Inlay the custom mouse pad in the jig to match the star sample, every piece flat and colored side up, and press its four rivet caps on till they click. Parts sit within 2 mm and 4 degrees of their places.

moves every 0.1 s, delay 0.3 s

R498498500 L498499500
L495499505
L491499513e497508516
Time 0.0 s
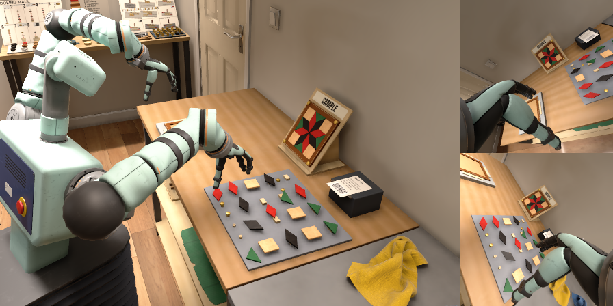C532 R496638450500600500572500569081t513490603i518589604m503589605e442599370 L446612516500600500428500431081t513510603i518411604m503410605e371572548

L484498522e491512525
L478498532
L473499538
L470498540
L468498540
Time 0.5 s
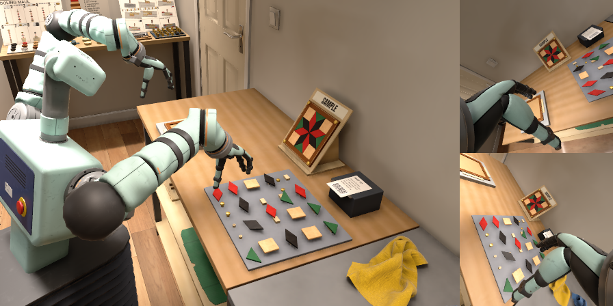C532 R496638450499600500572500569081t513490603i518589604m503589605e442598370 L441612523500600500428500431081t513510603i518411604m503410605e368574555

L467498539
L466498538
L465498537
L463499537
L462499536
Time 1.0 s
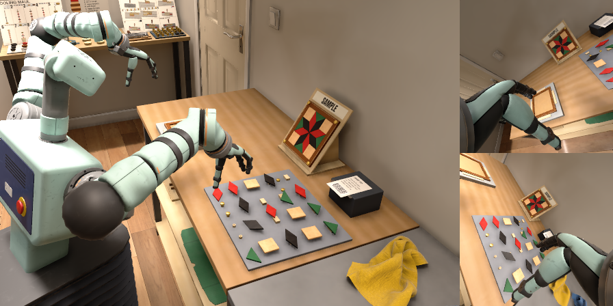C532 R496638450499600500572500569081t513490603i518589604m503589605e442599370 L425612545500600500428500431081t513510603i518411604m503410605e349582569

L461498534
L461498533
L459498531
L458498530
L458498529
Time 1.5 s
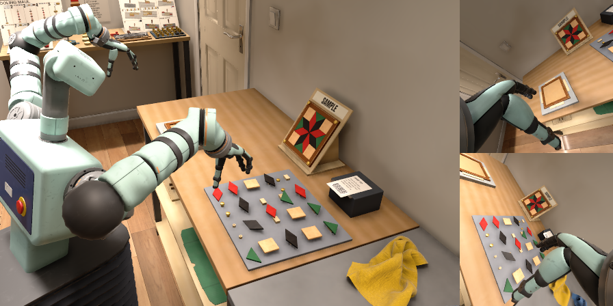C532 R496638450499600500572500569081t513490603i518589604m503589605e442599370 L405612565500600500428500431081t513510603i518411604m503410605e326594575

L457499528
L456498526
L456498525
R500499499 L459498522
L464498518
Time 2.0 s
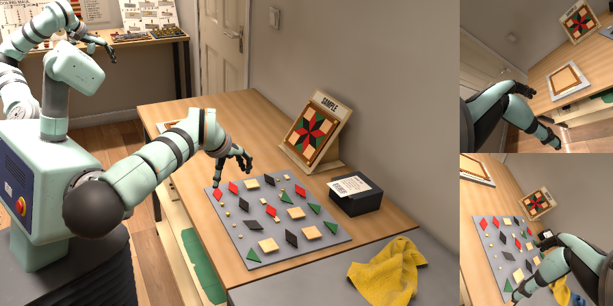C532 R496638450500600500572500569081t513490603i518589604m503589605e442599370 L382612582500600500428500431081t513510603i518411604m503410605e305608572

L476498511
hold
hold
L500499499
hold
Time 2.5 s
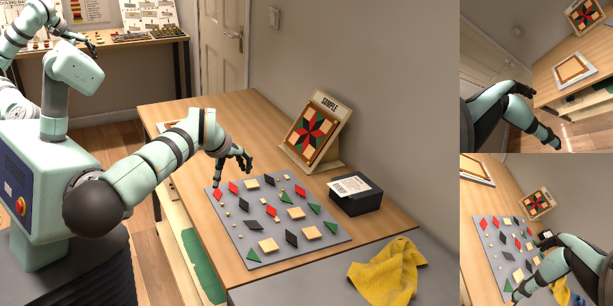C532 R496638450500600500572500569081t513490603i518589604m503589605e442599370 L365612592500600500428500431081t513510603i518411604m503410605e294617566

B501501501
B505505509
B513511523
L499500503500500499500 B521519538
B528526550
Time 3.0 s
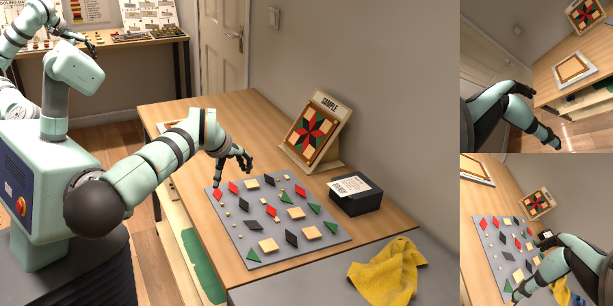C532 R496638451500600500572500570081t513490603i518589604m503589605e443599370 L364612592500600500428500430081t513510603i518411604m503410605e294617566

B533532560
B536535566
B538537570
B538537569
B535534565
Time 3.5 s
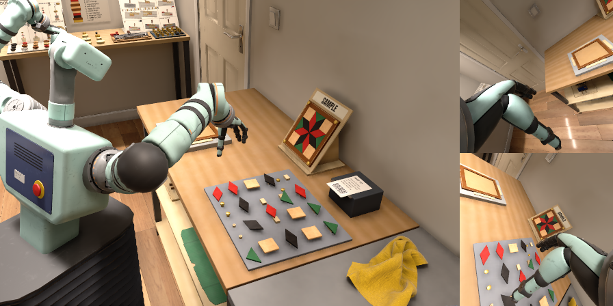C532 R495639494499600500558500581081t513490603i518589604m503589605e455598400 L340612609500600500442500419081t513510603i518411604m503410605e277617571

B531530557
B526524546
B519517533
B510509518
hold
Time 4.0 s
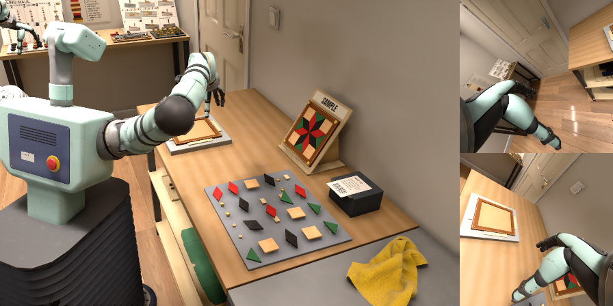C532 R480638550500600500537500593081t513490603i518589604m503589605e464599450 L302612625501600500463500407081t513510603i518411604m503410605e250618572

hold
hold
hold
hold
hold
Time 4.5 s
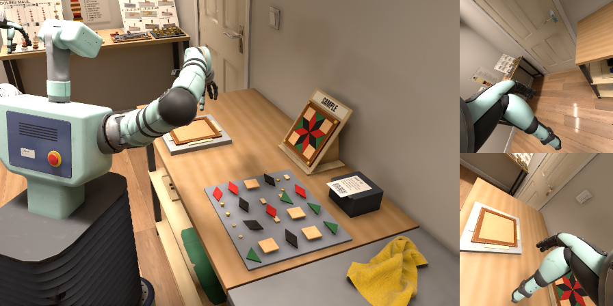C532 R476638559500600500533500594081t513490603i518589604m503589605e464599464 L295611626500600501467501406081t513510603i518411604m503410605e243617571

hold
hold
hold
hold
R500495499 L499495499e499494495
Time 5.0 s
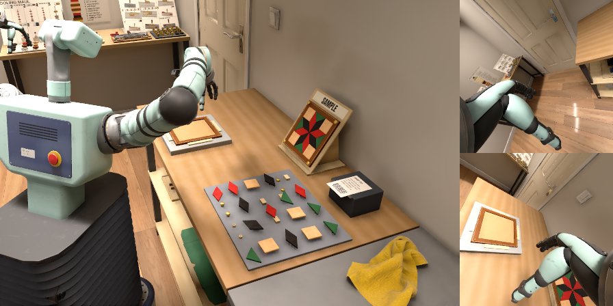C532 R476638560500600500533500594081t513490603i518589604m503589605e465599464 L295612627500600500467500406081t513510603i518411604m503410605e243617572

R499487497501500500500e497485498 L499487497e498479484
R499479496e494470498 L499479495501500500500e498464474
R499477496e495463500 L499476495e500456471
R500481498e499464503 L500480498e502453471
R501489502e501473505 L501489503e505459474
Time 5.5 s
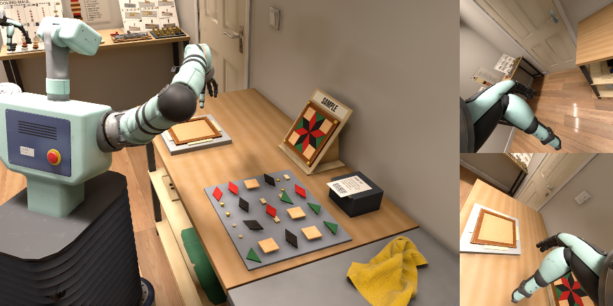C532 R476635560500600501533500594081t513490603i518589604m503589605e464596463 L295608626500600500467500406081t513510603i518411604m503410605e243613569

R501497503499500500500e500486505 L502498505499500500500e508471479
R501501502 Le506487489
hold
hold
hold
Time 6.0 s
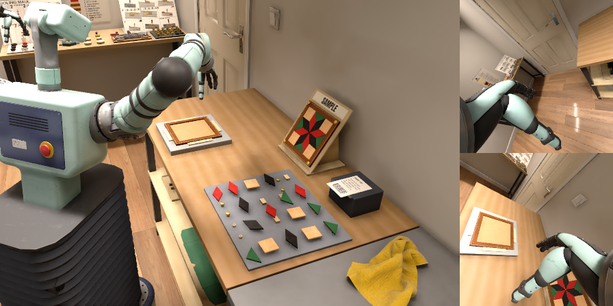C532 R476629559500600499533501594081t513490603i518589604m503589605e463580464 L295602626500600500467500406081t513510603i518411604m503410605e245591555

hold
hold
Ri501500500m501500500
Ri502500500
Rm502500500
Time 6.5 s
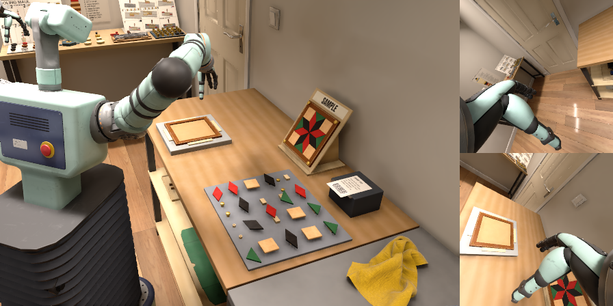C532 R476628560500600500533500594081t513490603i518589604m503589605e462581464 L295602626500600500467500406081t513510603i518411604m503410605e245591553

hold
hold
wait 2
R505501494500512500500t500503501i500494501m500496500e498501497
R509503488500524500500t500509501i500488501m500491500e498503495
R510505485500528500500t500511501i500486501m500488500e499504495
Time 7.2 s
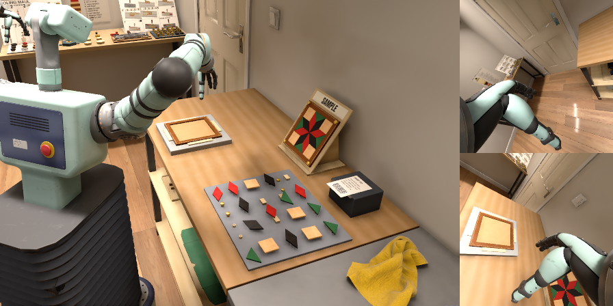C532 R476628560500600500533500594081t513490603i520589604m505589605e462581464 L295602627500600500467500406081t513510603i518411604m503410605e245591553

R511505485500528500500t500512500i500488500m500488500e500502497
R512505485500528499500t500511500i500496500m500489500e501500500
R512505484500528499500t500504500i500496500m500495500e501498502
R513506484500529500500t500502500i500499500m500499500e501497504
R513506483500529500500t500509500i500495500m500497500e500496506
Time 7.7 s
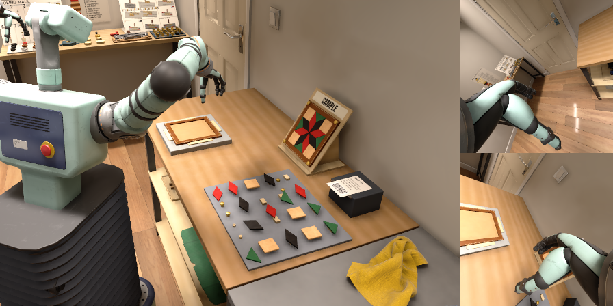C532 R481631554499600500566501575063t513501605i520574606m506578605e462582462 L295602627500600500467500406081t513510603i518411604m503410605e245591554

R514507482499528500500t500502500i500499500m500498500e501495507
R515507481499528500500t500507500i500497500m500496500e505498507
R515507480500528499500t500498500i500501500m499500500e509502507
R516508479500529499500m500501500e511504506
R517509478499529500500m500501500e512505507
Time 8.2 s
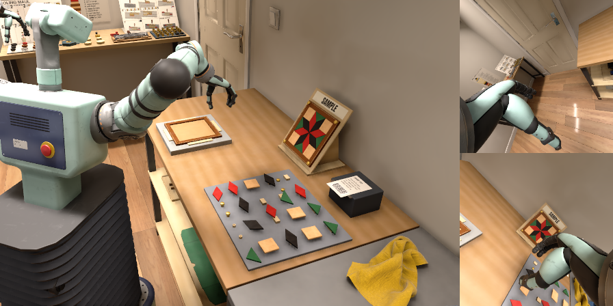C532 R488635546499600501595501530047t513510605i520569606m505571605e462581464 L295602627500600500467500406081t513510603i518411604m503410605e245591554

R518511477499528500500e511505506
R519511476499528500500e505499507
R521512473499529500500e500493508
R523513470499529500500e498492508
R524514468499528500500e499493508
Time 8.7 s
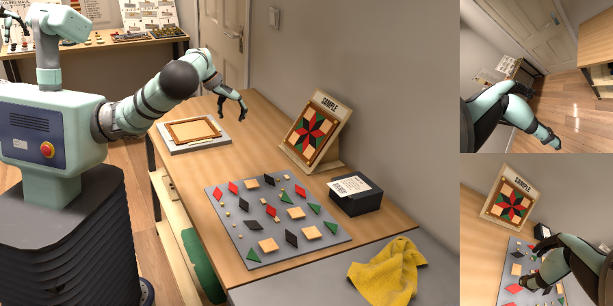C532 R497640535500600501597501476049t513509605i520570606m505571605e467583466 L295602627500600500467500406081t513510603i518411604m503410605e245591554

R527517464499527500500e501495507
R530519461499527500500e504499506
R531519459499524500500e506502505
R532520459499520500500e506502506
R531520459500516499500e508503505
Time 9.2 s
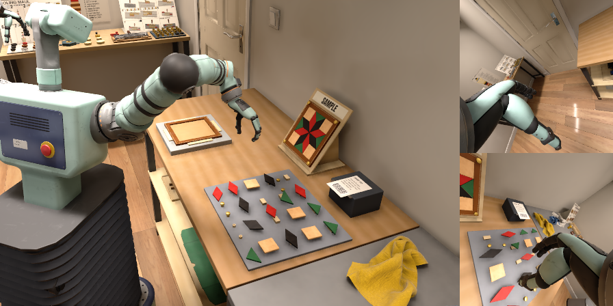C532 R510648519500600501571501430049t513509605i520570606m505571605e466580469 L295602627500600500467500406081t513510603i518411604m503410605e245591553

R531521459500513499500e510507503
R530521459500511499500e512510502
R530522459499508500500e513513502
R530522460499505500500e514514503
R530523461500504499500e514515504
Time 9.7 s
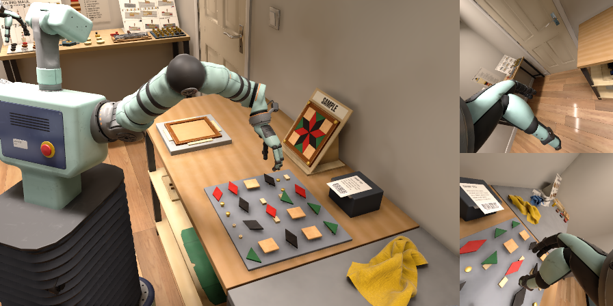C532 R527660497499600501542501409049t513509605i520570606m505571605e470582471 L295602627500600500467500406081t513510603i518411604m503410605e245591553

R529524461e515517505
R528525462499501499500e517519507
R525526465
R522526470
R515523479
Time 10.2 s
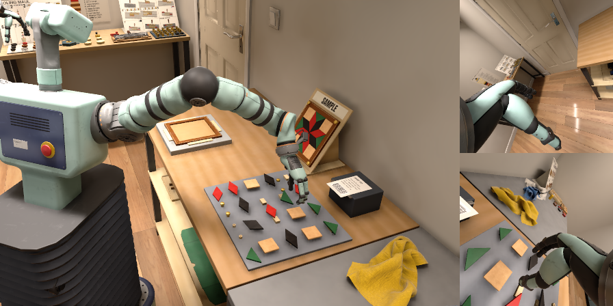C532 R544673475499600501532501405049t513509605i520570606m505571605e478590473 L295602627500600500467500406081t513510603i518411604m503410605e245591554

R508517488
R503508494
hold
hold
R499499500
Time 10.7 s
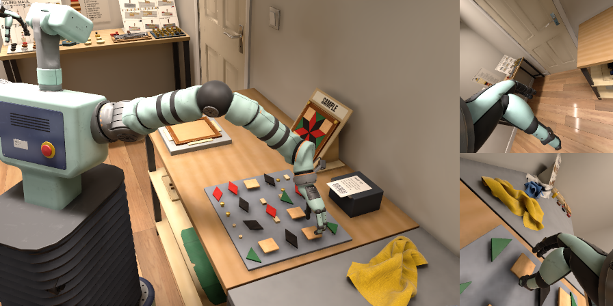C532 R554687462499600500531500405049t513509605i520570606m505571605e486599478 L296602627500600500467500406081t513510603i518411604m503410605e245591554

R499500500
R497504500
R496509499501501500500
R497509499
R498506499
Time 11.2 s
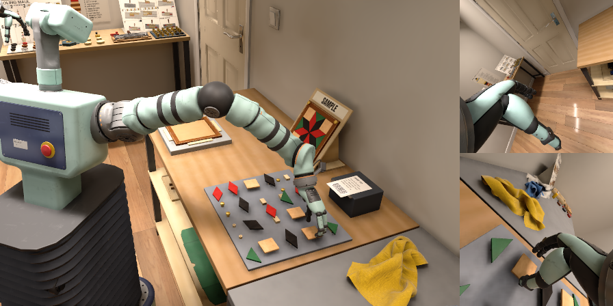C532 R554688462500600500531500405049t513509605i520570606m505571605e486600478 L295602627500600500467500406081t513510603i518411604m503410605e245591554

R499504500
R499503500
hold
hold
hold
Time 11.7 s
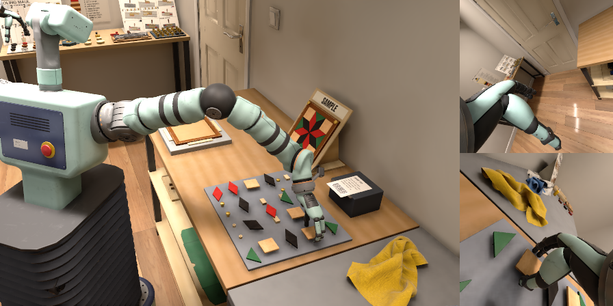C532 R553692462500600501530501405049t513509605i520570606m505571605e488602480 L295602627500600500467500406081t513510603i518411604m503410605e245591554

hold
hold
R499497499
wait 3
Rt500505500i500496500m500495500
hold
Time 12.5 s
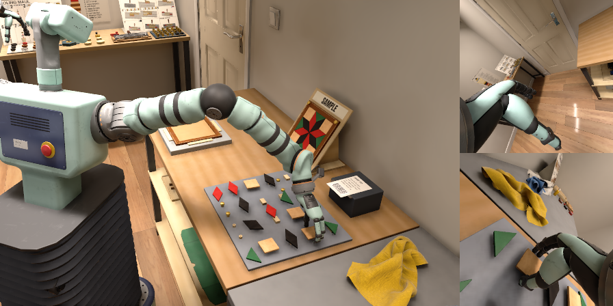C532 R553693461500600501530501405049t513509605i520570606m505571605e488602480 L295602627500600500467500406081t513510603i518411604m503410605e245591554

R499498499i500496500m500495500
Rt500504500i500495500m500495500
Rt500499500i500495500m500500499
Rt500501500i500499500m500499500
Rt500507499i500499499m500498499
Rt501511498i500498499m500496499
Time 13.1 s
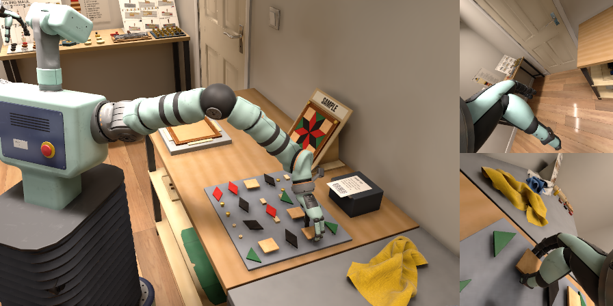C532 R553693461500600501530501405041t513512605i520565606m505565606e488602480 L295602627500600500467500406081t513510603i518411604m503410605e245591554

Rt501509499
Rt500508499i500495500m500495499
R499498500
R499496500
R499491501
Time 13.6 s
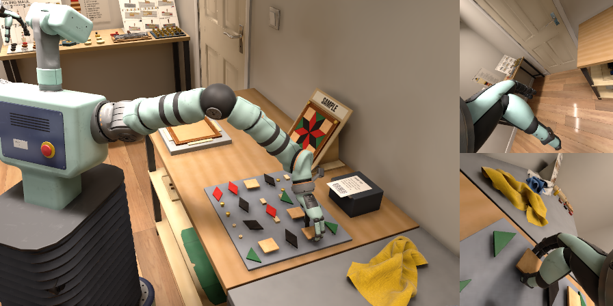C532 R553693461500600501530501405040t513513604i520566605m505566605e488602480 L295602627500600500467500406081t513510603i518411604m503410605e245591554

R498484503500498499500
R496480512500493500500
R493479528500486500500
R490481540500480500500
R488485546500477500500e488489489
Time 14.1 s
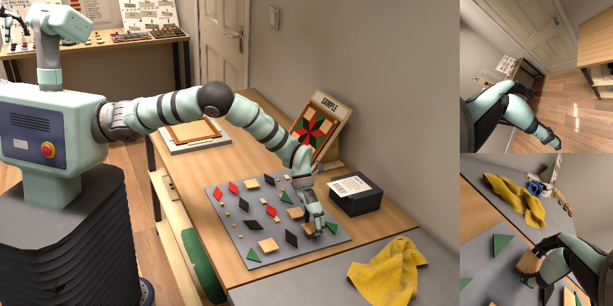C532 R553688463500600501533500406040t513513604i520565606m505565605e486600478 L296602627500600500467500406081t513510603i518411604m503410605e245591554

R486488548500476500500
R484490549500475500500
R483492549501474501500
R482493549501473501500
R480494548501473501500
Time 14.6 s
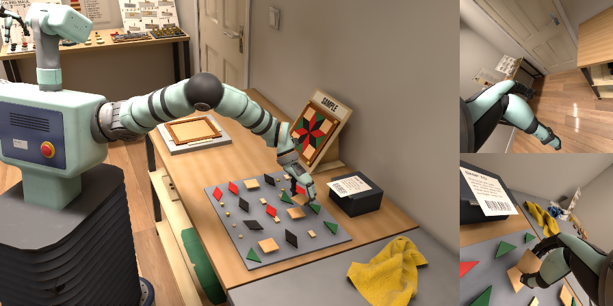C532 R547680486501600499567499426040t513513604i520565606m505565605e480592473 L295602627500600500467500406081t513510603i518411604m503410605e245591554

R478495547501473501500
R477496547500473500500t501508499i499496499e501504497
R476496546500473500500
R475497545501473501500
R473498544501473501500
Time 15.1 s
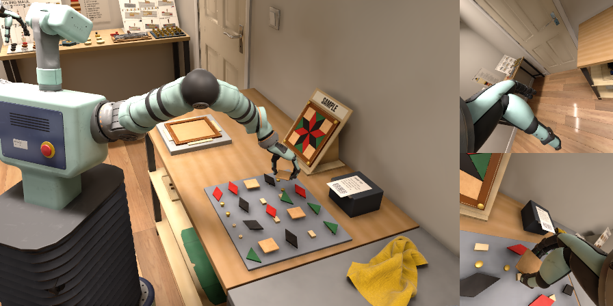C532 R537677513500600500595500468040t513513604i520565606m505565605e477590472 L295602627500600500467500406081t513510603i518411604m503410605e245591554

R472498543501472501500
R471498542500472501500
R469499541500473501500
R467499540501473501500
R466499539501472500500
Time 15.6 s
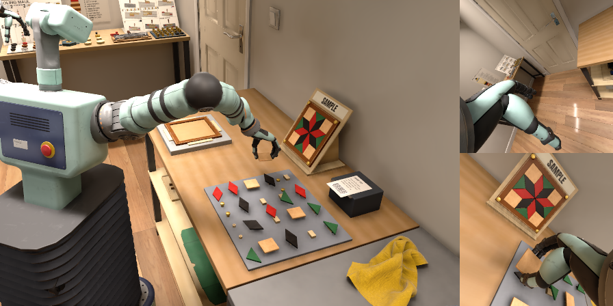C532 R523676538500600499598500519040t513512604i520565605m505565605e479593473 L295602627500600500467500406081t513510603i518411604m503410605e245591554

R465500538501472500500
R464501537500473501500
R463501536500473501500
R461502535501472501500
R460502534501472501500
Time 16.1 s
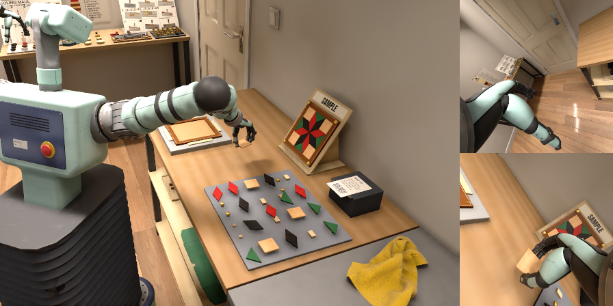C532 R505676560501600499575499566040t513512604i520565605m505565605e484596478 L295602627500600500467500406081t513510603i518411604m503410605e245591553

R459502532500473501500
R458503531500473501500
R457504530500473501500
R456505529500474501500e510518535
R455506528501474501500e508518537
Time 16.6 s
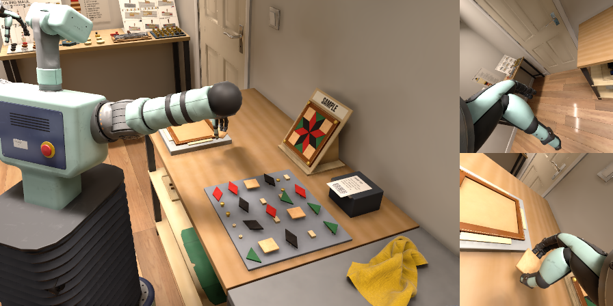C532 R484677579501600499533500594040t513512604i520565605m505565605e492604489 L295602627500600500467500406081t513510603i518411604m503410605e245591553

R454507526501474501500
R457509523500476501500
R460511520500478500500
R469511515501483500500
R480512509501489501500
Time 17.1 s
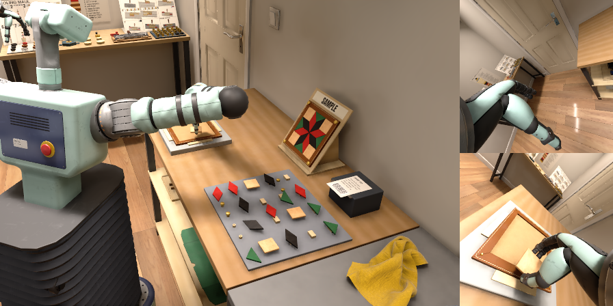C532 R460681595501600500484501599040t513512604i520565605m505565605e497615508 L295602627500600500467500406081t513510603i518411604m503410605e245590553

R489509504500495501500
R496503500
hold
hold
hold
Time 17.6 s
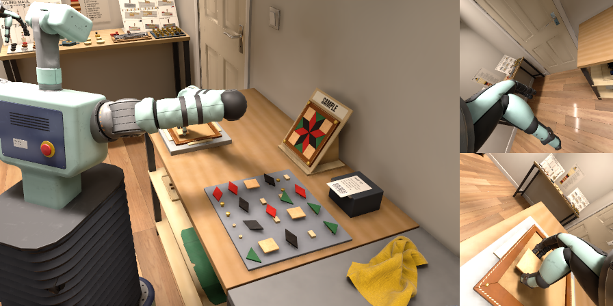C532 R448688602500600499462501593040t513512604i520565605m505565605e497623521 L295602627500600500467500406081t513510603i518411604m503410605e245590553

hold
hold
R501499499
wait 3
R499501498500499500500
R499504496501498500500
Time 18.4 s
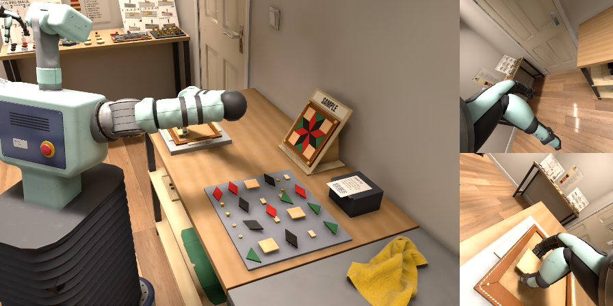C532 R448688601500600500463500593040t513512604i520565605m505565605e497623521 L295602627500600500467500406081t513510603i518411604m503410605e245590553

R500504497
R500503498
hold
hold
hold
R500499499t500504500i500498500m500498500
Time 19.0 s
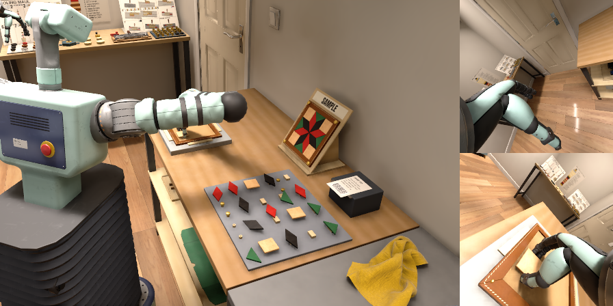C532 R448690601500600500461500592040t513512604i520565605m505565605e497624521 L295602627500600500467500406081t513510603i518411604m503410605e245590553

Rt500499500i500499500m500499500
Ri500501500m500501500
Rt500499500i500502500m500502500
Rt500498500i500503500m500503500
Ri500503500m500503500
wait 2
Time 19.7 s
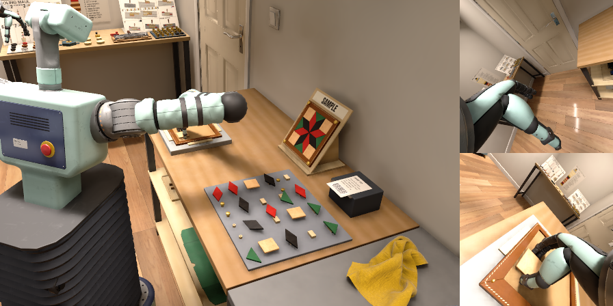C532 R448690601500600500461500592044t513510604i520567605m505567605e497625521 L295602627500600500467500406081t513510603i518411604m503410605e245590553

R501497501496501498500m500501500
R504495503489501496500
R504495500488501496500
R501496493
R500497489499500499500
R500498487
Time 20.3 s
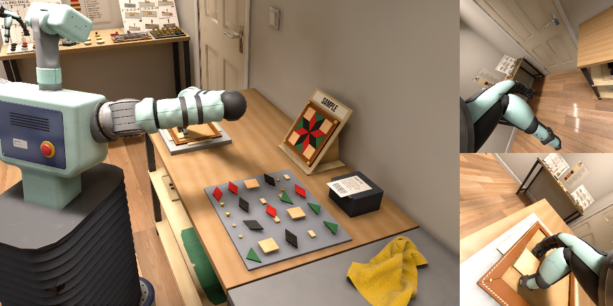C532 R449689601503600493462508592048t513509604i520569605m506569605e496624524 L295602627500600500467500405081t513510603i518411604m503410605e245590553

R500499488
R500499490
R501499493
R501499495
R501499496
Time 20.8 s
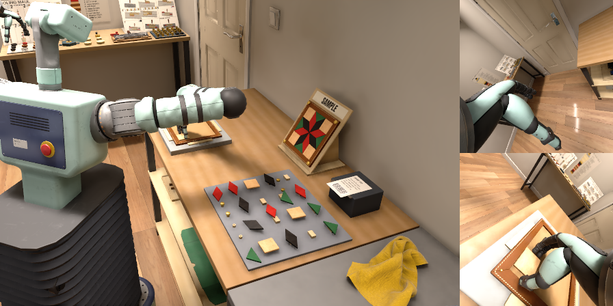C532 R449689596505599488462513592048t513509604i520569605m506570605e496622522 L295602626500600500467500406081t513510603i518411604m503410605e245590553

hold
hold
hold
R499497501t500499500i500501500m500501500
R499495503
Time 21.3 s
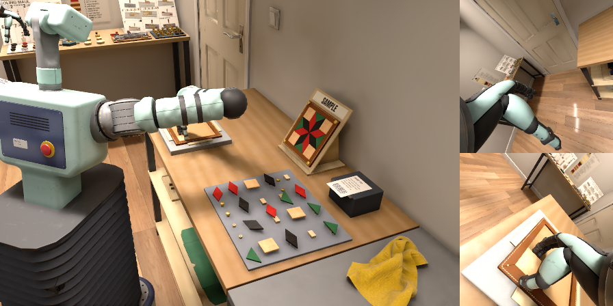C532 R450689594505599488462513592049t513509604i520570605m506570605e497621520 L295602627500600500467500406081t513510603i518411604m503410605e245590553

R502489501500502500500
R508483497500504500500
R521482489501510500500
R533484482502517501500
R541487477502521501500
R543490474501523500500
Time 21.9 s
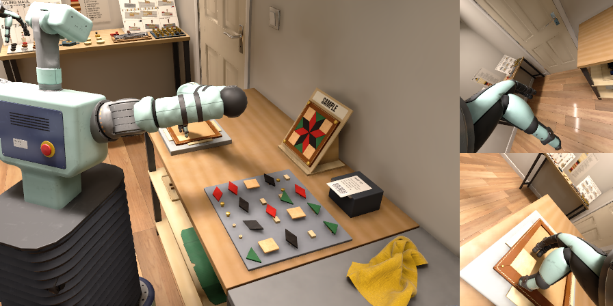C532 R451685595505599487465514593050t513508604i520571605m506571605e497619519 L295602627500600500467500406081t513510603i518411604m503410605e245590553

R542493471502524500500
R541494469502524500500
R539495467501525499500
R538497465501525499500
R536498463502525499500e484485469
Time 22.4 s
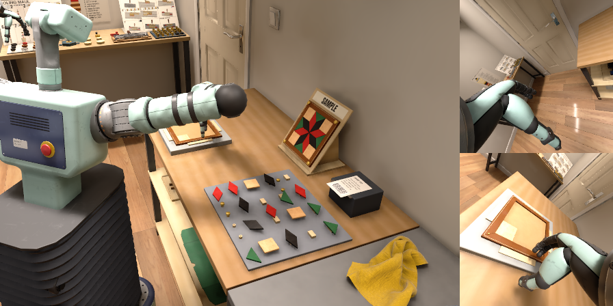C532 R472679582499600491504509599050t513508604i520571605m506571605e495608497 L295602627500600500467500406081t513510603i518411604m503410605e245590553

R534498461502525499500e482486471
R532499459501525499500e482487474
R529501458501525498500e482488477
R527502456501525498500e482489479
R525503454501524498500e482491481
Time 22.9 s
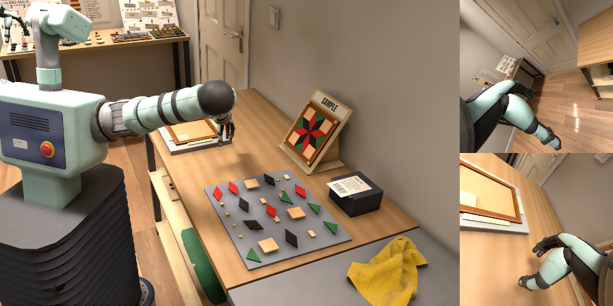C532 R493678563496600496549506587050t513508604i520571605m506571605e486598478 L295602627500600500467500406081t513510603i518411604m503410605e245591553

R522505454500524498500e484493483
R520507454500524498500
R517509457500521498500
R513511462500518498500
R508512473500512499500
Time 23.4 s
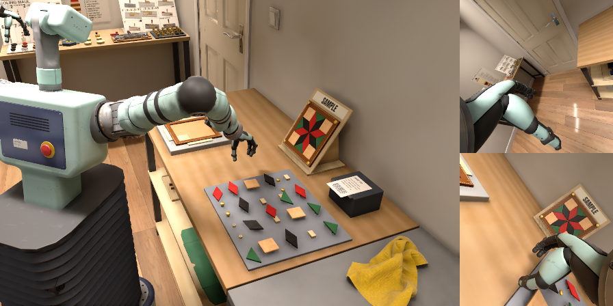C532 R507680538498600499584502555050t513508604i520571605m506571605e475593466 L295602627500600500467500406081t513510603i518411604m503410605e245591554

R504512485500507499500
R502507493
R500501498499501500500
hold
hold
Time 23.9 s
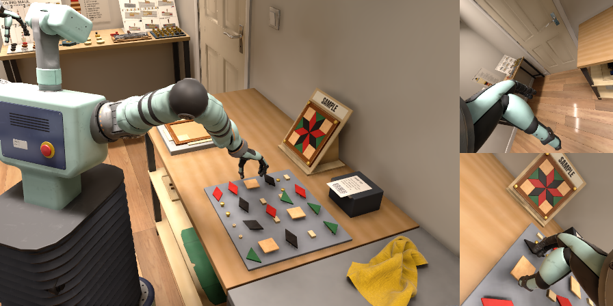C532 R513686521500600501596500529050t513508604i520571605m506571605e472593462 L295602627500600500467500406081t513510603i518411604m503410605e245591554

hold
R500499499
R500502498
R500508497
R500510496
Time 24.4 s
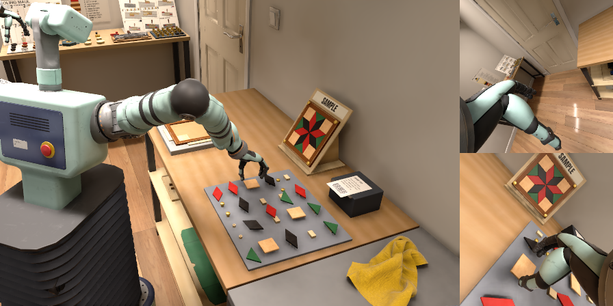C532 R513687521500600500596500528050t513508604i520571605m506571605e472593463 L295602627500600500467500406081t513510603i518411604m503410605e245591554

R499509497
R499507499
R499504500
R499502499
hold
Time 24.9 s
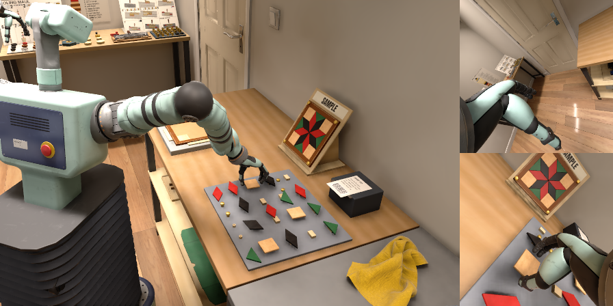C532 R513692520500600500596500528050t513508604i520571605m506571605e474595463 L295602627500600500467500406081t513510603i518411604m503410605e245591554

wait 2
Rt500505500i500495500m500495500
hold
Rt500505500i500495500m500495500
Rt500504500i500495500m500495500
Rt500499500i501500500m500495500
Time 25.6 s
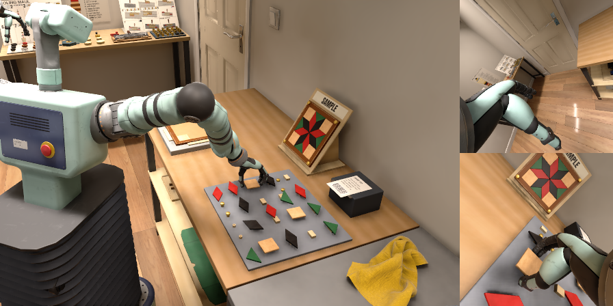C532 R513693520500600500596500528049t513509605i520570605m506570605e475596464 L295602627500600500467500406081t513510603i518411604m503410605e245591554

Rt500503500i500499500m500499500
Rt500508499i500498500m500498499
Rt500510499i499497500
Rt500510499i499495500m500496499
hold
R500498500i500495499m500495499
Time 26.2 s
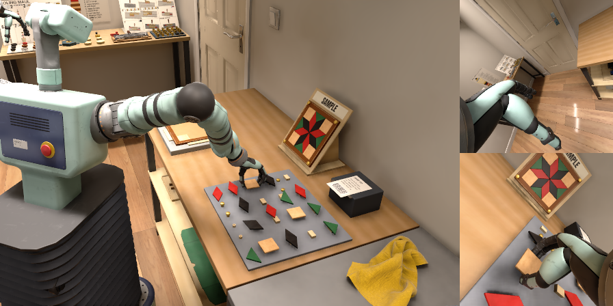C532 R513693520500600500596500528041t513512605i520566605m506565605e475596464 L295602627500600500467500406081t513510603i518411604m503410605e245591554

R500496500
R499491500
R498484501
R495479510e494496496
R490476524
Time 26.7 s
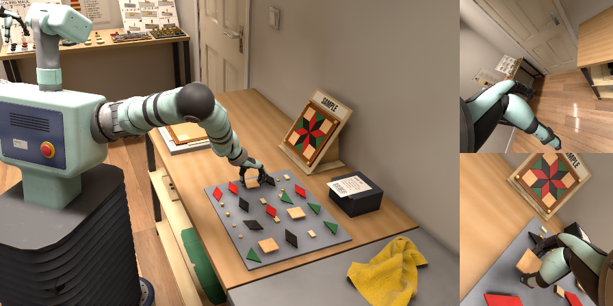C532 R514692520500600500596500528040t513513605i520565605m506565605e475595464 L295602627500600500467500406081t513510603i518411604m503410605e245591554

R485478535500499500500
R481483542
R479487545500499500500
R478490545
R477491545501498500500
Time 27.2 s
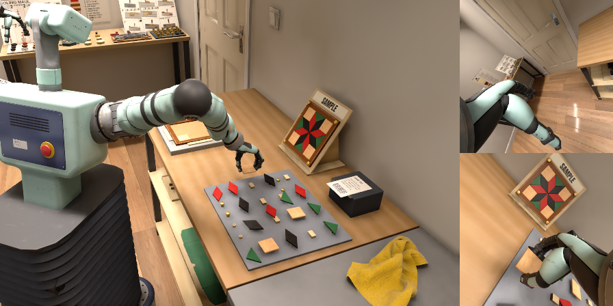C532 R509682530500600500596500528040t513513605i520565605m506565605e474594465 L295602626500600500467500405081t513510603i518411604m503410605e245591554

R475492545
R474494544
R473496544500499500500
R472497543500498500500
R472497542
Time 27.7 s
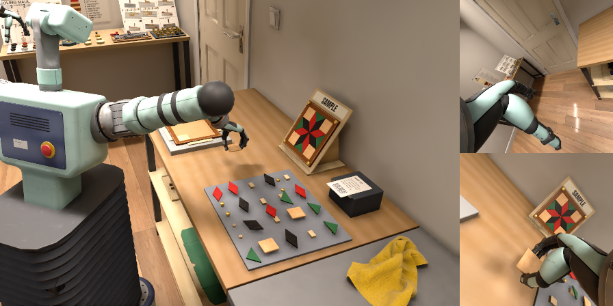C532 R497677555500600500595500530040t513513605i520565605m506565605e488601481 L295602627500600500467500406081t513510603i518411604m503410605e245591554

R470498541501498500500e506517554
R469499541e500512556
R468499540t502509499
R467500539500499500500
R467502539500498500500
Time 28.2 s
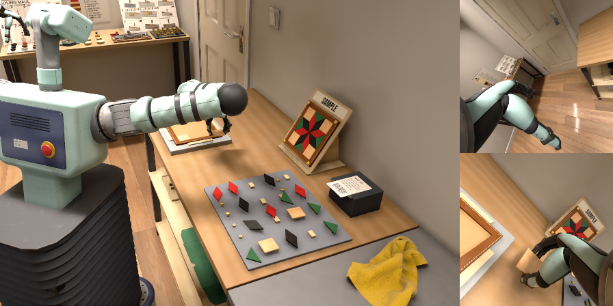C532 R482676580500600500595500533040t513513605i520565605m506565605e496612509 L295602627500600500467500406081t513510603i518411604m503410605e245591553

R466504538
R465505537501498501500
R465506536
R467509532501499500500
R469511528501499500500
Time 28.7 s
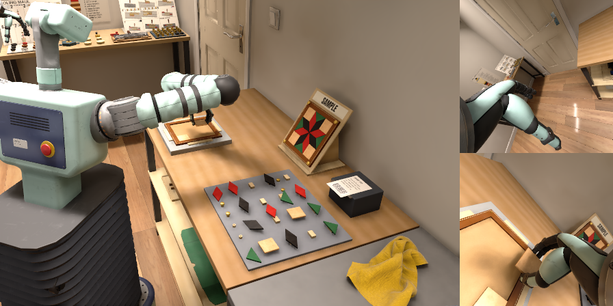C532 R464678602500600499594500534040t514513605i520565605m506565605e490618539 L295602627500600500467500405081t513510603i518411604m503410605e245590553

R476513522
R486514513
R494510505t499509499m499496499
R499504500
R501500498501499500500
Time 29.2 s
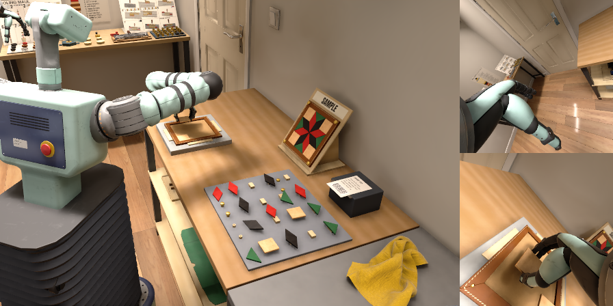C532 R447683620500600499593500536040t514513605i520565605m506565605e477623560 L295602627500600500467500405081t513510603i518411604m503410605e245590553

hold
hold
R500502498500499500500
R499506497499498500500
R500506498
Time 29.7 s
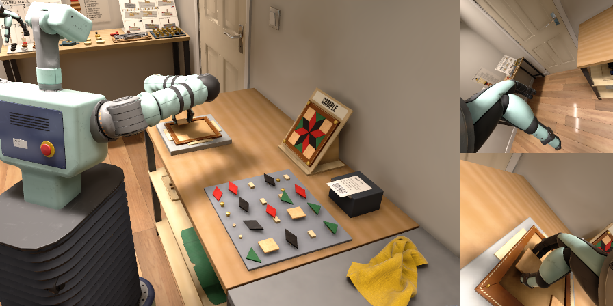C532 R445687621500600500593500537040t513513605i520565605m505565605e476626561 L295602627500600500467500406081t513510603i518411604m503410605e245590553

R501504499
R500502498
R500501498
hold
hold
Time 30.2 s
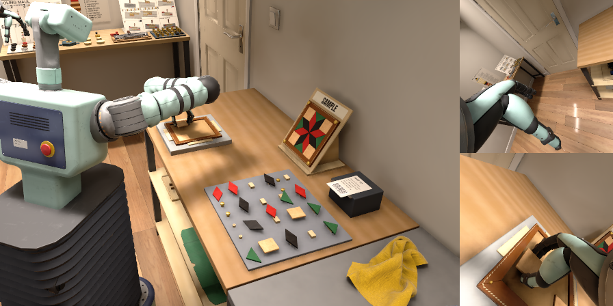C532 R445689621500600499592500539040t513513605i520565605m505565605e476628561 L295602627500600500467500406081t513510603i518411604m503410605e245590553

hold
R500499499t500504500i500498500m500498500
Rt501500500i500499500m500499500
Rt500499500i500501500m500501500
Rt500499500i500502500m500502500
Rt500498500i500503500m500503500
Rt500498500i500503500m500503500
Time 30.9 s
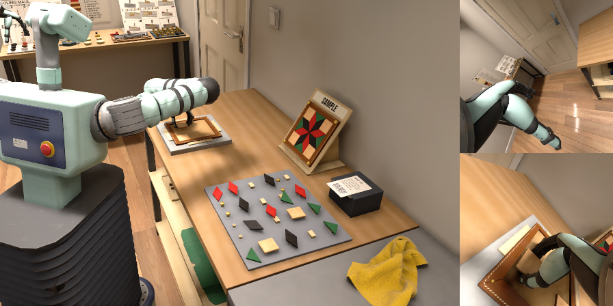C532 R445690621500600499592500539042t513511605i520565605m505565605e476628561 L295602627500600500467500406081t513510603i518411604m503410605e245590553

Rm500503500
hold
R501497497499500504500m500501500
R503495495497501511500
R502494495497501512500
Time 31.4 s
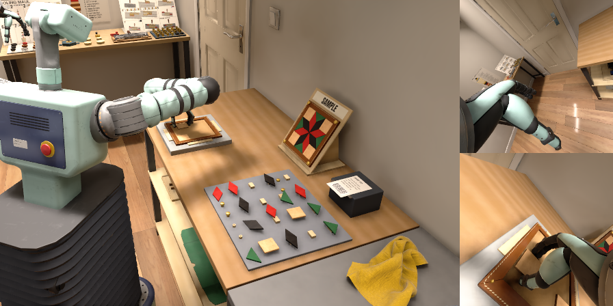C532 R445690621500600499592500539047t513509605i520569605m505569605e476628561 L295602627500600500467500406081t513510603i518411604m503410605e245590553

R496496497
R490498498
R488499499
R490498499
R491498499
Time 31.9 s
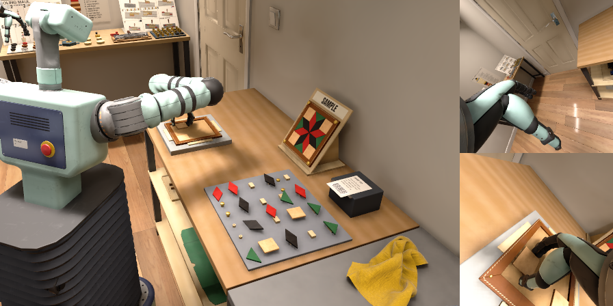C532 R444689619487599496592514538048t513509605i520569605m505570605e478628558 L295602627500600500467500406081t513510603i518411604m503410605e245590553

R493499498
R496499498
R497499498
hold
hold
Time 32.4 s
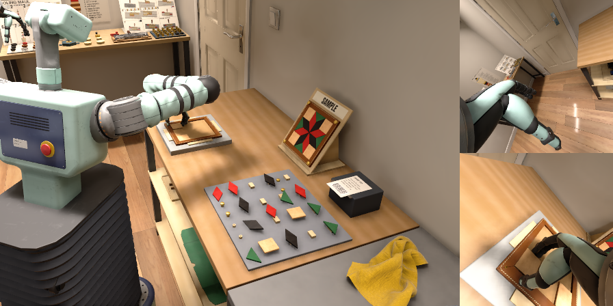C532 R439689619487599496592513538048t513509605i520569605m505570605e476627561 L295602627500600500467500406081t513510603i518411604m503410605e245590553

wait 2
R503497499t500499500i500501500
R506494500m501500500
R508489498m500501500
R512484494
R524482487
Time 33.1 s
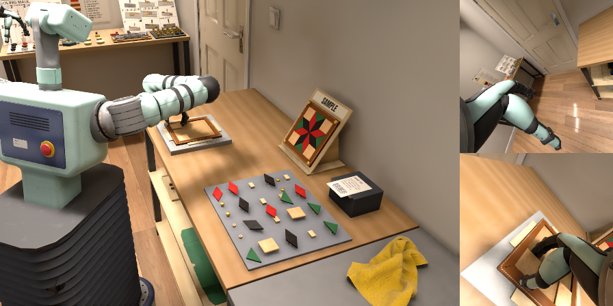C532 R439688619487599496592514538049t513509605i520570605m505570605e476627561 L295602627500600500467500406081t513510603i518411604m503410605e245590553

R537483480500501499500e524493471
R544487475
R546490473500501499500
R545491471
R545493469500501499500
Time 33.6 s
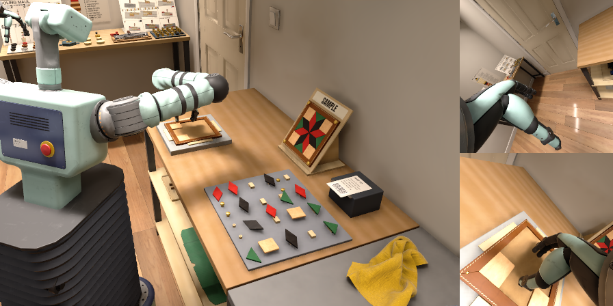C532 R452681613488599496592513537050t513508605i520570605m505571605e483623552 L295602627501600500467500406081t513510603i518411604m503410605e245591553

R544494468500501498500
R543495467
R542496466500501499500
R541496465500501499500
R539496463500501498500
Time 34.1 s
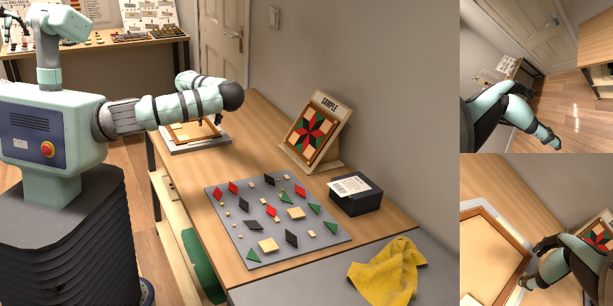C532 R476677597490599497593511536050t513508605i520570605m505571605e495618527 L295602627501600500467500406081t513510603i518411604m503410605e245591553

R538497462
R537498461500501499500
R536498460500501499500
R535498458500501499500
R533498457500501498500
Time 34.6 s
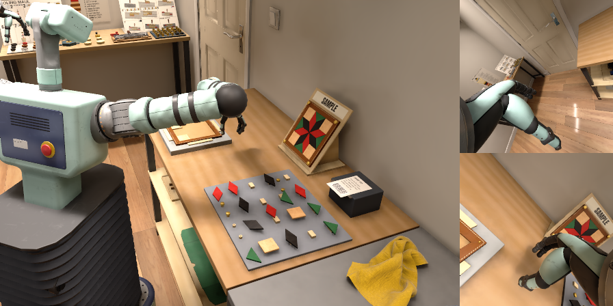C532 R498676577492600498593509535050t513508605i520570605m505571605e496610501 L295602627500600500467500406081t513510603i518411604m503410605e245591553

R531499456
R530500455500501499500
R529500454500501499500e482487475
R527500453500501499500
R526501452500501499500
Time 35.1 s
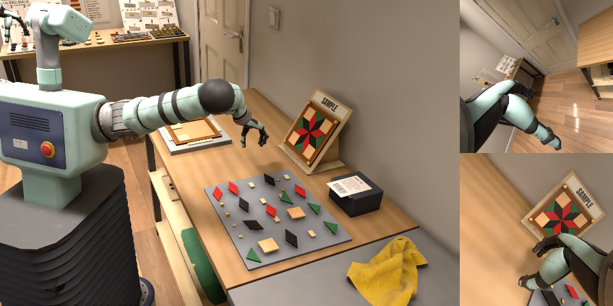C532 R517676553494600499594506534050t513508605i520570605m505571605e487599481 L295602627500600500467500406081t513510603i518411604m503410605e245591553

R524502451500501499500
R522502451501501498500
R521502450e487495487
R519503449500501499500
R518504449500502499500
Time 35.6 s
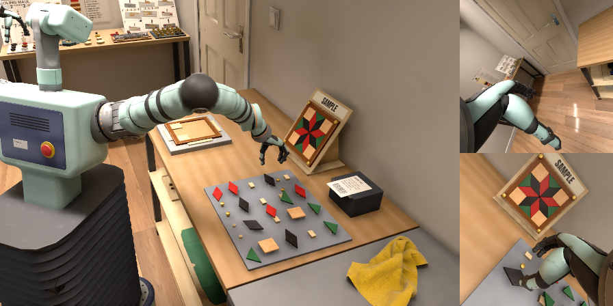C532 R531678527496600499595504532050t513508605i520570605m505571605e477592469 L295602627500600500467500406081t513510603i518411604m503410605e245591554

R517506449
R515507450500501499500
R513508452500501498500
R511510457
R507512469
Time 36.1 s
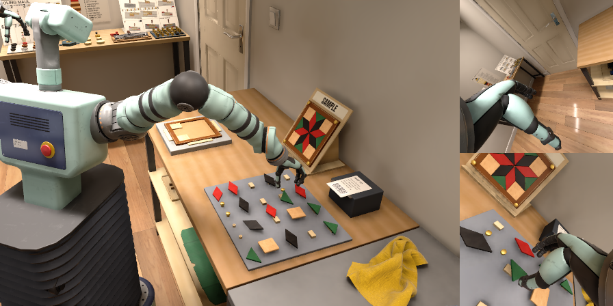C532 R541681500497600501595502530050t513508605i520570605m505571605e471589465 L295602627500600500467500406081t513510603i518411604m503410605e245591554

R503512481
R501507491499500499500
hold
hold
hold
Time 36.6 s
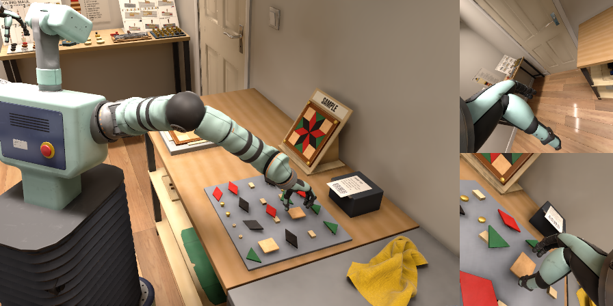C532 R545688483499600501596501530050t513508605i520570605m505571605e470598457 L295602626500600500467500406081t513510603i518411604m503410605e245591554

hold
hold
hold
R499498499
hold
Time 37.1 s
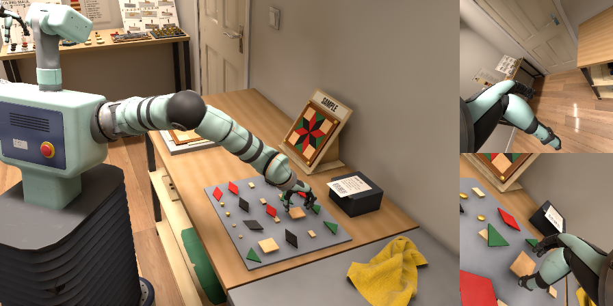C532 R545688483500600500596500530050t513508605i520570605m505571605e470598457 L295602627500600500467500406081t513510603i518411604m503410605e245591554

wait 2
R499503501
R498508502
R499508501
R500506500
R499503499
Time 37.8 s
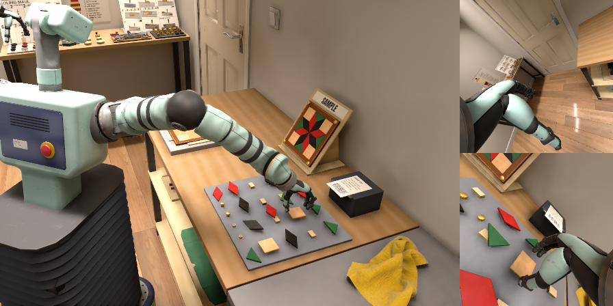C532 R545689483500600500596500529050t513508605i520570605m505571605e470597458 L295602626500600500467500406081t513510603i518411604m503410605e245591554

R499502499
hold
hold
hold
Rt500505500i500495500m500495500
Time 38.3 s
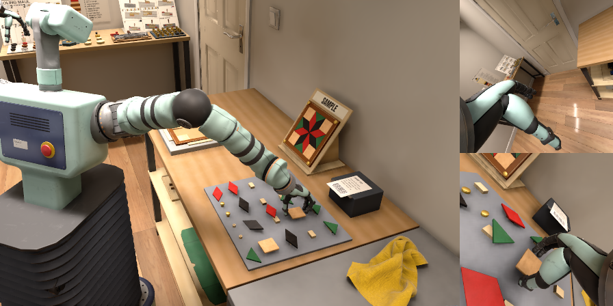C532 R545692483500600500596500529050t513508605i520570605m505571605e473598460 L295602627500600500467500406081t513510603i518411604m503410605e245591554

hold
Ri500495500m500495500
Rt500504500i500495500m500495500
Rt500499500i499500500m501500500
Rt500504500i499499500m500499500
Rt500509499i499497500m500497499
hold
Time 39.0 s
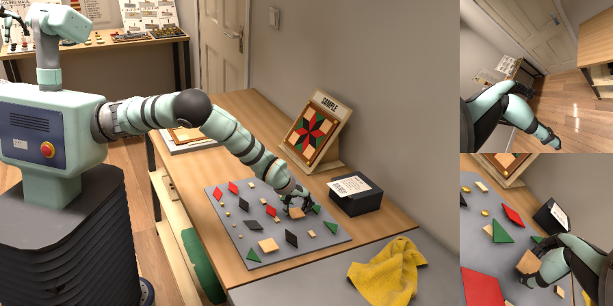C532 R545692483500600500596500530042t513511605i520565605m505565605e473598460 L295602627500600500467500406081t513510603i518411604m503410605e245591554

Rt500509499i500495500m500495499
Ri500494499
Rm500495499
R500496499i500495499
R499491501500499500500
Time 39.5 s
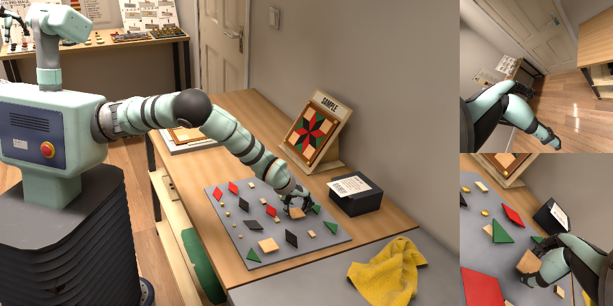C532 R545692483500600500596500530040t513513605i520565606m505566605e473598460 L295602627500600500467500406081t513510603i518411604m503410605e245591554

R498483503500497500500
R496479512500492500500
R492478526500483500500e489507486
R489481536500476500500e494509490
R487485541501473500500e500512494
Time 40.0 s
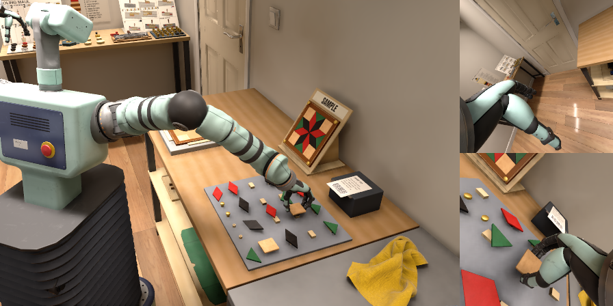C532 R545688485500600500594500533040t513513605i520565605m506565605e471598458 L295602627500600500467500406081t513510603i518411604m503410605e245591554

R486488543501472500500
R485490542500472500500
R484491541500472501500
R483493540501472501500
R483494540501472500500
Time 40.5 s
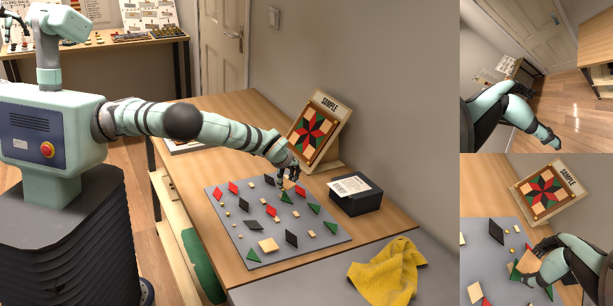C532 R539680506500600499570500572040t513513605i520565605m506565605e468603453 L295602627500600500467500406081t513510603i518411604m503410605e245591554

R482495539501472500500t502509499
R481495538500472501500
R480496537500472500500
R479496537500473500500
R478496537500473500500
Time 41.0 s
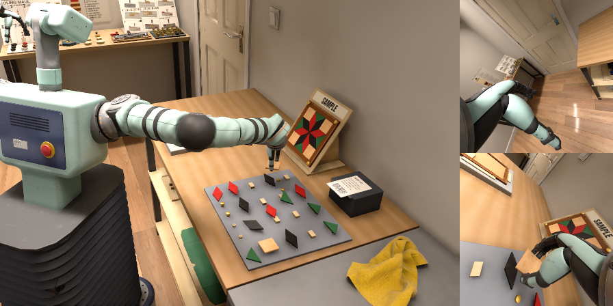C532 R530677528500600500523500597040t513512605i520565605m506565605e475611456 L295602627500600500467500406081t513510603i518411604m503410605e245591554

R477497536501472501500
R477498535501472501500
R476498534500473500500
R475498533500473500500
R477499529500476500500
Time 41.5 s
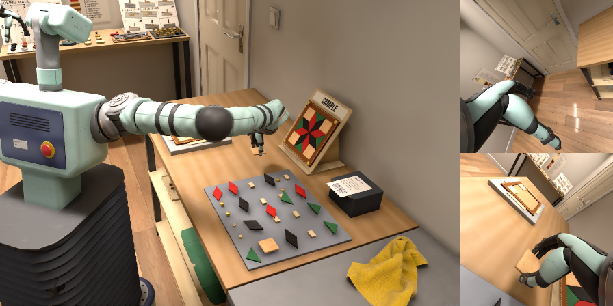C532 R518676549500600500470500595040t514512605i520565605m506565605e485612470 L295602627500600500467500406081t513510603i518411604m503410605e245591554

R480499523500481500500
R487498513501488500500t499509499
R494498504501495500500
R498498500
hold
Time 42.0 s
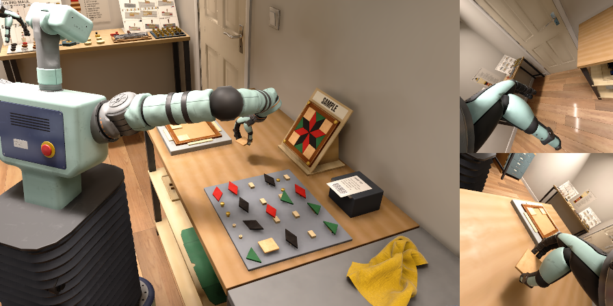C532 R507676565501600499432501574040t514512605i520565605m506565605e492607488 L295602627500600500467500406081t513510603i518411604m503410605e245591553

hold
hold
R496495503500501500500
R492493509500502500500
R483496519500505500500
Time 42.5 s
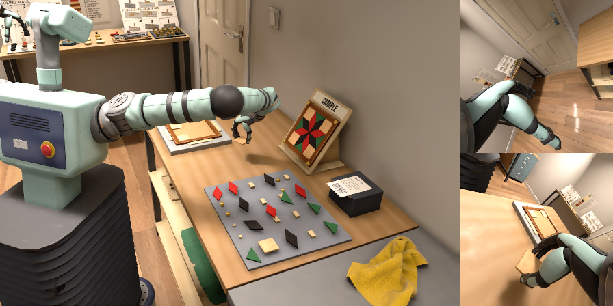C532 R506676565501600500431500572040t513512605i520565605m506565605e493607490 L295602627500600500467500406081t513510603i518411604m503410605e245591553

R475502529500507500500
R471505535500509500500
R468506538500510500500
R467506538501510500500e503500528
R467507538501509500500e502501530
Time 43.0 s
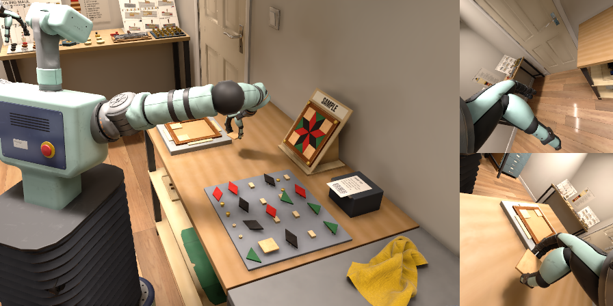C532 R498676576500600499437501578040t513512605i520565605m506565605e493606494 L295602626500600500467500405081t513510603i518411604m503410605e245591553

R468508537501509500500
R468508537501510500500
R471509534502509500500t502509499
R474510530502508500500
R481510521501506500500
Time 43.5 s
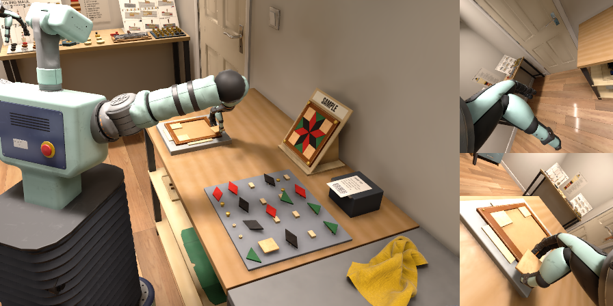C532 R481681597500600499452501588040t513512605i520565605m506565605e494604511 L295602627500600500467500406081t513510603i518411604m503410605e245591553

R489509512
R495505505501501500500
hold
hold
hold
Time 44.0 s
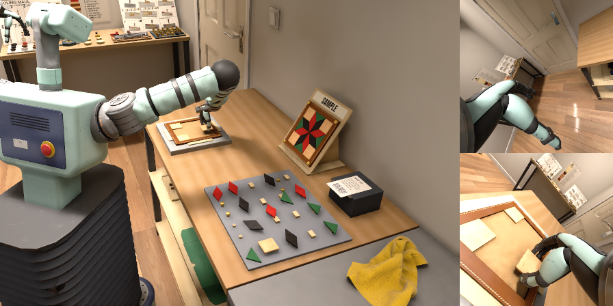C532 R471687610500600500462500592040t514512605i520565605m506565605e491603528 L295602627500600500467500406081t513510603i518411604m503410605e245591553

R501502501499500502500t499509499i500496500
R501505502497500503500
R500506501498500502500
R500504500
R500502499
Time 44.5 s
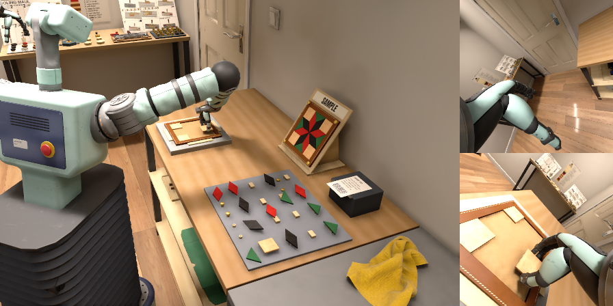C532 R471688610498600499462500592040t514512605i520565605m506565605e491604529 L295602627500600500467500406081t513510603i518411604m503410605e245591553

hold
hold
hold
Rt501507499i500497499m499497499
Rt500502500i500499500m500499500
Rt500499500i500501500m500501500
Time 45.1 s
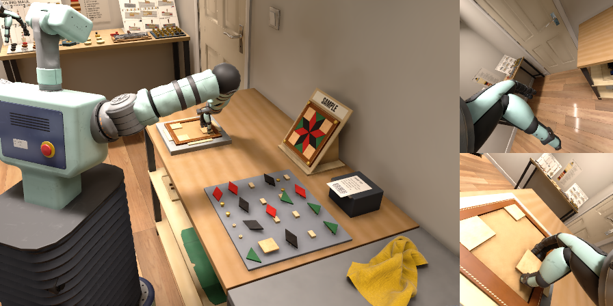C532 R471690611497600498462501592040t513512605i521565606m506565605e492606530 L295602627500600500467500406081t513510603i518411604m503410605e245591553

Rt500499500i500502500
Rt500498500i500502500m500502500
Rt500498500i500503500m500503500
Rt500497500i500503500m500504500
Rt500498500m500504500
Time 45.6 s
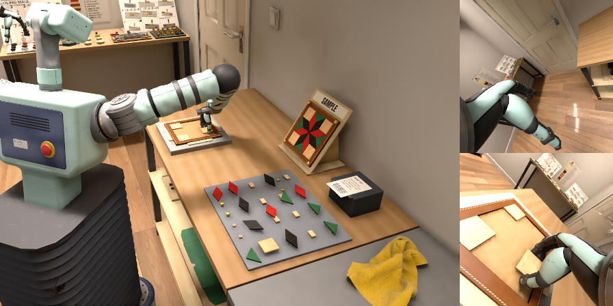C532 R471690611497600498462501592043t513511605i521566605m505566605e492606530 L295602627500600500467500406081t513510603i518411604m503410605e245591553

R499498498499500500500m500503500
R495496497494500496500m500502500
R493494497490501492500i500501500m500500501e489484517
R499495495493501493500m500499500e494492509
R505497492t500501500m500499500e502502496
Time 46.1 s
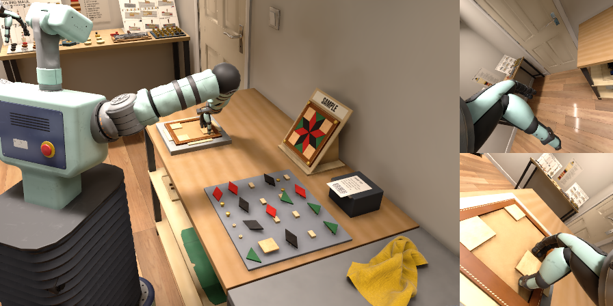C532 R471690610498600496462503592049t513508605i521569605m505570605e492606530 L295602627500600500467500406081t513510603i518411604m503410605e245591553

R508499490i499500500
R509498491
R507498492
R505499493
R503499494
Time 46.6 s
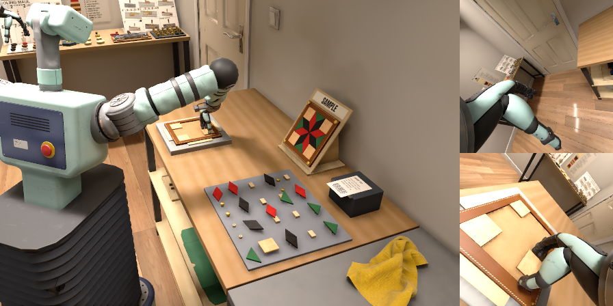C532 R472689607505599488463513592049t513508605i520570605m505570605e490603531 L295602627500600500467500406081t513510603i518411604m503410605e245591553

R502499496
R501499497
hold
hold
Ri500499500m500499500
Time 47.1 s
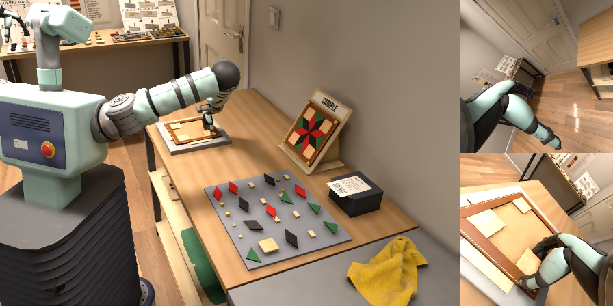C532 R475689604505599488463513592049t513509605i520570605m505570605e491603528 L295602627500600500467500406081t513510603i518411604m503410605e245591553

R499499499e503508499
Re508520493
Ri500499500m500499500e509523491
Re507523492 Le500501504
Re506523493 Le500500503
Re505523493
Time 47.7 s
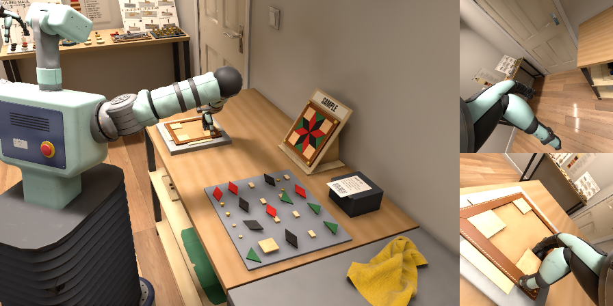C532 R474689604505599487463514592049t513509605i520570605m505570605e493607526 L295602627500600500467500406081t513510603i518411604m503410605e245591553

Re504523495
Re504527494
Re503528495
Re502528495
Re500529497
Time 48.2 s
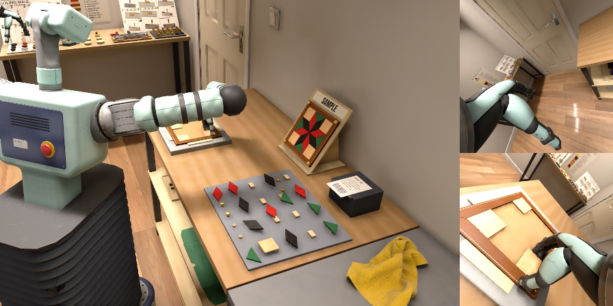C532 R474689604505599487463514592049t513509605i520570605m505570605e496619521 L295602627500600500467500406081t513510603i518411604m503410605e245591553

Ri500498500e499532497
Re497536499
Re494540501
Re491541502
Re488543505
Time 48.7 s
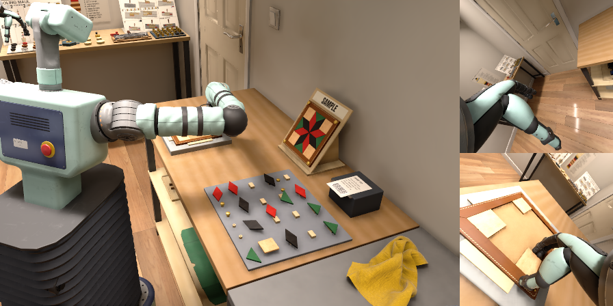C532 R474689604505599488463513592049t513509605i520570605m505570605e497634517 L295602627500600500467500406081t513510603i518411604m503410605e245591553

Re484545508
R499498500m500498501e480545511
Rt500499500i501500500m500499501e476542515
R498498502e482527514
R497496504499500499500e492508511
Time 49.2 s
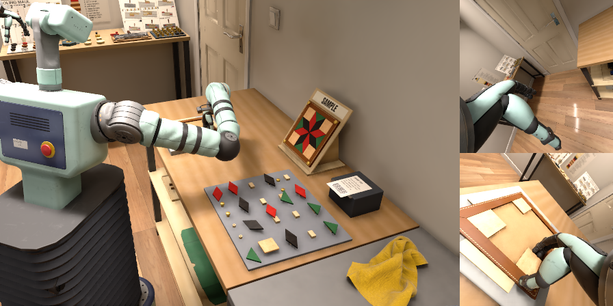C532 R475689604504599488463513592049t513509605i520570605m505570605e492657518 L295602627500600500467500406081t513510603i518411604m503410605e245591553

R500490501499502499500i500501500m500500499e500497506
R506484495500504500500i499501500m500501499
R517482484501511500500
R529482473501518500500
R535485466501522500500m500501500e511489463
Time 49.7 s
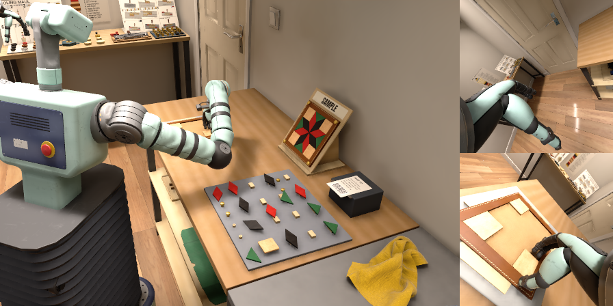C532 R475686605505599487466514593049t513508605i521570605m505569606e485668523 L295602627500600500467500406081t513510603i518411604m503410605e245591553

R537488463501525500500e508491460
R537491461501526500500e505490458
R536492460501527500500e502490458
R535493458501528500500e499492459
R533494456500528499500e496494461
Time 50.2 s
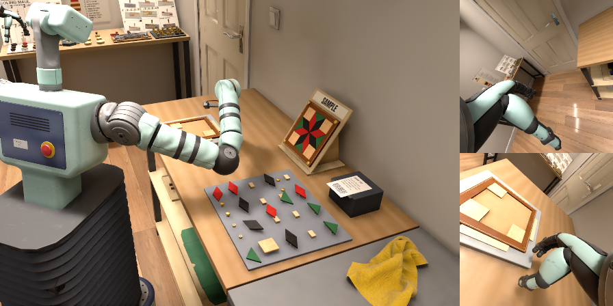C532 R492679588500599488503512599050t513508605i520570605m506571605e491662506 L295602626500600500467500406081t513510603i518411604m503410605e245591553

R531494455500528499500e494494463
R529495455500528499500e492496465
R526496454500528499500e490498468
R524496453500529499500
R522496452500529498500
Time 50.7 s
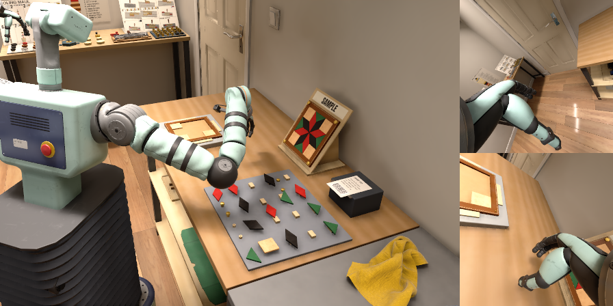C532 R510676565495600493553509585050t513508605i520570605m506571605e489658483 L295602627500600500467500406081t513510603i518411604m503410605e245591553

R520497451500528498500
R517497451500528499500e486498473
R515497450500529499500e486498476
R513498449499529499500e486496477
R511498448499528499500
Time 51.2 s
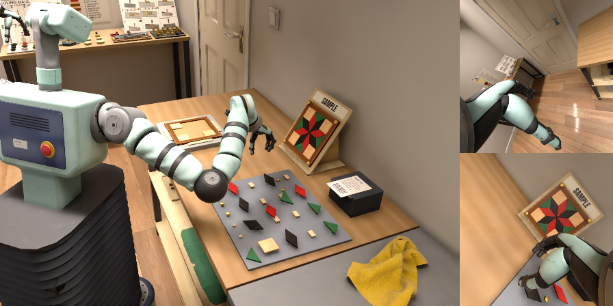C532 R522674539494600498589507546050t513508605i520570605m506571605e482657466 L295602627500600500467500406081t513510603i518411604m503410605e245591554

R508498448499528499500
R505499447499529499500
R503499447499529499500e484492480
R502499446499529499500
R499500445498528499500
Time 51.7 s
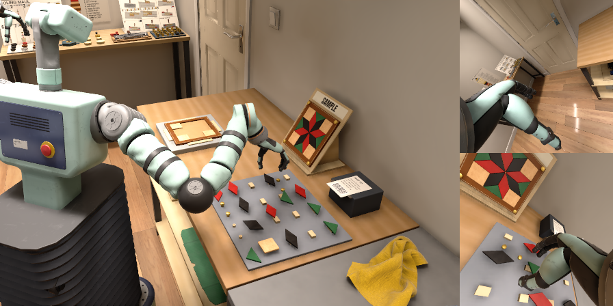C532 R528673511495600501600505494050t513508605i520570605m506571605e474654452 L295602627500600500467500406081t513510603i518411604m503410605e245591554

R497500445498528499500
R495500444499528499500e480488481
R493500444499528499500e479489483
R490500445498528500500e481485484
R488501445498527500500e481483485
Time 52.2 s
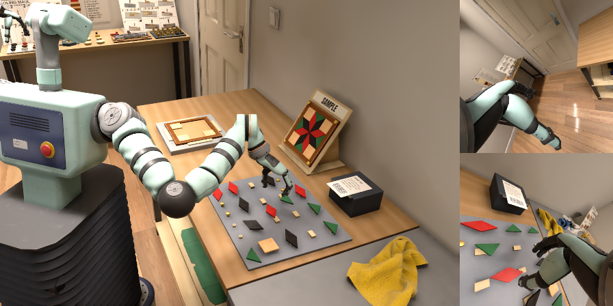C532 R528673482498600502583503444050t513508605i520570605m506571605e463648440 L295602627500600500467500406081t513510603i518411604m503410605e245591554

R488502448499525500500e481487487
R488503453499523500500e482490489
R491502469499515500500
R496500488
R499499498499501500500
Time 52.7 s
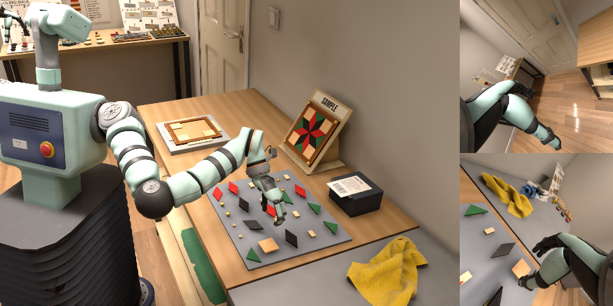C532 R522674454500600501546501411050t513508605i520570605m506571605e452642432 L295602626500600500467500406081t513510603i518411604m503410605e245591554

hold
hold
R499499499
hold
hold
R499500500
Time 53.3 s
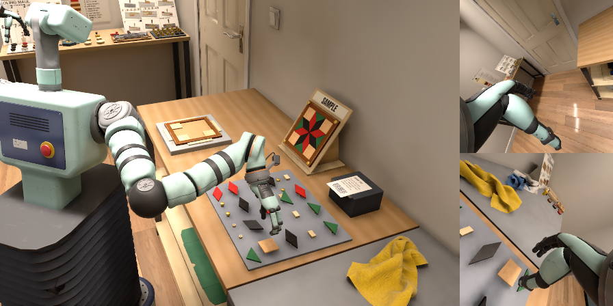C532 R521674448500600500537500407050t513508605i520570605m506571605e449640430 L295602627500600500467500406081t513510603i518411604m503410605e245591554

hold
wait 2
R500499500500499501500
R500500501499497502500
R500501504498494503500
R500502507496491506500
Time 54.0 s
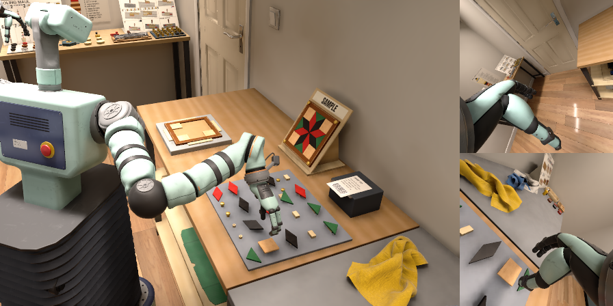C532 R521674448500600500538500407050t513508605i520570605m506571605e449640430 L295602627500600500467500406081t513510603i518411604m503410605e245591554

R501503510494487508500
R501505513493484510500
R500506515491481513500
R500507517489477516500
R499509518487473518500
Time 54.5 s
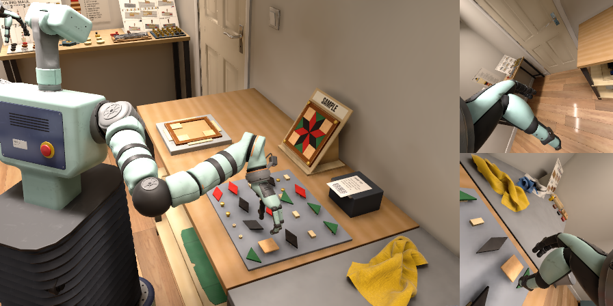C532 R521676451492599493551498414050t513508605i520570605m506571605e452639431 L295602626500600500467500406081t513510603i518411604m503410605e245591554

R498510519485471520500
R497511519482468522500
R497512518479465525500
R496513517475463527500
R496513516470461529500
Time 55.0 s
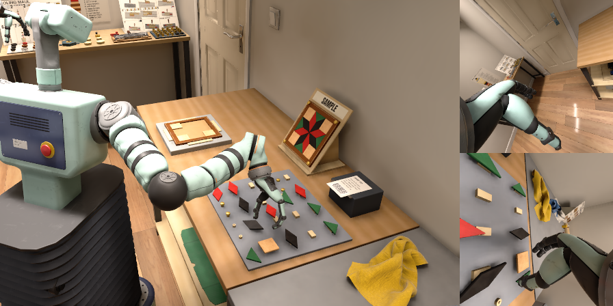C532 R520681460471588462584504445050t513508605i520570605m506571605e461638436 L295602627500600500467500406081t513510603i518411604m503410605e245591554

R496512515466460531500
R498508514462459532500
R500504513458458533500
R502500512453459534500e521490525
R504497512449462533500e520490527
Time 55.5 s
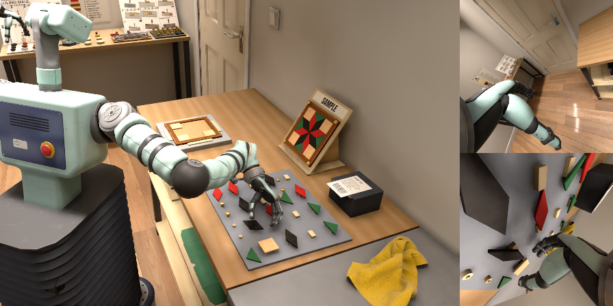C532 R519687468485537408591541501050t513508605i520570605m506571605e473636446 L295602627500600500467500406081t513510603i518411604m503410605e245591554

R507496513443463532500m502505500e519487528
R513493513437464528500m502508500e517486529
R515492514432466524500m503511500e516483531
R517489516427467517500m503512500e514482533
R517484519424467510500m504509500e510479530
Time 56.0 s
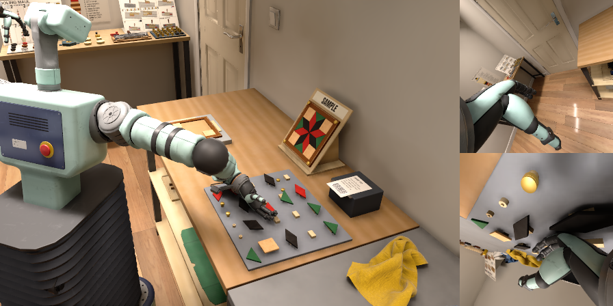C532 R524683477557461428547588490046t513508605i520570605m503563605e485629460 L294602627501600500467500405081t513510603i518411604m503410605e245591554

R503500500500499501500m501500500
Rm500497500
R503500501499499501500m499497500
Rm499498500
R503500500499499501500
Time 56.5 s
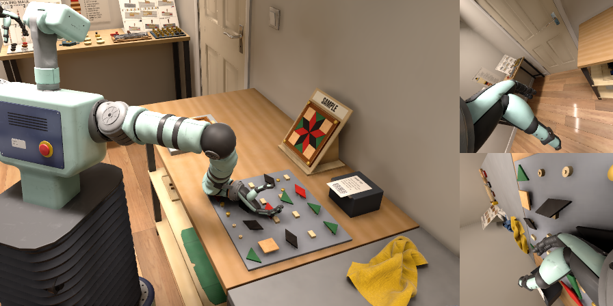C532 R528679483582447477538580453052t513508605i520570605m507574605e489624468 L294602627501600500467500405081t513510603i518411604m503410605e245591554

R503499499500500500500
R503496498
R502492498
R500492499
hold
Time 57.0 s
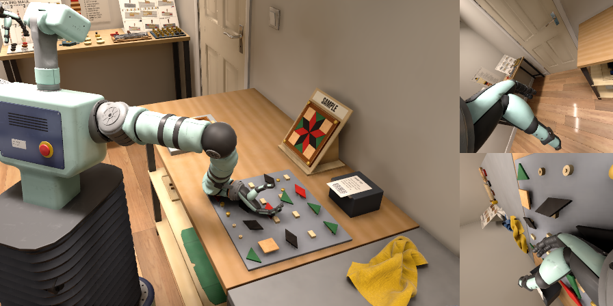C532 R528679483582447478538580453051t513508605i520570605m506571605e489624468 L295602627501600500467500406081t513510603i518411604m503410605e245591554

hold
hold
R500499499
Re502498505
Re506491519
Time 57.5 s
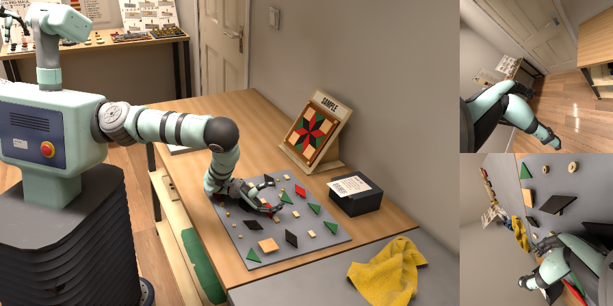C532 R529677483582447477538580453051t513508605i520570605m505571605e490620470 L295602627500600500467500406081t513510603i518411604m503410605e245591554

R499499500e508487528
R499498500e506490524
Re504492518
hold
Re503497508
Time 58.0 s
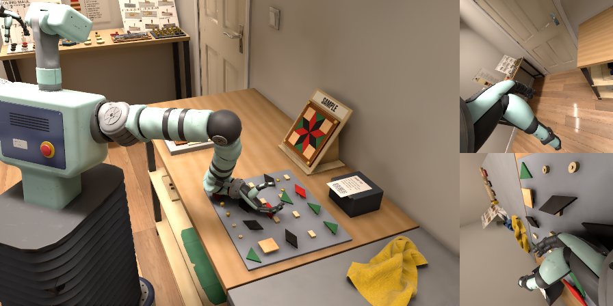C532 R529677483582447477539580453051t513508605i520570605m505571605e492617477 L295602626500600500467500406081t513510603i518411604m503410605e245591554

hold
Re502498504
hold
Re502500505
hold
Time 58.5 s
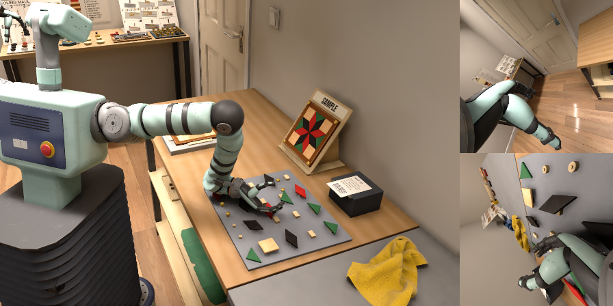C532 R529677483582447477539580453051t513508605i520570605m505571605e493614483 L295601626500600500467500406081t513510603i518411604m503410605e245591554

R499499497498498503500
R497499492493495509500
R496499490490493512500
R497499489490493513500
R497499489490493513500e495484501
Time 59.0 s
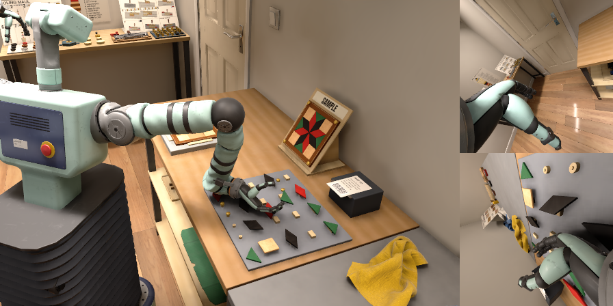C532 R529677483583448479538580453051t513508605i520570605m505571605e493613485 L295602627500600500467500406081t513510603i518411604m503410605e245591554

R497499490489492513500e495484500
R497499489489492513500
R497499489489493513500
R497499490490493514500
R498498490490493514500
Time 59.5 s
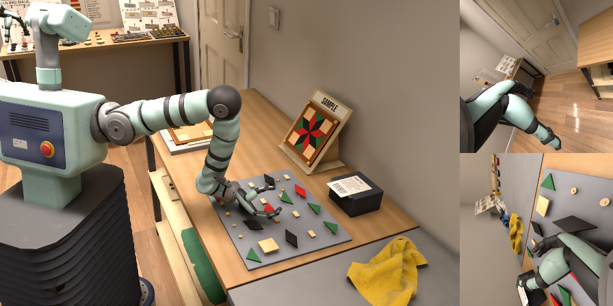C532 R528678478595468500526577442051t513508605i520570605m505571605e491604486 L295602627500600500467500406081t513510603i518411604m503410605e245591554

R498498489489493513500
R498499489489492513500
R498499490490492513500
R498498490490493513500
R498498490489493513500
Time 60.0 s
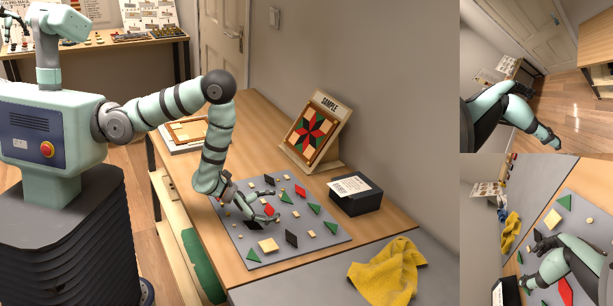C532 R526679473598495517516569430051t513508605i520570605m505571605e488595490 L295602627500600500467500406081t513510603i518411604m503410605e245591554

R498498490489493513500
R499498490490493513500
R499499490490492513500
R499499490489492514500
R499499490489493514500
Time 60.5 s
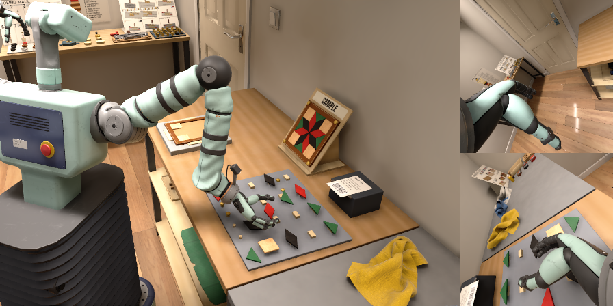C532 R525680468593524529511557419051t513508605i520570605m505571605e484588495 L295602627500600500467500406081t513510603i518411604m503410605e245591554

R499498490490493513500
R499498491490493513500
R499499491489493513500
R500499491489492513500
R499499491490492513500
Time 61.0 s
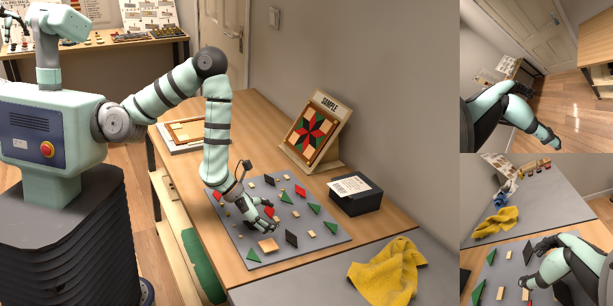C532 R524681463578552534511543410051t513508605i520570605m505571605e482585502 L295602627500600500467500406081t513510603i518411604m503410605e245591554

R499499491490493513500
R500499491489493513500
R500499491489492514500
R499499491489492514500
R499499491489493513500
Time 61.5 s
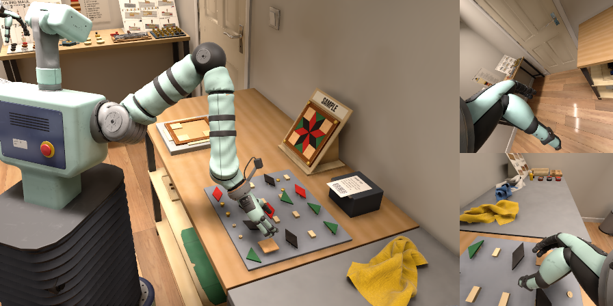C532 R523682459557576531515528405051t513508605i520570605m505571605e481584507 L295602627500600500467500406081t513510603i518411604m503410605e245591554

R500500492490493513500
R500500492490493513500
R500500492489492513500
R500500492489492513500
R499500492490493513500
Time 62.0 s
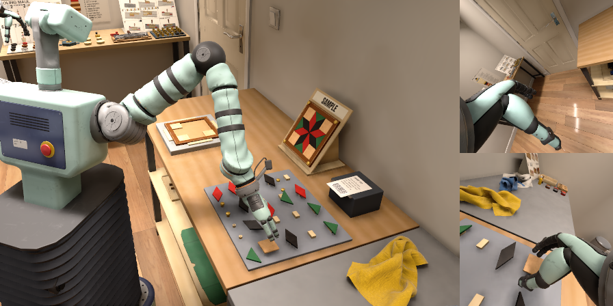C532 R522683454530593521524513404051t513508605i520570605m505571605e481584508 L295602627500600500467500406081t513510603i518411604m503410605e245591554

R499500492490493513500
R500503494492494510500
R500508497496497504500
R500508499
R499504499500500500500
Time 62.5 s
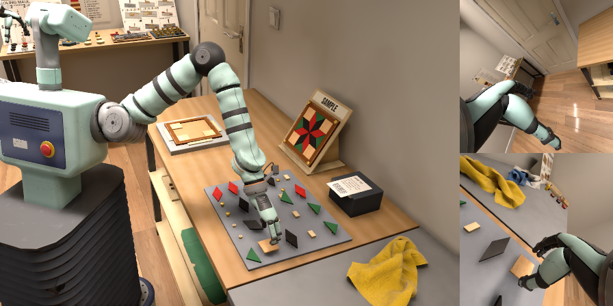C532 R522684449504600504536502407051t513508605i520570605m505571605e481583504 L295602627500600500467500406081t513510603i518411604m503410605e245591554

hold
hold
hold
hold
R500505500
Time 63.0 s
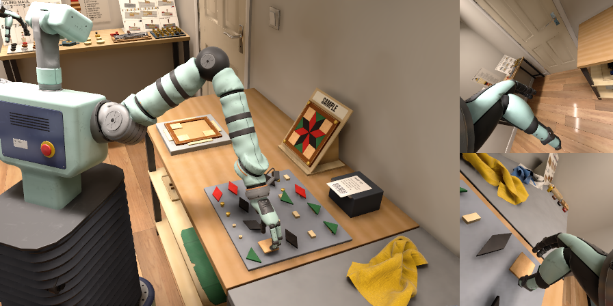C532 R522687449500600500538500408051t513508605i520570605m505571605e483587506 L295602627500600500467500406081t513510603i518411604m503410605e245591554

R500511500500501500500
R500511499
R500508499
R499505499
R499503500
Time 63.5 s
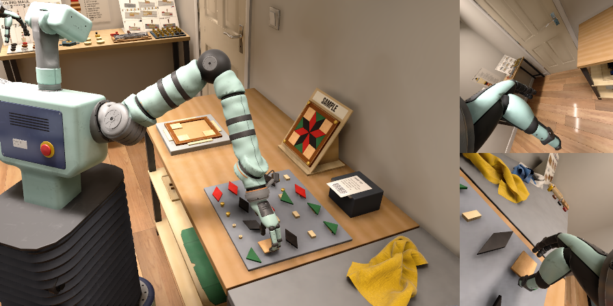C532 R521689449500600500538500407051t513508605i520570605m505571605e485589508 L295602627500600500467500406081t513510603i518411604m503410605e245591554

hold
R499499499
hold
hold
Rt500501500i500497500m500497500
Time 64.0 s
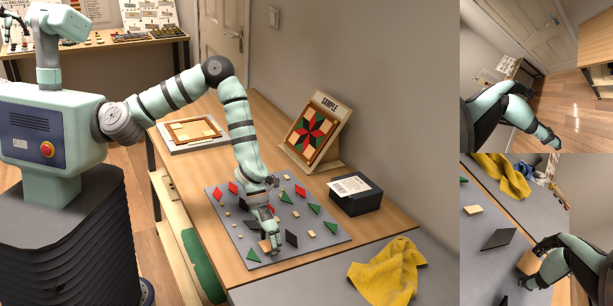C532 R522693449500600500537500407051t513508605i520570605m505571605e487593510 L295602627500600500467500406081t513510603i518411604m503410605e245591554

Rt500504500i500495500m500495500
Rm500495500
Rt500504500i500495500m500495500
Rt500504500i500495500m500495500
Rt500499500i500495500m500497500
Rt500503500i500499500m500499500
Rt500508499i500498500m500498499
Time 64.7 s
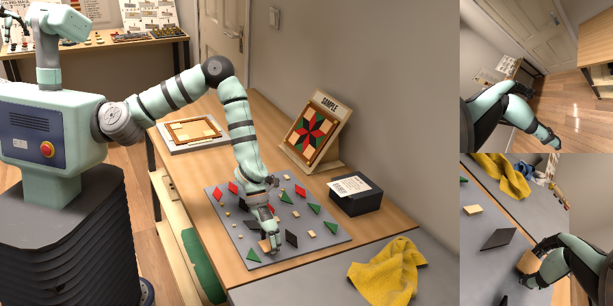C532 R521693449500600500537500407043t513511605i520566605m505566605e487593510 L295602627500600500467500406081t513510603i518411604m503410605e245591554

Rt500511499
Ri499496499m500496499
Ri499495499m500494499
R500497499t501509499
R500495500
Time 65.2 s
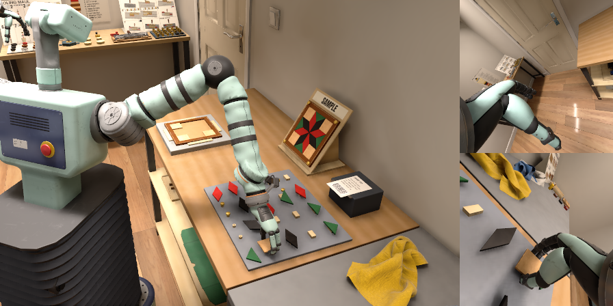C532 R521693449500600500537500407041t513511605i520564606m505565605e487593510 L295602627500600500467500406081t513510603i518411604m503410605e245591554

R500488502
R501481508500502500500
R504479522500505500500
R507481536500508500500
R508484546500510500500e487486512
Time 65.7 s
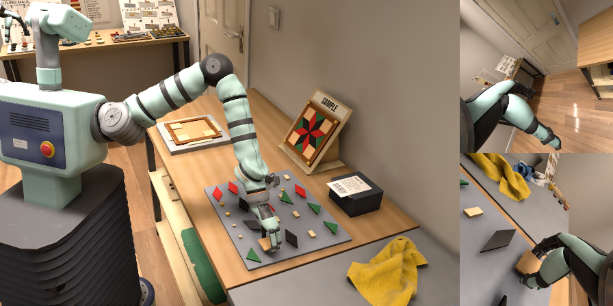C532 R522690449500600500537500407040t513512605i520564605m506564605e485590508 L295602627500600500467500406081t513510603i518411604m503410605e245591554

R508487551500511500500e490491516
R506490552500511500500e493494509
R505492552501511501500e496496499
R503493552501512501500e501500493
R502494553500512500500e505504490
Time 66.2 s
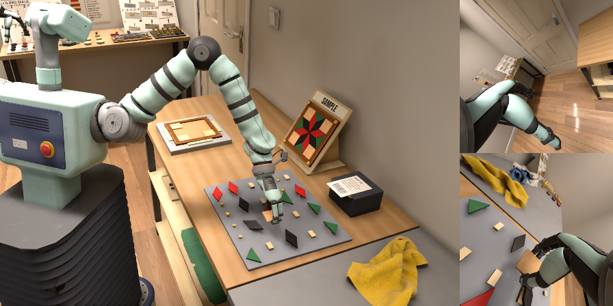C532 R526681469500600500523499403040t513512605i520564605m506564605e477580511 L295602627500600500467500405081t513510603i518411604m503410605e245591554

R501495553500512500500e509508490
R499496553501512500500e513514490
R496496553501512500500e516519490
R495496553501512500500e516522499
R493496552501513500500
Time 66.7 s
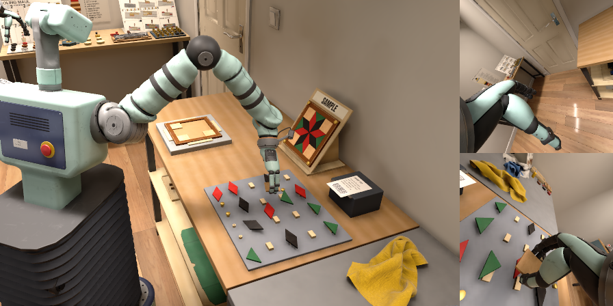C532 R527678499500600499500499400040t513512605i520564605m506564605e478580508 L295602627500600500467500406081t513510603i518411604m503410605e245591554

R491497551501513500500
R488498551501513500500e504517529 L499499499
R486498551501513500500e503519529
R484498551501513500500e500519530
R482499549501513500500e496518533
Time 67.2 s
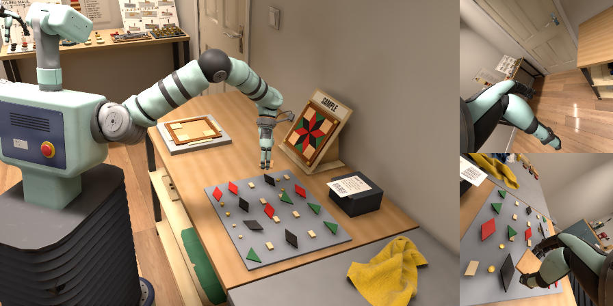C532 R525676528500600499477499403040t513512605i520564605m506564605e484590512 L295602627500600500467500406081t513510603i518411604m503410605e245591554

R479500549501513500500e492517534
R477501549501512500500e494521529
R477501544501511500500e499526519 Le500500502
R484501527501508500500e501521509
hold
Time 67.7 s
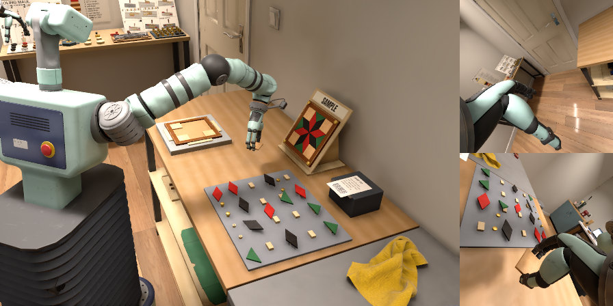C532 R516675557500600499454499411040t513512605i520564605m506564605e483599530 L295602627500600500467500406081t513510603i518411604m503410605e245591554

hold
R499500498501500500500
R499499499
hold
hold
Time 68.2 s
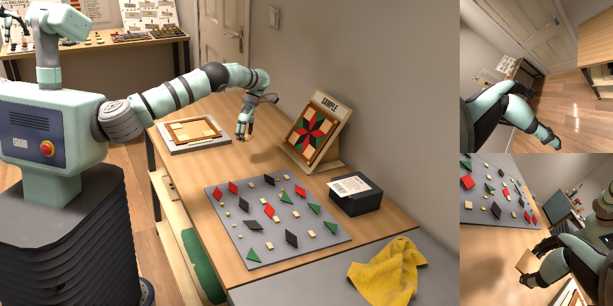C532 R509676569500600499444500417040t513512605i520564605m506564605e483606534 L295602627500600500467500406081t513510603i518411604m503410605e245590553

hold
hold
R500498498
hold
hold
hold
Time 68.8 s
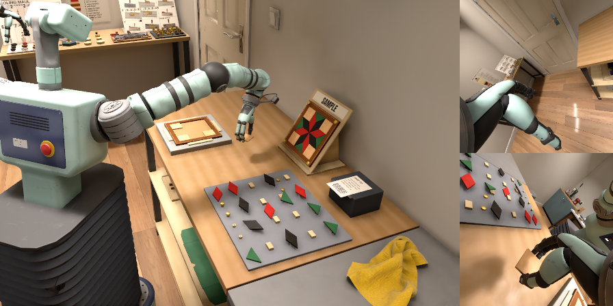C532 R509676569500600500444500417040t513512605i520564605m506564605e483606534 L295602627500600500467500406081t513510603i518411604m503410605e245591553

R500499489
R501499477500499500500
R503498464500497500500
R503498454500496500500
R503499448500496500500
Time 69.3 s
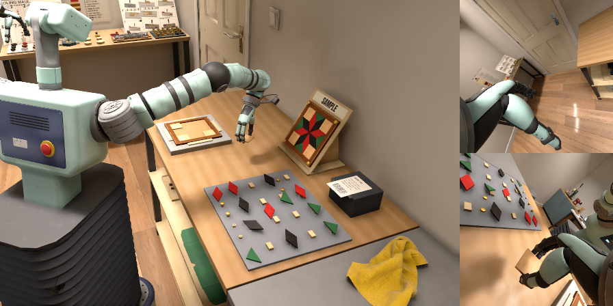C532 R510676566500600500444500417040t513512605i520564605m506564605e484605532 L295602627500600500467500406081t513510603i518411604m503410605e245591553

R502499446500496500500
R501499445499496501500
R501500444499495501500
R500501445499495501500
R499501445499495501500
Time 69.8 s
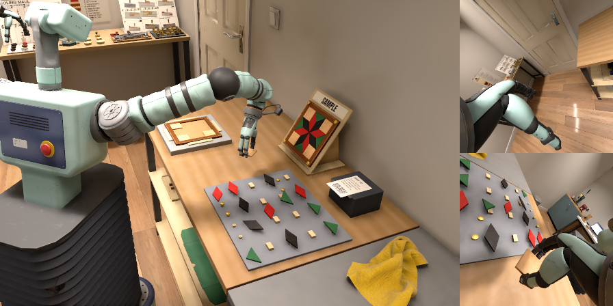C532 R511676540501600501450501413040t513512605i520564605m506564605e490601507 L295602626500600500467500406081t513510603i518411604m503410605e245591553

R499500444499496500500
R499499444499496499500
R498498445498496500500
R497498446498496500500
R497499452498496500500
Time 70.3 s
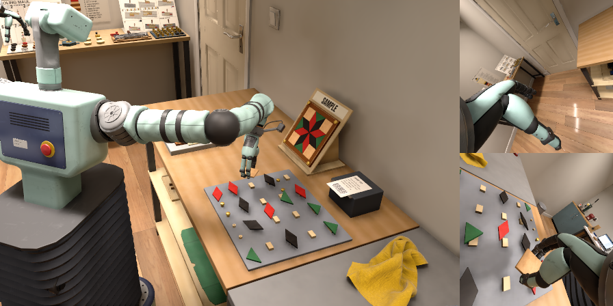C532 R511677511500600502459502409040t513512605i520564605m506564605e490616472 L296602626500600500467500406081t513510603i518411604m503410605e245591554

R498499460499497500500e481499475
R499499477
R499499492
hold
R500498499499500500500
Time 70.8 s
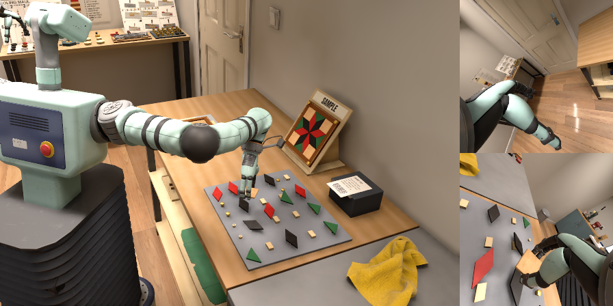C532 R510677486500600501465501406040t513512605i520564605m506564605e478615451 L295602626500600500467500406081t513510603i518411604m503410605e245591554

hold
R499497500
R499493505500502500500
R499490512500506500500
R497491527500512500500
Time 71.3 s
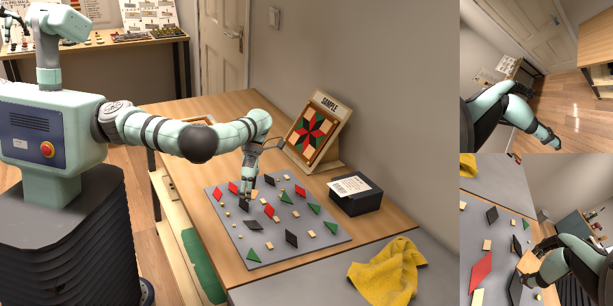C532 R510677485500600500465500406040t513512605i520564605m506564605e477615450 L295602627500600500467500406081t513510603i518411604m503410605e245591554

R496494541500517500500
R495496548500519500500
R494497551500519500500e520505536
R492498551501517500500e518502538
R490498551501516500500e516506537
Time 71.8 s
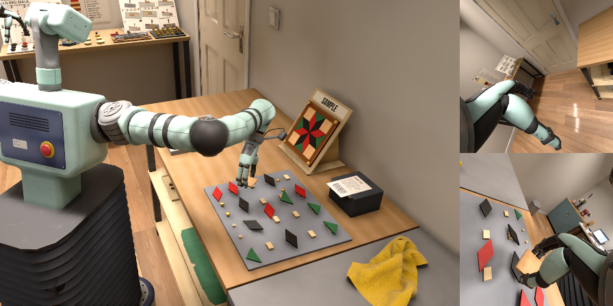C532 R509674500500600500447500415040t513512605i520564605m506564605e483615459 L295602627500600500467500406081t513510603i518411604m503410605e245591554

R489498550501515500500e514506537
R489499548501513500500e511501536
R490499543502511500500e508498532
R491498536502509500500e507508524
R490499534502508500500e508525520
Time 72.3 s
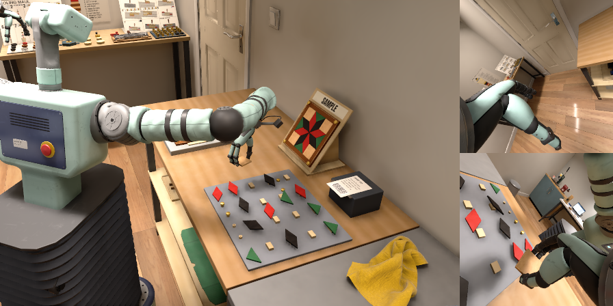C532 R504674528500600498424499435040t513512605i520564605m506564605e493618479 L295602626500600500467500406081t513510603i518411604m503410605e245591554

R487500540502508500500
R484501547501508500500
R482501551501507500500
R480501551501506500500
R479502550501505500500
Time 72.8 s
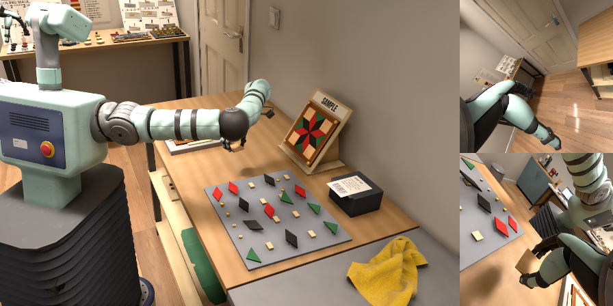C532 R499674550500600499414500449040t513512605i520564605m506564605e497625494 L295601626500600500467500406081t513510603i518411604m503410605e245591554

R478502548501504500500
R476502547501504500500
R475503547502503500500e489508544
R475503547502502500500
R474503547501502500500
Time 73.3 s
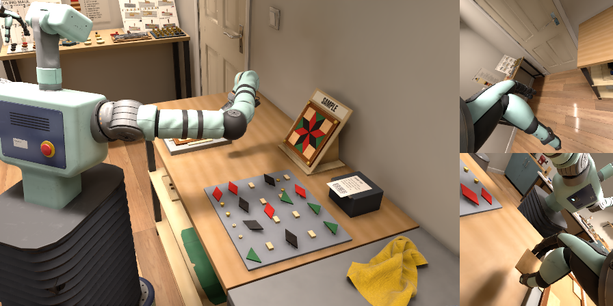C532 R488675577500600498409499458040t513512605i520564605m506564605e497638518 L295602627500600500467500405081t513510603i518411604m503410605e245591554

R472504546501502500500
R471506544t499509499i501496500m499495499
R470507543
R470508542
R471510539
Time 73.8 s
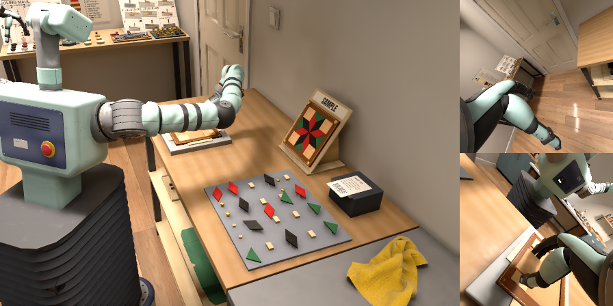C532 R475678603499600498407499462040t513512605i520564605m506564605e488641542 L295602627500600500467500405081t513510603i518411604m503410605e245591554

R473512534
R480513524
R488513513
R494508505
hold
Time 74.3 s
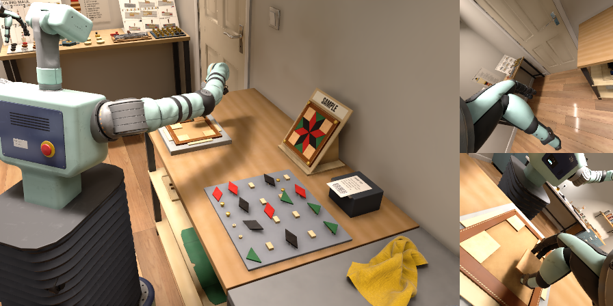C532 R461684624499600498407498463040t512512605i521564606m505564606e471641564 L295602627500600500467500405081t513510603i518411604m503410605e245591554

Rt501509499
R500499498
hold
R500502499499501499500
R500505499498502498500
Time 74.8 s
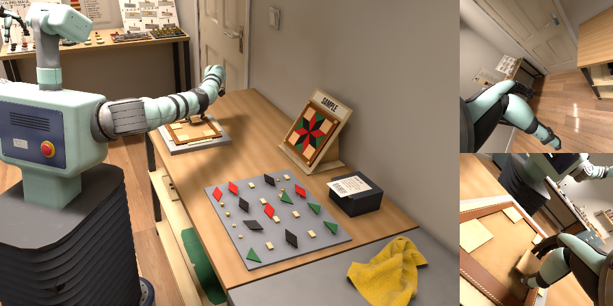C532 R459687627499600499407499462040t512511605i521564606m505564606e466641568 L295602627500600500467500406081t513510603i518411604m503410605e245591553

R499506498498502498500
R499505498
R500502498
hold
hold
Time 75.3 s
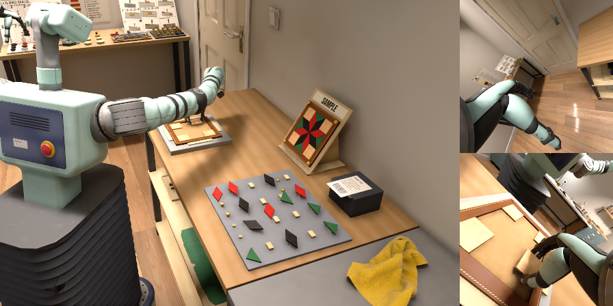C532 R459690627502600497406500465040t513512605i521564606m505564606e464642569 L295602627500600500467500406081t513510603i518411604m503410605e245591554

Rt501508499i499496499m500496499
Rt501503500i500499500m500498500
Rt500499500i500501500m500501500
Ri500502500
Rt499498500i500502500m500503500
R499499498t500498500i500503500m500503500
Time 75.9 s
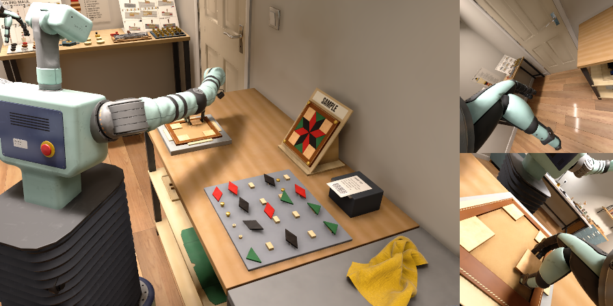C532 R459690627502600497406500465041t513511605i521564606m505564605e464642569 L295602627500600500467500406081t513510603i518411604m503410605e245591554

Rt500497500i500503500m500505500
Rt500498500i500503500
R500499497501500500500t499500500m500504501
R501497494504499494500t500501500m500503501
R502495492508498489500e521514480
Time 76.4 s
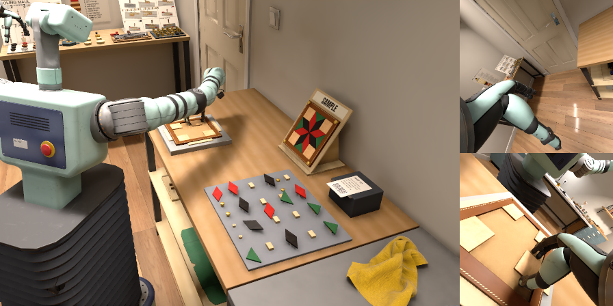C532 R458690627502600497406500465047t513508605i521568606m505567605e464642569 L295602627500600500467500406081t513510603i518411604m503410605e245591554

R505496496507499491500m500502500e511509489
R507497502
R508498506
R507499507i500502500m500499500
R507498506
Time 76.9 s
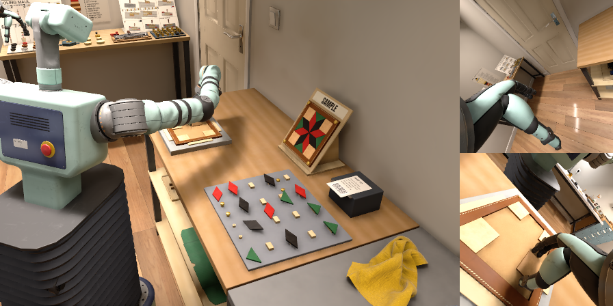C532 R460689626513599505408514464050t513508605i521569606m505571606e470646563 L295602626500600500467500406081t513510603i518411604m503410605e245591554

R507498503 L500498498
R505498502
R503498501
R502498499
Ri500499500
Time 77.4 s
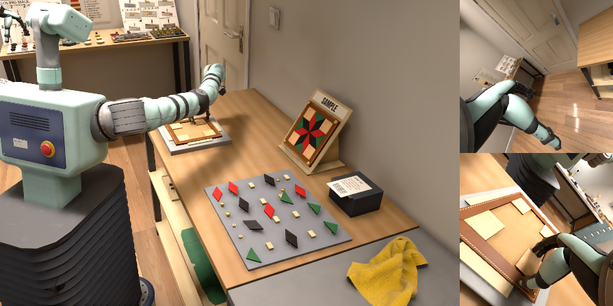C532 R464689630513599505408514464050t513508605i521571606m505570606e466642567 L295602627500600500467500406081t513510603i518411604m503410605e245591554

hold
hold
Ri499498500m501498500
Rt500502500i499501500m501499500
R498498497t500504500
R495495496t500504500
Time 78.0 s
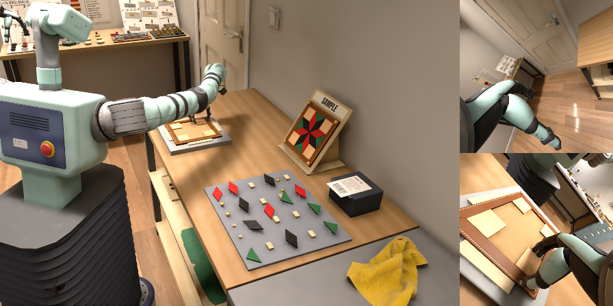C532 R465689630513599505408514464051t513508605i521571606m505571606e465641569 L295602627500600500467500406081t513510603i518411604m503410605e245591554

R496488497t500504500
R499479497t500504500i500501500
R501467496t500504500
R503457493t500504500
R508453487t500503499i500498499m500497499
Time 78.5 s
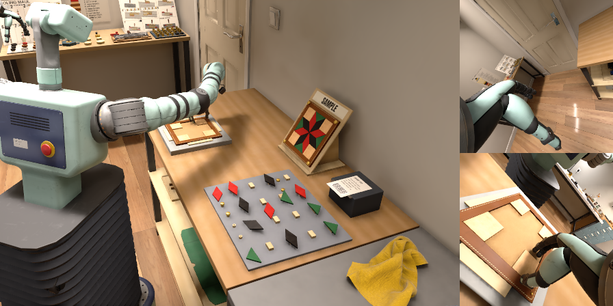C532 R464686630513599505408514464047t513512605i520572606m506570606e467641567 L295602627500600500467500406081t513510603i518411604m503410605e245591554

R513454480t500501500i500500499m500498500
R519461471t500501500i500495500m500495500
R524469464i500494500m500495500
R528479460m500495500
R530485457i500495500m500496500
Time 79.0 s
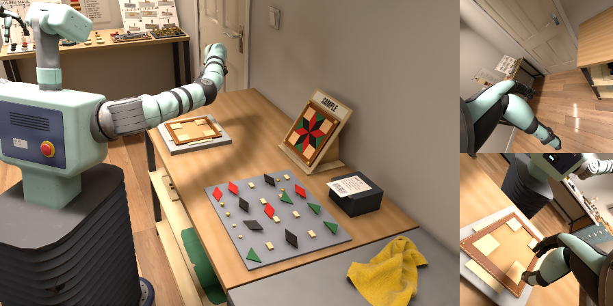C532 R467665625514599506408515464041t513517604i520571605m506568605e474630563 L295602627500600500467500406081t513510603i518411604m503410605e245591554

R530489456499501501500t500499500i500498500m500499500
R530492455499503501500t500504499m500498499
R530494455499504501500t499500500i500499500m500499500
R530495455499504500500t500501500
R530496455499504500500t500498500i500497500e511496460
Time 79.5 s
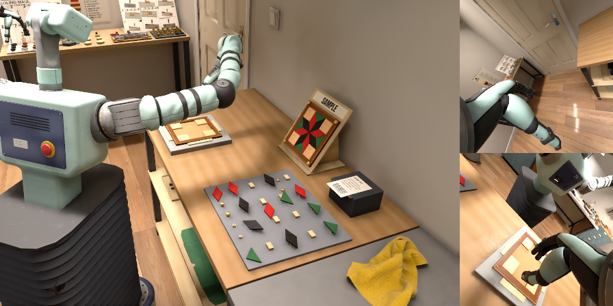C532 R482653604514599506408515464034t513517605i520564605m506562605e489624543 L295602627500600500467500406081t513510603i518411604m503410605e245591554

R530497455499506501500t500499500i500498500
R530498456499508501500
R530498455500509500500
R529498455500510500500
R529498455499512501500
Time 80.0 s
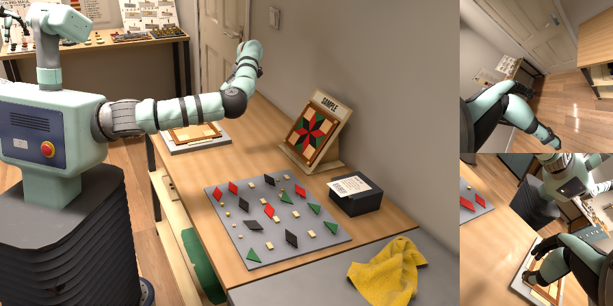C532 R498651579513599504405514473032t513517604i520562605m506561605e497621519 L295602627500600500467500406081t513510603i518411604m503410605e245591554

R529498455499514501500
R528499455499516501500
R527499455499518501500
R527498455499521500500
R528498456500523500500
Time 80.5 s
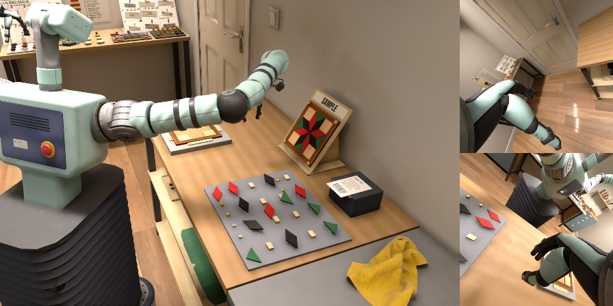C532 R515651555512599502401512494032t513517604i520562605m506561605e496613497 L295602626500600500467500406081t513510603i518411604m503410605e245591554

R527499456500525501500
R526500458500526501500
R525500461500527500500
R523500463500527500500
R521500465500527501500
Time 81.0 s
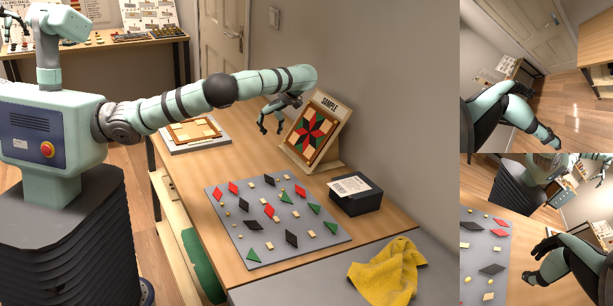C532 R530651531510599497407510535032t513517604i520562605m506561605e489597488 L295602627500600500467500406081t513510603i518411604m503410605e245591554

R519500467501527501500
R518501469501527500500
R517501471500527500500
R517502473500527500500
R516502474501527500500
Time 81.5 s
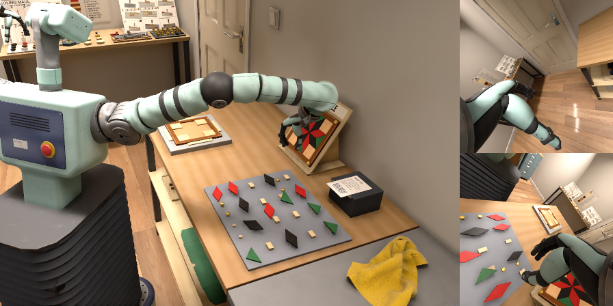C532 R543652511505600495436507577032t513517604i520562605m506561605e487597486 L295602626500600500467500406081t513510603i518411604m503410605e245591554

R515502474501527500500
R514502475501526500500
R513503476501527500500
R513503477501527499500
R513504478501527499500
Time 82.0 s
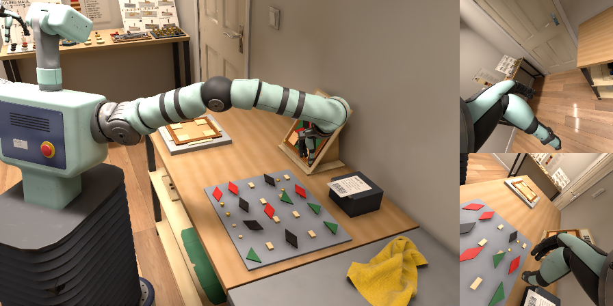C532 R552654496501600495483505598032t513517604i520562605m506561605e488599484 L295602627500600500467500406081t513510603i518411604m503410605e245591554

R512505478501527499500
R511506479501527499500
R511508480500527499500
R511510480500527499500
R510512481501527499500
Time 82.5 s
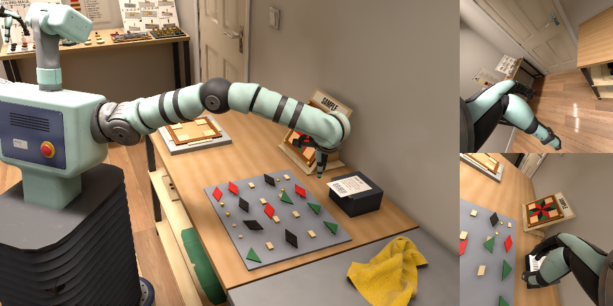C532 R560657483499600498535503594032t513517604i520562605m506561605e487599482 L295602626500600500467500406081t513510603i518411604m503410605e245591554

R510516482501527499500
R509526482500527499500
R508535484500526499500
R506540489500519499500
R504541493500511499500
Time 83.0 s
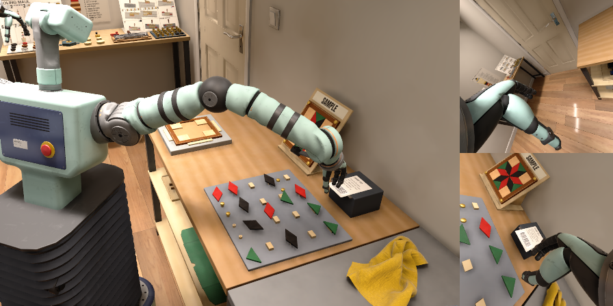C532 R566663473499600500577501564032t513517604i520562605m506561605e487598482 L295602627500600500467500406081t513510603i518411604m503410605e245591554

R501534497500506499500
R499524499
R499512500
hold
hold
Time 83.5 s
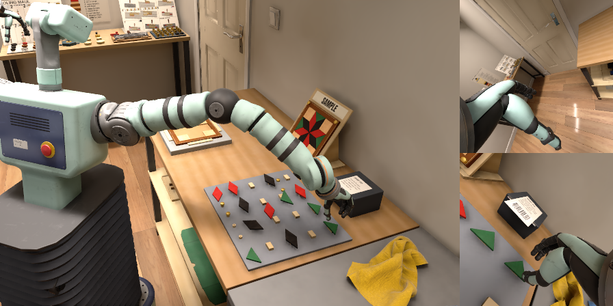C532 R570684467500600501593500537032t513517604i520562605m506561605e491607482 L296602627500600500467500406081t513510603i518411604m503410605e245591554

hold
hold
hold
R498498501
hold
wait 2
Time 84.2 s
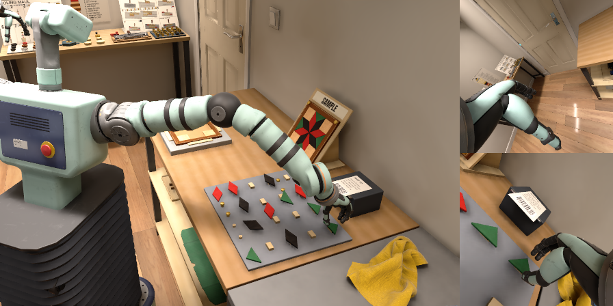C532 R570687467500600501593499537032t513517604i520562605m506561605e491609482 L295602626500600500467500406081t513510603i518411604m503410605e245591554

R500504501
R501510502499499500500
R501510501
R500507500500500500500
R499504499
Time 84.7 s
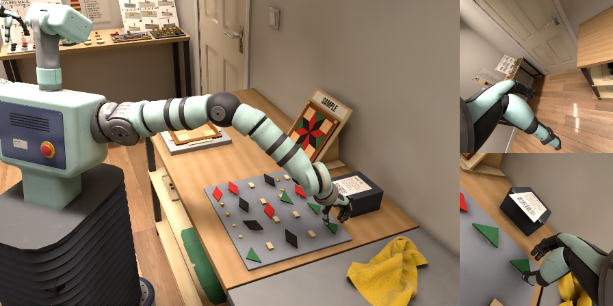C532 R570688468500600501593499537032t513517604i520562605m506561605e491609482 L295602626500600500467500406081t513510603i518411604m503410605e245591554

R499503499
hold
hold
hold
Rt500505500i500496500m500495500
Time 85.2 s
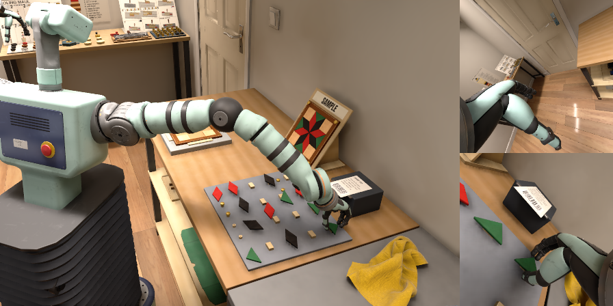C532 R570693468500600500593500538032t513517604i520562605m506561605e493612483 L295602626500600500467500406081t513510603i518411604m503410605e245591554

hold
Ri500496500m500495500
Rt500504500i500496500m500494500
Rt500499500i500496500m500499500
Rt500503499i500499500m500499499
Rt501507498i500499499m499498498
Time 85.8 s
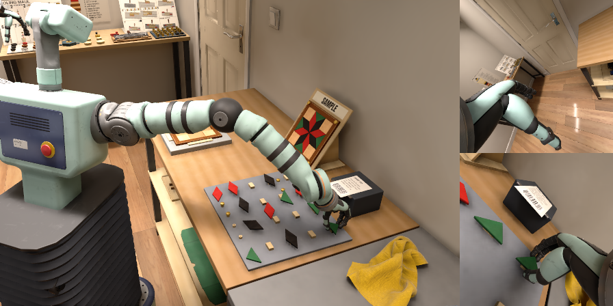C532 R570693468500600500593500538025t513521604i520558605m506557606e493613483 L295602626500600500467500406081t513510603i518411604m503410605e245591554

Rt501510498i500499499m499497498
Ri499497499m500496499
Ri499496499
R499497500t500506499
R499496500
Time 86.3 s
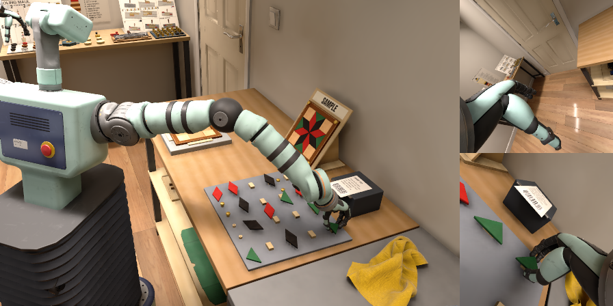C532 R570693468500600500593500538022t513522604i520558605m505556605e493613483 L295602626500600500467500406081t513510603i518411604m503410605e245591554

R498491501
R497484503500499500500
R493479512500496500500
R487478527500493500500
R481479538500490501500e485468495
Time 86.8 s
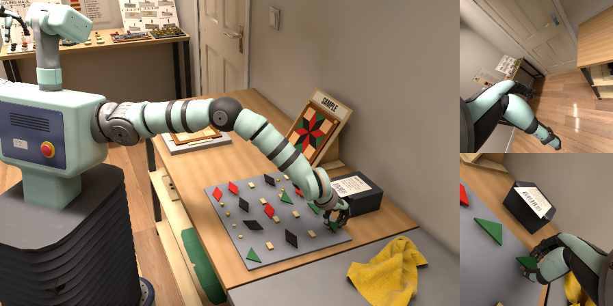C532 R570691468500600500593500538022t513522604i520557605m506555605e492611483 L296602626500600500467500406081t513510603i518411604m503410605e245591554

R478483544501487501500
R476487546501486500500
R475489547501486500500
R475491547501486501500
R473492546500486501500
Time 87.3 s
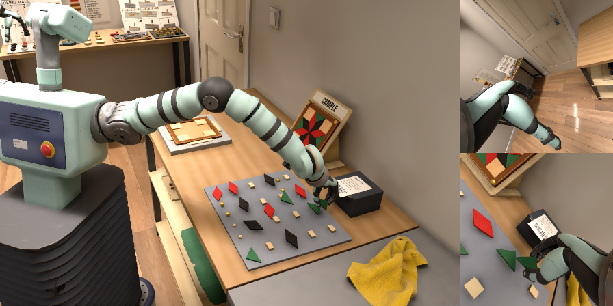C532 R563682484500600499586500551022t513522604i520557605m506555605e486596481 L295602627500600500467500405081t513510603i518411604m503410605e245591554

R472493545500486501500
R471494545501486501500
R470495545501486501500
R469495544501486501500
R468496543501485501500
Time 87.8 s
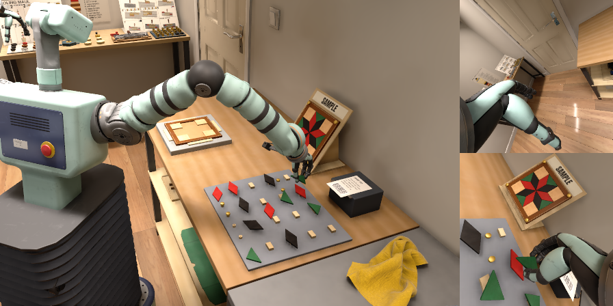C532 R549678510500600499570500571022t513522604i520557605m506555605e480587482 L295602627500600500467500405081t513510603i518411604m503410605e245591554

R468497543501485500500
R467498543501486500500
R466498541500486501500
R465498540500486501500
R464498540501486501500
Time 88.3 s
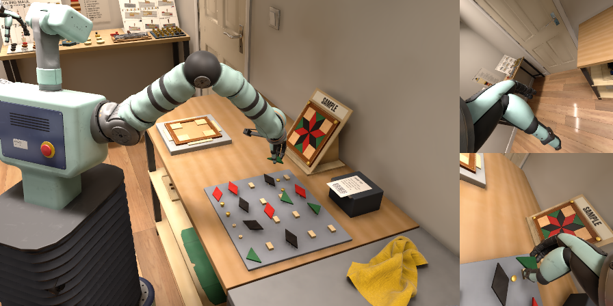C532 R533676534500600500548500588022t513522604i520557605m506555605e478583485 L295602627500600500467500405081t513510603i518411604m503410605e245591554

R463499539501486501500
R462500538501486500500
R462500537501486500500
R462500536501486501500
R460501535501486501500
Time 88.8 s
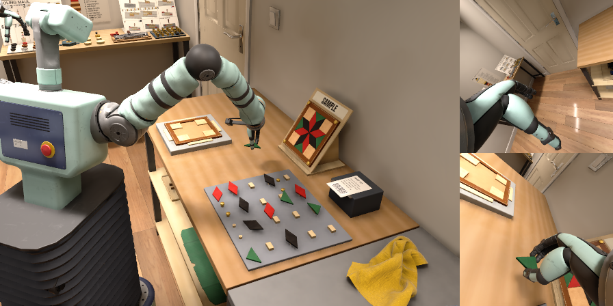C532 R514676557500600499524501597022t513522604i520557605m506555605e478581494 L295602627500600500467500405081t513510603i518411604m503410605e245591554

R460501534501486501500
R459502534501486501500
R459503533501487500500
R458504532501487500500
R458505531501486501500
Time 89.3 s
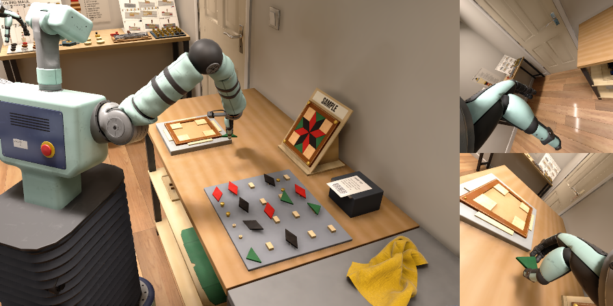C532 R493677578500600499497501600022t513522604i520557605m506555605e479581506 L295602627500600500467500405081t513510603i518411604m503410605e245591554

R459507529501487501500
R462510526501488501500
R470511520501491501500e503517521
R481511512501495501500e507519512
R491509505501497501500e507515506
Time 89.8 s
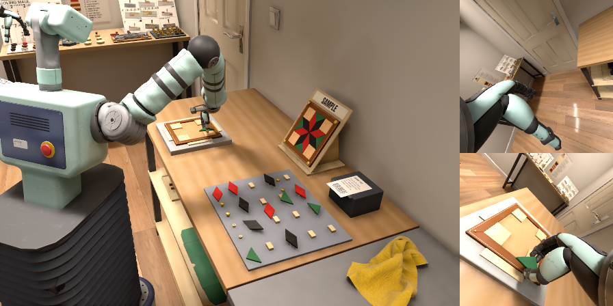C532 R470681596500600499472501596022t513522604i520557605m506555605e476584524 L295602627500600500467500406081t513510603i518411604m503410605e245591554

hold
R500499500
Rt499507498
hold
R500498499
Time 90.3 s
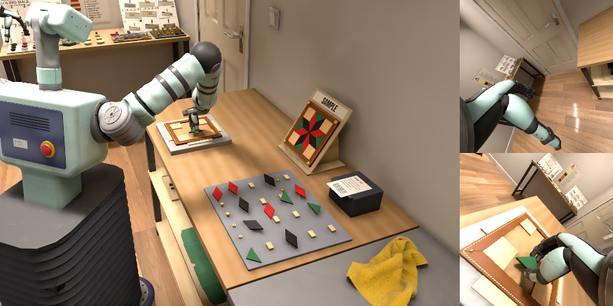C532 R461687602500600499463500593022t513522604i520557605m506555605e478590531 L295602627500600500467500406081t513510603i518411604m503410605e245591554

R500499499501500499500
R501502498503500498500
R502505497504500497500
R501505497503500497500
R500504498
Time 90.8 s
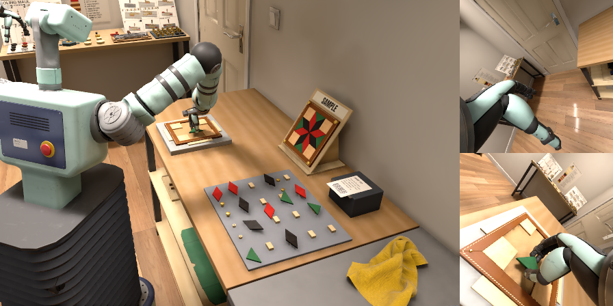C532 R461687602500600500463500593022t512522604i520557605m506555605e478591531 L295602627500600500467500406081t513510603i518411604m503410605e245591554

R500502499
R500501499
hold
Rt501507499
hold
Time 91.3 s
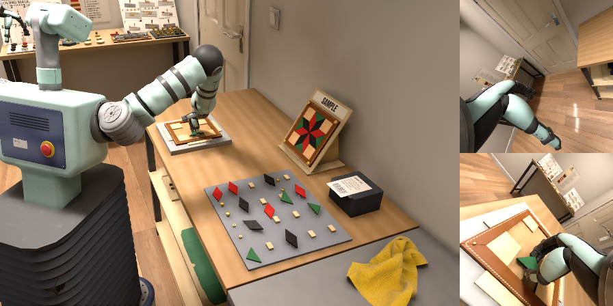C532 R461690602504600504463498593022t512522604i520557605m506555605e479592531 L295602627500600500467500406081t513510603i518411604m503410605e245591554

hold
hold
hold
R501499499
hold
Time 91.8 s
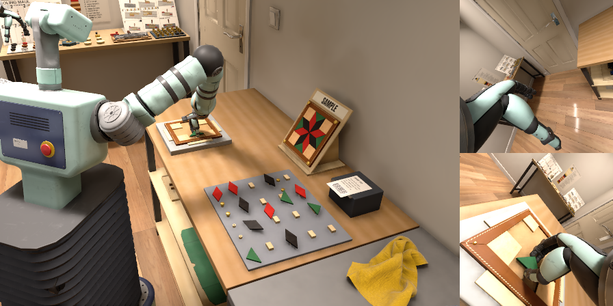C532 R461690602504600504463498593022t512522604i520557605m506555605e479593531 L295602627500600500467500406081t513510603i518411604m503410605e245591554

hold
R500499498
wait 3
Rm500497499
Rt500503500i500499500m500499500
Rt500499500i500501500m500501500
Ri500501500
R500499499t500498500i500502500m500501500
Rt500497500i500502500m500502500
Rt500496500i500503500m500503500
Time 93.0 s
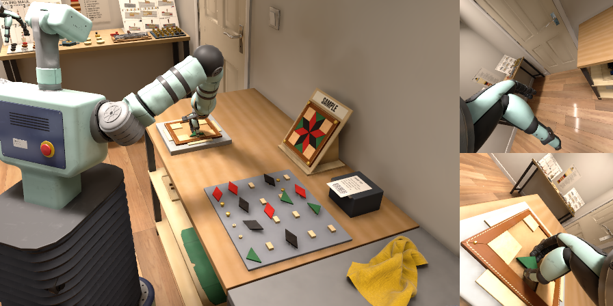C532 R461690602504600504463498593023t512522605i520558605m506556606e479593530 L295602627500600500467500406081t513510603i518411604m503410605e245591554

hold
Rt500497500i499500500
Rt500497500i500498500
hold
R498497500494500500500e499501503
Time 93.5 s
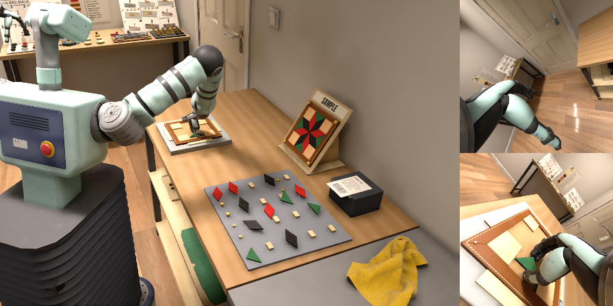C532 R461690602504600504463498593030t512519604i520562605m506560606e479593531 L295602627500600500467500406081t513510603i518411604m503410605e245591554

R499496501485500499500t501499500e499505507
R503496499484501497500t501500500i500501500m500501500e500505505
R506497494493502497500t500501500
R504497490t500501500
R504497489
R503498490
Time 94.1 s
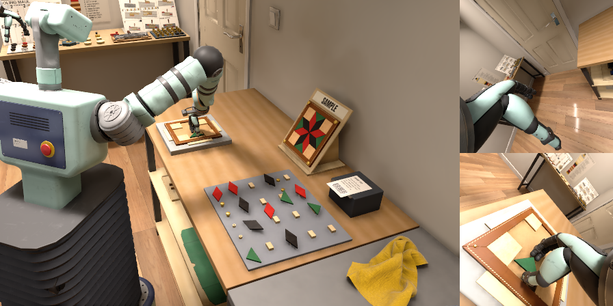C532 R461689601505599488463513592031t513516604i520560605m506560606e479594532 L295602627500600500467500406081t513510603i518411604m503410605e245591554

R502499493
R501499496
hold
hold
Rm500500499
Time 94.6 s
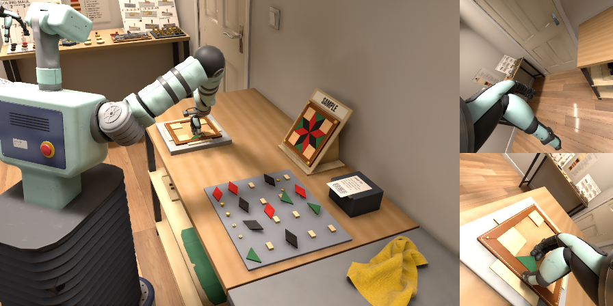C532 R463689597505599488463513592031t513517604i520561605m506561606e480593529 L295602626500600500467500406081t513510603i518411604m503410605e245591554

Ri500501500
R499498500
R498497503i499501500
R500492502
R504485498500502500500
R514481490501506500500
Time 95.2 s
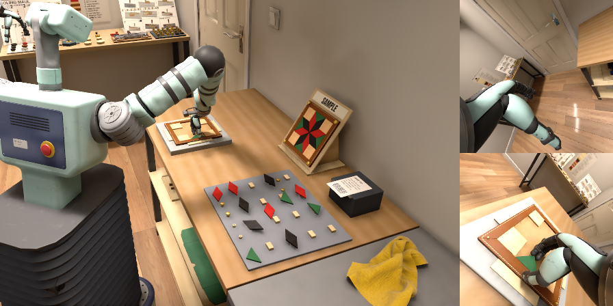C532 R463689597505599488463514592032t513517604i520562605m506562605e480592528 L295602627500600500467500406081t513510603i518411604m503410605e245591554

R527481480501510500500i501500500
R537484474501513500500
R541487470501514500500e512501459
R541490468501515500500e508501461
R541493468501516500500e500494469
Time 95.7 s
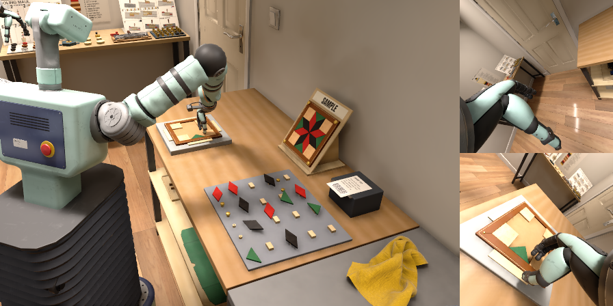C532 R471681592504599488474512596032t513517604i520562605m506561605e481589520 L295602627500600500467500406081t513510603i518411604m503410605e245591554

R540494467500516500500e494489477
R540493466500516499500e492487479
R540494464501516499500e492490479
R540495463501516499500e493493479
R540496461500517499500e493495481
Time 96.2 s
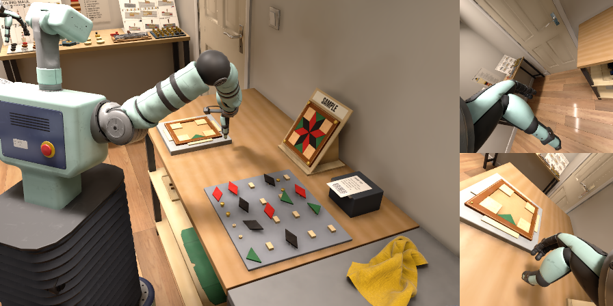C532 R493677575499600490502510600032t513517604i520562605m506561605e484587500 L295602627500600500467500406081t513510603i518411604m503410605e245591554

R539497461500517499500
R538497461501516499500
R537498460501516499500
R537498459500517498500
R536499458500517498500
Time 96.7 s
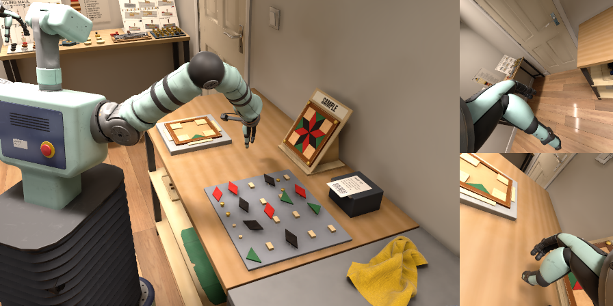C532 R514676555497600494532507594032t513517604i520562605m506561605e480584488 L295602627500600500467500406081t513510603i518411604m503410605e245591554

R535500457501516498500
R533500457501516498500
R532501457500517499500
R532501457500517499500
R531502456500516498500
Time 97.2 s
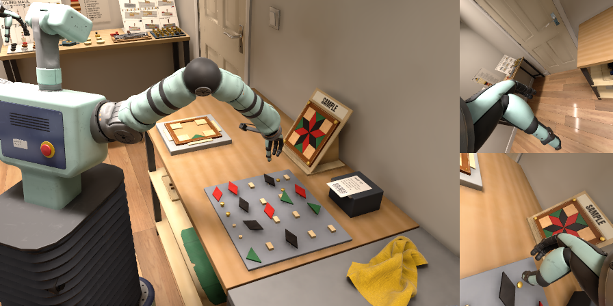C532 R533676534497600497559504581032t513517604i520562605m506561605e478586480 L295602627500600500467500406081t513510603i518411604m503410605e245591554

R530504455500516498500
R528505455501516498500e504512491
R528506455501516498500e505514492
R525509457500515498500e507514496
R522511461499513498500e507515498
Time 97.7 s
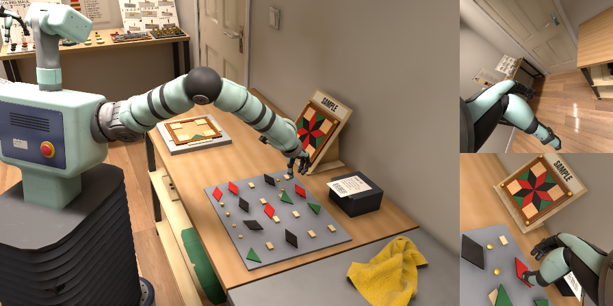C532 R550679510498600499581502559032t513517604i520562605m506561605e479589475 L295602627500600500467500406081t513510603i518411604m503410605e245591554

R517512471499510498500
R510512482500507498500
R504509490
R501503495
R501500498499501500500m500501501
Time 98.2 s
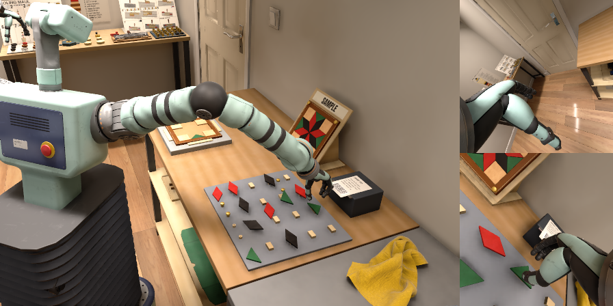C532 R561685491500600501592500539032t513517604i520562605m506561605e482598472 L295602626500600500467500406081t513510603i518411604m503410605e245591554

hold
Rm499502501
hold
R499503499500499501500
R499509498
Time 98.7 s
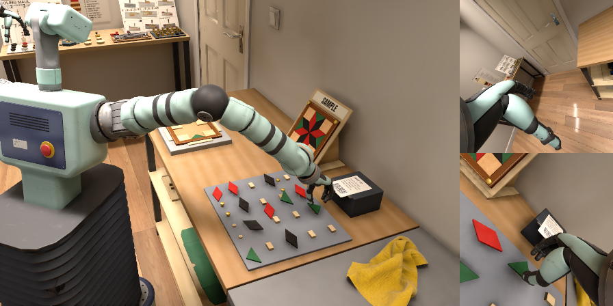C532 R562687490501600500593499536032t513517604i520562605m506561605e483600472 L295602627500600500467500406081t513510603i518411604m503410605e245591554

R499511498
R499509499
R499505500
R499503499m501500499
R499501499
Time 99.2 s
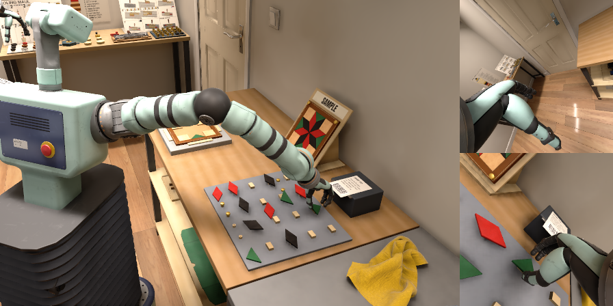C532 R562691489500600500593500537032t513517604i520562605m505562606e484602472 L296602627500600500467500406081t513510603i518411604m503410605e245591554

hold
hold
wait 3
R498498500
hold
hold
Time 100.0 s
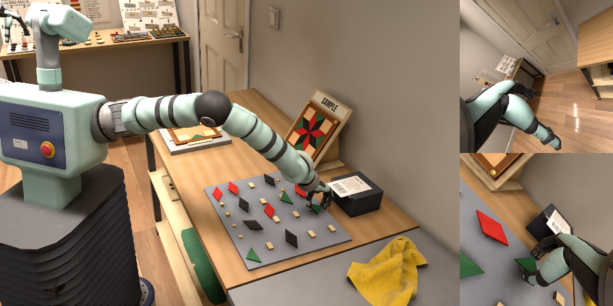C532 R562693489500600500593500537032t513517604i520562605m506562605e485603473 L295602627500600500467500406081t513510603i518411604m503410605e245591554

hold
Rt500505500i500496500m500496500
hold
Ri500495500m500496500
Rt500504500i500496500m500496500
Rt500499500i500495500m500496500
Ri499500500m500501500
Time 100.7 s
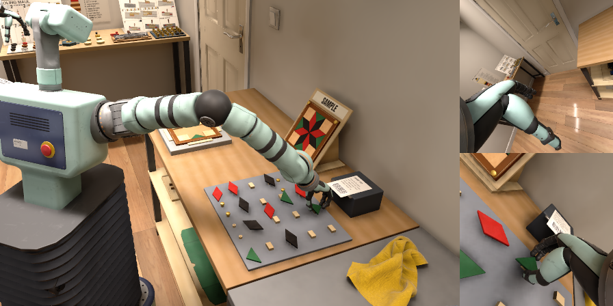C532 R562693489500600500593500537026t513520604i520559605m506559605e485603472 L295602627500600500467500406081t513510603i518411604m503410605e245591554

Rt500504499i499499500m499500500
Rt501510498i499498499m499498499
R499498499t501508498
R499496499t500505499
R499490500500499500500
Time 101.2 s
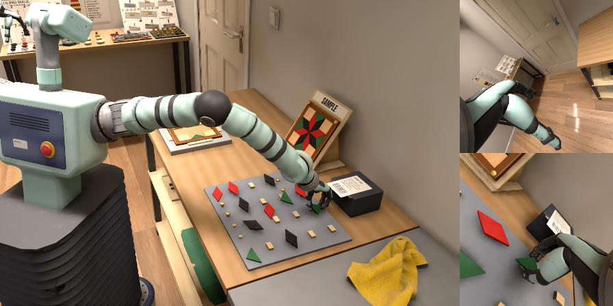C532 R562693489500600500593500537025t513520604i520557605m506558605e485603472 L295602627500600500467500406081t513510603i518411604m503410605e245591554

R497483503500497500500
R491479511500492500500
R482478523500483500500
R476480532500477500500t500506499
R473483537501474500500i500496499
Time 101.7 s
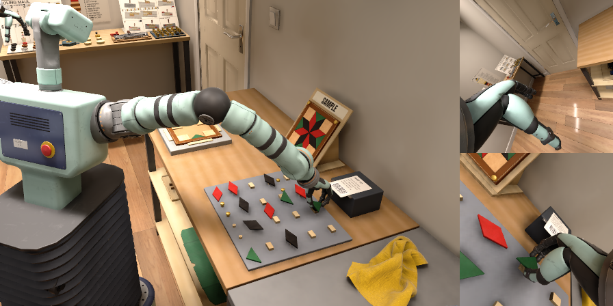C532 R561689490500600500592500539022t513523604i520557605m505557605e484601472 L296602627500600500467500406081t513510603i518411604m503410605e245591554

R472487539501473500500t501507498m500497499
R472490539501472501500
R472492539500472501500e500504497
R471493539500472501500
R471493539501472501500
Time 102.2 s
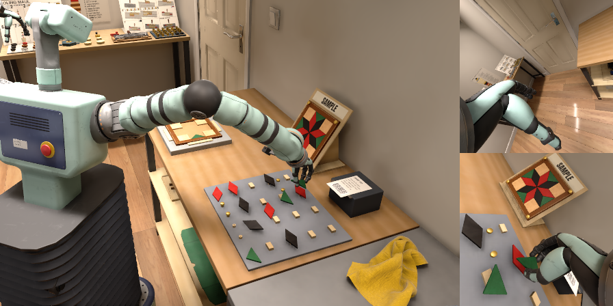C532 R549680508501600499569500573022t512523604i520556605m505557605e478595468 L295602627500600500467500405081t513510603i518411604m503410605e245591554

R471494538501472501500
R471495538501473500500
R470496539501473500500
R471496538501472501500
R471497537500472501500
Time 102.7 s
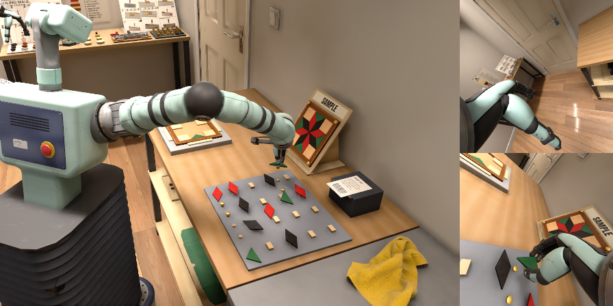C532 R534677529500600499522501597021t513523604i521557605m505557605e480597469 L295602627500600500467500406081t513510603i518411604m503410605e245591554

R471498537500473500500
R470498537501473500500
R470497537501473501500
R470498537500473501500
R471499537500473500500
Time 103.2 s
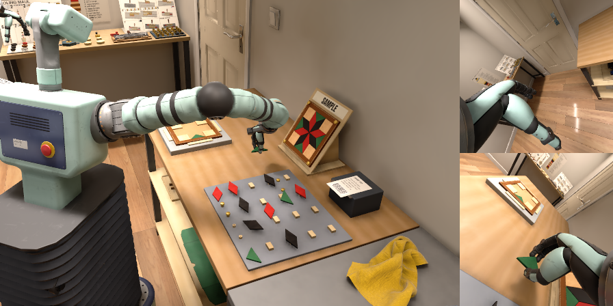C532 R519676550501600499470501596021t513523604i521557605m505557605e487601478 L295602627500600500467500406081t513510603i518411604m503410605e245591554

R470499537501473500500
R470500537501474500500
R470500536500474500500e507513545
R469501536500473500500
R469501536500473500500
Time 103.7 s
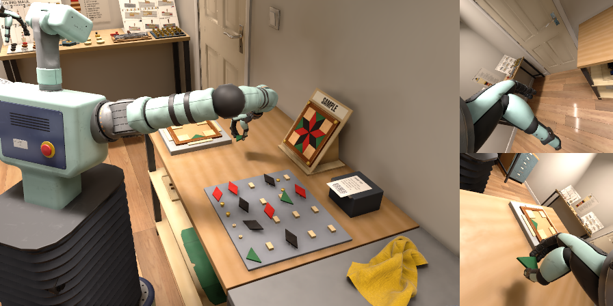C532 R502676571500600500427500568021t513523604i521557605m505557605e494608495 L295602627500600500467500406081t513510603i518411604m503410605e245591554

R469502536500473500500
R469503536501473500500
R469505536501473500500
R469506535500474500500
R470508534500475499500
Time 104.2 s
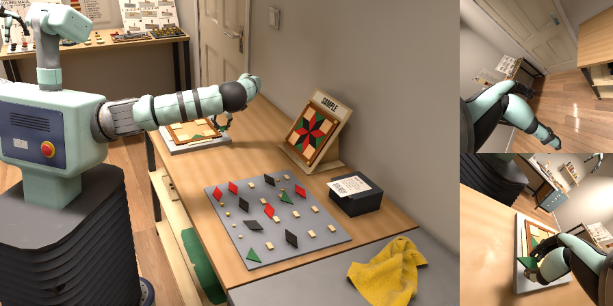C532 R486678592500600500403500522021t513523604i521557605m505557605e496616521 L295602627500600500467500405081t513510603i518411604m503410605e245591554

R473510531501476499500
R478512523501481500500
R486512514501489500500
R494509506501495499500
hold
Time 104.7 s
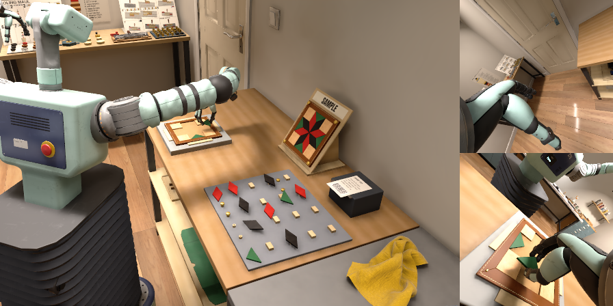C532 R470683612499600500404499473021t513523604i521557605m505557605e484622551 L295602627500600500467500405081t513510603i518411604m503410605e245591554

hold
R500499499500500500500t500506499i499495499m501496499
hold
hold
R500498498
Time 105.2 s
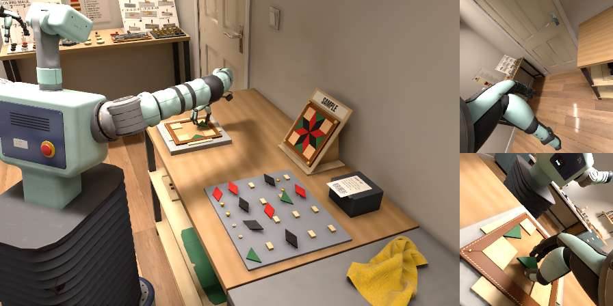C532 R466687616500600500407500463021t513523604i521557605m505557605e479625558 L295602627500600500467500406081t513510603i518411604m503410605e245591554

hold
R500499498
R502502499501501502500
R503505499502502504500
R502506499502502503500
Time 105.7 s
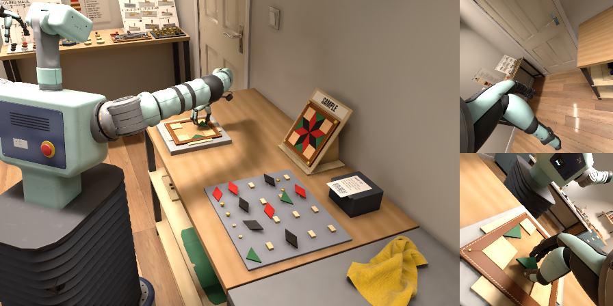C532 R466687616500600500407500462021t512522604i520556605m506556605e479625558 L295602627500600500467500406081t513510603i518411604m503410605e245591554

R501505499
hold
hold
hold
hold
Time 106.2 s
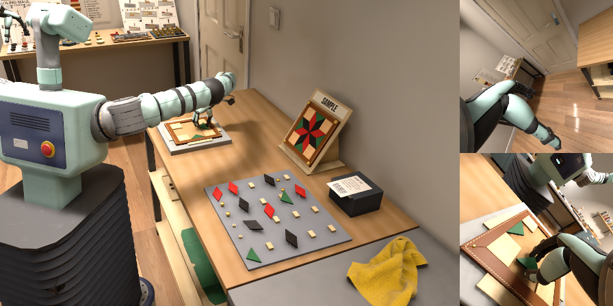C532 R467690616496600502406497465021t512522604i520556605m506556605e479628557 L295602627500600500467500406081t513510603i518411604m503410605e245591554

hold
R500499498
Rt502508498i499497499m500498499
R500498498
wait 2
Rt500505499i499497499
Rt500501500i500499500m500499500
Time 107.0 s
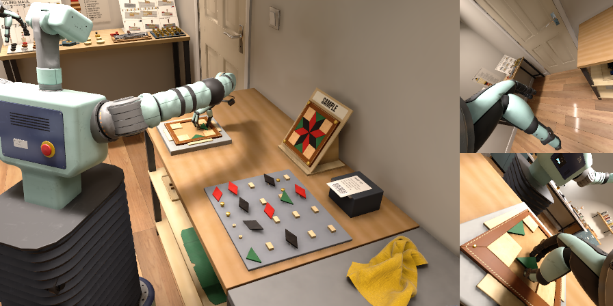C532 R467690616496600502406497465021t513523604i520556605m506557605e479628557 L295602627500600500467500406081t513510603i518411604m503410605e245591554

R500499499t500499500i500501500m500501500
Rt500499500m500502500
Rt500498500i500502500m500502500
Rt500498500i500502500m500502500
Rt500498500i500502500m500502500
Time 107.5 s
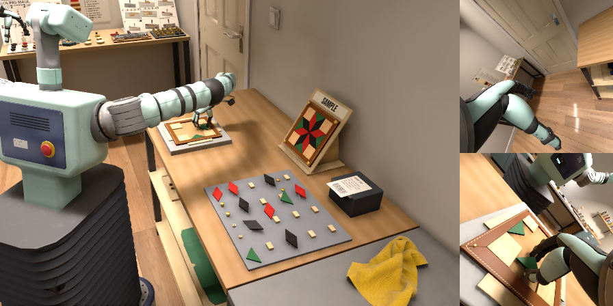C532 R467690616496600502406497465024t513521604i520557605m506558605e479628557 L295602627500600500467500406081t513510603i518411604m503410605e245591554

Rm500501500
R499498499501500498500
R498496499502499490500
R498495499502498484500t500499500
R502496500501498489500i500501500m500501500
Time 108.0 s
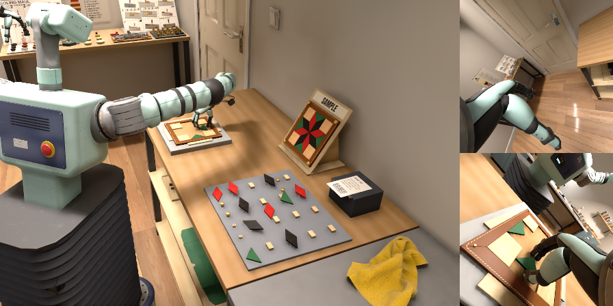C532 R467690616496600503406498465028t513519604i520560605m506560605e479628557 L295602627500600500467500406081t513510603i518411604m503410605e245591554

R508497502501499496500t500499500
R510499503
R509499503
R507498502
R505498500
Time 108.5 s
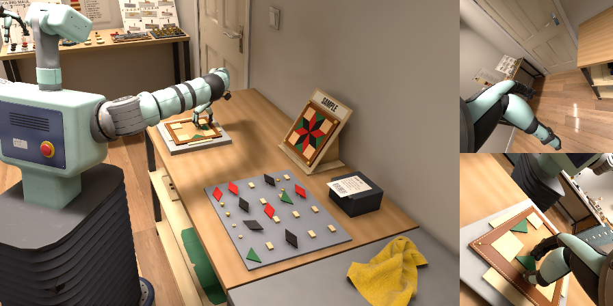C532 R470689617513599505408514463030t513519604i520561605m506561605e480624557 L295602627500600500467500406081t513510603i518411604m503410605e245591554

hold
R501499499
hold
hold
R497497497t500499500
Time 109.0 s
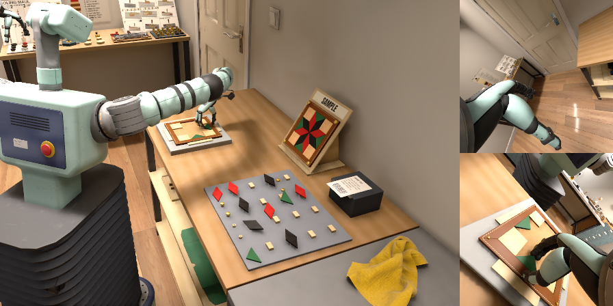C532 R472689619513599505408514463031t513518604i520561605m506562605e479624558 L295602627500600500467500406081t513510603i518411604m503410605e245591554

R495495496i499500500
R499489494
R504483491500500501500
R514481481501500502500
R524482470502500502500
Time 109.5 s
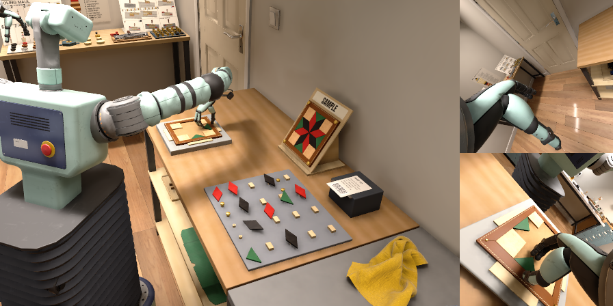C532 R471688618513599505408514463031t512518604i520561605m506561605e479624558 L295602627500600500467500406081t513510603i518411604m503410605e245591554

R529485463502499502500
R532488459502499503500
R532491457502499503500
R531493457501499503500
R531494457501499502500
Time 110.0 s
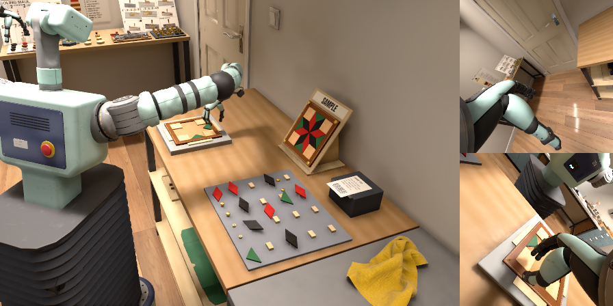C532 R482679604510599509408513462031t512518604i519561605m506561605e488617544 L295602627500600500467500406081t513510603i518411604m503410605e245591554

R530495456502499502500
R530496456502499503500
R529497455502499503500
R528498455501499502500
R527498455501499502500
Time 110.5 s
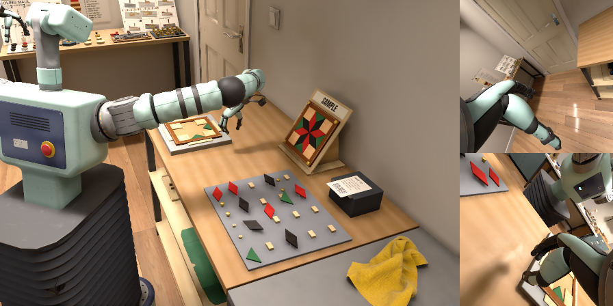C532 R499676581505599513408510462031t512518604i519561605m506561605e495613522 L295602627500600500467500406081t513510603i518411604m503410605e245591554

R526499455502499502500
R526499454502499502500
R525500454502499503500
R524501454502499503500
R524502454501499502500
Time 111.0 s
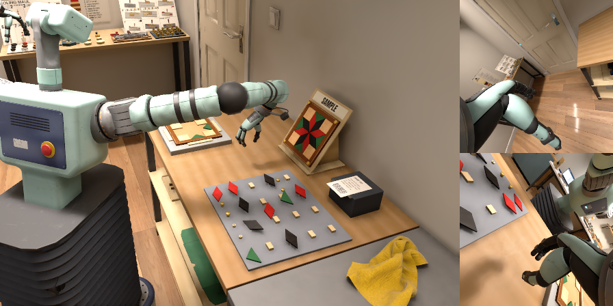C532 R514676556500598518408507460031t512518604i519561605m506561605e496610505 L295602627500600500467500406081t513510603i518411604m503410605e245591554

R523502453501499502500
R522503453502499502500
R521504453502499502500
R520506453502499502500
R519508453502498502500
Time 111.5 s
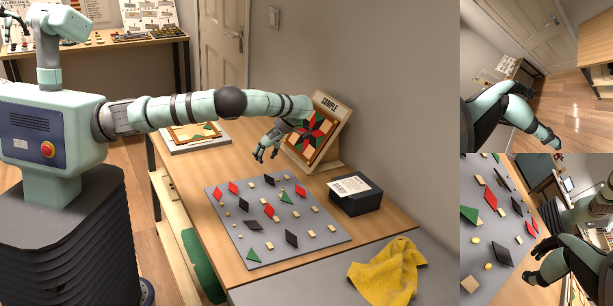C532 R527677531494597522409504459031t512518604i519561605m506561605e495609495 L295602627500600500467500406081t513510603i518411604m503410605e245591554

R518511457
R515513464501499501500
R509513475e506517513
R505512485
R502507494
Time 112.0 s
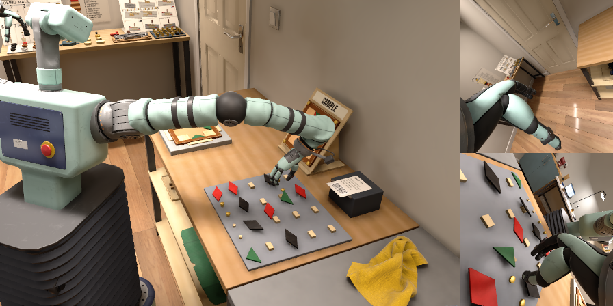C532 R538682506490596526410502457031t512518604i519561605m506561605e495614494 L295601626500600500467500406081t513510603i518411604m503410605e245591554

hold
R499498499500500500500
R499498499
hold
R498500500
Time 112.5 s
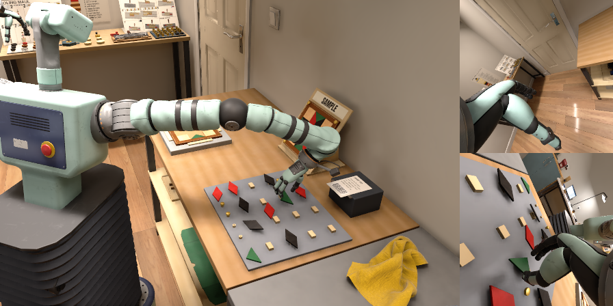C532 R540687501489596526410502457031t512518604i519561605m506561605e497620498 L296602627500600500467500406081t513510603i518411604m503410605e245591554

R496504500499500498500
R495509499499500496500
R496509499500500496500
R498506500
R499504499
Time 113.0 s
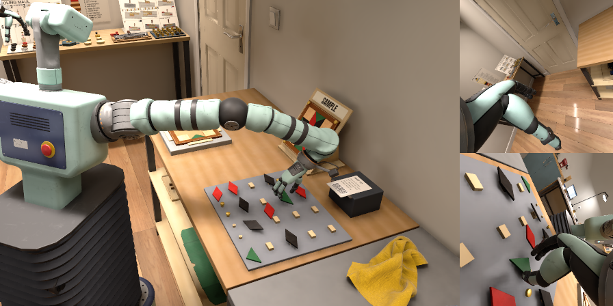C532 R539689501491596525410503457031t512518604i519561605m506561605e497619497 L296602627500600500467500406081t513510603i518411604m503410605e245591554

R500503499
hold
hold
hold
hold
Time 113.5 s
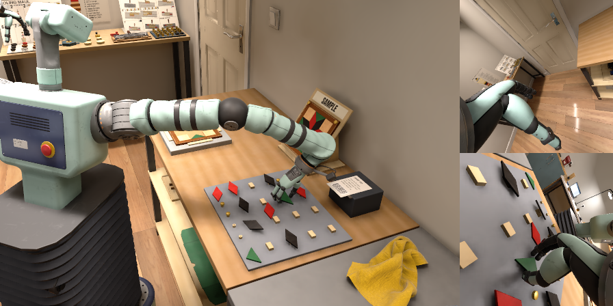C532 R539693501493597525410505457031t512518604i519561605m506561605e497618496 L296602627500600500467500406081t513510603i518411604m503410605e245591554

hold
R498498500
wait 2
R499498500
hold
Rt500502500i500498500m500498500
Rt500504500i500496500m500496500
hold
Rt500503500i501496500m500496500
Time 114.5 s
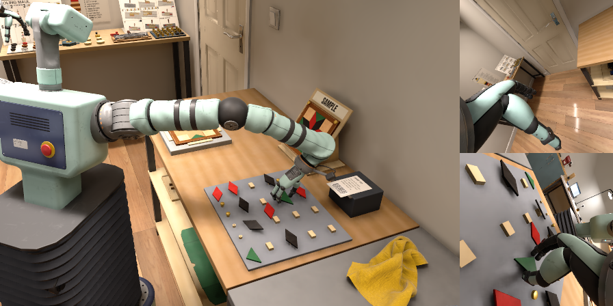C532 R539693501493597525410505457031t512518604i519561605m506561605e497618496 L295602627500600500467500406081t513510603i518411604m503410605e245591554

Rt500501500i500496500m500496500
Rt500498500i500501500m500496500
Rt500501500i499500500m499500500
R499497499t501506499i500498499m500500499
R499495500t501507499
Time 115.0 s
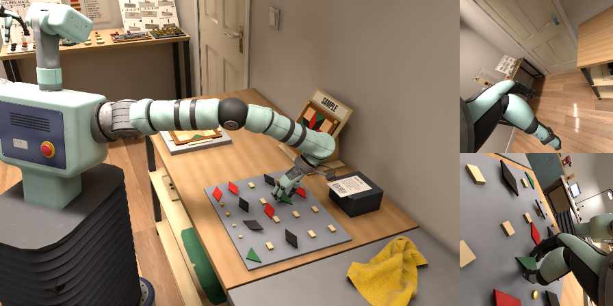C532 R539693501493597525410505457024t513520604i520557605m506557605e497618496 L295602627500600500467500406081t513510603i518411604m503410605e245591554

R498488502500499500500t500505500
R497481505500496500500t500504499m500498500
R494478519499489500500i499497500
R491478533498481500500t501505499i499496500m500497500
R488482541498476499500t501506499
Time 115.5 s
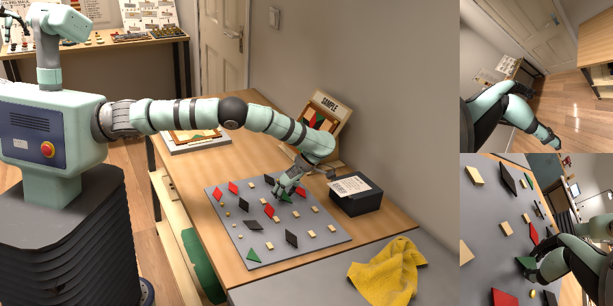C532 R538691501493597525410505456023t513521604i520557605m506557605e496617495 L296602627500600500467500406081t513510603i518411604m503410605e245591554

R486486544498474499500t501507499m500497499
R484489544499474499500i500496499
R483491543499474499500t500508499i499494499m500496499
R482492542499473499500t500508498
R481493540499473498500
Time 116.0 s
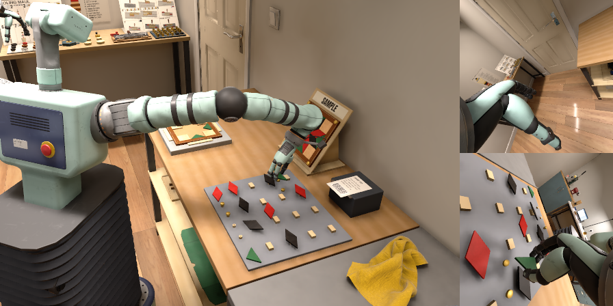C532 R534681519487597518431504427022t513522604i520557606m506556605e495611497 L295602627500600500467500405081t513510603i518411604m503410605e245591554

R479494539499474498500t501509498m500496499
R478494539499474498500i500498499m500497499
R478495536499475498500t500496502i501500501m500500501
R485497521500484499500t499498502i501498501m500497501
Rt499500501
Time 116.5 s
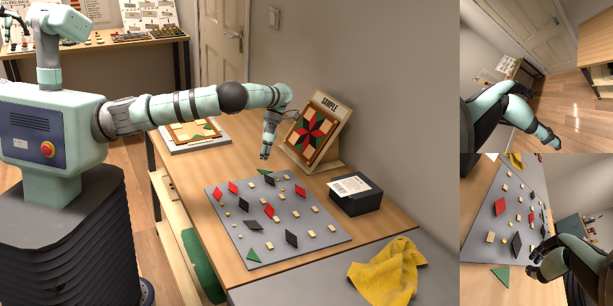C532 R524677542483598508476504403010t513529603i519551605m506552604e496610505 L295602627500600500467500406081t513510603i518411604m503410605e245591554

R499499499t500504500i500495500m500496500
R500499498500500500500t500505500i500494500m500495500
Ri500494500m500495500
R499498500t500504500i500495499m500495500
R499499499t500495500i500508500m500507500
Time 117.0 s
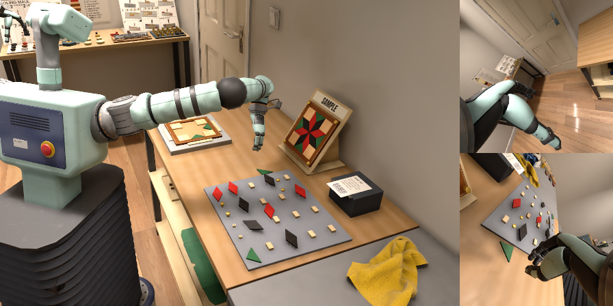C532 R518677552484599503500503400007t513529604i520549606m506548605e496609511 L295602627500600500467500406081t513510603i518411604m503410605e245591554

R499501496498502499500t500489500i500514500m500514500
R499503493496504499500t500483500i501518500m500517500
R499504492496504499500t500481500i500519500m500519500
R499504493496503498500t500481500i500519500m500518500
R498504493496503498500t500481500i499519500m500519500
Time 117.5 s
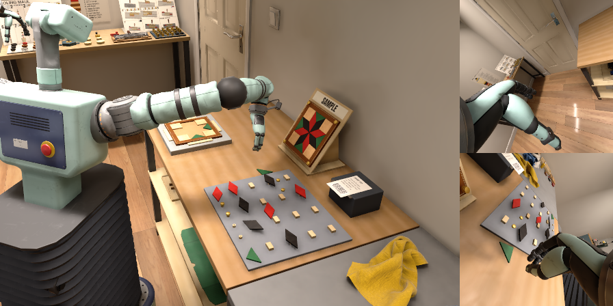C532 R518677551484599502500502400009t513529604i520550606m506550605e496609511 L295602627500600500467500406081t513510603i518411604m503410605e245591554

R498503493496504499500
R499503493496504499500
R499504493496503499500
R499504493496503498500
R499504493496504498500
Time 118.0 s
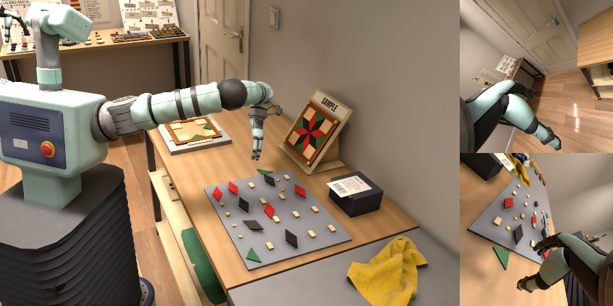C532 R517680547487599495492494400063t513502605i520578606m506577605e496611512 L295602627500600500467500406081t513510603i518411604m503410605e245591554

R498504493496504499500
R498503493496503499500
R499503493496503498500
R499504493496503498500
R499504493496504499500
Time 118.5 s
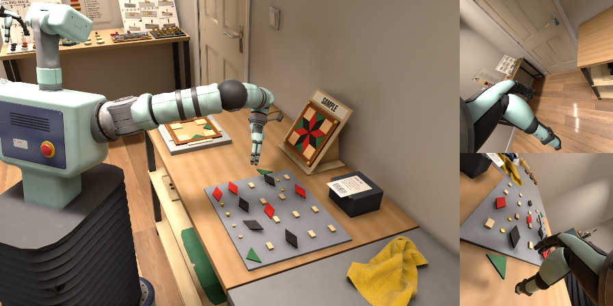C532 R517683544488599488485486402068t513499605i520580606m506580605e496612513 L295602627500600500467500406081t513510603i518411604m503410605e245591554

R499504493496504499500
R499504494496503499500
R498504494496503499500
R498503493496504498500
R499503492496504498500
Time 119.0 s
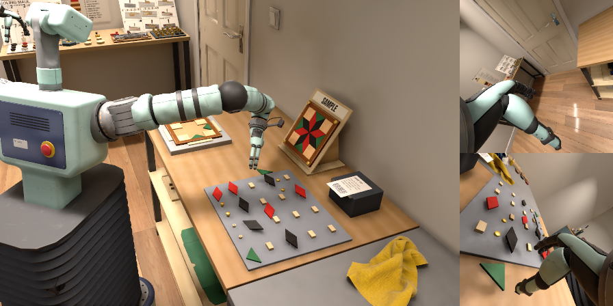C532 R517686540490598481478479405068t513499605i520580606m506580605e496614514 L295602627500600500467500406081t513510603i518411604m503410605e245591554

R499504493496503499500
R499505494497503499500
R499509496
R499510499
R499507499
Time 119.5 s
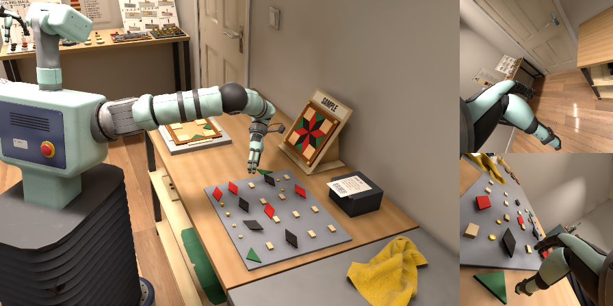C532 R516689537491596474472472408068t513499605i520580606m506580605e497616516 L295602627500600500467500406081t513510603i518411604m503410605e245591554

R501503501
R503500504
R504498506
R504498506
R505499506
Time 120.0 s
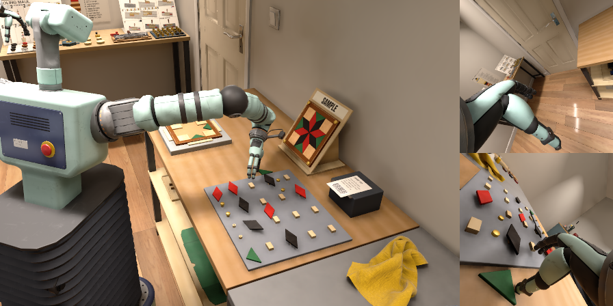C532 R517693536491596473470471409068t513499605i520580606m506580605e497618517 L295602627500600500467500406081t513510603i518411604m503410605e245591554

R505499507
R505498507
R505498507
R504498505
R501497501
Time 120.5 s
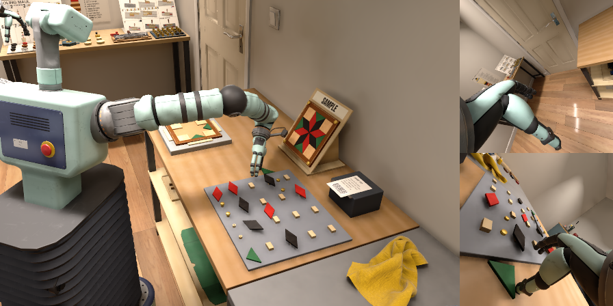C532 R519693540491596473470471409068t513499605i520580606m506580605e496620522 L295602627500600500467500406081t513510603i518411604m503410605e245591554

R499494498
R499489498
R499487499
hold
R499497499
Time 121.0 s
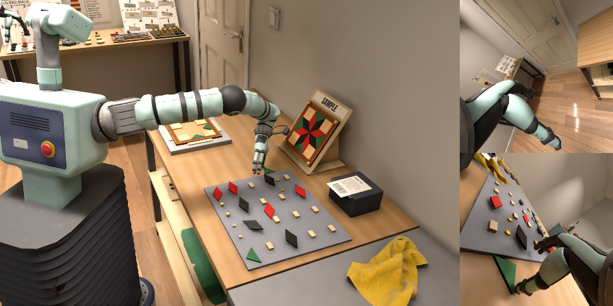C532 R521692542491596473470471409068t513499605i520580606m506580605e496620524 L295602627500600500467500406081t513510603i518411604m503410605e245591554

hold
hold
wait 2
R500498498
hold
R500499499
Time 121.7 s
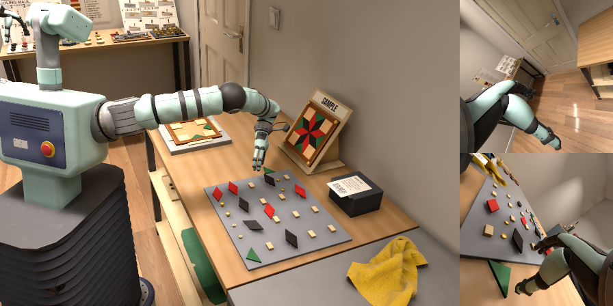C532 R521689542491596473470471409068t513499605i520580606m506580605e496618523 L295602627500600500467500406081t513510603i518411604m503410605e245591554

hold
hold
R502498501502505498500t500501500m500498500
R504497503505510496500t500507500i500494500m500493500
R505497503507512496500t500512500i500489500m500488500
R506497503507513496500t500512500m500488500
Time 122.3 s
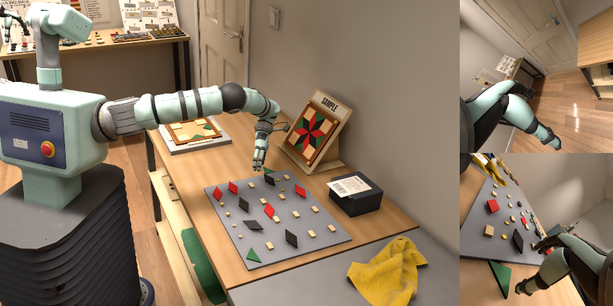C532 R521689542491596473469472409068t513499605i520580606m506580605e496618523 L295602627500600500467500406081t513510603i518411604m503410605e245591554

R505497504507513496500t500511500i500490500m500488500
R505497504507512496500t500508500m500495500
R505496503507512496500t500503500i500495500m500496500
R505496503506513496500t500503500i500496500
R505497503506513496500m500497500
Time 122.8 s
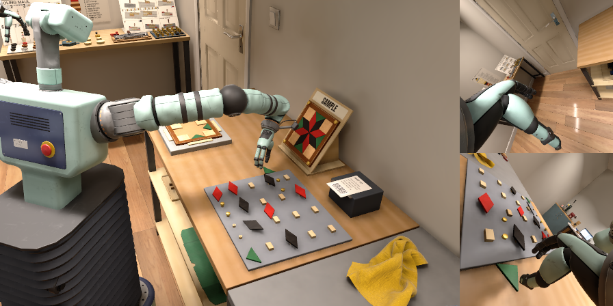C532 R525689545494599487447486417041t513513605i520567606m506564605e496619521 L295602627500600500467500406081t513510603i518411604m503410605e245591554

R505497503507511496500t500507499i500495499m499496499
R503498502504507497500t500501500i500499500m500499500
R500498500m500501500
hold
hold
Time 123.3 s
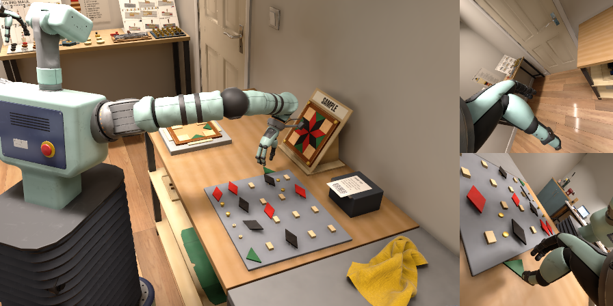C532 R528688547500600499429499430029t513519604i520560605m505560605e497620517 L295602627500600500467500406081t513510603i518411604m503410605e245591554

R496499499499501502500t500497500i500502500m500503500
R493499498498502504500t500492500i500508500m500508500
R492500498497502504500t500487500i500513500m500513500
R492500497496502504500t500484500i500516500m500515500
R492499497496502504500m500511500
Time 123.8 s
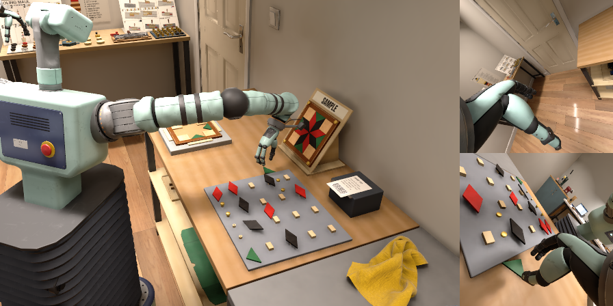C532 R527688547498600498427497431034t513516605i520562606m506563605e497620517 L295602627500600500467500406081t513510603i518411604m503410605e245591554

R492499498497502504500
R492500498497502504500
R492500497496502504500
R492499497496501504500
R492499497497501504500
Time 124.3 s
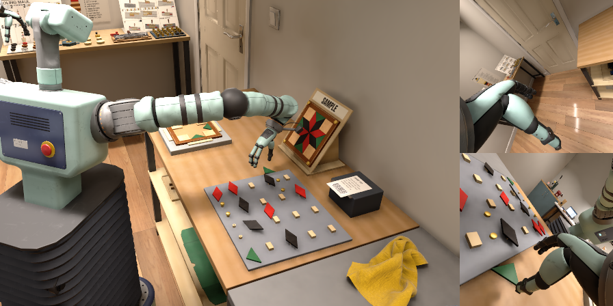C532 R523688546490599492425487435067t512499605i520579606m506579605e497621519 L295602627500600500467500406081t513510603i518411604m503410605e245591554

R492499498497502504500
R492500498496502504500
R492500498497502504500
R493501497497502504500
R495505497498501503500
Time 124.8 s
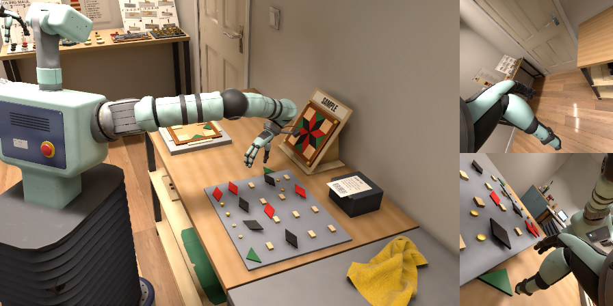C532 R519689545482597486425477438068t512499605i520580606m506579605e497622521 L295602627500600500467500406081t513510603i518411604m503410605e245591554

R497509498
R499508499
R500504499
R503501500
R507499500
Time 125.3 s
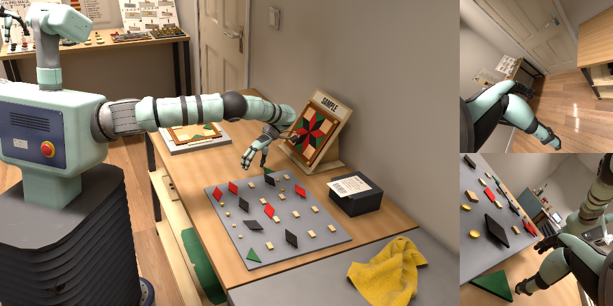C532 R516692544477596482425471441068t512499605i520580606m506579605e496625523 L295602627500600500467500406081t513510603i518411604m503410605e245591554

R509498500
R509498499
R504497499
R499495499
R498490499
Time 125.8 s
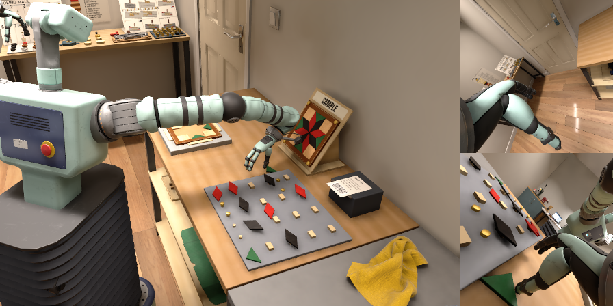C532 R520693545477596483425471441068t512499605i520580606m506579605e495627527 L295602627500600500467500406081t513510603i518411604m503410605e245591554

R498487499
R498491499
R498496499
R499498499
hold
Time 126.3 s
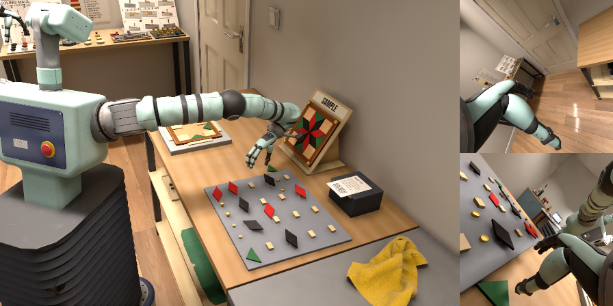C532 R520689545477596483425471441068t512499605i520580606m506579605e495625527 L295602626500600500467500406081t513510603i518411604m503410605e245591554

Rt500502500i500499500m500497500
R503498500502501497500t500508500i500493500m500492500
R507497501504502495500t500511500i500490500m500488500
R508497501504502494500t500511500i500490500m500488500
R508497501504502493500t500510500i500490500m500489500
R508497502505502493500t500509500i500491500m500495500
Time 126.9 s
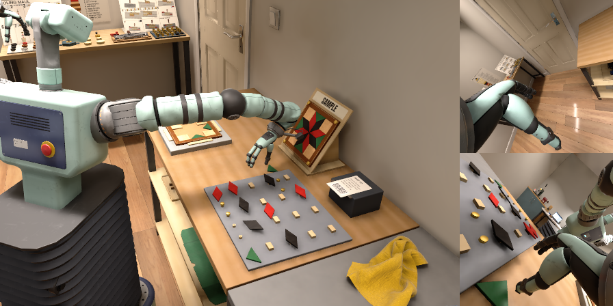C532 R521689545478596484424473441063t513501605i520578606m506576605e496625526 L295602627500600500467500406081t513510603i518411604m503410605e245591554

R508497502505502494500t500503500i500495500m500496500
R508497502505502494500t500503500i500497500
R508497502505502493500i500497499m500497499
R508497501504502493500t501507499i500495499m500496499
R507497501504502494500t500501500i500500499m500501500
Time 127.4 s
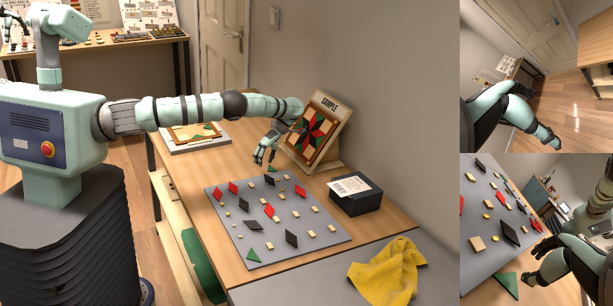C532 R526688546490599492419487442035t513515605i520563606m506563605e496624522 L295602627500600500467500406081t513510603i518411604m503410605e245591554

R504497501i500502500
R501498500501501499500
Rm500501500
hold
R499500499
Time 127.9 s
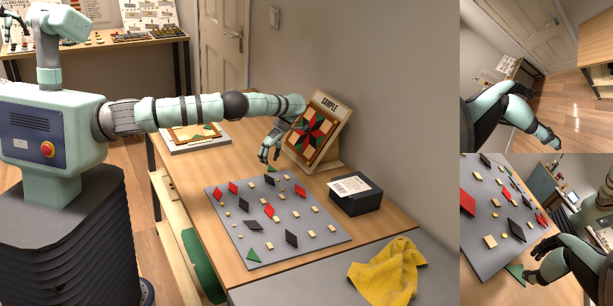C532 R531688548500600499417499445030t513518605i520561605m506561605e497622519 L295602626500600500467500406081t513510603i518411604m503410605e245591554

R501509500
R503517501501501500500
R502516501
R500510499
R499505499
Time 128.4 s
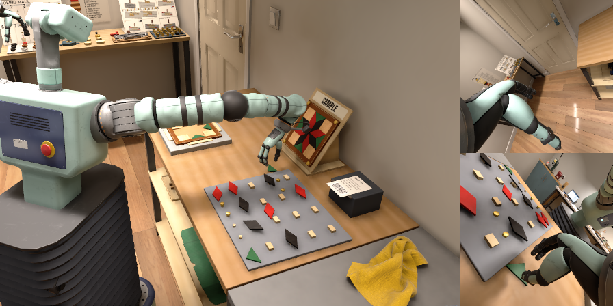C532 R531690548500600500416500445032t513517605i520562605m506562605e497624520 L295602626500600500467500406081t513510603i518411604m503410605e245591554

R499503499
hold
hold
hold
R499498499500501500500t500506500i500496500m500495500
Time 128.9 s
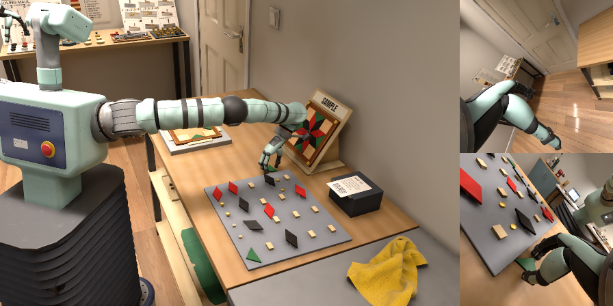C532 R532696548500600500416500446032t513517605i520562605m506562605e496628522 L295602627500600500467500406081t513510603i518411604m503410605e245591554

hold
Rt500506500i500496500
Rt500505500i500496500m500495500
Rt500500499i500496500m500495500
Ri500496500m500501500
Rt500505499i500499500m500499499
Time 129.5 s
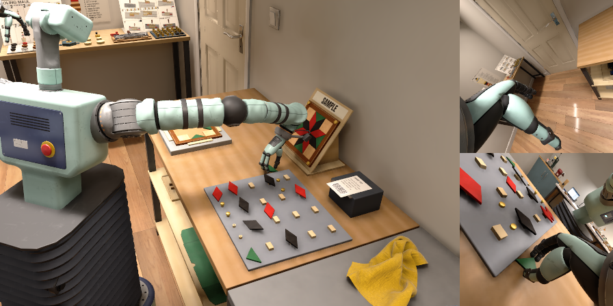C532 R532696548500600500415500447024t513522605i520558605m506558605e496629522 L295602627500600500467500406081t513510603i518411604m503410605e245591554

Rt501511498i500499500m500497499
Ri500499499
Rt501508498
R499498499i500498499
R499498499t500505499i500498500m500497499
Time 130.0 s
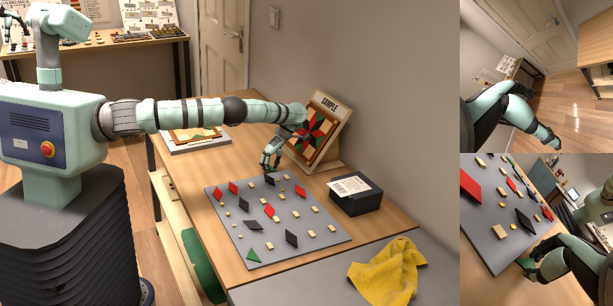C532 R532696548500600500415500447020t513524604i520556605m506556605e496629522 L295602627500600500467500406081t513510603i518411604m503410605e245591554

Rt500506499m500496499
R499498499i499497499m499496498
R499497499t500507498m499495498
Rt501508497i499497499
R499496499t501510497i499496499m500495498
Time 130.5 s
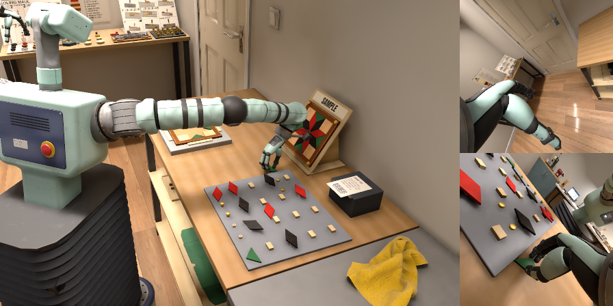C532 R532696548500600500415500447014t513528604i520554605m506555605e496628522 L295602627500600500467500406081t513510603i518411604m503410605e245591554

R499495499t501508497i499497499
R498490500500499500500
R497483501500498500500
R492478506500492500500
R484477514500483500500
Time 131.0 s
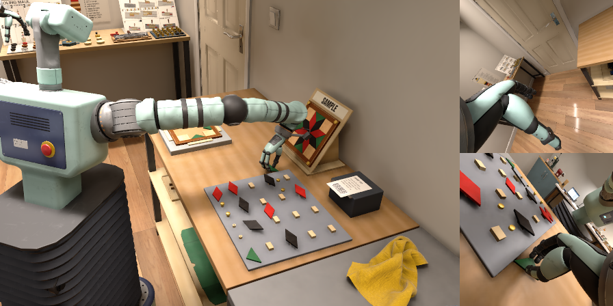C532 R532695549500600500416500447014t513529604i520554605m505555605e497628522 L295602627500600500467500406081t513510603i518411604m503410605e245591554

R478479520500477500500t501509497
R476483522500475500500t501510497i499495499
R475487522500474500500t501512496m500494498
R475490522500473500500i499494499
R475492522500473501500
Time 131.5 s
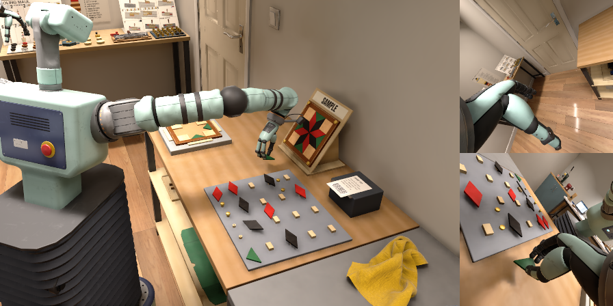C532 R526685555500600500430501428014t513529604i520555605m505555605e496619521 L295601626500600500467500405081t513510603i518411604m503410605e245591554

R474493521500474501500t502512496i499494498m500493497
R474493521500474500500
R474494521500474500500
R473495520500474501500
R473496519500473501500
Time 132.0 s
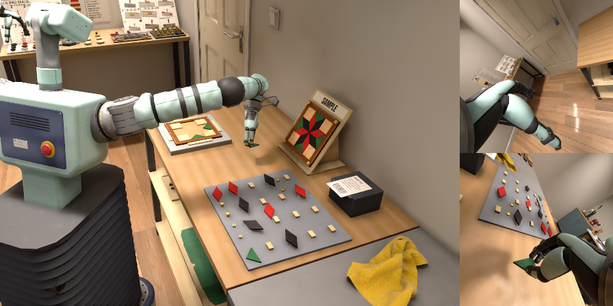C532 R513680567500600501474501403013t512529603i520554605m505555605e495614525 L295602627500600500467500406081t513510603i518411604m503410605e245591554

R474496519500473500500
R474496519500474500500
R472497518500474501500
R472498518500474500500
R473498517500474500500
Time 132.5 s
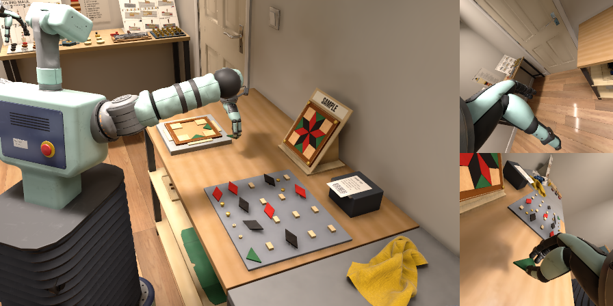C532 R499678579500600500526500403013t512529604i520554605m505555605e492610533 L295602627500600500467500406081t513510603i518411604m503410605e245591554

R473499517500473501500
R472499516500473501500
R471500516501474500500
R471500516501474500500
R471500515500473501500t502510497i499496499m500495498
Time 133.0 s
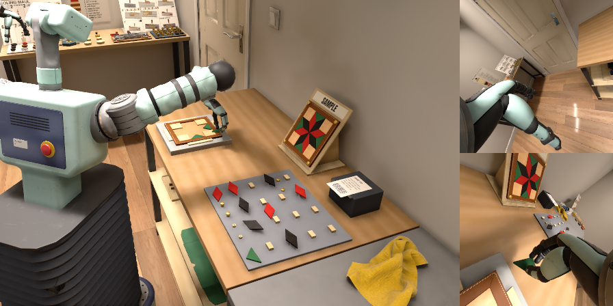C532 R484677589500600499570500428013t512529604i520554605m505555605e487607541 L295602627500600500467500406081t513510603i518411604m503410605e245591554

R471501515500473501500t502508497i499497499m500496498
R471502514501474500500
R471503514501474500500
R470504513500473501500t501510497i499495499m501494498
R470505513500474501500t501512496
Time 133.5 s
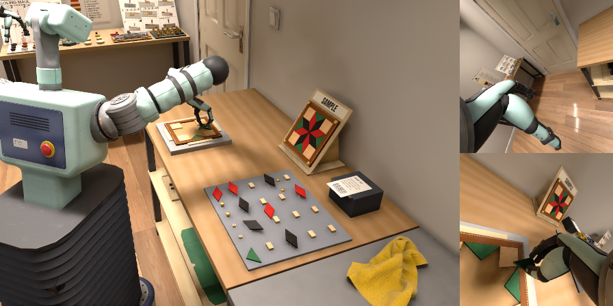C532 R468678599500600499596500472013t512529604i520554605m505555605e483606549 L295602627500600500467500406081t513510603i518411604m503410605e245591554

R471507512501474501500i499494498m500493498
R476510510501478501500
R484512506500485500500t502512496
R491509502500492500500
R497503500501497501500t502510497i499495499m500495498
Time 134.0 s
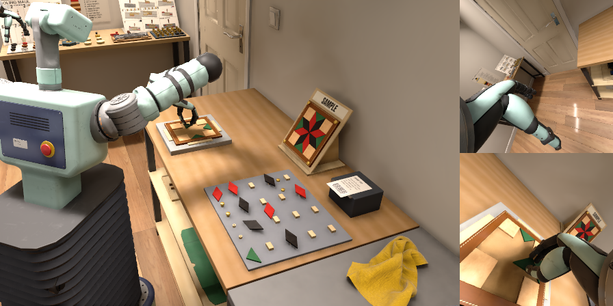C532 R451682607500600499598500522014t512529603i520555605m505555605e477606556 L295602627500600500467500406081t513510603i518411604m503410605e245591554

R500500499t502508497i499497499m501496498
hold
R501499499500500500500
R501500498502504500500t501508498
R501504495505510500500
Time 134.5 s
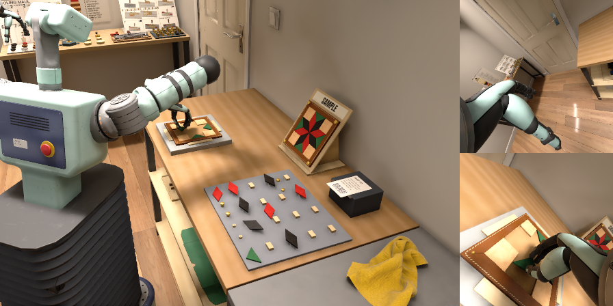C532 R446686609500600500593500537013t512529604i520555605m505554605e476609558 L295602627500600500467500406081t513510603i518411604m503410605e245591554

R500506494505510500500
R500505496503506500500
R500503498
Re496497503
R501500499
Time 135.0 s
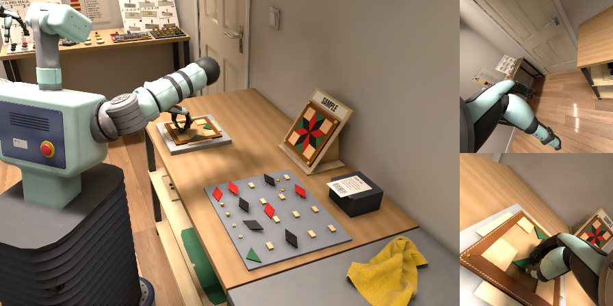C532 R446688608500600505596499527014t513529604i520555605m505555605e476611559 L295602627500600500467500406081t513510603i518411604m503410605e245591554

R501500499
hold
hold
Rt501507497
R500499499t501503499i499498500m500498500
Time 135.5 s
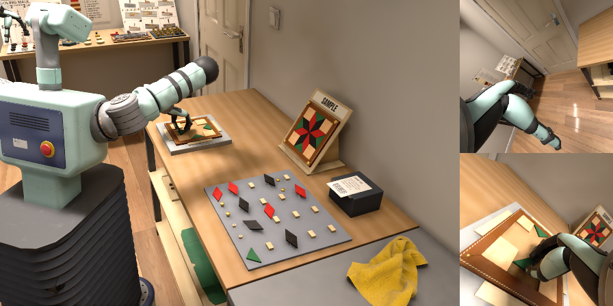C532 R446689608500600506597498525014t513529604i520555605m505555605e475610560 L295602627500600500467500406081t513510603i518411604m503410605e245591554

Rt500495500i500503500m500503500
Rt500490501i500506501m500506501
Rt500488501i500506500m500507500
Rt500490501m500504500
Rt500496500i500501500
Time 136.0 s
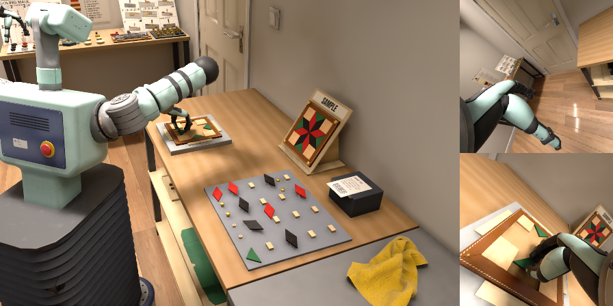C532 R446689608500600506597499525016t513527604i520556605m506556605e475610560 L295602627500600500467500406081t513510603i518411604m503410605e245591554

hold
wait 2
R501498499499499501500
R502495500494493507500
R503493501491487512500
R502497500494490509500
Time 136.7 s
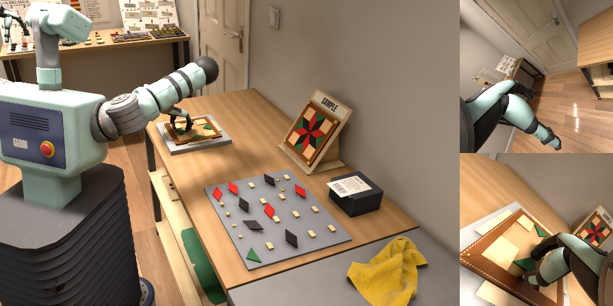C532 R446689608500600505597499525031t513517604i520561605m506561605e475610560 L295602627500600500467500406081t513510603i518411604m503410605e245591554

R500502498
R495502497499500501500
R491500496
R490499495
R492499495
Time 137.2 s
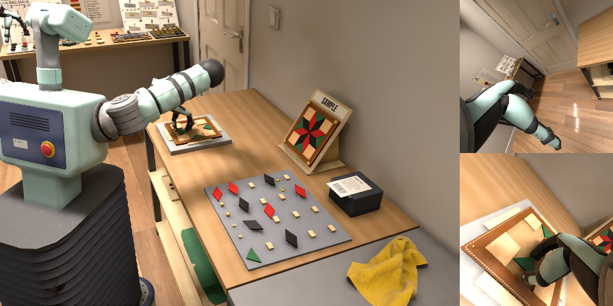C532 R446689608488599495592513537031t513517604i520561605m506561605e479610555 L295602627500600500467500406081t513510603i518411604m503410605e245591554

R494499496
R496499497
R498499498
R499498498
hold
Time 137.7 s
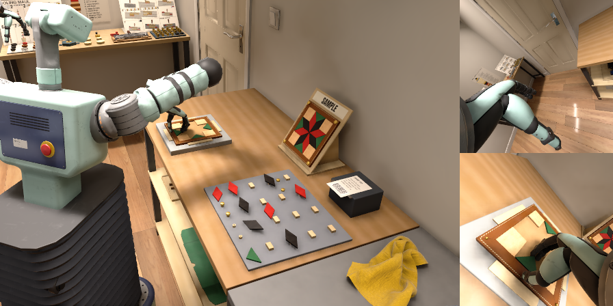C532 R441689606487599495592514537031t513517604i520561605m506561605e478611557 L295602627500600500467500406081t513510603i518411604m503410605e245591554

hold
R503498500
R506495501
R508490499500501500500
R512485495500504500500m500501500
R524483489501509500500
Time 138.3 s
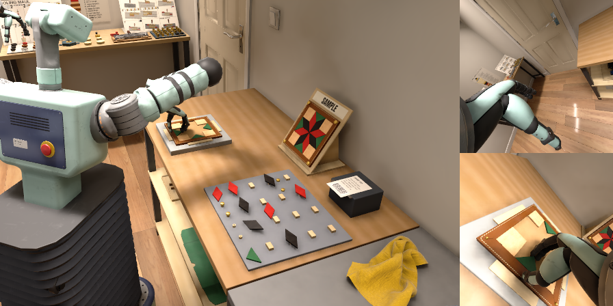C532 R442689606487599495592514537032t513517604i520561605m505561605e478610557 L295602627500600500467500406081t513510603i518411604m503410605e245591554

R537485484501514499500
R544488480500517499500i500501500
R546490478500518499500
R546491476500519499500
R546492474499520499500
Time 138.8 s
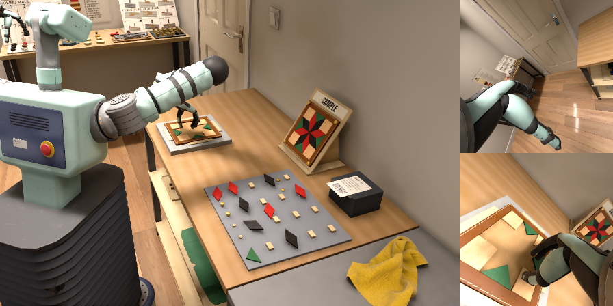C532 R455682601487599498597513521032t513517604i520561605m506562605e483606548 L295602627501600500467500406081t513510603i518411604m503410605e245591554

R545493473499521498500
R544494471500522498500
R543495470500522498500
R542495468499522498500
R540496466499523499500
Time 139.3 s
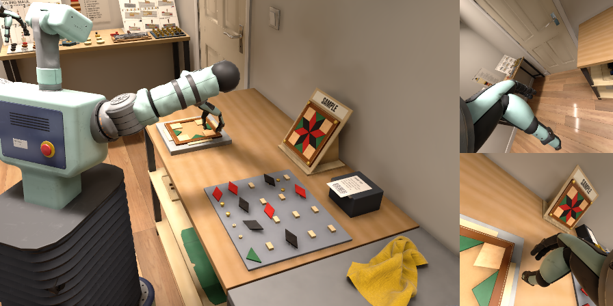C532 R480678587489599502598512484033t513517604i520562605m506562605e491604530 L295602627500600500467500406081t513510603i518411604m503410605e245591554

R539496464499523499500
R536496462499524498500
R534497460499525498500
R532497458499525499500
R529497457498525499500
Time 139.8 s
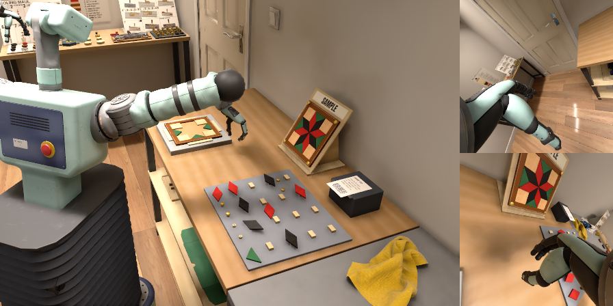C532 R502676569492599506582510444033t513517604i520562605m506562605e494604512 L295602627500600500467500406081t513510603i518411604m503410605e245591554

R526498455498526499500
R523498453499526498500
R520498452499526498500
R517499451498525499500
R513499449498525500500
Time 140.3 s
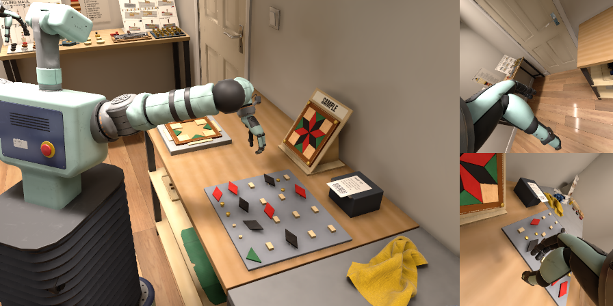C532 R518675545496600507546508412033t513517604i520562605m506562605e494605496 L295602627500600500467500406081t513510603i518411604m503410605e245591554

R510499449498525500500
R507500449498525500500e491504474
R504501448499525500500
R500501448499524500500
R497501447498523500500
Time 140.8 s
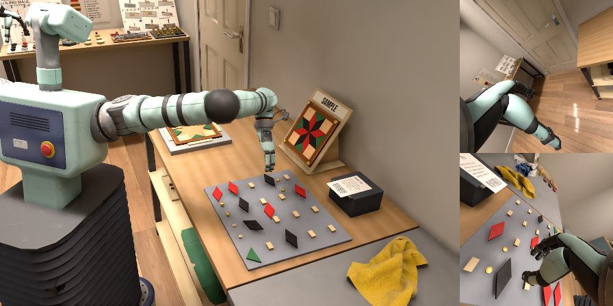C532 R526675518500600505499505400033t513517604i520562605m506562605e490606482 L295602627500600500467500406081t513510603i518411604m503410605e245591554

R495501448498523500500
R493501449499523500500e485504476
R491502449499522500500e484505476
R489503449499521501500e484499480
R487503449499520501500e484494484
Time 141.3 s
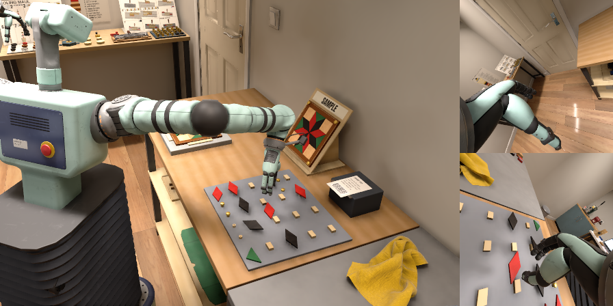C532 R525677489502600503455503411033t513517604i520562605m506562605e483607467 L295602626500600500467500406081t513510603i518411604m503410605e245591554

R485504450499519501500e485491488
R484505451499519501500e487489491
R483506452499519500500e490489494
R483507455499517500500e493490497
R484509461499514501500e497493501
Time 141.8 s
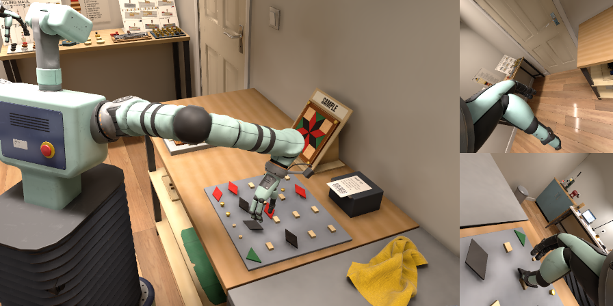C532 R518680461501600501424502435033t513517604i520562605m506562605e473606456 L295602626500600500467500406081t513510603i518411604m503410605e245592554

R488509472499510501500e501496503
R493509484500506500500e503499503
R496505492e502499502
hold
hold
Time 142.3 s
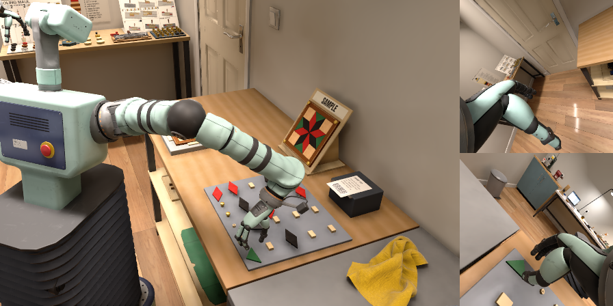C532 R511685442500600500409500457033t513517604i520562605m506562605e470602455 L295602626500600500467500406081t513510603i518411604m503410605e245591555

hold
R499508500
R499517501e510506507
R499515501e510503509
R500509500e507502506
R500505499e505502504
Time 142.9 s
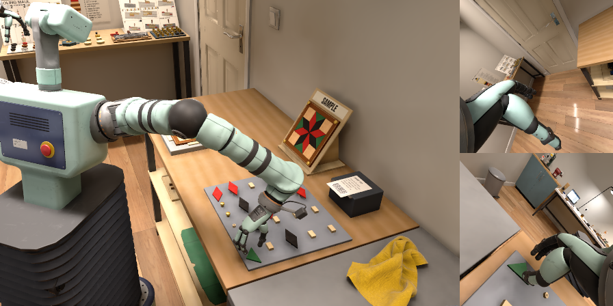C532 R510688441500600500409500458033t513517604i520562605m506562605e471603456 L295602627500600500467500406081t513510603i518411604m503410605e245591555

R499503499500501500500e504501504
Re503500503
R499500500
R499499499
hold
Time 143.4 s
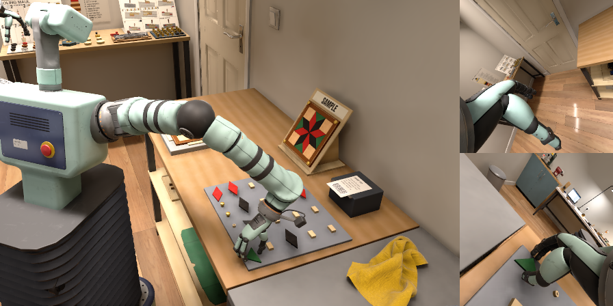C532 R510694441500600500409500459033t513517604i520562605m506562605e475604459 L295602626500600500467500406081t513510603i518411604m503410605e245591554

Rt500502500i500497500m500498500
Rt500505500i500494500m500495500
hold
Rt500504500i500494500m500495500
Rt500504500i500494500m500495500
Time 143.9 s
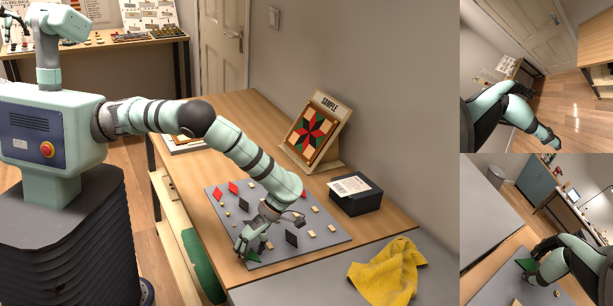C532 R510694441500600500409500459031t513518604i520561606m506561605e476604460 L295602627500600500467500406081t513510603i518411604m503410605e245591554

Rt500499500i500498500m500495500
Rt500502499i500498499m500499499
Rt500507499i499496499m500499499
Rt501508498i499497499
Ri499497499m500498499
R499498499i499496499
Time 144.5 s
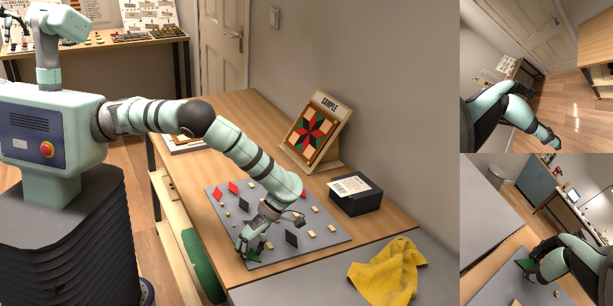C532 R510694441500600500409500459021t513521604i520554605m506555605e476604460 L295602627500600500467500406081t513510603i518411604m503410605e245591554

Rm500497499
R499498499t500504499i500496499
Rt500505499m500497499
R500498499t500506499i500497499m500497499
R500497500t500507498i499497499m500496499
R499497500t501508498i499496499
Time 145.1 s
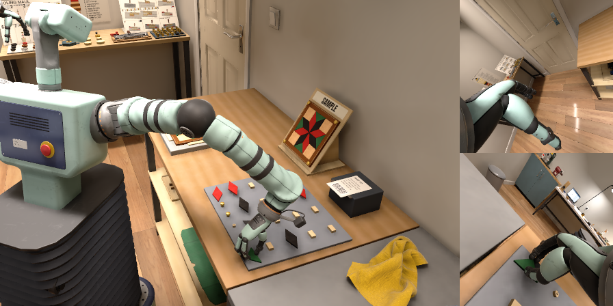C532 R510694441500600500409500459015t513526603i520551605m506554604e475604459 L295602627500600500467500406081t513510603i518411604m503410605e245591554

R499496499
R499493499e500495503
R500487502500499500500e500489506
R502482508500498500500e500485509
R507481521500496500500e503486512
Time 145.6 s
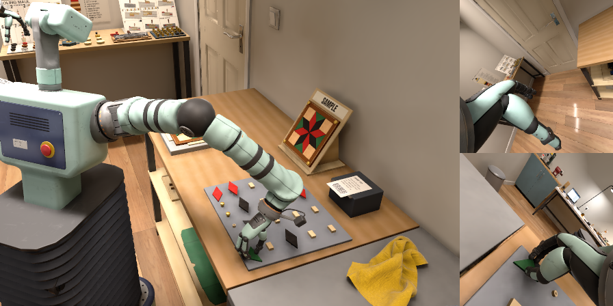C532 R510693441500600500409500459014t512526603i520551605m506554605e475603459 L295602627500600500467500406081t513510603i518411604m503410605e245591554

R513482535500493500500t501509497m499495498e505490512
R515485544500491500500t501511497i499495498e506495512
R515488548500491500500t502512496i499494498m500494498e509499513
R515490550500491500500e511502514
R513491551501490500500
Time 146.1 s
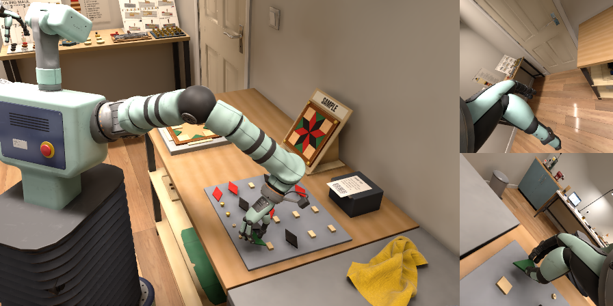C532 R514684450500600499412500453014t512526603i520551605m505554605e476596464 L295602627500600500467500405081t513510603i518411604m503410605e245591554

R511493551501490500500
R510494551501489500500
R508494551500489500500
R506494552500489500500
R503495552501489500500
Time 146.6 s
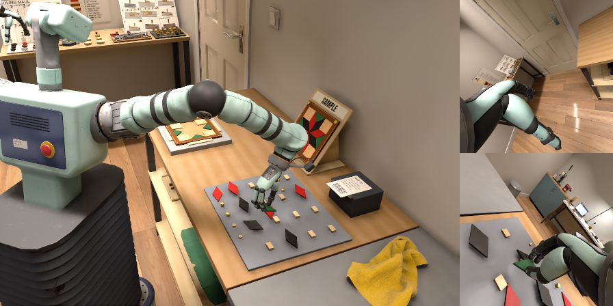C532 R522679478500600499422500438013t512527603i520551605m505554605e482597472 L295602626500600500467500406081t513510603i518411604m503410605e245591554

R501496552501489500500
R499496552501488500500
R497496552500488500500t501507498i499495499m499495499
R494497552500488500500
R493498541501491500500t499493504i501501502m500500502
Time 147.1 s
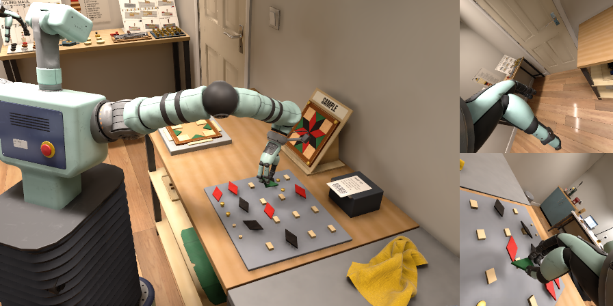C532 R525677507500600499437500422004t513533602i520548604m505551604e489602483 L295602627500600500467500406081t513510603i518411604m503410605e245591554

R496498520t499494504i501500501m501500502
Rt499496503i501499501m501499502
R499498498t500501502i500496501m500497501
Rt500503500m500496500
Rt500505500m500496500
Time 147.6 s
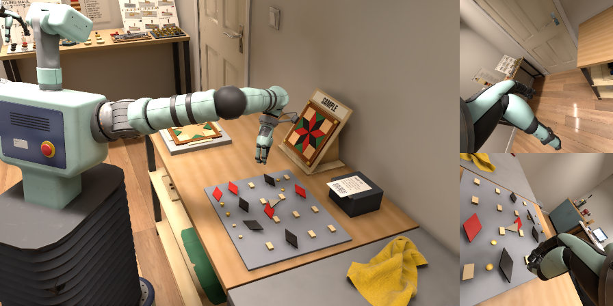C532 R523676530500600499452500412002t513533603i520546605m505547604e495609495 L295602627500600500467500406081t513510603i518411604m503410605e245591554

Rt500503499i499496499m500498499
R500500496499507501500t500497500i501503500m500505500
R501501491498516501500t500482502i502517503m501515502
R501502487498520502500t500468500i503531501m500530501
R501502486497521502500t500469500i501532500m500531500
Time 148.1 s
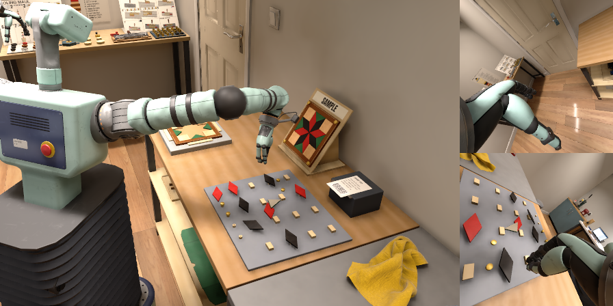C532 R523676530500600500452500413000t513534605i520542606m506543605e495609495 L295602627500600500467500406081t513510603i518411604m503410605e245591554

R502502487497522502500t500479498i499521498
R502502488498522503500i498512498
R501503487498522503500i498506498
R501503487498522503500
R501502487499521503500
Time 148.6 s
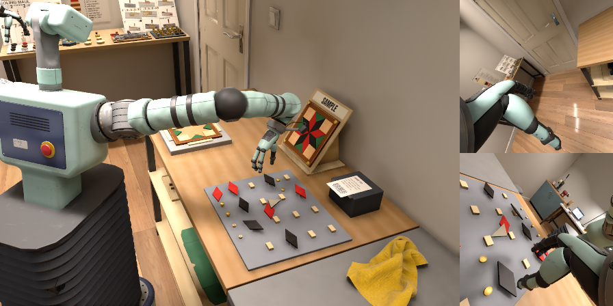C532 R524678524496600496424494436060t513503605i522574607m506576606e495611494 L295601626500600500467500406081t513510603i518411604m503410605e245591554

R501502487499521503500
R501502486499522503500
R501503486500522503500
R500503486500521503500
R500502486500521504500
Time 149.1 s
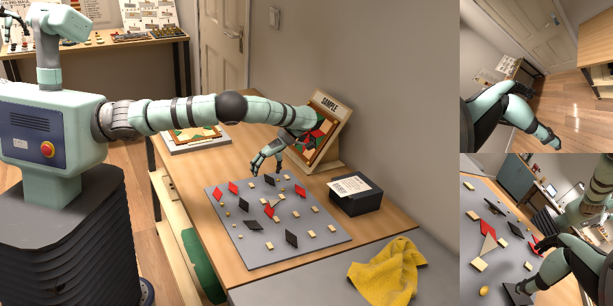C532 R525680517488599496405487473068t513499604i520580605m506579606e495613493 L295602627500600500467500406081t513510603i518411604m503410605e245591554

R500502487501522504500
R500503486501522503500
R501503486501522503500
R500503486501522503500
R500503486501521503500
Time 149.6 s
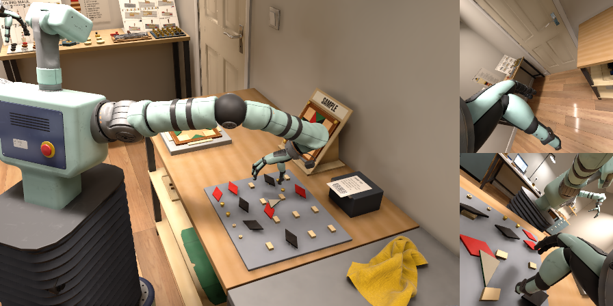C532 R525683510480598503403480514068t513499604i520580605m506579606e495614491 L295602627500600500467500406081t513510603i518411604m503410605e245591554

R500504486502521503500
R499505487502521502500
R499506487502520502500
R499503491502514502500
R499500496
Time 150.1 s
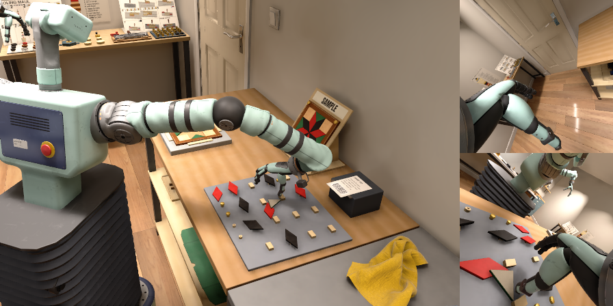C532 R526685503478596514418473551068t513499604i520580605m506579606e494614487 L295602626500600500467500406081t513510603i518411604m503410605e245591554

R499499499500501500500
hold
hold
R500502500
R500507501500500499500
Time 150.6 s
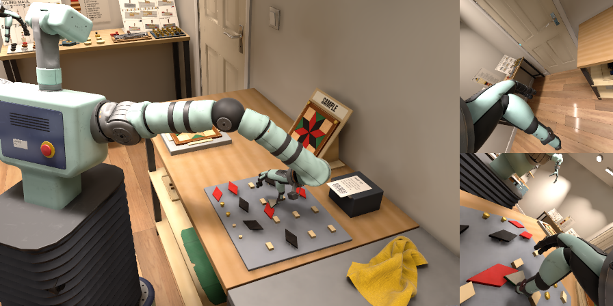C532 R526687500479596520432470567068t513499604i520580605m506579606e494614485 L295602627500600500467500406081t513510603i518411604m503410605e245591554

R500508501
R500505501
R499502502
R497500504
R496499506
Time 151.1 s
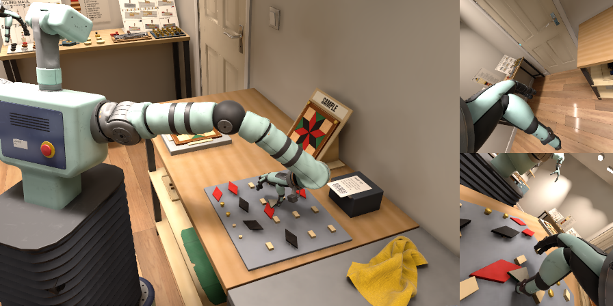C532 R526691500479596520431471567068t513499604i520580605m506579606e494616486 L295602627500600500467500406081t513510603i518411604m503410605e245591554

R496499506
R496499507t499502501
R496499507t499503501
R496499506
R496499506
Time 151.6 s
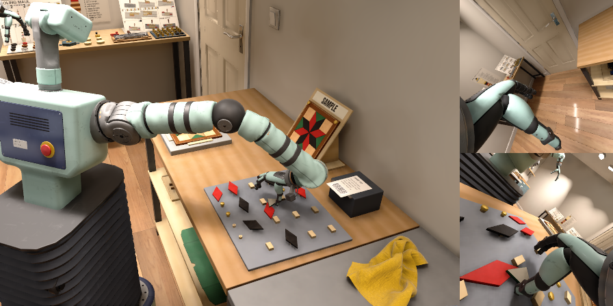C532 R525691503480596520431471567070t513497604i520580605m506579606e494615486 L295602626500600500467500406081t513510603i518411604m503410605e245591554

R497499506t499504500
R496499507t498504500
R497498504t498504500
R499496500
R500492498t501500500
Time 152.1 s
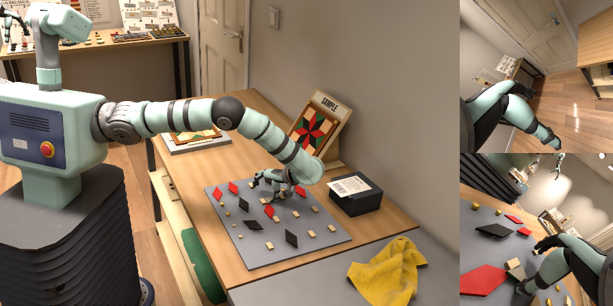C532 R523691507480596520431471567069t513498604i520580605m506579606e494613486 L295602626500600500467500406081t513510603i518411604m503410605e245591554

R499487498t501498500
R499489499
R499494499
hold
hold
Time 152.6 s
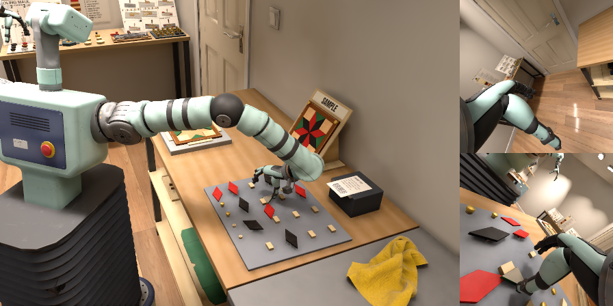C532 R523688507479596520431471567067t512500605i520580605m506579606e493611486 L295601626500600500467500406081t513510603i518411604m503410605e245591554

hold
R500498499498497497500t500504500i500494500m500496500
R501497498496495495500t500510500i500489500m500491500
R501496498495495494500t500512500i500487500m500488500
R501497498495495494500t500511500i500487500m500488500
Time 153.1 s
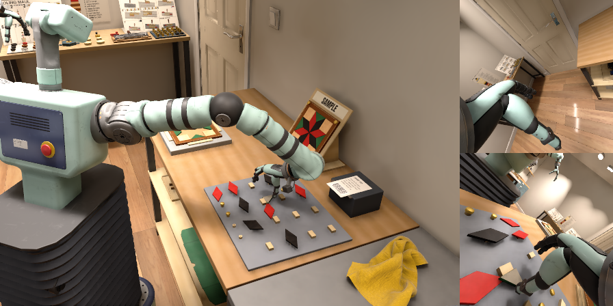C532 R523687507480596520431472566068t512499604i520580605m506579606e493610485 L296602627500600500467500406081t513510603i518411604m503410605e245591554

R501497498496495494500t500510500i500495500m500495500
R501497497496495494500t500503500i500495500m500494500
R502497497495495494500t500503500
R501497498495495494500t501500500i500499500m500498499
R501497497495495494500t501507499i500497500m500497499
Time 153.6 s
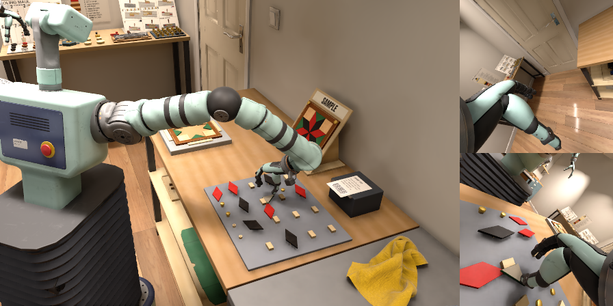C532 R525687506489599510422486561038t512514605i520564605m506566606e491606485 L295602627500600500467500406081t513510603i518411604m503410605e245591554

R501497497496495494500t500501500i501500500m500499500
R500498498498497496500t500506499i500497500m500496500
Rt499499500i500501500m500501500
Rm500501500
R500498500
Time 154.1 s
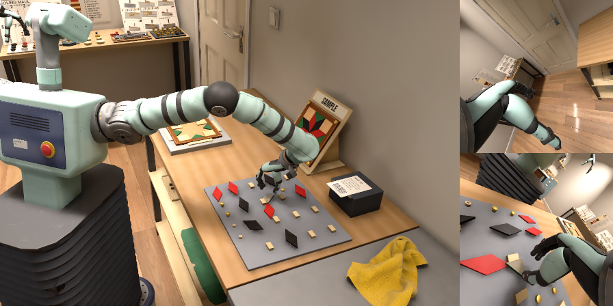C532 R526686504500600501416499554031t513518604i520561605m506561605e489602484 L295602627500600500467500406081t513510603i518411604m503410605e245591554

R500499499500500501500
R499500496503501506500
R499501494507502511500
R500502493509503514500
R500502492510503514500
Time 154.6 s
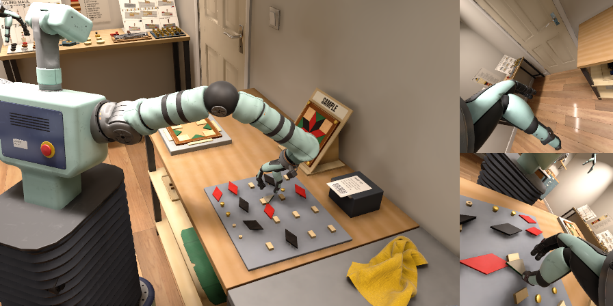C532 R526686504498600501416498554032t512517604i520562605m506562605e489602484 L295602627500600500467500406081t513510603i518411604m503410605e245591554

R499502492510503514500
R499502493509502513500
R499506496505501508500
R499510499
R499508500
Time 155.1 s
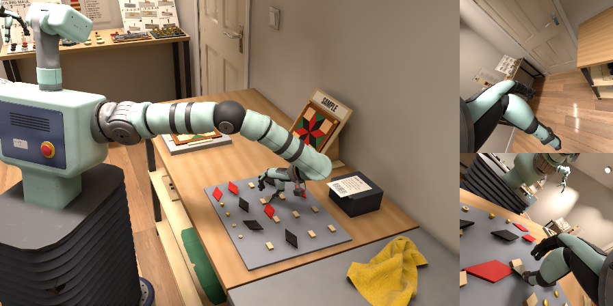C532 R525688501473595519423467555032t512517604i520562605m506562605e494616487 L296601626500600500467500406081t513510603i518411604m503410605e245591554

R499505500e501505505
R498501502
R497499505
R497498506
R497498507
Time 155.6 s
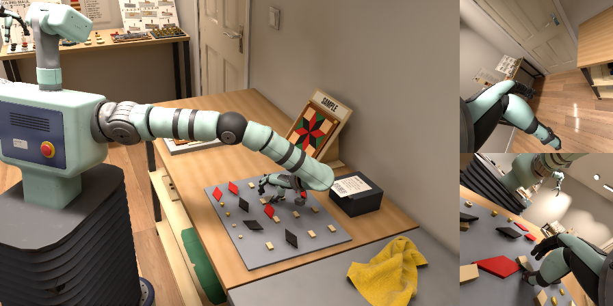C532 R525692501469593522425462555032t512517604i520562605m506562605e496625488 L295601626500600500467500406081t513510603i518411604m503410605e245591554

R497498507
R497498506
R498497502
R499495499
R499490498
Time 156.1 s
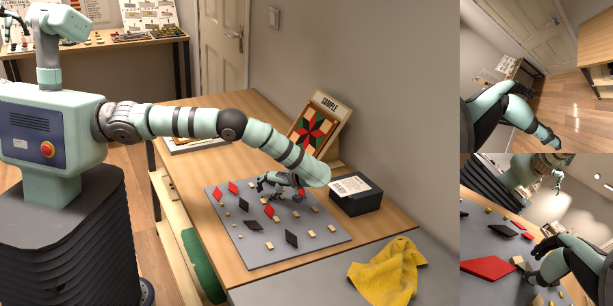C532 R524692505469593521425463555032t512517604i520562605m506562605e496623489 L295602627500600500467500406081t513510603i518411604m503410605e245591554

R499487499500500499500
R498489501497498494500
R497493503493495489500
R497494504491493486500
R498494504491493485500
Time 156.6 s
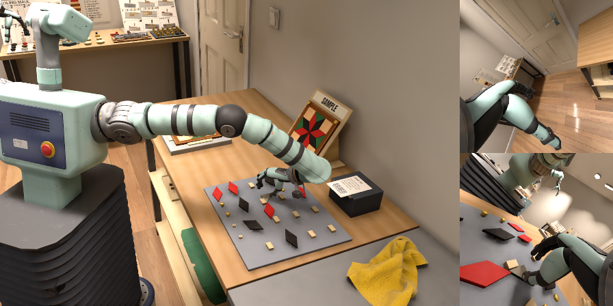C532 R524688505471593520424464555032t512517604i520562605m506562605e495620488 L296601626500600500467500406081t513510603i518411604m503410605e245591554

R498495504492493486500
R498496503493494487500
R498497502495496491500
hold
hold
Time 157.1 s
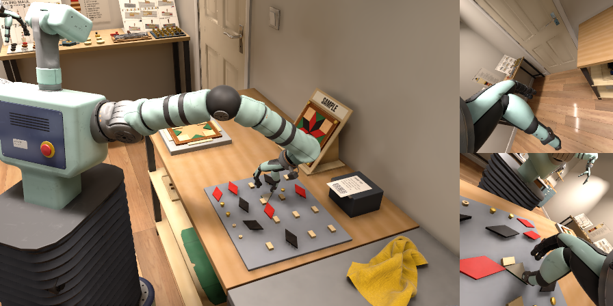C532 R524687507495600503412494548032t512517604i520562605m506562605e491605485 L295602627500600500467500405081t513510603i518411604m503410605e245591554

hold
R500507496501496501500
R500515494501493501500
R500515496501495500500
R500510499
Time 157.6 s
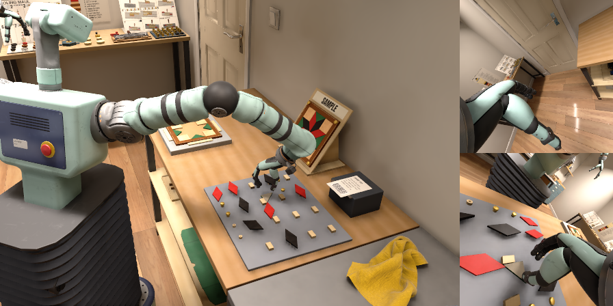C532 R524687507500600500411500545032t512517604i520562605m506562605e489602483 L295602627500600500467500406081t513510603i518411604m503410605e245591554

R499506499
R499503499
hold
hold
hold
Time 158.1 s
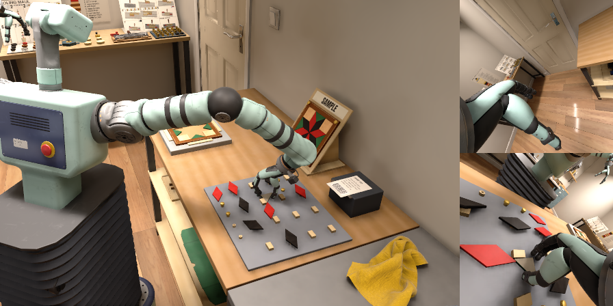C532 R524694506499600501408499539032t512517604i520562605m506562605e492606485 L295602627500600500467500406081t513510603i518411604m503410605e245591554

hold
Rt500502500i500498500m500497500
Rt500505500i500496500m500495500
Ri500496500
Rt500504500i500496500m500495500
Rt500503500i500496500m500495500
Rt500499500i500495500m500495500
Rt501500500i500499500m500499500
Rt501507498i500498499m500498498
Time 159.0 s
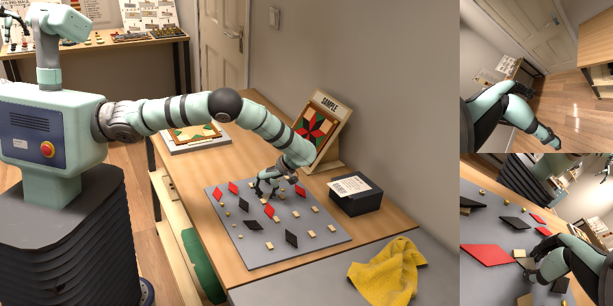C532 R524694506499600501408499540024t512521604i520558605m506557605e492607485 L295602627500600500467500406081t513510603i518411604m503410605e245591554

Rt501509498m500499499
Ri499497499m500498499
R499498499
Rt500506499m500497499
R499498499
R499498499t500505499i500498500
R499498499t501505499i500498500m499496499
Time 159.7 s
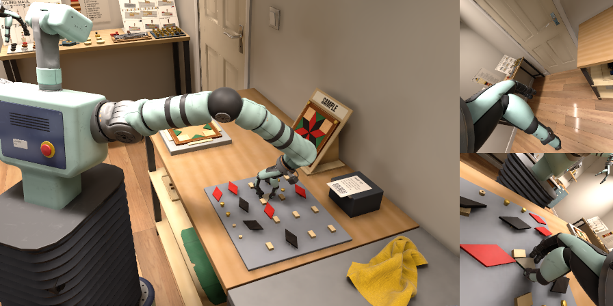C532 R524694506499600501408499540019t513524604i520555605m506554605e492607485 L295602627500600500467500406081t513510603i518411604m503410605e245591554

Rt501506499i500497500
R500497500t501507498i500497499
R499495500
R499494499
R499491499t501507498m500496498
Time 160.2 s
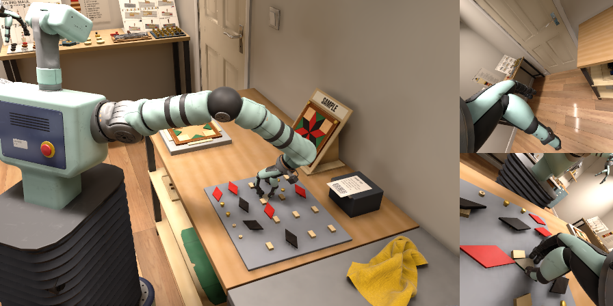C532 R524693506499600501408499540014t513526603i520554605m505552605e491606485 L295602627500600500467500406081t513510603i518411604m503410605e245591554

R499489500500498500500
R498489503500492501500i499496499
R496490505500487502500t501508498
R495493506500484503500
R495495507500482504500
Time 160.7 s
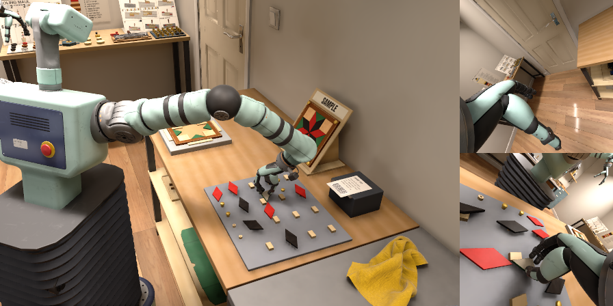C532 R524690506499600501408499538014t513527603i520554605m505552604e491604485 L295602626500600500467500406081t513510603i518411604m503410605e245591554

R495496507500482503500t501509497
R495496507500482503500
R495497507499482503500
R495497507499482503500t501510497i499495498m500495498
R494497508499482503500
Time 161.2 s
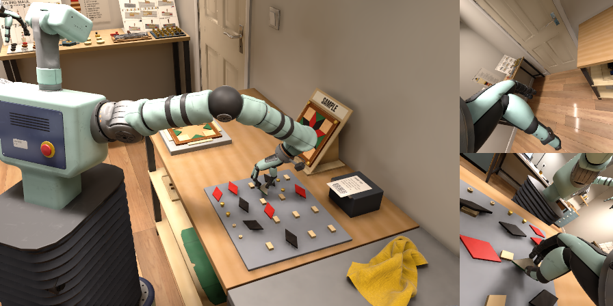C532 R522687509494600500401494509013t513527604i520554605m505552604e492606487 L295602627500600500467500406081t513510603i518411604m503410605e245591554

R494498508499483503500
R495498507499483502500t501511496
R495498507498482502500
R494498507498482502500
R494498507498482503500
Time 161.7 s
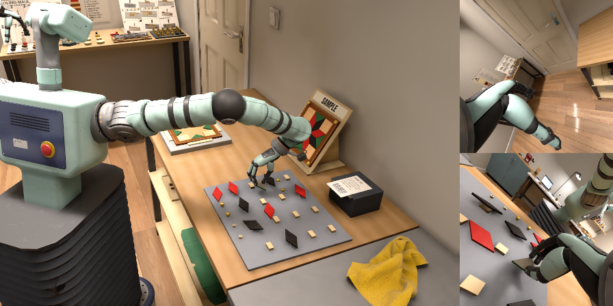C532 R519686514489599495404488475013t513527604i520554605m505552604e494610490 L295602627500600500467500406081t513510603i518411604m503410605e245591554

R494498507498482503500
R495498508498482502500
R494499508497482501500
R494499507497482501500
R494499507498483502500
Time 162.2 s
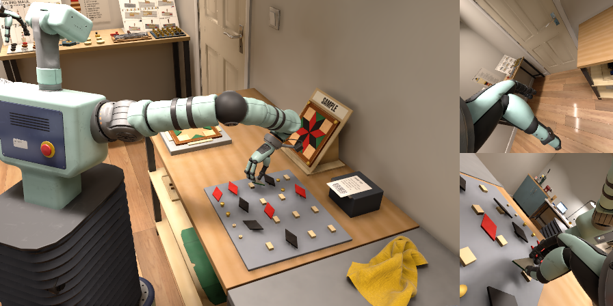C532 R517686518487598488419483445013t513527603i520554605m504552604e495613493 L295602627500600500467500406081t513510603i518411604m503410605e245591554

R494499507498483502500
R494499507497482501500
R494499507497482501500
R494499507497483501500
R494500507497482501500
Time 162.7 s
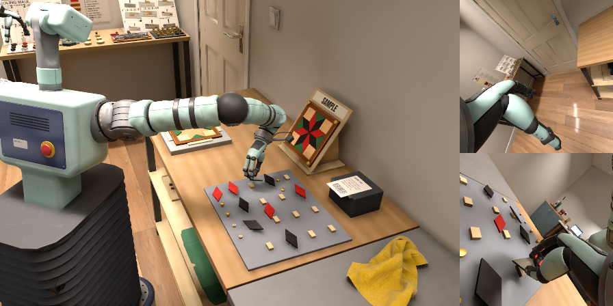C532 R514686522490597480442478422013t513528603i520554605m504552604e496615497 L295602627500600500467500406081t513510603i518411604m503410605e245591554

R493500507497482500500
R493500507497483500500
R494500507497482500500e500499511
R494501507497482500500e500498512
R494501507497482500500e499496512
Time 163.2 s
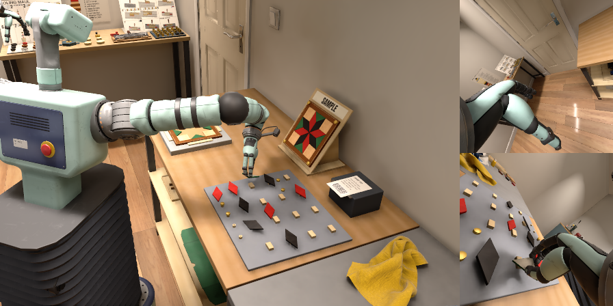C532 R511686526497596472472472408013t513528603i520554605m504552604e497616501 L295602627500600500467500406081t513510603i518411604m503410605e245591554

R494501506497482499500e500498511
R494501507497483499500e500500510
R494502507498483499500e499498512
R494505505498484499500e499499512
R495506504498487499500e499501511
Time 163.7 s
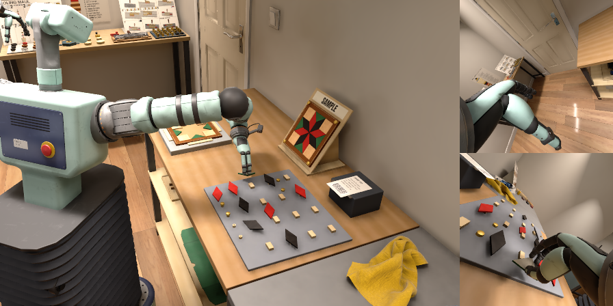C532 R509687530508594467505466406013t513527603i520554605m504552604e497615506 L295602627500600500467500406081t513510603i518411604m503410605e245591554

R497504502499493500500e499501509
hold
R500499499500500500500
hold
hold
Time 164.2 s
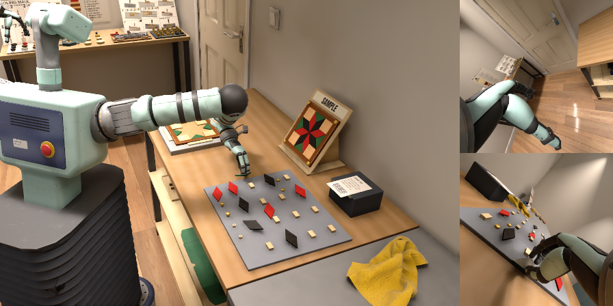C532 R507690533518592467528463412013t513527603i520554605m504552604e497615511 L295602627500600500467500406081t513510603i518411604m503410605e245592554

hold
hold
R500499500
hold
hold
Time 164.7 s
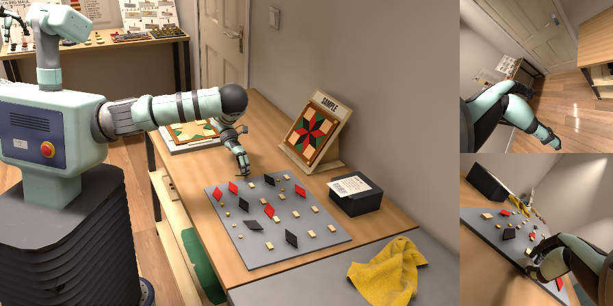C532 R507690533518592466528462412013t513527603i520554605m504552604e497615512 L295602627500600500467500406081t513510603i518411604m503410605e245592554

R498502499496502499500
R496506499493503498500e499505520
R497506500495502498500e499503516
R499504499e499501509
R500502498e499499506
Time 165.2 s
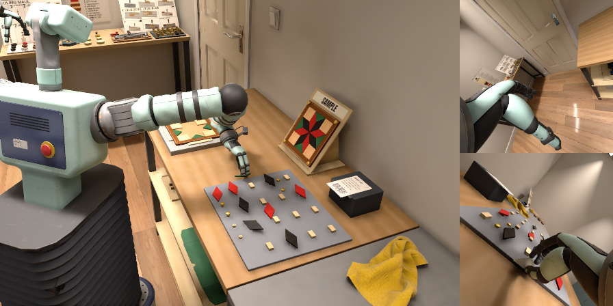C532 R506692533518591462526459413013t513527603i520554605m504552604e497615513 L295602626500600500467500405081t513510603i518411604m503410605e245592554

R500500499e499498505
Re500502501
hold
hold
hold
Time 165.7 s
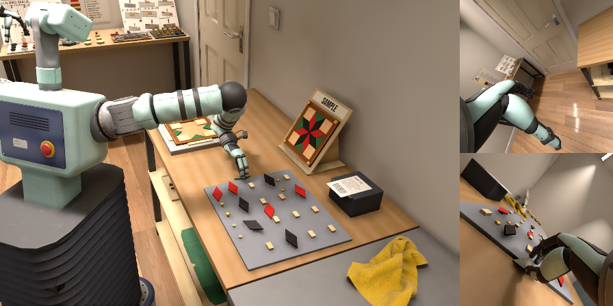C532 R506694533519589460524456414013t513528603i520554605m504552605e496615519 L295602626500600500467500406081t513510603i518411604m503410605e245591554

Rt500506498i499497499m501498498
Rt500497500i499503500m501505500
Rt500490501i500507501m501509501
Rt500489501i500507501m500509501
hold
Rm500502500
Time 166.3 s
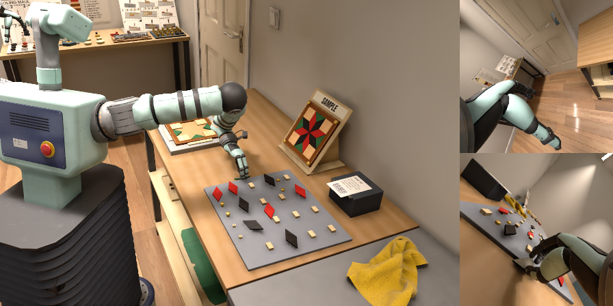C532 R506694533519589460524456414014t513527603i520555605m505553604e496616518 L295602627500600500467500406081t513510603i518411604m503410605e245591554

hold
hold
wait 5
R502497498508499504500
R503495496516498508500
R502494494519497509500
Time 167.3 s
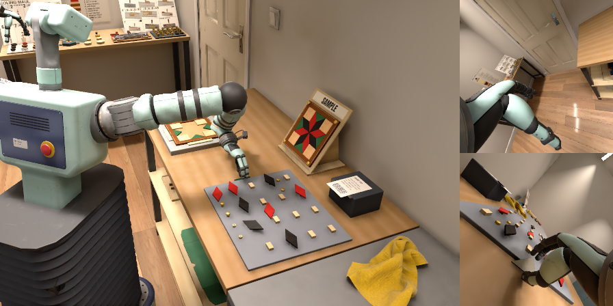C532 R506694533519589460524456414033t513517604i520562606m505562605e496616518 L295602627500600500467500406081t513510603i518411604m503410605e245591554

R501496494519497509500
R501497495519498509500
R501498496519498509500
R501498495519498509500
R501498496518498508500
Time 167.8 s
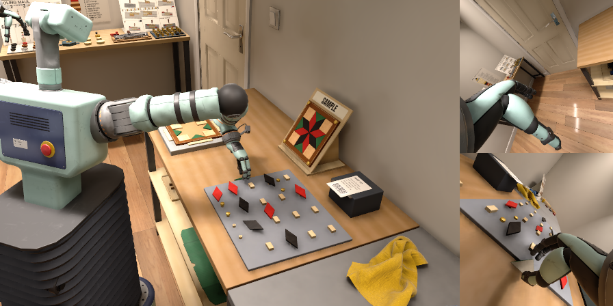C532 R507693532508599485532483407033t513517604i520562606m505562605e496611502 L295601626500600500467500406081t513510603i518411604m503410605e245591554

R500499498511498505500
R499500499
hold
hold
hold
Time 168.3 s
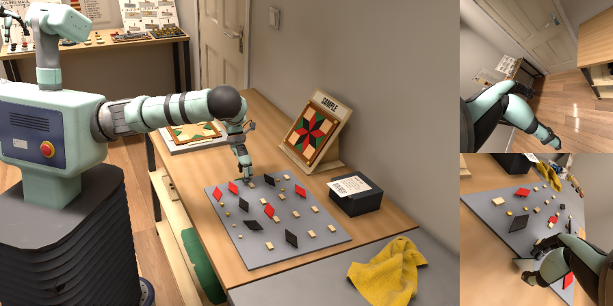C532 R507693532494599516536517408033t513517604i520562606m505562605e491605486 L295601626500600500467500405081t513510603i518411604m503410605e245591554

hold
hold
hold
R499499501
R499499502
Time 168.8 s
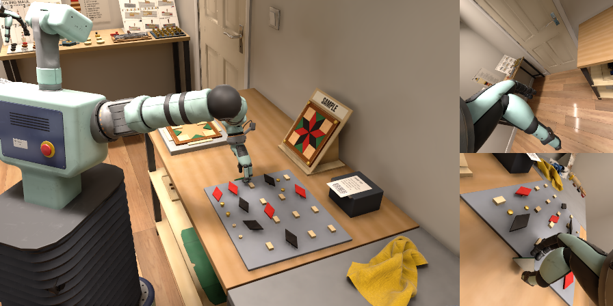C532 R507693532494598516536517408033t513517604i520562606m505562605e491605486 L295602627500600500467500406081t513510603i518411604m503410605e245591554

R498498502
R498498502
R499497501
R499497501
R498497502
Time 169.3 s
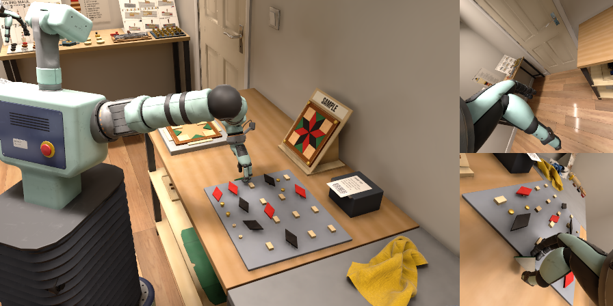C532 R506693533494599516536517408033t513517604i520562606m505562605e492606486 L295602627500600500467500406081t513510603i518411604m503410605e245591554

R498496502
R499496502
R498496503
R498497504
R498497504
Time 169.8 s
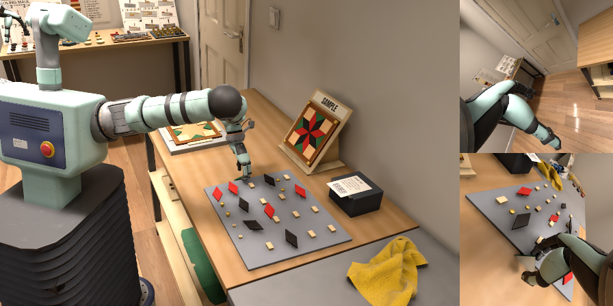C532 R506692534494599516536517408033t513517604i520562606m505562605e492606487 L295602627500600500467500406081t513510603i518411604m503410605e245591554

R497497504
R497498505
R497499505
R497499506
R497500507
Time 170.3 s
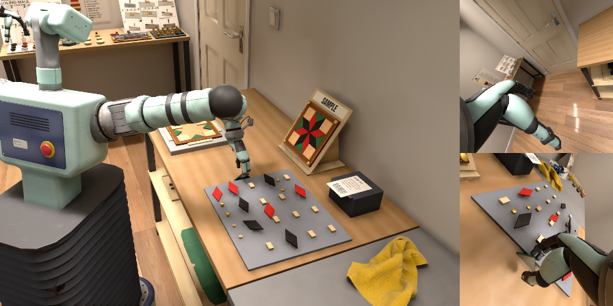C532 R505691536494599516536517408033t513517604i520562606m505562605e492606488 L295602627500600500467500406081t513510603i518411604m503410605e245591554

R496499508
R497496506
R498493503
R499494500
hold
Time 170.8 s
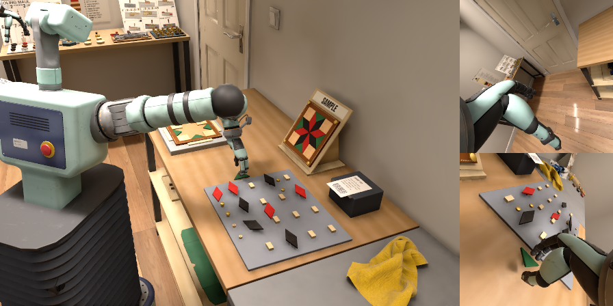C532 R503691540494599516535517408033t513517604i520562606m505562605e493607492 L295602627500600500467500406081t513510603i518411604m503410605e245591554

hold
hold
R499496499500508500500
R499494499500517500500
R500495499499523500500
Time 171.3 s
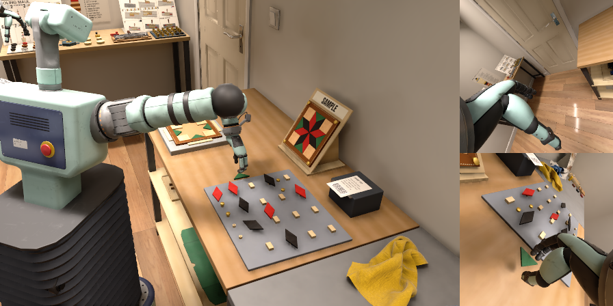C532 R503690541494599516536517408033t513517604i520562606m505562605e493607492 L295602627500600500467500406081t513510603i518411604m503410605e245591554

R500498498498526500500
R499499498498528500500
R499499499499528500500
R500499499499527500500
R500499498498528500500
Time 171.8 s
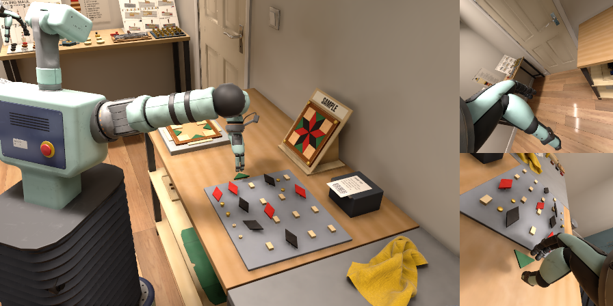C532 R503688541500599515499515401033t513517604i520562606m505562605e494608494 L295602627500600500467500406081t513510603i518411604m503410605e245591554

R500498498499528501500
R500498499499528501500
R500499499499528501500
R500499499499527501500
R500499499499527501500
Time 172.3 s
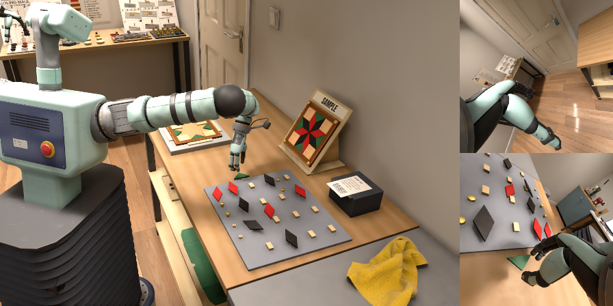C532 R503688540507599511448513415033t513517604i520562606m505562605e495609495 L295602627500600500467500406081t513510603i518411604m503410605e245591554

R500499498499528501500
R500499498500528501500
R500498499500528501500
R499498499500528502500
R500499499500528502500
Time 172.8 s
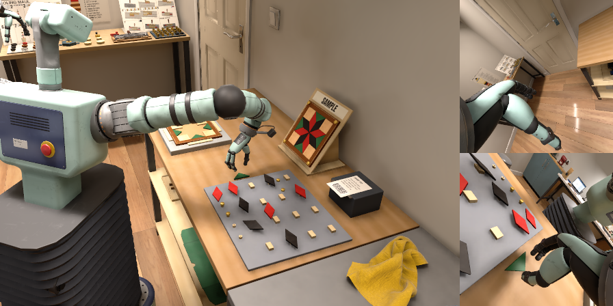C532 R504689540509600504412510454033t513517604i520562606m505562605e494609494 L295602627500600500467500406081t513510603i518411604m503410605e245591554

R500499498500527502500
R500499498501527501500
R500499498501528501500
R500498498501528502500e495498485
R500498499501527502500
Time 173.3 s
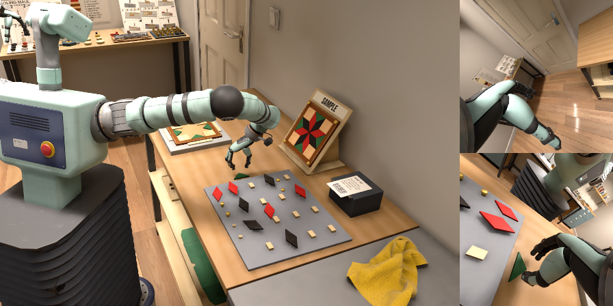C532 R504689540507600499400507505033t513517604i520562606m505562605e493607489 L295602627500600500467500406081t513510603i518411604m503410605e245591554

R500499499501527501500
R500499498501528501500
R500498498502528501500
R500499498502528501500
R500499498502528501500
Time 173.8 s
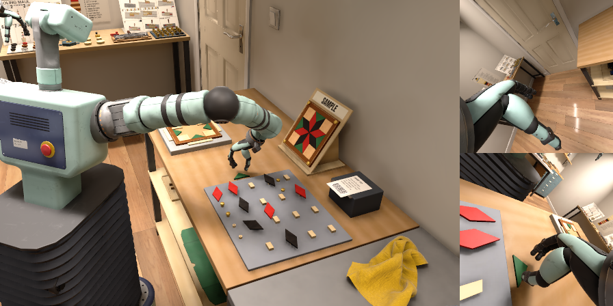C532 R504689539503600497417504556033t513517604i520562606m505562605e489605481 L295602627500600500467500406081t513510603i518411604m503410605e245591554

R500499498502528501500e490497483
R500499499502525500500
R500498499501516500500
hold
hold
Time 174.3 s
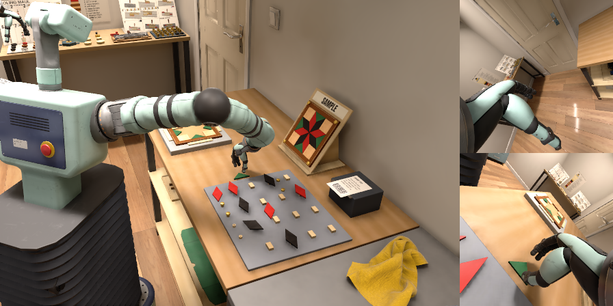C532 R504689539500600500457501590033t513517604i520562606m505562605e484602472 L295602627500600500467500406081t513510603i518411604m503410605e245591554

hold
R499507500
R499515500501500500500
R500514500
R500509500
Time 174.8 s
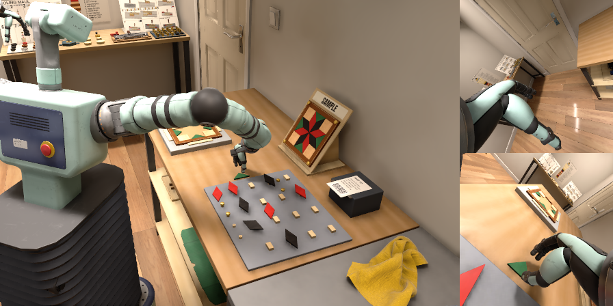C532 R504690539500600500466500594033t513517604i520562606m505562605e483601470 L295602627500600500467500406081t513510603i518411604m503410605e245591554

R500506500
R499504499
hold
hold
hold
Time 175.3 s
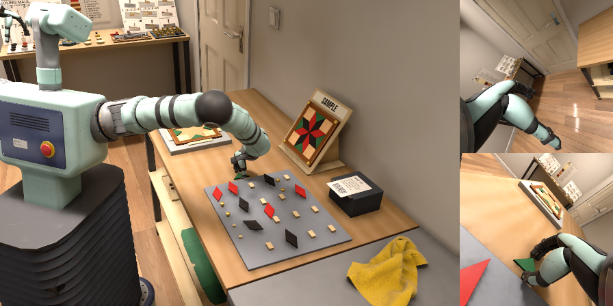C532 R505696539500600501466499594033t513517604i520562606m505562605e485604473 L295602627500600500467500406081t513510603i518411604m503410605e245591554

Rt500502500i500497500m500497500
Rt500505500i500495500m500495500
Ri500494500
Ri500494500m500495500
Rt500503500i500493499m500495500
Rt500503500i500493499m500495500
R500499499t500499500i500495500m500501500
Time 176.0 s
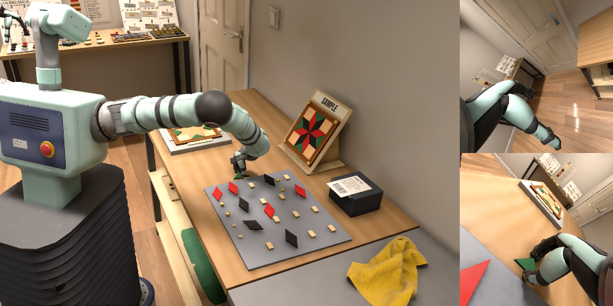C532 R504696539500600501466499594026t513520604i520559606m505558605e485604473 L295602627500600500467500406081t513510603i518411604m503410605e245591554

R500498499t500505499i499498499m500498499
Rt500507498i499498499m500497498
R500498499t500509499i499497499m500496499
Rt500507499
R500497500
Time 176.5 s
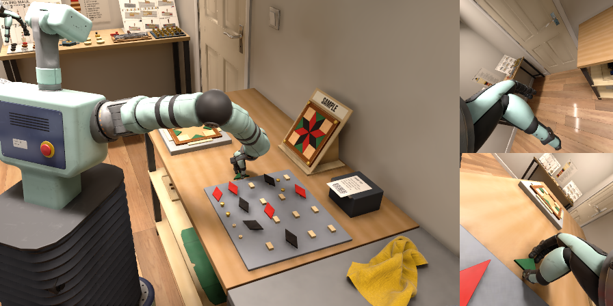C532 R504696539500600501466499594021t513521604i520554605m505555605e485604473 L295602627500600500467500406081t513510603i518411604m503410605e245591554

Rt500505499i499496499m500496499
R499497499t500504499i499496499
R499495499t501506499m500496499
R500491499t501507498m500496498
R499488500500499500500t501508497i500496498
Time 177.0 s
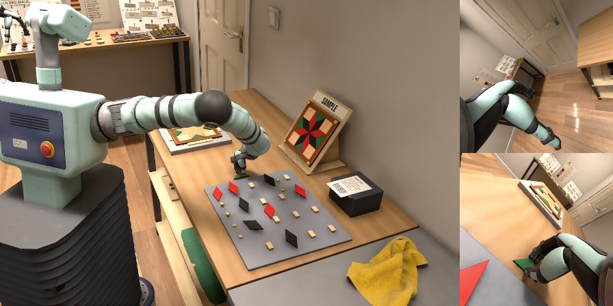C532 R504695539500600501466500594014t513526604i520552605m505553605e485603473 L295602627500600500467500406081t513510603i518411604m503410605e245591554

R497486502500497500500t501509497m500496498
R496485504500494500500i499495498
R494485509500490500500i499495499m500496498
R492485513500486500500t501510497m500495498
R490487516500483500500
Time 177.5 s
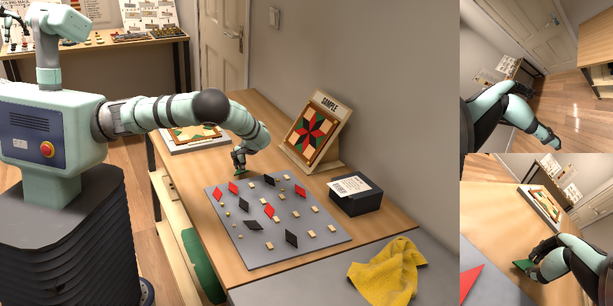C532 R504690540500600500463500593014t513525604i520551604m505552604e484602471 L295602626500600500467500406081t513510603i518411604m503410605e245591554

R490490517500482500500
R490491516500482501500t502511497
R489492516500481501500i498495498
R489493516500481500500
R489494516500482500500i498494498
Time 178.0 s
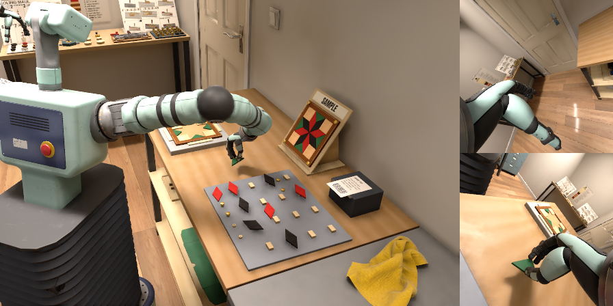C532 R499684548500600500437500578013t512526604i521551605m506552604e486602476 L295602627500600500467500406081t513510603i518411604m503410605e245591554

R489494516500482500500t501512496m499494498
R489494517501482500500
R489495516500482500500
R489496516500482500500
R489496516500482500500
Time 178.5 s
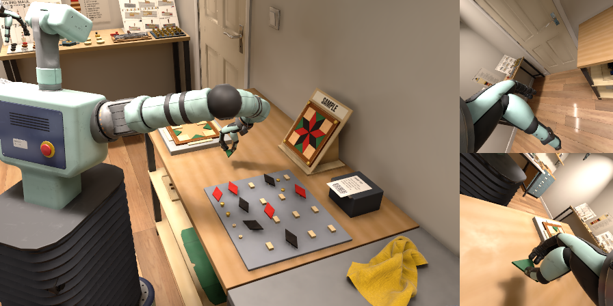C532 R494681557500600500414500551013t512526604i520551605m505552605e491605486 L295602627500600500467500406081t513510603i518411604m503410605e245591554

R489496516500482500500
R489496516500482500500e504505528
R489497516500482500500e502502528
R489497516500482499500
R489497516500482499500
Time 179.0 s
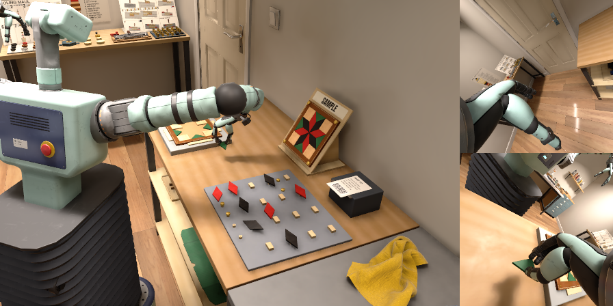C532 R488680567499600500402499519013t512526604i520552605m504552605e495609499 L295602627500600500467500406081t513510603i518411604m503410605e245591554

R489496516500482500500
R489497516500481500500
R489498515500481500500
R489498515501482500500
R489498516500482500500
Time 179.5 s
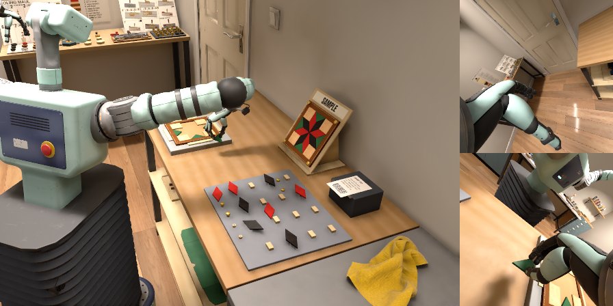C532 R482679576500600500401500484013t512526604i520552605m504552605e496611514 L295602627500600500467500405081t513510603i518411604m503410605e245591554

R489498516500482500500
R489498516500482499500
R489499515500482499500
R489499515501482500500
R489499515501482500500
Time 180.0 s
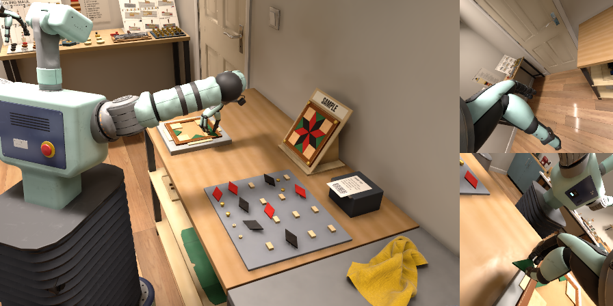C532 R477678585500600500413499450013t512526604i520552605m504552605e493612530 L295602627500600500467500406081t513510603i518411604m503410605e245591554

R489499516500482500500
R489499516500482500500
R489499515500482499500
R489499515500482499500
R489500515501482500500
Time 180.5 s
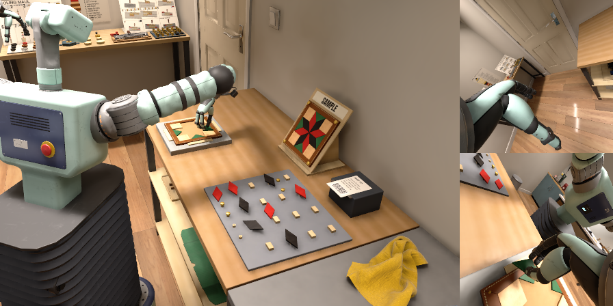C532 R471678595499600499436499424013t512526604i520552605m504552605e487613545 L295602627500600500467500405081t513510603i518411604m503410605e245591554

R489500515501482500500
R489500515500481500500
R489500515500481500500
R489501515501482499500
R489501515501482499500
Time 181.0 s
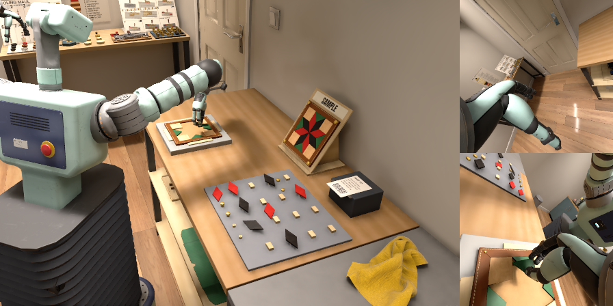C532 R465679604500600500466500406013t512526604i520552605m504552605e477612558 L295602627500600500467500405081t513510603i518411604m503410605e245591554

R489502515500482500500
R489502515500482500500
R489503515501482500500
R489504514501482500500
R490505514501482500500
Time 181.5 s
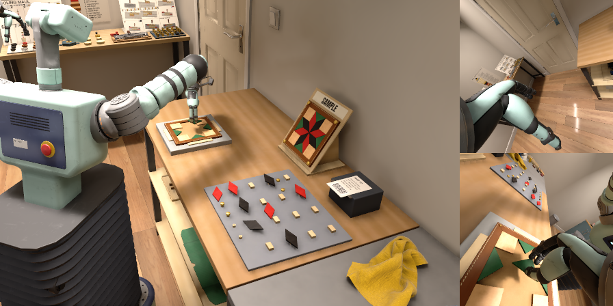C532 R459681613500600499501499400013t512526604i520552605m504552605e465612569 L295602627500600500467500405081t513510603i518411604m503410605e245591554

R491506513501484500500
R493507509500488500500
R495508505500492499500
R498505502501496499500
hold
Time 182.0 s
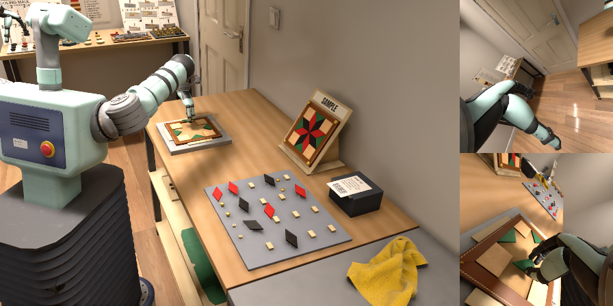C532 R453684621500600500532500405013t512526604i520552605m504552605e454614576 L295602627500600500467500405081t513510603i518411604m503410605e245591554

hold
hold
hold
R501498497
hold
hold
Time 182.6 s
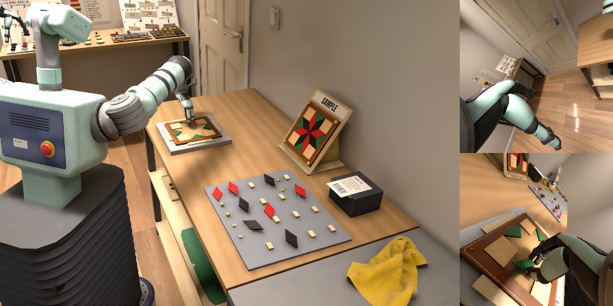C532 R452686623501600500537500407013t512526604i520552605m504552605e451615577 L295602627500600500467500406081t513510603i518411604m503410605e245591554

R501499498500500501500
hold
hold
R500502499500505497500
R499505499501509494500
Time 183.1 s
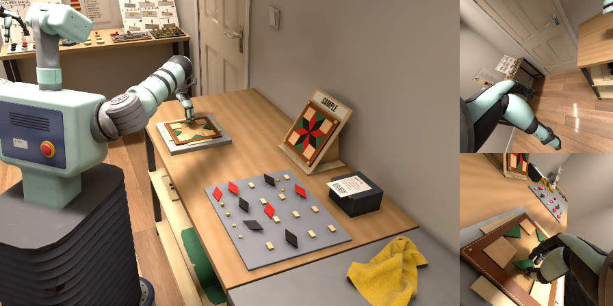C532 R452686622500600500537500407013t512526604i520552605m504552605e452615577 L295602627500600500467500406081t513510603i518411604m503410605e245591554

R499506498501506495500
R500505498
hold
hold
hold
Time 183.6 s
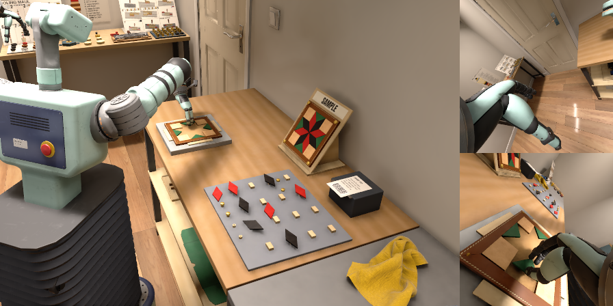C532 R452688622506600500529499404013t512526604i520552605m504552605e450618578 L295602627500600500467500406081t513510603i518411604m503410605e245591554

Rt502510497i499495498m500495498
Rt502503499i500501499m501501499
Rt501494501i500507500m501507500
Rt501491501i500509501m501509501
R500499498i500508501m500508501
hold
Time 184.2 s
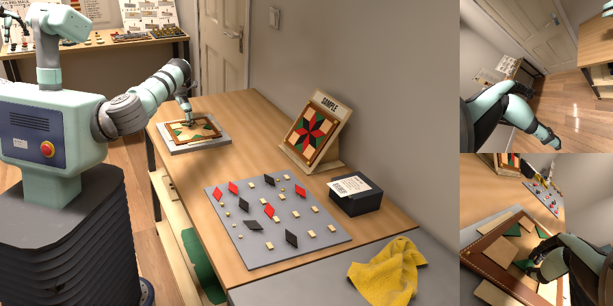C532 R452689622506600500529499404013t512526604i520552605m504552605e450618578 L295602627500600500467500406081t513510603i518411604m503410605e245591554

hold
hold
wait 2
R502497497503498504500
R503495496510493509500
R503495496512492509500
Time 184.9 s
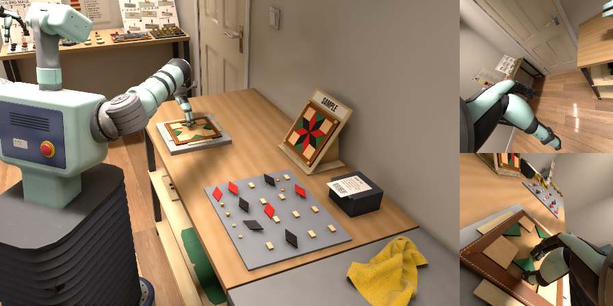C532 R452689622506600500529499404032t513517604i520561606m505561605e450618578 L295602627500600500467500406081t513510603i518411604m503410605e245591554

R501499497507496506500
R499502502502499502500
R497501507
R495499509
R496499509
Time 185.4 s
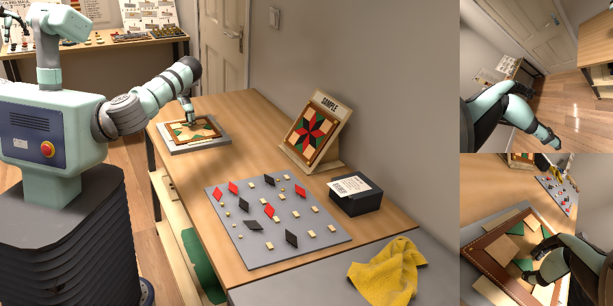C532 R452688622495599513537514408032t513517604i520562606m505561605e461614572 L295601626500600500467500406081t513510603i518411604m503410605e245591554

R497499507
R498499504
R499498502
hold
hold
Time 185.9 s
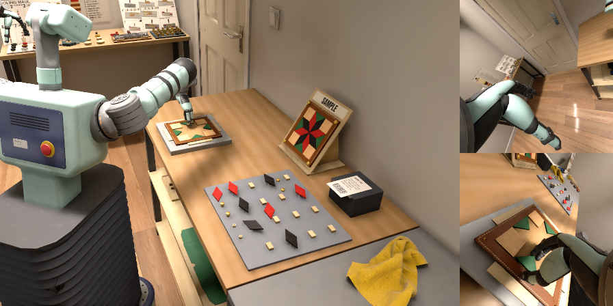C532 R450689627494599513537514408032t513517604i520562606m505561605e455617575 L295602627500600500467500406081t513510603i518411604m503410605e245591554

Ri500499500
Rm501499500
R501498497
R502497494i500499499
R503493494
R502488496
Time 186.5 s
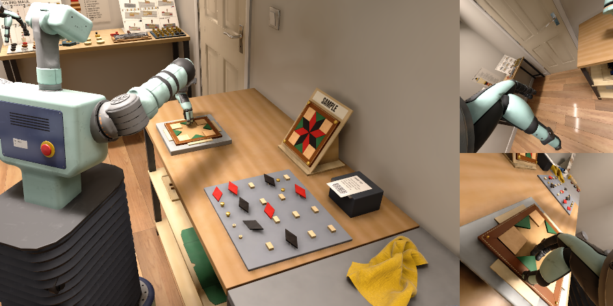C532 R450689628495599513537514408032t513517604i520562606m505562606e454617576 L295602627500600500467500406081t513510603i518411604m503410605e245591554

R501486498
R500488499m499500500
R500492498i500500501
hold
hold
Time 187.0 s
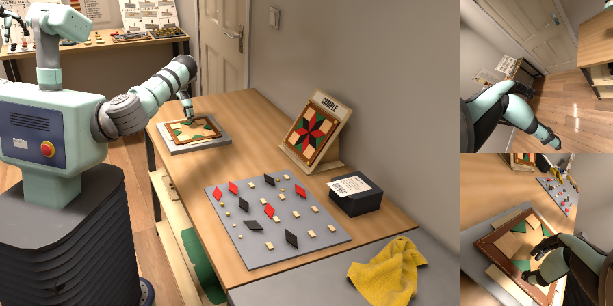C532 R451684626495599513537514408031t513517604i520561605m506561605e456614575 L295602627500600500467500406081t513510603i518411604m503410605e245591554

R501498499
hold
hold
Ri500502500
Rt500494501i499509501m500492495
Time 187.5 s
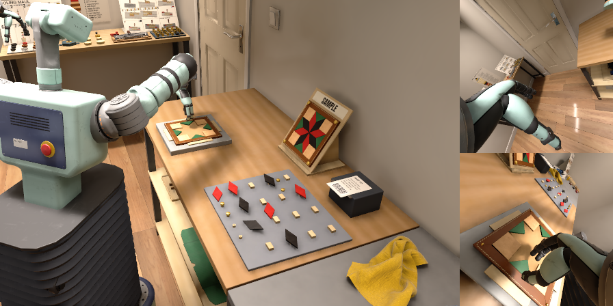C532 R451683626495599513537514408031t513517604i520561606m505561605e456613574 L295602627500600500467500406081t513510603i518411604m503410605e245591554

Rt499484501i496519501m499479480
Rt500476500i496524499m500478468
Rt500478498i495519497m500485466
Ri497510497m500495477
Ri497504498m501499490
Rm500500495
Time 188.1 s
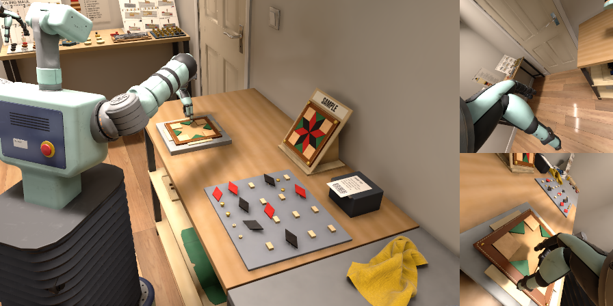C532 R451683626495599513537514408049t513499605i517582606m504539580e456613574 L295602627500600500467500406081t513510603i518411604m503410605e245591554

hold
R501498497t500502500i499493501
R505493492500503500500t500507501i499487495
R511488485500507500500t500510498i500483488
R520487474499512500500t500513492i500487487
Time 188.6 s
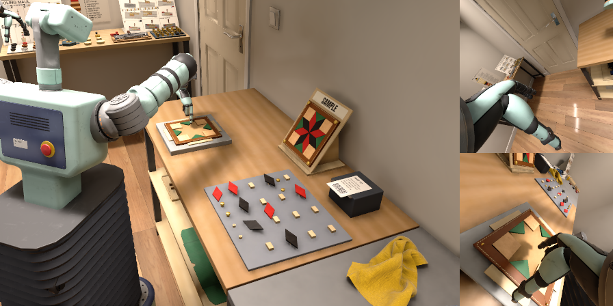C532 R451683626495599513537514408060t513490603i513589604m505537563e456613574 L295602627500600500467500406081t513510603i518411604m503410605e245591554

R527488464498517500500t500513487i501490492
R531490457498520500500t500510488i500497497
R531493454498521500500t501510493i501496500
R531495453498522500500t499500500
R530495452497522500500t500502501i501492499m500500499
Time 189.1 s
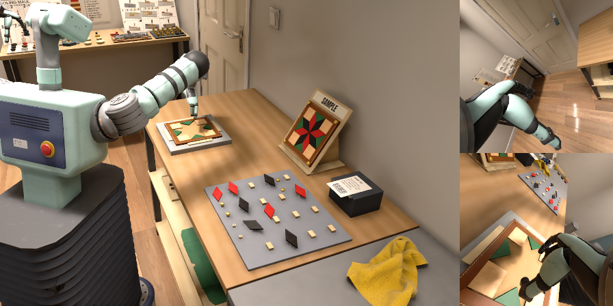C532 R460678614498599513517513402032t513507595i513567592m505537562e467607566 L295602627501600500467500406081t513510603i518411604m503410605e245591554

R528496451497522501500t500504499i500498500m501500500
R527498451498522501500i500497499
R527499450498523501500t501502498i500502500m500500501
R526499450497523501500t500500499i500499500
R524499449497522501500t500503499i500496499m500500498
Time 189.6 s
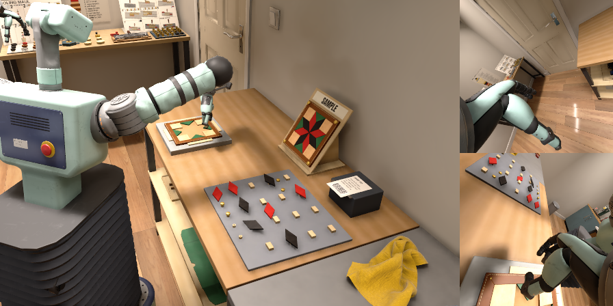C532 R476676588502599511476511403023t513514591i514561591m505537562e486605543 L295602627501600500467500406081t513510603i518411604m503410605e245591554

R522500448497522501500t500501500i500501500m500499500
R521500448498522501500m500500501
R520501448498522501500m500500501
R519502448498522501500
R518503447498522501500
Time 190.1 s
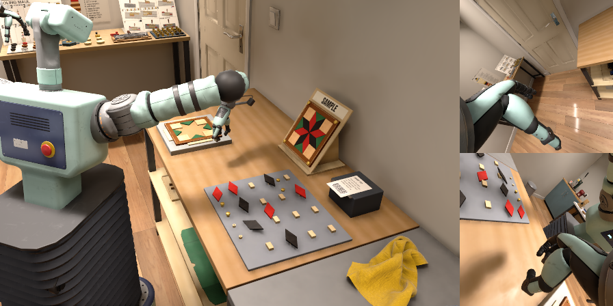C532 R489676561504600506438507421019t513517590i514560591m505536562e495605514 L295602627500600500467500406081t513510603i518411604m503410605e245591554

R516503447498522501500
R514504447499522502500
R513505447499521502500e484501459
R512506447499521501500e483503463
R510508447499521501500e482503466
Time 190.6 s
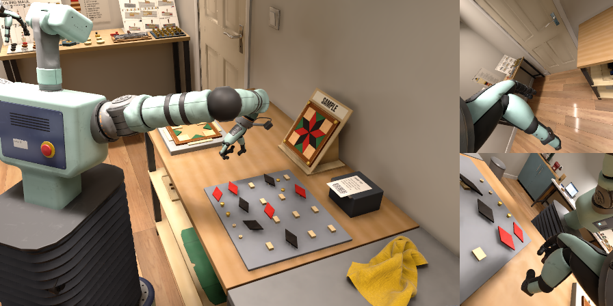C532 R499678532503600502411504454021t514516590i514562591m505537562e491606485 L295602627500600500467500406081t513510603i518411604m503410605e245592554

R509510448499521501500e483502472
R507514452499519501500e486501479
R506517458499516501500e491497489
R504516471499510501500e498495499
R501514484499505500500e502495505
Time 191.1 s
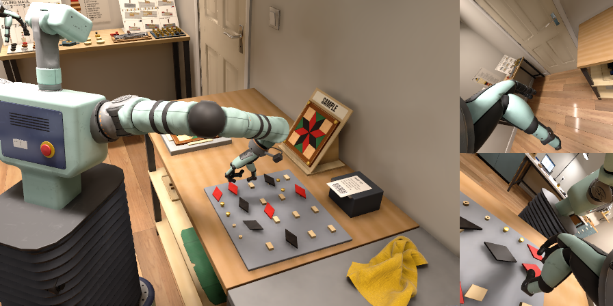C532 R505683503501600501400501493021t514516590i514562591m505537562e481607465 L295602626500600500467500406081t513510603i518411604m503410605e245591554

R500508494
R500501499500501499500
hold
R499498499
hold
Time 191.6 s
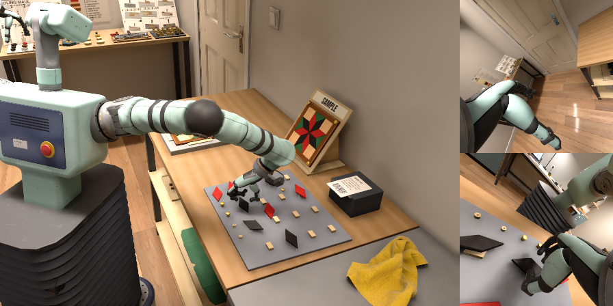C532 R506691492500600500400500507021t514516590i514562591m505537562e480606463 L295602627500600500467500406081t513510603i518411604m503410605e245591555

hold
R499499501
R498499501
hold
hold
hold
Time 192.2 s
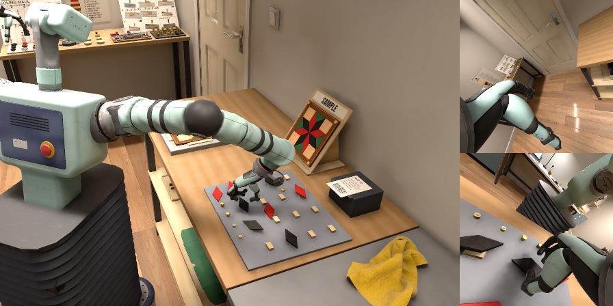C532 R506691492500600500400500507021t514516590i514562591m505537562e479606463 L295602627500600500467500406081t513510603i518411604m503410605e245591554

R500503500
R500507501e506500508
R499507501e506498509
R499505500e504498507
R499503499e503498506
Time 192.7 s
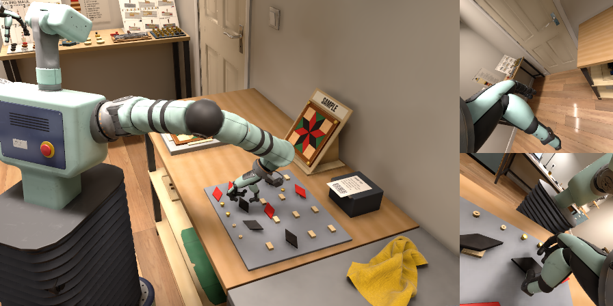C532 R506692493500600500400500507021t514516590i514562591m505537562e480606464 L295602626500600500467500406081t513510603i518411604m503410605e245591554

R499501499e503499505
R500500499
R500499499
R499499499500500501500
hold
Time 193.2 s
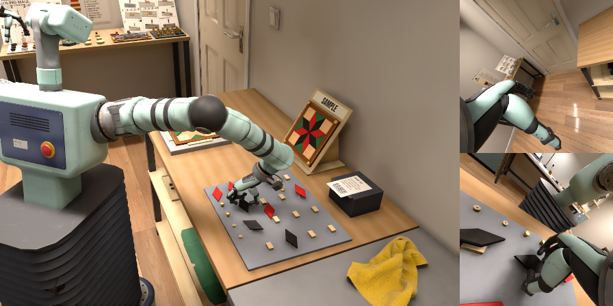C532 R506695493500600500400500507021t514516590i514562591m505537562e482605467 L295602627500600500467500406081t513510603i518411604m503410605e245592554

hold
Rt500502500i500498500
Rt500505500i500496500
hold
Rt501504500i501496500
Rt500498500i500500501
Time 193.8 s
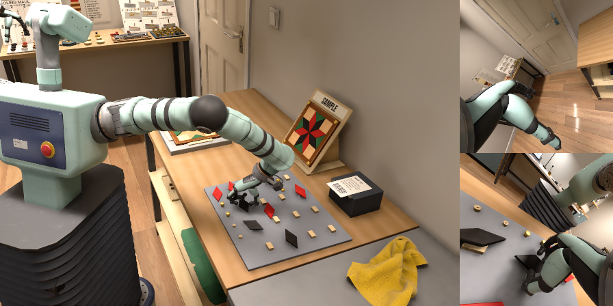C532 R506695493499600500400499507019t514517590i514562591m505537562e482605468 L295602627500600500467500406081t513510603i518411604m503410605e245592554

Rt500501499i500497499m500500499
Rt500502499i500497499m500500498
Rt500503499i500496499m500500497
Rt501504499i501496499
R500497500t501504499i501495499m500500497
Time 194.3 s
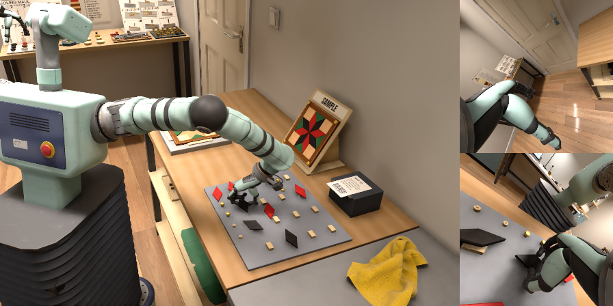C532 R506695493499600500400499507016t514519590i514559591m505537562e482605468 L295602627500600500467500406081t513510603i518411604m503410605e245592554

R500495500t501505499i501494499
R499488502t500506498i501493498m500500497
R498481507500501500500
R497477520500502500500t500508498i501492497m500500498
R496476533499503500500
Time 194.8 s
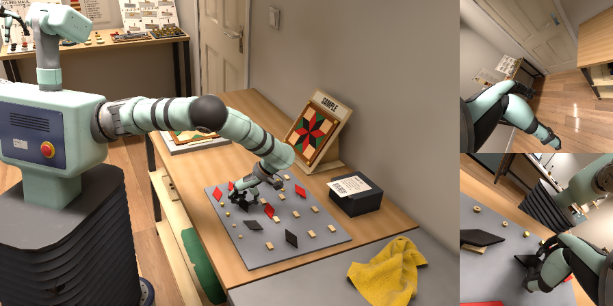C532 R506694493499600500400499507015t514520591i514558592m505537558e482604467 L295602627500600500467500406081t513510603i518411604m503410605e245592554

R494478542499503500500t500509497i501491496m500501498
R492482547499504500500t501510496i502490496e509504511
R490486549499504501500e512506515
R489489549499504501500e513506519
R487491549499504500500t500511496m500500498
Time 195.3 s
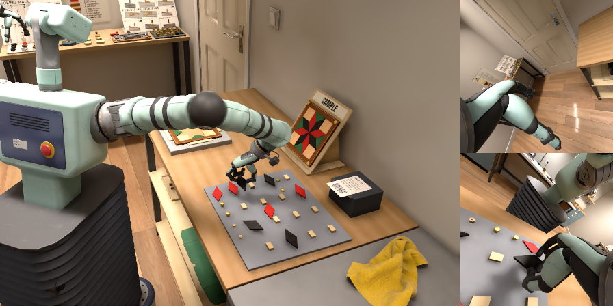C532 R504682509500600498401500512016t514520591i514558592m505537555e481602468 L295602627500600500467500405081t513510603i518411604m503410605e245592555

R486492549499504500500
R483493549499505500500
R481495548500505500500
R480497547500504501500
R478497547499504501500
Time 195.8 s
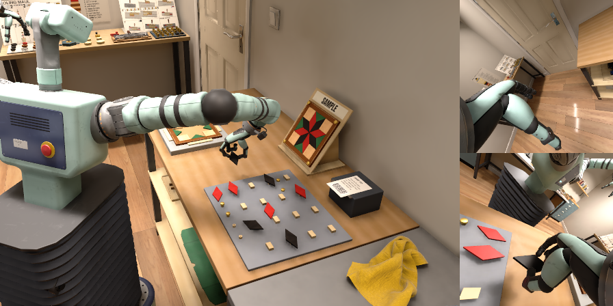C532 R498677537499600494402500519016t514520591i515558592m505538553e488605478 L295602627500600500467500406081t513510603i518411604m503410605e245592554

R476498546499504500500
R475500545500504500500
R473501544500505501500e504501538
R472502543499505501500e502501539
R470503542499504500500
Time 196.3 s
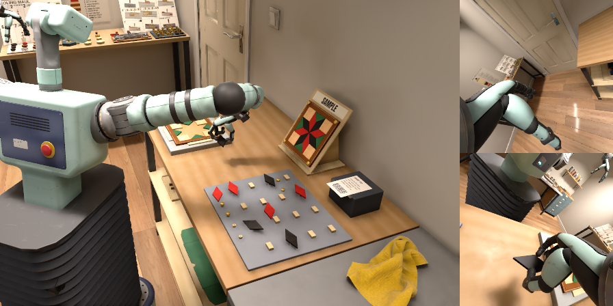C532 R486676563498600491404500527016t514520591i515558592m505538552e494607496 L295602627500600500467500406081t513510603i518411604m503410605e245592554

R469506541500504500500
R468508540500504501500
R468510537500504501500
R469513533500504500500
R473516527500504500500
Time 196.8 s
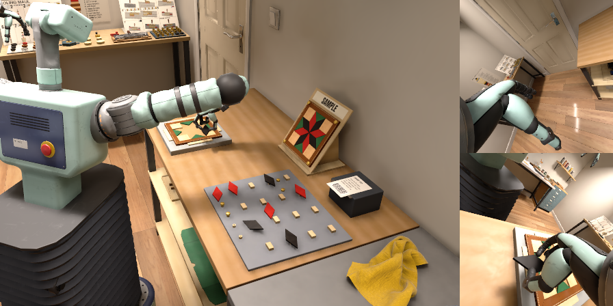C532 R470679587496599489406500534016t513520591i515558592m505538552e495609517 L295602627500600500467500406081t513510603i518411604m503410605e245591554

R482516517
R491515509
R496509503501501500500
hold
Rt502511496
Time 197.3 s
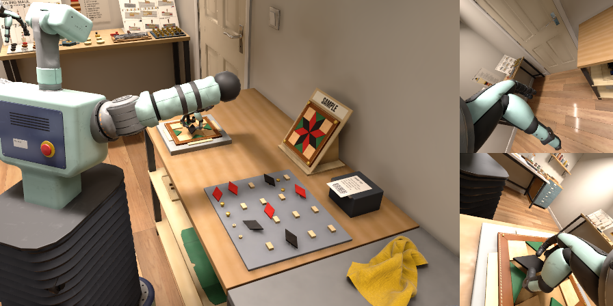C532 R457687601495599487408500539016t513520591i515558592m505538552e492614534 L295602627500600500467500406081t513510603i518411604m503410605e245591554

hold
hold
hold
R501499499
R501499498
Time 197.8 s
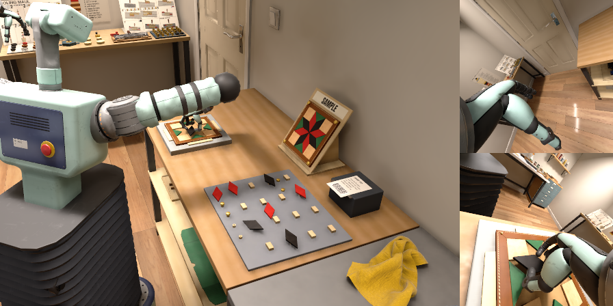C532 R456689602494599488408500540016t514520591i515558592m505538552e492615535 L295602627500600500467500406081t513510603i518411604m503410605e245591554

hold
hold
hold
R500502500499500501500
R500505501498500501500
R499505500
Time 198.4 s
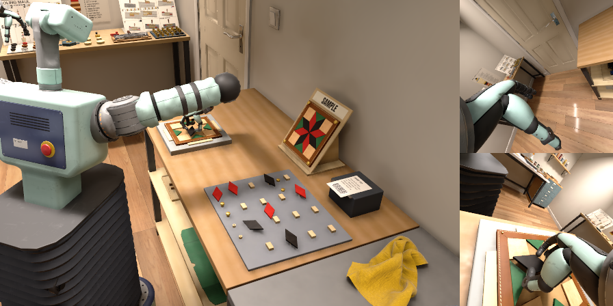C532 R457689602494599488408500540016t514520591i515558592m505538552e492615535 L295602627500600500467500406081t513510603i518411604m503410605e245591554

R499503499
R500502499
R500502499
R500500498
R500499497
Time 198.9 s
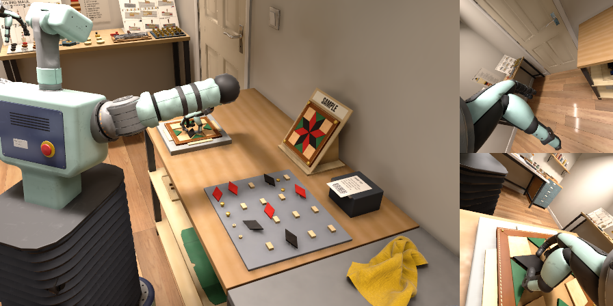C532 R456691602493599486408500540016t515520591i515558592m505538552e491617537 L295602627500600500467500406081t513510603i518411604m503410605e245591554

hold
hold
hold
Rt500505498i500495498
Rt500499500i500499500
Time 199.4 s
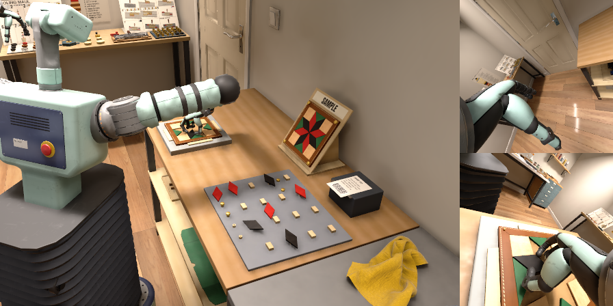C532 R457692602494599486408500540016t515520591i515558592m505538552e492617537 L295602627500600500467500406081t513510603i518411604m503410605e245591554

Ri500501500
Rt500498500i500502500
Rt500497500i500503500
Rt499497500i499504500m500499504
Rm500500505
Rm500500506
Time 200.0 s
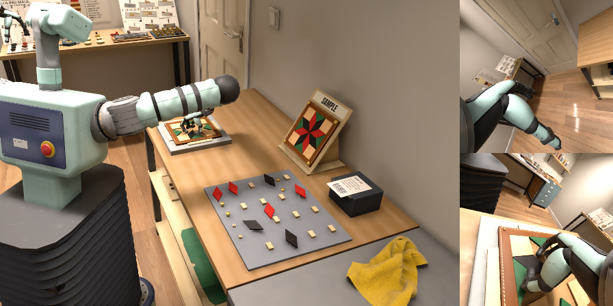C532 R457692602494599486408500540018t514518591i515559592m505538552e492617537 L295602627500600500467500406081t513510603i518411604m503410605e245591554

R500494498m500500505
R501486496500499500500m500500504
R504480487m500500503
R509478473501499500500m500500502
R513480462502499500500
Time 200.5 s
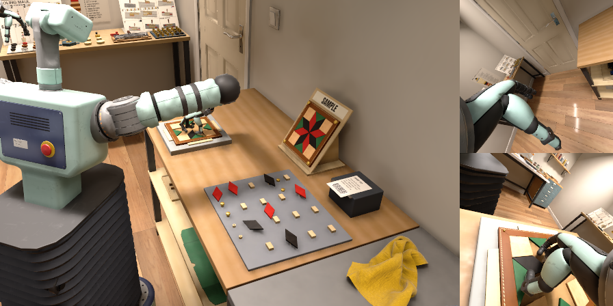C532 R457691601494599486408500540022t514516591i514563592m505537560e492617536 L295602627500600500467500406081t513510603i518411604m503410605e245591554

R515484456502498499500
R516488453501498499500
R517491452501498500500
R516494451501498500500
R516495451501498499500
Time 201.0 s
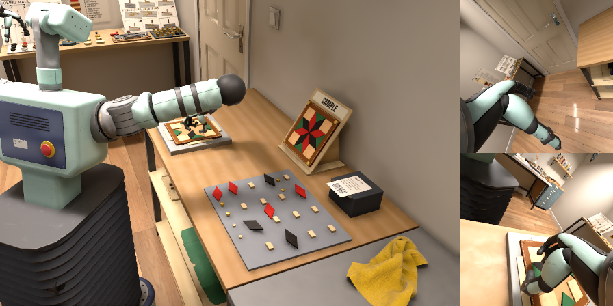C532 R463681584495599489407500538022t513516591i514563592m505537562e495610519 L295602626500600500467500406081t513510603i518411604m503410605e245591554

R516496451501498499500
R515498450501498500500
R515500450501497500500
R515501451501497499500e484498459
R515502451501498499500e482500461
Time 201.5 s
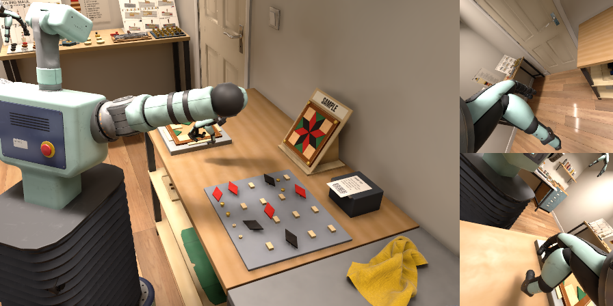C532 R471679558497600493406500535022t513516591i514563592m505537562e493606492 L295602627500600500467500406081t513510603i518411604m503410605e245591554

R515503450501498499500
R514505450501498499500
R513508451502498499500
R513511455e483497480
R511514460501498500500e488499486
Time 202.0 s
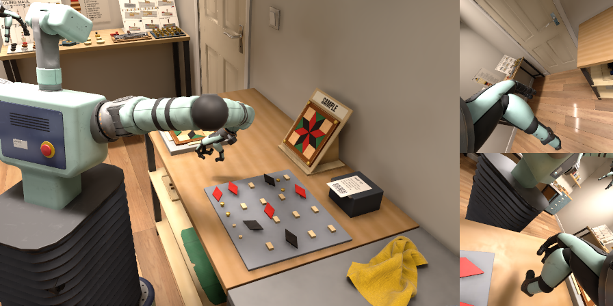C532 R479680531499600497405500531022t513516591i514563592m505537562e483604469 L295602627500600500467500406081t513510603i518411604m503410605e245592554

R509516469e495498495
R505515481e501495503
R502511491e504495506
hold
R500500499500500499500
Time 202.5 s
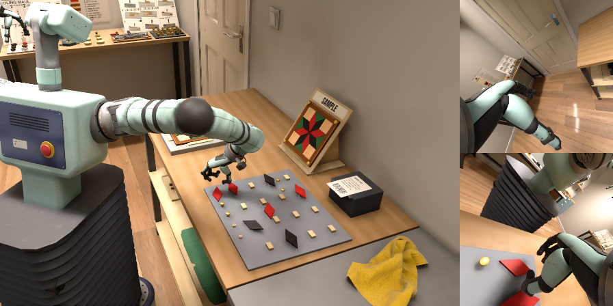C532 R485688511499600500404499529022t513516591i514563592m505537562e475603459 L295602626500600500467500406081t513510603i518411604m503410605e245591554

hold
hold
R499507499
R498514498
R499513499
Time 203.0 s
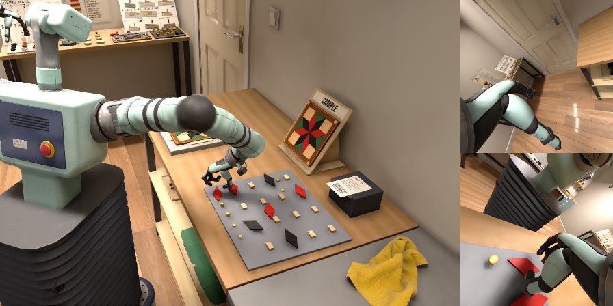C532 R485690510500600500404500529022t513516591i514563592m505537562e476601460 L295602627500600500467500406081t513510603i518411604m503410605e245591554

R499508499
R499505499500500499500e504498507
R500503499e504496508
R499501499
hold
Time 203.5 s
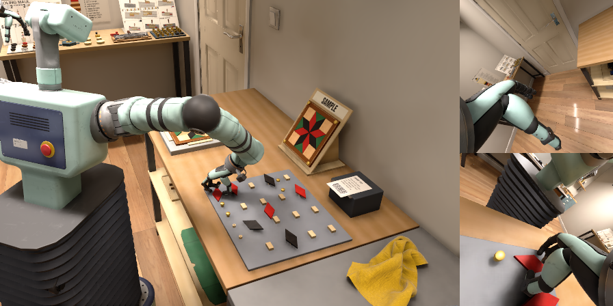C532 R485696509500600500404500529022t513516591i514563592m505537562e478603463 L295602627500600500467500406081t513510603i518411604m503410605e245591554

hold
R500499500
hold
Rt500503500i500497500
Rt501506500i501495500
hold
Ri500495500
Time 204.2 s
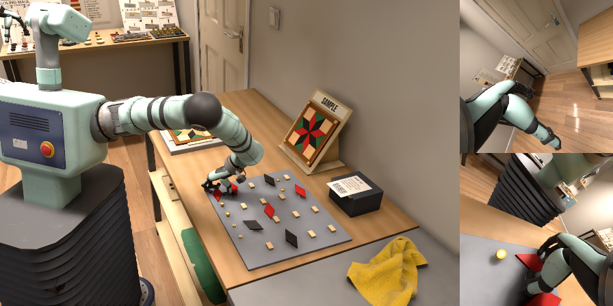C532 R485697509501600500404500529022t513516591i514563592m505537562e479601465 L295602627500600500467500406081t513510603i518411604m503410605e245591554

Rt500499499i500498499
Rt500501498i500496498m500500499
Rm500500497
Rt500504499i501496499
Rt500504499m500500497
R499497499t500505499i501495499m500500498
R499495499i501494498m500500498
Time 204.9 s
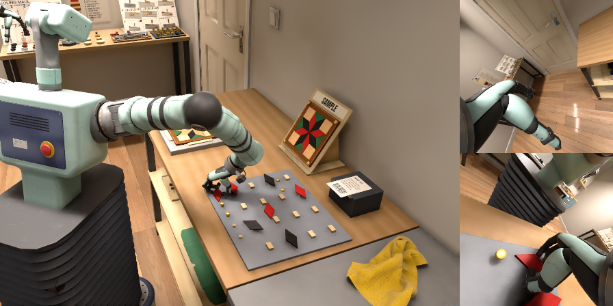C532 R485697509501600500404501529016t514519590i514558591m505537561e479602465 L295602627500600500467500406081t513510603i518411604m503410605e245591554

R499488500t500506498i501493497m500500498
R499480504500499500500
R496475516499497500500t500508497i501491497m500500498
R493473529498494501500
R491477539498492501500t500509497i501490496m500500498
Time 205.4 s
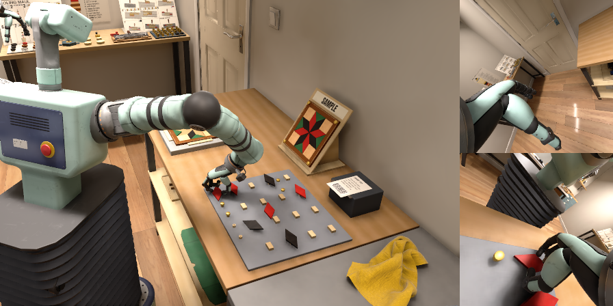C532 R485695510501600500404501529016t514519591i515558592m505537557e478601464 L295602627500600500467500406081t513510603i518411604m503410605e245591554

R490482546499491501500
R489486549499490501500t501510497m500501498
R489489549498490501500
R488492549498490500500
R488494549499490500500
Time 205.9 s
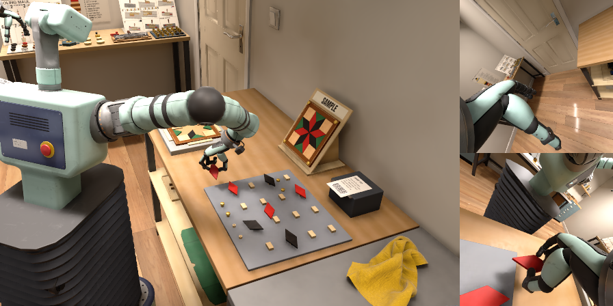C532 R482683527500600497401501517016t514519591i514558592m505537555e482600470 L295602627500600500467500405081t513510603i518411604m503410605e245591555

R488495549499491500500
R488497549499490500500
R488499549499490500500e507511556
R488500550499490500500e501508559
R488501549499490499500
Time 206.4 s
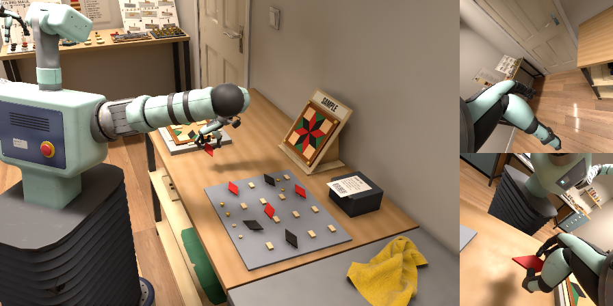C532 R476679554500600492400500498016t514519591i514558592m505538553e494607495 L295602627500600500467500406081t513510603i518411604m503410605e245591554

R488503549498490499500
R488505549499490500500
R488508548499490499500
R489511543499491499500
R491514536500493499500
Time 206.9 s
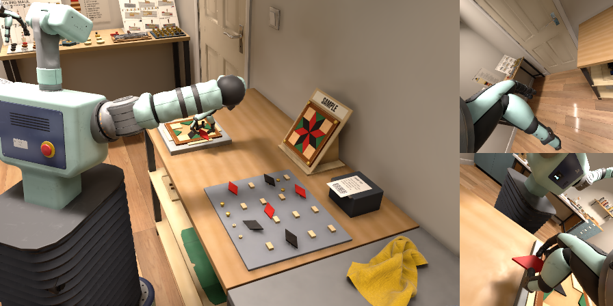C532 R470680582502599488402499478016t514519591i514558592m505538553e494613527 L295602627500600500467500405081t513510603i518411604m503410605e245591554

R495515524500495499500
R498514512
R500508504501499499500
hold
R501499498
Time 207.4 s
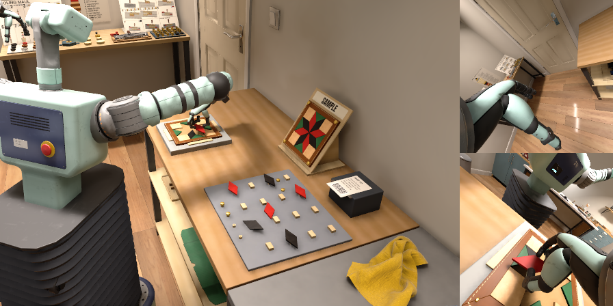C532 R464687604504599486407498464016t514519591i514558592m505538553e483621552 L295602627500600500467500406081t513510603i518411604m503410605e245591554

hold
hold
R500500499496500498500
R500501499492500497500
R499502500491500496500
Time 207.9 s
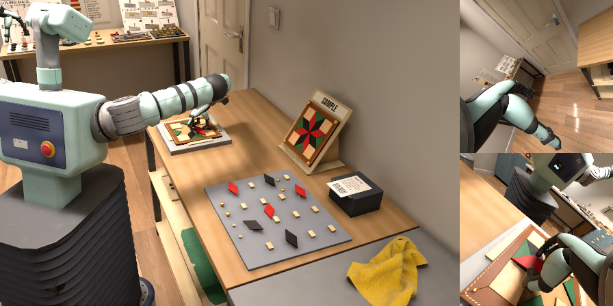C532 R464689605505599486407499463016t514519591i514558592m505538553e482622554 L295602627500600500467500406081t513510603i518411604m503410605e245591554

R498502499491500496500
R499501499
R500501499
hold
hold
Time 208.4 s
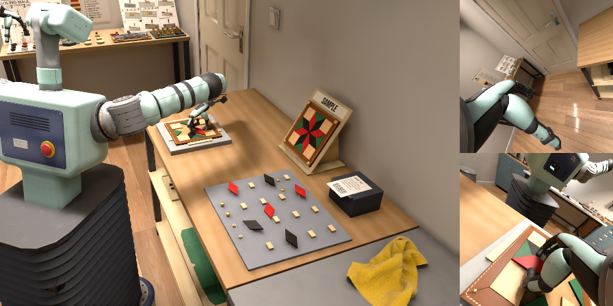C532 R464691605510596474407499463016t514519591i514558592m505538553e477624560 L295602627500600500467500406081t513510603i518411604m503410605e245591554

R500499498
R500499498499500500500
hold
hold
R499499499502499500500
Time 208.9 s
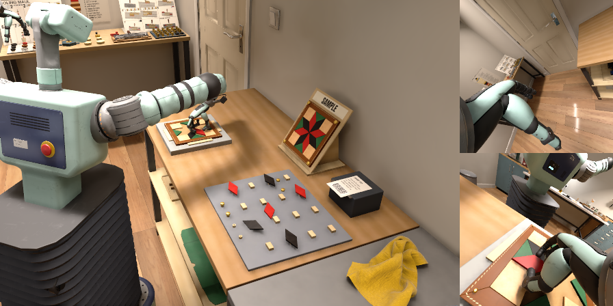C532 R464691605510596473407499463016t514519591i514558592m505538553e477624561 L295602627500600500467500406081t513510603i518411604m503410605e245591554

R498499499504499500500
R499500498
R500501498
hold
hold
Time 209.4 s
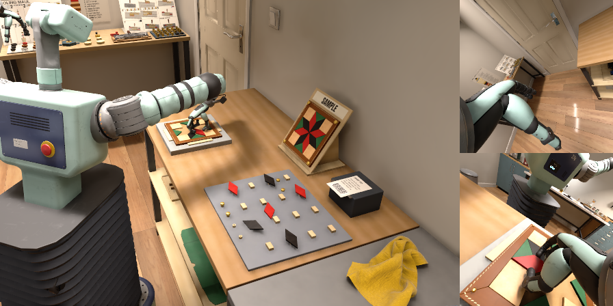C532 R464691605511596474407500462016t514519591i514558592m505538553e477624560 L295602627500600500467500406081t513510603i518411604m503410605e245591554

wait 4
R500499498
hold
hold
Rt500508497i501492497
Rt500503499i500497499
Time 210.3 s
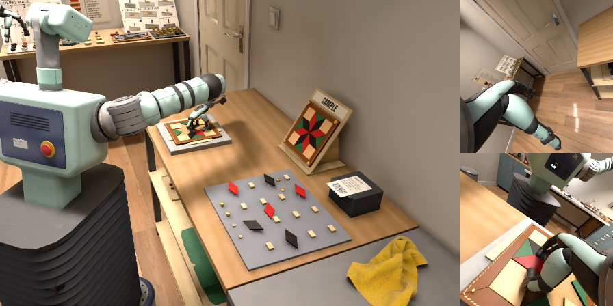C532 R464692605511596475407500462016t514519591i514558592m505538553e477624560 L295602627500600500467500406081t513510603i518411604m503410605e245591554

Rt500499500i500501500
Rt500498500
Rt500497500i500503500
Rt500497500i500505500m500499503
Rm500500505
Rm500500505
R499498498t500500499m500500505
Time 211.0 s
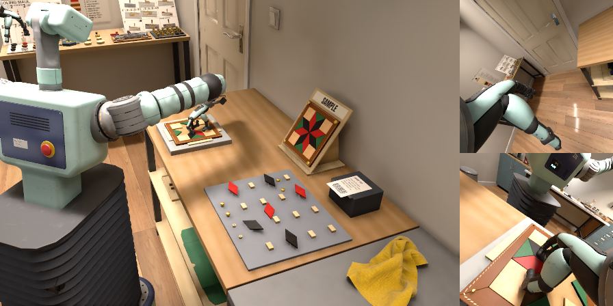C532 R464692605511596475407500462019t514517591i514560592m505538553e477624560 L295602627500600500467500406081t513510603i518411604m503410605e245591554

R497498496m500499504
R495498494m500499503
R496498494
R499498498m500500501
R505499504
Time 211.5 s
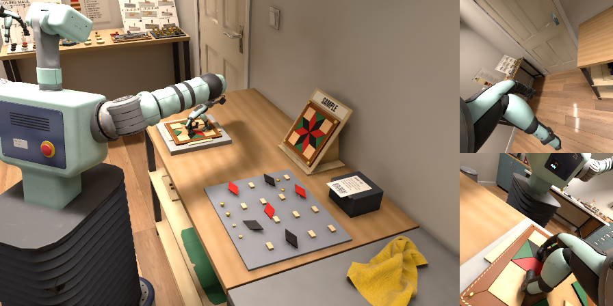C532 R463692604511596475407500462022t514516590i514563592m505537561e478624559 L295602627500600500467500406081t513510603i518411604m503410605e245591554

R510499509
R507499506
hold
R498497496
R495495494
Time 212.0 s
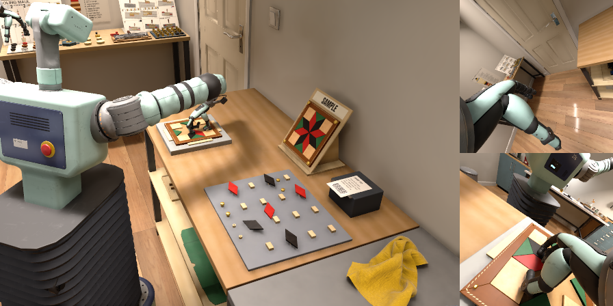C532 R465692606510596475407500463022t514516590i514563592m505537562e477625560 L295602627500600500467500406081t513510603i518411604m503410605e245591554

R496496495
R499498497
hold
hold
R503490497
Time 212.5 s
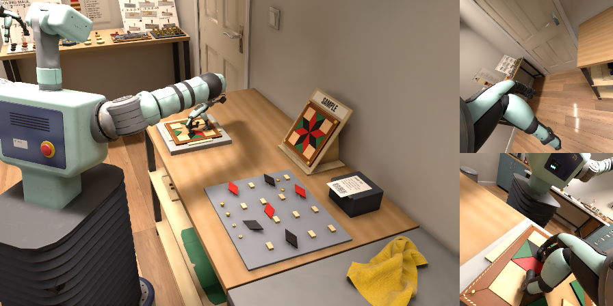C532 R464691605511596475407501462022t514516590i514563592m505537562e478624559 L295602627500600500467500406081t513510603i518411604m503410605e245591554

R508481494501501501500
R520478486502502501500
R532480478502504501500
R539484472503505501500
R541487468503505502500
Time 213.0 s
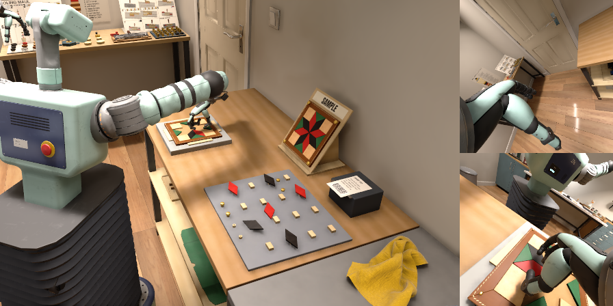C532 R466686603510597476407500463022t514516590i514563592m505537562e479621557 L295602627500600500467500406081t513510603i518411604m503410605e245591554

R542490466503505502500
R541493465504505501500
R539495463503505501500
R537496461503505501500
R535497459504505501500
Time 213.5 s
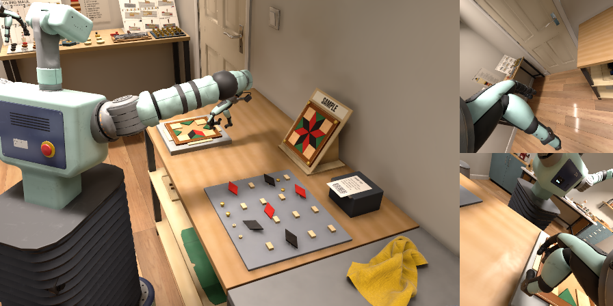C532 R488679587505598482404500472022t514516590i514563592m505537562e490615540 L295602627500600500467500406081t513510603i518411604m503410605e245591554

R534499458504505500500
R532500457503506500500
R530501456503506501500
R528503455504505501500
R527505454504505500500
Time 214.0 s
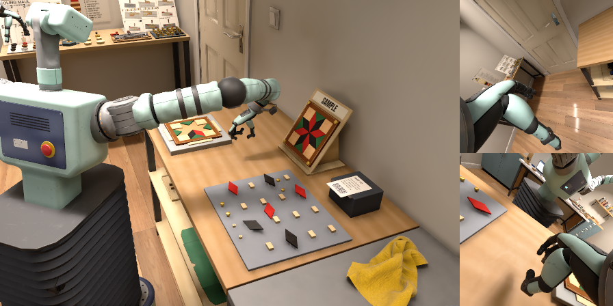C532 R508679565502599489402500482022t514516590i514563592m505537562e496613519 L295602626500600500467500406081t513510603i518411604m503410605e245591554

R525507453503505500500
R522509453503505500500
R519513457503504500500
R515516463503503500500
R509516474502503500500
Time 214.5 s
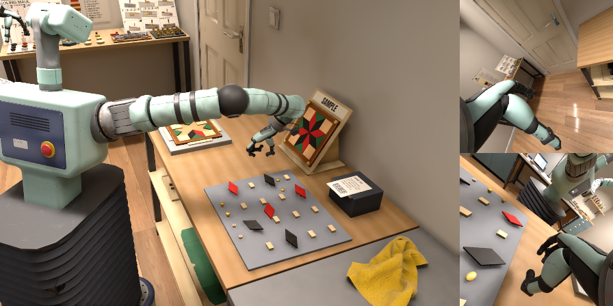C532 R523682540500600496400499493022t514516590i514563592m505537562e496612503 L295602626500600500467500406081t513510603i518411604m503410605e245591554

R505514486
R501508495
hold
R499498499
hold
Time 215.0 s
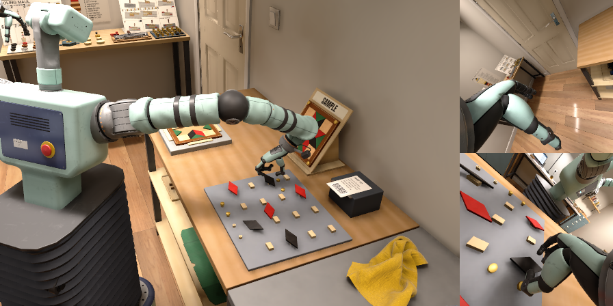C532 R529691526499600500400499498022t514516590i514563592m505537562e496614499 L295602626500600500467500406081t513510603i518411604m503410605e245592554

R499499499
R499502500500500499500
R499505500
R498505500500500499500
R498503499
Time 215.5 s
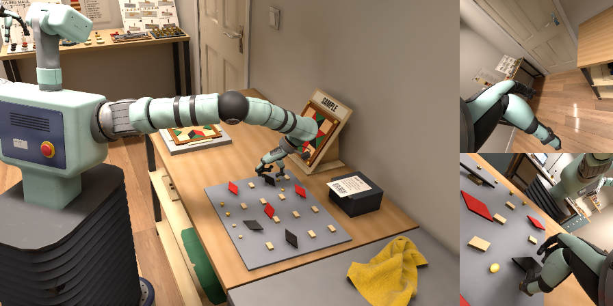C532 R529692526499600500400499498022t514516590i514563592m505537562e496615499 L295602626500600500467500406081t513510603i518411604m503410605e245591554

R499502499
hold
Re500499504
R499499500
hold
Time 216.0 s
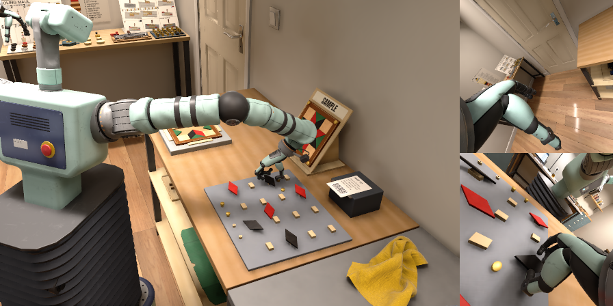C532 R529694526500600500400500498022t514516590i514563592m505537562e497615500 L295602627500600500467500406081t513510603i518411604m503410605e245591554

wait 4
R499498500
hold
hold
hold
Rt500505500i500495499
hold
Ri500495500
Ri500495500
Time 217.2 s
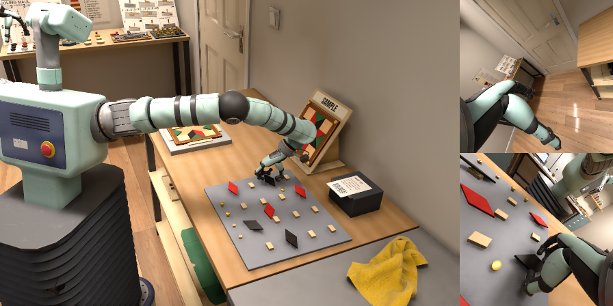C532 R529695526500600500400500498022t514516590i514563592m505537562e497615500 L295602627500600500467500406081t513510603i518411604m503410605e245591554

Rt500499500i500499500
Rt500502499i501496498m500500499
Rt500507498i501493497m500500497
Rt500508497i501492496
Rt501510497i502490497m500500497
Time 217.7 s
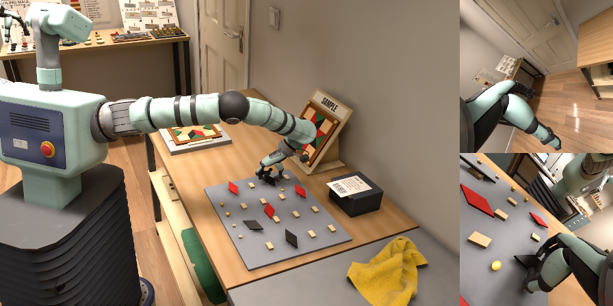C532 R529694526500600500400500498016t514519591i514558592m505537562e497615500 L295602627500600500467500406081t513510603i518411604m503410605e245591554

Rm500500497
R499498499
R499496499i501490496m500500497
R498491501
R497484504500501500500
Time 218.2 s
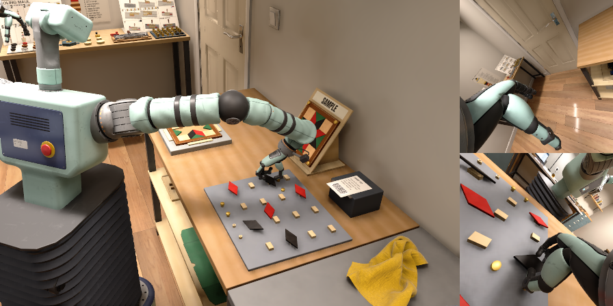C532 R529694526500600500400500498016t514519591i515558592m505537558e497615500 L295602627500600500467500406081t513510603i518411604m503410605e245591554

R493479511499502500500m500500498
R488476523499503500500
R483477534499504500500
R479480541499505500500m500501499
R476484543499505501500
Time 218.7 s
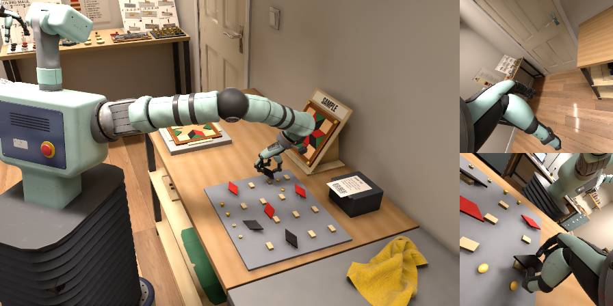C532 R527688530501600499400501500016t514519591i514558592m505537554e496612498 L295601626500600500467500406081t513510603i518411604m503410605e245591554

R475488543499505501500
R474490543499505500500
R473491543499505500500
R471493543499505501500e500500524
R471495542499505501500e499500525
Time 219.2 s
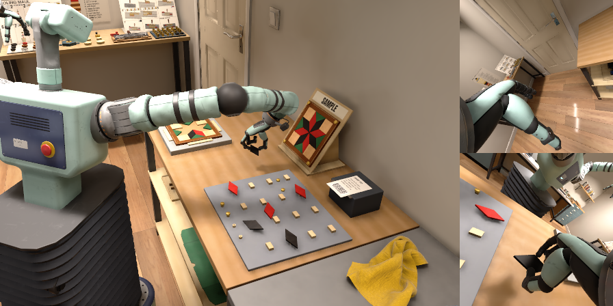C532 R515679553500600496400501509016t514519591i514558592m505538553e496610502 L295602627500600500467500406081t513510603i518411604m503410605e245591554

R470496541499506501500e499502526
R469497540499506501500
R468498540499505500500
R468499539499505500500
R467500539499506501500
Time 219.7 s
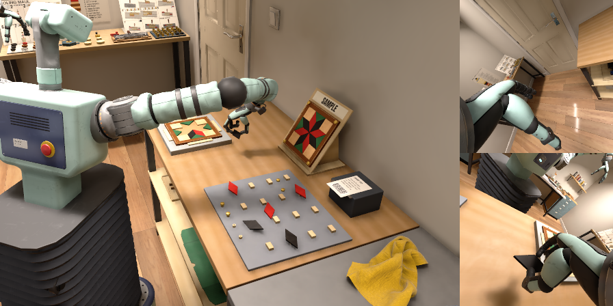C532 R499677577499600493402500519016t514519591i514558592m505538553e496611514 L295602627500600500467500406081t513510603i518411604m503410605e245591554

R466502538499506501500
R465503537500505500500
R465504536500505500500
R464507535499505501500
R464509534499505501500e485509532
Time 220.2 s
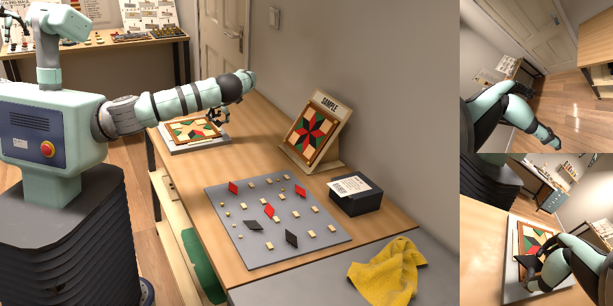C532 R481677599497599489404501528016t514519591i514558592m505538553e493613530 L295602627500600500467500406081t513510603i518411604m503410605e245591554

R466512531500505501500e484508531
R469515527500505500500e484511528
R476516520500504500500
R486516511
R495512504
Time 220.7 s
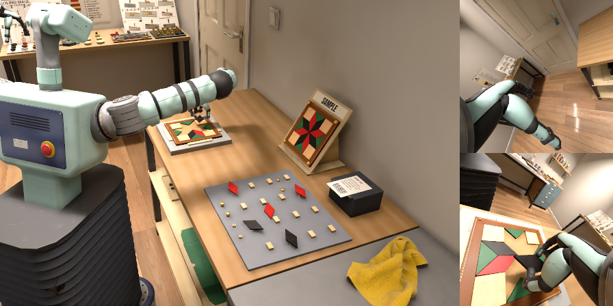C532 R462683618495599487407500537016t514519591i514558592m505538553e486617547 L295602627500600500467500406081t513510603i518411604m503410605e245592554

R499505500
hold
hold
hold
hold
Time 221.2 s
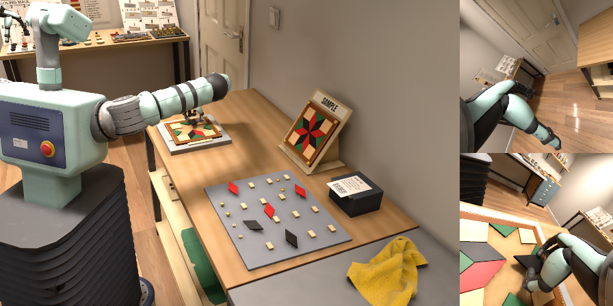C532 R457689623494599487408500539016t514519591i514558592m505538553e482622554 L295602627500600500467500406081t513510603i518411604m503410605e245591554

hold
R501499498
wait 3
R500501498507500497500
R499503496513500495500
R499502496510500497500
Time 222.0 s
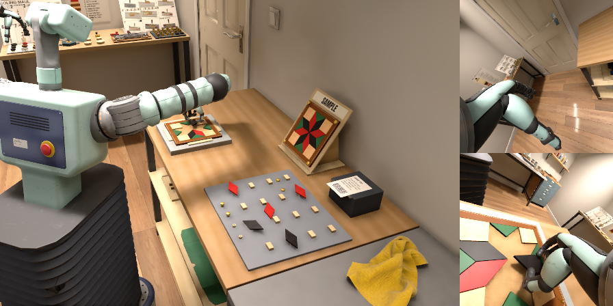C532 R457689623495599487408500539016t514519591i514558592m505538553e482622553 L295602627500600500467500406081t513510603i518411604m503410605e245591554

R499502498
R500503499
R500503500
hold
hold
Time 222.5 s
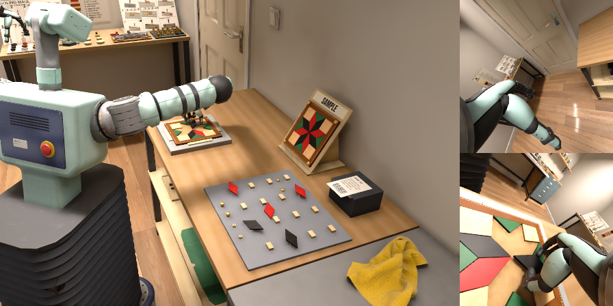C532 R457691622499600499408500539016t514519591i514558592m505538553e486622548 L295602626500600500467500406081t513510603i518411604m503410605e245591554

hold
Rt500505498i501495498
Rt499500500i500499500
Rt500499500i500501500
Rt500498500i500502500
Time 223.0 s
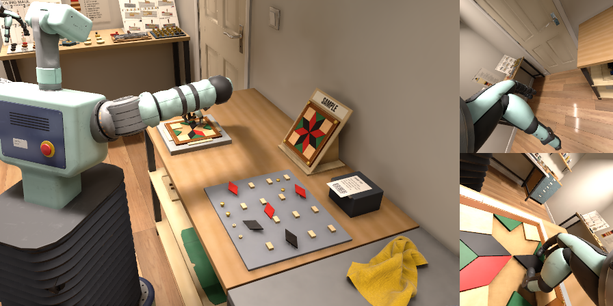C532 R457692623499600499408500539016t514519591i514558592m505538553e486622549 L295602627500600500467500406081t513510603i518411604m503410605e245591554

Rt500497500i500503500
Ri499505500m500499503
Rm500499504
Rm500499504
hold
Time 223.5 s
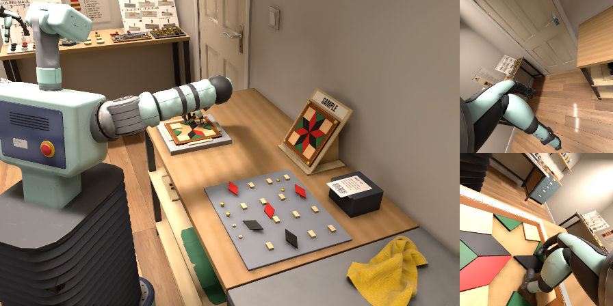C532 R457692623499600499408500539020t514517591i514560592m505538553e486622549 L295602627500600500467500406081t513510603i518411604m503410605e245591554

hold
R501494498
R504486496
R512480490t500500499m500500502
R522479481m500500503
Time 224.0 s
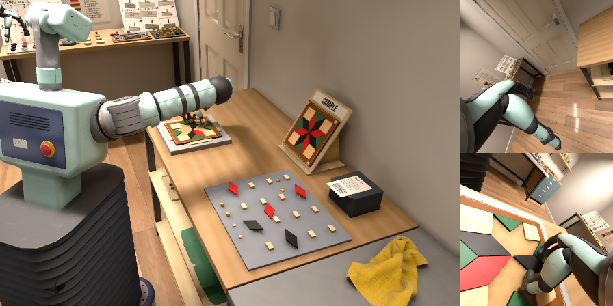C532 R457692623499600499408500539022t514516591i513563592m505536558e486622549 L295602627500600500467500406081t513510603i518411604m503410605e245591554

R531481474i500500499m500500504
R536484469500499500500
R538487466
R537490464
R536492463499499500500
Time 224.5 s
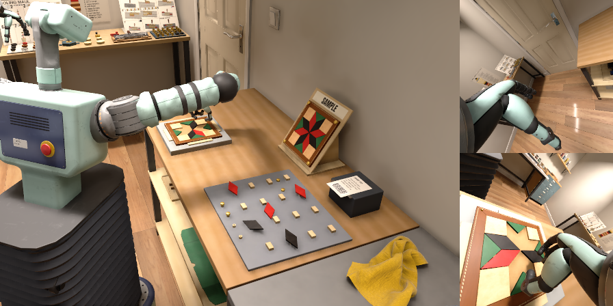C532 R468683614499600500408499539021t514516590i513563592m505536561e490617540 L295602627500600500467500406081t513510603i518411604m503410605e245591554

R535493461
R534493460
R533495459500499500500
R531496458
R529496457499499500500
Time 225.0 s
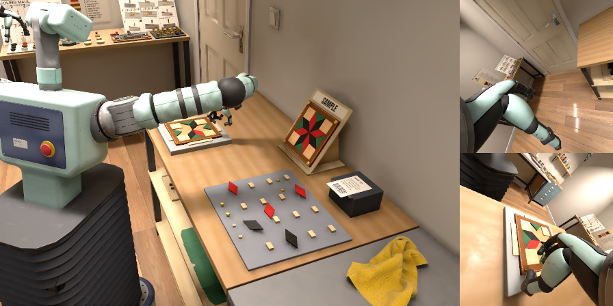C532 R488678594499600500408499538021t514516590i514563591m505536562e495613522 L295602627500600500467500406081t513510603i518411604m503410605e245591554

R528497456
R527498455499499500500
R525498453
R523499452499499499500
R521500452
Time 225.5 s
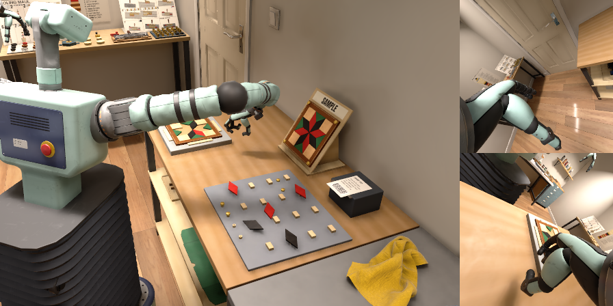C532 R504677571499600501407499537021t514516590i514563591m505536562e496610505 L295602627500600500467500406081t513510603i518411604m503410605e245591554

R519500452499499500500
R517501451
R516502450
R514502451500499500500
R512503450
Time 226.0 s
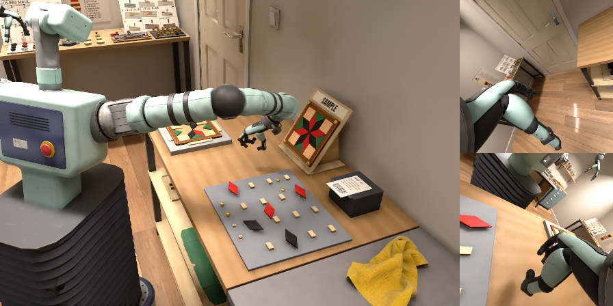C532 R516677545500600500407500535021t514516590i514563591m505536562e493607491 L295602626500600500467500406081t513510603i518411604m503410605e245591554

R510504449499499500500e494499485
R509505449
R507506450499499499500
R505508450
R504511452500499500500
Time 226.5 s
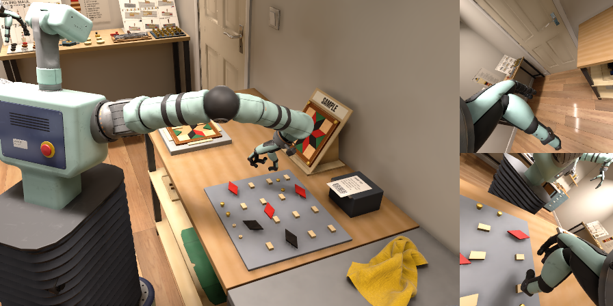C532 R523680517499600501406499534021t514516590i514563591m505536562e489604481 L295602626500600500467500406081t513510603i518411604m503410605e245591554

R503514457500499500500
R501515468
R500514481
R500510490
hold
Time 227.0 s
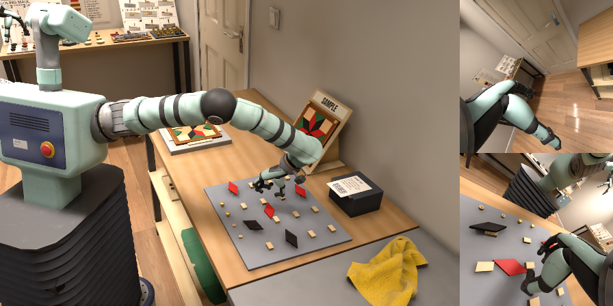C532 R525686492500600501406499533021t514516590i514563591m505536562e488604478 L295602626500600500467500406081t513510603i518411604m503410605e245592554

hold
R499498499
hold
R499503500
R500510501
R500512501499501500500
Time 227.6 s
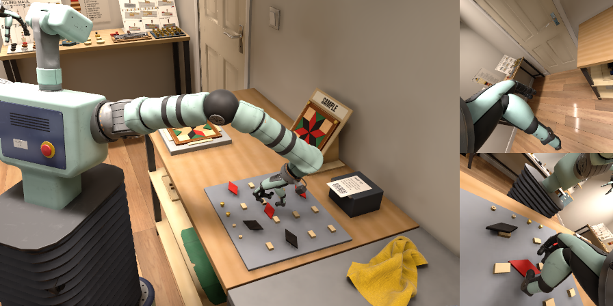C532 R525690488500600500406500533021t514516590i514563591m505536562e489606480 L295602627500600500467500406081t513510603i518411604m503410605e245592554

R499510500
R499507499500500499500
R499504499
R499502500
hold
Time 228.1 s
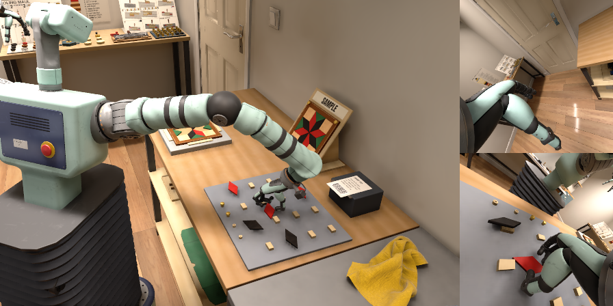C532 R525695488500600499406500534021t514516590i514563591m505536562e491608483 L296602627500600500467500406081t513510603i518411604m503410605e245592554

hold
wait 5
Rt500505500i500495500
hold
hold
Ri500495500
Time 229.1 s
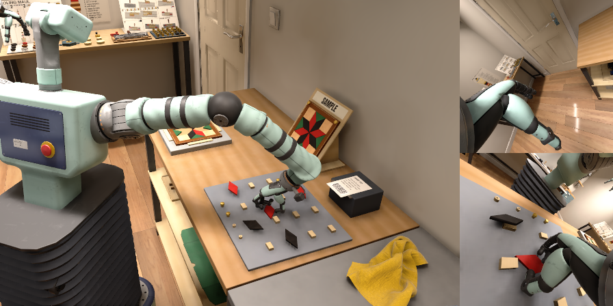C532 R525697488500600500406501534021t514516590i514563591m505536562e492609484 L295602627500600500467500406081t513510603i518411604m503410605e245592554

Rt500499500i500498500
Rt500503498i501495498m500500499
Rt500507498i501493497m500500497
R499499499t500509497i501492497
Rt501510497i502490497m500500497
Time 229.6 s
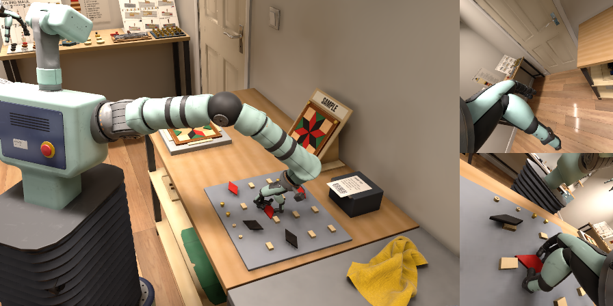C532 R525697488500600500406501534016t514519591i514558592m505536562e492609484 L295602627500600500467500406081t513510603i518411604m503410605e245592554

Rm500500497
R499498500
R499497499i501490496m500500497
R499491500
R499483502500499500500
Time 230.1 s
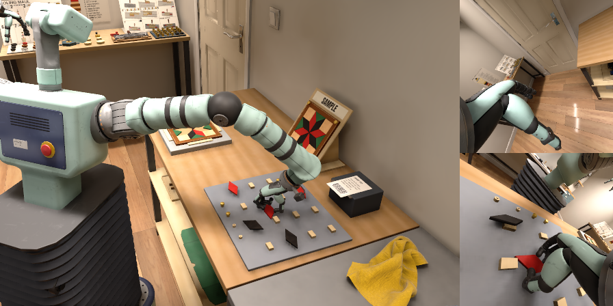C532 R525697488500600500406501534016t514519591i515558592m505537558e492609484 L295602627500600500467500406081t513510603i518411604m503410605e245592554

R498477511500495500500m500500498
R497474527500489500500
R496475539499483501500
R495479547499480501500
R494484551499478501500m500501499
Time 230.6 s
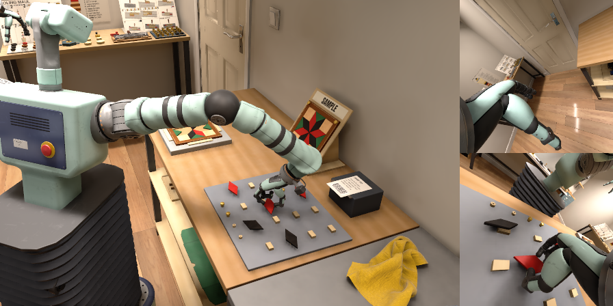C532 R525691491501600499405501531016t514519591i514557592m505537555e490606480 L295601626500600500467500405081t513510603i518411604m503410605e245592554

R492488551499477500500
R490490551499477500500
R488490551499477500500
R486492551499477500500
R484493550499477500500
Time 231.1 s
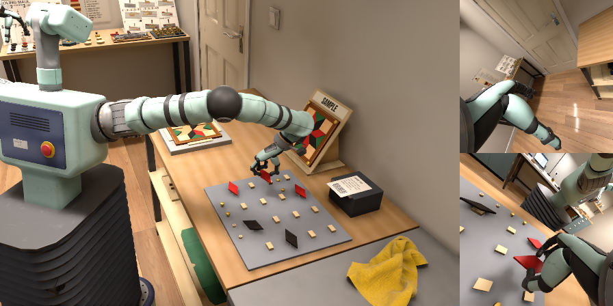C532 R523681516501600497400501493016t514519591i514557592m505537553e492606486 L295602627500600500467500406081t513510603i518411604m503410605e245592555

R483494550499476499500
R481496550499476499500
R479496548499476499500
R477497547499476499500
R475498547499476499500
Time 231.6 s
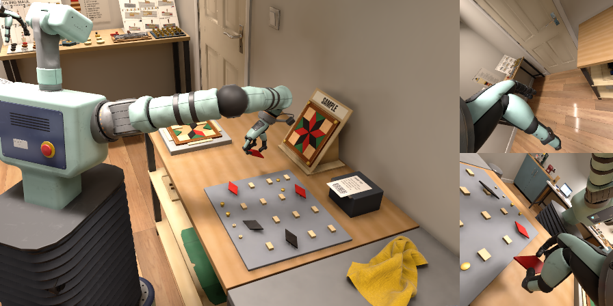C532 R516677544503600496414500450016t514519591i514557592m505538553e496612503 L295602627500600500467500406081t513510603i518411604m503410605e245592554

R474498546500476499500
R473499545500476499500
R471500543500476498500
R469501542500476498500
R468501542500477499500
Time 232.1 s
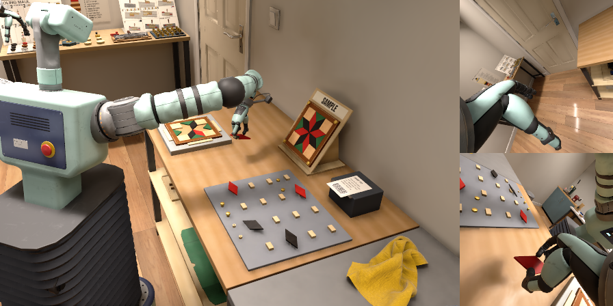C532 R503677571506600496445500416016t514519591i514558592m505538553e494614527 L295602627500600500467500405081t513510603i518411604m503410605e245591554

R467502540500477499500
R466504539500477498500
R465506537501477498500
R464507536501477499500
R465510533501479499500
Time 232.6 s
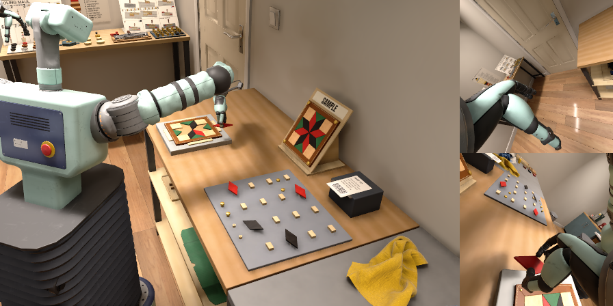C532 R487678596510599498488500401016t514519591i514558592m505538553e483614551 L295602627500600500467500405081t513510603i518411604m503410605e245591554

R467513530501481499500
R475515522501485500500
R485515512501491500500
R493511505501496500500
hold
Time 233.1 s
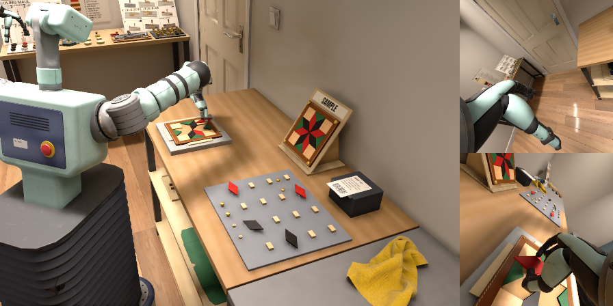C532 R468684616513599503529499404016t514519591i514558592m505538553e466618569 L295602627500600500467500405081t513510603i518411604m503410605e245591554

hold
R501499498501500500500
hold
hold
hold
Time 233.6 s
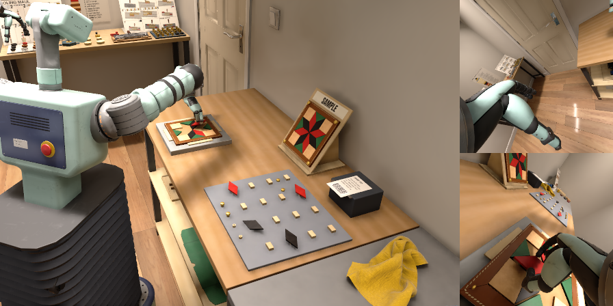C532 R463689620512599505537500407016t514519591i514558592m505538553e461621572 L295602627500600500467500406081t513510603i518411604m503410605e245591554

hold
R502499497
hold
hold
hold
R502502498498498499500
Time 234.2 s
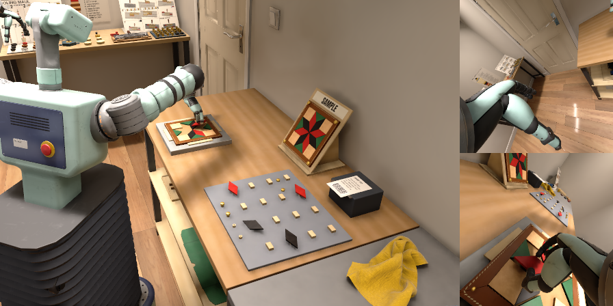C532 R464689620513599505537500407016t514519591i514558592m505538553e462621572 L295602627500600500467500406081t513510603i518411604m503410605e245591554

R503504498497496499500
R502504498
R501503498500499500500
R501502498500499500500
R500502498
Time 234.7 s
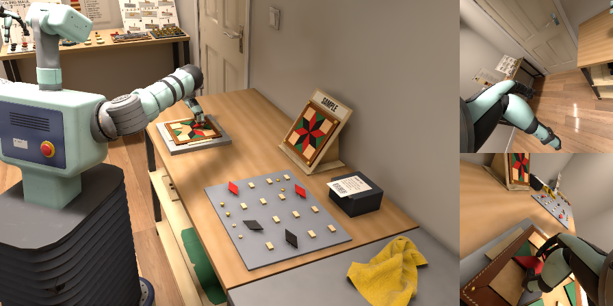C532 R464690619513599503540497409016t514519591i514558592m505538553e461622573 L295602627500600500467500406081t513510603i518411604m503410605e245591554

R500501499
R500499500
hold
hold
hold
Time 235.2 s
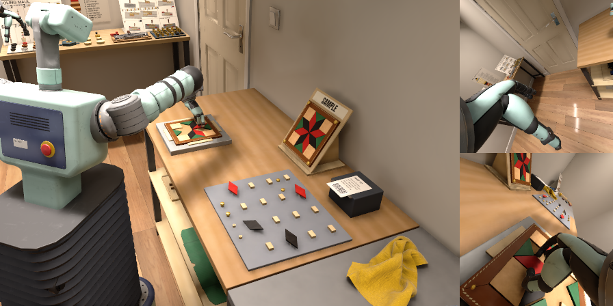C532 R465692619513599503541497409016t514519591i514558592m505538553e461623573 L295602627500600500467500406081t513510603i518411604m503410605e245591554

Rt500505498i501495498
Rt499500500i500499500
Rt500499500i500501500
Rt500498500i500502500
Rt500497500i500503500
Ri499505500m500499504
Rt499498499m500500505
Rm500500505
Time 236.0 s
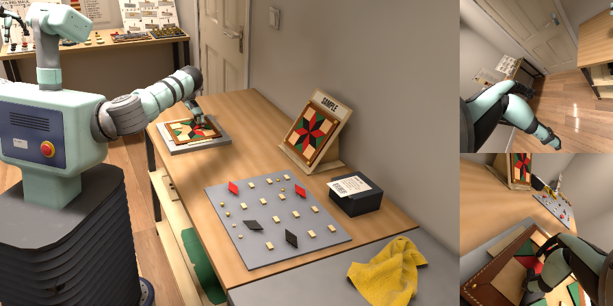C532 R464692619513599503541497409017t514518591i514558592m505538553e461623573 L295602627500600500467500406081t513510603i518411604m503410605e245591554

R502494497t500500499m500500505
R504485495500499500500i500500499m500500504
R510479487500497500500m500500504
R519478475500494501500m500500502
R528479465500491502500
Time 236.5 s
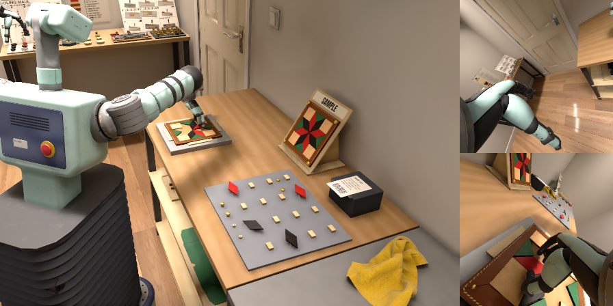C532 R465691619513599503541497409022t513516590i513563592m505537559e461622573 L295602627500600500467500406081t513510603i518411604m503410605e245591554

R533483460499489502500e536482463
R534487458498489501500e533486460
R534490458498489501500
R535492458499488502500
R535493458499488502500
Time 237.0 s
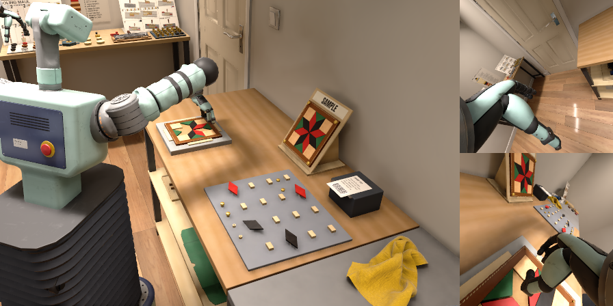C532 R476681606511599505553498415022t514516590i514563591m505537562e477611558 L295602627501600500467500406081t513510603i518411604m503410605e245591554

R535494458498489501500
R534495458498489501500
R534496458498489501500
R534498458498489501500
R534498458499489501500
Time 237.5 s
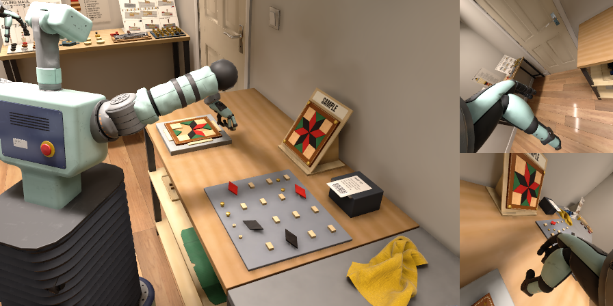C532 R495677583507600505571499429022t514516590i514563591m505537562e491604532 L295602627500600500467500406081t513510603i518411604m503410605e245591554

R534499458499488501500
R534499458499488500500
R534500458499489500500
R534502458498489500500
R534503458498489500500
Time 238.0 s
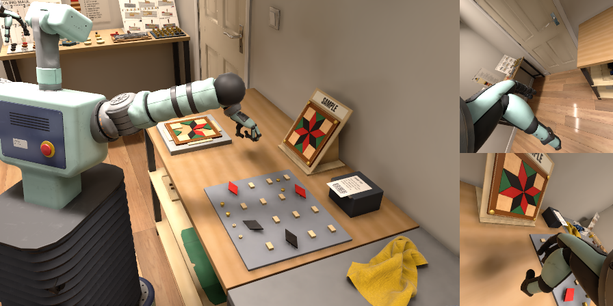C532 R513677560504600505585499447022t514516590i514563591m505537562e494604501 L295602627500600500467500406081t513510603i518411604m503410605e245591554

R533503458499489501500e486507461
R533504459499488501500e486506467
R533506459499488500500e487502474
R533508459499489500500e488500479
R531511461499490500500e492499488
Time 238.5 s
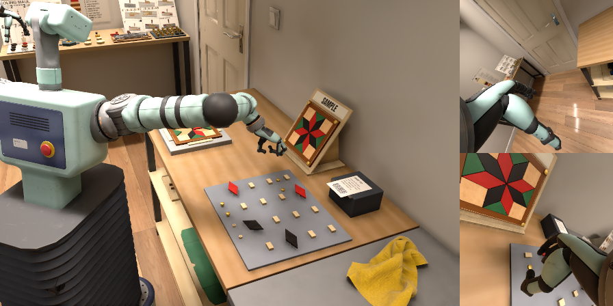C532 R532678537501600502594500467022t514516590i514563591m505537562e488608476 L295602627500600500467500406081t513510603i518411604m503410605e245591554

R528515466499491499500e496498495
R522516474500492499500e500498501
R513516484500495500500e503497506
R505511492e504497508
R501504497
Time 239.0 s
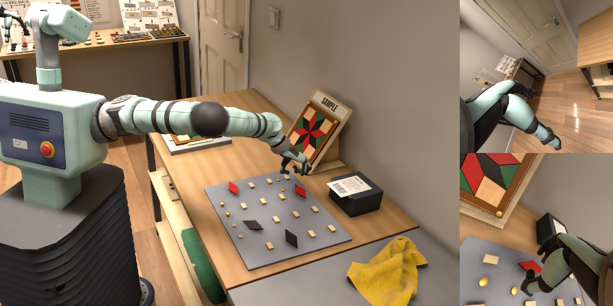C532 R549685515500600500599500487022t514516590i514563591m505537562e483608467 L295602626500600500467500406081t513510603i518411604m503410605e245592554

hold
R499498500
hold
hold
hold
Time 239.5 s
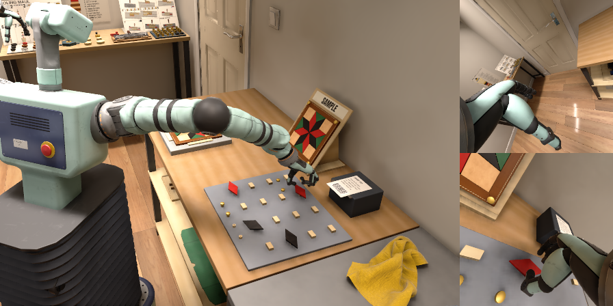C532 R553690511500600500600500492022t514516590i514563591m505537562e484607469 L295602627500600500467500406081t513510603i518411604m503410605e245592555

R498498501
hold
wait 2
R498504498
R498508497
R498508498e504498507
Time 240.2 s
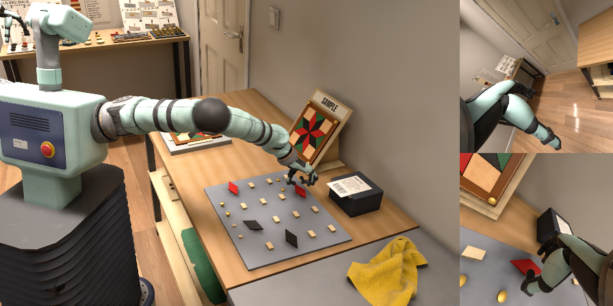C532 R553690511500600500600500491022t514516590i514563591m505537562e484607469 L295602627500600500467500406081t513510603i518411604m503410605e245592554

R499505499500501499500e504496508
R499503499e503497507
R499502500500500500500
hold
R500499499
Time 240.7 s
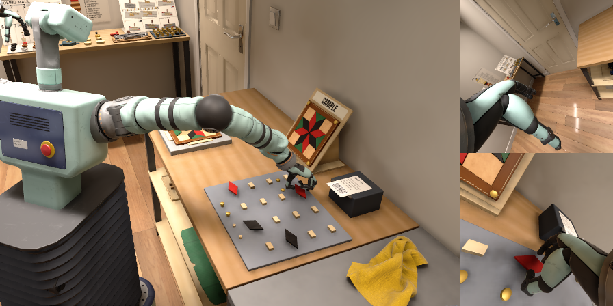C532 R552694511501600500600499491022t514516590i514563591m505537562e485606471 L295602627500600500467500406081t513510603i518411604m503410605e245591554

hold
hold
Rt500503500i500498500
Rt500505500i500495500
hold
Ri500495500
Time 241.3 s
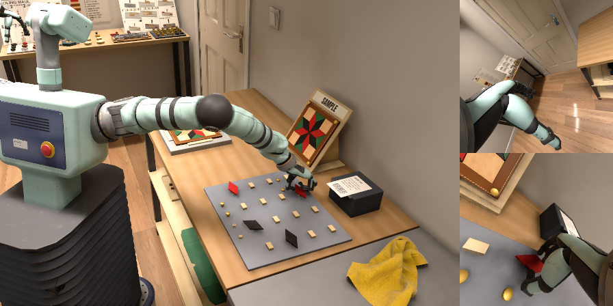C532 R552695511500600500600500491022t514516590i514563591m505537562e486606472 L295602626500600500467500406081t513510603i518411604m503410605e245592554

Rt500500501i500499500
Rt500501499i500497499
Rt500504498i501494498m500500497
Rt500502499i500497499
Rt501505499i501495499
Ri501494498m500500497
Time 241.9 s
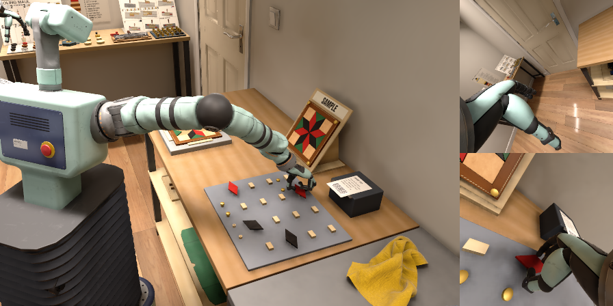C532 R552695511500600500600500491016t514519590i514558591m505537562e486606472 L295602627500600500467500406081t513510603i518411604m503410605e245592554

Rt500506498i501493498
R499497499t500507498i501492498m500500497
R499495500
R497488503500501500500t501508497i502491497m500500498
R494480508500502500500t501510497i502490496m500500498
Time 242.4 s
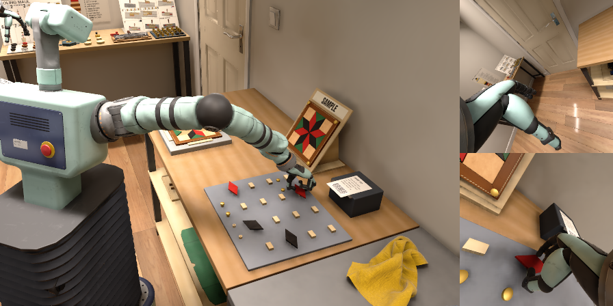C532 R552695511500600500600500491016t514519591i514558592m505537557e485606472 L295602627500600500467500406081t513510603i518411604m503410605e245592554

R487476519501505500500
R480476531501508500500
R475480539501510500500t500511496i501490495m500501498
R472484543502511500500
R470487544502511500500
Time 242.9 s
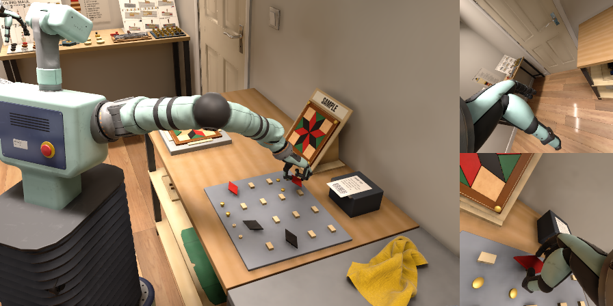C532 R548686517500600501599500485016t514519591i515558592m505537554e484604470 L295601626500600500467500405081t513510603i518411604m503410605e245592554

R468489543501512500500
R466491542501512500500
R465492541502512500500
R464494541502512500500
R463495540501512499500
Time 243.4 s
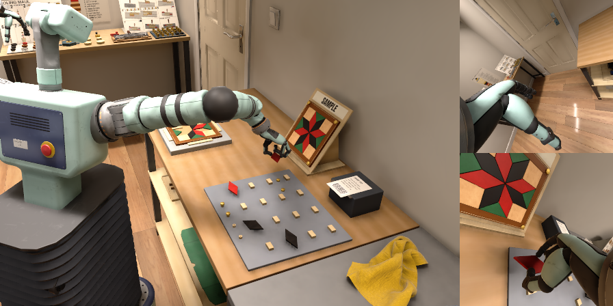C532 R533679541502600503593500464016t514519591i514558592m505538553e489604481 L295602627500600500467500405081t513510603i518411604m503410605e245592554

R461496538501512499500e507503547
R460497537501512500500
R459497535501512500500
R458499534501513500500
R458499533501513499500
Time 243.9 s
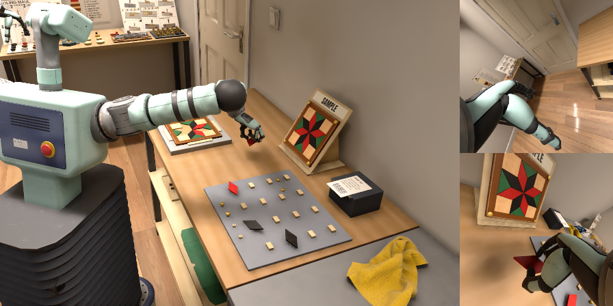C532 R513677564504600506583500444016t514519591i514558592m505538553e495607502 L295602627500600500467500406081t513510603i518411604m503410605e245592554

R457500532501512499500
R455501531502511500500
R455502529502512500500e482505547
R454503527501512499500e478505547
R453505526501512499500e476508544
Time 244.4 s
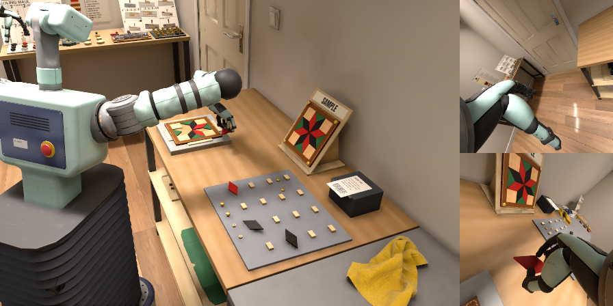C532 R490677583508600506567499426016t514519591i514558592m505538553e493609529 L295602627500600500467500405081t513510603i518411604m503410605e245591554

R453507525501511499500e473510542
R454508524502511499500e471512539
R457512520502510499500
R462515516501509500500
R474516511501506500500
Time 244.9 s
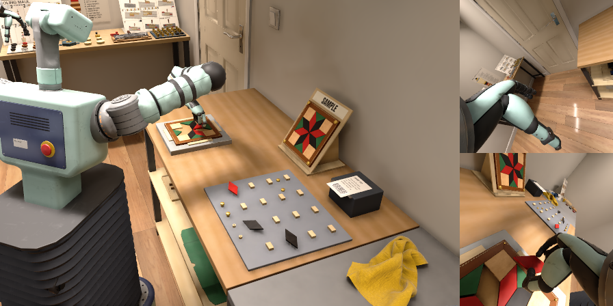C532 R464680598512599505548499413016t514519591i514558592m505538553e481613554 L295602627500600500467500405081t513510603i518411604m503410605e245591554

R487514505501503500500
R496508501
R500502499
R501499498501500501500
hold
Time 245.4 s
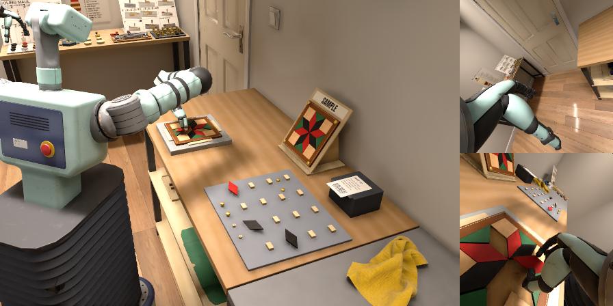C532 R449688605514599505537499407016t514519591i514558592m505538553e469622567 L295602627500600500467500406081t513510603i518411604m503410605e245591554

hold
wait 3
R502499498
hold
hold
hold
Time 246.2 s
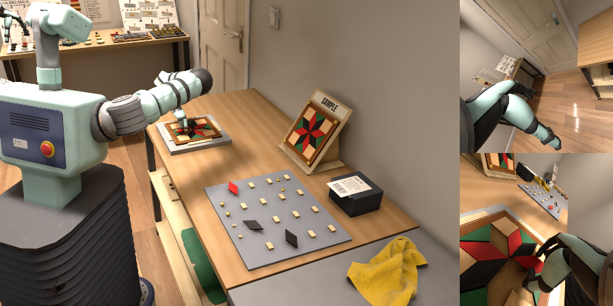C532 R449689605513599506537500407016t514519591i514558592m505538553e469622567 L295602627500600500467500406081t513510603i518411604m503410605e245591554

R501502498498499499500
R502504498497499498500
R502504499498499498500
R500503499
R500502498
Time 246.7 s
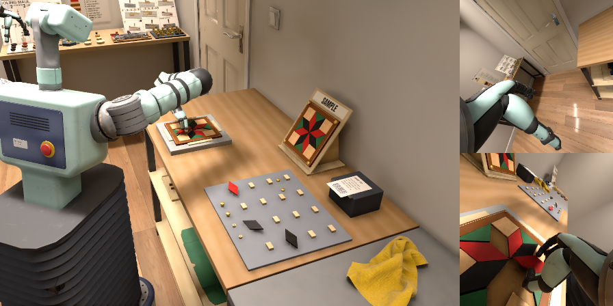C532 R450690605514599504538498407016t514519591i514558592m505538553e469622567 L295602627500600500467500406081t513510603i518411604m503410605e245591554

R501502498
hold
R500499499
hold
hold
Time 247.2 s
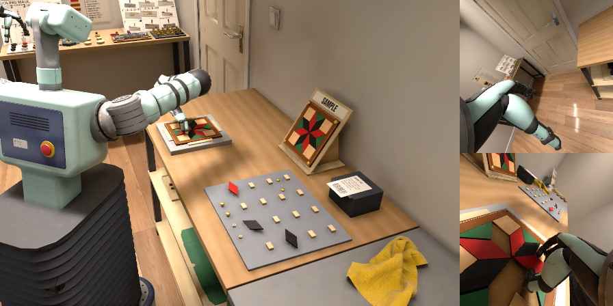C532 R450692605515599502538496408016t514519591i514558592m505538553e468624568 L295602627500600500467500406081t513510603i518411604m503410605e245591554

Rt501509497i501492497
Rt500503499i500497499
Rt500499500i500501500
Rt500498500
Rt500497500i500503500
Rt499496500i499505500m500499503
Rt500498500m500499506
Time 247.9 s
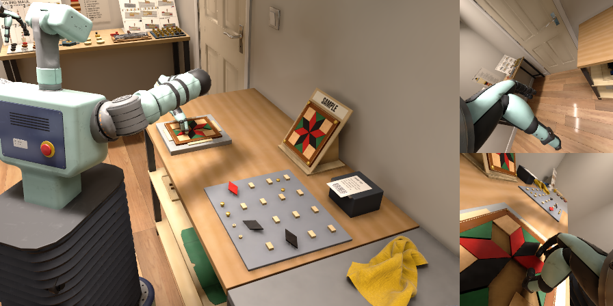C532 R450692605515599503538497408017t514519591i514558592m505538553e468624568 L295602627500600500467500406081t513510603i518411604m503410605e245591554

Ri500502499m500498506
R501498498t500500499m500499506
R502490497500502500500m500500504
R505482493500505501500
R512479482500512501500m500501502
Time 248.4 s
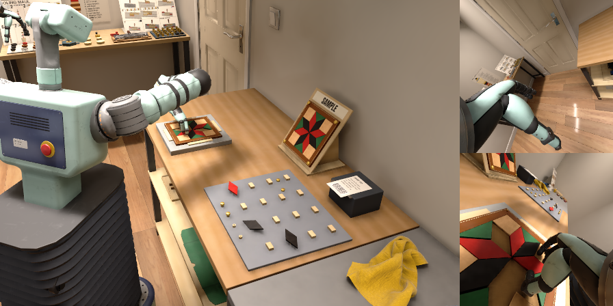C532 R450692605515599503538497408022t514515591i514563592m505536558e468624568 L295602627500600500467500406081t513510603i518411604m503410605e245591554

R520479472500519502500
R526482465500524502500
R528486461500526502500
R527490460499527502500
R526493460499527502500e528509455
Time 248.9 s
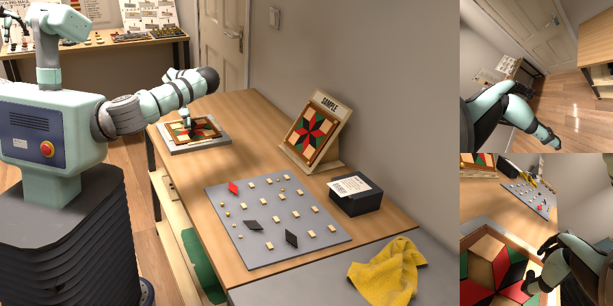C532 R456683596513599500518498402022t513515590i514563591m505537562e476619561 L295602627501600500467500406081t513510603i518411604m503410605e245591554

R526494459500527502500
R525495458501527502500
R524497458501527502500
R524498458500527502500
R523499459500527502500
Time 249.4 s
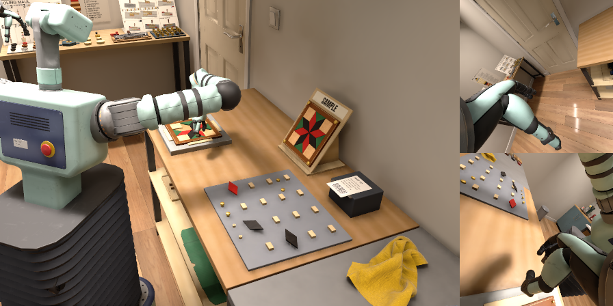C532 R470678574509600496468499405022t513515590i514563591m505537562e492621535 L295602627501600500467500406081t513510603i518411604m503410605e245591554

R521499458501527501500
R521500457501527501500
R520501457502526501500
R519503457502526501500
R518504457502526501500
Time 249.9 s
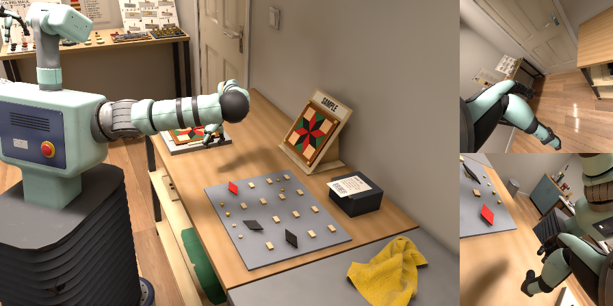C532 R482678551503600495425499434022t513515590i514563591m505537562e497617505 L295602627500600500467500406081t513510603i518411604m503410605e245591554

R518506457502526500500
R517509457501526500500
R515512459501524500500
R513515464502521500500
R508516476501514500500
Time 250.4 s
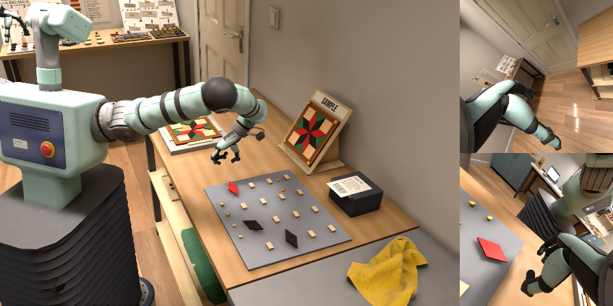C532 R493682528500600498402500479022t513515590i514563591m505537562e488599485 L295602627500600500467500406081t513510603i518411604m503410605e245592554

R504514487500507499500
R501507495
R500501498500500500500
hold
hold
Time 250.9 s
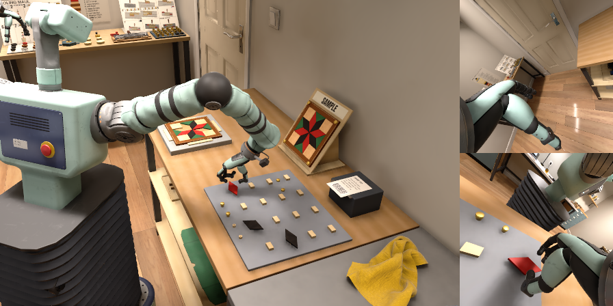C532 R498690514500600500400500507022t513515590i514563591m505537562e485595481 L295602627500600500467500406081t513510603i518411604m503410605e245592554

hold
hold
R498499500
R498499501
hold
hold
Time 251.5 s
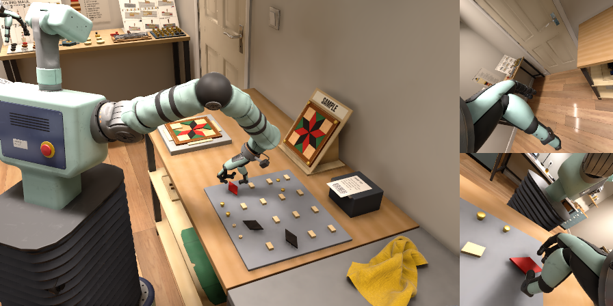C532 R498690514500600500400500507022t513515590i514563591m505537562e485595481 L295602627500600500467500406081t513510603i518411604m503410605e245592554

R499498499
hold
R499501499500501500500
R500506498
R500508498500501500500
R500507498
R500504499
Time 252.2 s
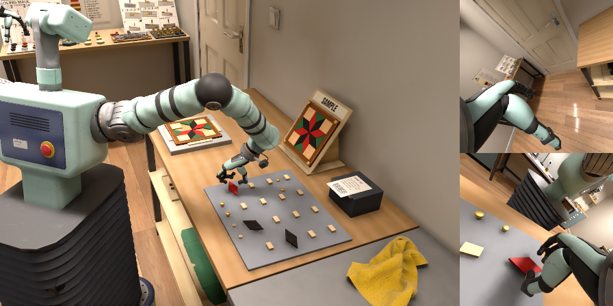C532 R497691515500600500400500508022t513515590i514563591m505537562e485595481 L295602627500600500467500406081t513510603i518411604m503410605e245592554

R499503499
hold
hold
hold
Rt500505500i500495500
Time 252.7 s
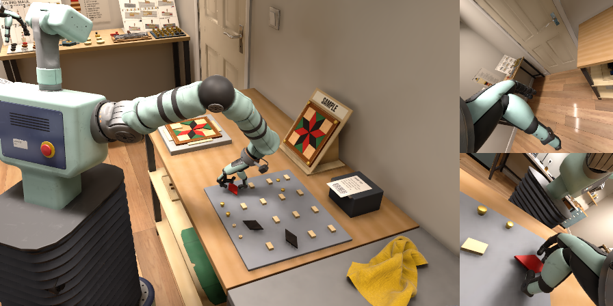C532 R497695514500600500400500508022t513515590i514563591m505537562e487597482 L295602627500600500467500406081t513510603i518411604m503410605e245592554

hold
Rt501504500
Rt501503500i501495500
Rt500499500i500498500
Rt500503499i501495498m500500498
Rt500507497i501492496m500500497
Rt500509497
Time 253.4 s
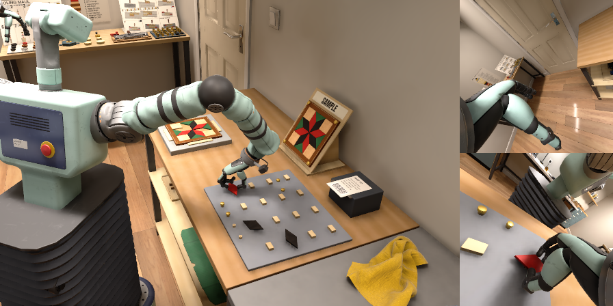C532 R497695514500600500400500508016t514519591i514558592m505537562e487597482 L295602627500600500467500406081t513510603i518411604m503410605e245592554

Rt501510497i502490497m500500497
Ri502490496
Rm500500497
R500497500
R499492501
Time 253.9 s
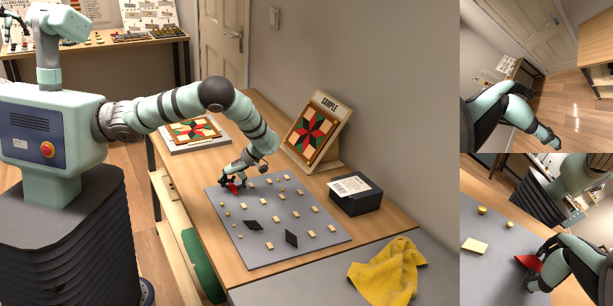C532 R498695514500600500400500508016t514519591i514558592m505537559e487597482 L295602627500600500467500406081t513510603i518411604m503410605e245592554

R498484503m500500498e495495493
R494477512500498500500
R489474526499497500500
R485476538499496500500m500500498
R482481545499494500500
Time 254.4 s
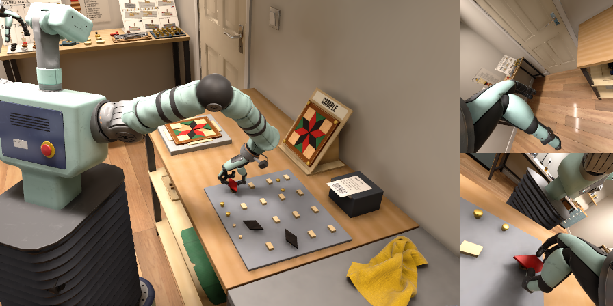C532 R497690516500600500400500508016t514519591i515558592m505537556e485596480 L295602627500600500467500406081t513510603i518411604m503410605e245591554

R481485547498494500500
R480488548499494500500
R479490548499494500500
R478492548499494500500
R478494549499495501500
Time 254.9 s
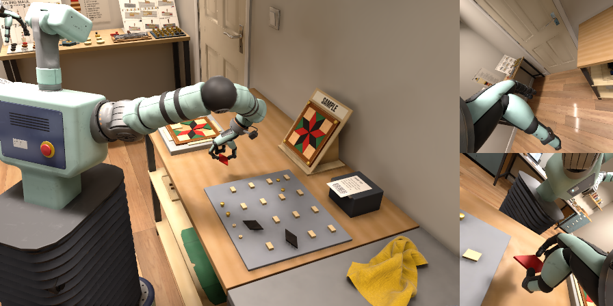C532 R488680539501600496400501498016t514519591i515558592m505537554e488599484 L295602627500600500467500406081t513510603i518411604m503410605e245591554

R478495549499495500500
R477497548499494500500e507528548
R476498548499494500500
R476499547499494499500
R475501547499494499500
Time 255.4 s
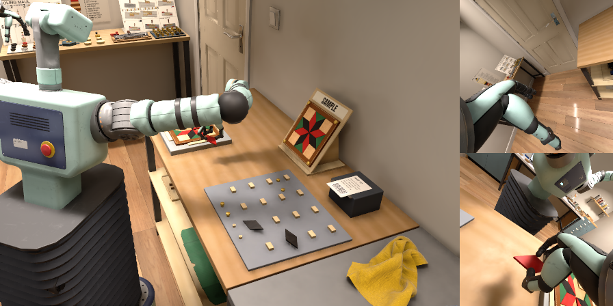C532 R477677566501600493401500486016t514519591i515558592m505537553e497616502 L295602627500600500467500406081t513510603i518411604m503410605e245591554

R475502547499494500500
R475504547499494499500
R475506546500494499500
R475508545500494499500
R476512542500494499500
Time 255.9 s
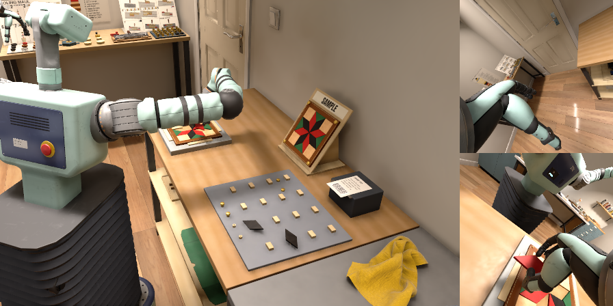C532 R464677593503599489403500475016t514519591i515558592m505537553e494627532 L295602627500600500467500405081t513510603i518411604m503410605e245591554

R478516538500495499500
R483517529500496499500
R491517516500497499500
R497512506
R500506501
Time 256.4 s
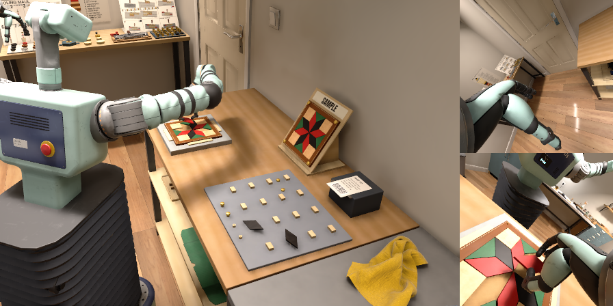C532 R451684616505599487406500465016t514519591i515558592m505537553e477632560 L295602627500600500467500405081t513510603i518411604m503410605e245591554

hold
R501499498501500500500
hold
hold
hold
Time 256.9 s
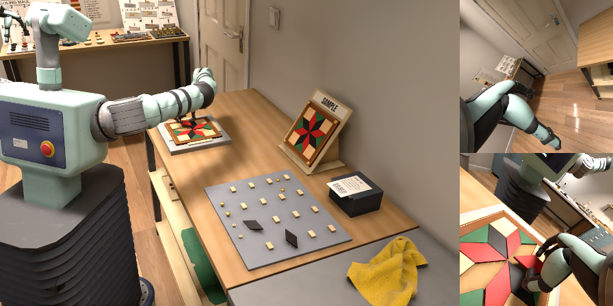C532 R449689620506599487407500463016t514519591i515558592m505537553e470634566 L295602627500600500467500406081t513510603i518411604m503410605e245591554

hold
R501498497
hold
R501499498
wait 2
R500502498502500503500
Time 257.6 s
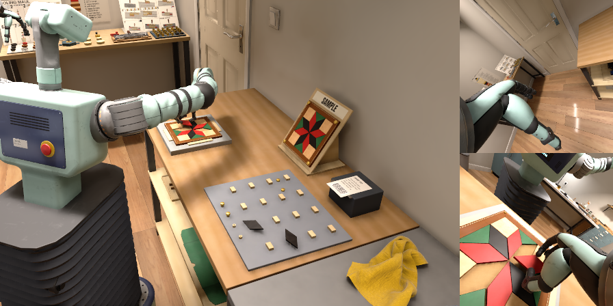C532 R449688619506599487407501463016t514519591i515558592m505537553e471634565 L295602627500600500467500406081t513510603i518411604m503410605e245591554

R500505497504500505500
R500505497
R500503498
R500502498
R500502498
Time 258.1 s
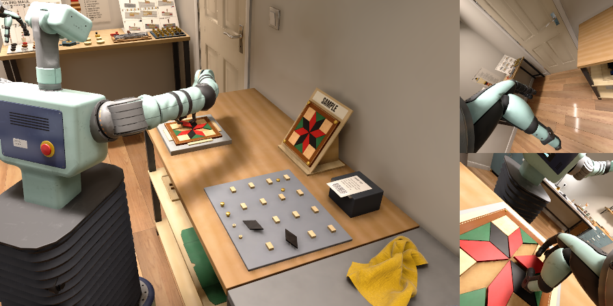C532 R449690619502600490407498463016t514519591i515558592m505537553e472636564 L295602627500600500467500406081t513510603i518411604m503410605e245591554

R500501499
R500500500
hold
hold
hold
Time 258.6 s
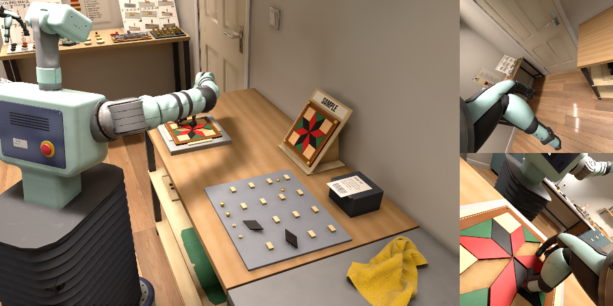C532 R449692619501600491407498463016t514519591i515558592m505537553e472637563 L295602627500600500467500406081t513510603i518411604m503410605e245591554

hold
Rt500505498i500495499
Rt499500500i500499500
Rt500499500i500501500
Rt500498500i500502499
Rt500497500i500503500
Rt500496500i500504500
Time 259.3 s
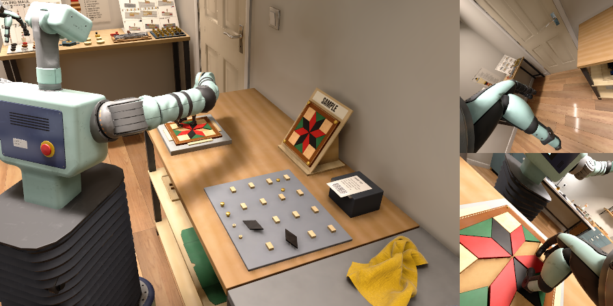C532 R449692619501600491407498463016t514519591i514558592m505537553e472637564 L295602627500600500467500406081t513510603i518411604m503410605e245591554

Rt500496500
Rt500496500
R501494497
R504486495
R513480489501499499500t500502500m500499503
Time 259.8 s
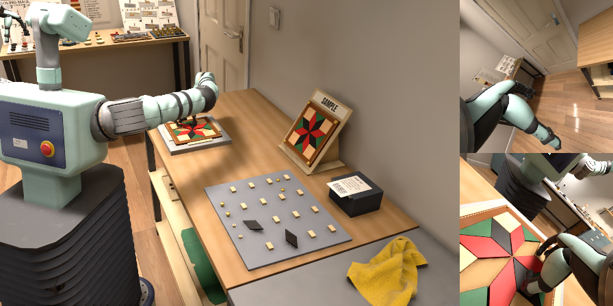C532 R449692619501600491407498463022t514515591i515562592m505537553e472637564 L295602627500600500467500406081t513510603i518411604m503410605e245591554

R524479481501499498500i499500500m500500505
R533482473501499498500t500503500m500499506
R537485468501499498500m500500505
R538488465501499497500m500500504
R538490464501499497500
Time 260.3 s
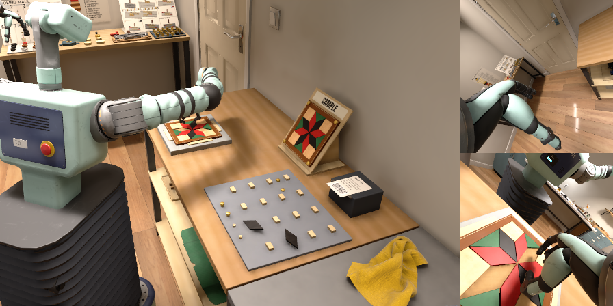C532 R455685615503600492407500462023t514514591i514562592m505536556e478632558 L295602627500600500467500406081t513510603i518411604m503410605e245591554

R537491462501500497500
R536493461501500497500
R534494459501499497500
R533495458501499497500
R532495457501499496500
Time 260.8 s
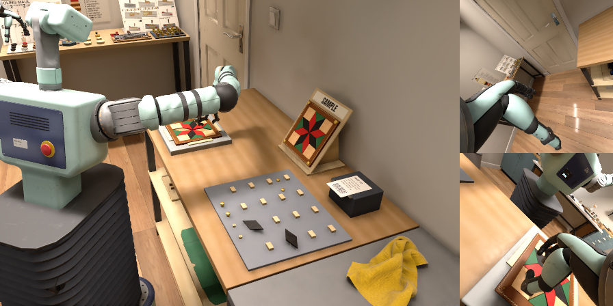C532 R475679596509600495408506461021t514516591i514562592m505536562e491625539 L295602627500600500467500406081t513510603i518411604m503410605e245591554

R529496456501499496500
R527497455501499497500
R526497453501499497500
R524498452501499497500
R522498451501499496500
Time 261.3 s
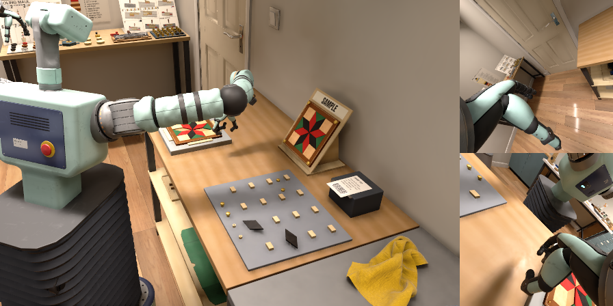C532 R493677574516599499409514460021t514516591i514562592m505536562e497617516 L295602627500600500467500406081t513510603i518411604m503410605e245591554

R519499451501499496500
R517499450501499497500
R515500449501499497500
R512501449501499496500
R510501449501499496500
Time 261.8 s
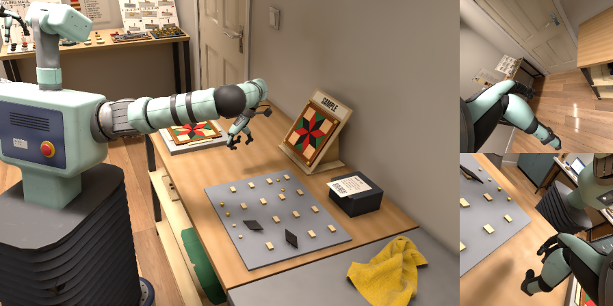C532 R506677548522598502411521459021t514516591i514562592m505536562e494608494 L295602627500600500467500406081t513510603i518411604m503410605e245591554

R508501448501499497500e481484472
R506502447501499497500e479486473
R505503448502499497500e479486476
R503504447501499497500e479487479
R501505447501499497500e479489480
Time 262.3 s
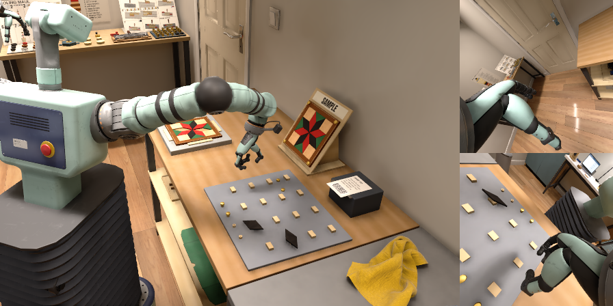C532 R513678520528596506414528458021t514516591i514562592m505536562e484597476 L295602627500600500467500406081t513510603i518411604m503410605e245591554

R498507448501499497500e479491482
R497508449501499497500e480493483
R496511451501500497500
R495514456501500497500
R495514466e496495501
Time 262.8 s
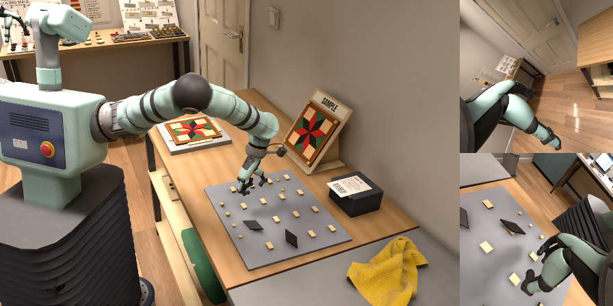C532 R514682491534594510416534457021t514516591i514562592m505536562e472590464 L295602626500600500467500406081t513510603i518411604m503410605e245591554

R497514479500499499500e504495509
R499510490e506498508
R499503496e503499503
R499499498e501499501
hold
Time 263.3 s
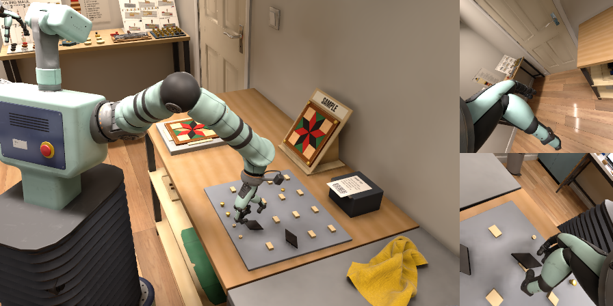C532 R512690471537592512418539457021t514516591i514562592m505536562e467588462 L295602626500600500467500406081t513510603i518411604m503410605e245592555

hold
hold
hold
R499499501
R499499501
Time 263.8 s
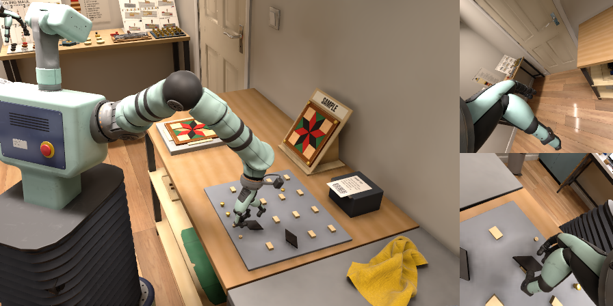C532 R512691470537592512418539457021t514516591i514562592m505536562e468588462 L295602626500600500467500406081t513510603i518411604m503410605e245591555

hold
hold
R500504499502500499500
R500508499504500498500e503502501
R500507499e504501504
R500505499e505501505
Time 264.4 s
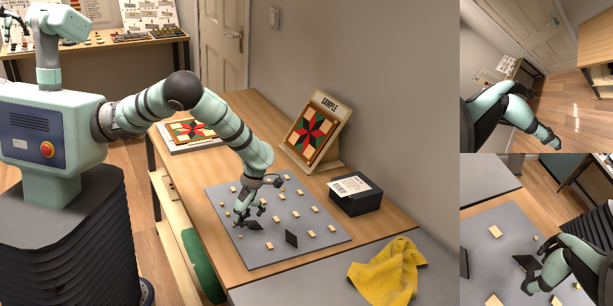C532 R512691470537592512418539457021t514516591i514562592m505536562e468588463 L295602627500600500467500406081t513510603i518411604m503410605e245591555

R499504499
R499502499
hold
hold
Rt500505500i500495500
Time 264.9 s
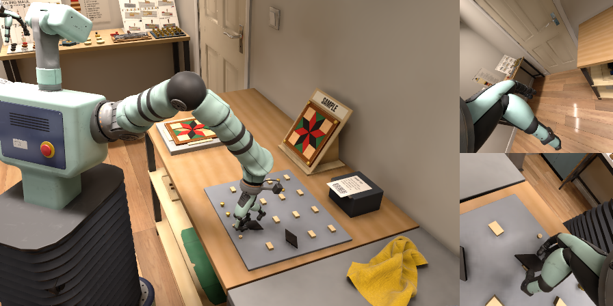C532 R512695470539591515419541458021t514516591i514562592m505536562e470588464 L295602627500600500467500406081t513510603i518411604m503410605e245592555

hold
Ri501495500
Rt500501500
Rt500501499i501496499
Rt500502498i501496498m500500498
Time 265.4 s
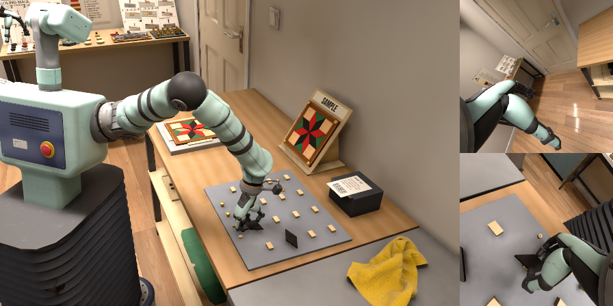C532 R512695470539591515419541458016t514519591i514559592m505536562e470589464 L295602627500600500467500406081t513510603i518411604m503410605e245592555

Rt500504498i500495498
Rt500505498i500494498m500500497
Ri501493498m500500497
R500497500t500506498
R500492501t500507498i501492497m500500498
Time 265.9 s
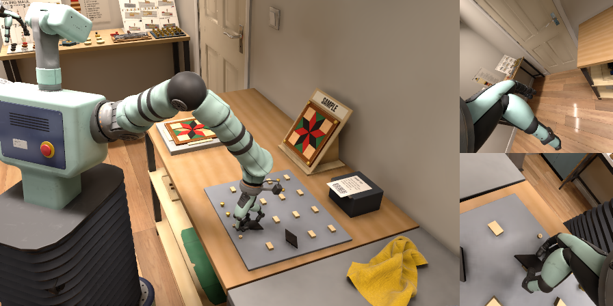C532 R512695470539591515419541458016t514519591i514558592m505536560e470589464 L295602627500600500467500406081t513510603i518411604m503410605e245592555

R500484503
R501478513500499501500t501508497i502491496m500500498
R503476530499497502500
R505478543498495502500t501510497i502489496m500500498
R505483550498495502500
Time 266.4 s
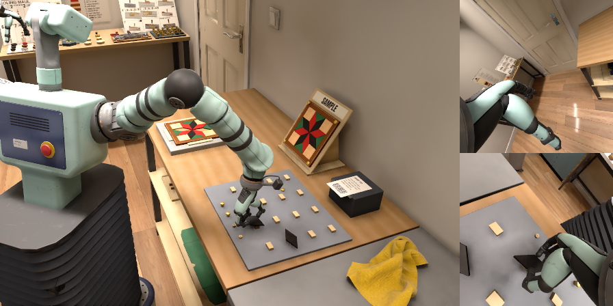C532 R513690472539591515419541458015t514519591i514558592m506537557e469587464 L295602626500600500467500406081t513510603i518411604m503410605e245592555

R503487553498495503500e516506513
R501489553498494503500t500511496i501489495m500501498e519511514
R499490553498493503500e520513517
R497492554497494503500e522516520
R494493554497494502500e524519521
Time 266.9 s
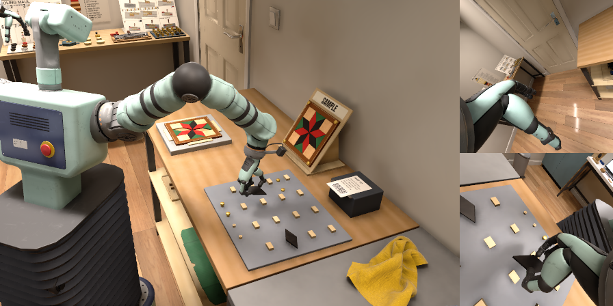C532 R515681497533593514422536449015t515519591i515557592m506537555e473585470 L295602627500600500467500406081t513510603i518411604m503410605e245591555

R492494554498493502500
R490494553498493503500
R486496552497494503500
R484497552497494502500
R482497551497493502500
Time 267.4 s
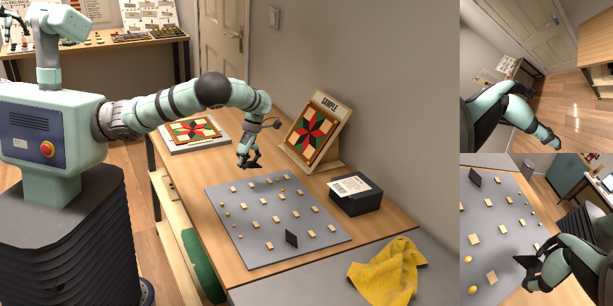C532 R512678527527596512427528438016t514519591i514557592m506538553e485594480 L295602627500600500467500406081t513510603i518411604m503410605e245591554

R479497550497493502500
R475498549497493502500
R473499547497493502500
R471500546497493502500
R468500545496494501500
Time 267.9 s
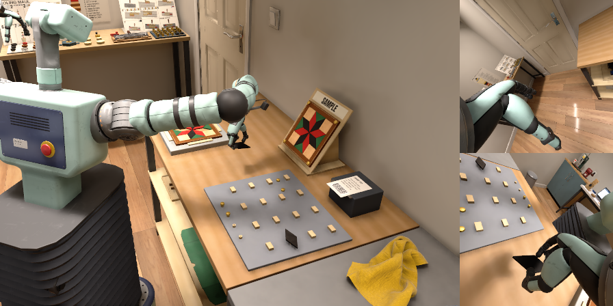C532 R502676556520598509434520427016t514519591i514557592m506538553e496613499 L295602627500600500467500406081t513510603i518411604m503410605e245591554

R466501543496494501500
R464502541497493502500
R463502539497493502500
R461503536497494501500
R460505535497494501500
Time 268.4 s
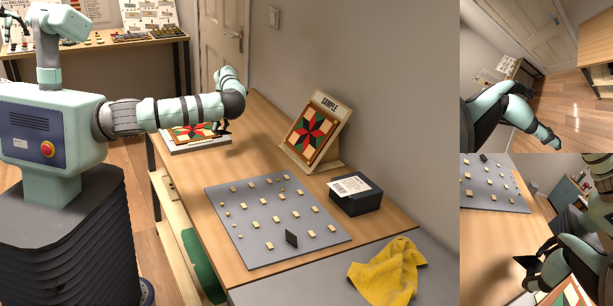C532 R485677581516599503444512418016t514519591i514557592m506538553e495625526 L295602627500600500467500405081t513510603i518411604m503410605e245591554

R458506534497494501500e471502545
R457507532498494501500e467502543
R459509529498494501500
R461512525498495501500
R469515518498496501500
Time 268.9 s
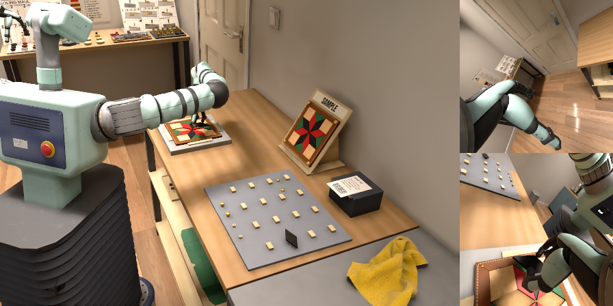C532 R463681601514599497454504411016t514519591i514557592m506538553e483628553 L295602627500600500467500405081t513510603i518411604m503410605e245591554

R481514511
R491511505
R497505500
hold
hold
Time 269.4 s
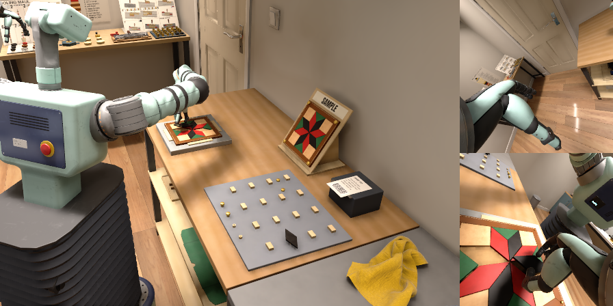C532 R447688613513599494460500408016t514519591i514557592m506538553e466631569 L295602627500600500467500406081t513510603i518411604m503410605e245591554

hold
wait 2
R501499498
hold
R501498498
hold
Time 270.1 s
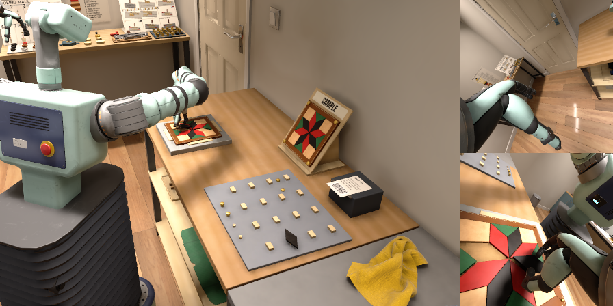C532 R446689613513599495460500408016t514519591i514557592m506538553e466633569 L295602627500600500467500406081t513510603i518411604m503410605e245591554

hold
R500501497498497500500
R500503497497496501500
R500503498498498501500
R500503498499499500500
R500503498
R501503498
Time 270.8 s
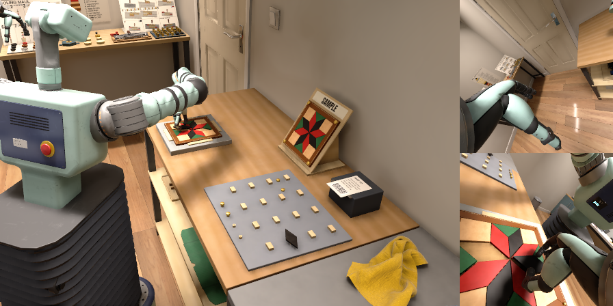C532 R447690612512599493463498407016t514519591i514557592m506538553e465632570 L295602627500600500467500406081t513510603i518411604m503410605e245591554

hold
hold
hold
R499499499
hold
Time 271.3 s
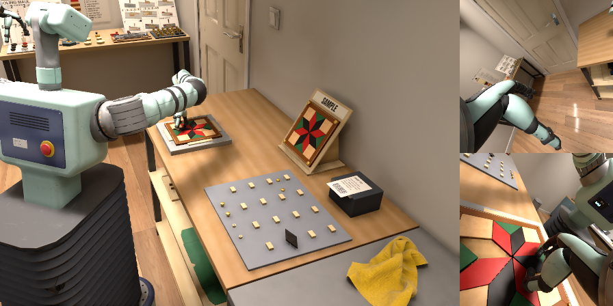C532 R447692612512599492464497407016t514519591i514557592m506538553e464633570 L295602627500600500467500406081t513510603i518411604m503410605e245591554

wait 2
Rt500505498i501494498
Rt499500500i500499500
Rt500499500i500501500
Rt500498500i500502500
Rt500497500i500503500
Rt499496499i499505499m500499503
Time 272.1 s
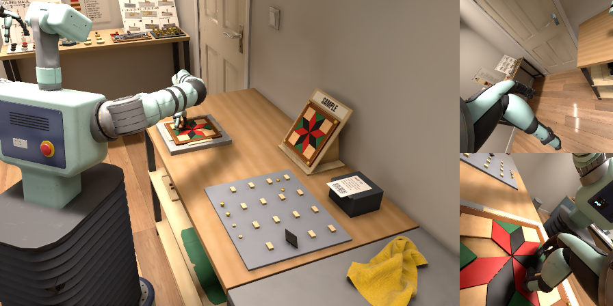C532 R446692612512599492464497407016t514519592i514557592m506538553e464634571 L295602627500600500467500406081t513510603i518411604m503410605e245591554

Rt499498499m500500505
Rm500500505
Rt500501500i500501500m500500505
Rm500500504
R502494498m500500504
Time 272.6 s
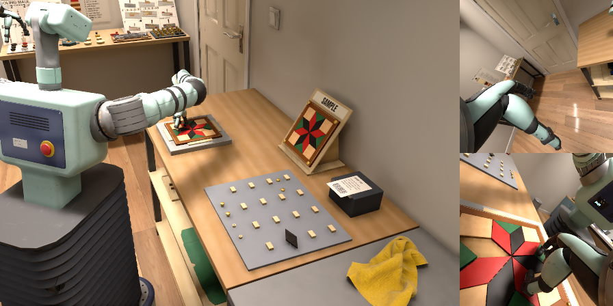C532 R446692612512599492464497407022t513515591i514562592m506537556e464634571 L295602627500600500467500406081t513510603i518411604m503410605e245591554

R506485496
R516480490501501500500
R530481482500503501500
R541483477500503501500
R546486474500503501500
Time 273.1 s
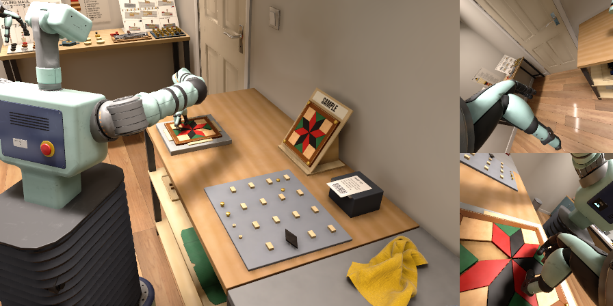C532 R447689612513599492464497407022t513516591i514563592m506537562e465631570 L295602627500600500467500406081t513510603i518411604m503410605e245591554

R547488471500504501500e528491470
R546490469500504501500
R545492468500504501500
R544493467500504501500
R542493465500504501500
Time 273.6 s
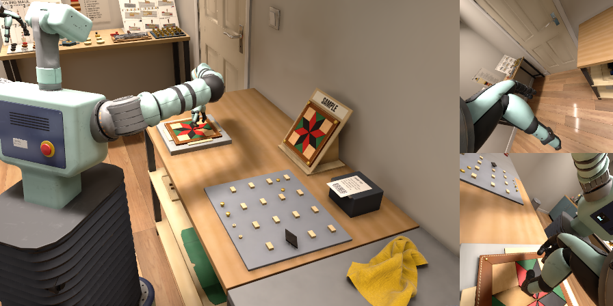C532 R469681600510599493458498409022t513516591i514563592m506537562e481624555 L295602627500600500467500406081t513510603i518411604m503410605e245591554

R541494463501504500500
R540495462501504500500
R539496461500504501500
R537496460500504501500
R535497458500504500500
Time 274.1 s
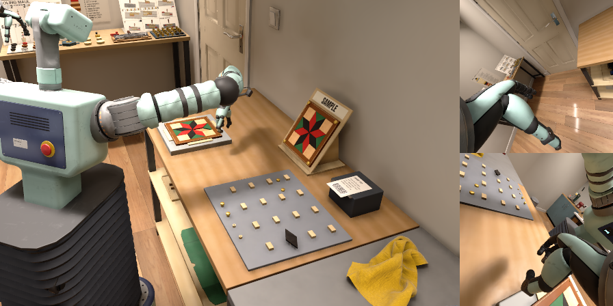C532 R493678581508599494451498413022t513516591i514563592m506537562e492618536 L295602627500600500467500406081t513510603i518411604m503410605e245591554

R533497456501504500500
R531497454501504500500
R529498453500504501500
R527499452500504501500
R525499451501504500500
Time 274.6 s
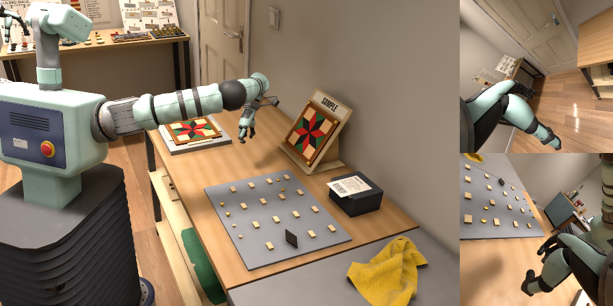C532 R513677559506600495444499417022t513516591i514563592m506537562e496614517 L295602627500600500467500406081t513510603i518411604m503410605e245591554

R522499450501504500500
R520500449500504501500
R519501448500504501500
R517501448501504500500
R514501447501504500500
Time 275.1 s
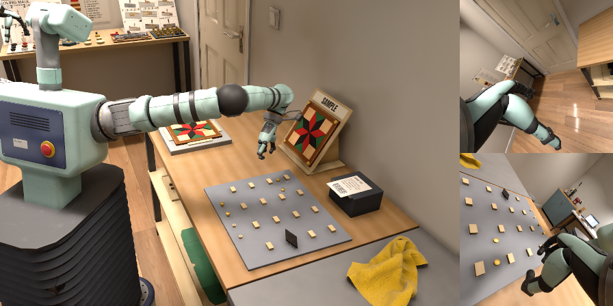C532 R527677532504600496438499422022t513516591i514563592m506537562e496610500 L295602627500600500467500406081t513510603i518411604m503410605e245591554

R512502447500504500500
R510503447501504500500
R508504446501504500500
R506504445500504500500
R504505445500504500500
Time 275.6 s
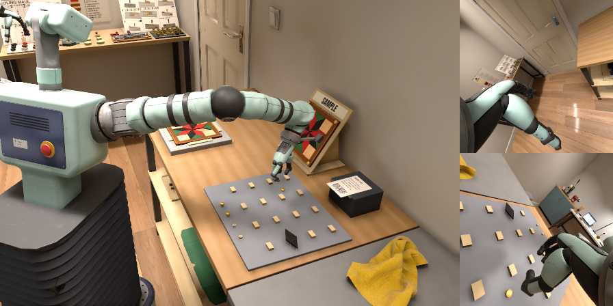C532 R536678503502600497432499427022t513516591i514563592m506537562e493607489 L295602626500600500467500406081t513510603i518411604m503410605e245591554

R503507446501504500500
R501510448501503501500
R500512452500503500500
R500513463500502500500
R499513477500501500500
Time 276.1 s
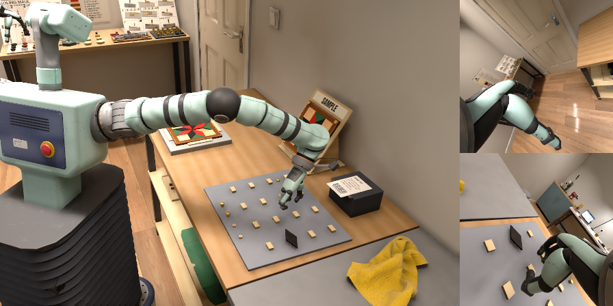C532 R539682473501600499426500432022t513516591i514563592m506537562e491606483 L295602626500600500467500406081t513510603i518411604m503410605e245591554

R499510488
R499504495
hold
hold
hold
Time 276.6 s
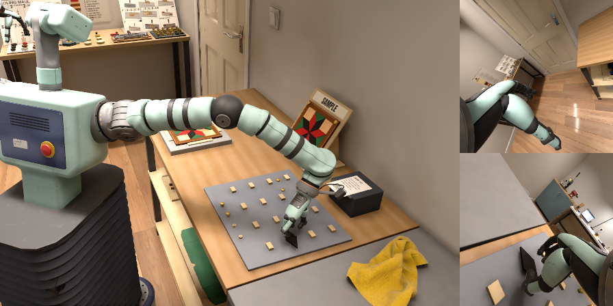C532 R539690456500600500424500435022t513516591i514563592m506537562e493612486 L296602626500600500467500406081t513510603i518411604m503410605e245591554

hold
hold
R498498500
hold
R498498500
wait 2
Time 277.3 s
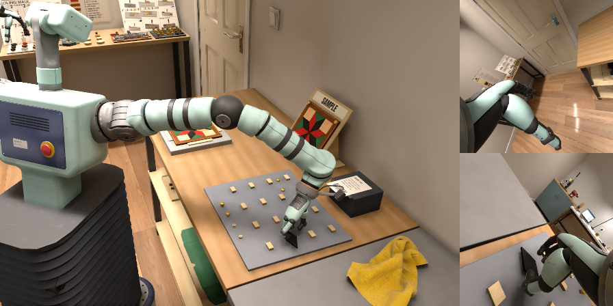C532 R539690456500600500424500435022t513516591i514563592m506537562e493612486 L296602627500600500467500406081t513510603i518411604m503410605e245591554

R498504499501501500500
R496508498
R497507498
R499505499
R499503500
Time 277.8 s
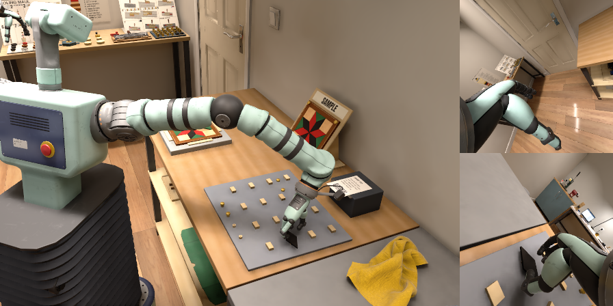C532 R539691456500600500424500435022t513516591i514563592m506537562e493612486 L295602627500600500467500406081t513510603i518411604m503410605e245591554

R499502500
hold
R499499499
hold
hold
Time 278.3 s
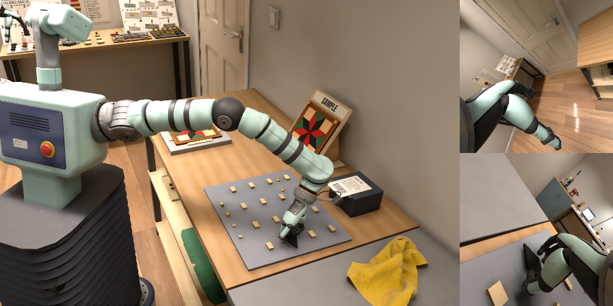C532 R538695456500600500423500436022t513516591i514563592m506537562e494614487 L295602627500600500467500406081t513510603i518411604m503410605e245591554

Rt500503500i500497500
Rt501505500i501495500
Ri501495500
Ri501495500
Rt500498500i500499500
Rt499501498i500496498m500500499
Rm500500497
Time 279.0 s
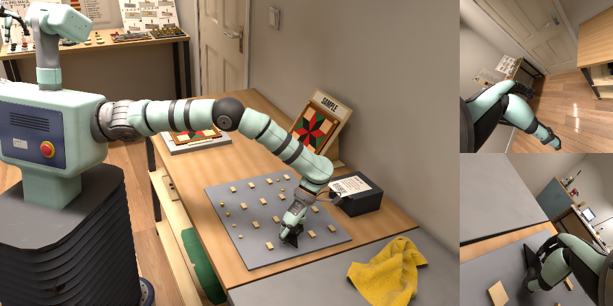C532 R538695456500600500423500436016t514520591i514559592m506537562e494614487 L295602627500600500467500406081t513510603i518411604m503410605e245591554

Rt500504499i501496499
Ri501495499m500500497
R499497499t501505499m500500497
R499495500t501506498i501493498
R499488504t501507497i501492497m500500497
R499482510500499500500
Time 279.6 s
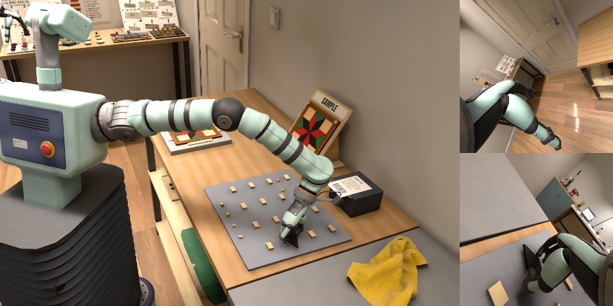C532 R538695456500600500423500436016t514519591i514558591m506537559e494614487 L295602627500600500467500406081t513510603i518411604m503410605e245591554

R498479524500496500500t500508497i501491496m500500498
R497478538499492499500
R497480546499491499500t500509497i502490496m500500498
R496484551500490499500
R494488553500490499500
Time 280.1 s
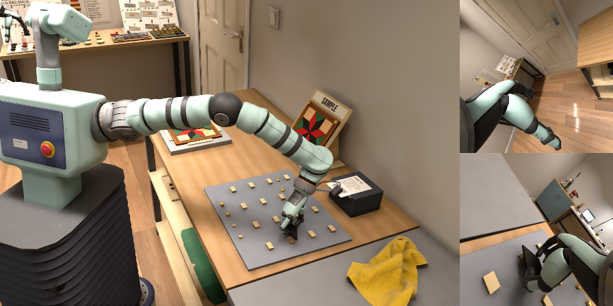C532 R538688462500600500425500433016t515519591i514558592m506537556e492608484 L296601626500600500467500405081t513510603i518411604m503410605e245591554

R493490553499490500500
R491492552499489500500
R490493552500489499500
R488494553500489499500
R486494552500489499500
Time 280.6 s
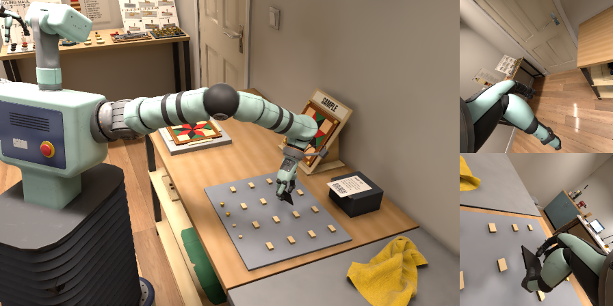C532 R536680489502600498439500420016t515519591i515558592m506537554e490603483 L295602627500600500467500405081t513510603i518411604m503410605e245591554

R484495551500489499500
R483496551500489500500t499510496i501489495m500501499
R482497550500489500500
R480497550500489499500
R478498549500489499500
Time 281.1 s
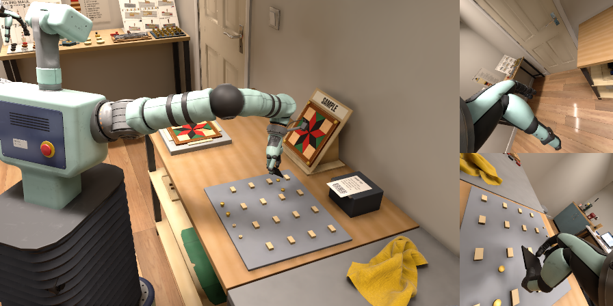C532 R530678518505600498458500409016t515519591i515558592m506537554e493607490 L295602627500600500467500405081t513510603i518411604m503410605e245591554

R477498548500489499500
R475498547500489499500
R474499546500489499500e499503538 Le500501502
R473500546500489499500e496497541
R471500545500489498500e493496542
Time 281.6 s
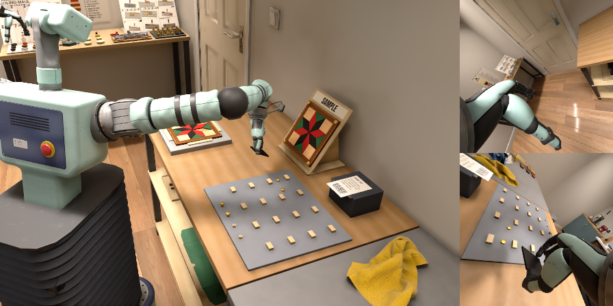C532 R519677546507600498478500402016t514519591i514558592m506538553e497614505 L295602627500600500467500405081t513510603i518411604m503410605e245591554

R469501543501489498500e491499541
R468501542501489499500e488499542
R468502541501489499500e486502541
R466503541501489499500
R465504540501489499500
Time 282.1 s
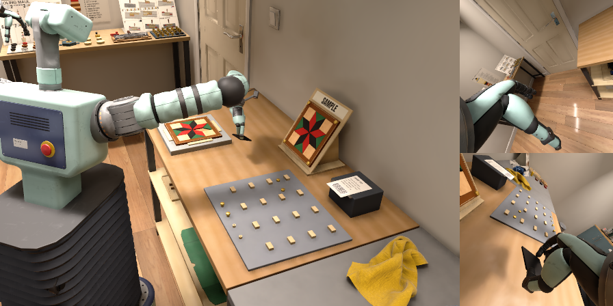C532 R504678572510599499499499400016t514519591i514558592m506538553e494614527 L295602627500600500467500406081t513510603i518411604m503410605e245591554

R464505538500489499500
R463507537501490499500e474504539
R463508535501490499500
R465510532501490499500
R469513527501492500500
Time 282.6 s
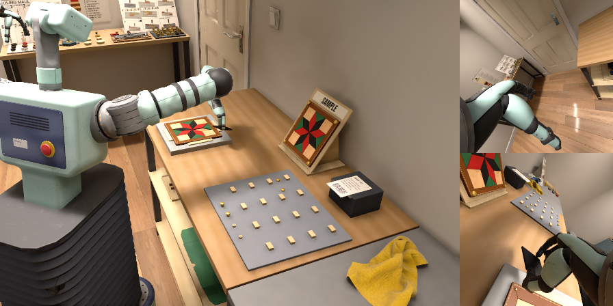C532 R486680595512599501520499402016t514519591i514558592m506538553e485616549 L295602627500600500467500405081t513510603i518411604m503410605e245591554

R478514518501494500500
R488513509
R496508502501499500500
R500502499501499500500
hold
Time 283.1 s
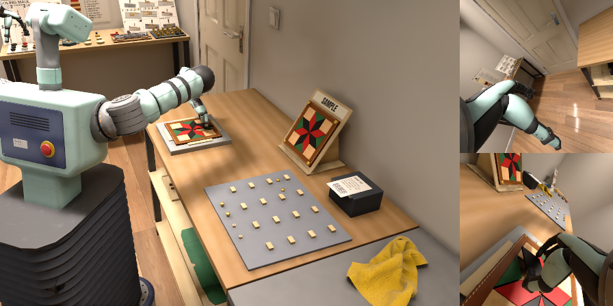C532 R469687612513599504536499407016t514519591i514558592m506538553e471620566 L295602627500600500467500406081t513510603i518411604m503410605e245592554

R500498499
R500498499501500500500
R499500497502499496500
R499502495503498493500
R499502496
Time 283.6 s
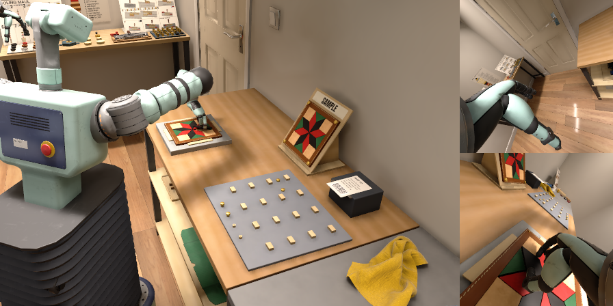C532 R467690613514599505537499407016t514519591i514558592m506538553e470622567 L295602627500600500467500406081t513510603i518411604m503410605e245592554

R500501497501500499500
hold
R500499499
hold
hold
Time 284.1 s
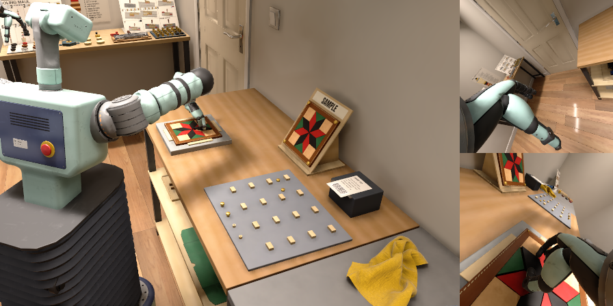C532 R467691612520598508539500408016t514519591i514558592m506538553e470622566 L295602627500600500467500406081t513510603i518411604m503410605e245592554

hold
hold
R501499498
R502499498
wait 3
R499499498502499498500
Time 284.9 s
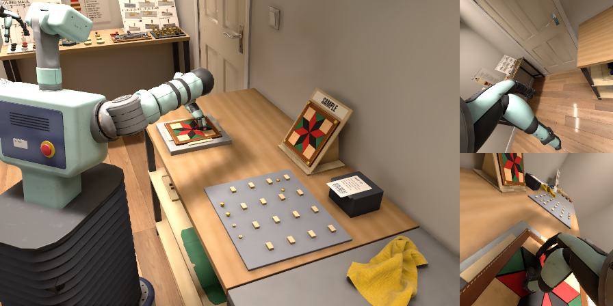C532 R467691612520598508539500408016t514519591i514558592m506538553e471622566 L295602627500600500467500406081t513510603i518411604m503410605e245592554

R498500498505498496500
R499501498
R501502498
hold
hold
hold
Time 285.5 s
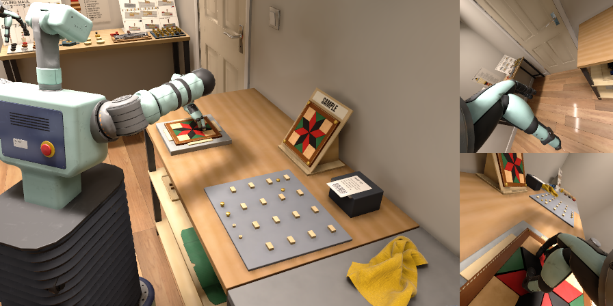C532 R467691612523596513540503408016t514519591i514558592m506538553e472622565 L295602627500600500467500406081t513510603i518411604m503410605e245592554

R501498499
R501497499
R501497499501500499500
R500497499501500498500
R500500499
R500502498
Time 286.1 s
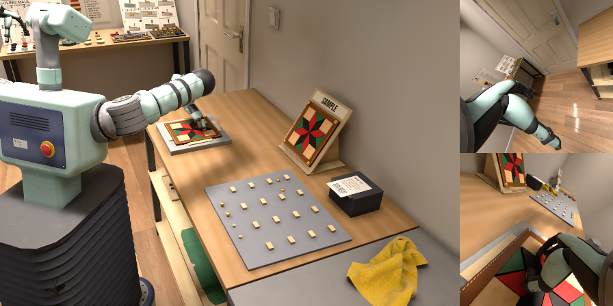C532 R467691612523596513540503408016t514519591i514558592m506538553e472622565 L295602627500600500467500406081t513510603i518411604m503410605e245592554

hold
R501500499
hold
hold
hold
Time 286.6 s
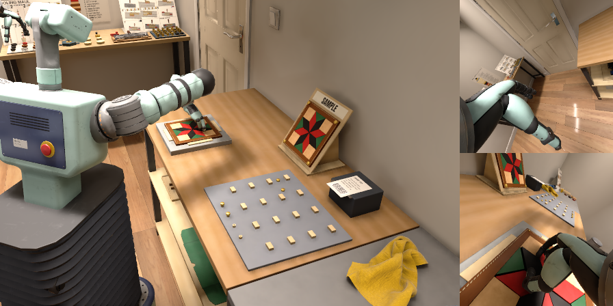C532 R467691612525596514540503408016t514519591i514558592m506538553e471622565 L295602627500600500467500406081t513510603i518411604m503410605e245592554

hold
hold
R501499499
hold
hold
hold
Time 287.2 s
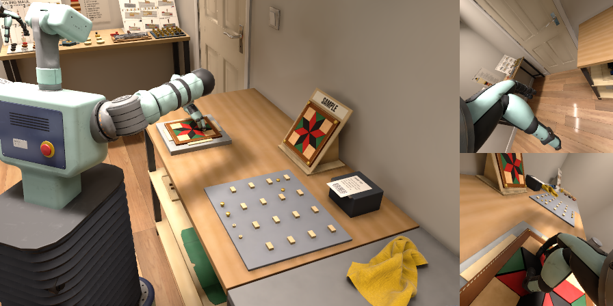C532 R467691612525596513540502408016t514519591i514558592m506538553e471623565 L295602627500600500467500406081t513510603i518411604m503410605e245592554

Rt500509496i501491497
Rt500504499i501496499
Rt500499500i500501500
hold
Rt500498500i500502500
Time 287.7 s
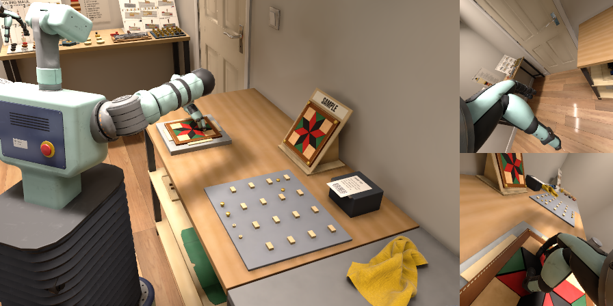C532 R467691612525596513540502408016t514519591i514558592m506538553e471622565 L295602627500600500467500406081t513510603i518411604m503410605e245592554

Rt500497500i500503500
Ri499504500m500499504
Rm500500505
Rm500500505
R500499495m500500505
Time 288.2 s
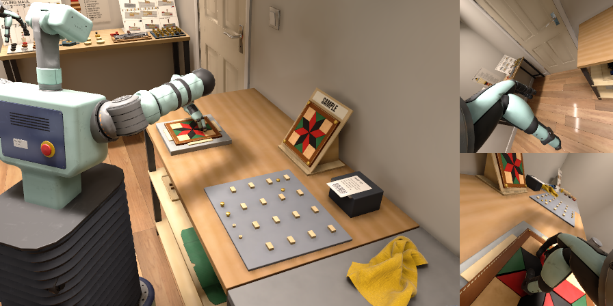C532 R467692612525596513540502408020t514517591i514560592m506538553e471623565 L295602627500600500467500406081t513510603i518411604m503410605e245592554

R500499492t500500499
R501499493m500499504
R500499497
R500499505
R500499513
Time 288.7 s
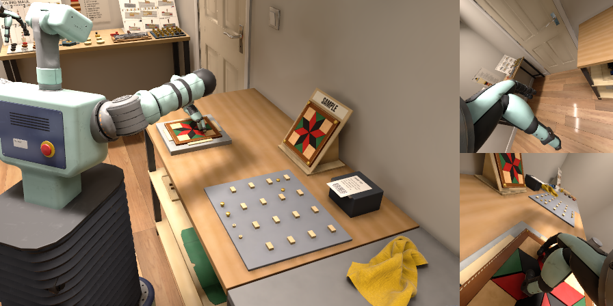C532 R467692610525596514540503408022t514516591i513563592m506537560e472622564 L295602627500600500467500406081t513510603i518411604m503410605e245592554

R500499511
hold
R501497496
R501496491
R500497492
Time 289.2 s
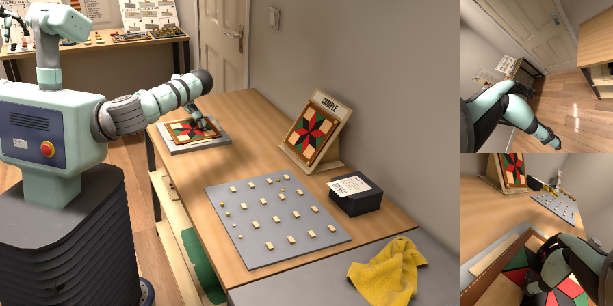C532 R467692614525596513540502408021t514516590i513563592m506537562e470623567 L295602627500600500467500406081t513510603i518411604m503410605e245592554

hold
hold
hold
hold
R503490497t500504500i500495499
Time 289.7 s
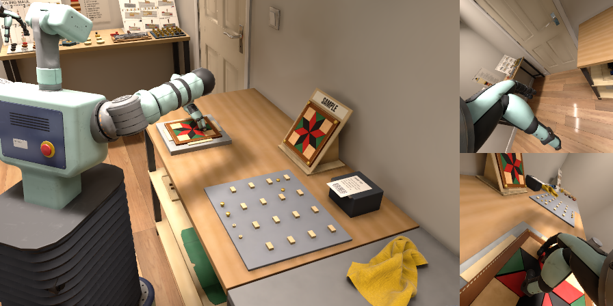C532 R467691612525596514540503408021t514516590i513563592m506537562e471622565 L295602627500600500467500406081t513510603i518411604m503410605e245592554

R506481493t501505501i501495500
R515478485500500501500i501495500
R525478475499501502500t500503500
R532481468498502503500i500499500
R535486465498502503500t499499499i500498499
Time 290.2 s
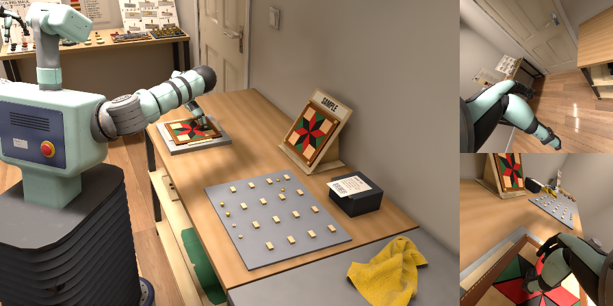C532 R469686610525596514540503409016t514519591i514558592m506537562e473619564 L295602627500600500467500406081t513510603i518411604m503410605e245592554

R536489463498502503500t500502499i501495498m500500498
R535491462498502503500t500499500i500499500m499500500
R535493461497502503500t500504499i500497499m500500499
R534494460497502503500t500500501i499503501m500500501
R533496460498502503500
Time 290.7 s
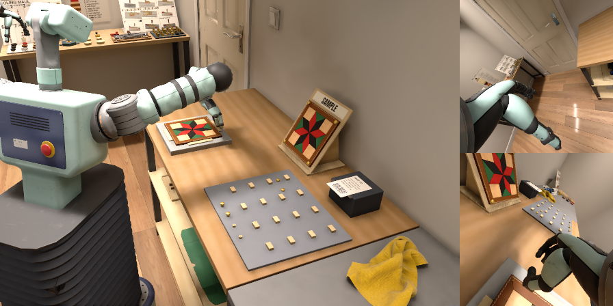C532 R487678592520597511538503407011t514522590i515554590m506537562e486610546 L295602627500600500467500406081t513510603i518411604m503410605e245592554

R532497460498502503500
R532498459498502503500
R531498459498502503500
R530499458498502503500
R529501457498502503500
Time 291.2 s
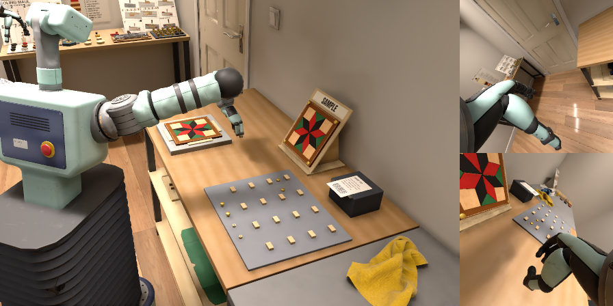C532 R505677570514599507534502406012t514522591i514557591m505537562e494607523 L295602627500600500467500406081t513510603i518411604m503410605e245592554

R528502457498502503500
R528503457498502502500
R527504456498502502500
R526506456499502503500
R524508456499502503500
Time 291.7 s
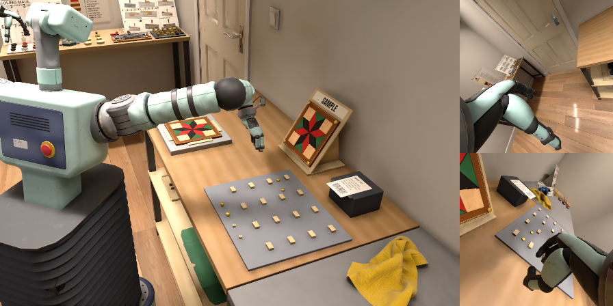C532 R521678547507600504531501405012t514522591i514557591m505537562e495606503 L295602627500600500467500406081t513510603i518411604m503410605e245592554

R523510457499502502500
R520514461499501502500
R516516467499501502500
R510516478499501501500
R505514489
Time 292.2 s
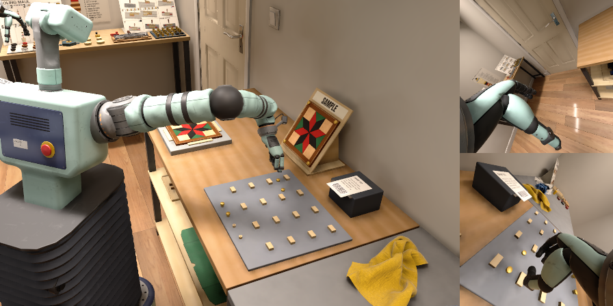C532 R534683523502600501527501404012t514522591i514557591m505537562e492607489 L295602626500600500467500406081t513510603i518411604m503410605e245592554

R502508496
R500501498
hold
hold
hold
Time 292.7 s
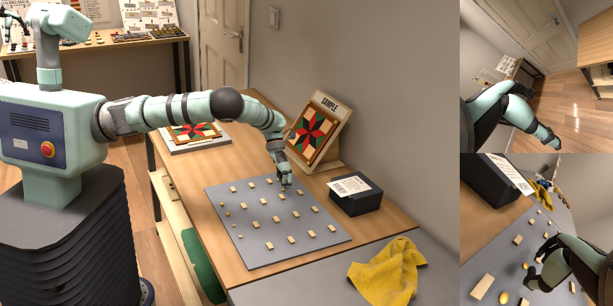C532 R539691515500600500526500404012t514522591i514557591m505537562e493608488 L295602627500600500467500406081t513510603i518411604m503410605e245592555

hold
R499499500
R498498500
R498498500
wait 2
R501506499
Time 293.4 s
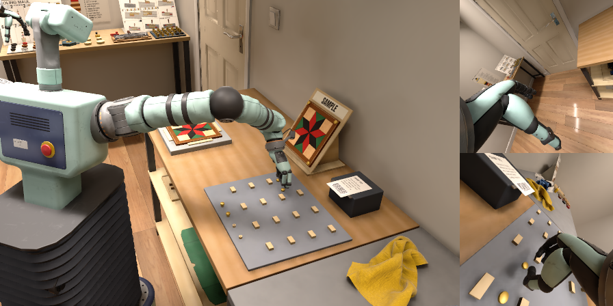C532 R538691515500600500526500404012t514522591i514557591m505537562e492608488 L295602627500600500467500406081t513510603i518411604m503410605e245592554

R502513499
R501513499
R500509499500500500500
R499505500
R499503499
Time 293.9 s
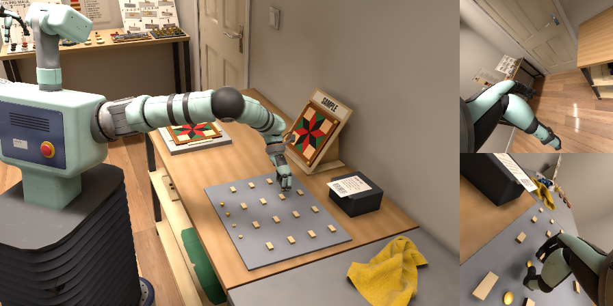C532 R539695515500600500526500404012t514522591i514557591m505537562e493608490 L295602627500600500467500406081t513510603i518411604m503410605e245592554

hold
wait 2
Rt501505499i501495500
hold
Ri501495500
Rt500502500i500495500
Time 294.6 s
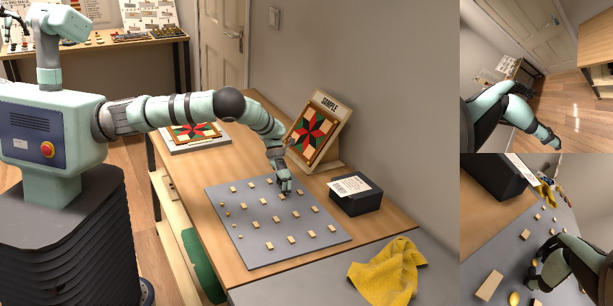C532 R539698515500600500526500404012t514522591i514557591m505537562e494609492 L295602627500600500467500406081t513510603i518411604m503410605e245592554

Ri500495500
Rt500501500i500495500
Rt500498500i500499500
Rt500500499i500498499m500500499
Rt501503498i501497497m500500497
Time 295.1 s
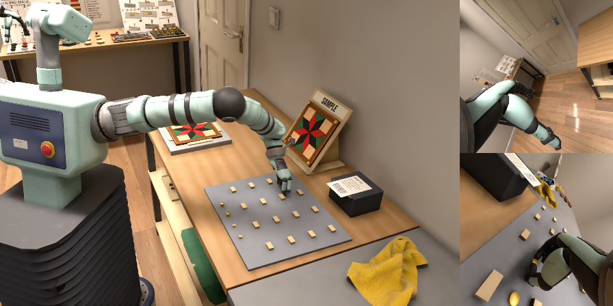C532 R539697515500600500526500404004t515527590i515550592m505537562e494609492 L295602627500600500467500406081t513510603i518411604m503410605e245592554

Rt500504498
Rt500504499i501495498m500500497
Rm500500497
hold
Rm500500497
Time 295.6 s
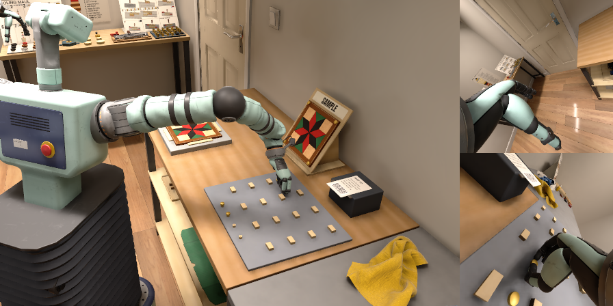C532 R539697515500600500526500404003t515527590i516548591m505537560e494609492 L295602627500600500467500406081t513510603i518411604m503410605e245592554

hold
R500497500
R500494500m500500498
R499490499
R498487500
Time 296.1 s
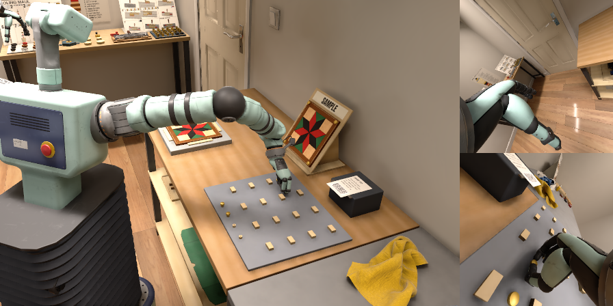C532 R539697515500600500526500404003t515527590i516548592m506537556e494609492 L295602627500600500467500406081t513510603i518411604m503410605e245592554

R498485502t501505498m500501498
R496483506
R493483511
R489483517500501500500
R486484522
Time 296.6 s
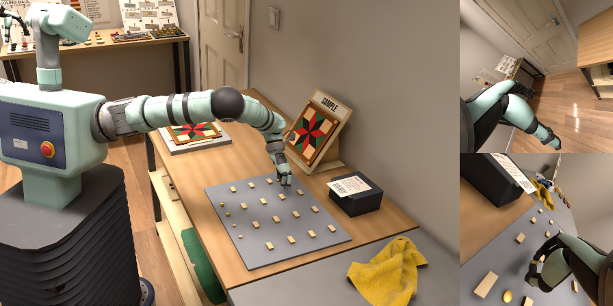C532 R538692515500600500526500403003t515526590i516547592m506537553e493608489 L295602626500600500467500406081t513510603i518411604m503410605e245592554

R484486525500501500500
R483487527500502500500
R482489529500502500500
R482491529
R482492529500501499500
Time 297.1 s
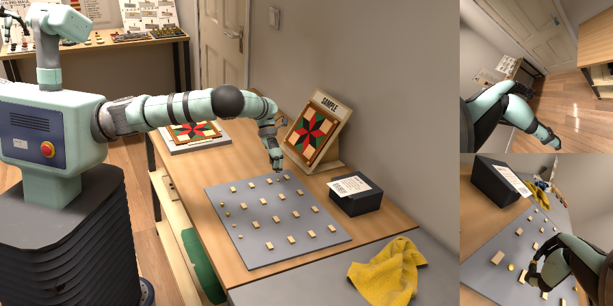C532 R532684527501600500525500403004t515527590i516547592m506538553e493607491 L295602627500600500467500406081t513510603i518411604m503410605e245592554

R481493529500502499500
R481494529e502500525
R481495529500502500500e501499527
R480495529e500499526
R480496528501501500500e499500526
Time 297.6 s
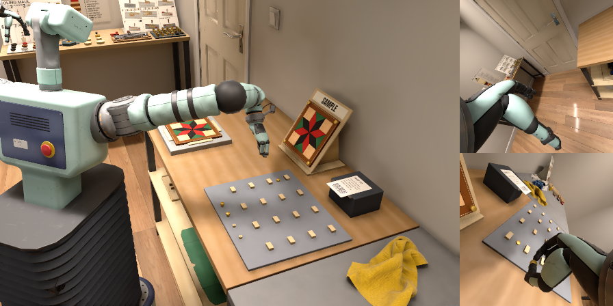C532 R522680544502600500522500402004t515527590i516547592m506538553e495608501 L295602627500600500467500406081t513510603i518411604m503410605e245592554

R480497528501502500500
R480498529
R480498529500501500500
R480499528500502499500
R480500528
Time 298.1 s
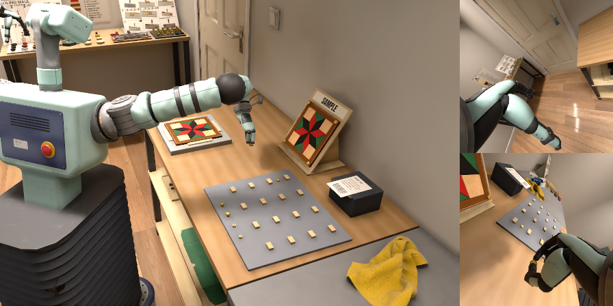C532 R512678560502600500519500402004t515527590i516547592m506538553e495608515 L295602627500600500467500406081t513510603i518411604m503410605e245592554

R480500528501501500500
R480501528501501500500
R479502527501501499500
R479503527501502499500
R479503527
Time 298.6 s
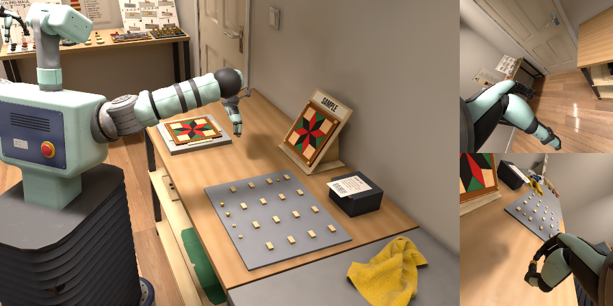C532 R501679577503600500516500401004t515527590i516547592m506538553e492609530 L295602627500600500467500406081t513510603i518411604m503410605e245592554

R480505527500501500500
R481507525500501500500
R483508521501501500500
R486509517501501499500
R490510511
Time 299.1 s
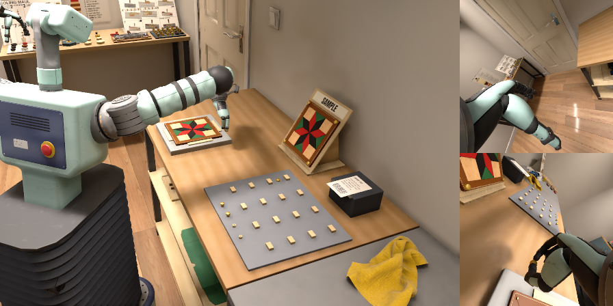C532 R490682592504600500514499401004t515527590i516547592m506538553e486613546 L295602627500600500467500405081t513510603i518411604m503410605e245592554

R494510506
R498507503
hold
hold
hold
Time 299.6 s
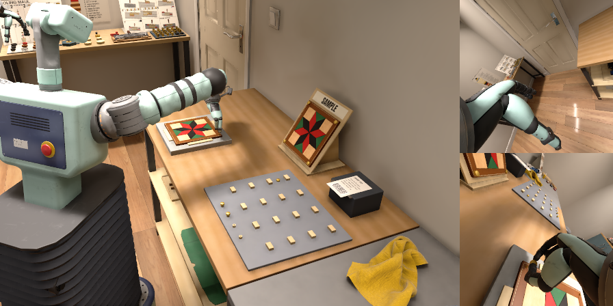C532 R484688600505600500512499401004t515527590i516547592m506538553e481618555 L295602627500600500467500406081t513510603i518411604m503410605e245592554

hold
hold
R500499498
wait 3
R501501498t500507497i501494497
R502504498501500500500t500508496
R502505499t500509496i501492496
R500504499
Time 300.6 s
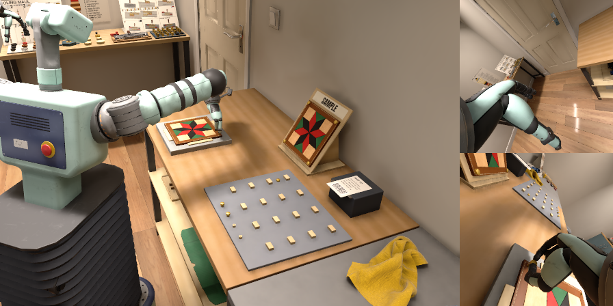C532 R484688600505600500513500401004t515527590i516547592m506538553e481619555 L295602627500600500467500406081t513510603i518411604m503410605e245592554

R500504499
R500504499
R500505499
R500506499
hold
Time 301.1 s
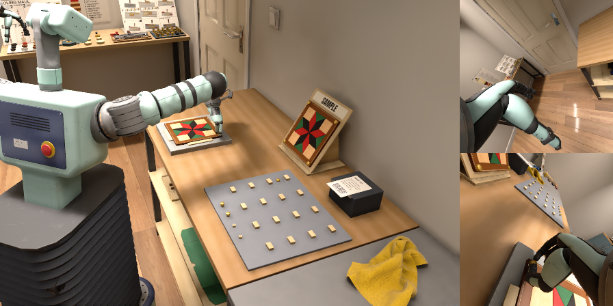C532 R485692600505600501512500401003t514527590i515547592m506538553e481621555 L295602627500600500467500406081t513510603i518411604m503410605e245592554

hold
R500502499
R500499499
hold
R500499498
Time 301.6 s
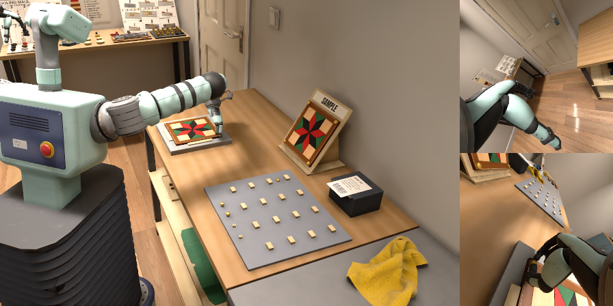C532 R485692600505600501512501401004t514526590i515547591m506538553e481622556 L295602627501600500467500406081t513510603i518411604m503410605e245592554

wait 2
Rt501505498i501496498
Rt500500499i500499500
Rt500499500i500501500
R500499499t500498500i500502500
Rt500497500i500503500
Rt500497500i500504500
Rt500496500i499508500m500499504
Rt500498501m500500505
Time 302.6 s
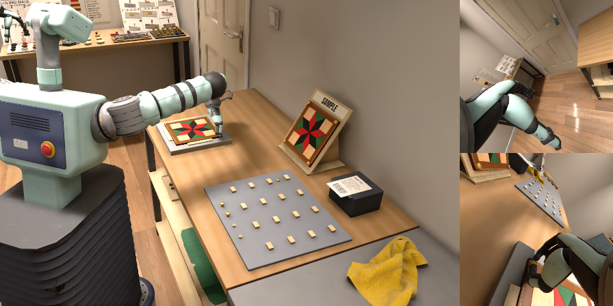C532 R485692600505600501512500401005t514525590i515548592m506538553e481621555 L295602627500600500467500406081t513510603i518411604m503410605e245592554

Rm500500505
Rt500501500m500500505
R500494497500501500500m500500504
R501485494500502500500m500499504
R503478484500505501500
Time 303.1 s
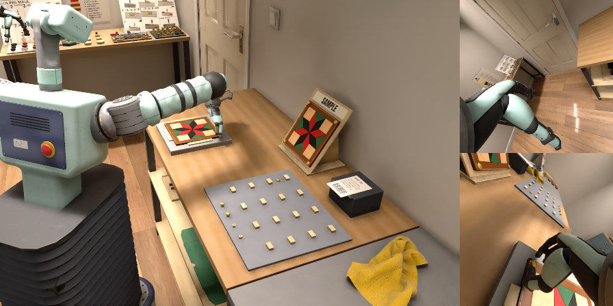C532 R485692600505600501512500401013t514521591i515556592m506537557e481621555 L295602627500600500467500406081t513510603i518411604m503410605e245592554

R506476470500509501500
R508478458500513501500
R509483450499516501500
R509487446499517501500
R508490445499518501500
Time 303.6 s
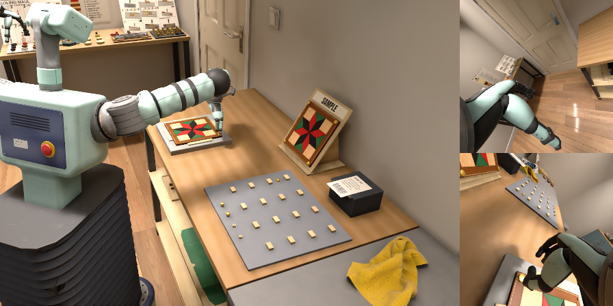C532 R486684593505600501505501400012t514522590i514557592m506536562e485616548 L295602627500600500467500406081t513510603i518411604m503410605e245592554

R508493445499518501500
R507495445499518501500
R506495445499518502500
R505496444500518502500
R504498444500518501500
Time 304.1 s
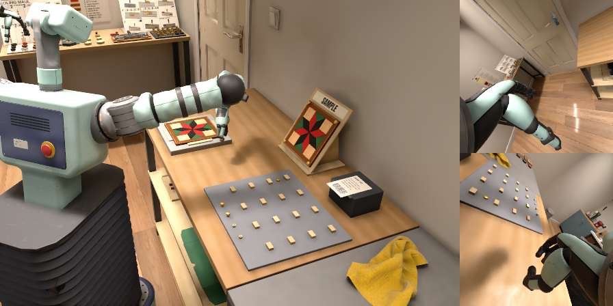C532 R490678565504600500474501404012t514522590i514557592m506536562e495611520 L295602627500600500467500406081t513510603i518411604m503410605e245592554

R504500444499518501500
R503501444499518501500
R502502445500518501500
R501503445500518501500
R501504445500517501500
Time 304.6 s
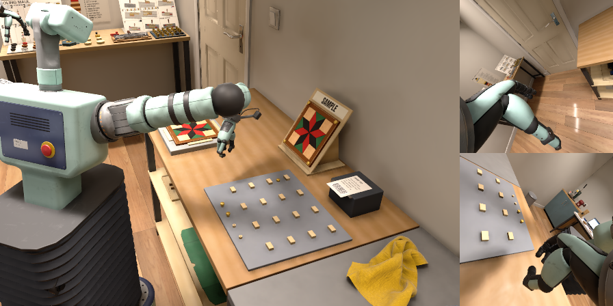C532 R493677535502600500443501418012t514522590i514557592m506536562e493606490 L295602626500600500467500406081t513510603i518411604m503410605e245592554

R500506446500517501500
R499509446500517500500e477493470
R499513450500516500500e480497475
R498516455500514500500e485499483
R498518465499510500500e491502490
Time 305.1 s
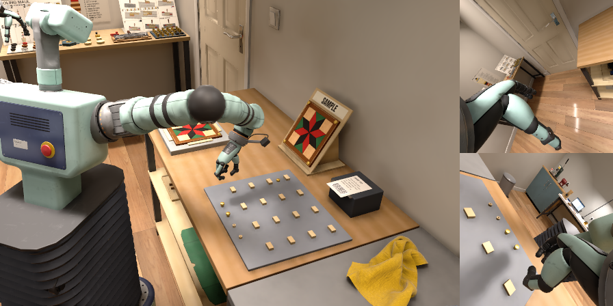C532 R493680505500600500419500442012t514522590i514557592m506536562e480599468 L295602626500600500467500406081t513510603i518411604m503410605e245592555

R499517480499506500500e500502498
R499512491500503500500e504501503
hold
R499500499
hold
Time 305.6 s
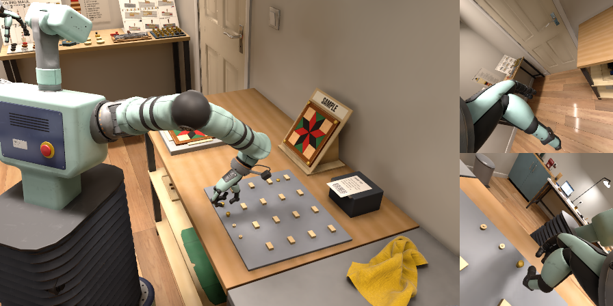C532 R492689484500600500408500462012t514522590i514557592m506536562e473599459 L295602626500600500467500406081t513510603i518411604m503410605e245592555

hold
hold
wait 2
R499499500
hold
hold
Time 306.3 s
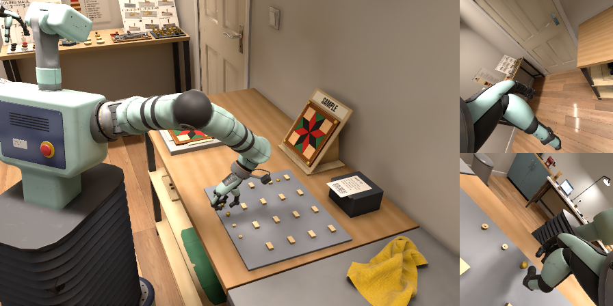C532 R492691484500600500407500462012t514522590i514557592m506536562e473598460 L295602627500600500467500406081t513510603i518411604m503410605e245591555

hold
R502503497e504499506
R504508495499500500500e508498511
R503508496e507500509
R501506498
R500503499
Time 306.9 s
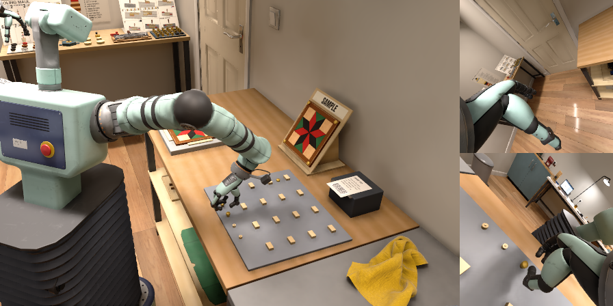C532 R493692483500600501407500462012t514522590i514557592m506536562e474598461 L295602626500600500467500406081t513510603i518411604m503410605e245592555

R499502499
hold
hold
hold
Rt500505500i500495500
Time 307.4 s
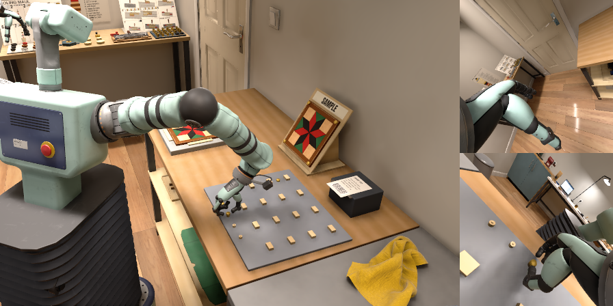C532 R493695483500600500407499462012t514522590i514557592m506536562e477599464 L295602627500600500467500406081t513510603i518411604m503410605e245592555

hold
Ri500495500
Ri501495500
Ri501495500
Rt500496500i501495500
hold
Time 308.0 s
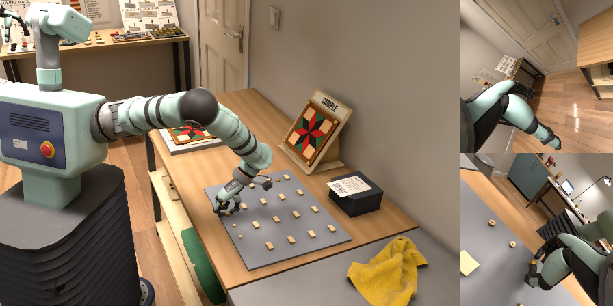C532 R493696483500600500407500462005t514526590i515552592m506536562e477599464 L295602627500600500467500406081t513510603i518411604m503410605e245592555

Rt500501499i500498498
Rt501505498i501496497m500500498
Rt501508497i501495496m500500497
Rt500503499i500497498
Rt500503499m500500497
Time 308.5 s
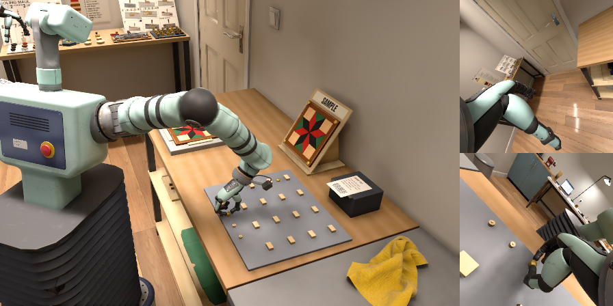C532 R493695482500600500407500462004t514525590i516547592m506536562e477599464 L295602627500600500467500406081t513510603i518411604m503410605e245592555

Rm500500497
hold
Ri501496498m500500497
Rt500503499
Rt500505498i501494497m500500497
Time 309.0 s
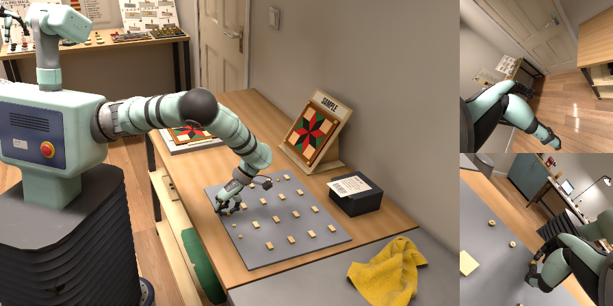C532 R493695483500600500407500462004t515526590i515548591m506536557e477599464 L295602627500600500467500406081t513510603i518411604m503410605e245592555

R500498499
R500497499m500501498
R500496500t500506498
R500495500m500501499
R499493499
R499493499
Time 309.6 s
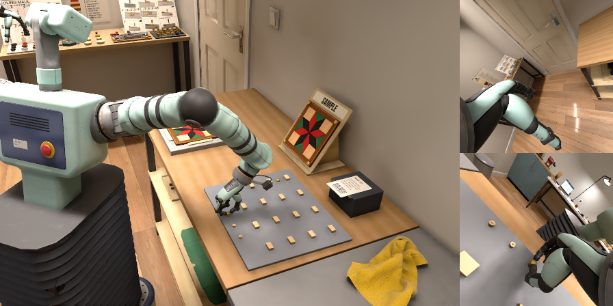C532 R493695482500600500407500462004t514526590i515548592m506537554e476598464 L295602627500600500467500406081t513510603i518411604m503410605e245592555

hold
Ri501493497
hold
hold
R499494500i501494497
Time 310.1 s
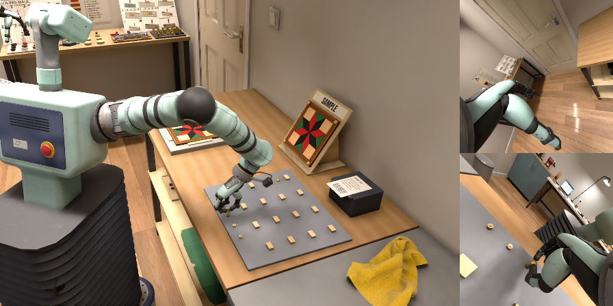C532 R493693482500600500407500462004t514526590i515548592m506538553e475597463 L295602627500600500467500406081t513510603i518411604m503410605e245592555

R499489502i501495497
R499487505t501505498
R499487509
R499487515i501496497
R498488520
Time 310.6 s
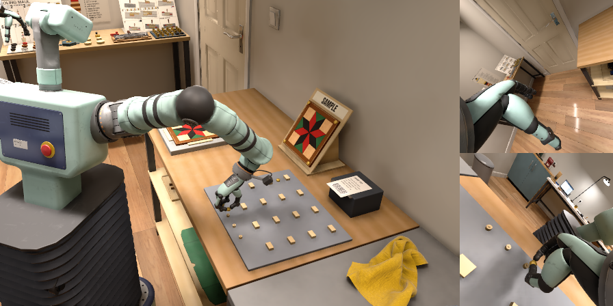C532 R493691483500600500407500462004t514526591i515547592m506538553e474597462 L295602627500600500467500406081t513510603i518411604m503410605e245592555

R498489525m500500501
R497489529500501500500e508505505
R496489532e509507507
R495490533e511506510
R495492534t500504498e512507513
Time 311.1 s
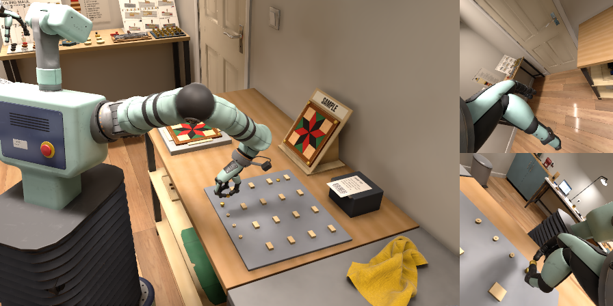C532 R493684493500600499407500462004t514526591i516547592m506538553e475596464 L295602627500600500467500406081t513510603i518411604m503410605e245592555

R495493534500501500500e513507514
R493494534
R493493534
R492494533501501500500
R491495533
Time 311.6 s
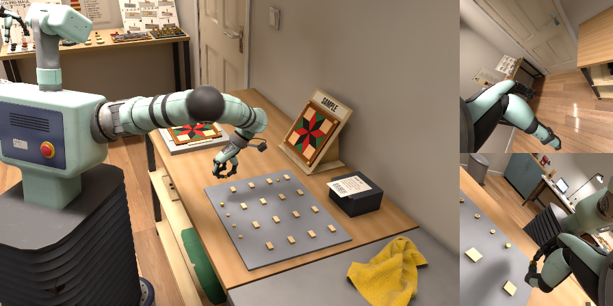C532 R491680511500600498407499463004t514526591i516547592m506538554e481600470 L295602627500600500467500406081t513510603i518411604m503410605e245592555

R491496533500501500500
R490496534
R489496533
R488496533501501499500
R487496533
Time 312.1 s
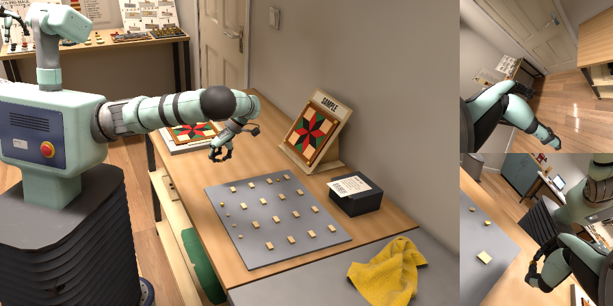C532 R487678531500600498407499465004t514526591i516547592m506538554e489603480 L295602627500600500467500406081t513510603i518411604m503410605e245592555

R487497532500501500500
R487497532
R486497532
R485498531
R484498530500501500500e502504530
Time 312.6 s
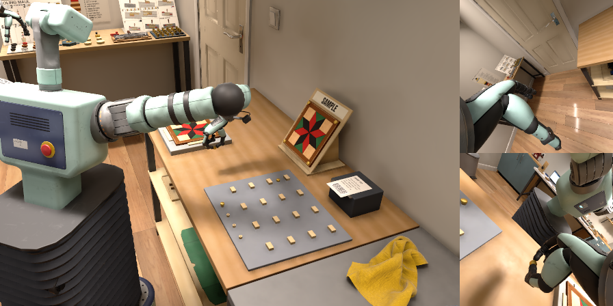C532 R480676549501600497406500466004t514526591i516547592m506538554e494607494 L295602627500600500467500406081t513510603i518411604m503410605e245592554

R483498531
R483499531
R482499530501501500500
R482499529
R481499529
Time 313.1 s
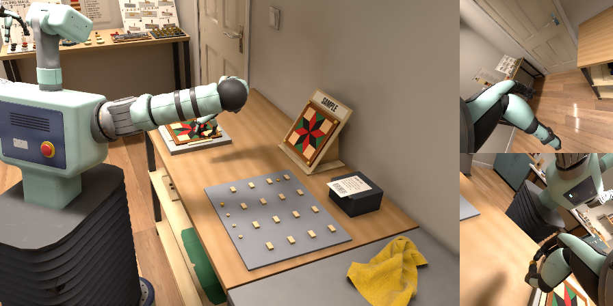C532 R472676567501600497406500467004t514526591i516547592m506538554e496610511 L295602627500600500467500405081t513510603i518411604m503410605e245592554

R480500528500501499500
R480500528
R479500528
R479501527501501500500
R478501527
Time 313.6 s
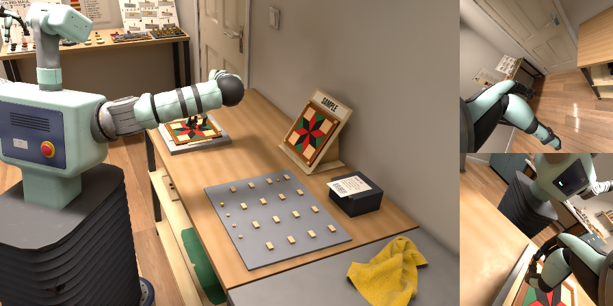C532 R462676584501600496405500468004t514526591i516547592m506538554e494614528 L295602627500600500467500405081t513510603i518411604m503410605e245592554

R478502526
R477502526500501500500
R477503525
R476503525
R476504524501501500500
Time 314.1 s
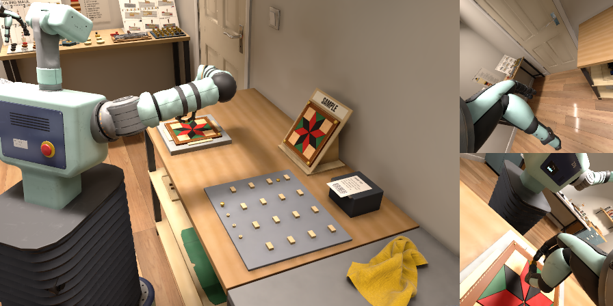C532 R451678600502600496405500469004t514526591i516547592m506538554e488618544 L295602627500600500467500405081t513510603i518411604m503410605e245592554

R476505523e478505527
R477506522
R478508520
R481508516
R486509512501501500500
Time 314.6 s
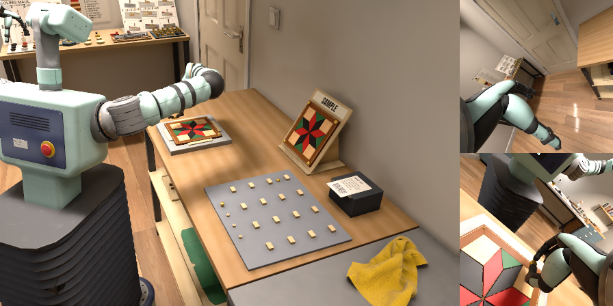C532 R438681615501600495405500470004t514526591i516547592m506538554e478621559 L295602627500600500467500405081t513510603i518411604m503410605e245592554

R491509508
R495508504
R498505501
R500501499
hold
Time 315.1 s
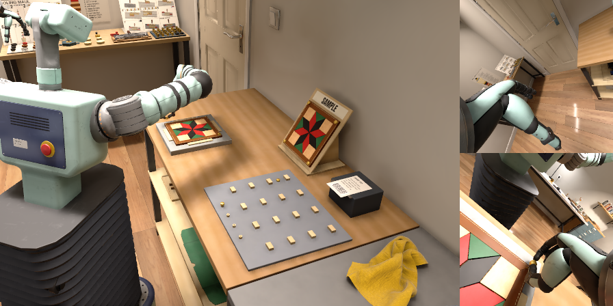C532 R428686624501600495404500471004t514526591i516547592m506538554e469626568 L295602627500600500467500406081t513510603i518411604m503410605e245592554

hold
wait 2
R501498497
hold
hold
R501499499
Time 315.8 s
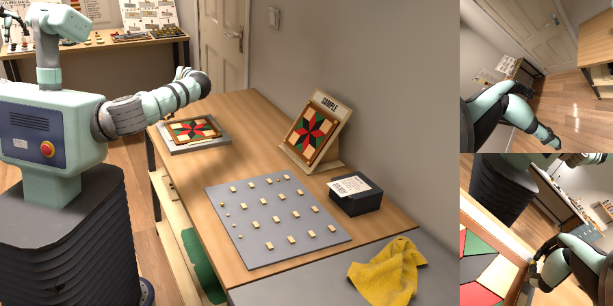C532 R428688624501600496404500471004t514526591i516547592m506538554e468627568 L295602627500600500467500406081t513510603i518411604m503410605e245592554

hold
Rt501506497
R501502498499500500500t501508496i501493497
R502506498t501509496
R501507499i502492496
R500505499i502491495m500500499
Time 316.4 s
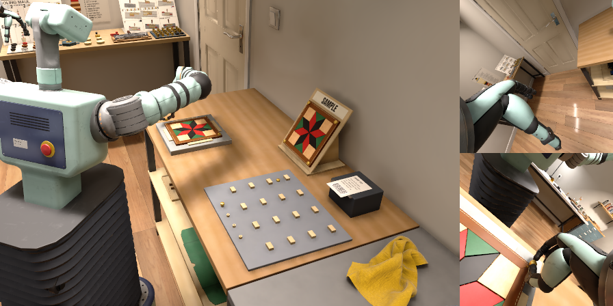C532 R428688624501600496404500471004t514526590i516547592m506538554e468627568 L295602627500600500467500406081t513510603i518411604m503410605e245592554

R500504498
R501504498
R501505499
R501507499
hold
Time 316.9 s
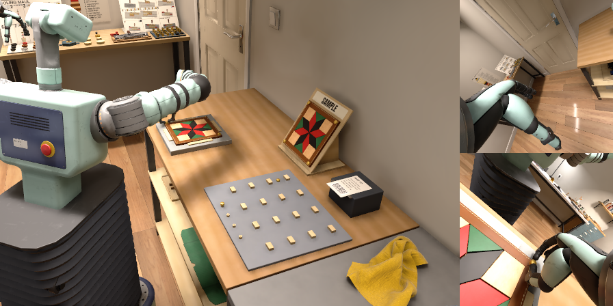C532 R428691624501600495404500471004t514527590i516548593m506538553e468629568 L295602627500600500467500406081t513510603i518411604m503410605e245592554

hold
R501503498
R501500498
hold
hold
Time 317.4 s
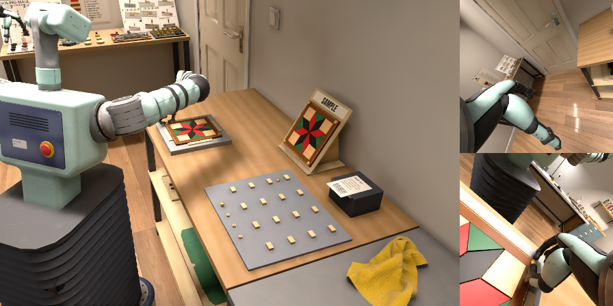C532 R428692624501600495404500471004t514526590i516548592m506538553e467630569 L295602626500600500467500406081t513510603i518411604m503410605e245592554

hold
hold
R501499499
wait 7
Ri501492496
Rt501504498i500496498
Rt500499500i499500500
Ri500501500
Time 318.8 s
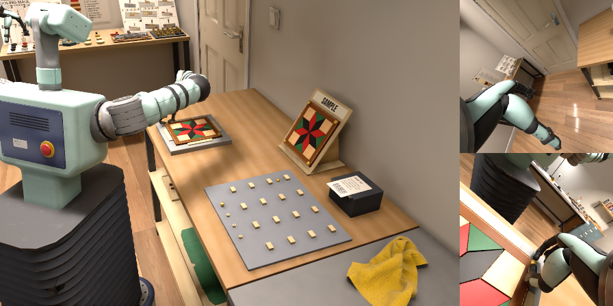C532 R428692624501600495404500471004t514526590i516547592m506538553e467629569 L295602627500600500467500406081t513510603i518411604m503410605e245592554

R500499499t500498500i500502500
Rt500497500i500503500
Rt500496500i500504500
Rt500495500i499508500m500499504
Rt500498500m500500505
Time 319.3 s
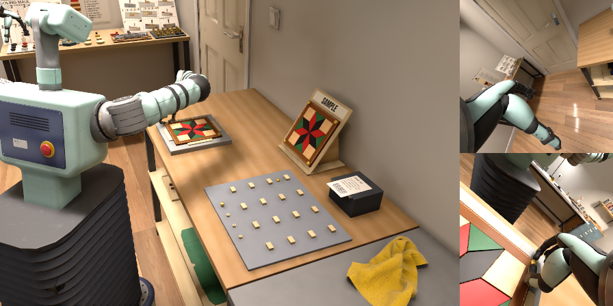C532 R428692624502600495404500471005t514525590i516548592m506538553e467629569 L295602627500600500467500406081t513510603i518411604m503410605e245592554

R501498498i498504499m500500506
Rt500501500m500500505
R502493497i499500500m500500504
R504486494m500500503
R511480485
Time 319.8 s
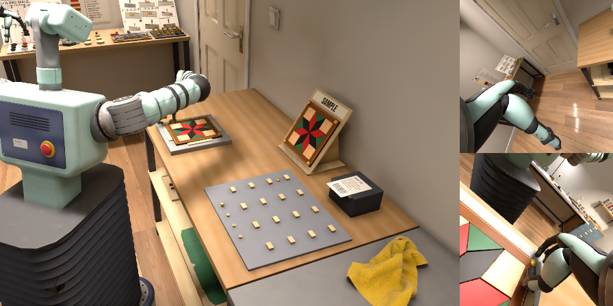C532 R428692624502600495404500471013t514521590i515557592m506537557e467629568 L295602627500600500467500406081t513510603i518411604m503410605e245592554

R522477473500501500500
R529479463500502500500
R532483458
R532487455500501501500
R531490454
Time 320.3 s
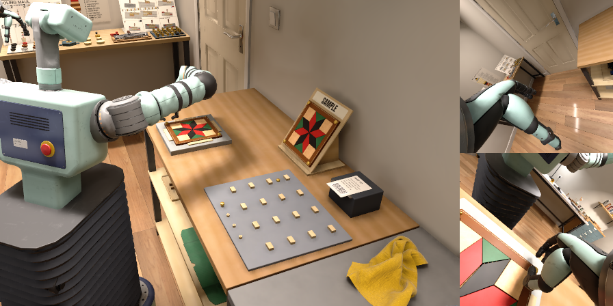C532 R433684618502600495404500471013t514522590i514557592m506537562e475624562 L295602627501600500467500406081t513510603i518411604m503410605e245592554

R531492454499502500500
R530493453499502500500
R529494452
R528496451500501501500
R527496450500502500500
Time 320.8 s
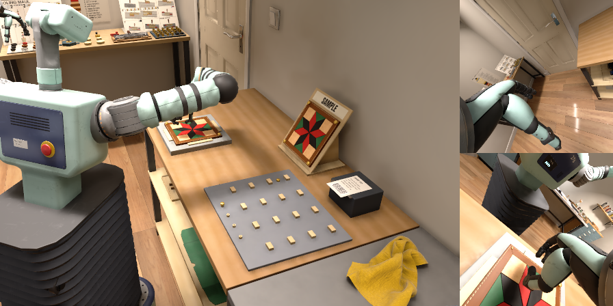C532 R450678594502600497403501475013t514522590i514557592m506537562e491617537 L295602627500600500467500406081t513510603i518411604m503410605e245592554

R526497450499502500500
R525498450
R524499449500501500500
R522500448500502500500
R521501448
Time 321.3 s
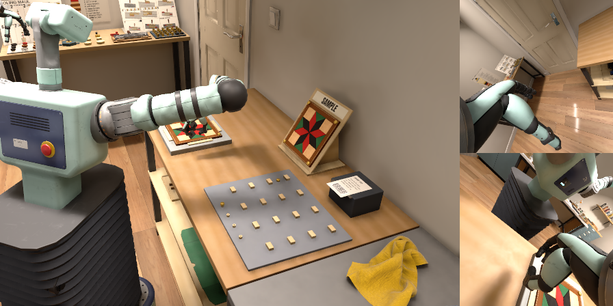C532 R465676568501600498403501478013t514522590i514557592m506537562e496611509 L295602627500600500467500406081t513510603i518411604m503410605e245592554

R520502448499501500500
R519503447499501500500e483489462
R518504447500502500500
R516505447
R515507446499501500500
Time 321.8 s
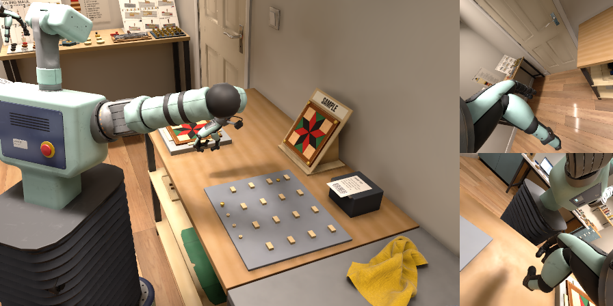C532 R477677540501600499402501480013t514522590i514557592m506537562e490603483 L295602626500600500467500406081t513510603i518411604m503410605e245592554

R514509447499501500500
R513512450500501500500e484494483
R511515454500501500500
R508517464
R504516478
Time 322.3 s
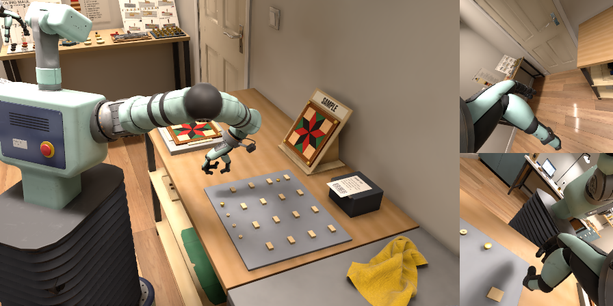C532 R485681511500600499401500483013t514522590i514557592m506537562e478597467 L295602626500600500467500406081t513510603i518411604m503410605e245591554

R501511490
R500504496
hold
hold
R500499499
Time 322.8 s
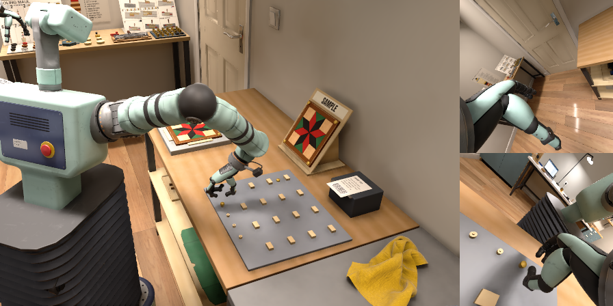C532 R489690496500600500401500484013t514522590i514557592m506537562e476596465 L295602627500600500467500406081t513510603i518411604m503410605e245592555

hold
R500503498500501500500
R500508496
R500510496
R500508497501500500500
R499505499
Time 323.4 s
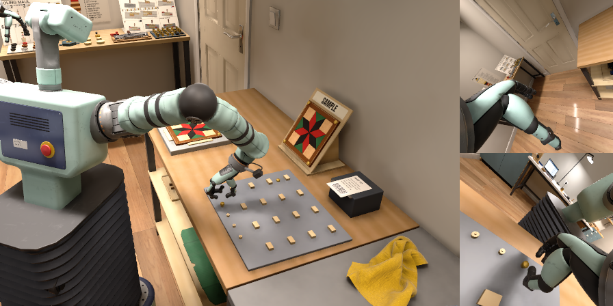C532 R489691495500600499401500485013t514522590i514557592m506537562e476596465 L295602627500600500467500406081t513510603i518411604m503410605e245592555

R499503500
R499502499
R500500499
hold
hold
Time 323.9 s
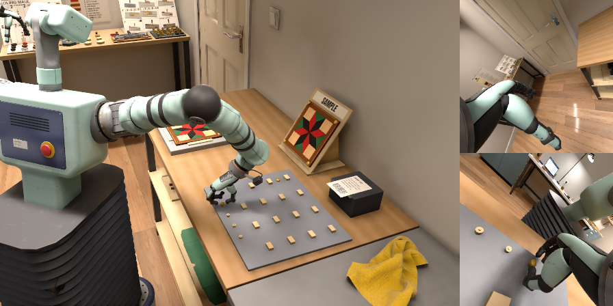C532 R489695494500600500401500485013t514522590i514557592m506537562e478598466 L295602627500600500467500406081t513510603i518411604m503410605e245592555

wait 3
R498499500
hold
hold
Ri500499500
Rt501505500i501495500
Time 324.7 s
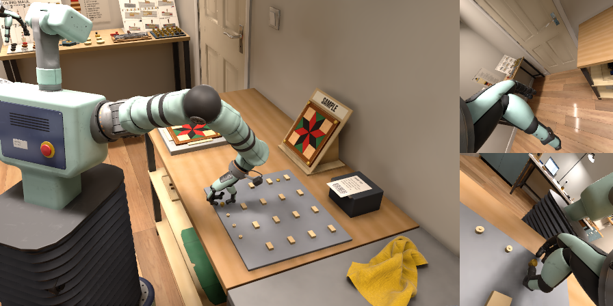C532 R489696495500600500401500485013t514522590i514557592m506537562e479598467 L295602627500600500467500406081t513510603i518411604m503410605e245592555

hold
Rt500504500i500495500
Rt500502500i501495500
Ri501495500
Rt500497500i501495500
Rt500498500i500499500
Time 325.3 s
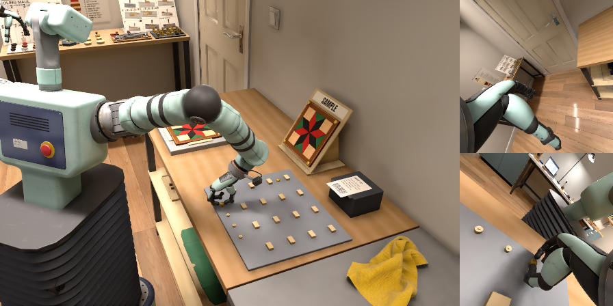C532 R489696495500600500401500485006t515526590i515551592m506537562e479598467 L295602627500600500467500406081t513510603i518411604m503410605e245592555

Rt500502499i500498498
Rt501506497i501495496m500500497
Rt501508497i501493496
Ri501494497
Rt500508498i501493497m500500497
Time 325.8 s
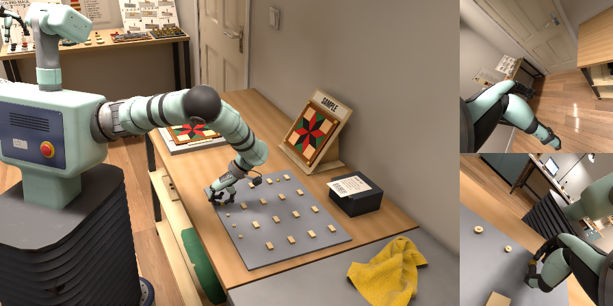C532 R489696495500600500401500485004t515525590i516547591m506537562e479598467 L295602627500600500467500406081t513510603i518411604m503410605e245592555

hold
Rt501508497m500500497
Ri501492496m500500497
R500498500
R500497500
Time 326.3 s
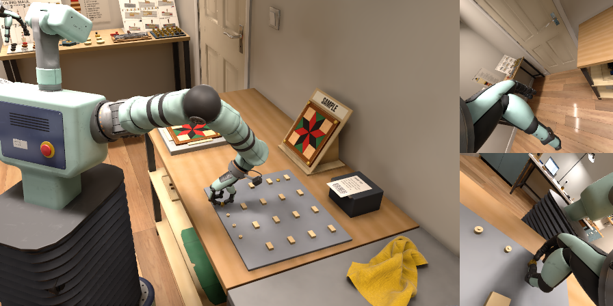C532 R489696495500600500401500485003t514526591i516547592m506537557e479598467 L295602627500600500467500406081t513510603i518411604m503410605e245592555

R499496499m500501498
R499495499
R499493499
R499493499
hold
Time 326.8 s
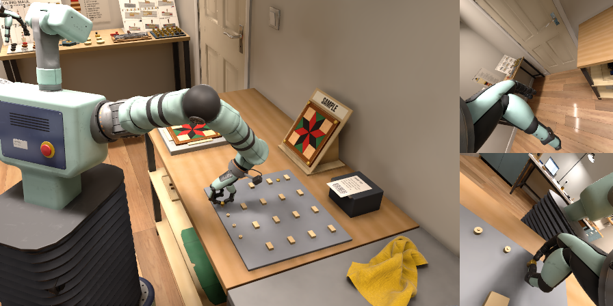C532 R489695495500600500401500485004t515526591i515547592m506538554e478598466 L295602627500600500467500406081t513510603i518411604m503410605e245592555

hold
R500498500
R500494500t500507497i501494497e498501496
R499490501t500506497
R499488504500501500500i501495497
R499487509t501505497
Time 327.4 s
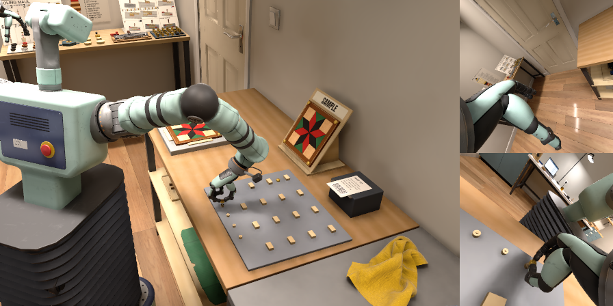C532 R489693495500600500401500485004t515526591i515547592m506538553e477597466 L295602627500600500467500406081t513510603i518411604m503410605e245592555

R498487514500501500500t501505498i501496498
R497487518500502500500
R496487524500503500500
R495488529500503500500t500504498
R494490531500503500500
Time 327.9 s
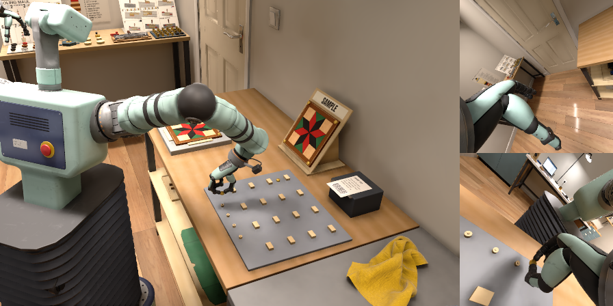C532 R488687499500600500401500487004t515526590i515547592m506538553e476596464 L295602627500600500467500406081t513510603i518411604m503410605e245592555

R493491532500504500500e510508509
R492492533500504500500m500499501e511509510
R491493533500504500500
R490495533500504500500
R489495532500504500500
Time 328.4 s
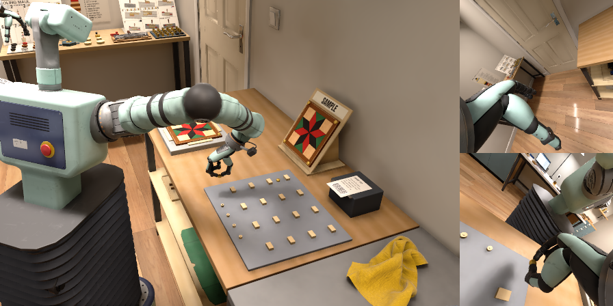C532 R486681515500600499400500493004t514526590i516547592m506538553e479598468 L295602627500600500467500406081t513510603i518411604m503410605e245592555

R488495532500504500500
R487496532500504500500
R486497531500504500500
R485498530501504500500
R483498530501504500500
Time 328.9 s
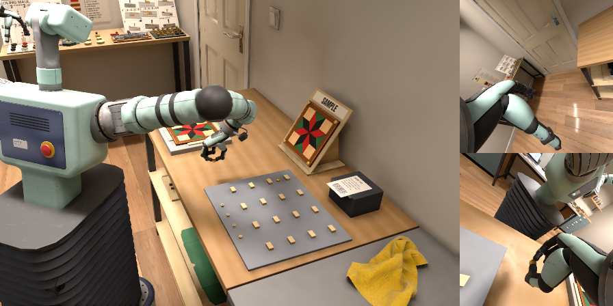C532 R481679533500600497400500500003t514526590i516547592m506537554e486602476 L295602627500600500467500406081t513510603i518411604m503410605e245592555

R482498530500504500500
R482499530500504501500
R481500529500504501500
R480501528500504500500
R479501527501504500500
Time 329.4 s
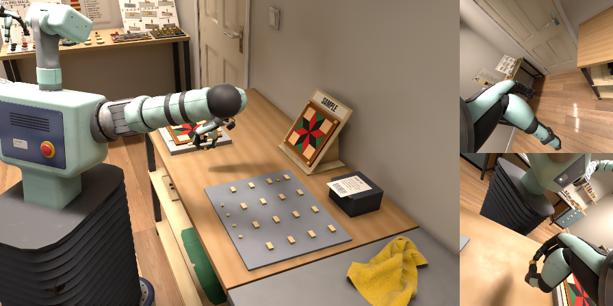C532 R472678551500600496400501507003t514526590i516547592m506537554e492605488 L295602627500600500467500406081t513510603i518411604m503410605e245592554

R479502527501504500500
R478503526500504500500
R477504525500503500500e502506529
R477504524501503500500e500505530
R477506523501504500500e499506529
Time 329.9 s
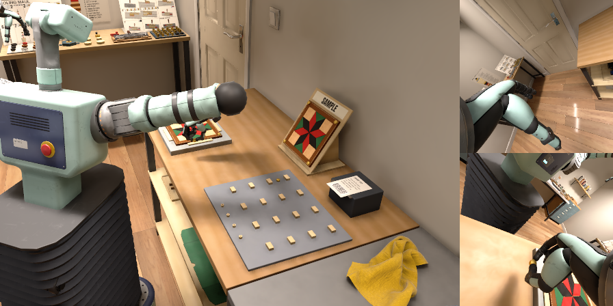C532 R461680567500600495401500514003t514526590i516547592m506537554e496609502 L295602627500600500467500406081t513510603i518411604m503410605e245592554

R478508521500504500500
R482509516
R486509512501502500500
R491510507
R494509503t501504498i500497498
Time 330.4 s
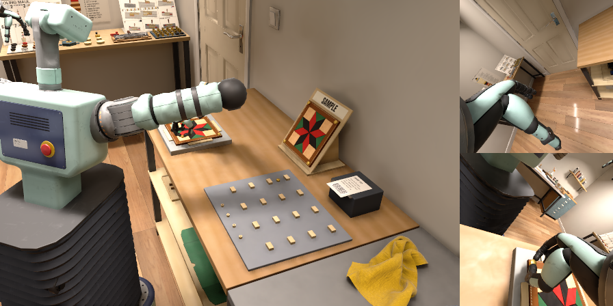C532 R449683581499600494402501521003t514526590i516547592m506537554e496613518 L295602627500600500467500405081t513510603i518411604m503410605e245591554

R497505501t501503499i500498499m500500501
Rm500500502
hold
Rm500500502
hold
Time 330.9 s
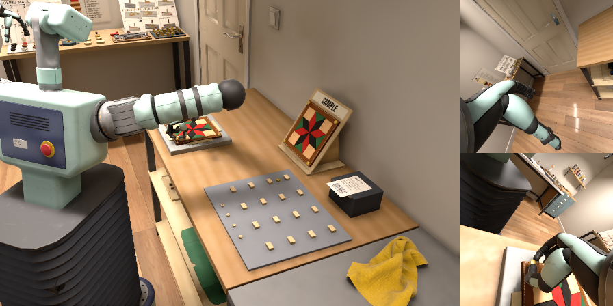C532 R444688585499600495403500523003t515526590i515547592m506537554e495616524 L295602627500600500467500406081t513510603i518411604m503410605e245591554

R501501498i501497498
R501503498t501505498i501496498
R501504499m500500499
R500504499
R500504499
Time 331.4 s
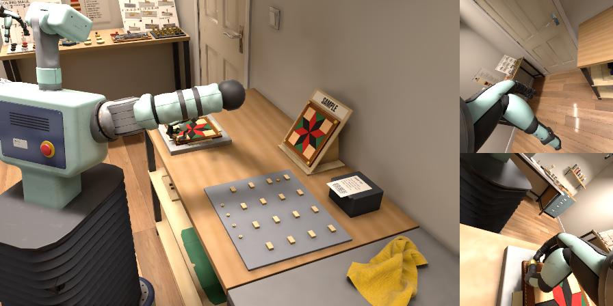C532 R444689585499600495403500523003t515526591i516547592m506537556e495616524 L295602627500600500467500406081t513510603i518411604m503410605e245591554

R500504499
R500505499
R500506499t500505498m500500499
Rt500506498i500495498
Rt501507498i501494498m500501498
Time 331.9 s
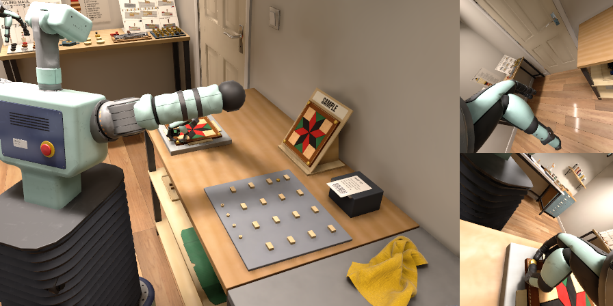C532 R444692585499600495403500523003t515526590i516547592m506537556e495617525 L295602627500600500467500406081t513510603i518411604m503410605e245591554

R500500498i501493498
R500498499t501508497i501492497
R500498499t501509496i501492496m500500499
hold
hold
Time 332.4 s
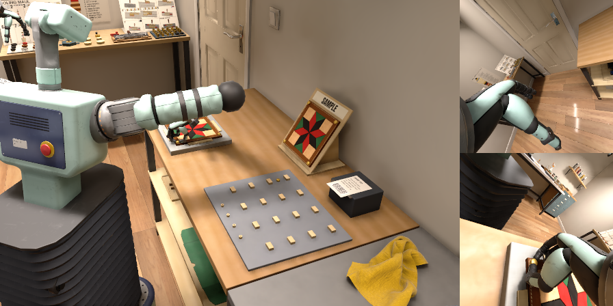C532 R444692585499600495403500523004t515526590i516547592m506538554e495618525 L295602627500600500467500406081t513510603i518411604m503410605e245591554

Rt501507497i501494497
Rt501504498i501496498
Rt500501499i500499499
Rt500499500i500501500
hold
Rt500497500i500502500
Rt500497500i500503500
Rt499494501i499508500m500500502
Rt500496500i499508499m500499505
Rt500499500m500498506
Rm499499506
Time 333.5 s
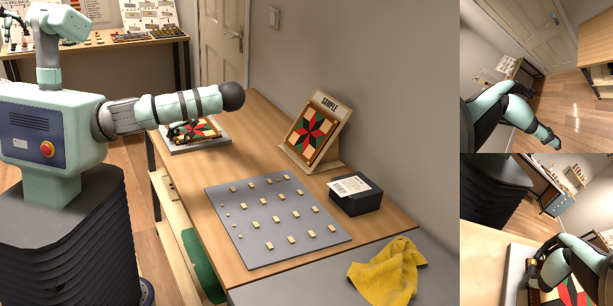C532 R444692585499600495403500523007t515524590i515549592m506538553e495618525 L295602627500600500467500406081t513510603i518411604m503410605e245591554

R500497498t500502500m499500505
R502490498500501501500
R507482496
R518478491500503500500
R530477486501506499500i500499500
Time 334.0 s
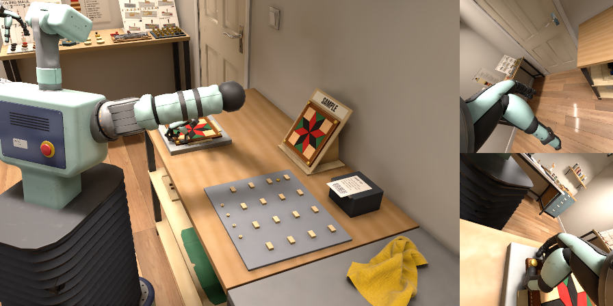C532 R444692585499600495403500523013t514521590i514557591m505536560e495618524 L295602627500600500467500406081t513510603i518411604m503410605e245591554

R538481481501508500500
R542486478500509500500
R544489477500509500500
R545491477500509499500
R545493476500509499500
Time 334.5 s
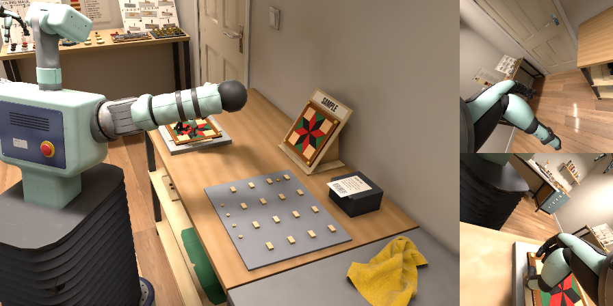C532 R457682579498600496405500531012t514522590i514557591m505536562e496612510 L295602627500600500467500406081t513510603i518411604m503410605e245591554

R545495475500509499500
R544497475500509499500
R544498475500509499500
R544499474500509499500
R543499473500509499500
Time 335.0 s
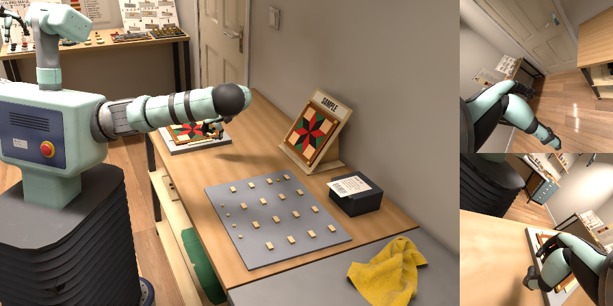C532 R481678566498600497412500547012t514522590i514557591m505536562e493607493 L295602627500600500467500406081t513510603i518411604m503410605e245591554

R542501473500509499500
R542502472500509499500
R542504472500509499500
R541506472501509499500
R540508472500509499500
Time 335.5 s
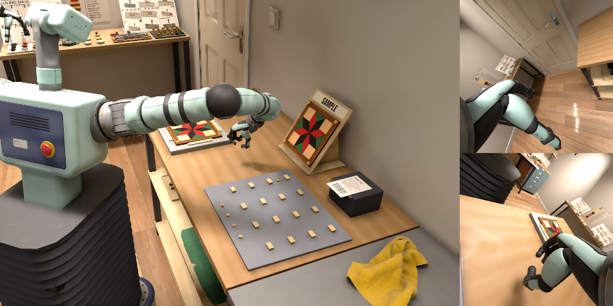C532 R505678552498600499421500562012t514522590i514557591m505536562e491604485 L295602627500600500467500406081t513510603i518411604m503410605e245591554

R539510472500508499500
R535514475500507499500
R529517479500506498500
R518517486500505498500
R509515492
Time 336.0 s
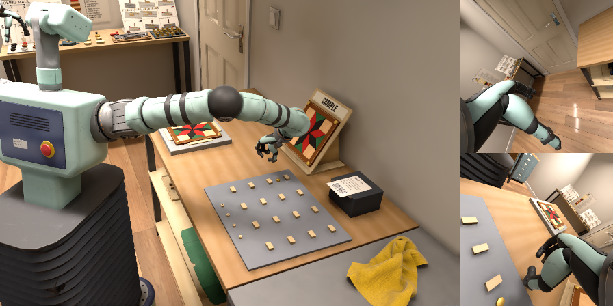C532 R528682536498600500433499574012t514522590i514557591m505536562e492606487 L295602627500600500467500406081t513510603i518411604m503410605e245592554

R503509497
hold
hold
hold
hold
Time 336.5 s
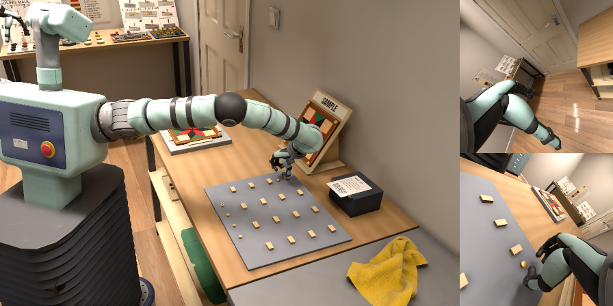C532 R538691530500600500438500579012t514522590i514557591m505536562e495612492 L296602627500600500467500406081t513510603i518411604m503410605e245592554

hold
R498498499
hold
R499498500
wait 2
R497506498
R496512496
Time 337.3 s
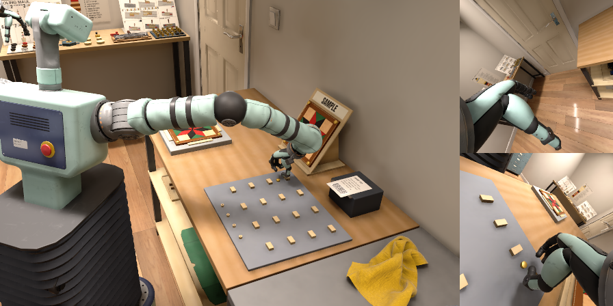C532 R537691530500600500438500579012t514522590i514557591m505536562e495612491 L295602626500600500467500406081t513510603i518411604m503410605e245591554

R497512497
R498509499
R499506500
R499503499
hold
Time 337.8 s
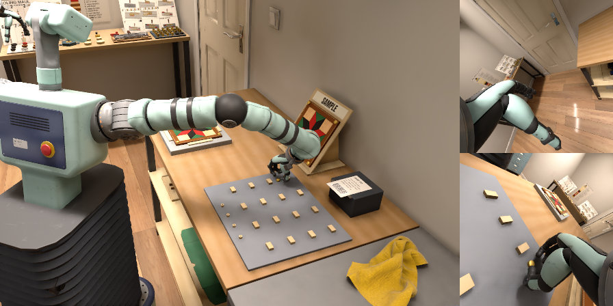C532 R536696529500600500438500579012t514522590i514557591m505536562e495614492 L295602626500600500467500406081t513510603i518411604m503410605e245591554

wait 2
Rt500504500i500495500
hold
Rt500504500
Ri500495500
Rt500502500i500495500
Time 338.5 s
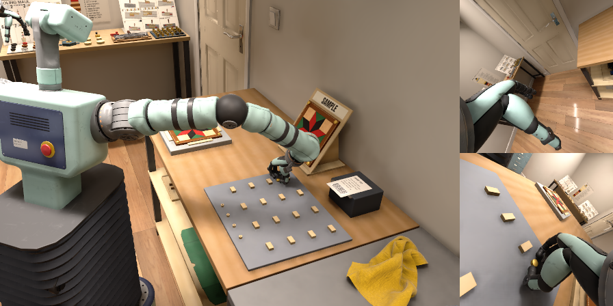C532 R536697529500600500438500579011t514523590i514556591m505536562e495615493 L295602627500600500467500406081t513510603i518411604m503410605e245591554

Rt500502500i501495500
Rt500502500i501495500
Rt500499499i500499499
Rt500502498i500497497m500500498
Rt501503498i501496497m500500497
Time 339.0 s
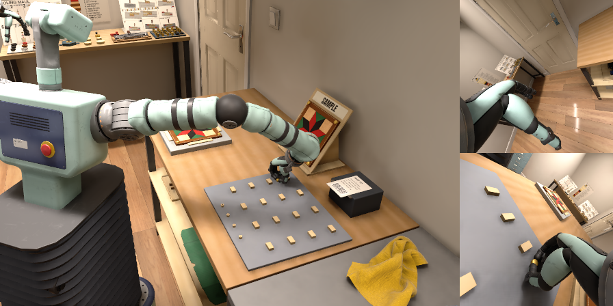C532 R536697529500600500438500579003t515527591i515549592m505536562e495615493 L295602627500600500467500406081t513510603i518411604m503410605e245591554

hold
Rm500500497
Rt500504499
Rm500500497
hold
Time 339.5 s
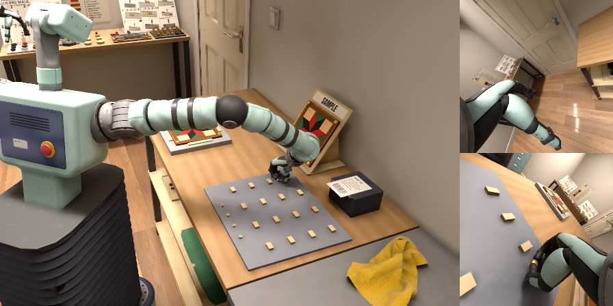C532 R536697529500600500438500579003t515527590i516548591m505537559e495615493 L295602627500600500467500406081t513510603i518411604m503410605e245591554

R499497500
R499493500i500495498m501500498
R500490499t500505498
R499487500m500500498
R497485503m500501498
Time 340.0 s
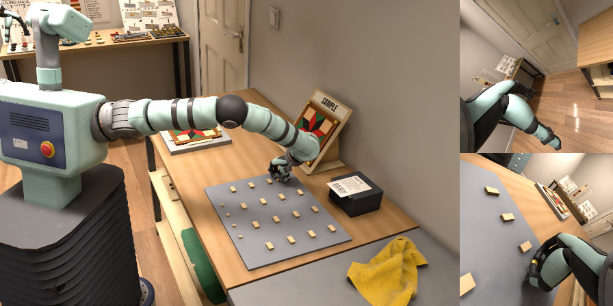C532 R536697529500600500438500579003t515527590i516548591m505537556e495615493 L295602627500600500467500406081t513510603i518411604m503410605e245591554

R495484506
R493483510500500501500
R489483516
R486483520
R484484524
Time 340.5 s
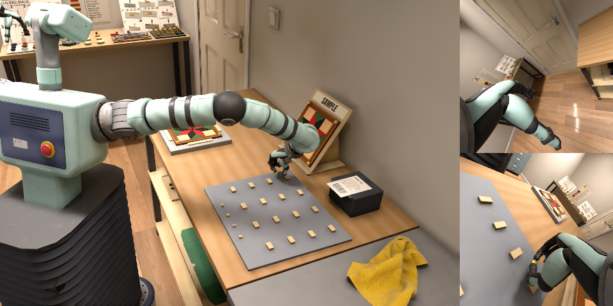C532 R535690531500600500438500579003t515527590i515548592m506537553e494611490 L295602626500600500467500406081t513510603i518411604m503410605e245591554

R482486526
R481489528500500501500
R482490529
R482491529
R481492528500500500500
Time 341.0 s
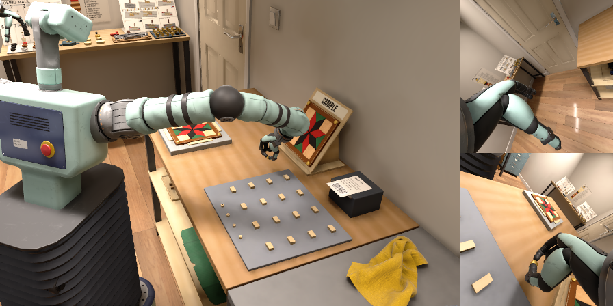C532 R527682544500600500438500579003t515527590i515548592m506538553e493607488 L295602627500600500467500406081t513510603i518411604m503410605e245591554

R481493528
R481493528500501501500
R481494529
R481495529
R481495529
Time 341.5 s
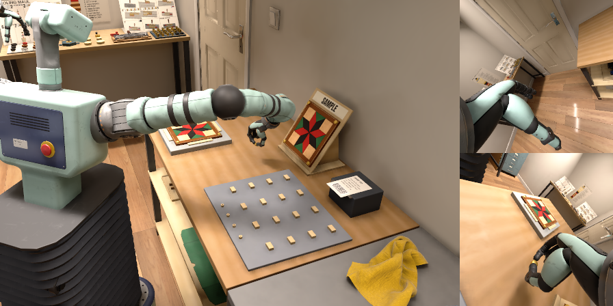C532 R517679560499600499438500579003t515527590i515548592m506538553e493607491 L295602627500600500467500406081t513510603i518411604m503410605e245591554

R480496528
R481497529500500500500
R481497529
R481497529e502504521
R481497528e501502521
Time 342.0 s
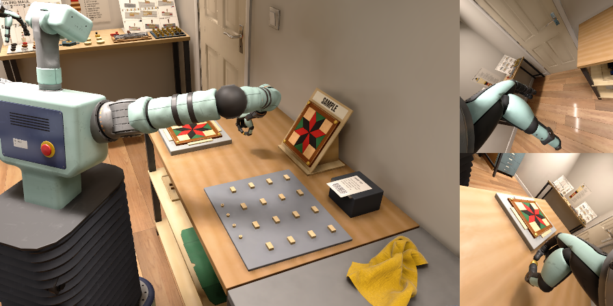C532 R507677577498600498439500579003t515527590i515548592m506538553e495610498 L295602627500600500467500406081t513510603i518411604m503410605e245591554

R481497528500500501500
R481498529
R481499529
R481499529501501500500
R481500528
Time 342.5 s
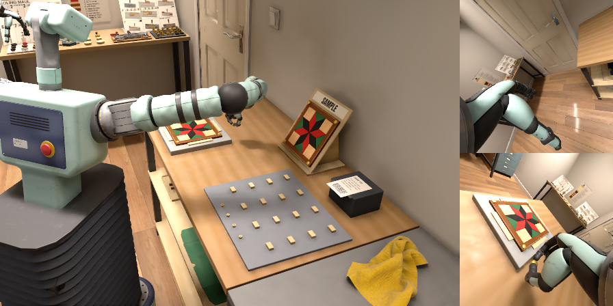C532 R497677593497600497439500579003t515527590i515548592m506538553e496612509 L295602627500600500467500405081t513510603i518411604m503410605e245591554

R481500528500500500500
R481501528
R481501528
R481502529
R481503529
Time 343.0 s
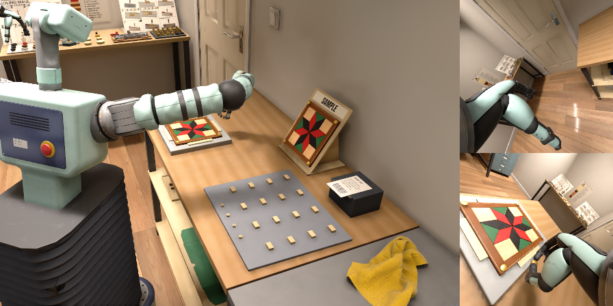C532 R487677610496600497439500579003t515527590i515548592m506538553e495616523 L295602627500600500467500405081t513510603i518411604m503410605e245591554

R482504528500501501500
R482504527
R482506526
R482508525
R485509522
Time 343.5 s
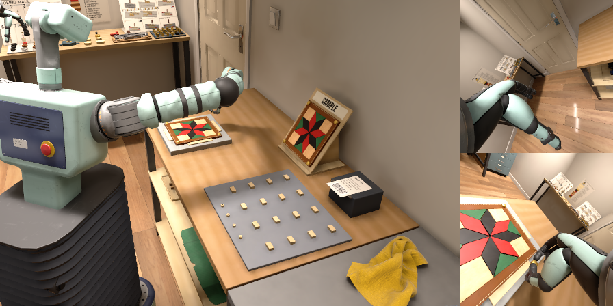C532 R477680627495600496440500580003t515527590i515548592m506538553e491620539 L295602627500600500467500405081t513510603i518411604m503410605e245591554

R489509517
R492510512
R495510506
R497507502
R499502500
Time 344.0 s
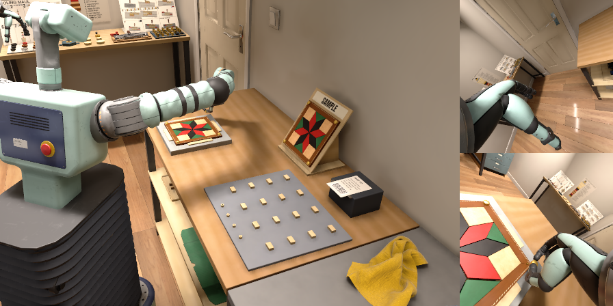C532 R469685639495600496440500580003t515527590i515548592m506538553e484625552 L295602627500600500467500406081t513510603i518411604m503410605e245591554

hold
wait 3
R501498498
hold
hold
hold
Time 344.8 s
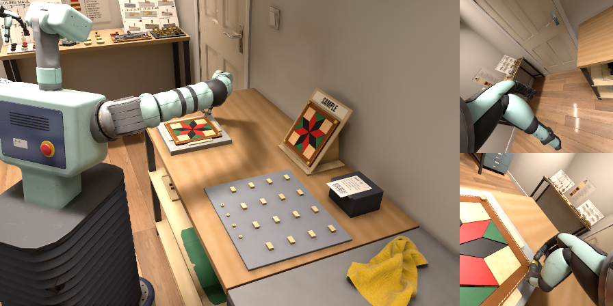C532 R468688641496600497440500580003t515527590i515548592m506538553e482627554 L295602627500600500467500406081t513510603i518411604m503410605e245591554

R499502499t501507497i501493496
R498504499t501508497i501492496
R498505499
R499504499
R500504498i502491495
R500504498
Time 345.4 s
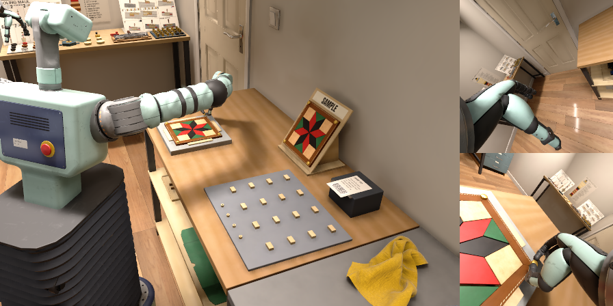C532 R468689641496600497440500580003t515527590i515548592m506538553e482628554 L295602627500600500467500406081t513510603i518411604m503410605e245591554

R500505499
R500506499
R500506498
R500505498
R500502498
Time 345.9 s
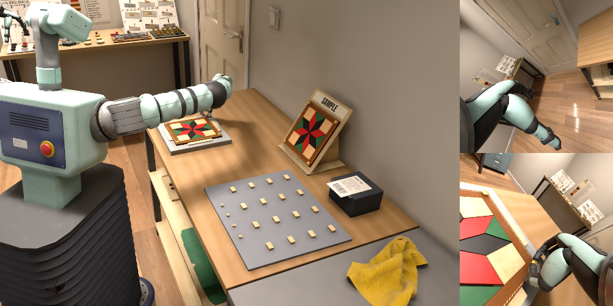C532 R468692641496600497440500580003t515527590i516548592m506538553e481629555 L295601626500600500467500406081t513510603i518411604m503410605e245591554

R500500498
R500499498
hold
hold
Rt500505498i500496498
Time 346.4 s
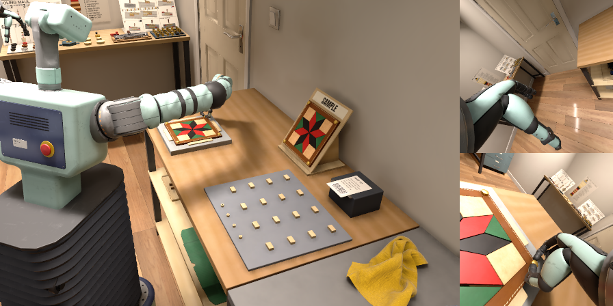C532 R468692641496600497440500580004t515527590i516547591m506538553e481629555 L295602627500600500467500406081t513510603i518411604m503410605e245591554

Rt500500499i500499500
Rt500499500i500501500
Rt500498500i500502500
Rt500497500i500503500
Rt500496500i500503500
Rt499492501i499510500m500499503
Rt499488502i498515500m500499506
Rt499491500m500498506
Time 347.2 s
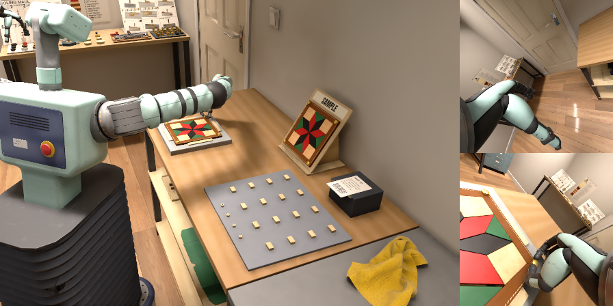C532 R468692640496600497440500580006t515525590i516549592m506538553e482629554 L295602627500600500467500406081t513510603i518411604m503410605e245591554

Rm500500505
Rm500500504
hold
R500495499
R500490499
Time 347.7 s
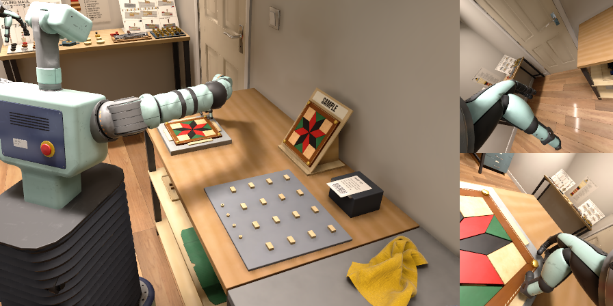C532 R468692640496600497440500580025t514513591i514564592m506536559e482629554 L295602627500600500467500406081t513510603i518411604m503410605e245591554

R498482494501500498500
R496473487503500496500
R493469477503500497500
R489470467
R488472462500500500500
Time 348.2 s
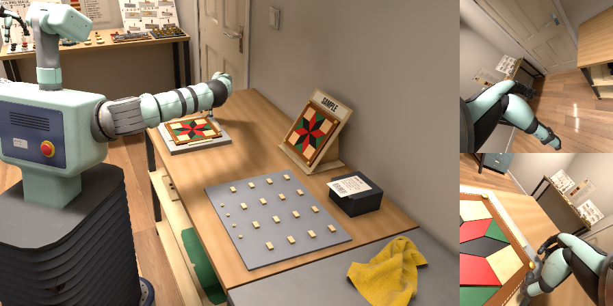C532 R468688640497600497440500580025t514513591i514565592m506536562e483626553 L295602627500600500467500406081t513510603i518411604m503410605e245591554

R488473460
R487473460
R487473460
R487473460e504481469
R487473460
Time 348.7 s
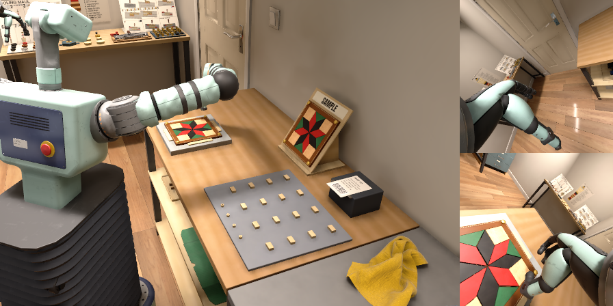C532 R462673623501600501440500580026t513513591i514565592m506536562e491613536 L295602627500600500467500406081t513510603i518411604m503410605e245591554

R490479469
R495490485
hold
R500499500
hold
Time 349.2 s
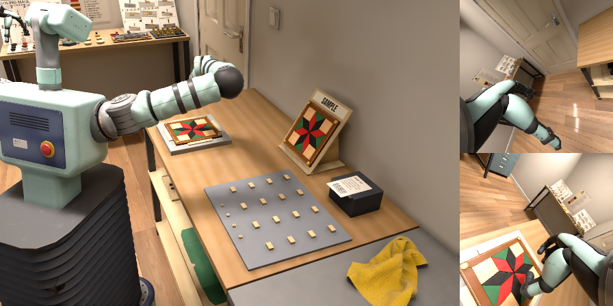C532 R455660603500600501440499580026t513513591i514565592m506536562e494604517 L295602626500600500467500406081t513510603i518411604m503410605e245591554

hold
hold
hold
hold
hold
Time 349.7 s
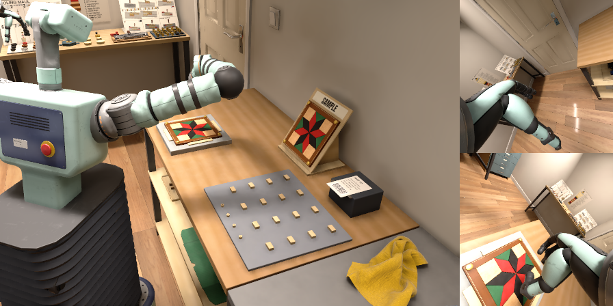C532 R455659603500600500440500580026t513513591i514565592m506536562e494604517 L295602627500600500467500406081t513510603i518411604m503410605e245591554

hold
hold
hold
hold
hold
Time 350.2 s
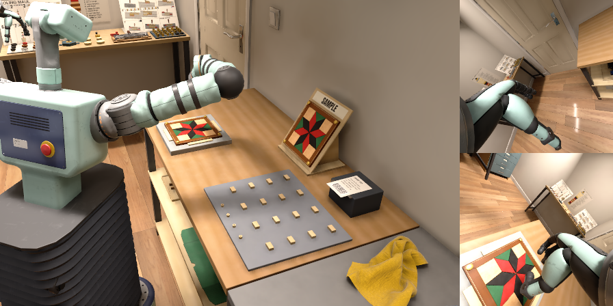C532 R455659603500600500440500580026t513513591i514565592m506536562e494604517 L295602627500600500467500406081t513510603i518411604m503410605e245591554

hold
hold
hold
hold
hold
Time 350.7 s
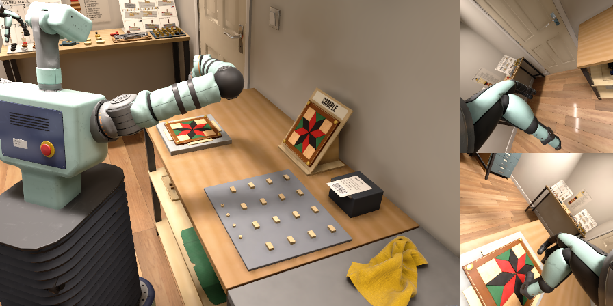C532 R455659602500600500440500580026t513513591i514565592m506536562e494604517 L295602627500600500467500406081t513510603i518411604m503410605e245591554

done
